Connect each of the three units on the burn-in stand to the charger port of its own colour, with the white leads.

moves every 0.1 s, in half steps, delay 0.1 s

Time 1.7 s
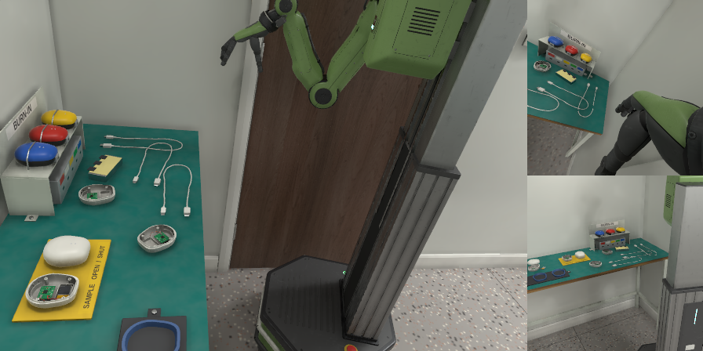C532 R498586545500600500401500513096t515488623i521606624m504606625r487607622e565596540

hold
Rm500498500
Ri498500500m500481499r500489501
Ri496500500m500456485r500458494
Ri495500500m502446462r502437467
Rm502460457r503451448
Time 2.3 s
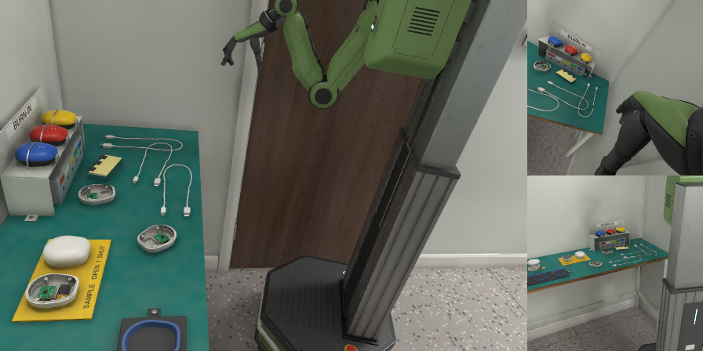C532 R498586545500600500401500513080t515488623i517606624m504560608r488561612e565596540

Ri498500500m502484470r502480458
Rr501497480
Rm500499494r500499493
Rm500500496r500500495
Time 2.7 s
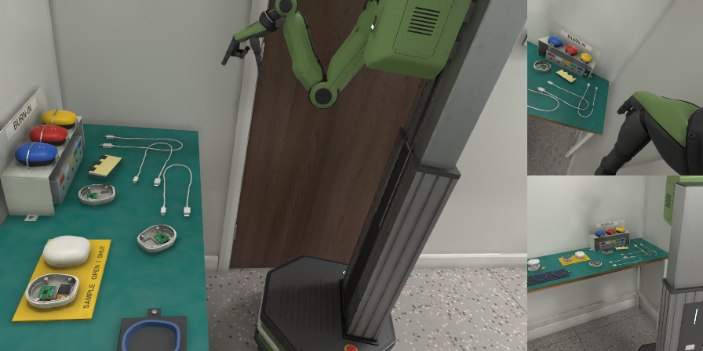C532 R498586545500600500401500513072t515488623i515605624m506544578r490540570e565596540

R500494500m500500497
R500482500e500482500
R500466500e502464499
R500454500e500454500
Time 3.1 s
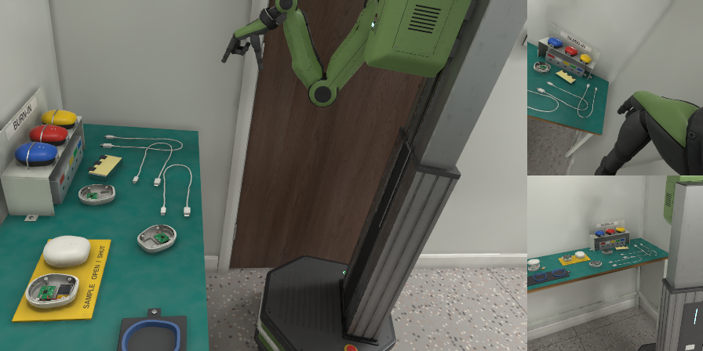C532 R498583545500600500401499513072t515488623i515606624m506544575r490540566e564594540

R502446499e492452501
R500450500e494454500
R500458500e500458500
R500460500e502460499
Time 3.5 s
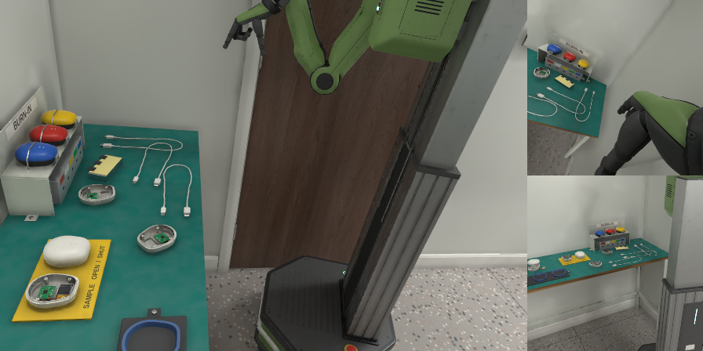C532 R498572545500600501401500513072t515488623i515606624m506544575r490540566e563584540

R500464500e506460498
R500476500e512468498
hold
hold
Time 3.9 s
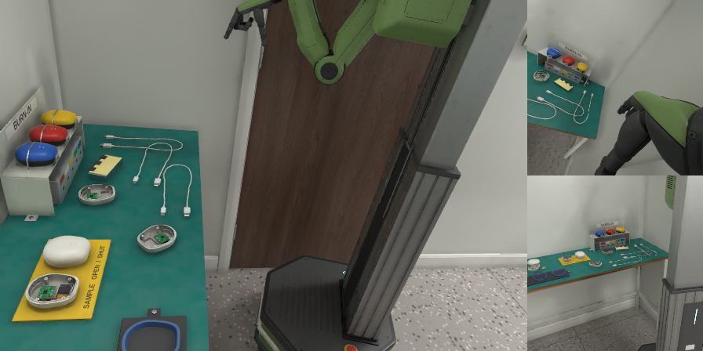C532 R498566545500600501401500513072t515488623i515606624m506544575r490540566e565576540

hold
hold
hold
R504506501t500506502i500494502
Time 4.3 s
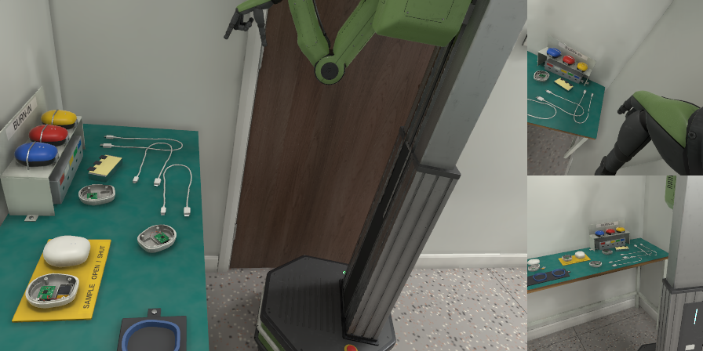C532 R498566545500600501401500513072t515488623i515606624m506544575r490540566e565576540

R511518503501502497500t500512501i500489501
R523534505500502494500t500511501i500488501
R532546509501504489500t500510499i500489496
R544558513502504487500t500509494i500488488
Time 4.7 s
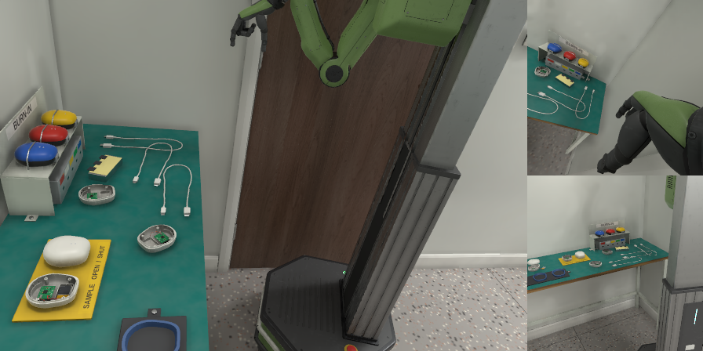C532 R501571546503600501401503515054t515500625i515593625m506544575r490540566e569577540

R553570515503506482500t500511488i501487483
R559574515502506479500t501511484i501490487
R562574516501506477500t501510488i501490494
R564574516501508477500t501512493i501490499
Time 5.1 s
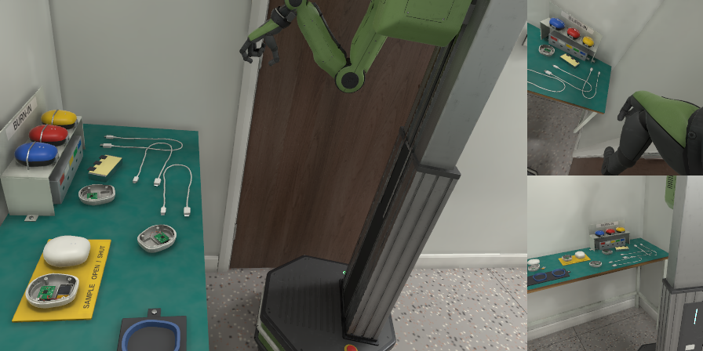C532 R514586549517599502403516519031t516514611i516576608m506544575r490540566e583580543

R566572517501508477500t500510498i501489500
R566570517503506476500t501511499i501495500
R568570516503506476500i501496500
R569570514501506477500t500499499i501495498m500500499r500500499
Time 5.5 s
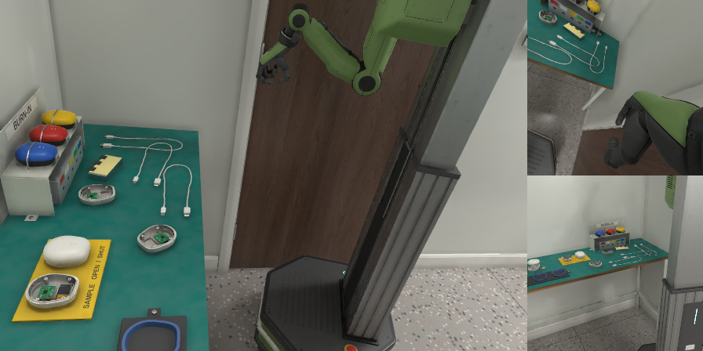C532 R530604553536593502409535525011t517528607i518565608m506544574r490540566e601581547

R570568516501506477500t500496500i500498500m500500499r501500500
R570566516503506476500t500501500m500499500r500500501
R566562515502506479500m500500501r500500501
R559554513502506480500t500502499i500498499
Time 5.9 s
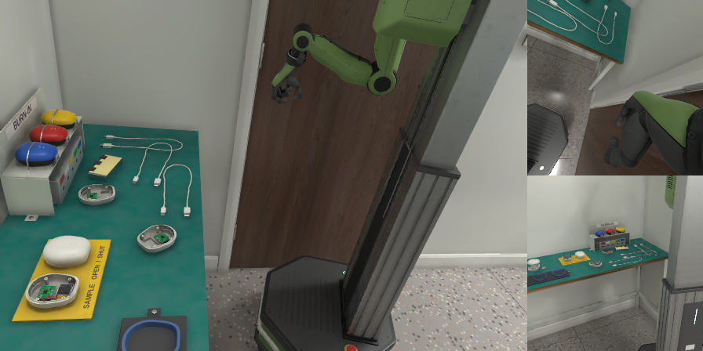C532 R546618556552586501418549529010t517528606i518563608m506543574r490540566e612579549

R547542510501506485500t500501500i499501500
R533528506501504489500t500501500
R522518503500502494500i500501500
R509508503
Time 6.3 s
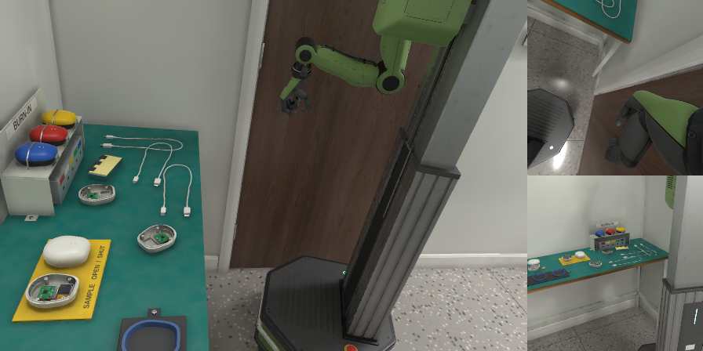C532 R554624558559581500423556532009t517530606i518564608m506544575r490540566e616578550

R503502501
hold
R500500500500500500500
hold
B500500504
B500500510
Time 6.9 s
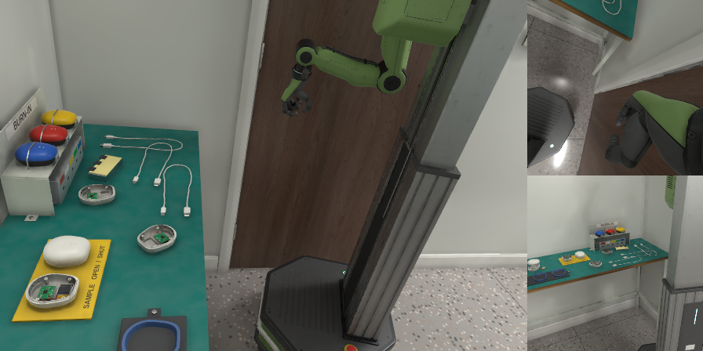C532 R555625558559581500424556532008t517530606i518564608m506544575r490540566e617578550

B500500518
B500500525
B500500532
B500500539
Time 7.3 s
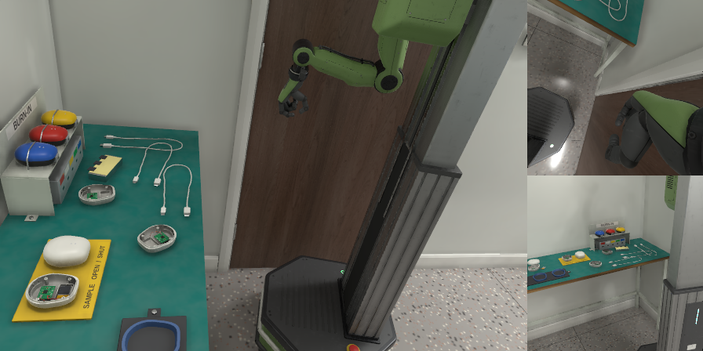C532 R550625554559581504422556527008t517530606i518564608m506544575r490540566e613578550

B500500545
R497500499 B500500551
B500500556
B500500562
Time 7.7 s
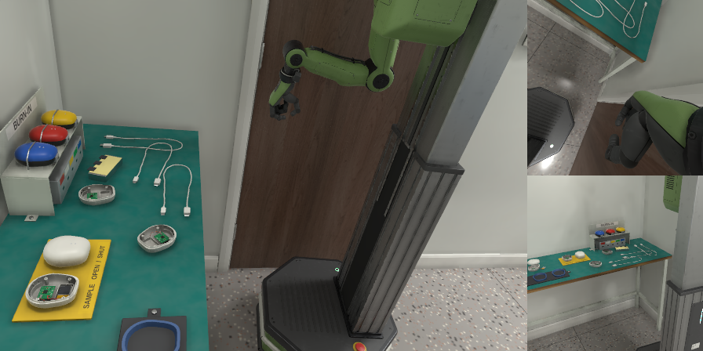C532 R542625546558581512419556517008t517530606i518564608m506544575r490540566e607578551

B500500567
B500500571
B500500575
R499500498500498500500 B500500577
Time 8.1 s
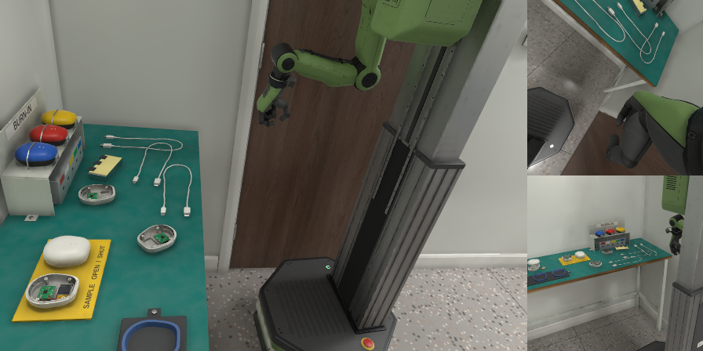C532 R532625531554581523417556500008t517530606i518564608m506544575r490540566e595578549

B500500580
B500500583
B500500584
B500500585
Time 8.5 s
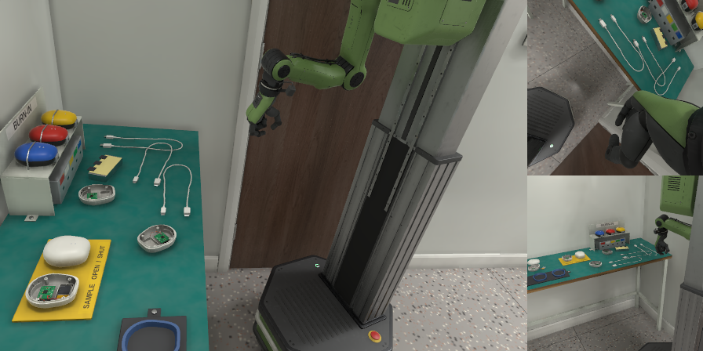C532 R525625511547581536420556479008t517530606i518564608m506544575r490540566e581578544

B500500585
B500500585
B500500583
B500500581
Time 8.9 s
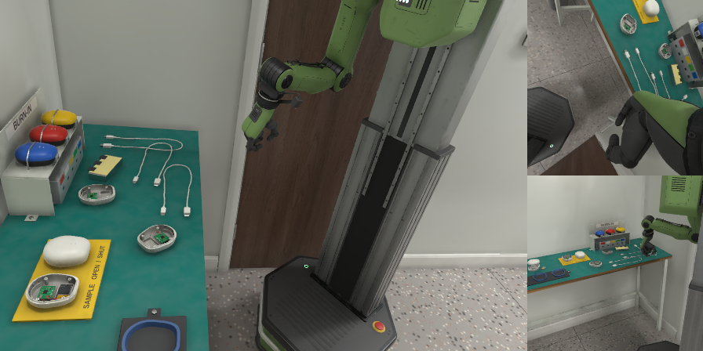C532 R522625489536581547428556459008t517530606i518564608m506544575r490540566e569578535

B500500579
B500500577
B500500573
B500500568
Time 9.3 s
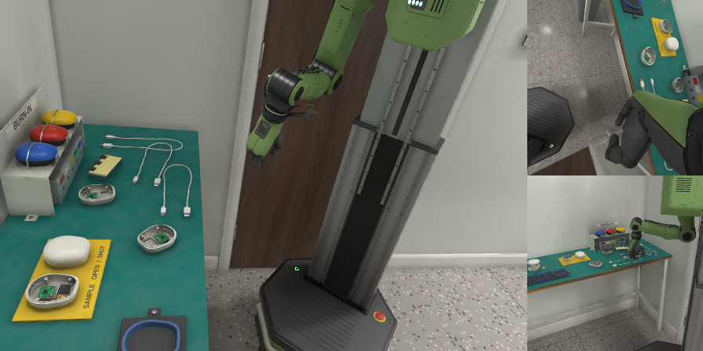C532 R526625466523581555441556442008t517530606i518564608m506544575r490540566e558578521

R501500502 B500500563
B500500559
B500500553
B500500547
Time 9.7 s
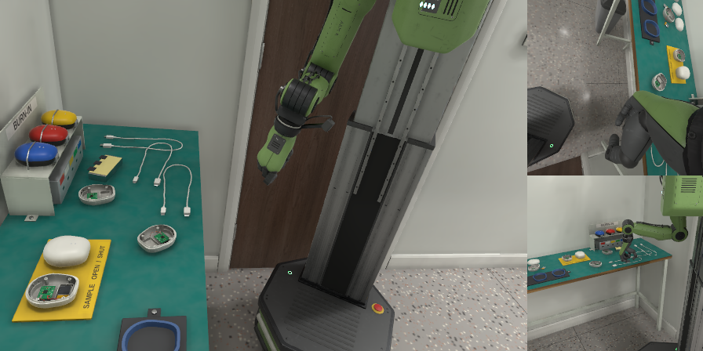C532 R531625454514581558451556433008t517530606i518564608m506544575r490540566e554578514

B500500541
B500500535
B500500527
R501498502500502500500 B500500520
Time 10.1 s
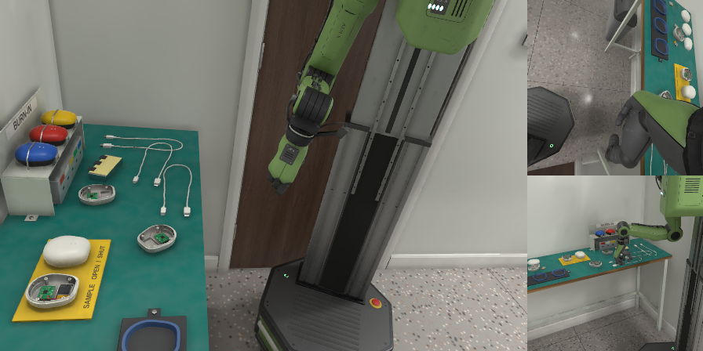C532 R536625445507581559459556428008t517530606i518564608m506544575r490540566e551578507

B500500513
hold
B503500499
B508500493
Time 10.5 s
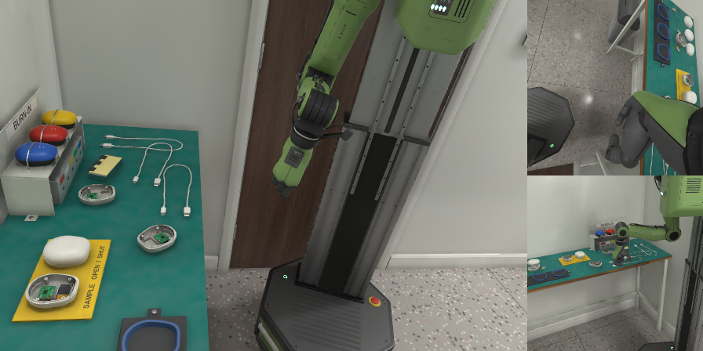C532 R537625443505581559461556427008t517530606i518564608m506544575r490540566e551578504

B516500487
R499502496 B523500481
B530499476
B536499470
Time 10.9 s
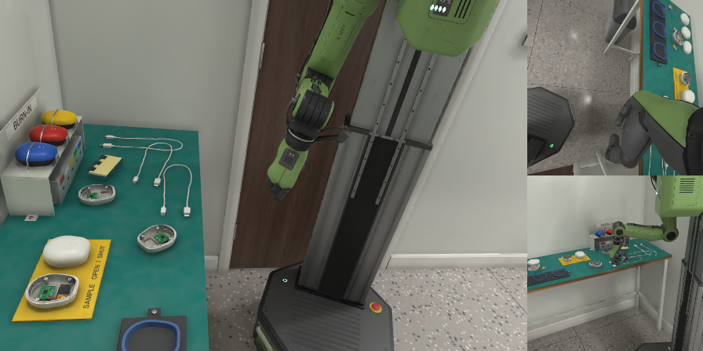C532 R534625438507581559458556429009t517530606i518564608m506544575r490540566e550578500

B543499467
B548498463
B553498457
B558498455
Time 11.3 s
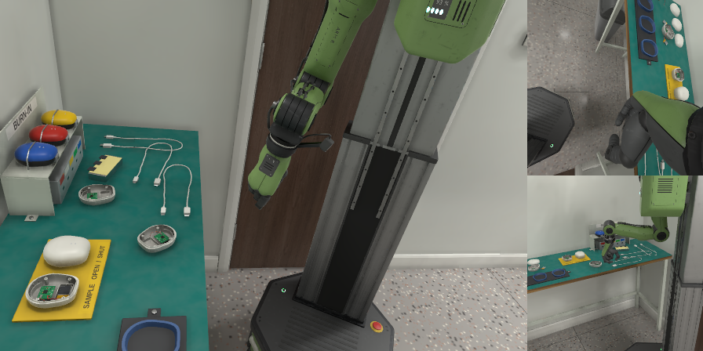C532 R523625428514581558450556434009t517530606i518564608m506544575r490540566e546578489

B562497452
B565497448
B568496447
B571496446
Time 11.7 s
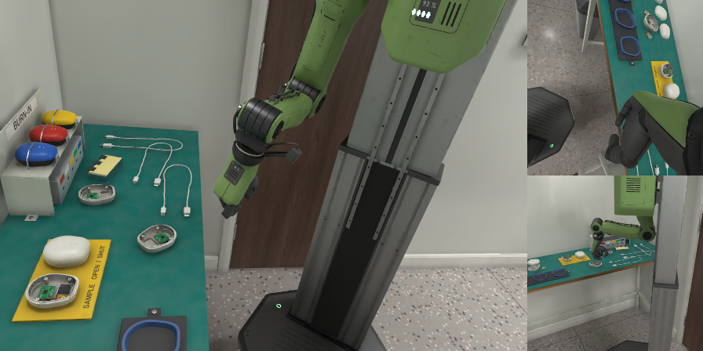C532 R507625415522581555441556442009t517530606i518564608m506544575r490540566e539578473

B573496444
R498500501 B573496445
B572496444
B572496444
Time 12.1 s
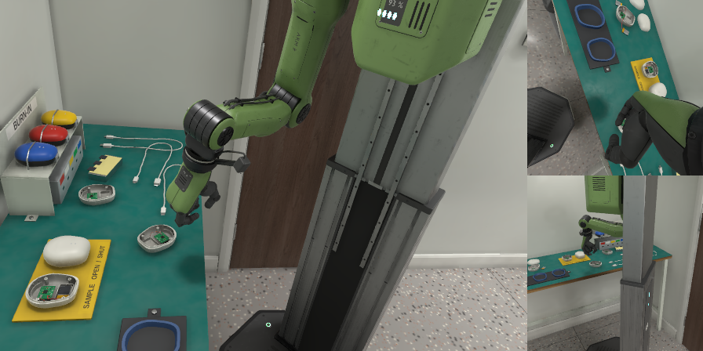C532 R486625404531580550432556453009t517530606i518564608m506544575r490540566e528578455

B570496445
B568496447
B565496450
B562497453
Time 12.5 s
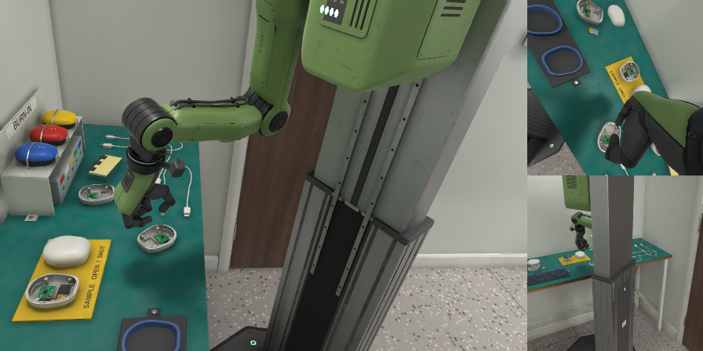C532 R465625397539580544425556465009t517530606i518564608m506544575r490540566e514578440

B558497457
B553498460
B548498463
B542498467
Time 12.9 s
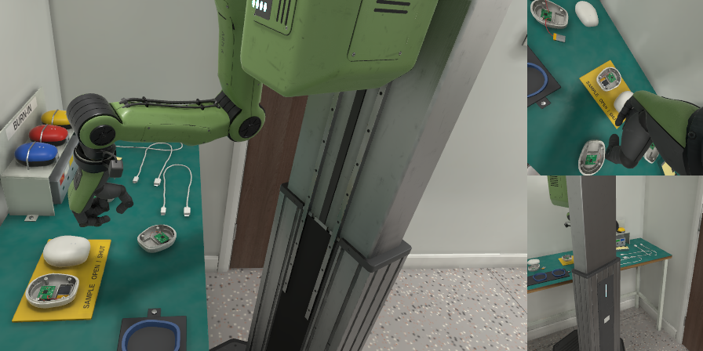C532 R444625393545580538421556476009t517530606i518564608m506544575r490540566e498578427

R503500501 B536498472
B529499479
B523499484
B516499489
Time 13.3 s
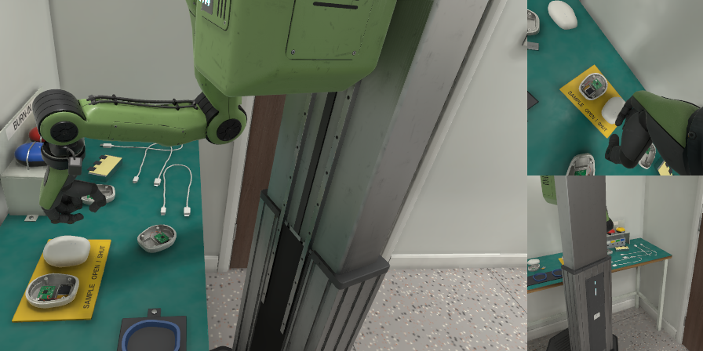C532 R435625392548580535419556481009t517530606i518564608m506544575r490540566e492578423

B509499494
hold
hold
hold
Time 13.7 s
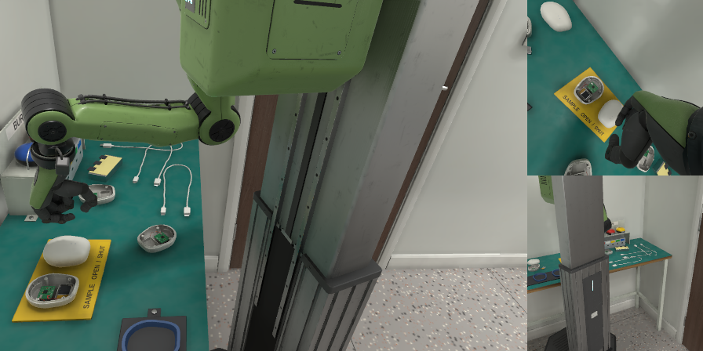C532 R433625392548581534419556482009t517530606i518564608m506544575r490540566e489578422

hold
R497500499
hold
hold
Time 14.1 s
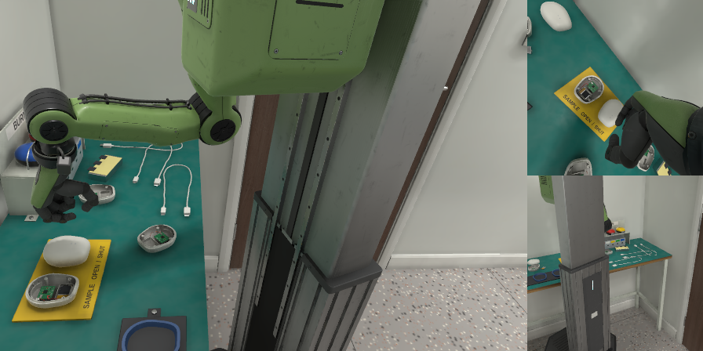C532 R433625392548581534419556483009t517530606i518564608m506544575r490540566e489578422

hold
R499504511503504501500 B500500500
R498510526506510505500
R494518546509516508500
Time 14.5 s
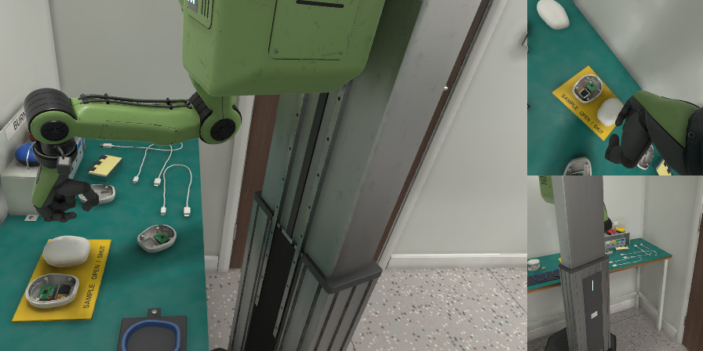C532 R433625394548581534418556485009t517530606i518564608m506544575r490540566e489578422

R491526566510524512500
R490534589514530517500
R490538606515536520500
R488538615515540522500
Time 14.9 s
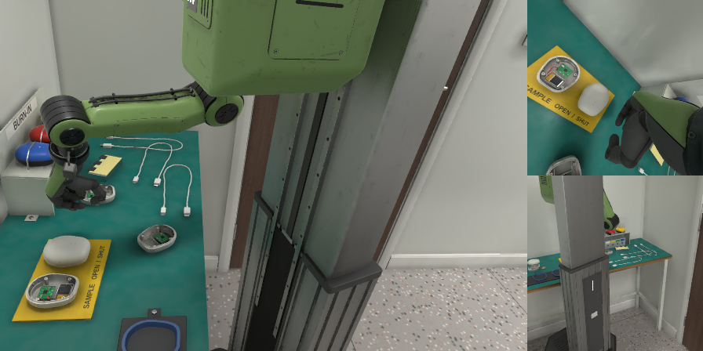C532 R431632409547582532412548506009t517530606i518564608m506544575r490540566e489574434

R486536622516540524500
R483532625514538525500
R481528626513538527500
R477522625509538529500
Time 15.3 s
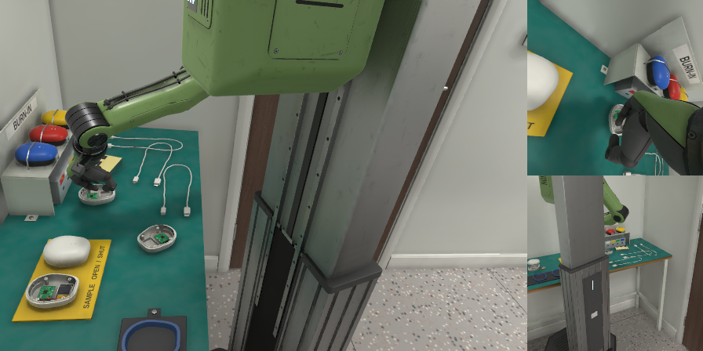C532 R427641438540588527412527540009t517530606i518564608m506544575r490540566e486561454

R473518626508536531500
R466512624504532532500
R461506623502530533500
R460502624498528534500
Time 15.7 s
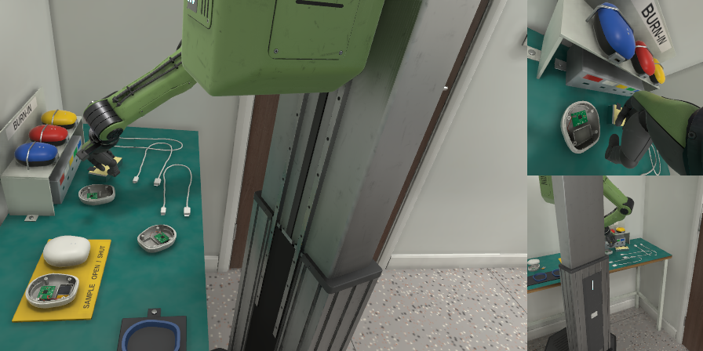C532 R420645462527594522420509559009t517530606i518564608m506544575r490540566e482553462

R460500624492528536500
R462496625487526538500
R466494626483526539500
R473490622478526536500
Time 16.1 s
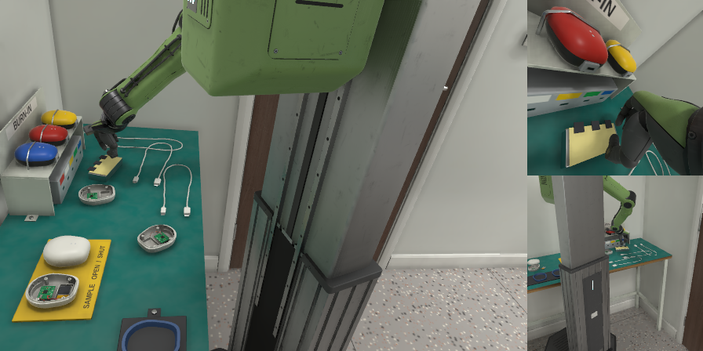C532 R411646488505599512433494574009t517530606i518564608m506544575r490540566e476545468

R479486614475526535500
R486482595478522530500
R491482572481518525500
R494486548486512517500
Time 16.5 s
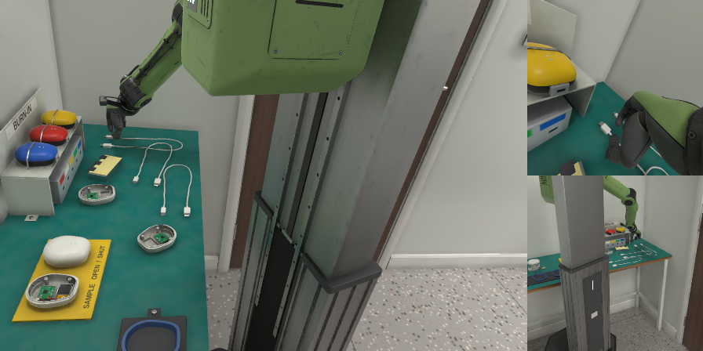C532 R407643510482598496449494586009t517530606i518564608m506544575r490540566e472542470

R496490528493508511500
R498494513497504505500
R499498504499502503500
hold
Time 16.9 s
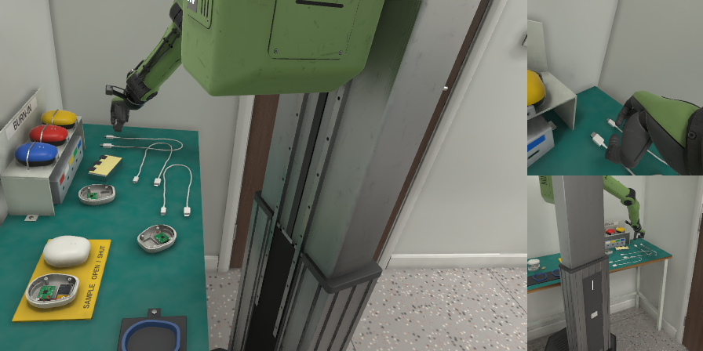C532 R406641515475596491454496589009t517530606i518564608m506544575r490540566e471542469

hold
hold
R499510498e500510500
R499526498e500528500
R500542500e499542498
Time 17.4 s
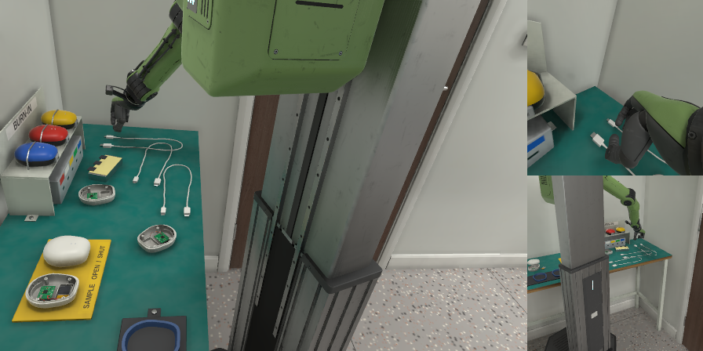C532 R406642515475596491454496589009t517530606i518564608m506544575r490540566e471543469

R500546500e499548496
R500544500e499546496
R500534500e501534504
R500518500e502516508
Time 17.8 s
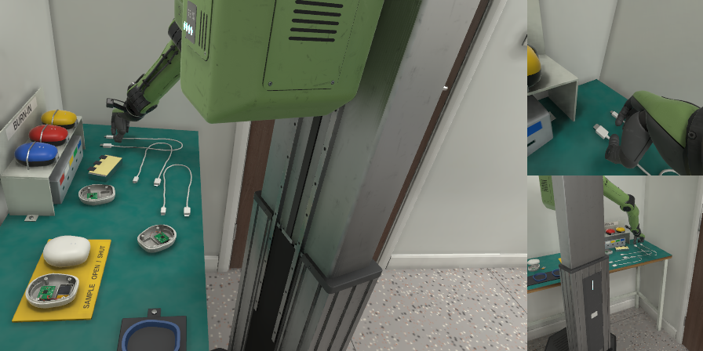C532 R406651515474596491454496589009t517530606i518564608m506544575r490540566e470553468

hold
hold
hold
hold
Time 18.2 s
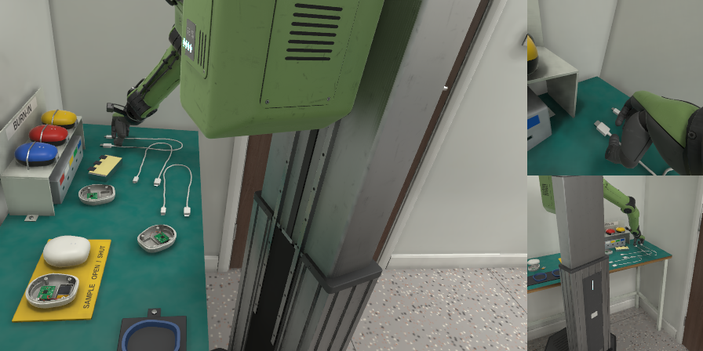C532 R406653515475596491454496589009t517530606i518564608m506544575r490540566e471555469

R494512500501500502500
R490526501499500504500
R493528498
R497522499
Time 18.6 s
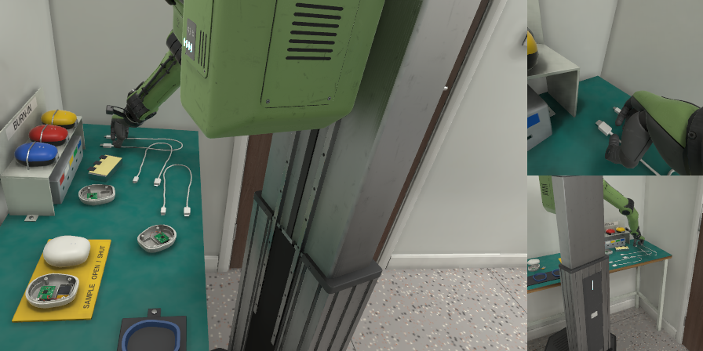C532 R405656515473596491455496589009t517530606i518564608m506544575r490540566e469559466

R499514498501502502500
R500508500
R500506500
hold
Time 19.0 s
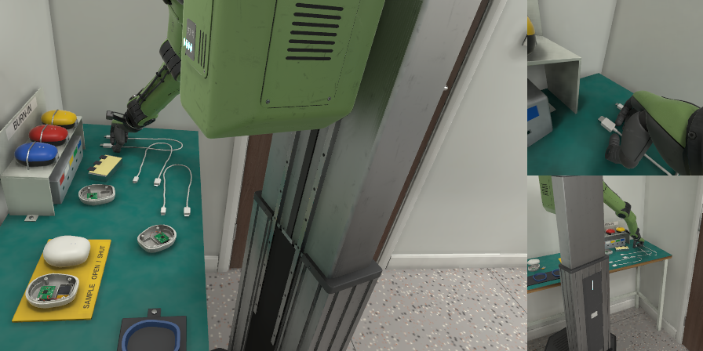C532 R405659515472596491455495589008t517530606i518564608m506544575r490540566e467563463

Rt500499501
Rt500499502
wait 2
R498506501t499504501i500495500
hold
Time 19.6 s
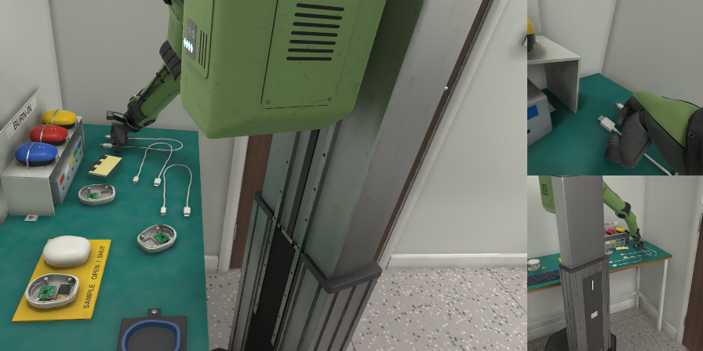C532 R405659515472596491455495589008t518531606i518564608m506544575r490540566e467563463

Ri500495500
R497506503i501495500
Rt500502501i501495500
Rt500502501i501495500
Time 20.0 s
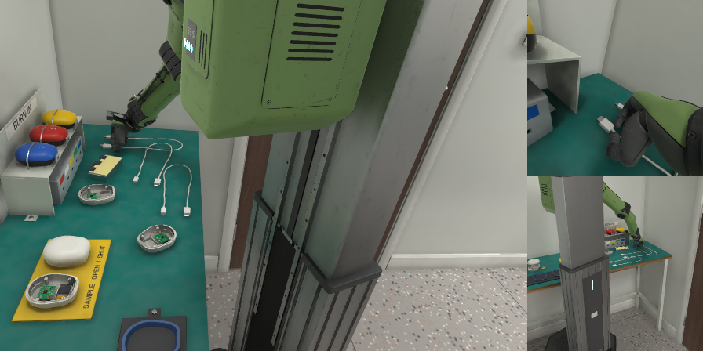C532 R405659515472596491455495589002t518534606i518558608m506544575r490540566e467563462

Rt500499501i500499500
Rt500503499i501496498m500500498r500500498
Rt500508497i501492495m500500497r500500497
Rt501510496i502490494m500500497r500500497
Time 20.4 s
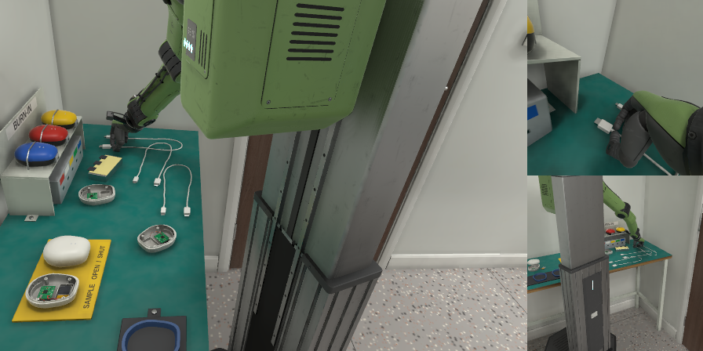C532 R405659515472596491455495589000t518535605i519554608m506544574r490540566e466563462

Rt500507498i501493497m500500497r500500497
Rm500500497r500500497
Rt500508497i501493496m500500497r500500497
R500500500i502492495m500500497r500500497
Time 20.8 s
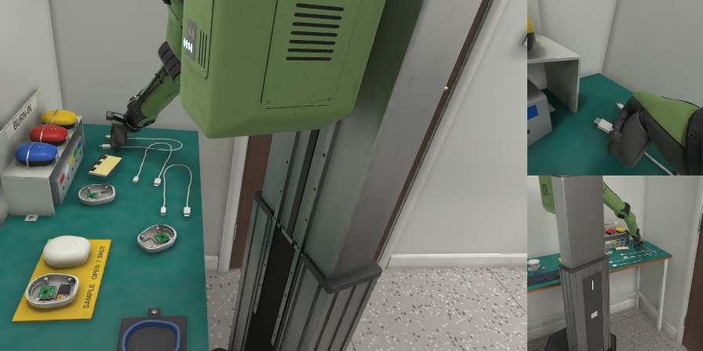C532 R405659515472596491455495589000t518537605i519552607m506544570r490540562e466564462

R500496500t500505498i501495497m500500497
R498492501t500506498i501494497m500500497r500501498
R499482503500498500500t500505498i501495497
R501476502i501495498m500501498r500501498
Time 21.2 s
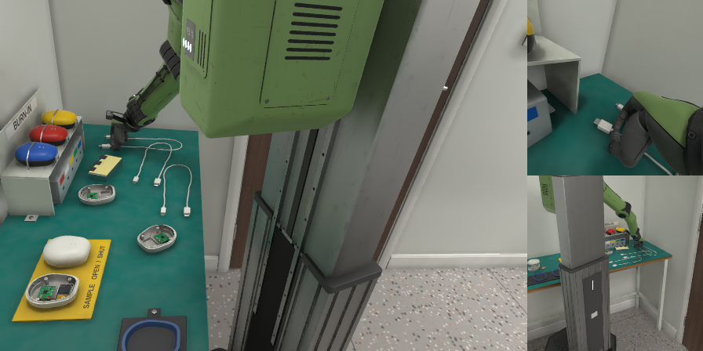C532 R404659515472596491455495589000t518538605i519552608m506544566r490541559e467562463

R500476500t500505498m500501498r500501498
R501480497499500498500t500504499i501496498
R499486498t501505498i501495497
hold
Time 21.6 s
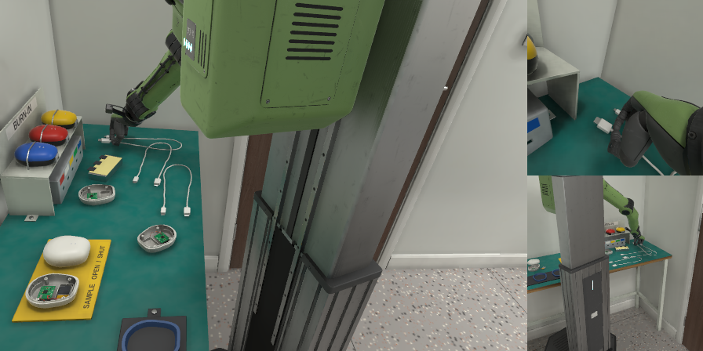C532 R405654515473596491455496589000t517538606i519551608m506545564r490542556e469557468

hold
hold
R500496500
R500486500e499486498
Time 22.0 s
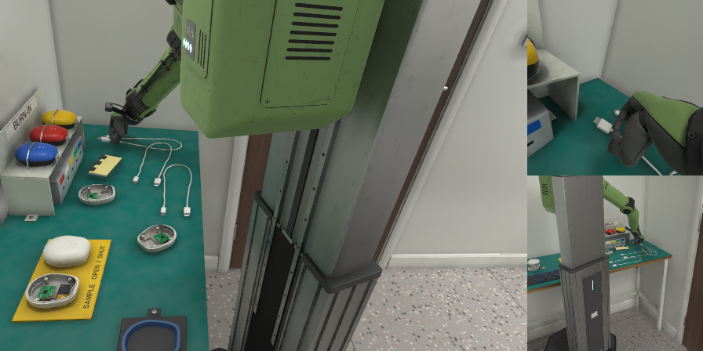C532 R405653515473596491455496589000t517538606i519551608m506545563r490542556e470556469

R500470500e499472496
R502456499e500456500
R501446497e502444508
R499444498e503442510
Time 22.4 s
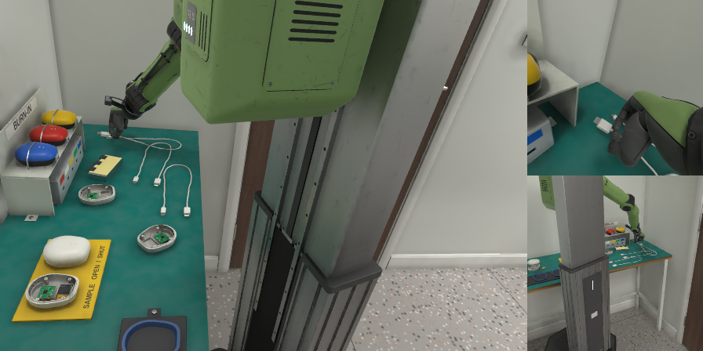C532 R405646515473596491455496589000t517538606i519551608m506545563r490542556e470546469

R500454500e501452504
R502462499e500462500
R502462499e500462500
R502462499e499464498
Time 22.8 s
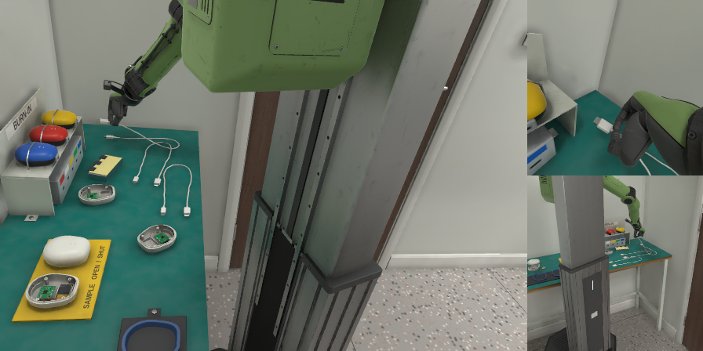C532 R405637515473596491455496589000t517538606i519551608m506545563r490542556e470539470

R500460500e499462498
R499460498e499462498
R499468498e497472490
R502484499e496488489
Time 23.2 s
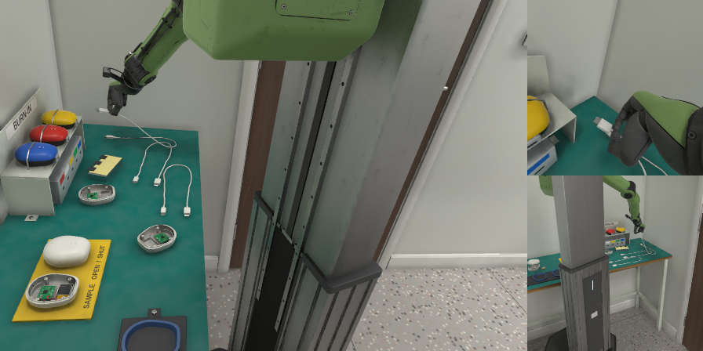C532 R404628515473596491455496589000t517538606i519551608m506545563r490542556e470530470

hold
hold
hold
hold
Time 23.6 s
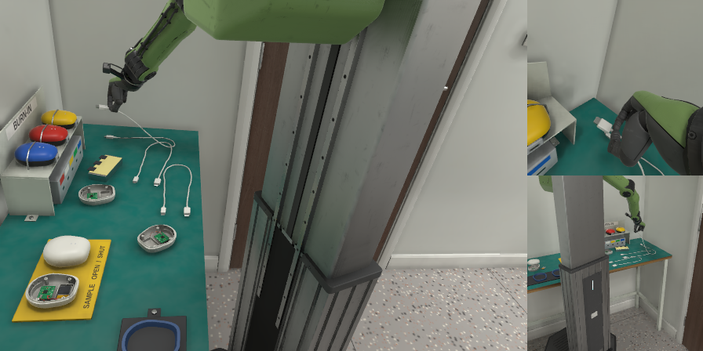C532 R405627515473596491455496589000t517538606i519551608m506545563r490542556e470529468

R501498496
R501496489501500497500
R502492480503502495500
R506490471503502495500
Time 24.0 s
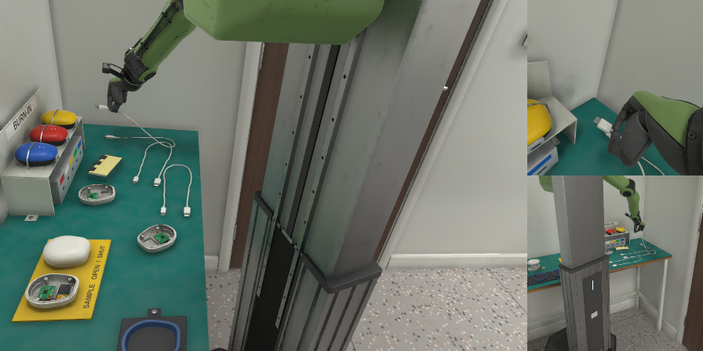C532 R405626514474596491455496589000t517538606i519551608m506545563r490542556e470528469

R511490457504504492500
R517492440504506492500
R521498422504506492500
R526508410502508493500i501495497m500500499r500501499
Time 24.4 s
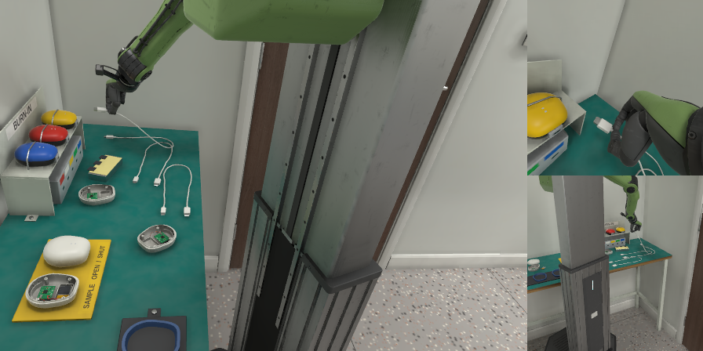C532 R407625506478597494457496590000t517538606i519551608m506545563r490542556e473522473

R531524406500512494500
R532538410498514492500t501507497i501494496
R528550418497516490500t501505498i501495497
R525558427497518490500
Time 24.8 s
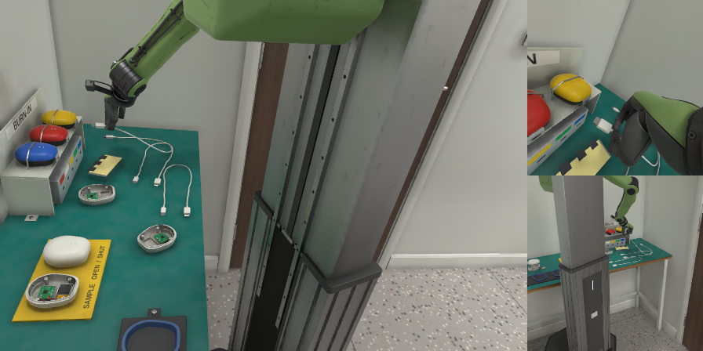C532 R413629487483598497465497594000t517538606i520551608m506545563r490543555e478526470

R521558439496518489500
R515550453496514489500
R509536470498510492500
R507522481498506494500
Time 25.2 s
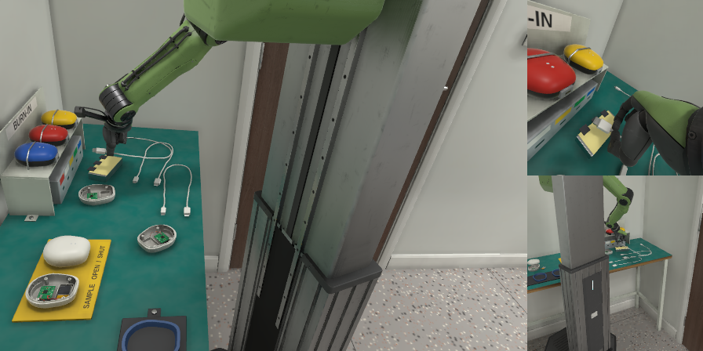C532 R418641474490599496476501597000t518538606i521551608m506545563r490543555e481541460

R505512490499504496500
hold
hold
R500500500500500500500
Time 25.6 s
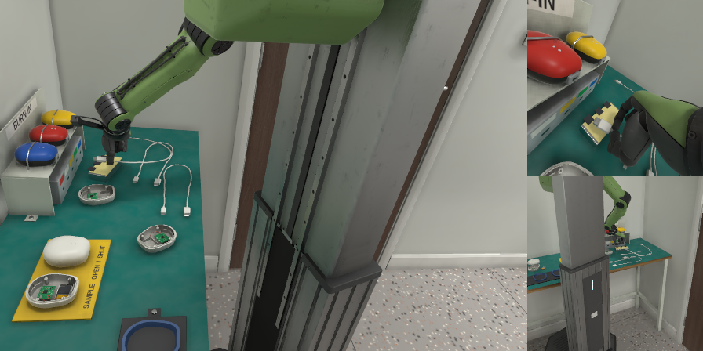C532 R419644471493600496480502598000t518538606i521551608m506545563r490543555e481544456

hold
hold
R500498500
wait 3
R484512501503504497500
R467526502504506492500
R461530498503508491500t501506497i500494496
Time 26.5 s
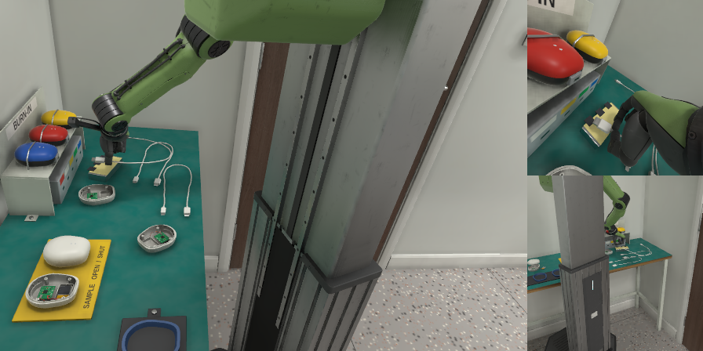C532 R417646471494600497482502598000t518538606i521551608m506545563r490543555e479545455

R462526493503508489500
R467520489501506491500i500495497
R474512489500504494500
R481506493
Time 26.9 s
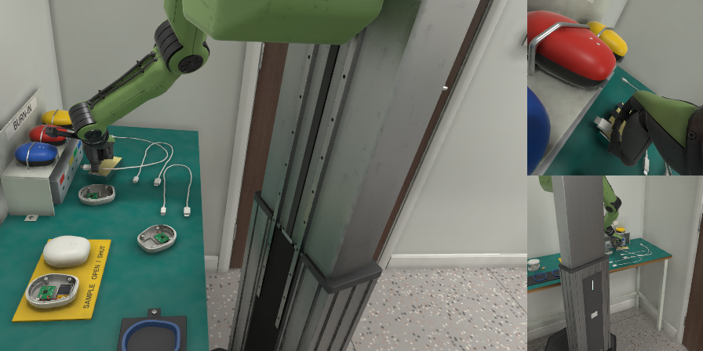C532 R409651470501600499487501599000t517538606i520551608m506545563r490543555e468552445

R486500496
R489500499
R491500499
R494498500
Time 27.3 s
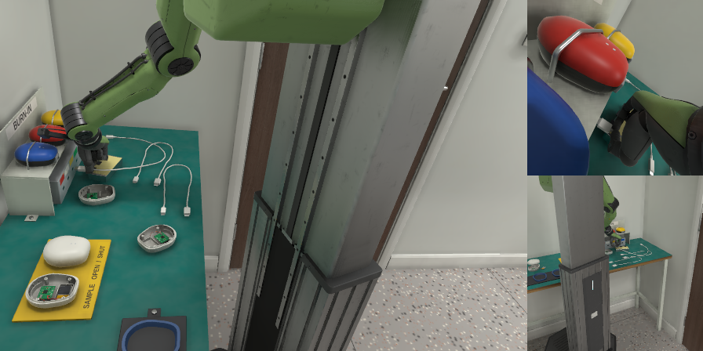C532 R406652469502600499487502599000t517538606i520551608m506545563r490543555e464553442

R496498499
R494500500
R493500498500500500500
R493500498
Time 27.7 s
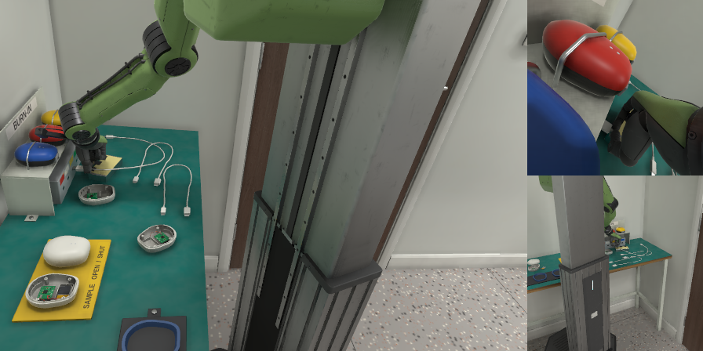C532 R405652469502600499487502599000t517538606i520551608m506545563r490543555e463553441

R493498498t501506497i501494496
Rt501507496
Rt501508496i501492495
Rt502510495i502491494
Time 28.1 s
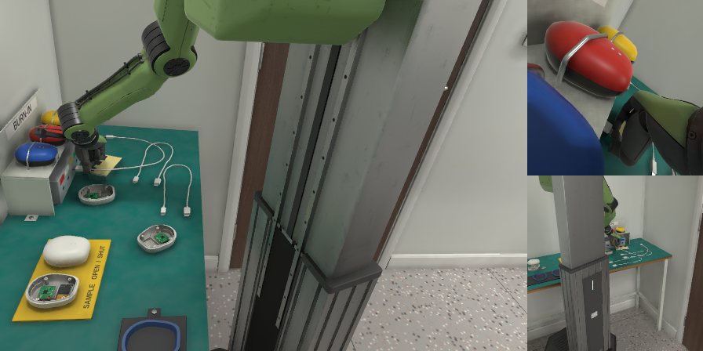C532 R405652469502600499487502599000t517538606i520551608m506545563r490543555e462553441

Rt502511494i501490493
Rt502512493i501489492
hold
hold
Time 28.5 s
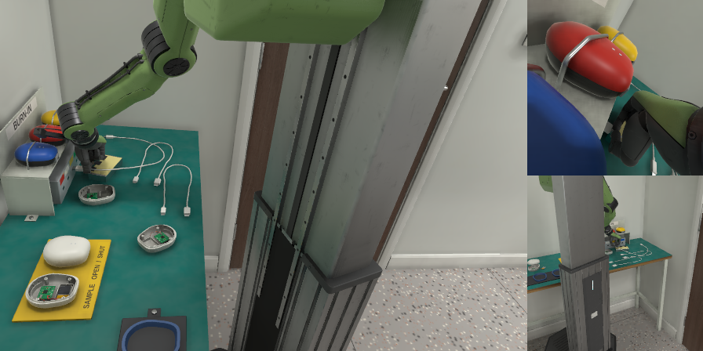C532 R405651469502600499487502599000t516538606i519551608m506545563r490543555e462553441

hold
R491500499
R487500498
R484498495
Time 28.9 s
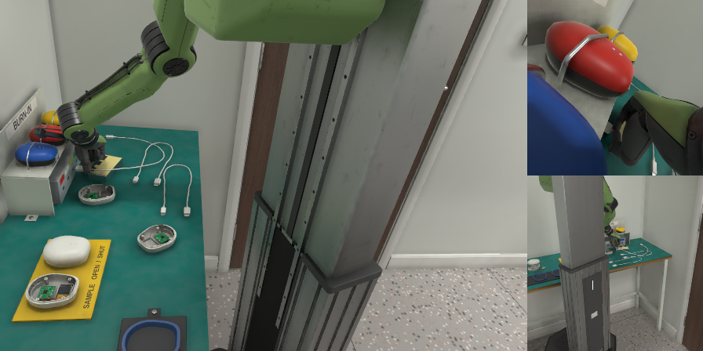C532 R405652469503600499487502599000t516538606i519551608m506545563r490543555e462554440

R479498494
R475498493
R473498494
R475498493499498503500
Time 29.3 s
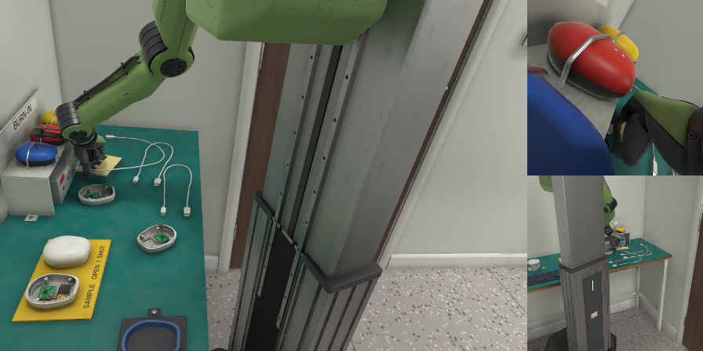C532 R404652469503600499488502599000t515538606i519552608m506545563r490543555e461554440

R475498493
hold
hold
R470496491
R465494488
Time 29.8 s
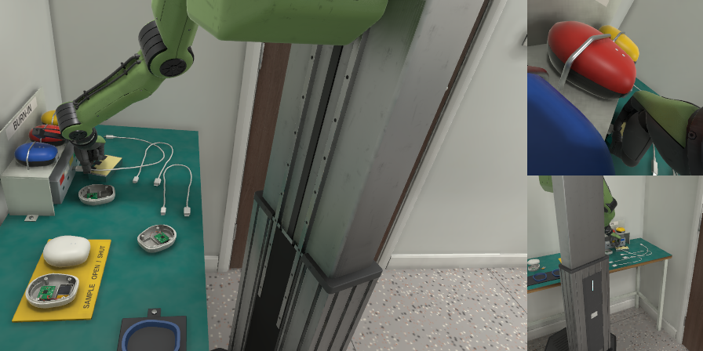C532 R404652469503600498488502599000t515538606i519552608m506545563r490543555e461554439

R460494487
R457494489499498503500
hold
hold
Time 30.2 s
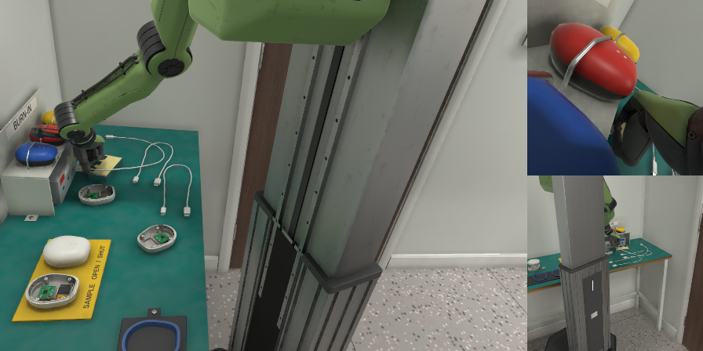C532 R404652469504600499488502599000t515538606i519552609m506545563r490543555e459554439

hold
R458494486
hold
hold
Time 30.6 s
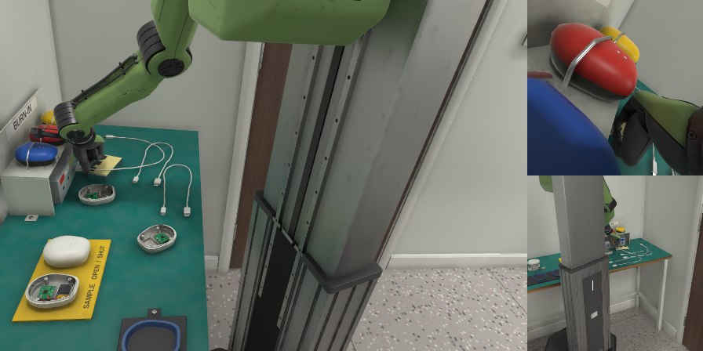C532 R404651469504600499488502599000t515538606i519552609m506545563r490543555e459554439

R453496485
R449496485
R449494485
hold
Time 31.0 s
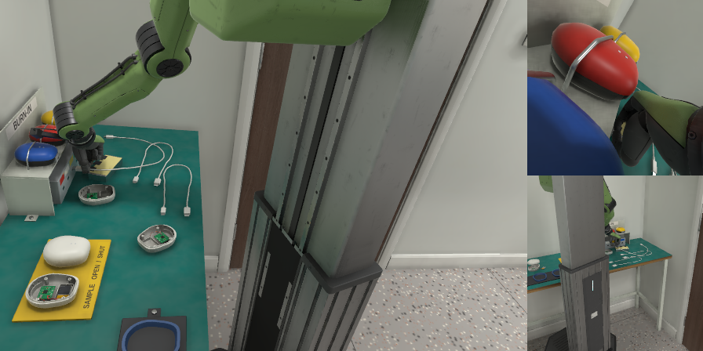C532 R404652469504600499489502599000t515539606i519552609m506545563r490543555e459554438

R449494485
hold
hold
hold
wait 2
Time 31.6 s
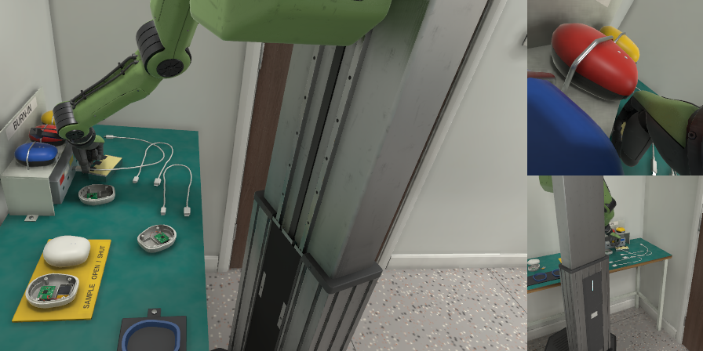C532 R404652469504600499489502599000t515539606i519553609m506545563r490543555e459554438

hold
hold
R450494487
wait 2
R445494484
R442494483497496503500
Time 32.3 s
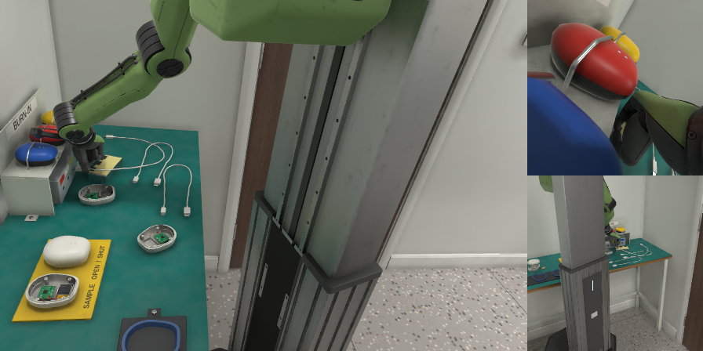C532 R404652469504600499489502599000t515539606i519553609m506545563r490543555e459554438

R440492481
R440492483
hold
R440492483
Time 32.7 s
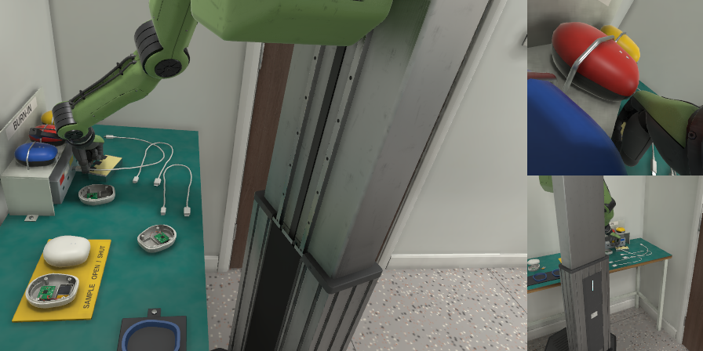C532 R404652469505600499489502599000t515539606i519553609m506545563r490543555e458554437

R440492481
hold
hold
R446492483
R454494487
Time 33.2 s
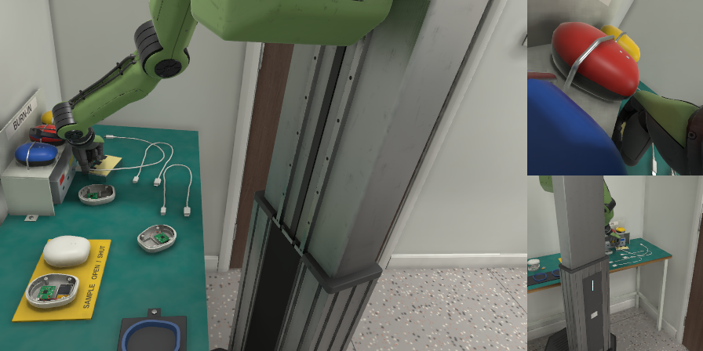C532 R404652469505600499489502599000t515539606i519553609m506545563r490543555e458554438

R462494491498494507500
R470496491498496507500
R477498493497496511500
R484498497496496514500
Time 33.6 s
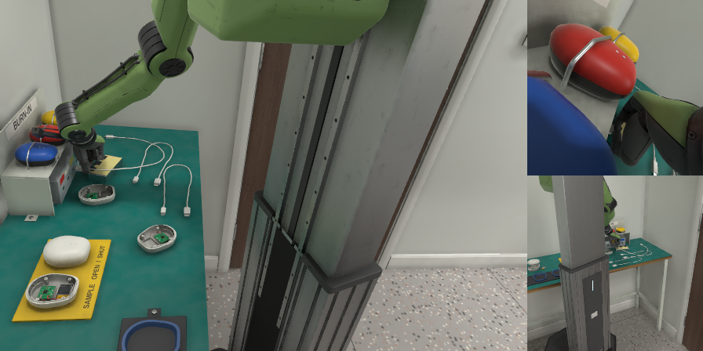C532 R404652469502600498488502599000t515539606i519553609m506545563r490543555e460554439

R487498498495498516500
R489500497493500517500
R491500497492500515500
R491500497493498513500
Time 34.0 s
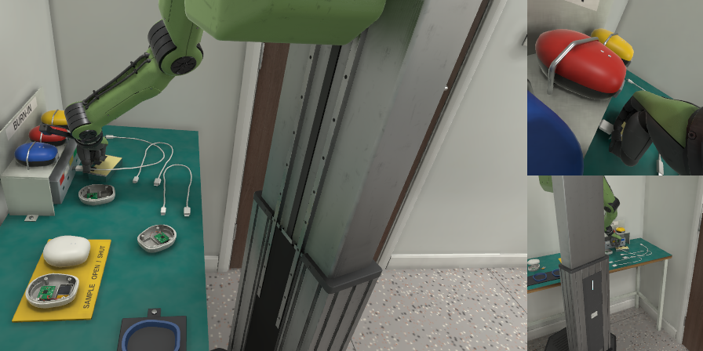C532 R404652469492600495487504599000t516539606i519552609m506545563r490543555e465553443

R491500497496498508500
hold
R490498495
hold
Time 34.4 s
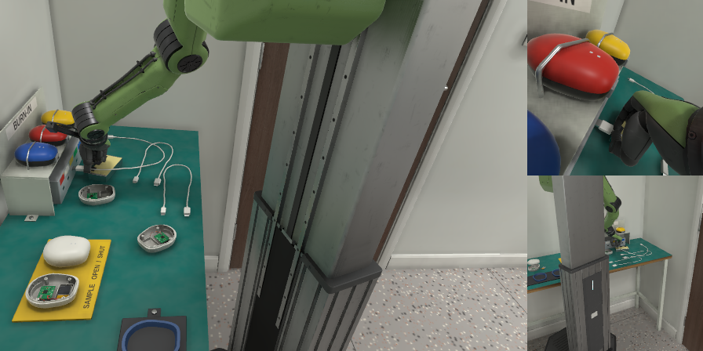C532 R404652469486599492487506599000t516539606i519552609m506545563r490543555e467552445

hold
R494498495500498500500
R498498494
R501500496501496497500
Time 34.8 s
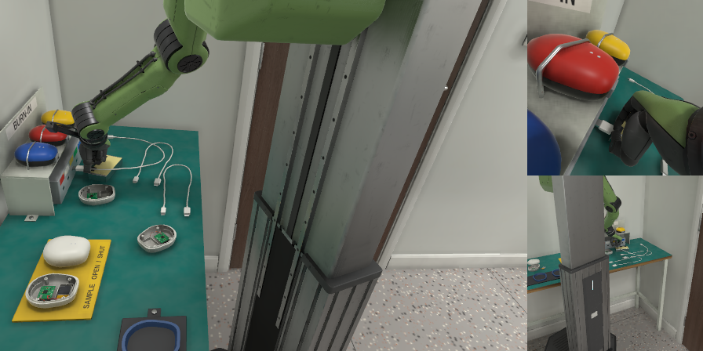C532 R404652469487599492486506599000t516539606i519552609m506545563r490543555e468552445

R503500497501496497500
R503500497t502508495i502491494
R503500497500498500500t501505497i501493496
R502500499
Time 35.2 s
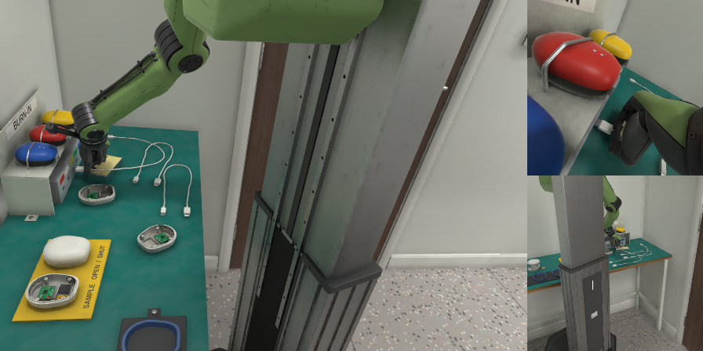C532 R404652468488599492484506599000t517539606i519552609m506545563r490543555e468552445

hold
hold
R503500501
R505500503
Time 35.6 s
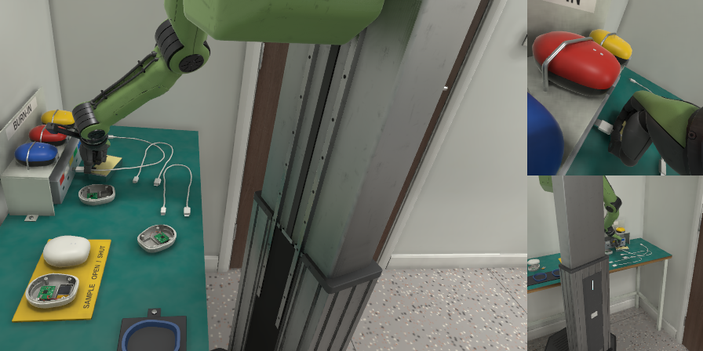C532 R405652468488599492484506598000t517538607i519552609m506545562r490543555e468552445

R507498502
R507498502
hold
hold
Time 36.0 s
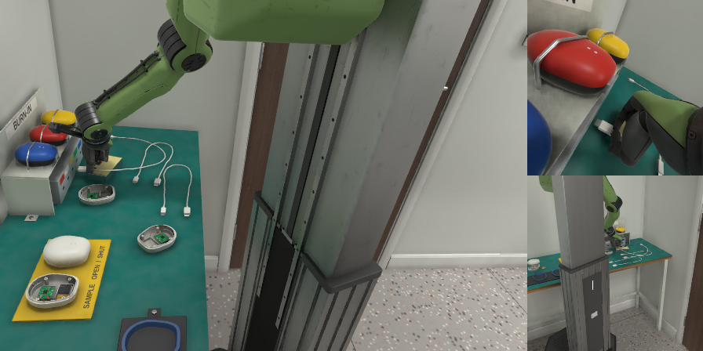C532 R406652469488599492484506598000t517538607i519552609m506545562r490543555e469552446

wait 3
R497500499
R495500497
R495500497
R496500499
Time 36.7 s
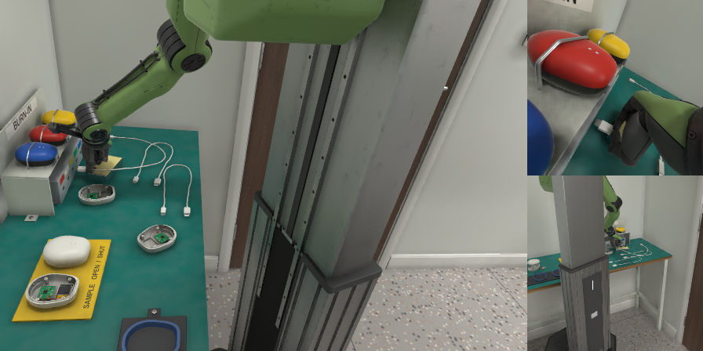C532 R405652469488599492484506598000t517538607i519552609m506545562r490543555e469552446

R496500499
R493500498
R493500498
R493500498
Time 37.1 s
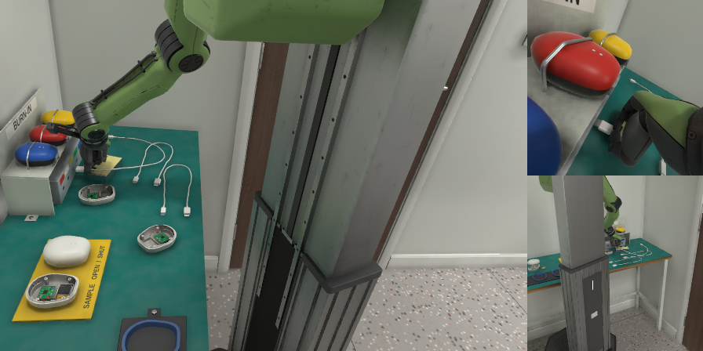C532 R404652468488599492484506598000t517538607i519552609m506545562r490543555e468552445

R493500498500498500500t502507496i502492495
Rt502508496
R495498497t502509495i502490494
Rt501510494i500489492
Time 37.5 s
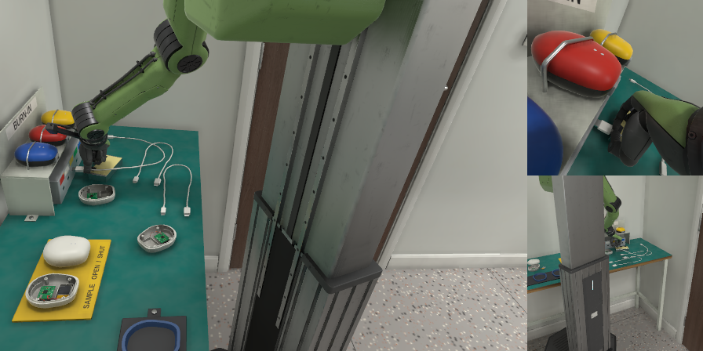C532 R404652469489599492484506598000t518538607i521553609m506545562r490543555e468552445

Rt502511494i501488492
Rt502512493i502488491
R495500497500500500500i503488492
hold
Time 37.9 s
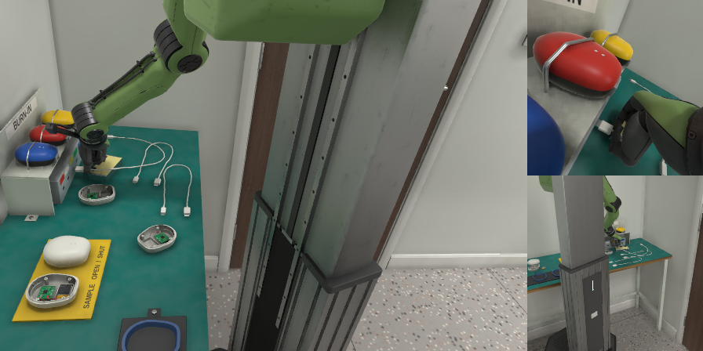C532 R404652469489599492483506598000t516538606i519552609m506545562r490543555e468552445

hold
R491498497
R489496497
R484496497
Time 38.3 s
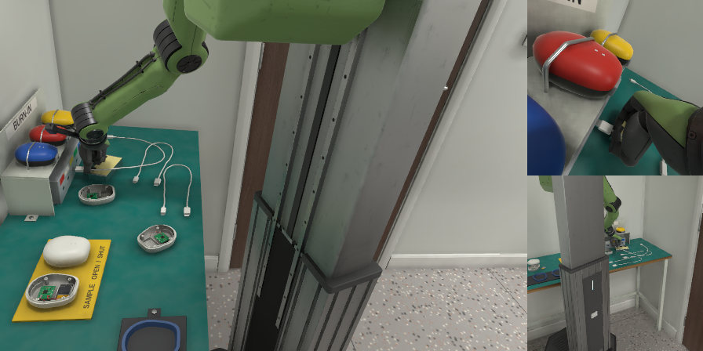C532 R404652469489599492484506598000t516538606i519552609m506545562r490543555e467552444

R482498495
R479498494
R479498492
R479498492
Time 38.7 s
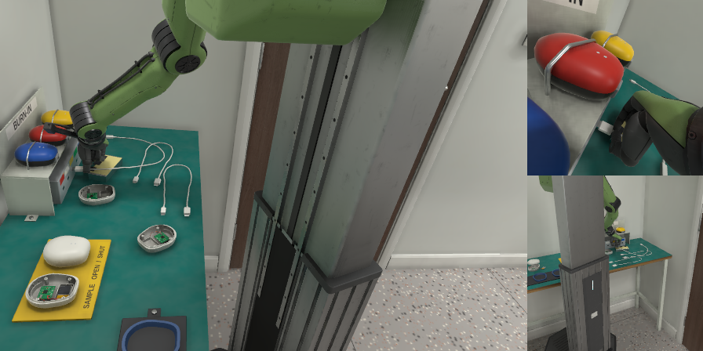C532 R403652469489599493484506599000t515538606i519552609m506545562r490543555e466552444

R481498493
hold
R481496491
hold
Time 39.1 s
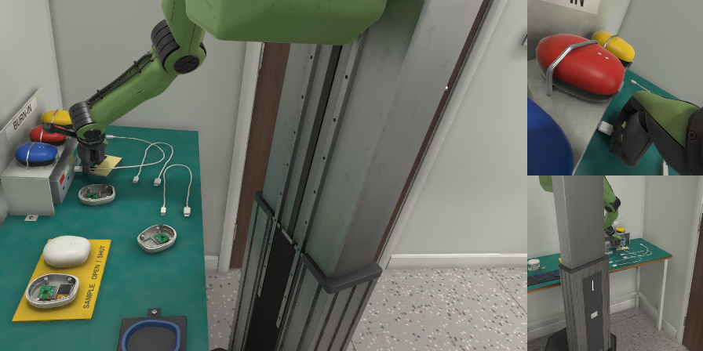C532 R403652469489599493484506599000t515538606i519552609m506545562r490543555e466552444

hold
R477498493
R472498490
R469498489
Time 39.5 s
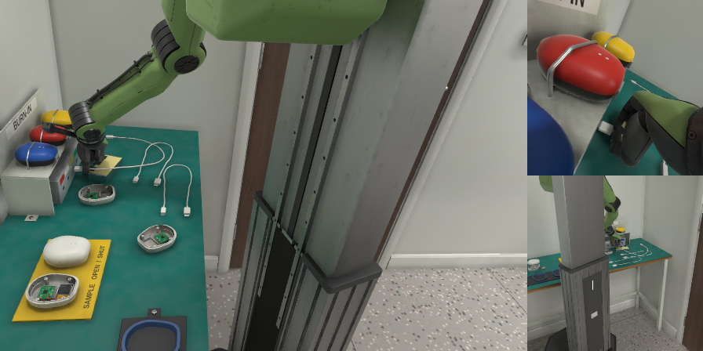C532 R403652469490599493484506599000t515539606i519552609m506545562r490543555e465553443

R467498489
hold
hold
hold
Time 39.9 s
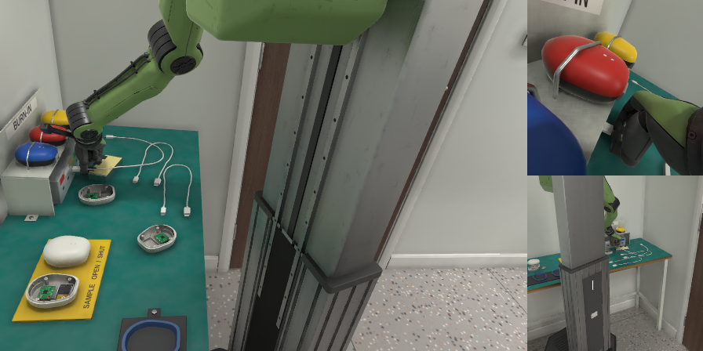C532 R402652468490599493484506599000t515539606i519552609m506545562r490543555e465553443

R481496493
R487498493
R493498498
R499498498
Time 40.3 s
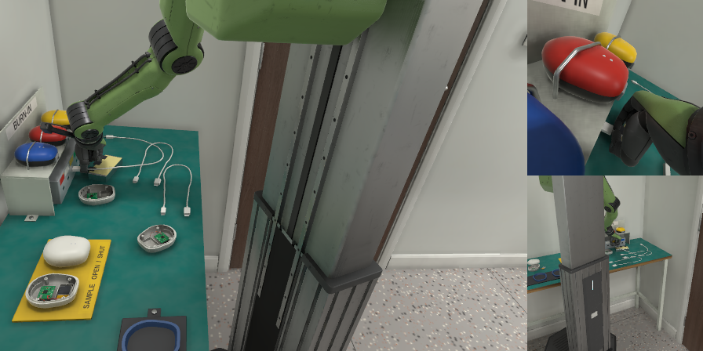C532 R402652468489599492484506599000t516539606i519552609m506545562r490543555e465553443

hold
R495500497t503511494
R495500497t502507496i502493494m500500502r500499503
Rt502500499i500502497m500499507r500497506
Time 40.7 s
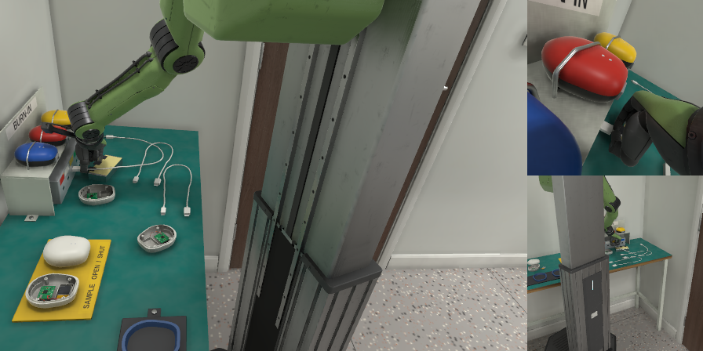C532 R402652468489599492484506598000t516538606i519552609m506545562r490543555e466552444

Rt501495501i499508499m500497509r500498506
Rt501494501i498508499m500499508r500499506
Rt500494501i498508501m500501505r500500505
Rt501496500i499503500m500501502
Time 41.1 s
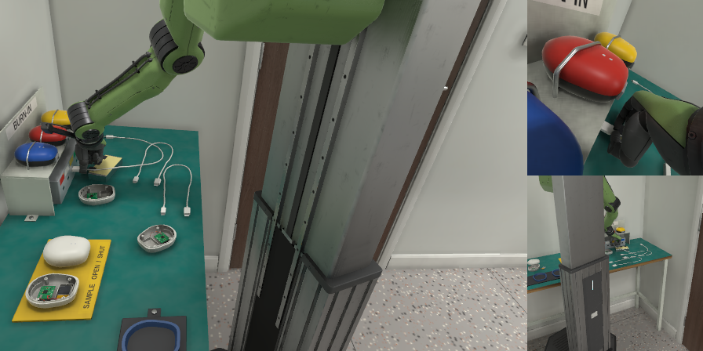C532 R402652468489599492483506598000t517535606i518559608m506542571r490541562e466552443

Rt501497500m500501501
Rt502496500i500501500
R500494500501500502500
R502488499t501497500i500502500
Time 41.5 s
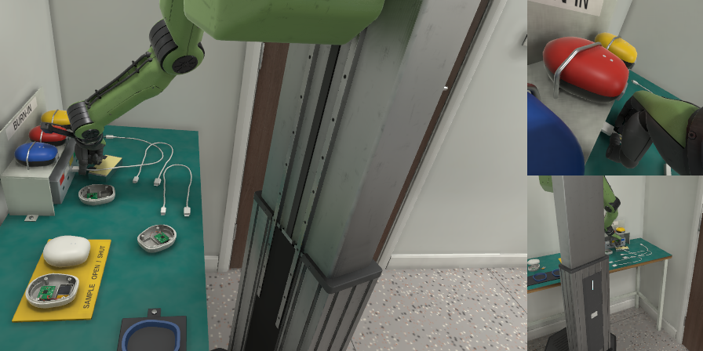C532 R401652468489599492483506598007t517531606i518562608m506544574r490541566e466552443

R509482501501500504500t499500500
R513474502500498506500
R521472506500498506500
R525474505500500506500
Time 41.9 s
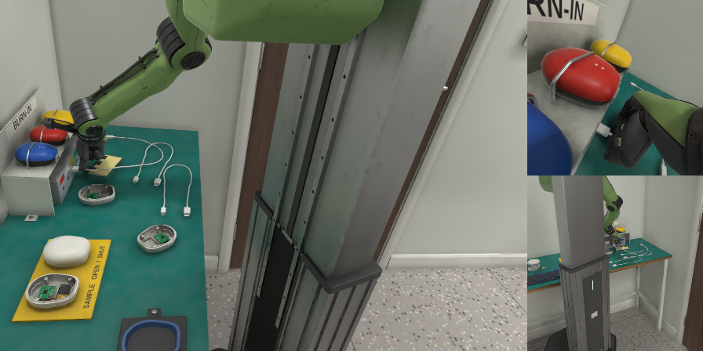C532 R403648468486599492483505598010t518529606i518564608m506544574r490541566e470550448

R520484502
hold
hold
hold
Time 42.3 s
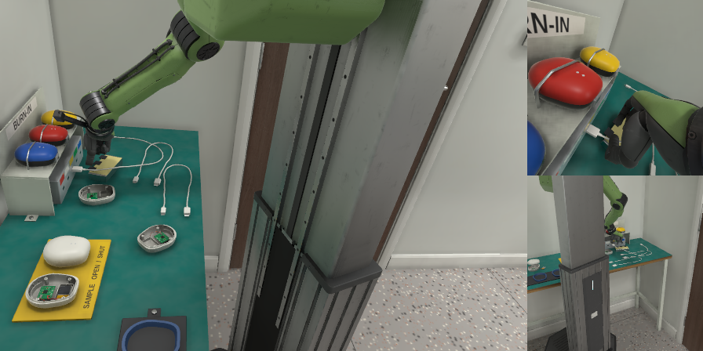C532 R406644469483598492483505598009t517530606i518564608m506544574r490541566e474547453

hold
R503502501500494500500t500503500i500497500
R508504504497488499500t500503499i500497499
R513508508497480499500t500502500i500498500
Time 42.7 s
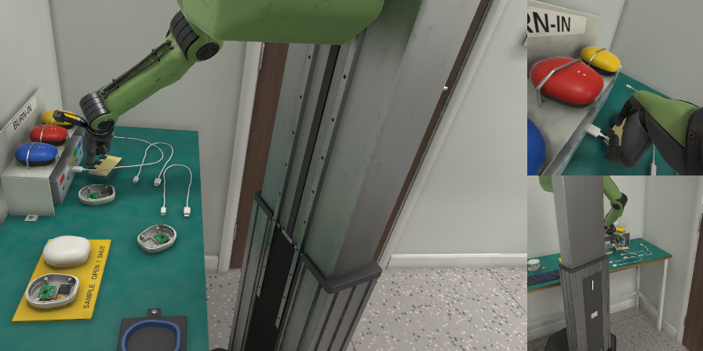C532 R406644469483598492481505598009t517530606i518564608m506544574r490541566e474547453

R516510510497474499500t500502499i500497499
R523514514497464497500t500500501i500500501
R528516516495456497500t500502499i500497499
R535514518495450497500t500499500i500501500
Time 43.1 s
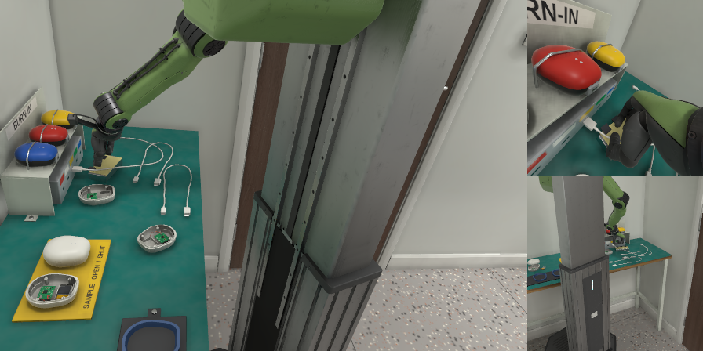C532 R410647471487598487462507592004t517533606i518561608m506544574r490541566e477545455

R539510517496448499500t500499500
R543508516496446499500t500499501
R548506514496446501500
R552502513497448503500
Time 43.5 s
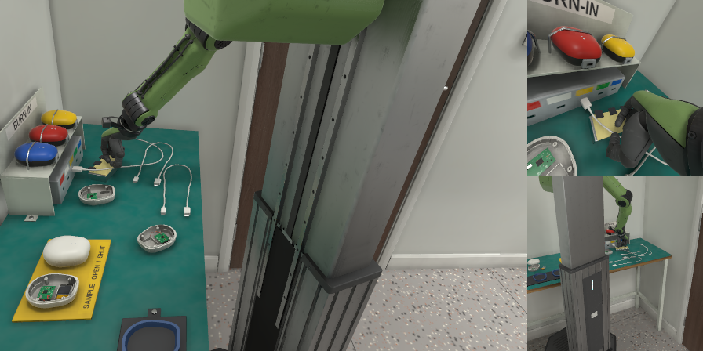C532 R418649475495598480430510571005t517532606i518562608m506544574r490541566e482541459

R556498510497448505500
R559496507498448507500
R565492507501448508500
R566488504501450510500
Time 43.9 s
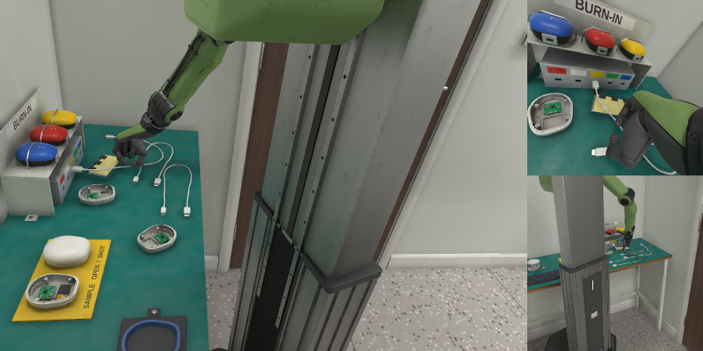C532 R431649477500597478408509538005t517533606i518562608m506544574r490541566e486539461

R564486503501454510500
R557486501501462510500
R547486502501468510500
R534488500501478508500
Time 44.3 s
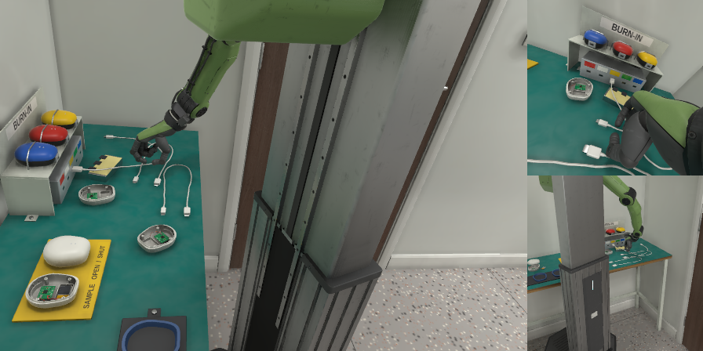C532 R444647478500598479400501505005t517533606i518562608m506544574r490541566e490538462

R521492500501486504500
R510496499
hold
hold
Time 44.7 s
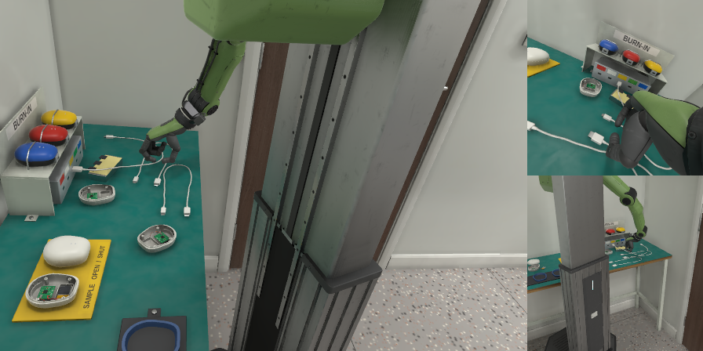C532 R449645479498598480400497493005t517533606i518562608m506544574r490541566e492537462

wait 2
R500500500
R500510500e500512500
R500526500e500528500
R500540500e500540500
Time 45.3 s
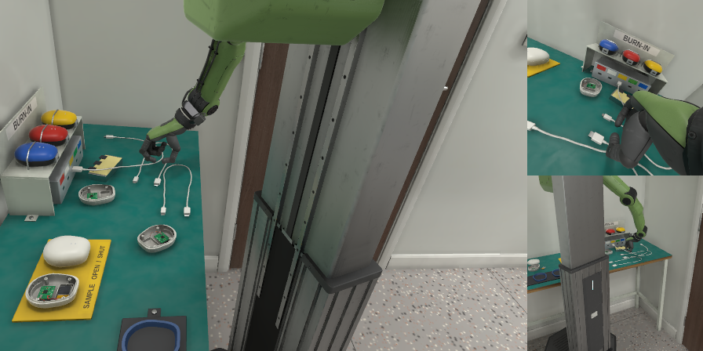C532 R449646479498598480400497493005t517533606i518562608m506544574r490541566e492538462

R500540500e501540502
R500530500e501530502
hold
hold
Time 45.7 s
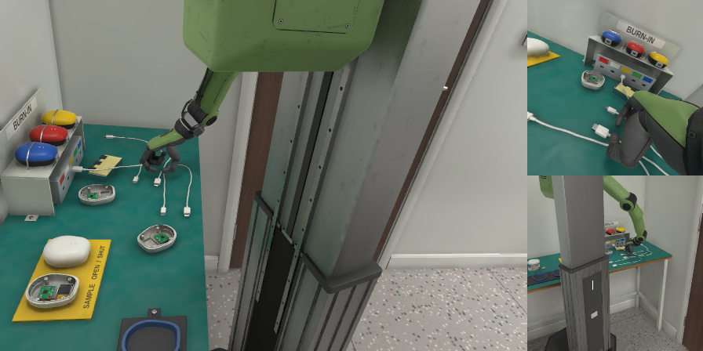C532 R449654479499598480400497493005t517533606i518562608m506544574r490541566e492546462

hold
hold
hold
R499512496503502501500
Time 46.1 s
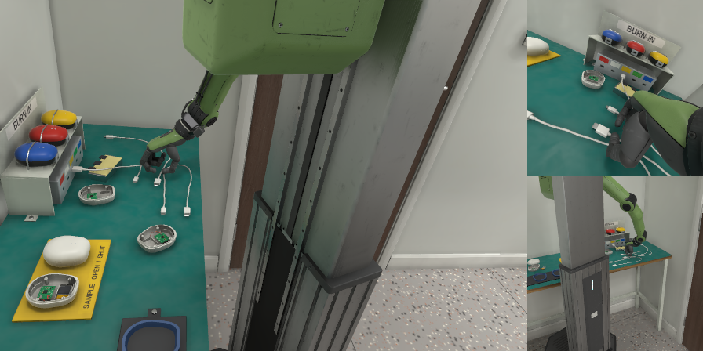C532 R449654479499598480400497493005t517533606i518562608m506544574r490541566e492546462

R499522492504502501500
R499524492506502500500
R501520497506502500500t500504500i500496500
R502516499504502501500t500505500i500495500
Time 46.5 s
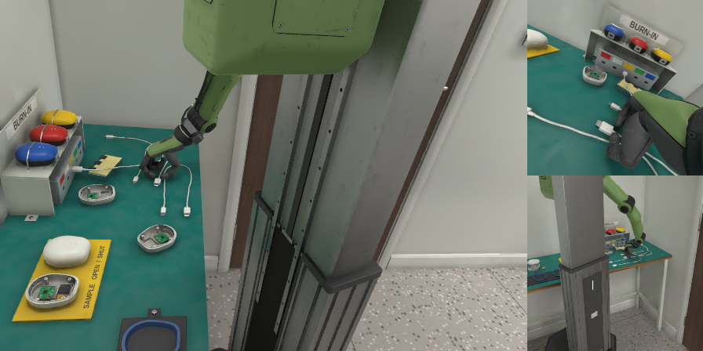C532 R449658477498599483400497495005t517533606i518562608m506544574r490541566e491549459

R500512500
R497510499502502499500t499498501i500495500
Ri500495500
Rt499496502i500495500
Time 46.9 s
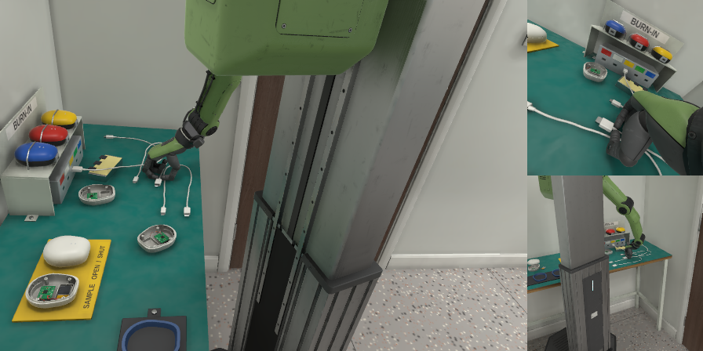C532 R450659478498599486400497496000t518535604i519556608m507544574r490541566e491551457

Ri500496500
Ri501496500
Ri501496499
R497504499i500498500
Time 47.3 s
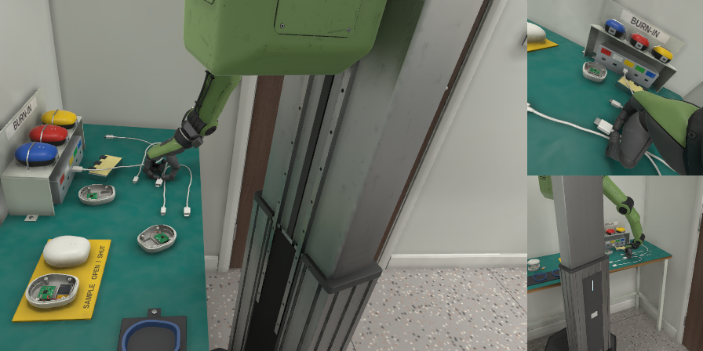C532 R449659478498599486400497496000t519534604i520550607m507544574r490541566e491551458

R497502499498498501500t499503501i500497498m500500499
R497498499t500507499i501494496m500500497r500500497
R497494499496498501500t500511497i502491494
R497486499494498502500i502490494m500500497r500500497
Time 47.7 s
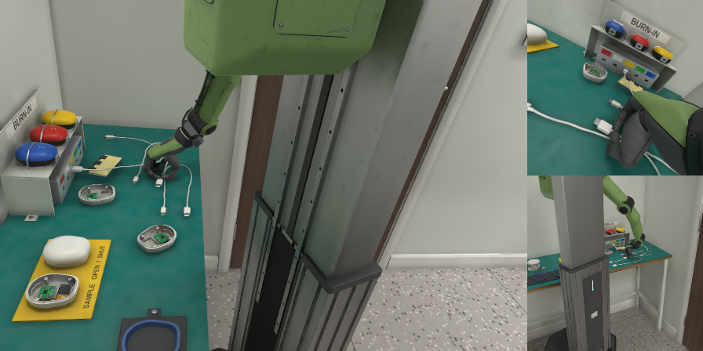C532 R450659478498599484400497495000t518535605i519550607m507544571r490541563e491550458

R497480499492498501500t500511495i502490493m500500497r500500497
R500476500494496500500t500508497i502492495m500500497
R502478499494496500500t500505498i501494496m500500497r500500497
R499486498m500500497r500501497
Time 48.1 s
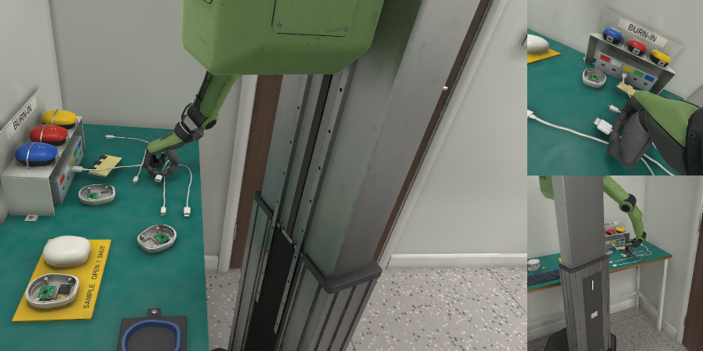C532 R449655478498598480400497493000t518536606i519550608m507544568r490541560e492547461

Rm500500497
Rm500500497r500501498
hold
R502498499m500501498r500501498
R502490499e501490502
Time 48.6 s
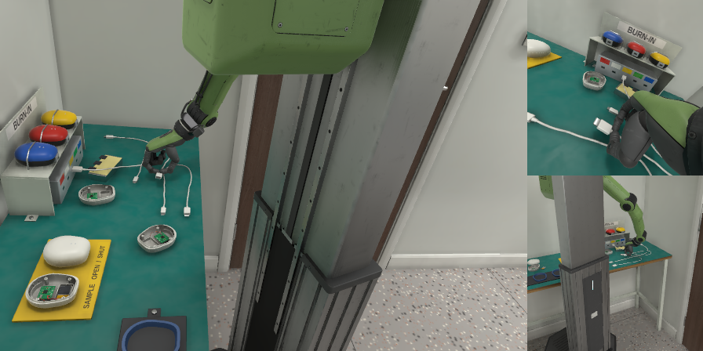C532 R449654477498598479400497493000t518536606i520550608m507544564r490542557e492546462

R500478500e501478502
R500472500e500472500
R499478498e500478500
R501490497
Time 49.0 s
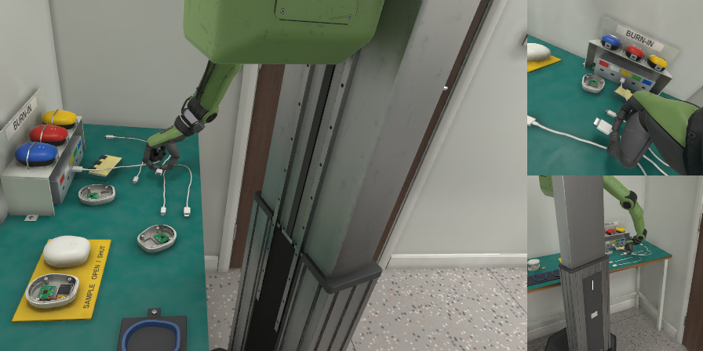C532 R449650478498598479400497493000t518536606i520550608m507545563r490543556e492542462

hold
hold
hold
hold
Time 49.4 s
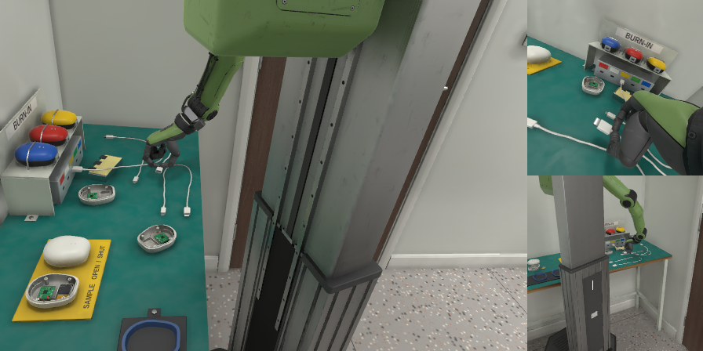C532 R449649477498598479400497493000t518536606i520550608m507545563r490543556e492541462

R493496504499504498500
R484492509498508494500
R473486515498514492500
R462482520497518490500
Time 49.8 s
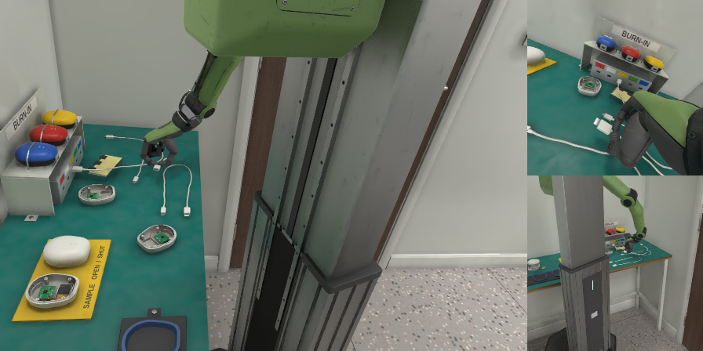C532 R447648479500598478400499497000t518536606i520550608m507545563r490543556e491540463

R452478526498526488500
R444478528500532487500
R444482528503534489500
R447486525506536492500
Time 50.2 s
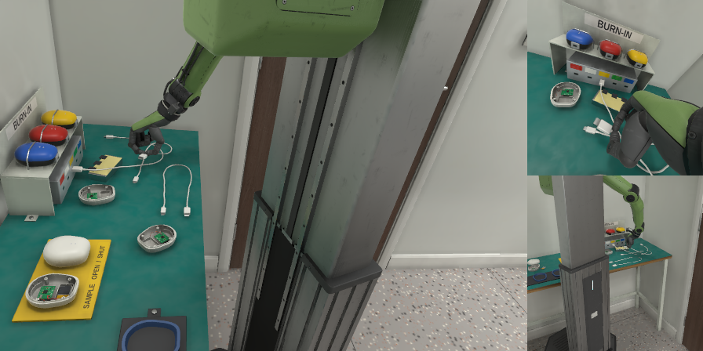C532 R436643484504597477402508518000t518536606i520550608m507545563r490543556e487534468

R455492523506536494500
R459498522508536498500
R464502518508536499500
R467504515508536499500
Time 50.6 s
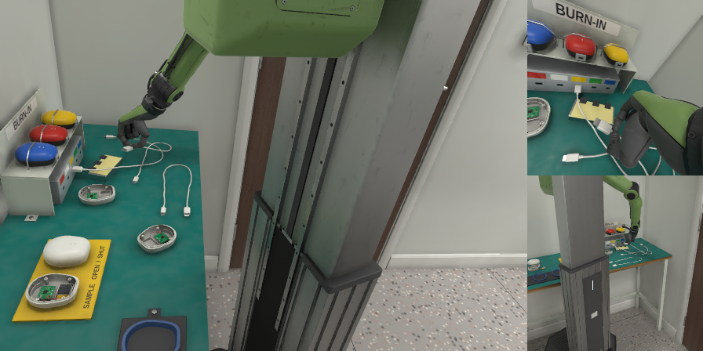C532 R427642489502598480411511544000t518536606i520550608m507545563r490543556e483531470

R473506513510538499500
R478510509511538501500
R482510508509536501500
R483510507509536501500
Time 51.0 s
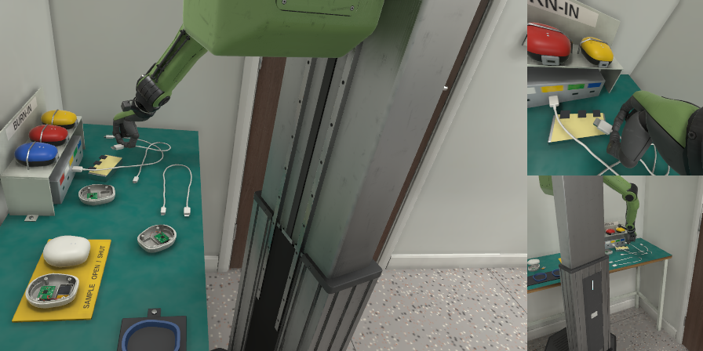C532 R421643492497599487426507567000t518536606i520550608m507545563r490543556e481534468

R487510506511536501500
R489510504511536501500
R488508502509536501500
R492506501509536501500
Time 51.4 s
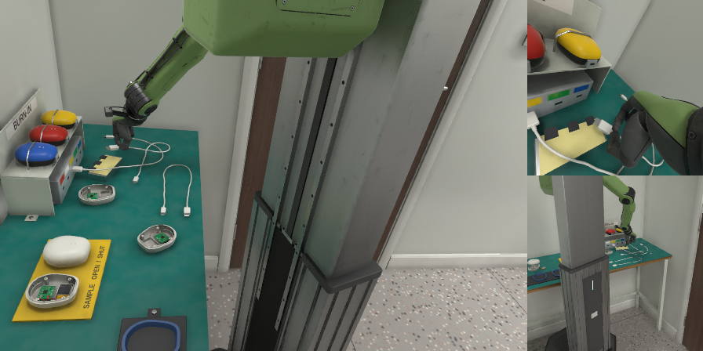C532 R418645493494600495447501585000t518536606i520550608m507545563r490543556e479539465

R494506502511534501500
R494506502510534499500
R497504499508530499500
R497500499506526500500
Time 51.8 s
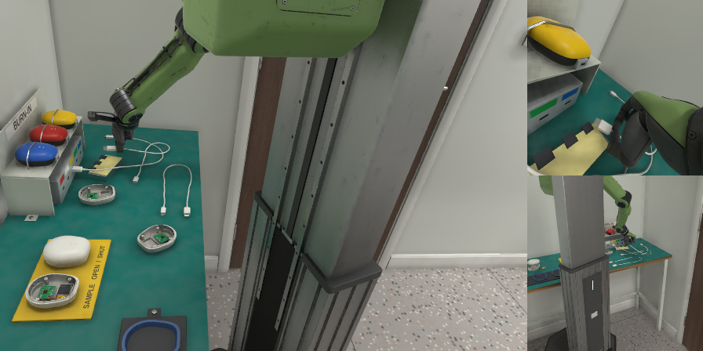C532 R417647494494600504471495596000t518536606i520550608m507545563r490543556e476544460

R498500501506518500500
R499500498504512499500
hold
hold
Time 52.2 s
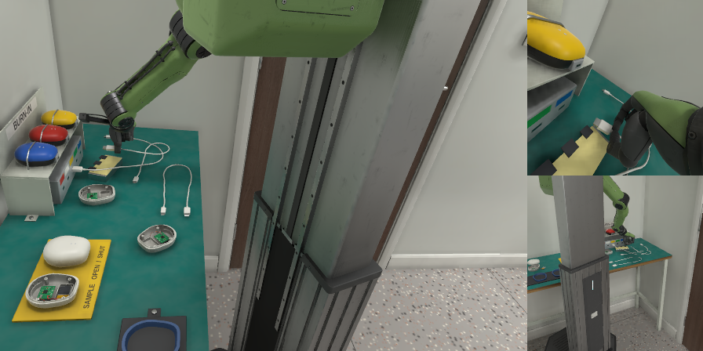C532 R417647494495600508483491598000t518536606i520550608m507545563r490543556e473547457

hold
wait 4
R494502502
R488506502500502500500
R475512500499502498500
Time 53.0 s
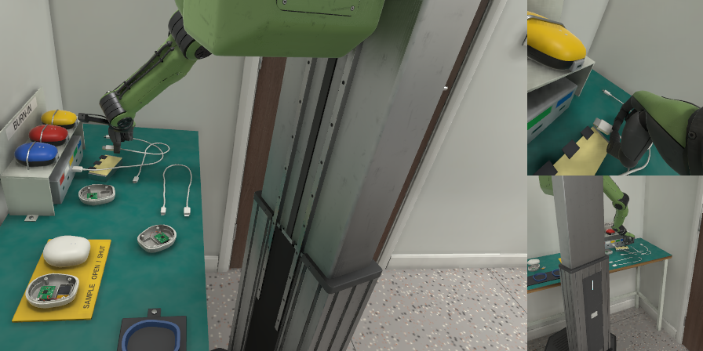C532 R416647494495600508483491598000t518536606i520550608m507545563r490543556e473547456

R463514497501504496500
R459514496499504496500
R462514493499502496500
R468512493497502497500
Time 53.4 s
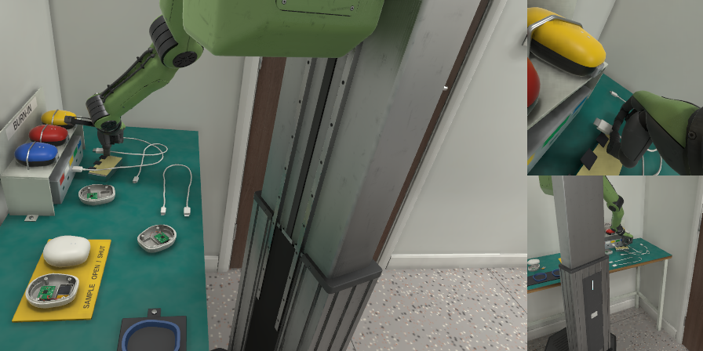C532 R408651493498600507485492599000t518536606i520550608m507545563r490543556e462552448

R475508493
R481502493499500498500
R486500496499500498500
R489500499
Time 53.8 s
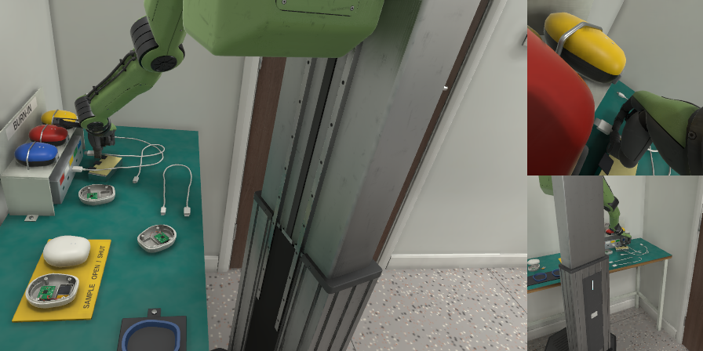C532 R403652492499600506486494599000t518536606i520550608m507545563r490543556e456553444

R491500499
R493498498
R495498497
R496500499
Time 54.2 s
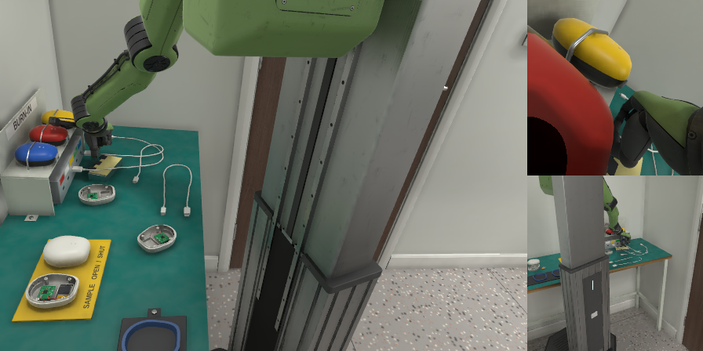C532 R402652492499600506486494599000t518536606i520550608m507545563r490543556e453553443

R494500500500500500500
R493500498
R493500498
Rt500507497i501493495
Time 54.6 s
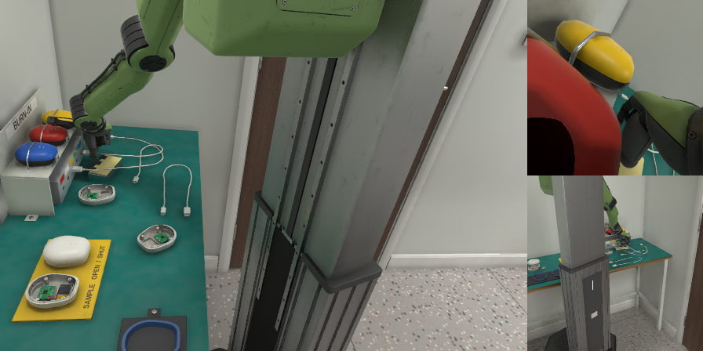C532 R401652492500600505486495599000t518536606i520550608m507545563r490543556e452553442

Rt501508496i501492494
Rt501509496i502491494
Rt501510495i502490493
Rt502511494i503489492
Rt502512494
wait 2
R493500498500500500500
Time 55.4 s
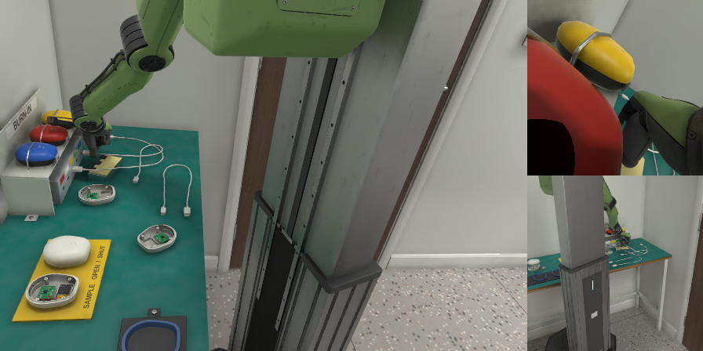C532 R401652492499600505486495599000t517536606i519550608m507545563r490543556e451553441

R489498497
R486498494
R484498495499500503500
R479498494
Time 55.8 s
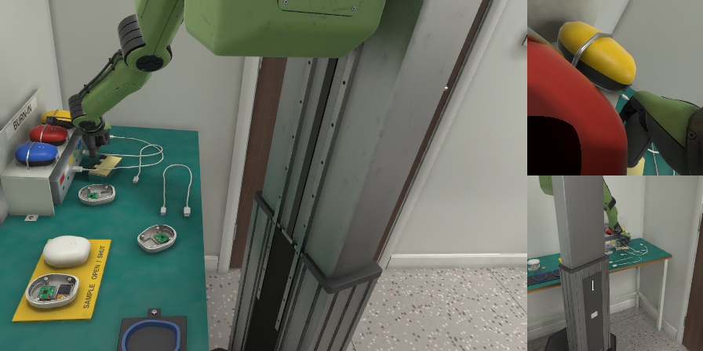C532 R400652492500600505486495599000t517536606i519550608m507545563r490543556e450553441

R479498492498500501500
R479498492
hold
hold
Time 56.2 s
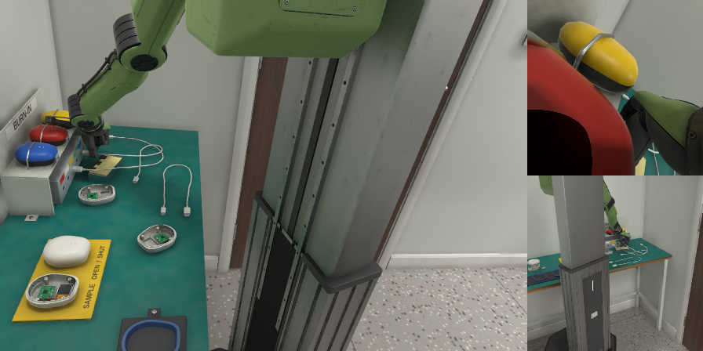C532 R400652492500600504487496599000t516537606i519550609m507545563r490543556e448553439

Rt503511494i503487491
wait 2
R478496490499498503500
R474496489
R472496490497498505500
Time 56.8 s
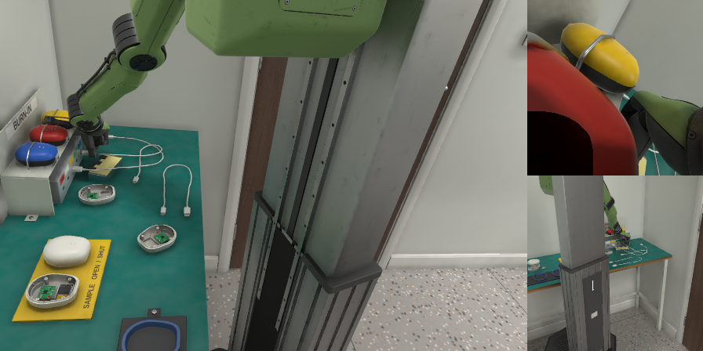C532 R399652492500600504486496599000t516537606i519550609m507545563r490543556e447553439

R472496490498498507500
R471496488
R471494488
hold
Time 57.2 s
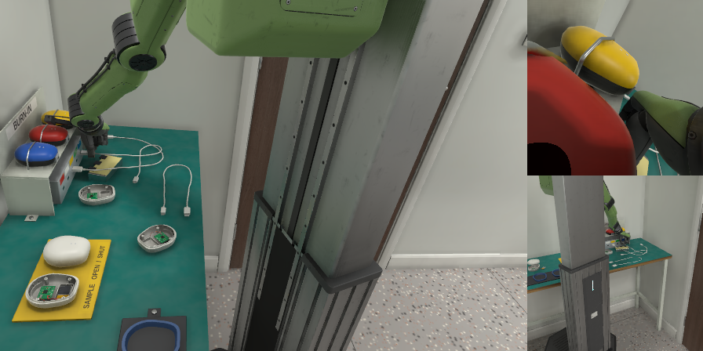C532 R398652491498600503486497599000t515537606i519550609m507545563r490543556e447553439

hold
R488498495500498500500
R498500501501500497500
hold
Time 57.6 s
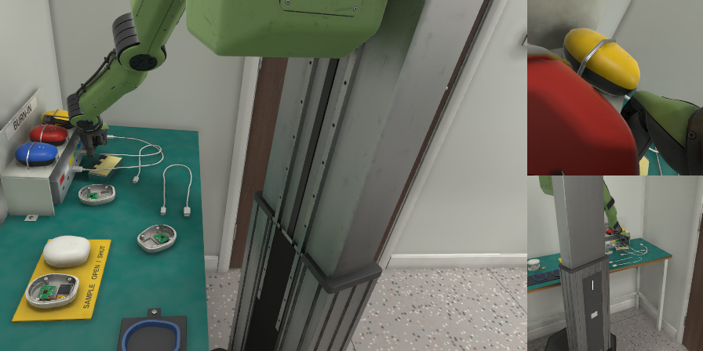C532 R398652491499600504486496599000t516537606i519550609m507545563r490543556e448553439

hold
R493498498t503508496i502493493m500500502r500500502
Rt502502498i500503497m500499503r500498506
R494500500t502497500i499510499m499499509r500499507
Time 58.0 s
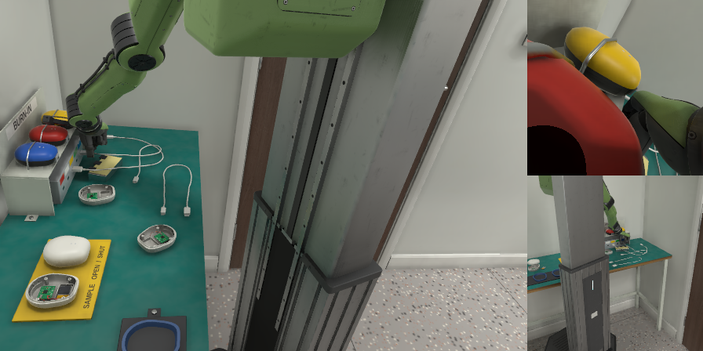C532 R398652491499600504486496599000t516537606i519550608m507545564r490543557e447553439

R493498498t502496501i499511500m500499505r500499506
Rt501495501i498510501m500500503r500499505
Rt502497501i500503500m500500502
R497500499
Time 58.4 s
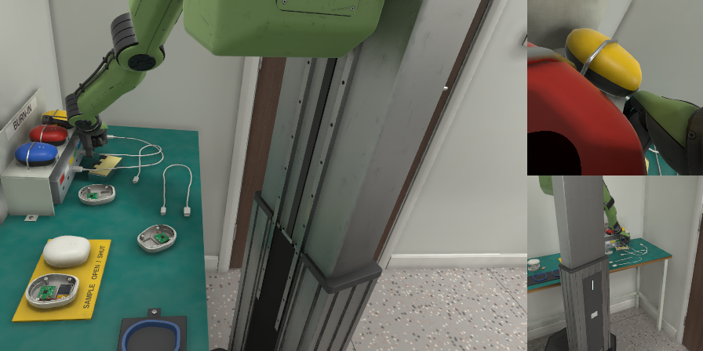C532 R398652491500600504486496599005t516533606i518562608m507544570r490540565e448553439

Rt502496501i500501500m500500502
R499494498503500501500t502496501m500500502
R499488498503500503500t502495501m500500502
R505480503503498510500
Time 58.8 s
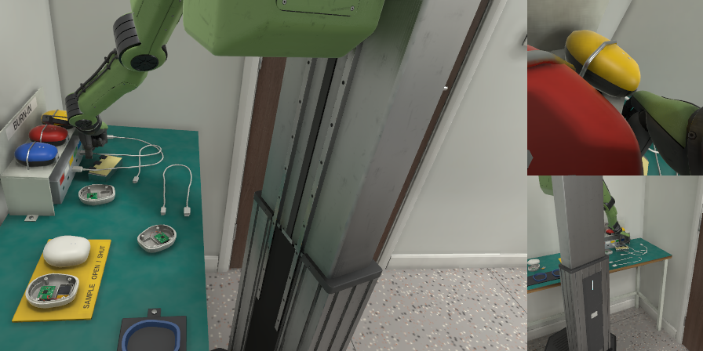C532 R398652491499600505486495599009t517529607i518563608m506544573r490540566e449553440

R511474503501496516500t501499500
R523472505499494517500t500502499
R528474504499494515500t499502499
R520484502
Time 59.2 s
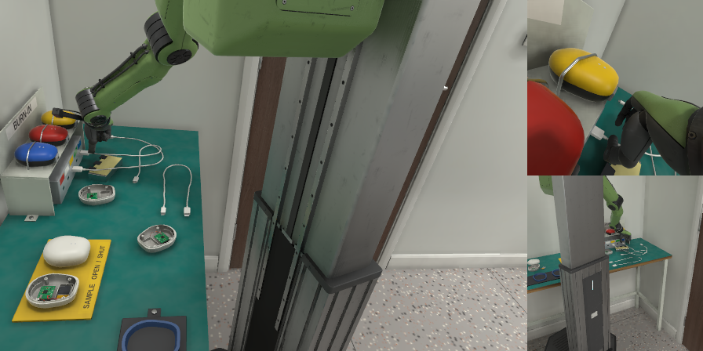C532 R401646492488599506483492598010t519529607i518564608m506544574r490540566e462550450

Rt499501500
hold
hold
R503502497498494501500t500501500
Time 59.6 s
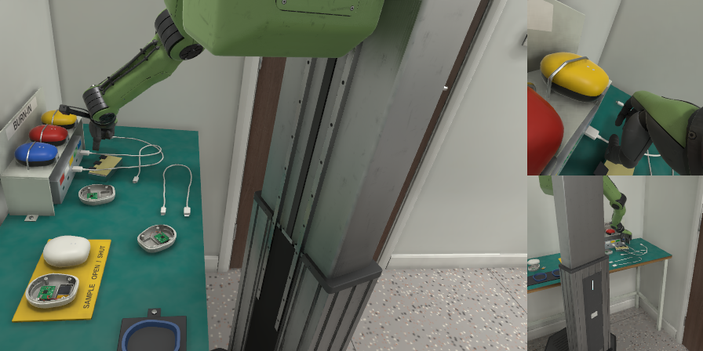C532 R402645492486599505483492598009t517530606i518564608m506544574r490540566e466548454

R506502494497488499500t500503499i500497499r500500499
R512504490497478497500t500502500i500499500r499500500
R514506485494468495500t500503499i500497499r500500499
R522508478492458494500t500500501i500500501r500500501
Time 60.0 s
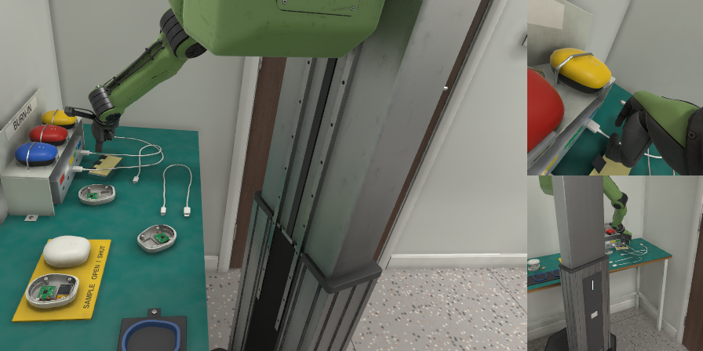C532 R404646490487599501471495595006t518532606i518562608m506544574r490540566e468547456

R529510472492450494500
R538512469489446493500i500501500
R545512465489444493500
R552512460490444495500
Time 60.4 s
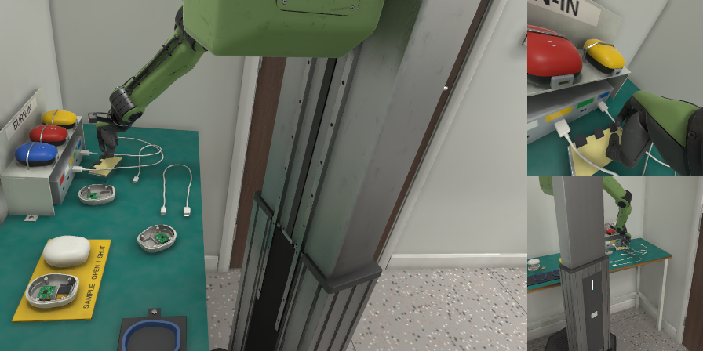C532 R411648484493599491438503578006t518532607i518562608m506544574r490540566e476544460

R559510456488444495500
R569506453489444497500
R577502452489442499500
R585500452490442501500
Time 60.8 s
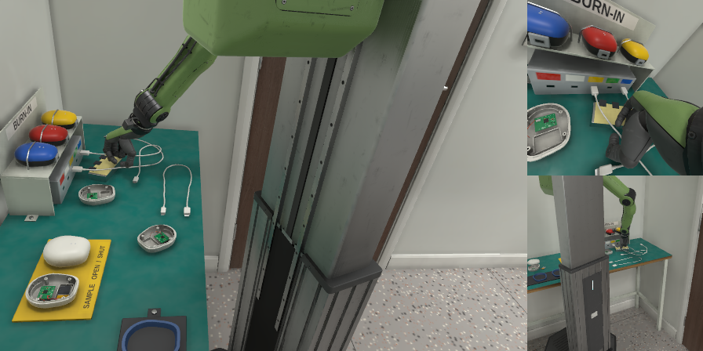C532 R425650474502598482411510545006t518532607i518562608m506544574r490540566e484540464

R594498447490444503500
R604496444489444506500
R612494442492446509500
R616498442495450512500
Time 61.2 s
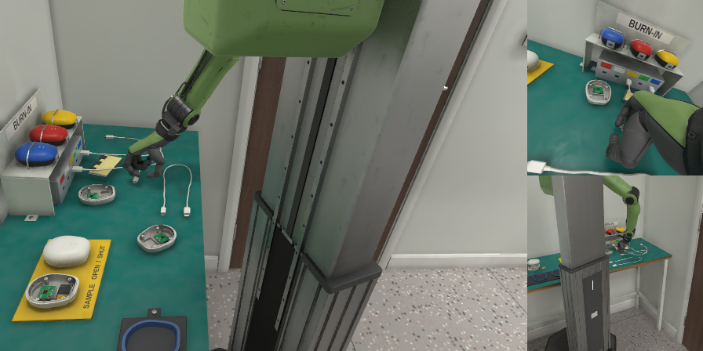C532 R446650463508597478400509503006t518532607i518562608m506544574r490540566e494536465

R613502445499456515500
R598510452502468514500
R578514461506478511500
R554514472506486506500
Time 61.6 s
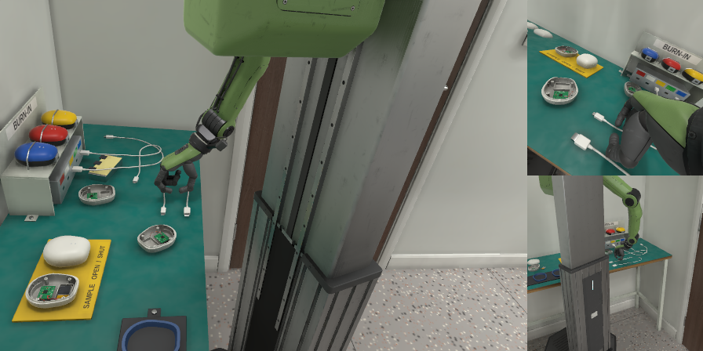C532 R468652452503598480403498475006t518532607i518562608m506544574r490540566e507537461

R534512483
R517506493503498501500
hold
hold
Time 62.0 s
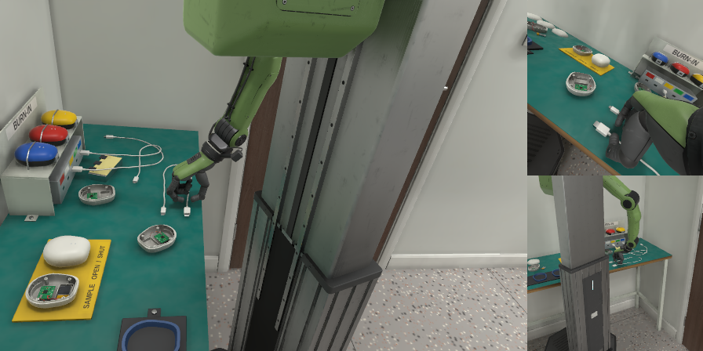C532 R474654449502599483405497470006t518532607i518562608m506544574r490540566e512539457

hold
hold
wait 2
R499512498
R500522494503502501500
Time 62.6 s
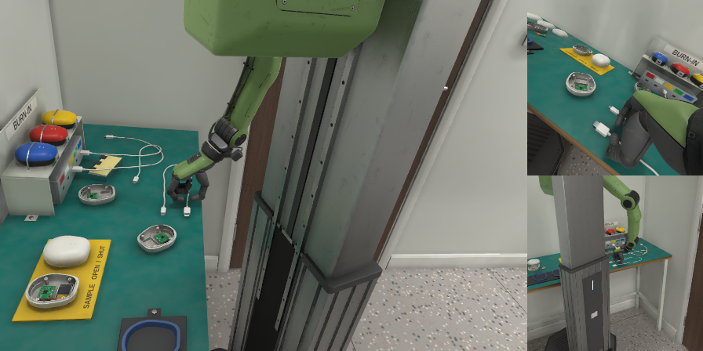C532 R474654449502599483405497470006t518532607i518562608m506544574r490540566e512539457

R500524494504504501500
R501522497t500505499i500496500
R500516500503502501500i500495500
R500512500503500501500
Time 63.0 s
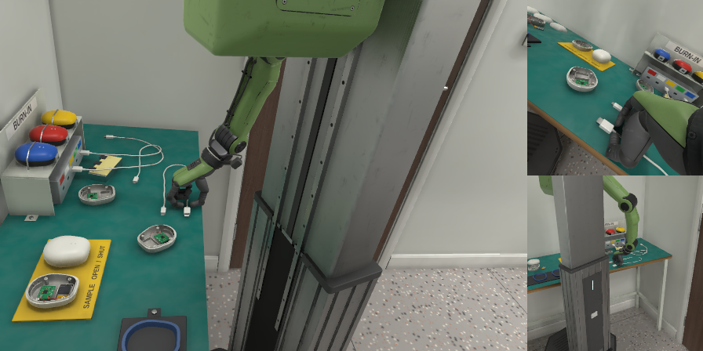C532 R474658449501599485404497472005t518533607i518562608m506544574r490540566e512543453

Ri501495500
hold
Ri501496501
Rt500502502i500496501
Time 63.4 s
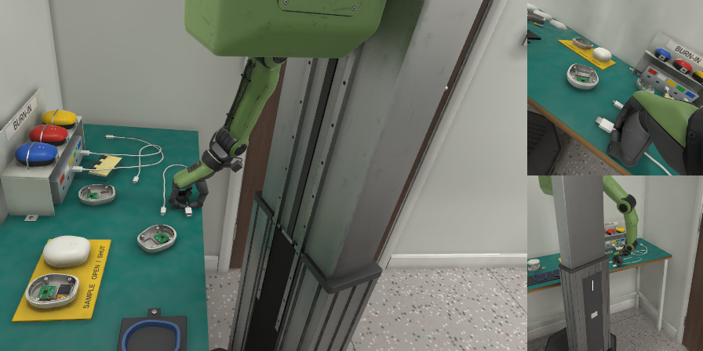C532 R475659449500599487404496472000t518537605i519556607m506544574r490540566e511544452

Ri500496501
Rt500499501i499500500
Rt500503499i500496498m500500499r500500498
Rt501507497i502493496m500500497r500500497
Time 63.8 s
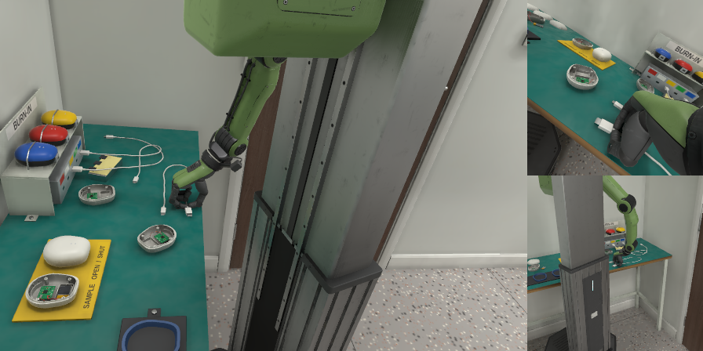C532 R474659449500599486404496472000t518537605i519553608m506544574r490540566e511544452

R500502500t501510496i502490495r500500497
R499500498t501508497i502492496m500500497r500500497
R499496498t500506498i500494497m500500497r500500497
R499492498497500499500i499494497m500500497r500500497
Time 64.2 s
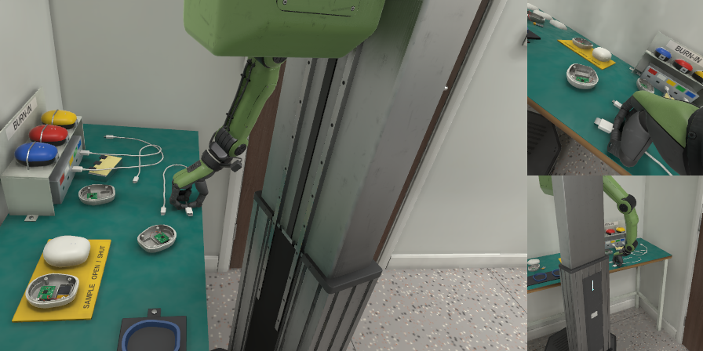C532 R474659449500599487404496472000t518538605i522552607m506544571r490540563e511544452

R500484500t500504499i496497499m500500497r500500497
R500476500496498499500t501503499r500501498
R500474500496498499500
R500478500496498499500t502504498m500501499r500502499
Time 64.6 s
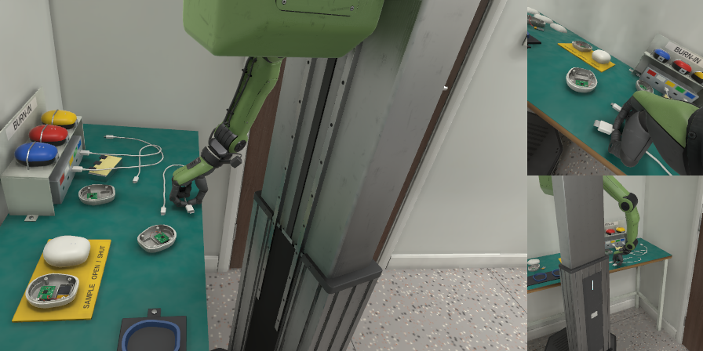C532 R474656449501599484404497471000t517538606i519552608m506544567r490541559e512540456

R502488499t501505498i501495497m500501498r500501499
Rm500501497r500501498
R499498498r500501498
Rm500500498
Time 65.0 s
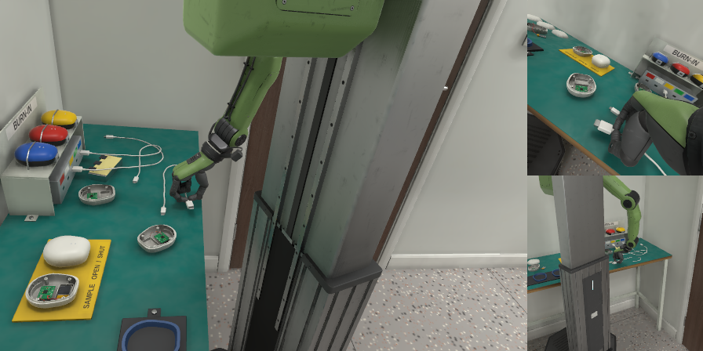C532 R474654449502598483405497470000t517538606i519552608m507545565r490542558e513539457

hold
hold
R500498500501502496500
R498496501500506494500
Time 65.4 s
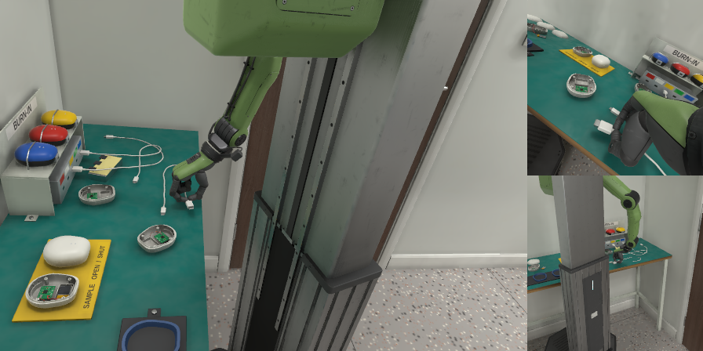C532 R474653449502598483404497471000t517538606i519552608m507545563r490543556e513538457

R494494502499510490500
R494490502501516483500
R492486501502520479500
R489484499503524478500
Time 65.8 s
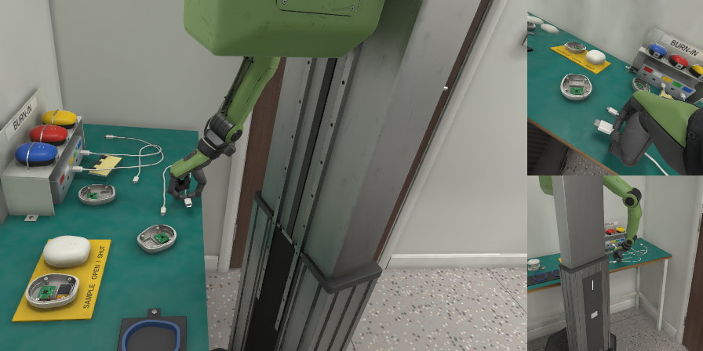C532 R473651449512598482402509482000t517538606i519552608m507545563r490543556e512534461

R489482499503526478500
R489478499505528477500
R487476500508530479500t502506497i502493496
R485476499509530482500i501494497r500500499
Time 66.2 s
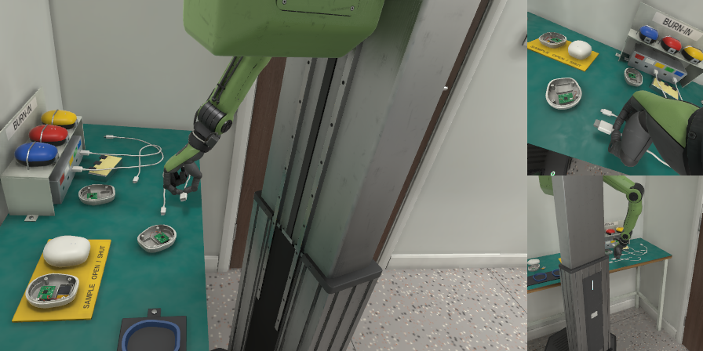C532 R472647449523596482403524500000t517538606i519552608m507545563r490543556e511529464

R485476499510530484500i500493496
R485474499512532486500t501506498i500495497
R482472497513532488500t502507497i502494496
R480470498514532491500t502508496i502492495
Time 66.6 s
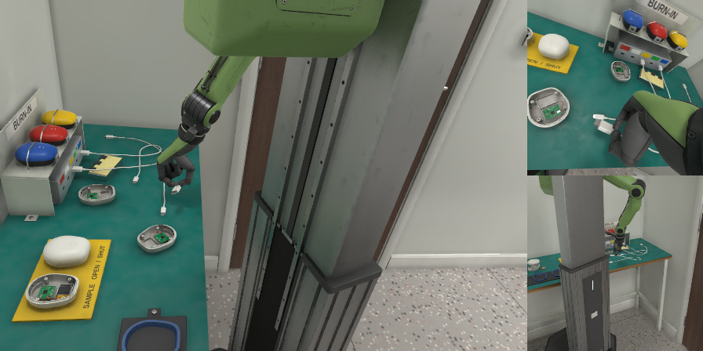C532 R469642449531594484409534525000t517538606i520552608m507545563r490543555e508525468

R479468498515534493500t501509495i500491494
R477466499515534495500t501510495i500490494
R475464500516532499500t501511494i499490493
R473464500515532501500i500489493
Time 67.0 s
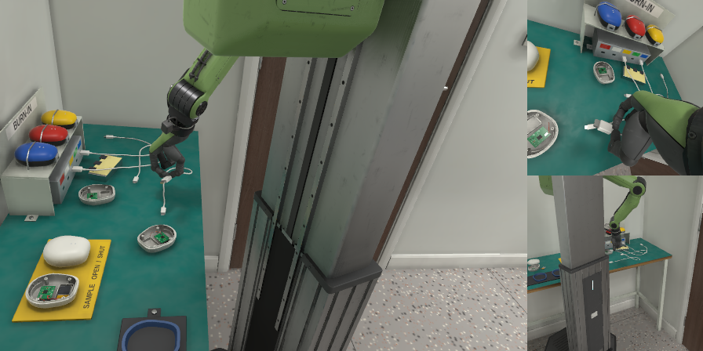C532 R463634448531594486422533553000t517539606i520552608m507545563r490543555e503522472

R470462499516532503500t502510495i501491494
R468462498516532505500t501506497i500494496
R464464499515532508500t501505498
R462464499514532512500
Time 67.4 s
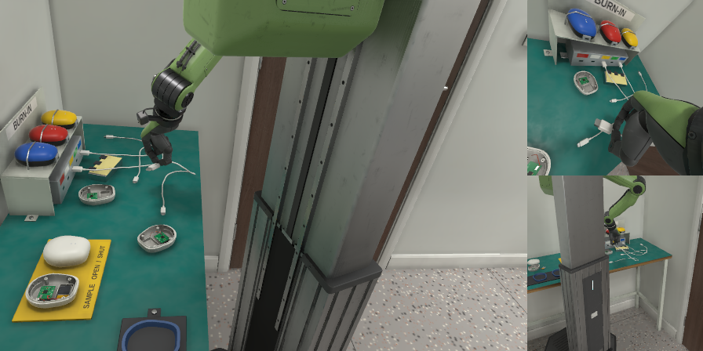C532 R457626448525596490434524571000t516539606i519552608m507545563r490543555e499521473

R458466501514532512500t502504498i501495497r500500501
R456468499515530514500m500500502r500500502
R454470500513530515500r500499502
R452470501514530517500r500499502
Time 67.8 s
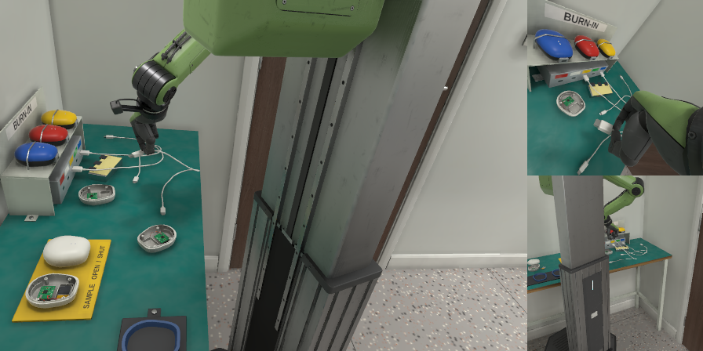C532 R447619448513599495451511587000t517538606i519552608m507545564r490543557e494524473

R448472502514530517500m500500501
R446474500512530517500
R446476500510530518500
R448478502510528518500
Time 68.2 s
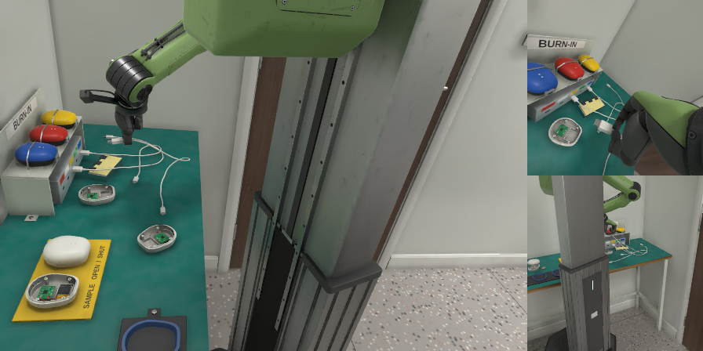C532 R436614449500600503472497596000t517538606i519552608m507545565r490542558e489531470

R454480502509526516500
R463484501506522513500
R473488502505514509500
R484492501504508505500
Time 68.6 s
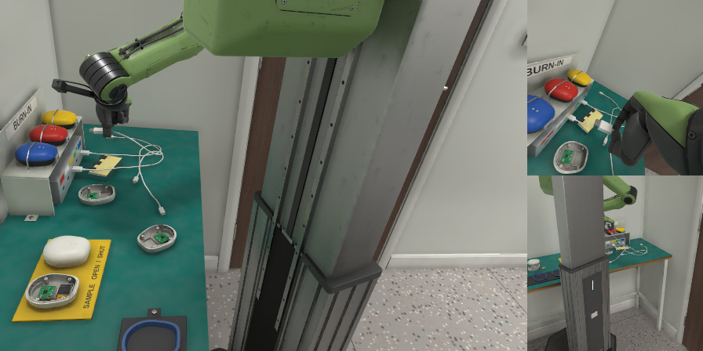C532 R426610449490599509491490599000t517538606i519552608m507545565r490542558e483538465

R492496501501504504500
R498498501501502502500
hold
R500500500
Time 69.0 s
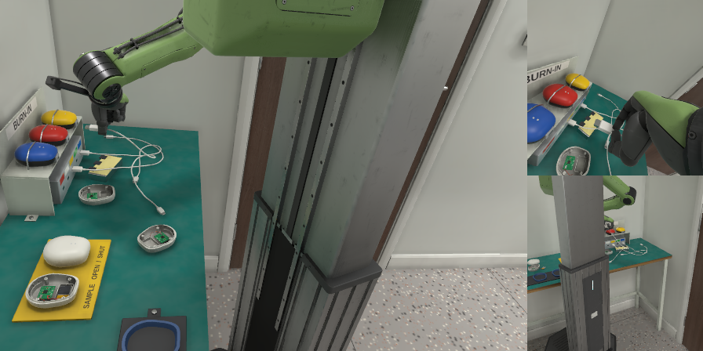C532 R425609449489599510494489599000t517538606i519552608m507545565r490542558e483538465

hold
hold
R500504500
R500514500e500514500
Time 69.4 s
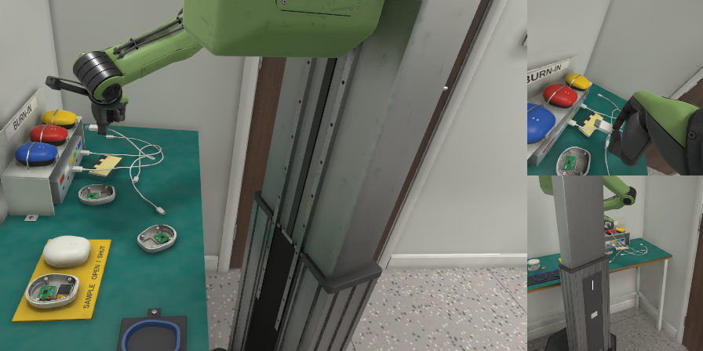C532 R425610450489599510494489599000t517538606i519552608m507545565r490542558e483538465

R501528497e500530500
R501542497e500542500
R500552500e501548497
R500558500e503550495
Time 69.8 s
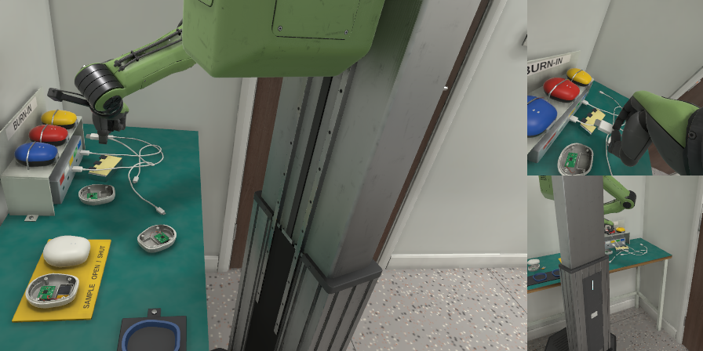C532 R425617450489599510494489599000t517538606i519552608m507545565r490542558e483544465

R501552497e503548497
R501548497e501546497
R501546497e500546500
R499544498e500544500
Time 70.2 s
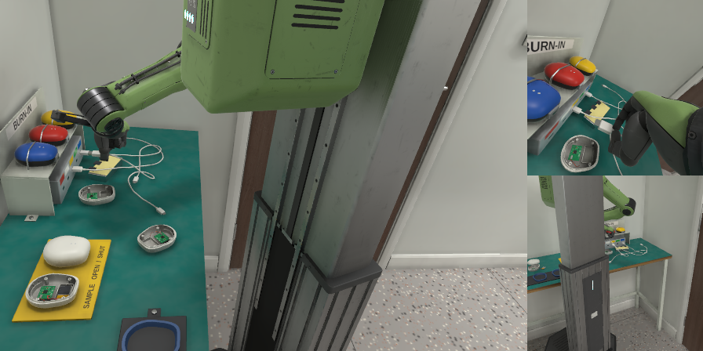C532 R425629450490599510494490599000t517538606i519552608m507545565r490542558e483557465

R499544498e500544500
R501546497e500544500
R501542497e500544500
R501534497e499540503
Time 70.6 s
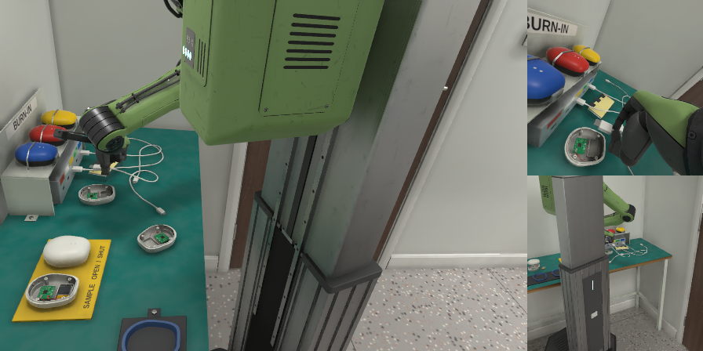C532 R425638449489599510494490599000t517538606i519552608m507545565r490542558e483565465

R500520500e497526503
R500508500
hold
hold
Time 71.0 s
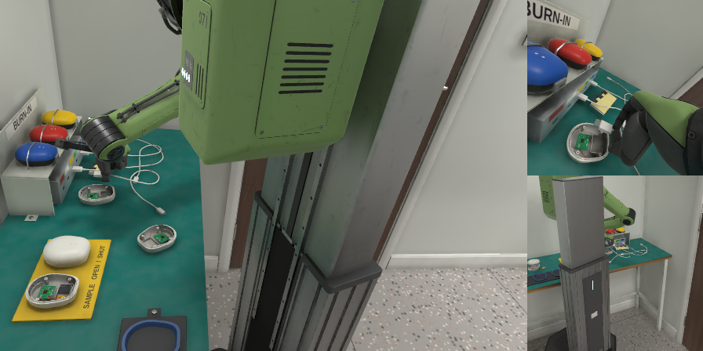C532 R425641449489599510494489599000t517538606i519552608m507545565r490542558e483570465

hold
R494508500
R485516499497500499500
R472526496496500499500
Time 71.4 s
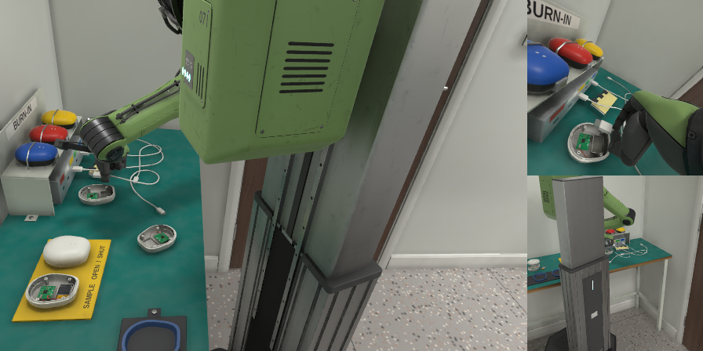C532 R424642449489599510494489599000t517538606i519552608m507545565r490542558e482571465

R463534495496498499500
R460534494495498497500
R463530495495498497500m500500501
R467524494
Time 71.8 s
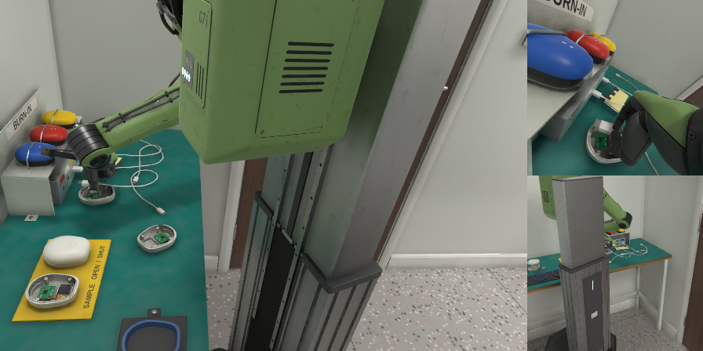C532 R416649448491599506493493599000t517538606i519552608m507545565r490542558e480576460

R473518494496500499500
R480510496
R485502499
R489500499
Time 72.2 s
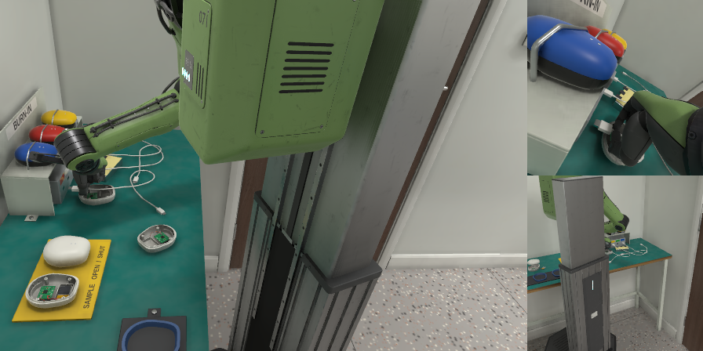C532 R411653447491600504492495600000t517538606i519552608m507545566r490542558e477581456

R493500498
R493500498
R494498500
R494498500
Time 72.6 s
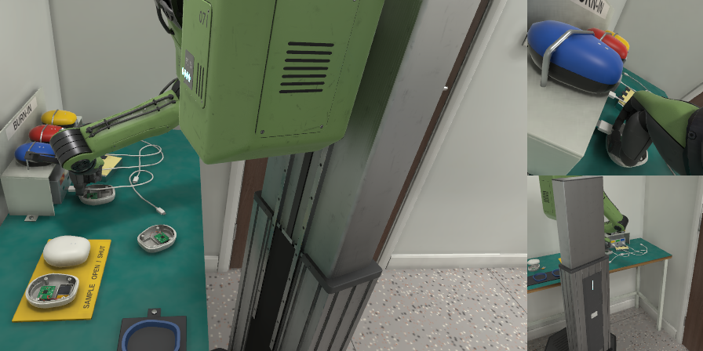C532 R409653447491600504492495600000t517538606i519552608m507545566r490542558e476581455

R494500500
R496500499
R495500497
hold
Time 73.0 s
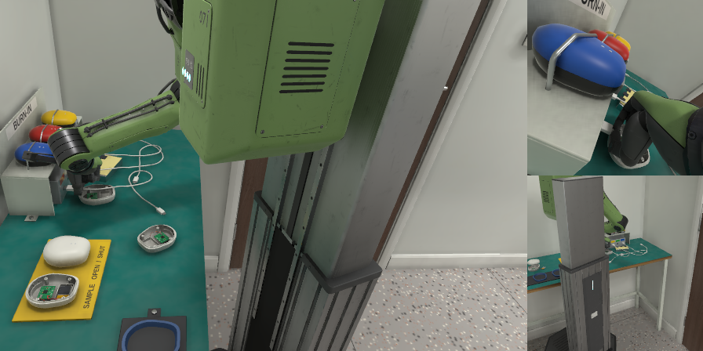C532 R408653447491600504492495600000t517538606i519552608m507545566r490542558e475582454

hold
Rm500500501r500500501
hold
Rm500499502r500499502
hold
Rm500500502
Rr500500501
hold
R494498500
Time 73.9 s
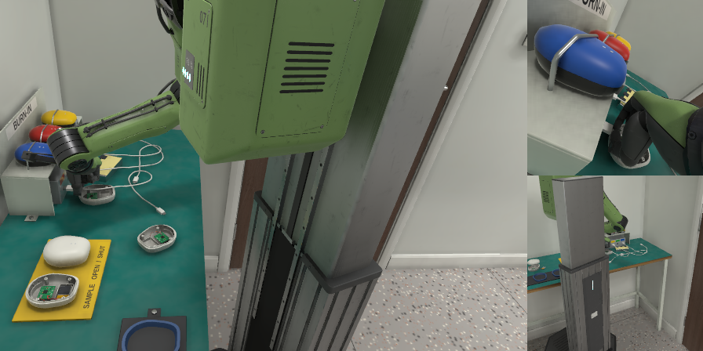C532 R408653447491600504492495600000t517538606i519552608m507544568r490541561e475582454

R489498499
R487498498
R484498497
R482498497
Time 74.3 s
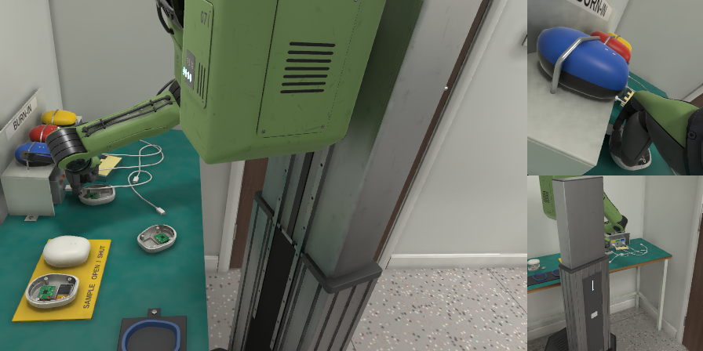C532 R407652447492600505492495600000t516538606i519552608m507544569r490541561e474582454

R482498495t502506497i501494496
hold
Rt503507497i502493496m500500499r500500499
hold
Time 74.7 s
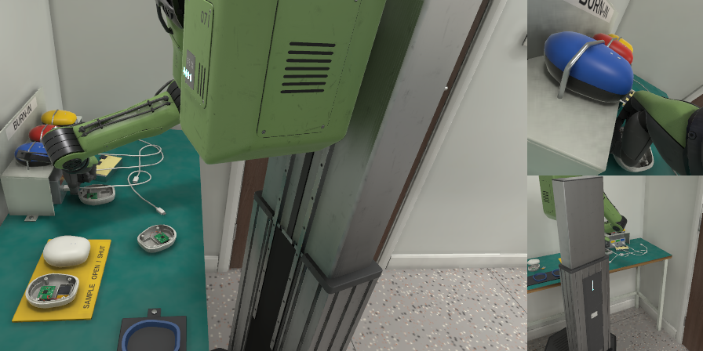C532 R406652447492600505493495600000t515538606i519552608m507544569r490541561e473582453

Rt503508496i501492495m500500498r500501498
hold
Rt502509495i500491494m500500498r500501498
Rt503510494i502490493m500500498
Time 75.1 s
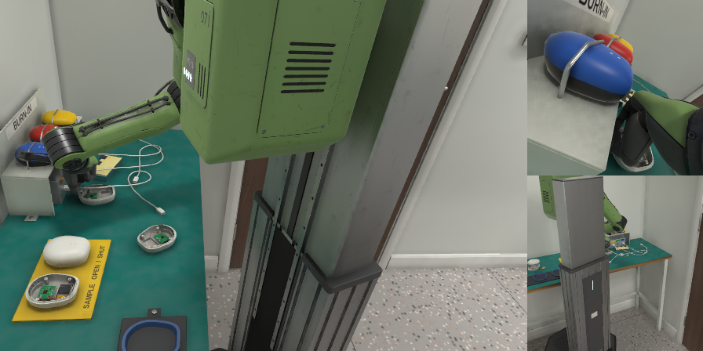C532 R406652446492600505493495600000t515539606i519552608m507544567r490542559e473582453

R489500497
R480500496t503511494i501489493m500501498r500500499
R475498495
R475498495
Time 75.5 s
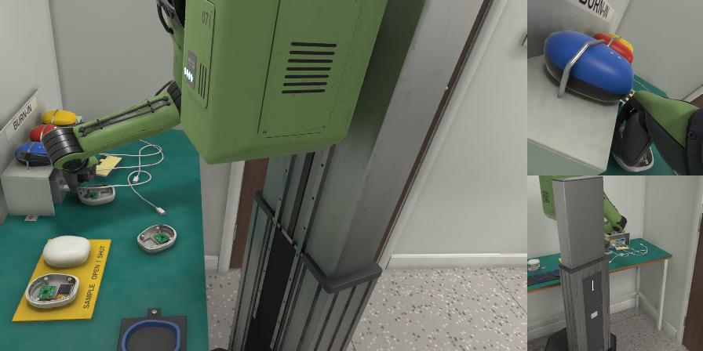C532 R406652447492600505493495600000t515539606i519552608m507545564r490542558e473583453

R479500494t504512493i503489492m500500499r500501499
R491500497
R499502498
R501502497
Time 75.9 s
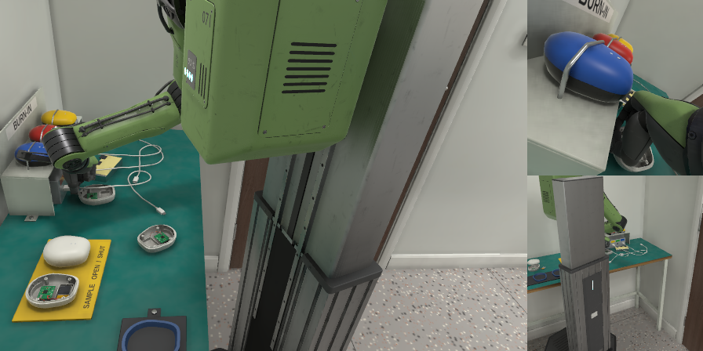C532 R406652446491600504492495600000t515539606i519552608m507545563r490543556e473583453

Rr500500499
Rt503508496i501493495m500500502r500499501
R497500499t502500498i500502498m500500504r500499505
Rt502495500i499508499m499499509r500497507
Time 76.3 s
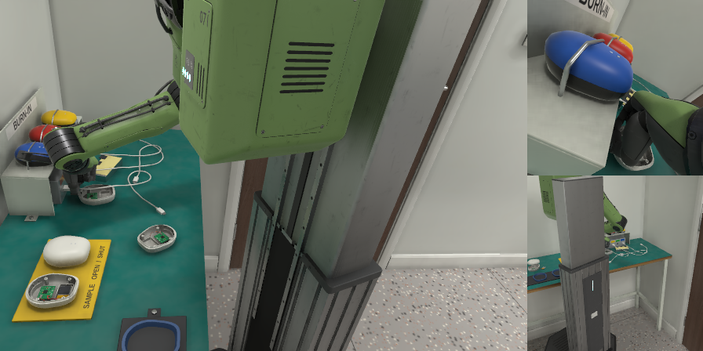C532 R406652446491600504492495600000t516539606i519553608m507545565r490542558e473582453

Rt502494501i499509500m499499505r500498507
Rt502493502i499508501m500500503r500499505
Rt502495501i500503500m500500502
hold
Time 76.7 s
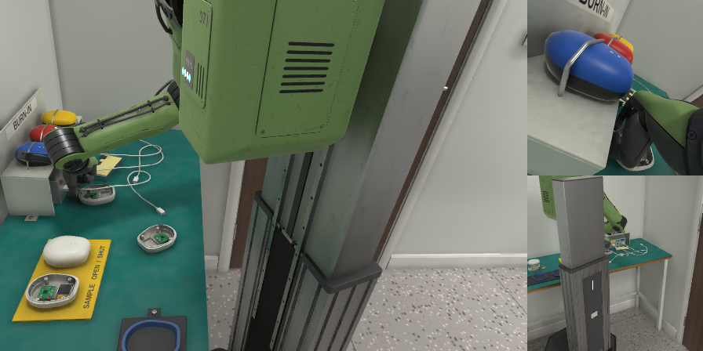C532 R406653446491600504492495600005t517533606i518562608m506544570r490540565e473582453

Rt502496500i500501500m500500502
R499496498501500502500t502496500m500500502
R502488499t502496500i499502500m500500502
R507480502502498506500t500499500
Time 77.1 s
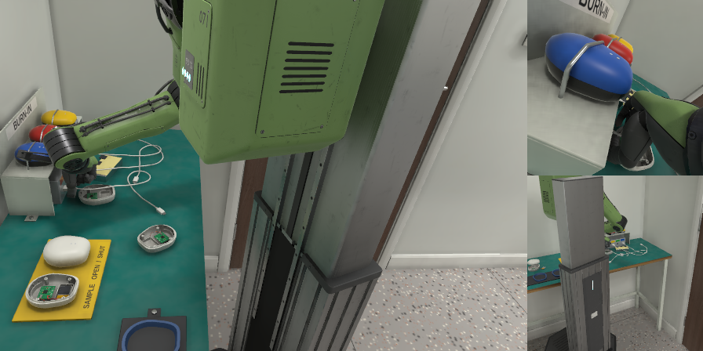C532 R406651446490599504492495600010t519528606i518563608m506544574r490541566e473582454

R511474503501498508500t499502500
R522472503501498508500
R527474504501498508500
R518484503
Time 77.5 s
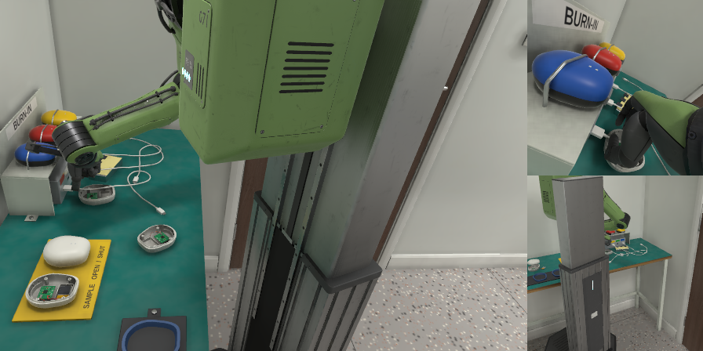C532 R409646447485599505491494599009t518530606i518564608m506544574r490541566e475578458

hold
hold
hold
R502496499
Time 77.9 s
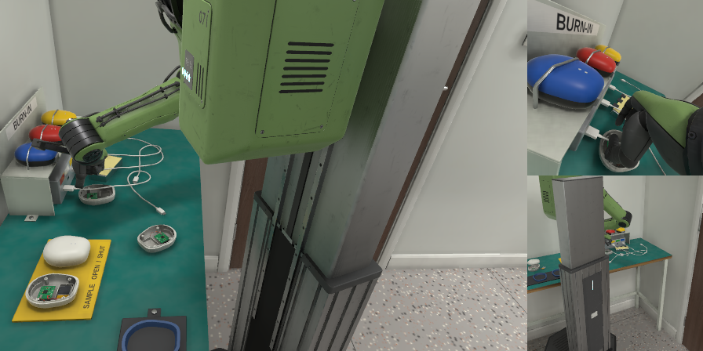C532 R410645447483598505491494599009t518530606i518564608m506544574r490541566e477575461

R502482499e500482500
R500466500e500464500
R498452501e498454501
R500446500e499450504
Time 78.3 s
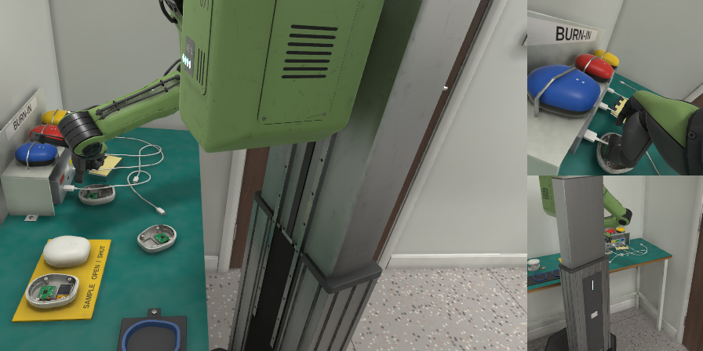C532 R410640447483598505491494599009t518530606i518564608m506544574r490541566e477572461

R500444500e499450504
R501452502e499454503
R501464502e501460497
R500482500e501476497
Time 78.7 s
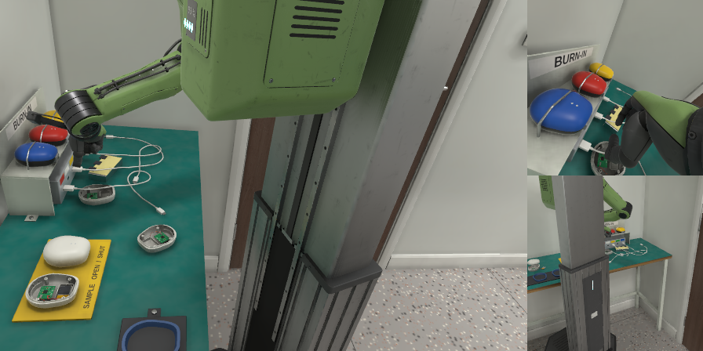C532 R410629447483598505491493599009t518530606i518564608m506544574r490541566e477561461

hold
hold
hold
R500498500
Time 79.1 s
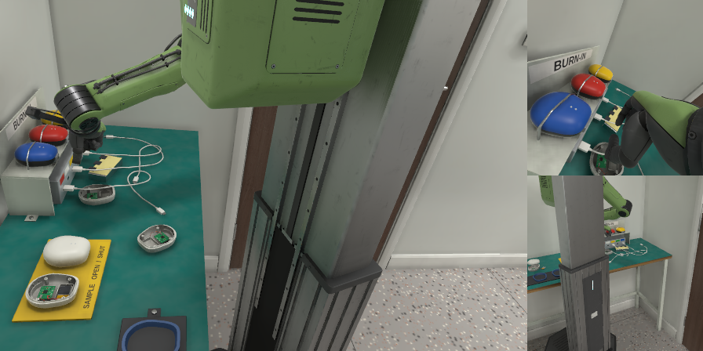C532 R410628447483599505491494599009t518530606i518564608m506544574r490541566e477558461

Rt500501500i500498500
R499504503500496500500
R495512510499492498500i500499500
R490526520499484496500t500502499i500498499
R484540530498474494500t500506498i501494498m500500498r500500498
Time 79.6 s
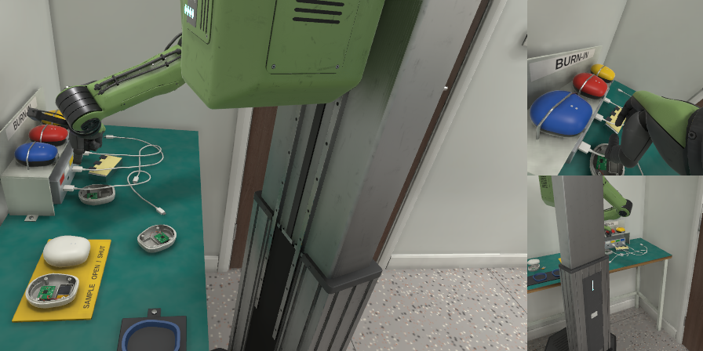C532 R409630448484599504486494599007t518531606i518563608m506544574r490541566e477557461

R483550539496464493500t500503500i500498500m500500501r500500501
R485556545494456494500t500502499i500497499m500500499r500499500
R490552543491450497500t500497501i500501501m500500501r500500501
R499542538487448500500t500499500i500498500
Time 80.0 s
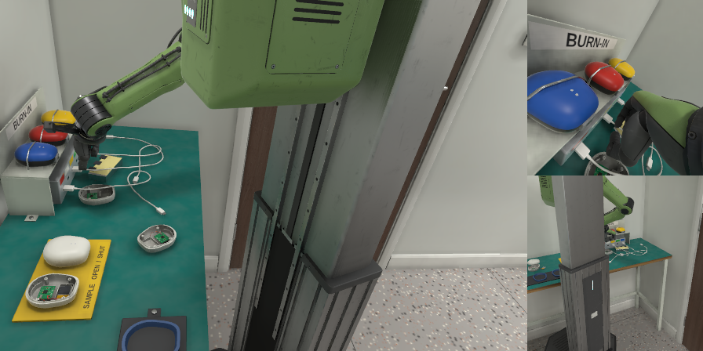C532 R406641457489599497459498591002t518535605i518559607m506543573r490540566e477554464

R507528529484448501500t500499501i500501501
R515516520482448502500
R514506512480448502500
R512502505478450505500
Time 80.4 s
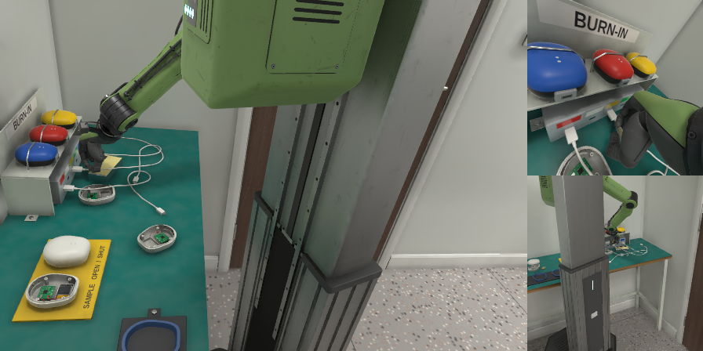C532 R408647462493598481427508568003t518533606i518560608m506543574r490540566e478546470

R510506499479450507500
R514508498480450510500
R528508504485448511500
R545506515492448513500
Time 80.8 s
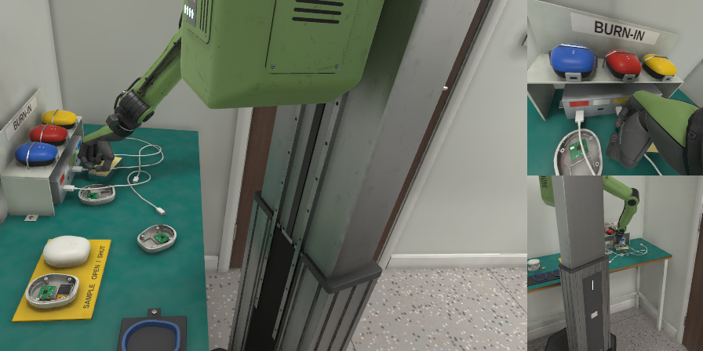C532 R413648462499593465405510530004t518533606i518560608m506544574r490540566e479542472

R559508534500450515500
R570510549511452513500
R570514549516462512500
R562518543519472509500
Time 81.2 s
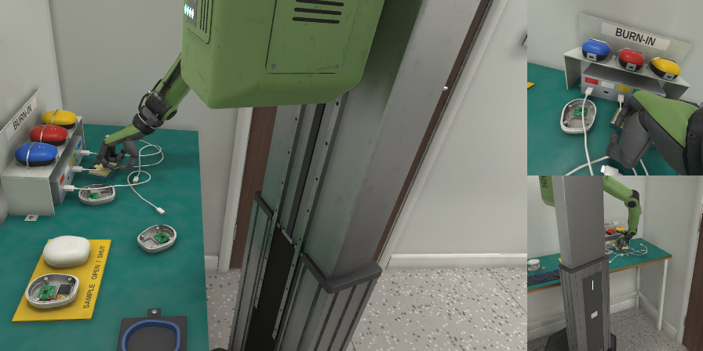C532 R427651472501595470400500496004t518533606i518560608m506544574r490540566e483544471

R546518532516482505500
R529514520512490505500
R516508510505494503500
hold
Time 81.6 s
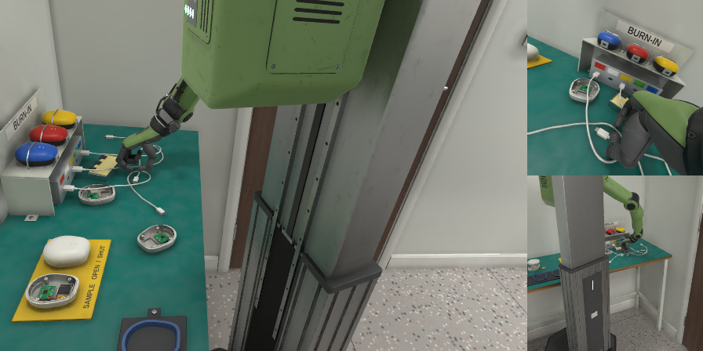C532 R434654477500598479401497487004t518533606i518560608m506544574r490540566e485546469

hold
R500500500
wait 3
R501512496504502499500
R502524493508504499500
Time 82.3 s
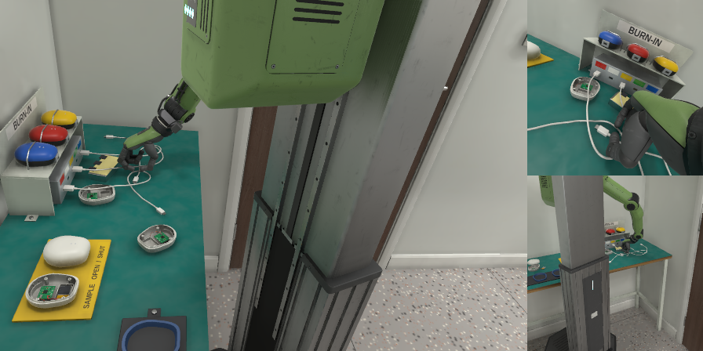C532 R434654477500598479401497486004t518533606i518560608m506544574r490540566e486547469

R501526496509504501500
R500520500507502502500t500504500i500496500
R500516500504502501500t500505500i500495500
R500512500i501495500
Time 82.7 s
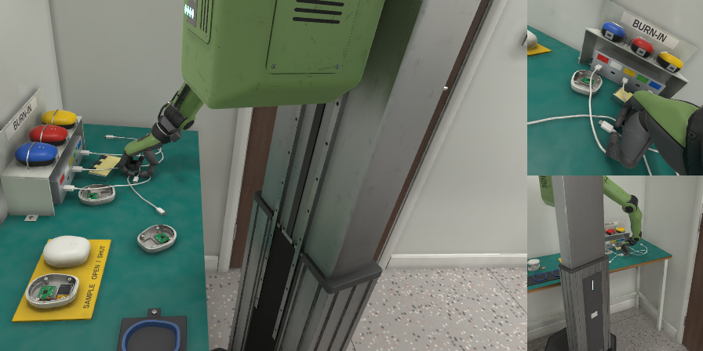C532 R434659477498599484401497489002t518534606i518559608m506543574r490540566e487550466

R502508499502502499500i501495500
Rt500497501
Ri500495500
hold
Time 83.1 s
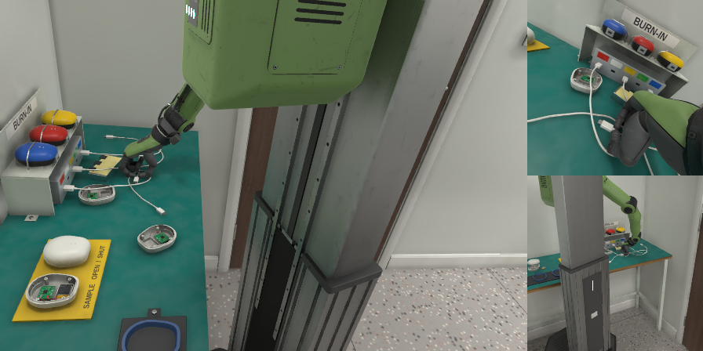C532 R434659477498599486401496490000t518536605i519554607m506543574r490540566e487551466

Ri500496500
R506506500i501496500
R506504500
R506502500i500499500
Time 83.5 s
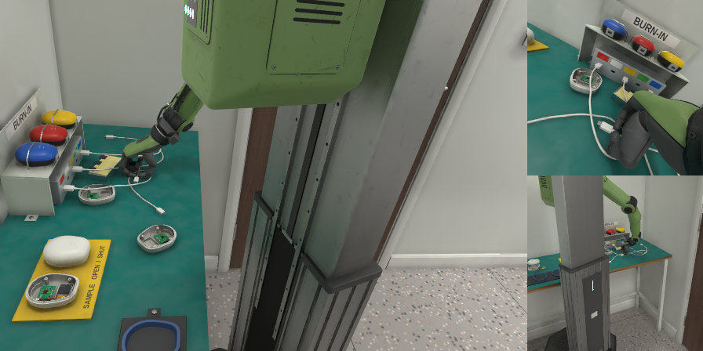C532 R433659477498599486401497490000t518535605i519552607m506543574r490540566e486551466

R506500500498498501500t500504499i500497498m500500499r500500499
R506494500496498499500m500500498r500500498
R504486501496498499500m500500497r500500497
R500478500493496498500m500500497
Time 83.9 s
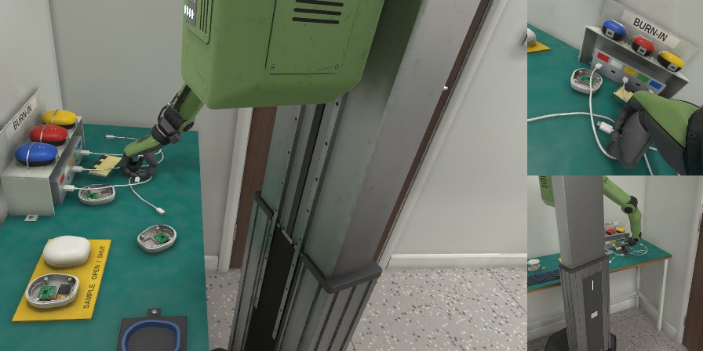C532 R434659477498599484401497489000t518536605i519551607m506544573r490540565e487551466

R499476498491496499500m500500497r500500497
R500478500493496498500m500500497
R500486500496498499500m500500497r500501497
Rt500503499m500500497
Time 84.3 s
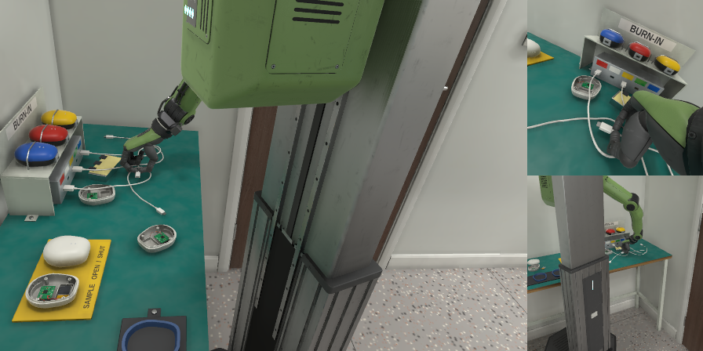C532 R434654477500598479401497486000t518536606i519551607m507544569r490541561e486546469

Rr500501498
hold
hold
R499490498e500490500
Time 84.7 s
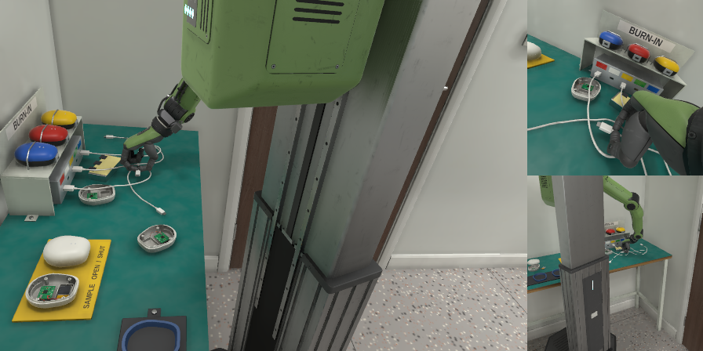C532 R434654477500598479401497486000t518536606i519551607m507544566r490542559e486546469

R499476498e500476500
R502466499e500466500
R502472499e500472500
R502486499
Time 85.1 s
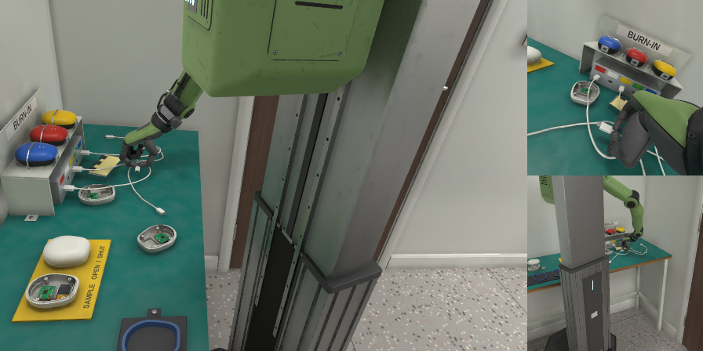C532 R434649477500598479401497486000t518536606i519551607m507544566r490542559e486542469

hold
hold
hold
hold
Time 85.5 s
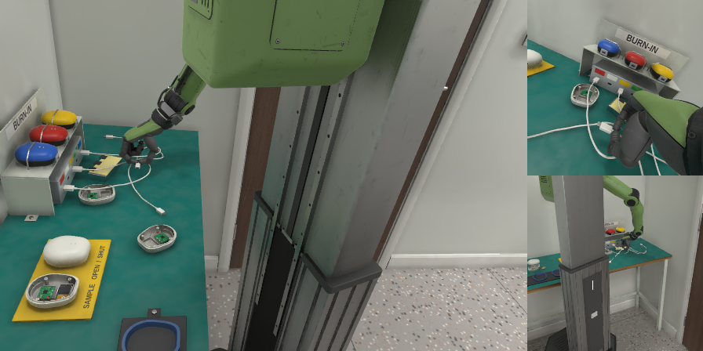C532 R434648477500598479401497486000t518536606i519551607m507544566r490542559e486540469

R499498498501502497500
R499500498500508494500
R498500501501514489500
R498500501504518486500
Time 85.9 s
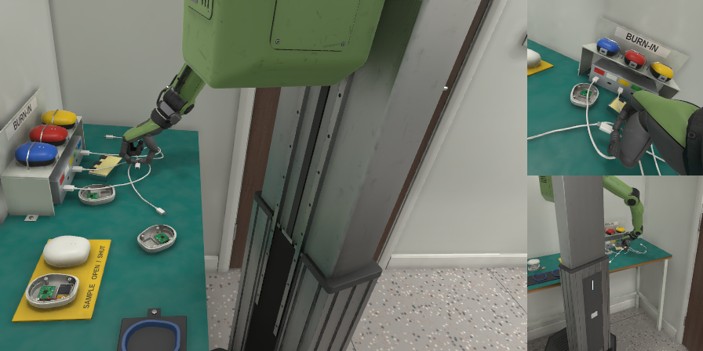C532 R434648477502598479401499489000t518536606i519551607m507544566r490542559e486540470

R497500499505524484500
R497498499507530483500
R497494499509532482500
R499492496510534484500
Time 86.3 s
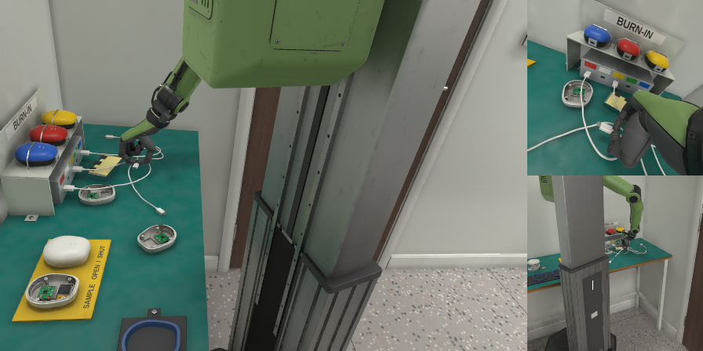C532 R434648477510598481401511507000t518536606i519551607m507544566r490542559e485535473

R498490494511534488500i501496499
R498488492512534490500
R497486490511534494500t500504498m500500501r500500501
R498484488511536496500t500505498i500495497
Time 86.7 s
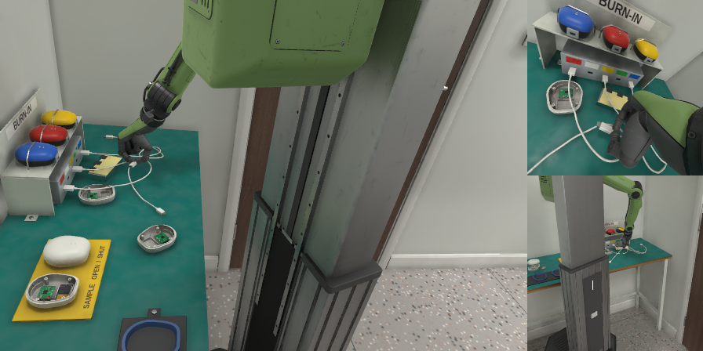C532 R434646476515598486407519533000t518536606i520551608m507544566r490542559e484530475

R496482487514536498500t501506498
R497480484515536500500t501507497i501494496m500500499r500500499
R498478480513536502500t501507497
R495476477512536505500t501508496i502493495m500501498
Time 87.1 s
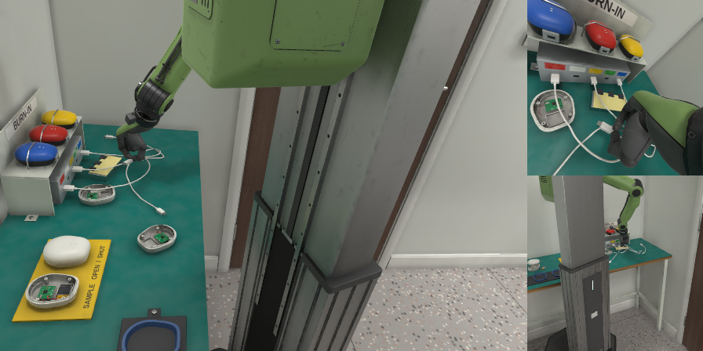C532 R433642473514599491420516558000t517537606i519551608m507544567r490542559e483528476

R493476473511534507500i502492495r500500499
R495478470511534507500t501509496r500501499
R492480467509536510500t501506497i501494496m500500498r500501498
R490480461507536510500
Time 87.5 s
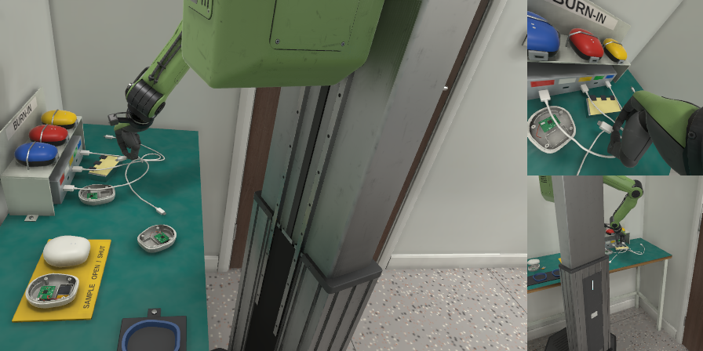C532 R432637468507600496438507578000t517537606i519551608m507545565r490542558e483530475

R489480457507536510500
R488482456505536509500
R487486454503536510500
R486486454502536508500
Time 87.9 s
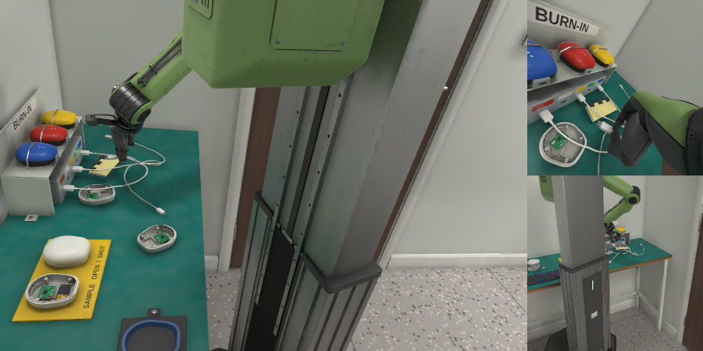C532 R428633458498600500464499593000t517537606i519551608m507544563r490543556e486542469

R487488460502532506500
R491492465501526504500
R493496473501518502500
R495496483501512502500
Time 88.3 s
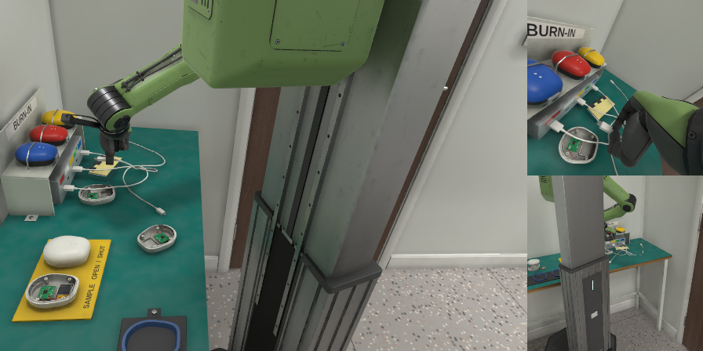C532 R426630450495600502484497599000t517537606i519551608m507544563r490543556e486549463

R498498492
R499500498500502500500
hold
hold
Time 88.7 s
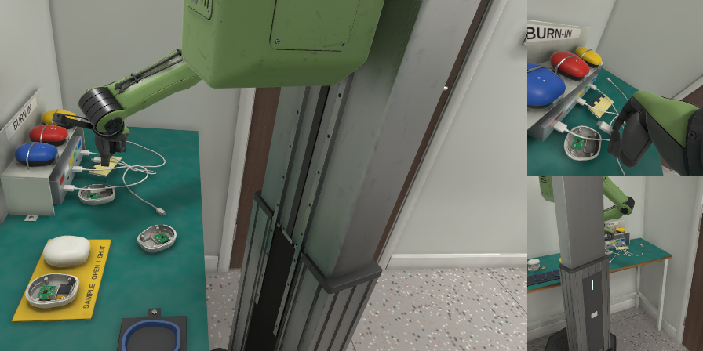C532 R425630448494600502490497599000t517537606i519551608m507544563r490543556e486552461

hold
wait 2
R487500498502500499500
R472498496
R462498493503500497500
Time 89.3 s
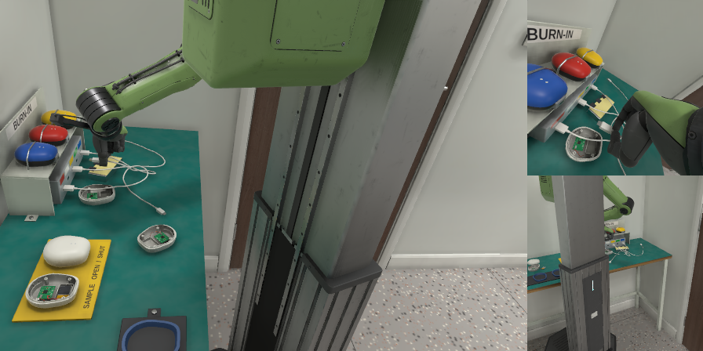C532 R422630448494600503490496599000t517537606i519551608m507544563r490543556e484553459

R460498494
R460498494503500497500
R465498494
R468498493501500497500
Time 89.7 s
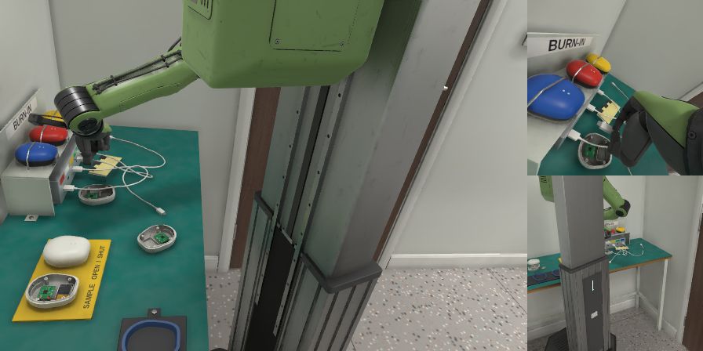C532 R415630447497600505490495599000t517537606i519551608m507544563r490543556e479557456

R473498494
R478500497
R485500499
R489500499
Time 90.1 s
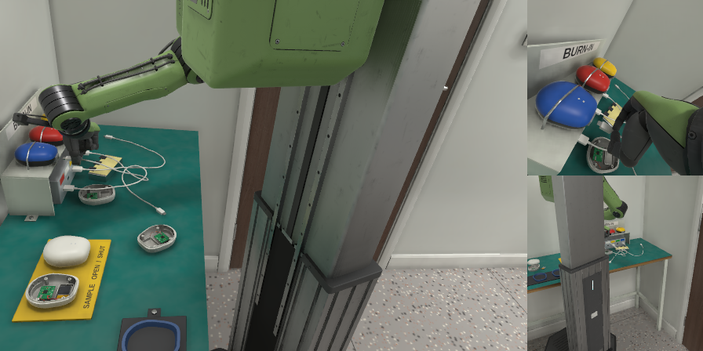C532 R410630446498600505490495599000t517537606i519551608m507544563r490543556e475559453

R493500498500498500500
R493500498
R494498500500500500500
R496498499
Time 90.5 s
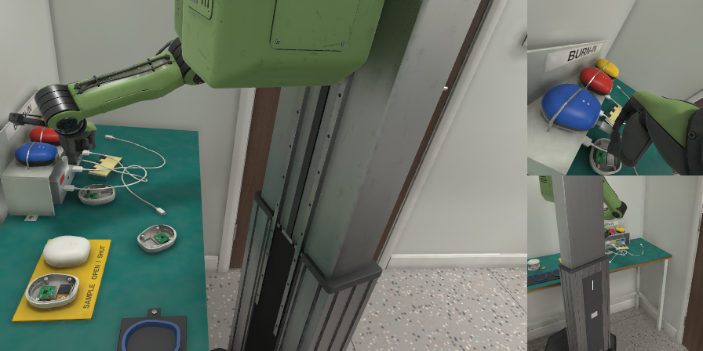C532 R408630445498600505489495599000t517537606i519551608m507544563r490543556e474560452

R495500497
R493500498
R491500499m500501499
Rt501507496i501493495
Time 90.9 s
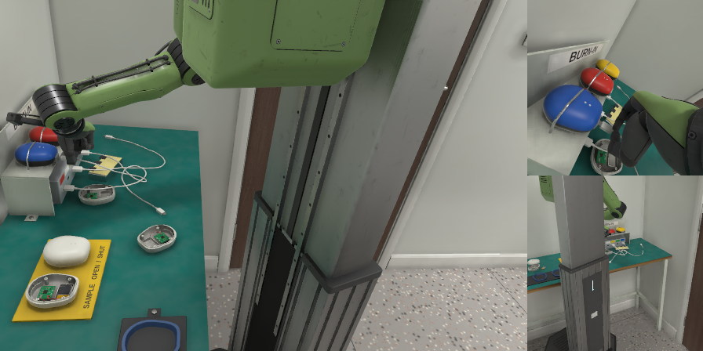C532 R407630445498600505489495599000t517537606i519551608m507545563r490543556e473560452

Rt502509496i502492495
R495498497i500491494
Rt501511495i499490493
Rt502512494i502489492
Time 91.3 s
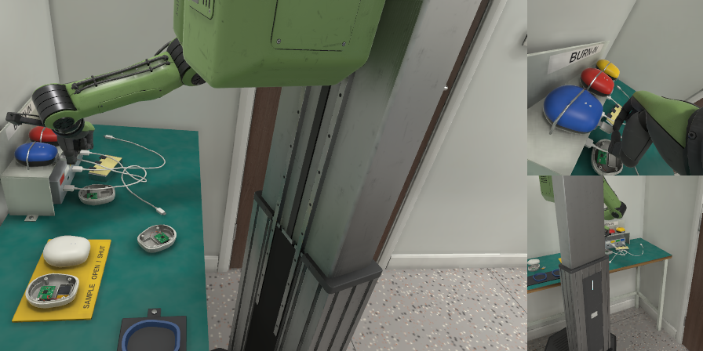C532 R407630445498600505489495599000t516537606i519551608m507545562r490543556e473560452

Rt503512494
hold
hold
R491500499
R487500498
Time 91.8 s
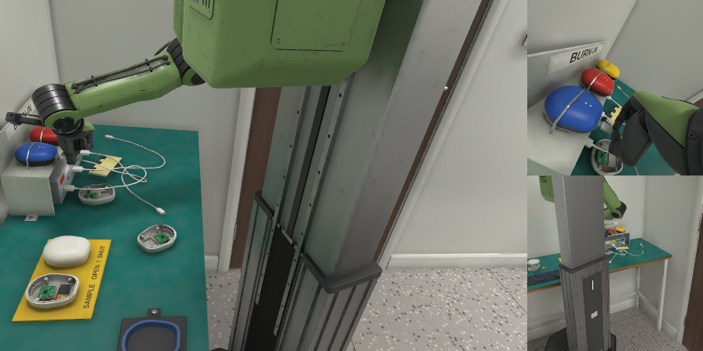C532 R407630445498600505489495599000t516538607i519551609m507545562r490543556e473560452

R484500497
R482500495
R479498494
R477498493
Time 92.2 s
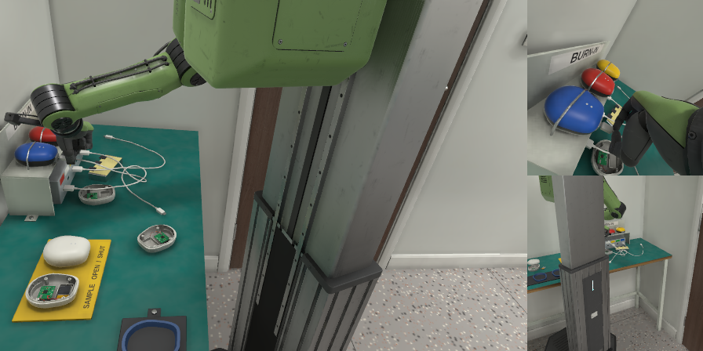C532 R406630446498600505489495599000t515538606i519551609m507545562r490543556e472561451

R475498493
R477498493
R475498493
hold
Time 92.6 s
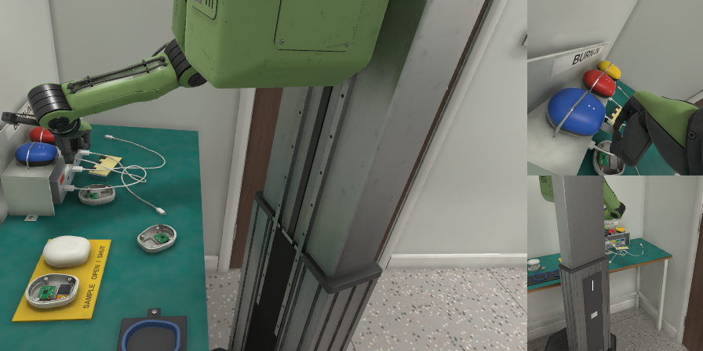C532 R405630445498600505490495599000t515538606i519552609m507545562r490543556e471561450

hold
R486500496
R495500497
hold
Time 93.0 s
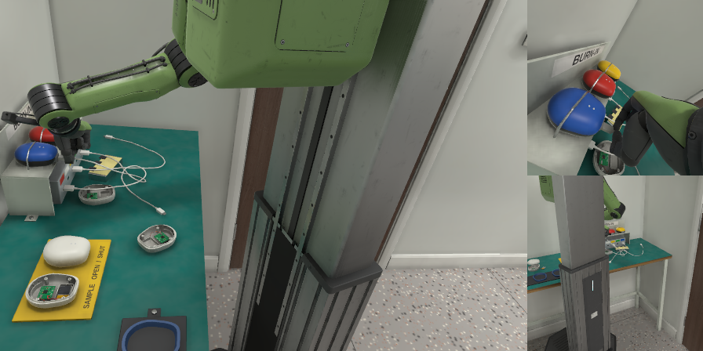C532 R405630445498600505490495599000t515538606i519552609m507545562r490543556e471561450

hold
Rt503507496i501493494m500499503r500499501
Rt503500498i500502497m500499506r500499505
Rt502495501i499508499m500497508r500499505
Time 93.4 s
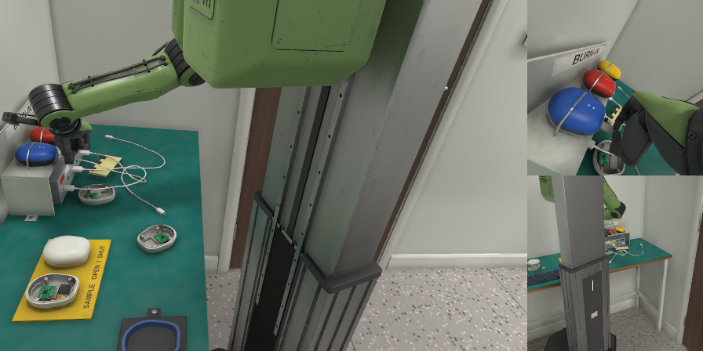C532 R406630445498600505489495599000t515538606i519552609m507545563r490542557e471561451

Rt502494501i499509500m499499508r500499506
Rt502494502i499508501r500499505
Rt503496501i500503501m500500502r500499504
Rm500500502
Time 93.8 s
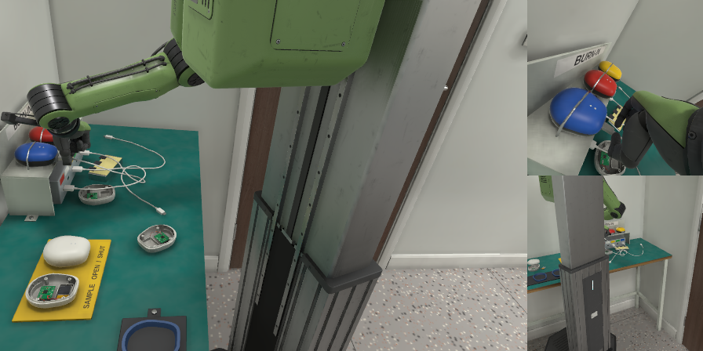C532 R405630445498600505489495599004t515533606i518562608m506543573r490541565e471561451

Rt504496500i500501499
R497496499t504496500i500501499m500501501
R499488498501500502500t504496500i500502499
R506480500502498506500t499499500i499501500
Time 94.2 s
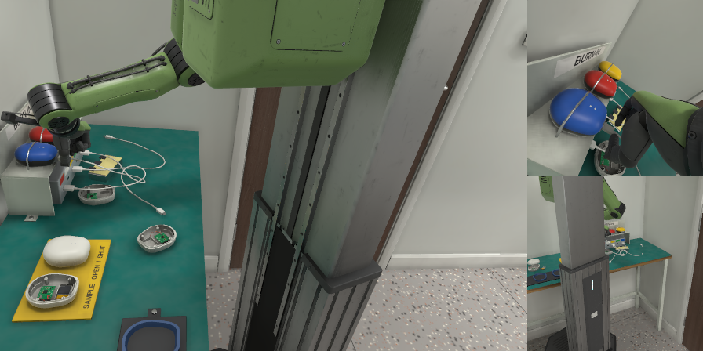C532 R405629445498600505489495599008t519529606i518563607m506543574r490540566e471561451

R511474503501498508500t498501500
R522472503501498510500t498502500
R527474504501498510500
R520484502
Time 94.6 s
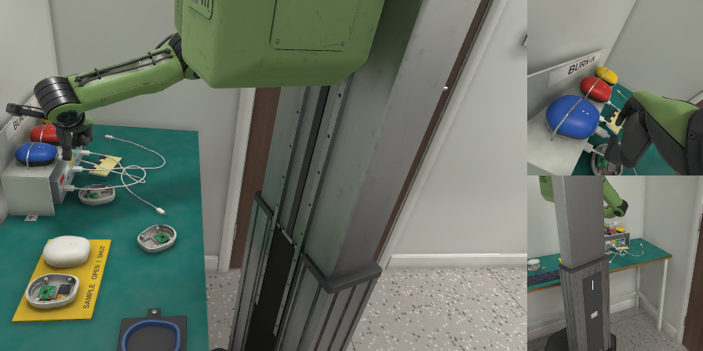C532 R407624445492599506488493599009t518529606i518564607m506544574r490540566e474557456

hold
hold
hold
hold
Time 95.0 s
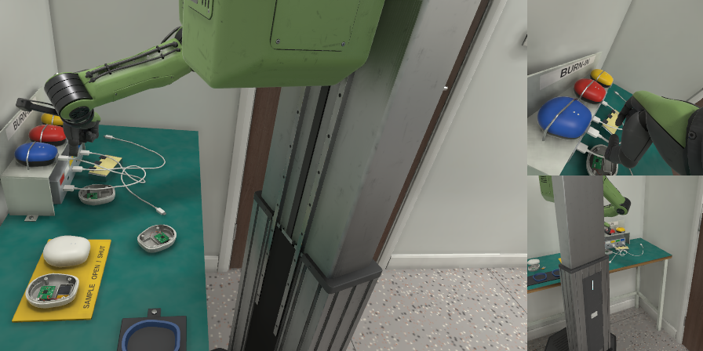C532 R409622446489599506488493599009t518530606i518564608m506544574r490540566e476554458

R508502498499494498500t500497500i500503500
R515504495499488496500
R529506493498480492500
R540512487494472487500
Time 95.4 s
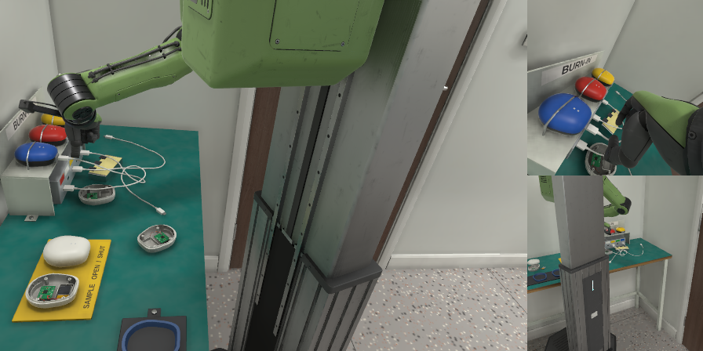C532 R411623445491599505483493598012t518528606i518566608m506544574r490540566e477554459

R553520483493464483500
R561526481490456482500
R560532477486450481500
R555538476484448484500
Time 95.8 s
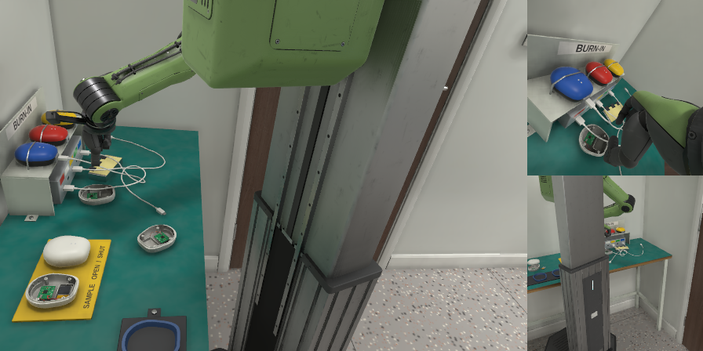C532 R424627442503600498454504589013t518527606i518567608m506544574r490540566e486547465

R551538475483448486500
R550536478484448488500
R548534479483448493500
R546534481484448495500
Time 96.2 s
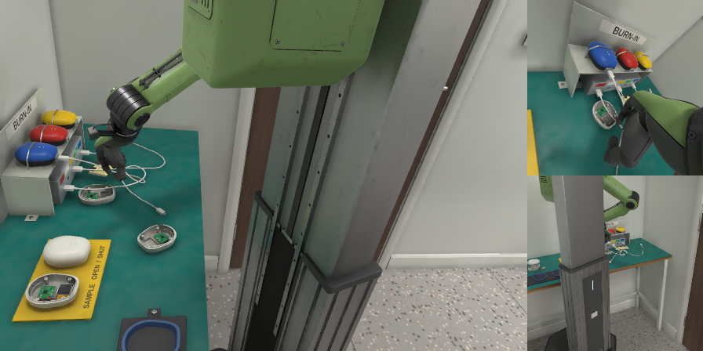C532 R433634437515598491427517567013t518527606i518567608m506544574r490540566e492543467

R547530483482448497500
R548528487484446501500
R550526493485446505500
R549524497485446507500
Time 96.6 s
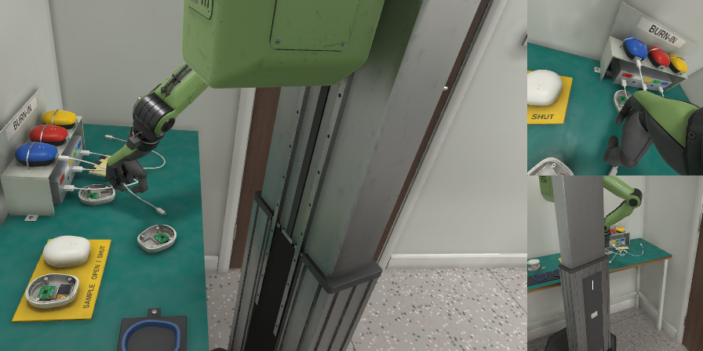C532 R444641434522597486408525531013t518527606i518567608m506544574r490540566e498539469

R547522504487448512500
R546522513488448516500
R538526526492450521500
R527528533495454525500
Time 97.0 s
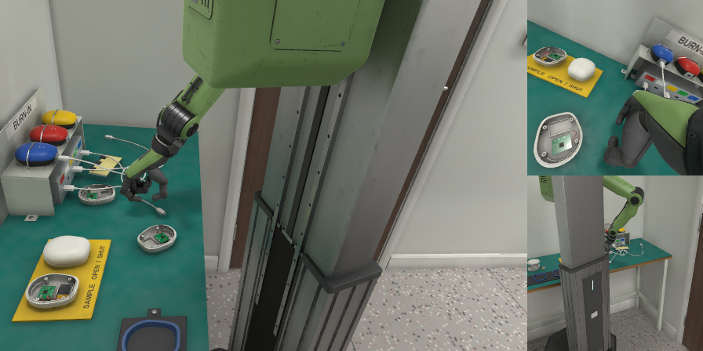C532 R455647435518597486402516485013t518527606i518567608m506544574r490540566e505536468

R513526536499464523500
R500522534501472523500
R493518525502482518500
R491512518504490511500
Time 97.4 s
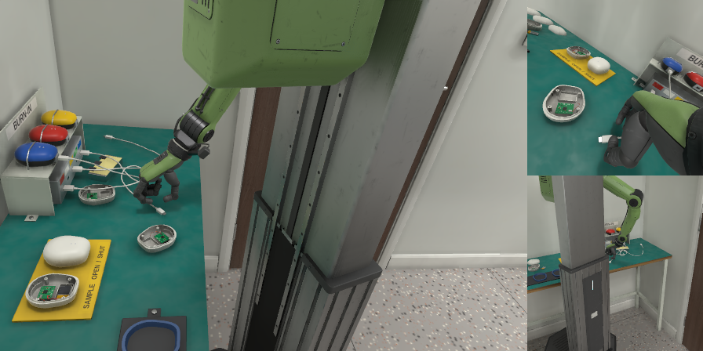C532 R457652442506599488407501463013t518527606i518567608m506544574r490540566e506539466

R494506508
R498502501501498502500
R499500498
hold
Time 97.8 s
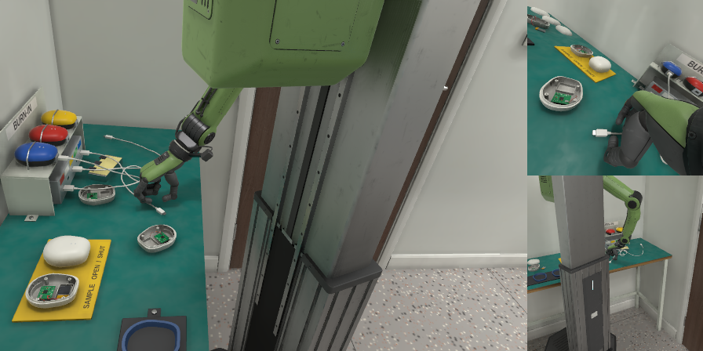C532 R456654445501599489409497458013t518527606i518567608m506544574r490540566e505541465

hold
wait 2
R499510498503502501500
R501522496504504501500
R501524496505504503500
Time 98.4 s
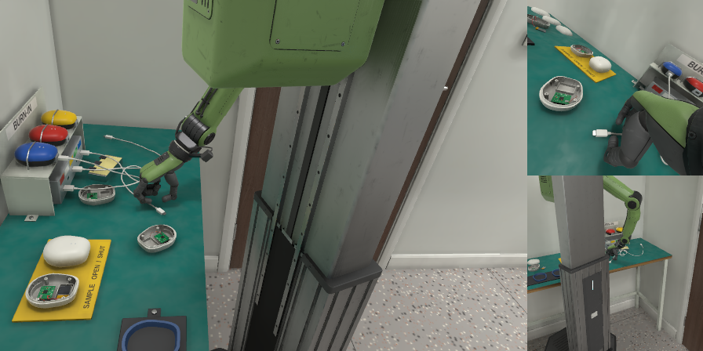C532 R456655445501600490409496458013t518527606i518567608m506544574r490540566e505542464

R501522497t500504500i500496500
R500516500503502501500t500505500i500495500
R500510500i500495500
R497506499503500501500i501495500
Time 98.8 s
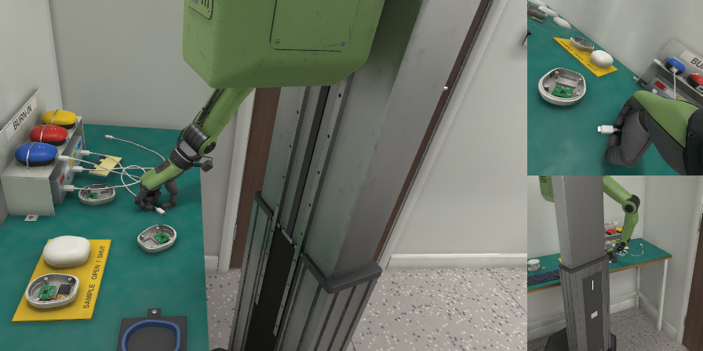C532 R456659444499600493408496460009t518529606i518564608m506544574r490540566e506546461

R497506499i501495500
Rt500502501
Rt500503502i500496501
Rt500504502i500496501
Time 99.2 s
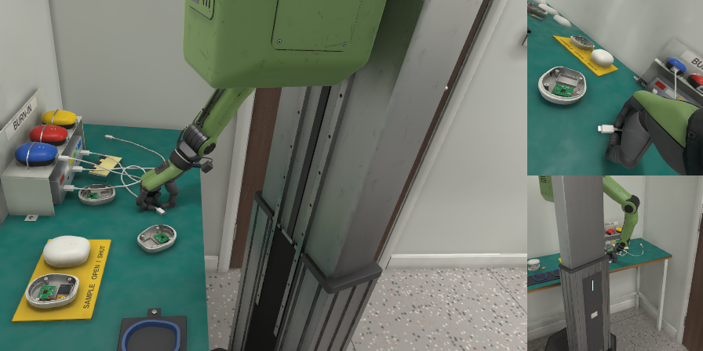C532 R456659444499600494408496460004t518532605i519558607m506544574r490540566e506546460

Rt500504501i500496501
Rt500504501i500496501
Rt500501500i500498500
Rt501505498i501495497m500500497r500500498
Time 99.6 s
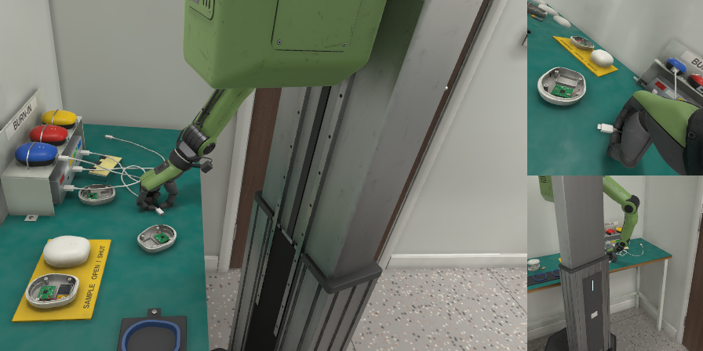C532 R455659444499600493409496460000t517535606i519555607m506544574r490540566e506547460

Rt502509496i502491495r500500497
Rt501509496m500500497r500500497
Rt501506498i501495498m500500497r500500497
Rt501504499i500496499m500500497r500500497
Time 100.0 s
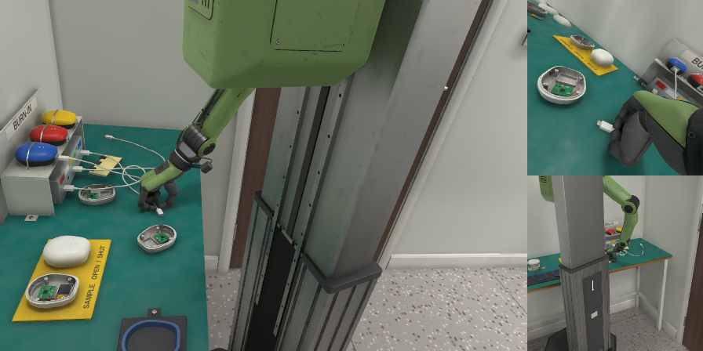C532 R455660444499600494408496460000t518538604i520552605m506544571r490540563e506547460

Rt500501501i499499501m500500497r500500497
R502500499r500501498
R503498501500500500500
R501496502499500498500i500498500m500500501r500501501
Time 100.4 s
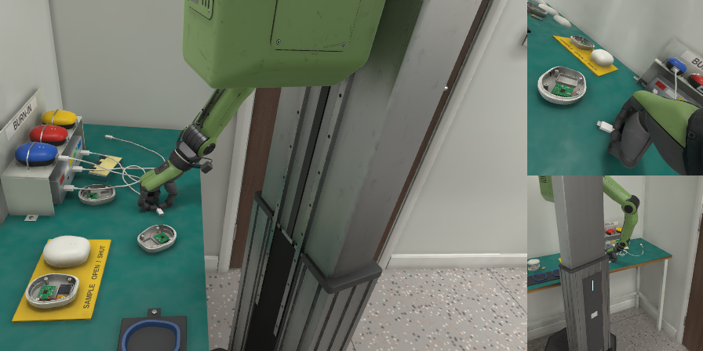C532 R456659444499600494409496460000t517537605i520552606m506544568r490541560e506547460

R501492502497500499500t500503499r500500502
R500484500496498499500i500497499
R500476500495498497500
R500476500495498497500t501504499i501496499
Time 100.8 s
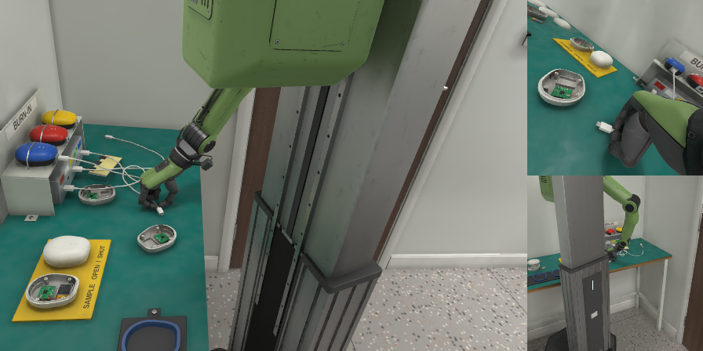C532 R456658444500600492409496459000t517537605i519552607m506544568r490541561e506545462

R500480500495498497500t501505498i501496498r500500499
R500488500497498499500t501506498i501495497m500500499
Rt501507497i501494497
Rm500500498r500501499
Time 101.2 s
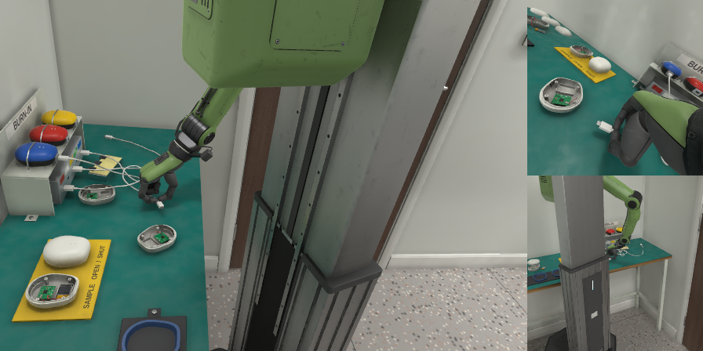C532 R456654444501599489409497458000t517538606i519552607m506544568r490541560e505541465

Rt501508496i501493496r500501498
R500498500t501509496i501492495m500501498
R500488500t501509495i501491495r500500498e500488500
R500472500t501506497i501494497m500501498r500501498e500472500
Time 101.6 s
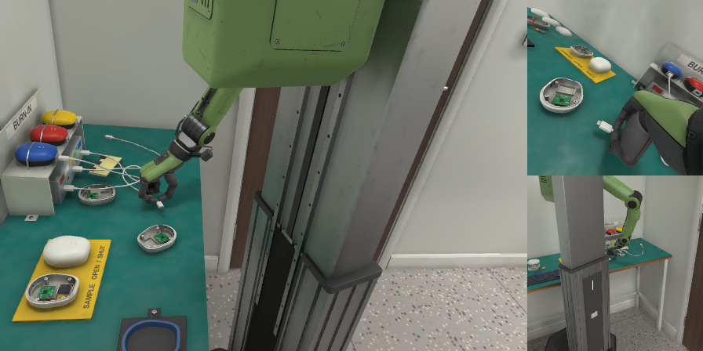C532 R456653444501599489409497458000t517538606i519552608m507544566r490542559e505541465

R501458497i500495497m500500498e500458500
R501452497m500500498r500501499e501454502
R502456499t501505497r500500499e500456500
R500468500e499468498
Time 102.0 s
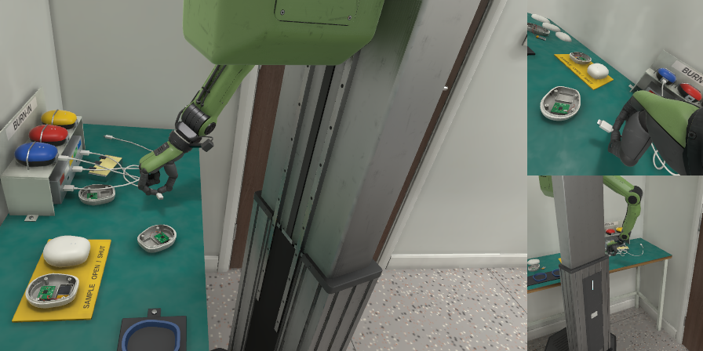C532 R456646444502599489409497458000t517538606i519552608m507545564r490543557e505533465

R500486500
hold
hold
R498498501501504497500
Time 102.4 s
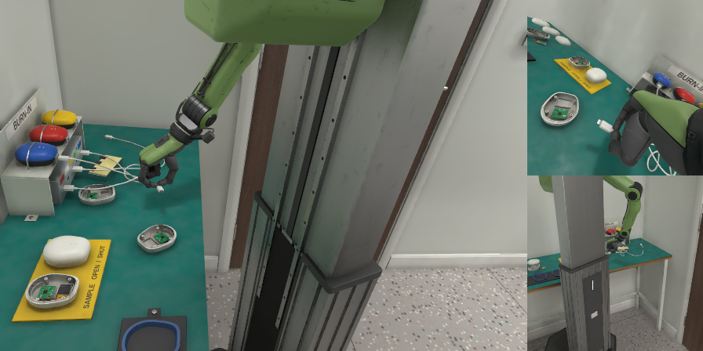C532 R456642444501599489409497458000t517538606i519552608m507545563r490543556e505529465

R496496501500508494500
R495492504501512489500
R494490506501516485500
R490488507505524482500
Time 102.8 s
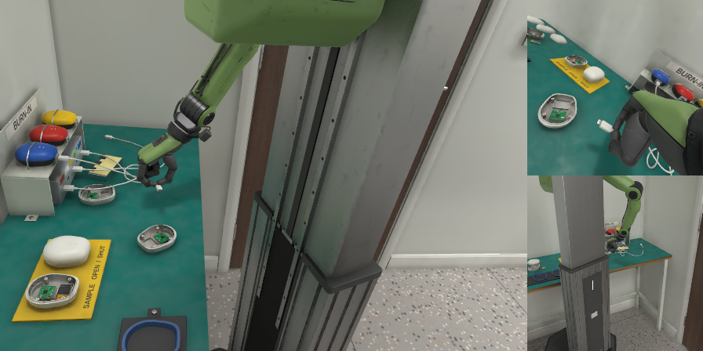C532 R455641445506599489407501463000t517538606i519552608m507545563r490543556e504527466

R486486509506528479500
R487482511507530481500
R487482512507532483500
R485482511508534485500
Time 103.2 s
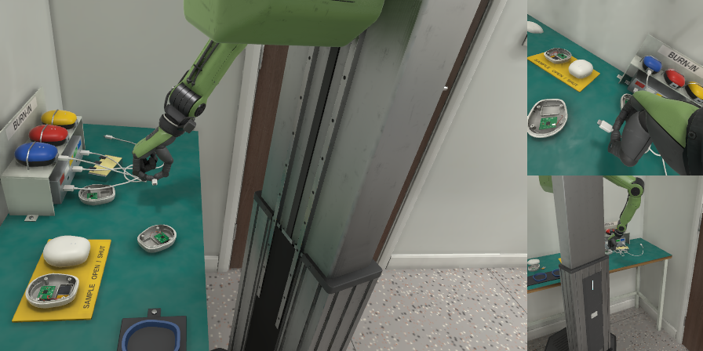C532 R453638447518598491403516482000t517538606i519552608m507545563r490543556e500523470

R485482513511534488500
R484482516512534490500
R483482514510534493500
R482482516511536496500
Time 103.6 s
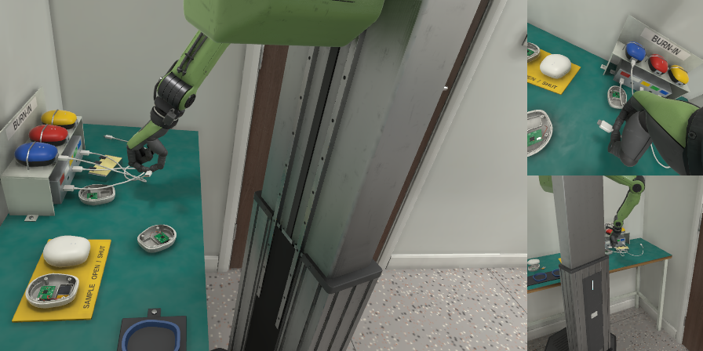C532 R450633450525596492404526512000t517538606i519552608m507545563r490543556e494519474

R481484519514536498500
R481486519515534500500
R478486517513534502500
R479486519514534504500
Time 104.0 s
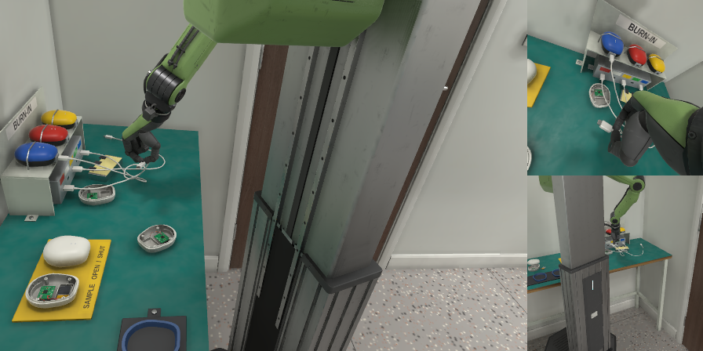C532 R446630454525597495411525539000t517538606i519552608m507545563r490543556e491518475

R479488521514534506500
R478492522513536507500
R478492522513534508500
R478494522513534508500
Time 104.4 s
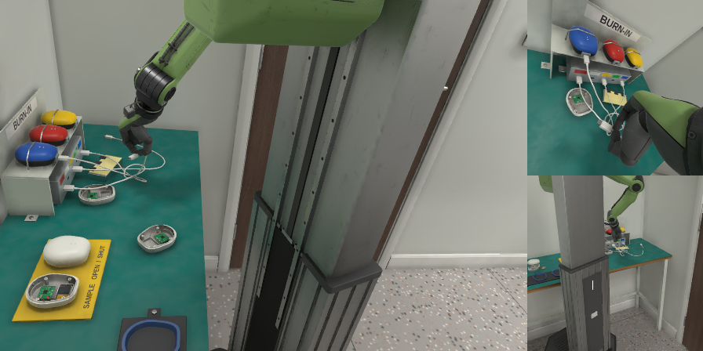C532 R441628458521598497422518560000t517538606i519552608m507545563r490543556e489520474

R478496522513534508500
R479498521513534508500
R479498521512534511500
R479500521512534511500
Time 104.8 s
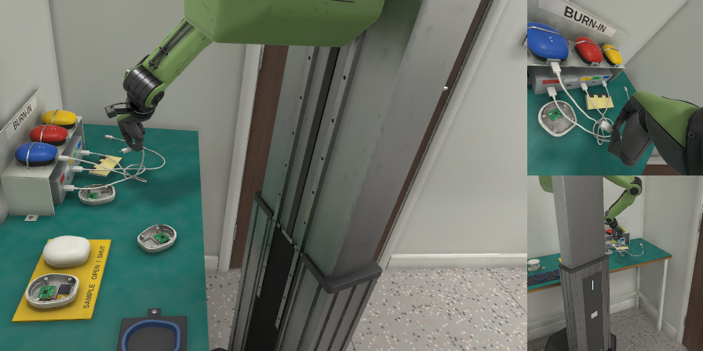C532 R437627463514599502440507579000t517538606i519552608m507545563r490543556e488525472

R479502521511534509500
R479504519511534509500
R481504519511536509500
R482506516511536509500
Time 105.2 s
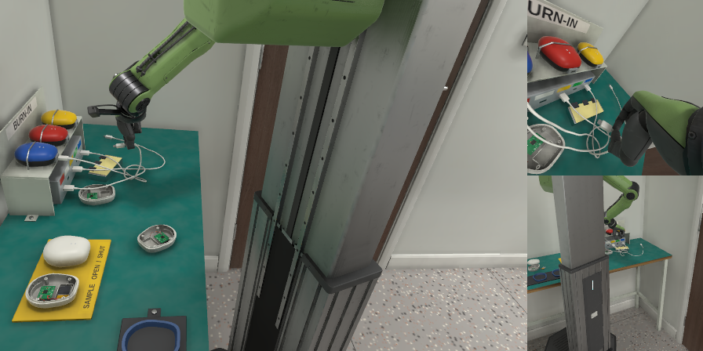C532 R432628468508599507462496592000t517538606i519552608m507545563r490543556e487531467

R483506514511534509500
R485504513511528507500
R489504512508524506500
R492502509506518505500
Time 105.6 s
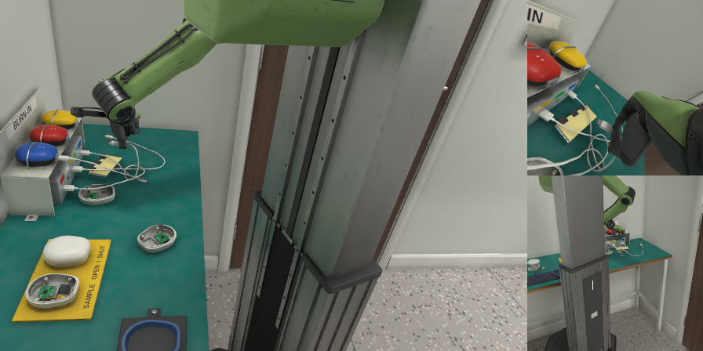C532 R428629471504599514487487598000t517538606i519552608m507545563r490543556e483539462

R495500506505512503500
R497500503
hold
hold
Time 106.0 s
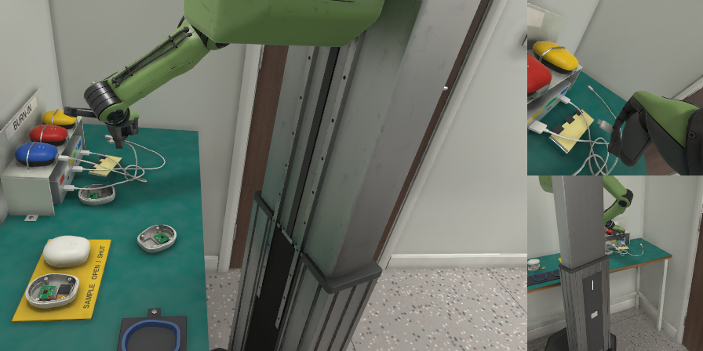C532 R427630473504599517497484599000t517538606i519552608m507545563r490543556e482541460

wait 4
R491500497500498500500
R478498497497494499500
R456498493497490499500
R441500492497490497500
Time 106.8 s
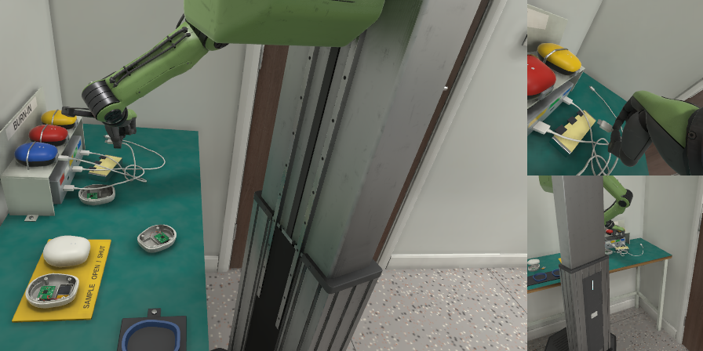C532 R424630472504599516493484599000t517538606i519552608m507545563r490543556e479542459

R432500490
R434498490497498499500
R451498492
R471498494
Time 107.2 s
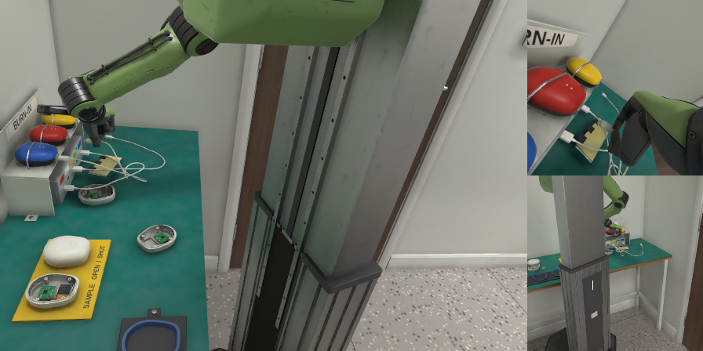C532 R411630470504599515489486598000t517538606i519552608m507545563r490543556e472545455

R487498498
hold
hold
hold
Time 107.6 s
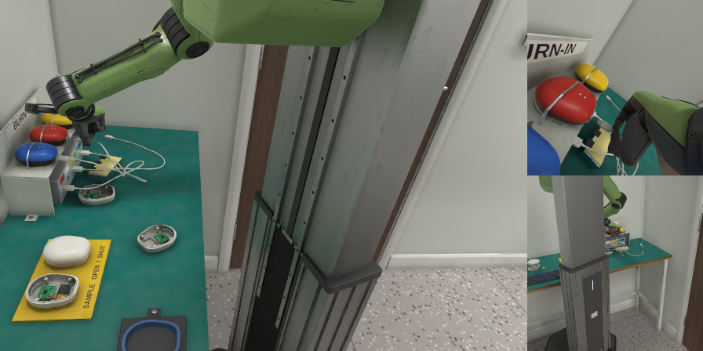C532 R407630469504599514489486598000t517538606i519552608m507545563r490543556e469547453

hold
R494500500497496505500
R487500500496494508500
R489500499497496505500
R491500499
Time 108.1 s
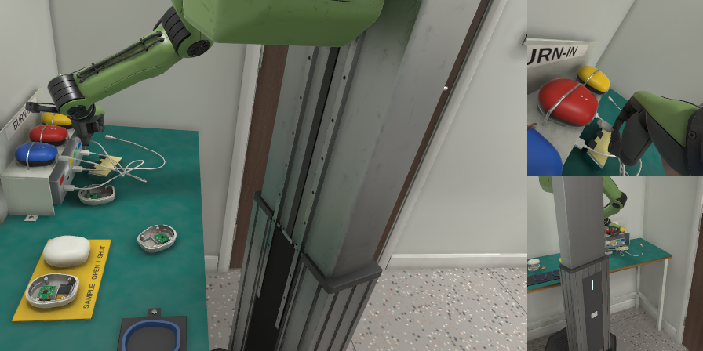C532 R406630469501599513487487598000t517538606i519552608m507545563r490543556e470546454

R491500499
R493500498
R496500499
R496500499
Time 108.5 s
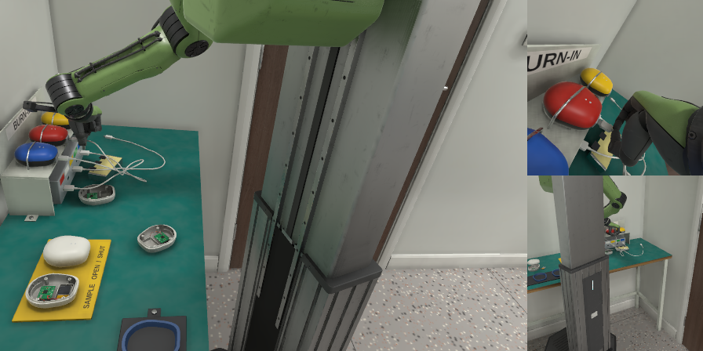C532 R404630469501599512487488598000t517538606i519552608m507545563r490543556e469546453

R493500498
R493500498
Rt501507497i501494496
Rt502508496i502493495
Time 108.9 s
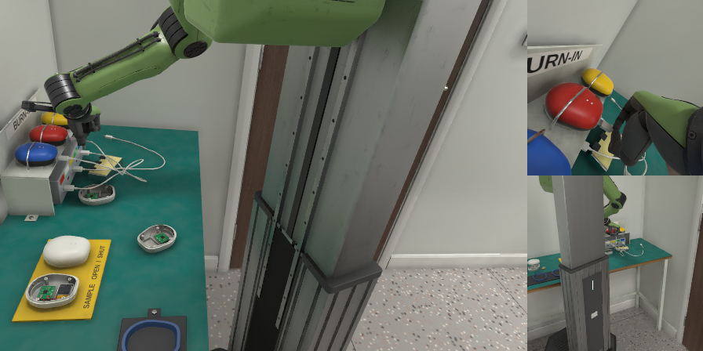C532 R403630469501599512487488598000t517538606i519552608m507545563r490543556e468547453

R495498497t502509496i502492495
Rt502510495i501490494
Rt501511494i499490493
Rt502511493i500489492
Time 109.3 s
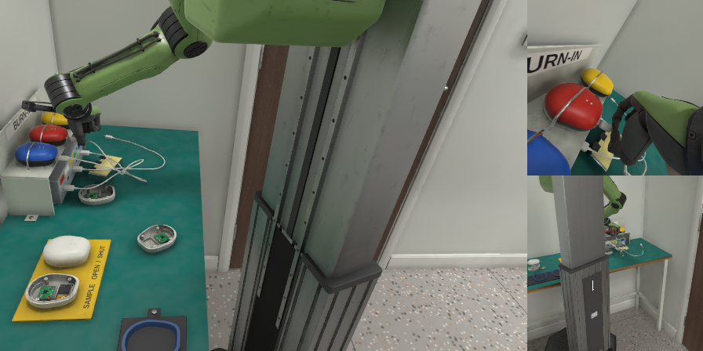C532 R403630469501599512487488598000t517539607i521552608m507545563r490543556e468547453

hold
hold
R492500501
R489502499
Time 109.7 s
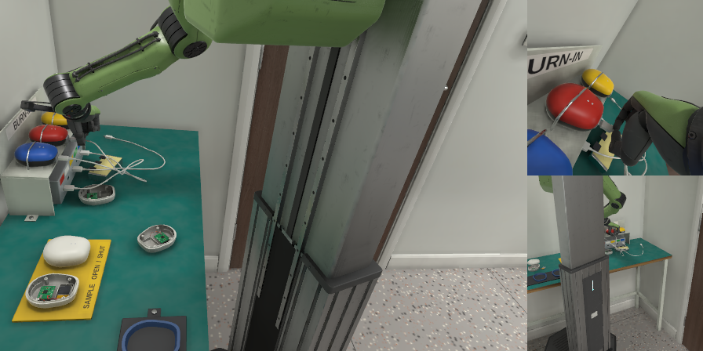C532 R403630469501599512487488598000t516539606i519552608m507545563r490543556e468547453

R486500496498500501500
R484498495
R482498495
R477498495
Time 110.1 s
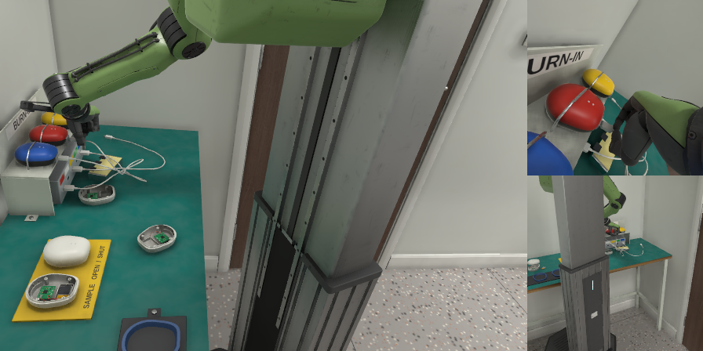C532 R403630469501599512487488598000t516539606i519552608m507545563r490543556e467547452

R477498493
R477498493498498501500
hold
hold
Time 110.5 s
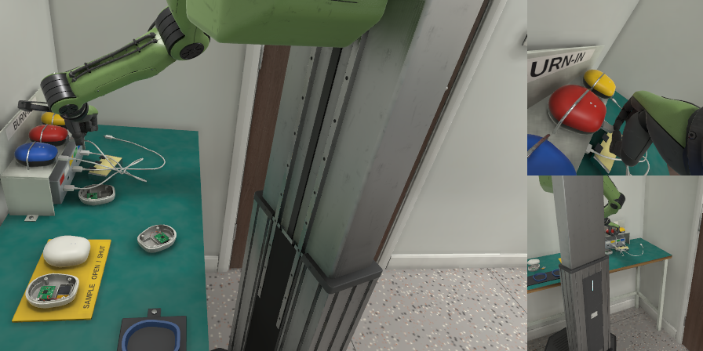C532 R402630469501599512487488598000t515539606i519552608m507545563r490543556e466547452

hold
R487498493
R494498495
R495498497500500500500
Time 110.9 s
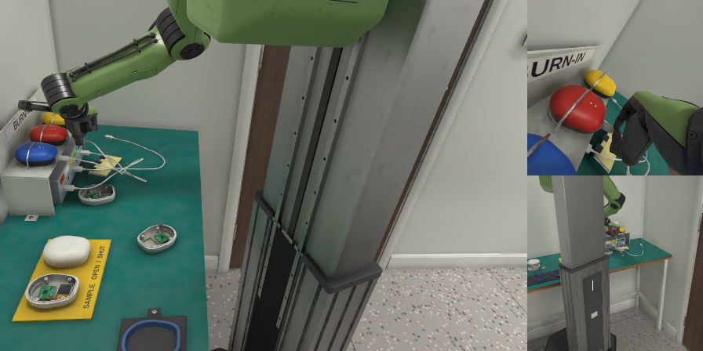C532 R402630469501599512487488598000t515539606i519552608m507545563r490543556e467547452

hold
Rt503507496i501493495m500500502r500499502
Rt503500499i500502498m500499507r500498506
Rt502495500i499508499m500499509r500498506
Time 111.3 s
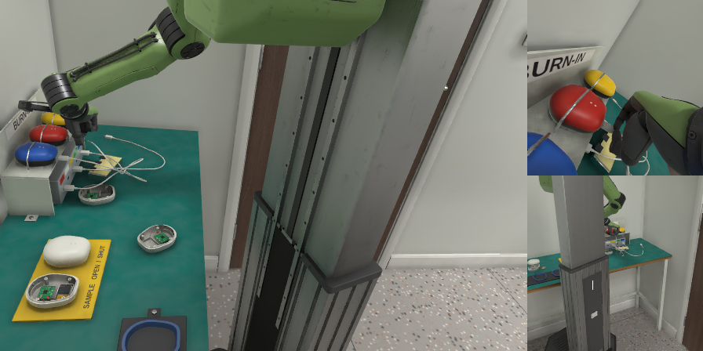C532 R402630469501599512487488598000t515539606i519552608m507545564r490542557e467547452

Rt502493501i499509500m500500504r500499506
Ri499508500m500500502r500499505
Rt503496501i500503501m500500502
Ri500499500
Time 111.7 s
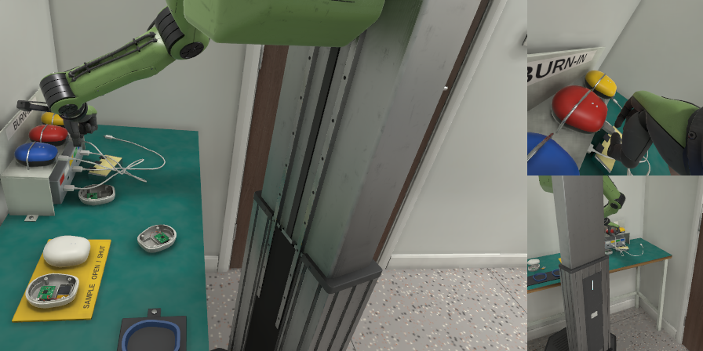C532 R401630469501599512487488598005t516533606i518561608m507544571r490540564e467547452

Rt503496500i500501500m500500502
R497494499501500502500m500500502
R500488500501498504500t502496500
R507482502502498506500t499500500
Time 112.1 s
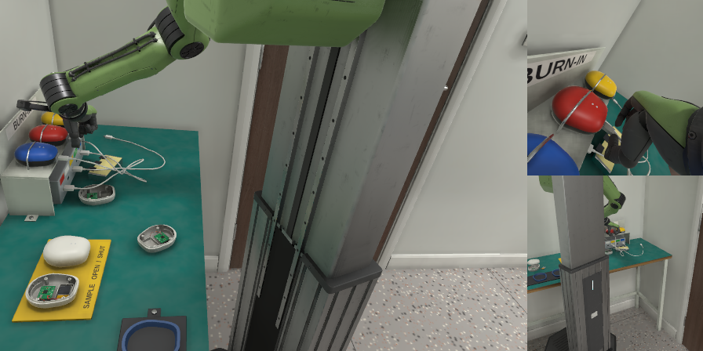C532 R401629469500599512487488598010t519529607i518563608m507544574r490540566e467546453

R513474502501496508500t499502500i500501500
R522472503501496510500
R527474504501496510500
R518484503501498508500
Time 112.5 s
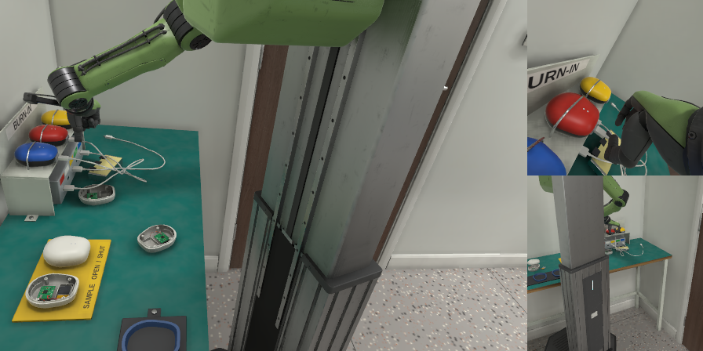C532 R403624469494599513485486598009t518529607i518564608m507544574r490540566e471542458

hold
R500500500500500500500
hold
hold
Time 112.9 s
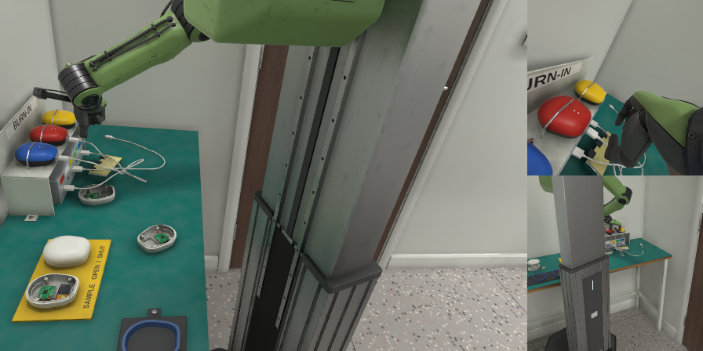C532 R405622470490599513484486598009t518530607i518564608m507544574r490540566e473539461

B500500492
B500500478
R503500501 B500500462
B500500448
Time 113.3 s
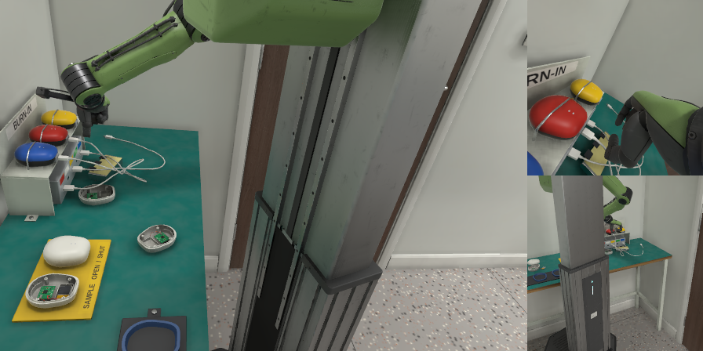C532 R410622474491599513488486598009t518530607i518564608m507544574r490540566e478539464

B500500438
R503500501 B500500431
B500500428
R502500499 B500500429
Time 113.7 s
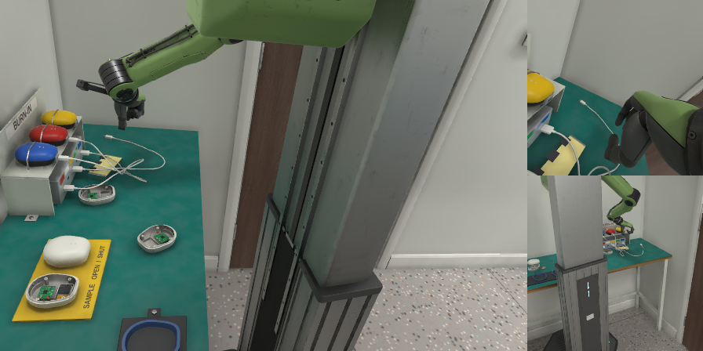C532 R428622490493599515504486599009t518530607i518564608m507544574r490540566e493539468

B500500433
B500500441
B500500452
R497498499 B500500465
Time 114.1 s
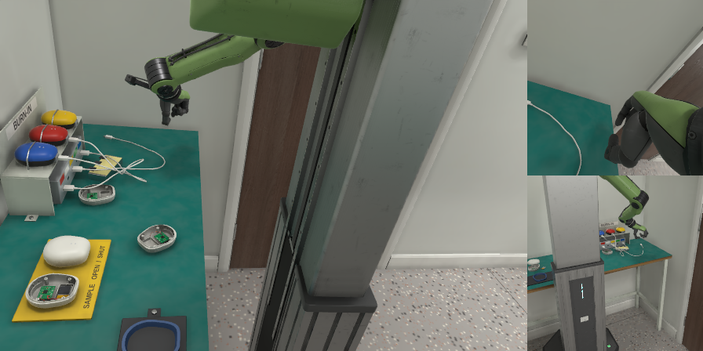C532 R455623505496599516524486596009t518530607i518564608m507544574r490540566e513539471

B500500481
R496498499
hold
R497500499
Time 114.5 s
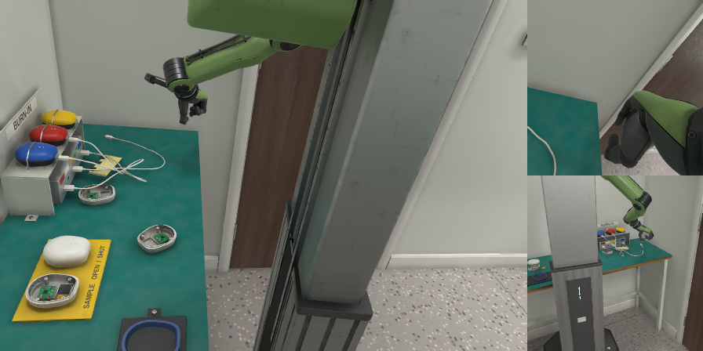C532 R464622509497599516531486594009t518530607i518564608m507544574r490540566e520539471

hold
hold
hold
R490500503500498500500t500501499i500499499
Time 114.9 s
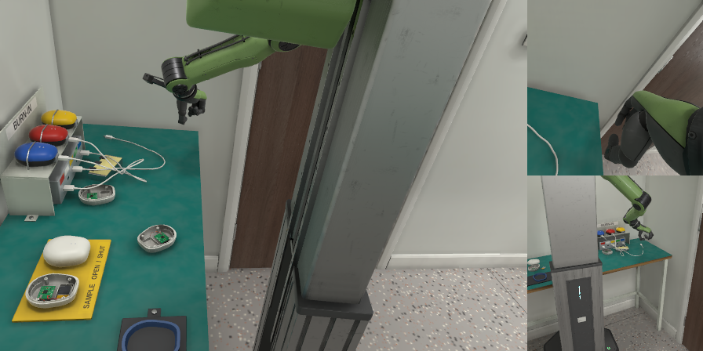C532 R464622509497599516531486594009t518530607i518564608m507544574r490540566e520539471

R477500507500496500500t500504499i500496499m500500498r500501498
R459500515498494501500t500501500i500499500m499500500r500501500
R442498523498490501500r500500501
R423498529496488501500m500500501
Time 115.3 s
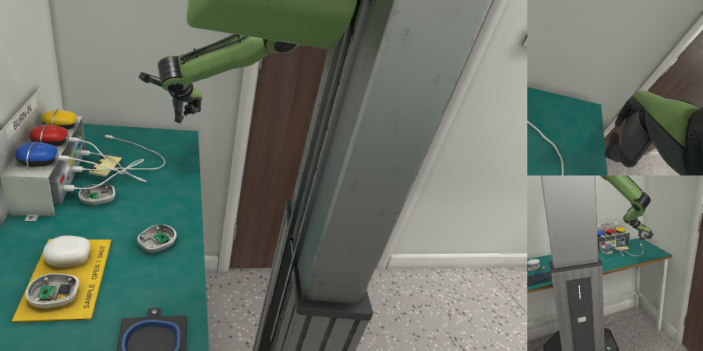C532 R457622511497599515527487595006t518532606i518562607m506544574r490541565e514541470

R410496533496486501500
R402492535497484503500
R402490535497482503500
R402488535497482503500
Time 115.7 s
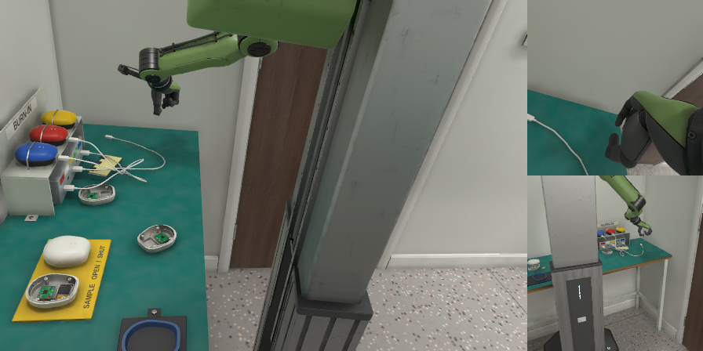C532 R440622517494599512518489598007t518531606i518563607m506544574r490540566e503545469

R403486533497482503500
R403482531497482503500
R406480528497482503500
R419482523497484503500
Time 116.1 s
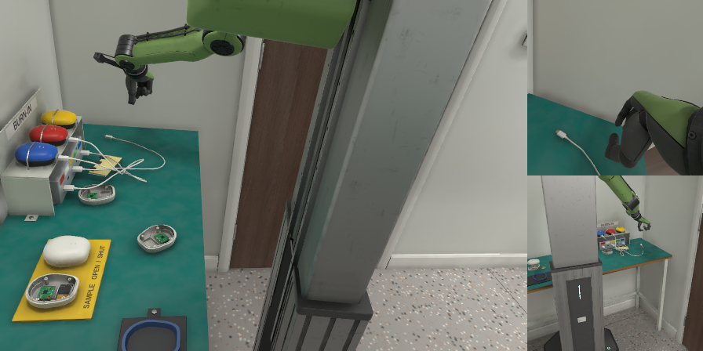C532 R419619524491599508505493600007t518531606i518563607m506544574r490540566e485546467

R436482518497488505500
R456484512499492504500
R473490507499494503500
R489494504
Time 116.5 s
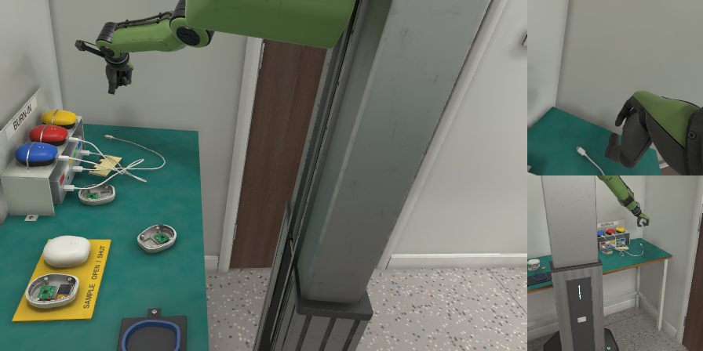C532 R404616528488599505496495600007t518531606i518563607m506544574r490540566e470542465

R498498501
hold
hold
R500502500
R500510500e500512500
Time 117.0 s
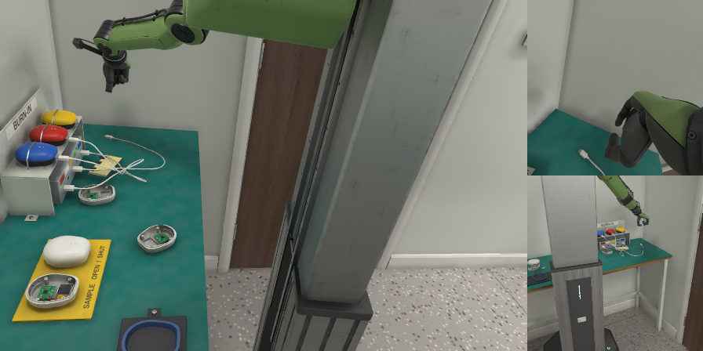C532 R402615528488599504494495600007t518531606i518563607m506544574r490540566e469542465

R499524498e503528501
R500538500e502540499
R498548501e496542499
R498556501e492544496
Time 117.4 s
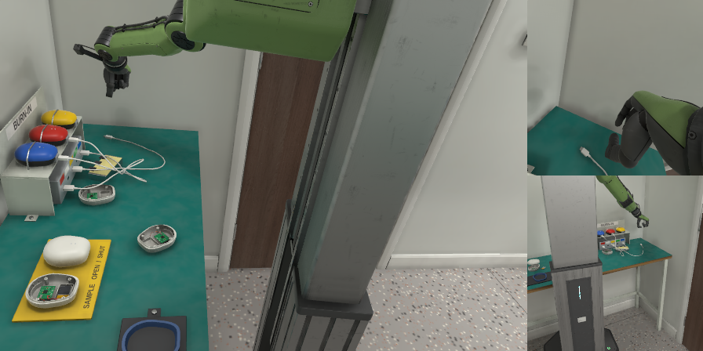C532 R402620528488599504494495600007t518531606i518563607m506544574r490540566e469547465

R499554498e495544497
R499548498502500499500e499544498
R499544498e502544499
R500546500e500544500
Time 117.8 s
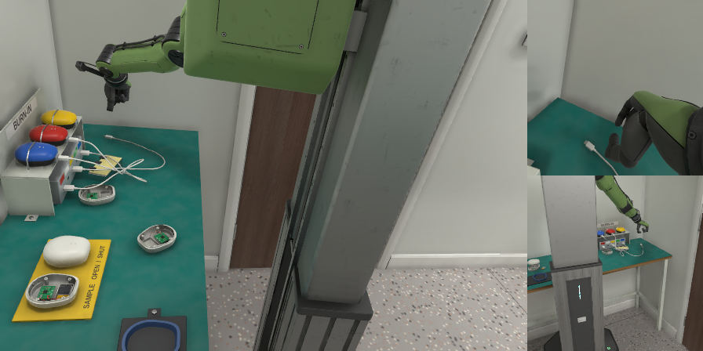C532 R402632528488599503494496600007t518531606i518563607m506544574r490540566e468557464

R500544500e500544500
R500544500e500544500
R500546500e500544500
R500546500e497544499
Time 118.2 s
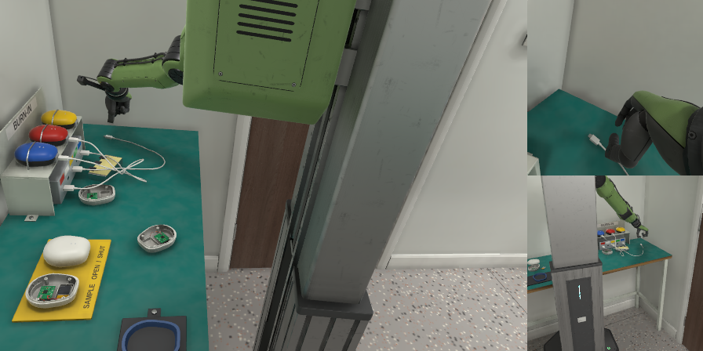C532 R402643528488599504494496600007t518531606i518563607m506544574r490540566e468569464

R499544498e500544500
R499542498e503544501
R500534500e507544502
R498520501e505530503
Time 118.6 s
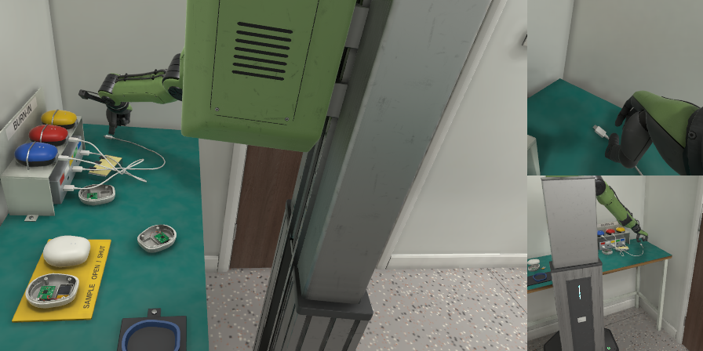C532 R402652528488599504494495600007t518531606i518563607m506544574r490540566e469579465

hold
hold
hold
hold
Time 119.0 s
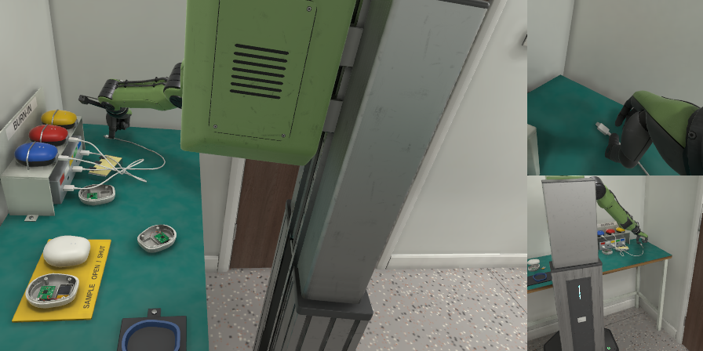C532 R402654528488599504494495600007t518531606i518563607m506544574r490540566e469581465

R500504500
R499512503499498503500
R497520503499496504500
R498524501497496505500
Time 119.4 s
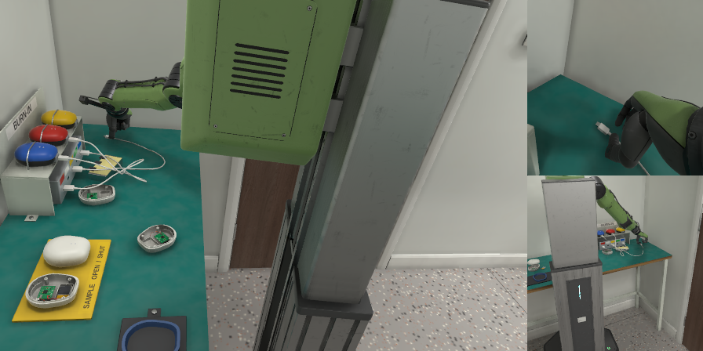C532 R402655529487599504494495600007t518531606i518563607m506544574r490540566e468580464

R500522500497498505500t499504500i500496500
R502514499499498504500t499505500
R502510499t500504500i501495500
Ri500495500
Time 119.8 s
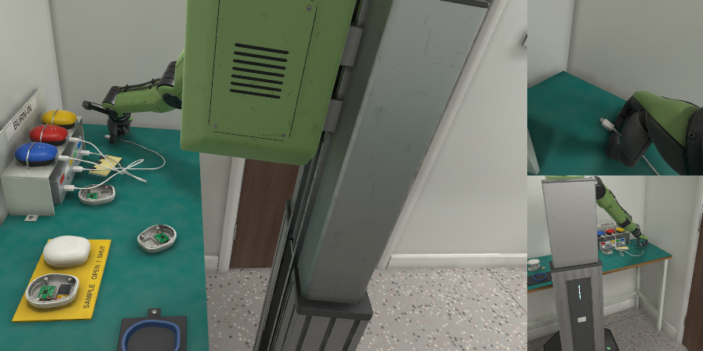C532 R401659529484599502492496600003t517534606i518560608m506544574r490540566e465580463

R503506501500500500500i500495500
Rt500501501i500495500
Rt500502501i500495500
Rt500503501i500495500
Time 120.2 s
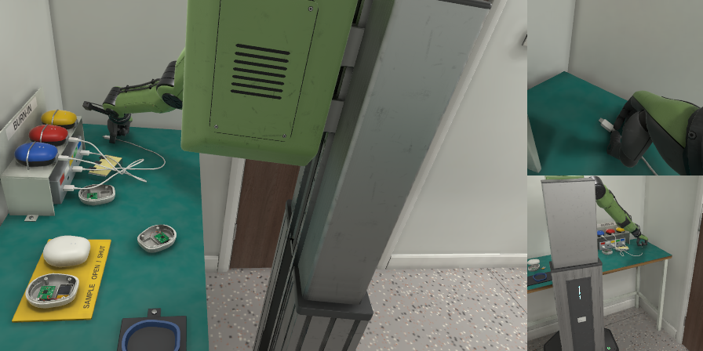C532 R401659529483598502491496600000t517536605i519554608m506543574r490540566e465580463

Rt500498501i501495499
Rt500501499i500497498r500500499
Rt501504498i501496497m500500498r500500498
Rm500500497r500500497
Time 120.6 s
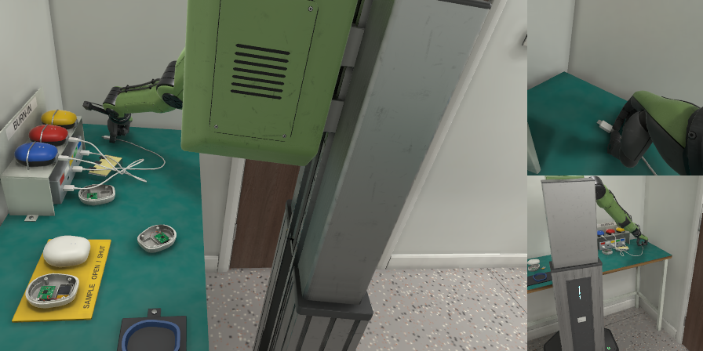C532 R401659529483598502491496600000t517536605i519551607m506543574r490540566e465580463

R504502501m500500497r500500497
R503498501499502498500m500500497r500501498
R503492501501502497500
R503484501501502496500
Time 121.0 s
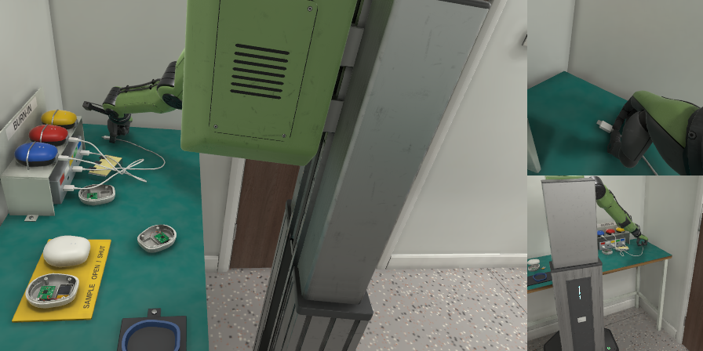C532 R401659529483599502492496600000t518537605i519551607m507544571r490540563e465580463

R503476501503504495500r500500499
R500474500503504495500m500500498r500500498
R499478498501502496500r500500497
R499488498m500500498r500501498
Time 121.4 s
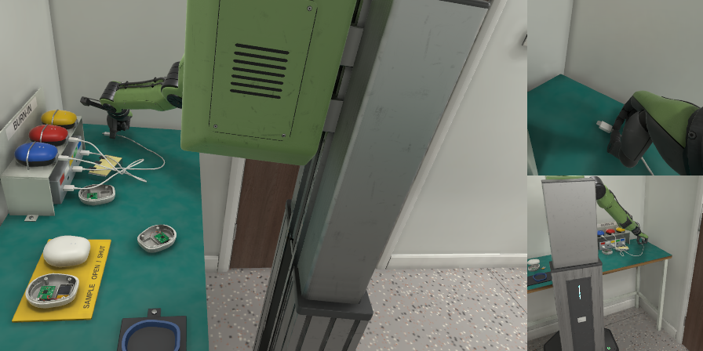C532 R402654529487599504494495600000t518537606i519551607m507544568r490541561e468580465

R500496500499500498500m500500498
hold
R499500498500500500500
hold
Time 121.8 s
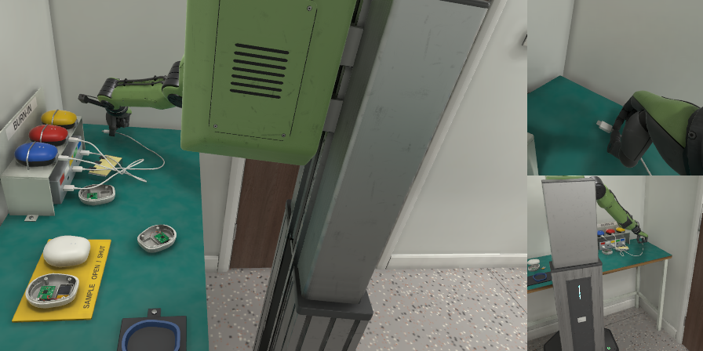C532 R402653529488599504494495600000t518537606i519551607m507544566r490542559e468580465

hold
R501496497
R503490495502500499500
R504482492504500499500
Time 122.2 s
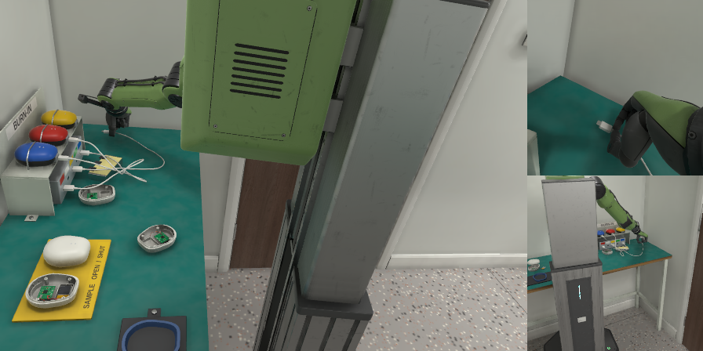C532 R402653529488599504494495600000t518537606i519551607m507544566r490542559e468580465

R504474486504498499500
R508464479505498496500
R511456474507498496500
R514450464508498498500r500500499
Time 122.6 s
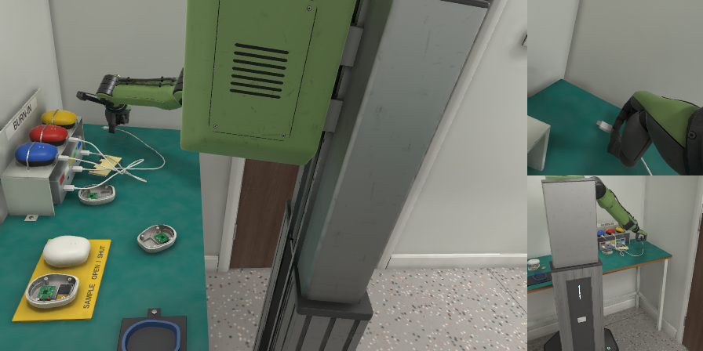C532 R403648526490599508493492599000t518537606i519551607m507544566r490542559e475582467

R516446457508496498500
R519448448508496498500m500500501r500499500
R522452438506496498500r500499501
R526462429504496499500m500500502r500500502
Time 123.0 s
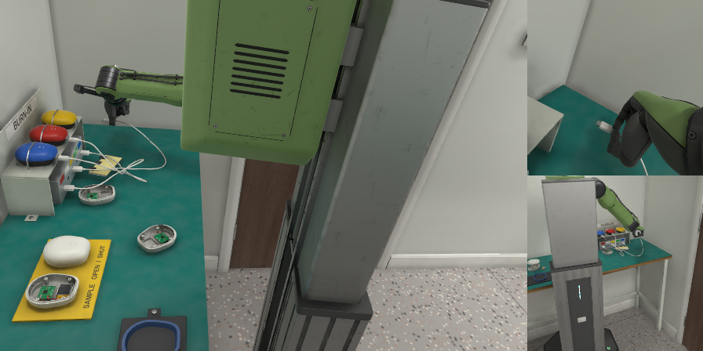C532 R407636517491599514491485598000t518537606i519551607m507544566r490542559e486581470

R528472424500494500500
R528484428497494499500r500500501
R522494438496496499500m500500501
R515502455496498499500
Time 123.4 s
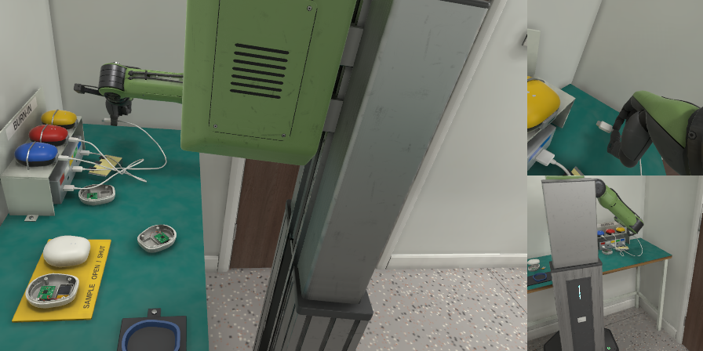C532 R413629502491598515487484598000t518537606i519551607m507544568r490542561e496580472

R510502472497498499500
R504502486
Rm500500499r500500499
Rm500500498
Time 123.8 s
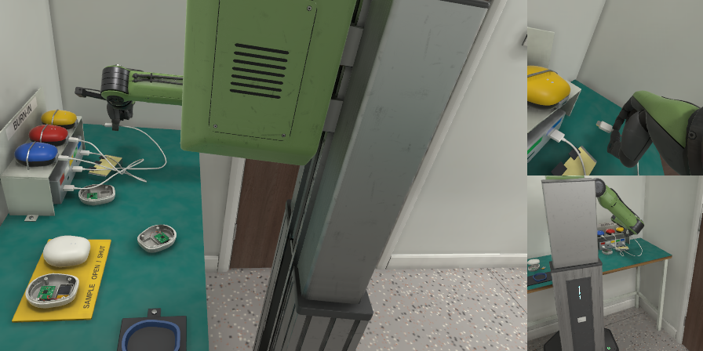C532 R416629495491599513485486598000t518537606i519551607m507544569r490541561e498581471

R500500500500500500500r500501498
hold
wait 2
R491500499498502501500
R482500497496502499500
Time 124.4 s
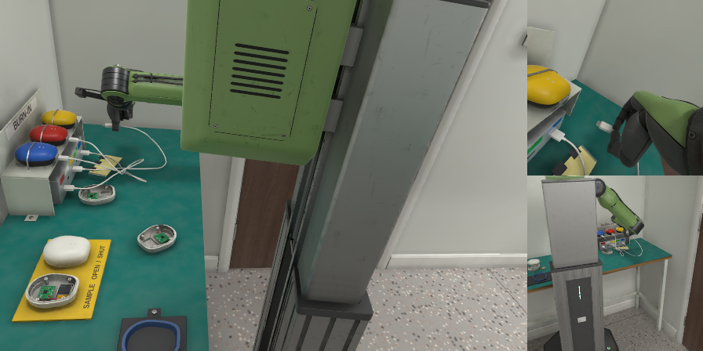C532 R416630495491599513485486598000t518537606i519551607m507544567r490542559e498581471

R473500496496504499500
R465502494493504498500
R460500494491504499500
R462500493491504499500
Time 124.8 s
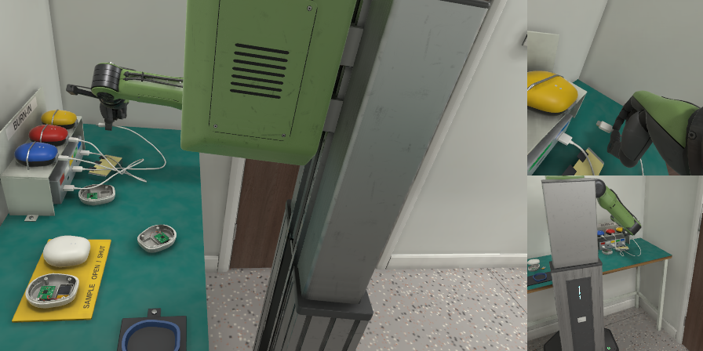C532 R410630494492599509488490599000t518537606i519551607m507544567r490542559e492584468

R468500493494504500500
R473500496494504500500
R480500496496502499500
R484498497
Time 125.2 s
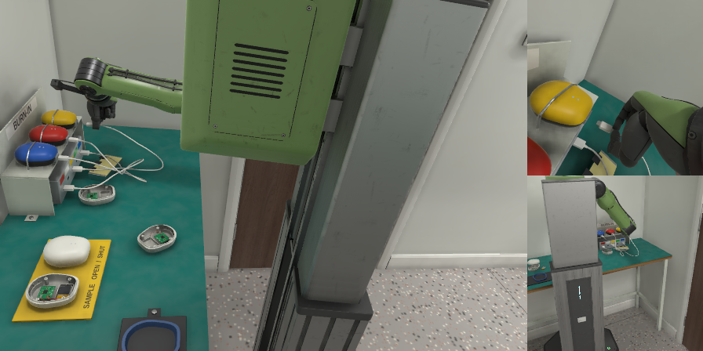C532 R403630493493600504491496599000t518537606i519551607m507544567r490542559e484586464

R489498499498500501500
R491500499
R493500498
R496500499
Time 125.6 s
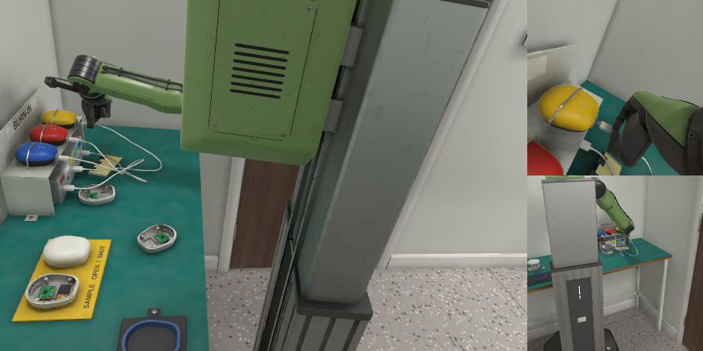C532 R401630492493600502491497600000t518537606i519551607m507544567r490542559e481587463

R496500499499500498500
R493500498m500501499
R493500498498500501500t501505498i501496498m500501498r500500499
R493500498i501495497m500500497r500501498
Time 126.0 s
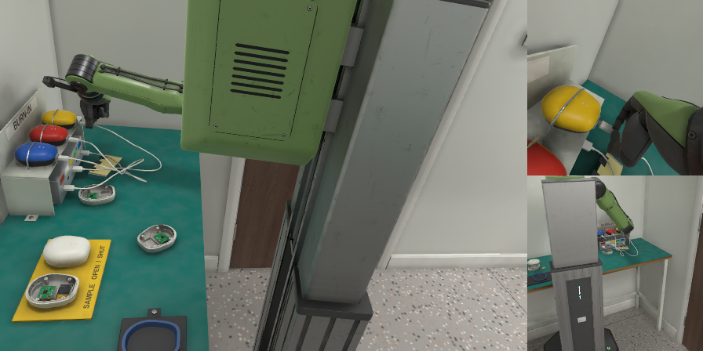C532 R400630492494600501491498600000t518537606i519551607m507544567r490542559e480587462

R493498498t501506498i501494497m500500497
Rt501507497i501493496
R496498499t501508496m500501500
Ri501491495
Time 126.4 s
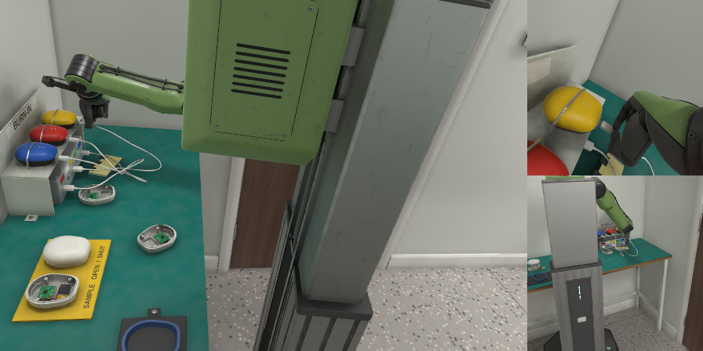C532 R399630492493600501491499600000t517538606i520552608m507544563r490543557e479587462

Rt502509495i501491494
Rt502510495i501490494
Ri501490493
Rt502511494i502489493
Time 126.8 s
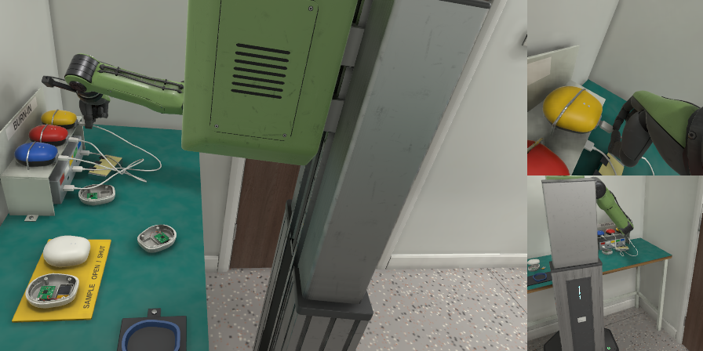C532 R399630492493600501491499600000t517538606i520551608m507545564r490543557e479587462

hold
R492498501
R489498499
R485496499498500501500
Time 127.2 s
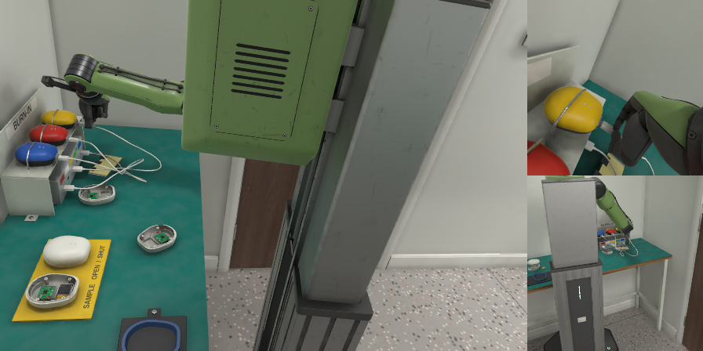C532 R399630492494600500491499600000t516538606i519552608m507545564r490543557e479587462

R483496499
R480496498498498501500
R483496499
hold
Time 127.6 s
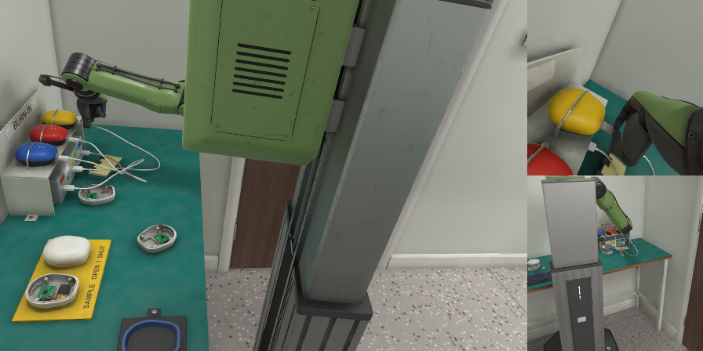C532 R398630492494600499491500600000t515538606i519552609m507545564r490543557e477587461

R487496498
hold
hold
R493498498
R497500499
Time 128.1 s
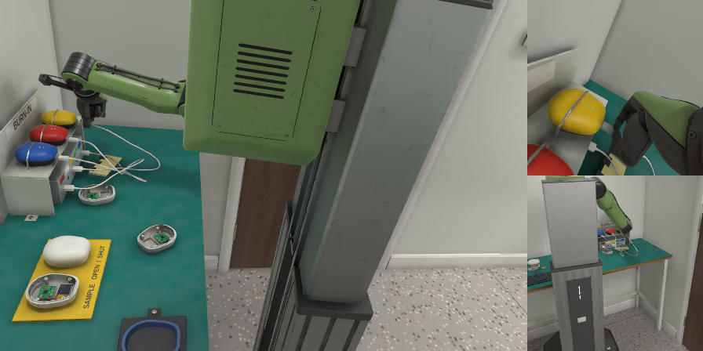C532 R398630492494600499491500600000t515538606i519552609m507545564r490543557e477587461

R496500499500500500500
Rm500500499r500500499
Rt503507496i502493494m500499501r500499501
Rt502500499i500502498m500498504r500498506
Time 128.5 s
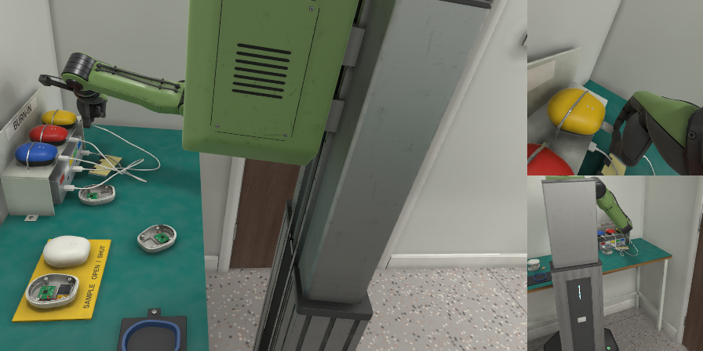C532 R398630492494600499491500600000t516538606i519552609m507545563r490543556e477587461

Rt502495501i499508500m499499510r500499507
Rt501494501i498509500m499500509r500499506
Rt501494501i498508500r500499505
Rt503495501i499503500m500500502r500499503
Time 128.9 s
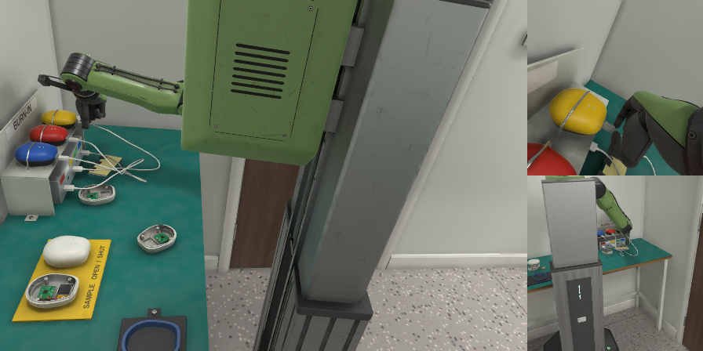C532 R397630491494600499491500600002t516534606i519560608m506544573r490541564e477587461

Rt502498501
Rt500498500i500501500
R503494501t499500500
R504488501501502497500t499499500
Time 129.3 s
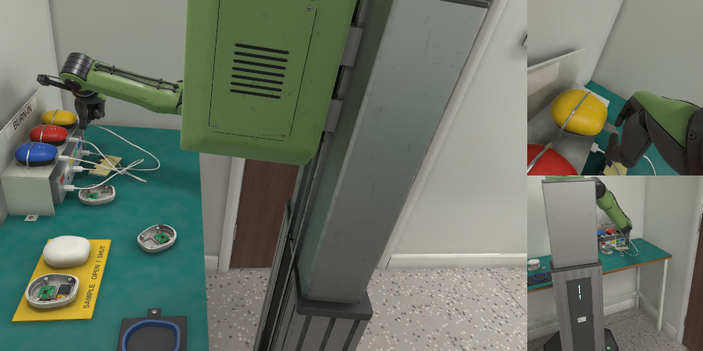C532 R397630491494600499491500600007t518531606i518563608m506543574r490540566e477587461

R507480502503502495500i500501500
R511474501502502493500
R517470501503504489500
R524472503503504489500
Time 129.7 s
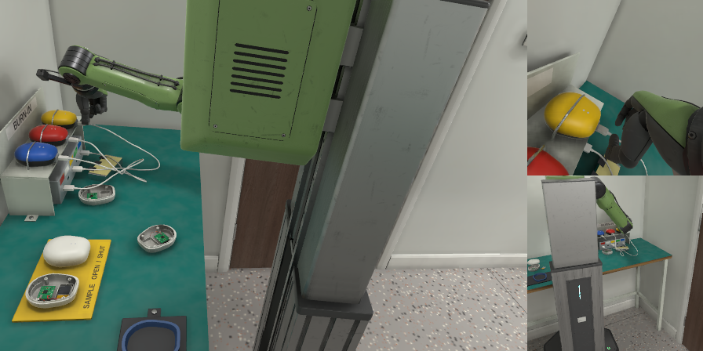C532 R399625492498600501493499600008t517530607i518564608m506543574r490540566e476586462

R518482503502502493500
hold
hold
hold
R506496498502500499500t500492501i499508500
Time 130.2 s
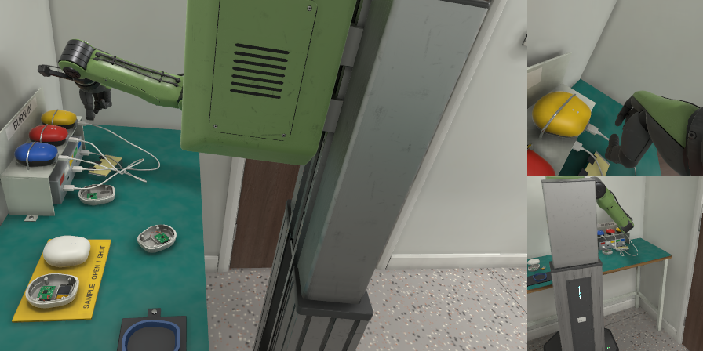C532 R402622493502600502494498600008t517530607i518564608m506543574r490540566e477585463

R516492497504500501500t498484503i497516502
R530488497507500502500t497485506i497516506
R544482494511500503500t497489505i498511506
R562474491515498501500
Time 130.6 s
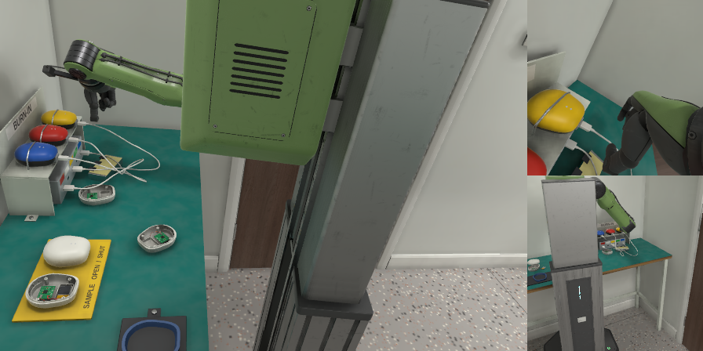C532 R407620492502600506494494600032t515515611i515580612m506543574r490540566e480585465

R576468489518498503500t499497501
R581464485520496502500
R579462483520496502500t501499500
R567466485515498501500t501500500
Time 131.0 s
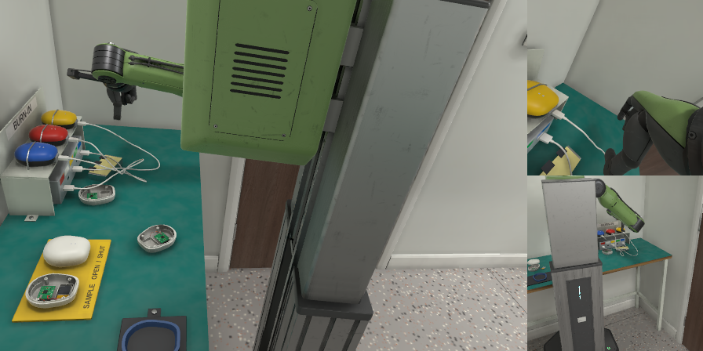C532 R423613490499598520492480598037t514511613i515583614m506543574r490540566e495579473

R553474488512500498500
R535482491508502498500
R522488495
R510494497502502499500
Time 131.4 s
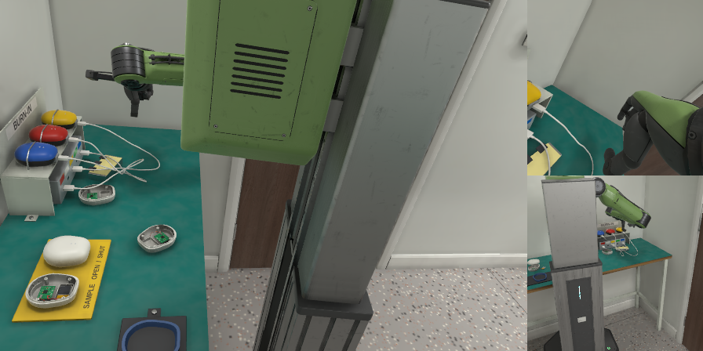C532 R433608488499596528492472596037t515511613i515583614m506543574r490540566e504570480

hold
R500500500
hold
hold
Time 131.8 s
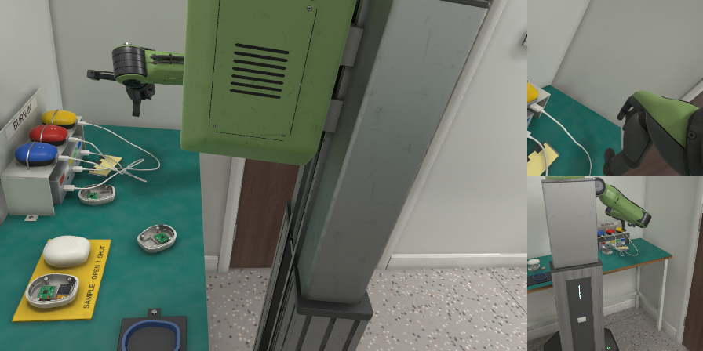C532 R434607488499596528492472596037t515511613i515583614m506543574r490540566e504570480

hold
hold
hold
hold
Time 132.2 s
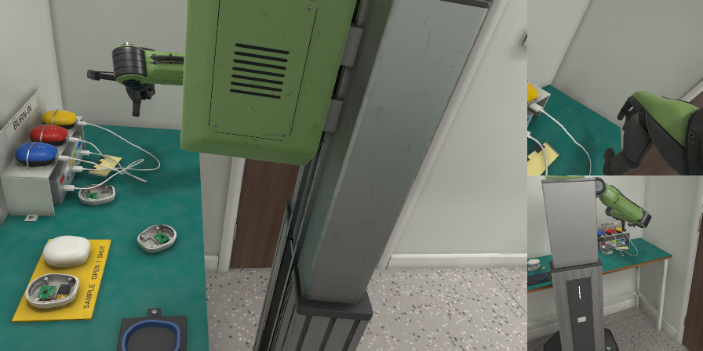C532 R434607488499596528492472596037t515511613i515583614m506543574r490540566e504570480

done
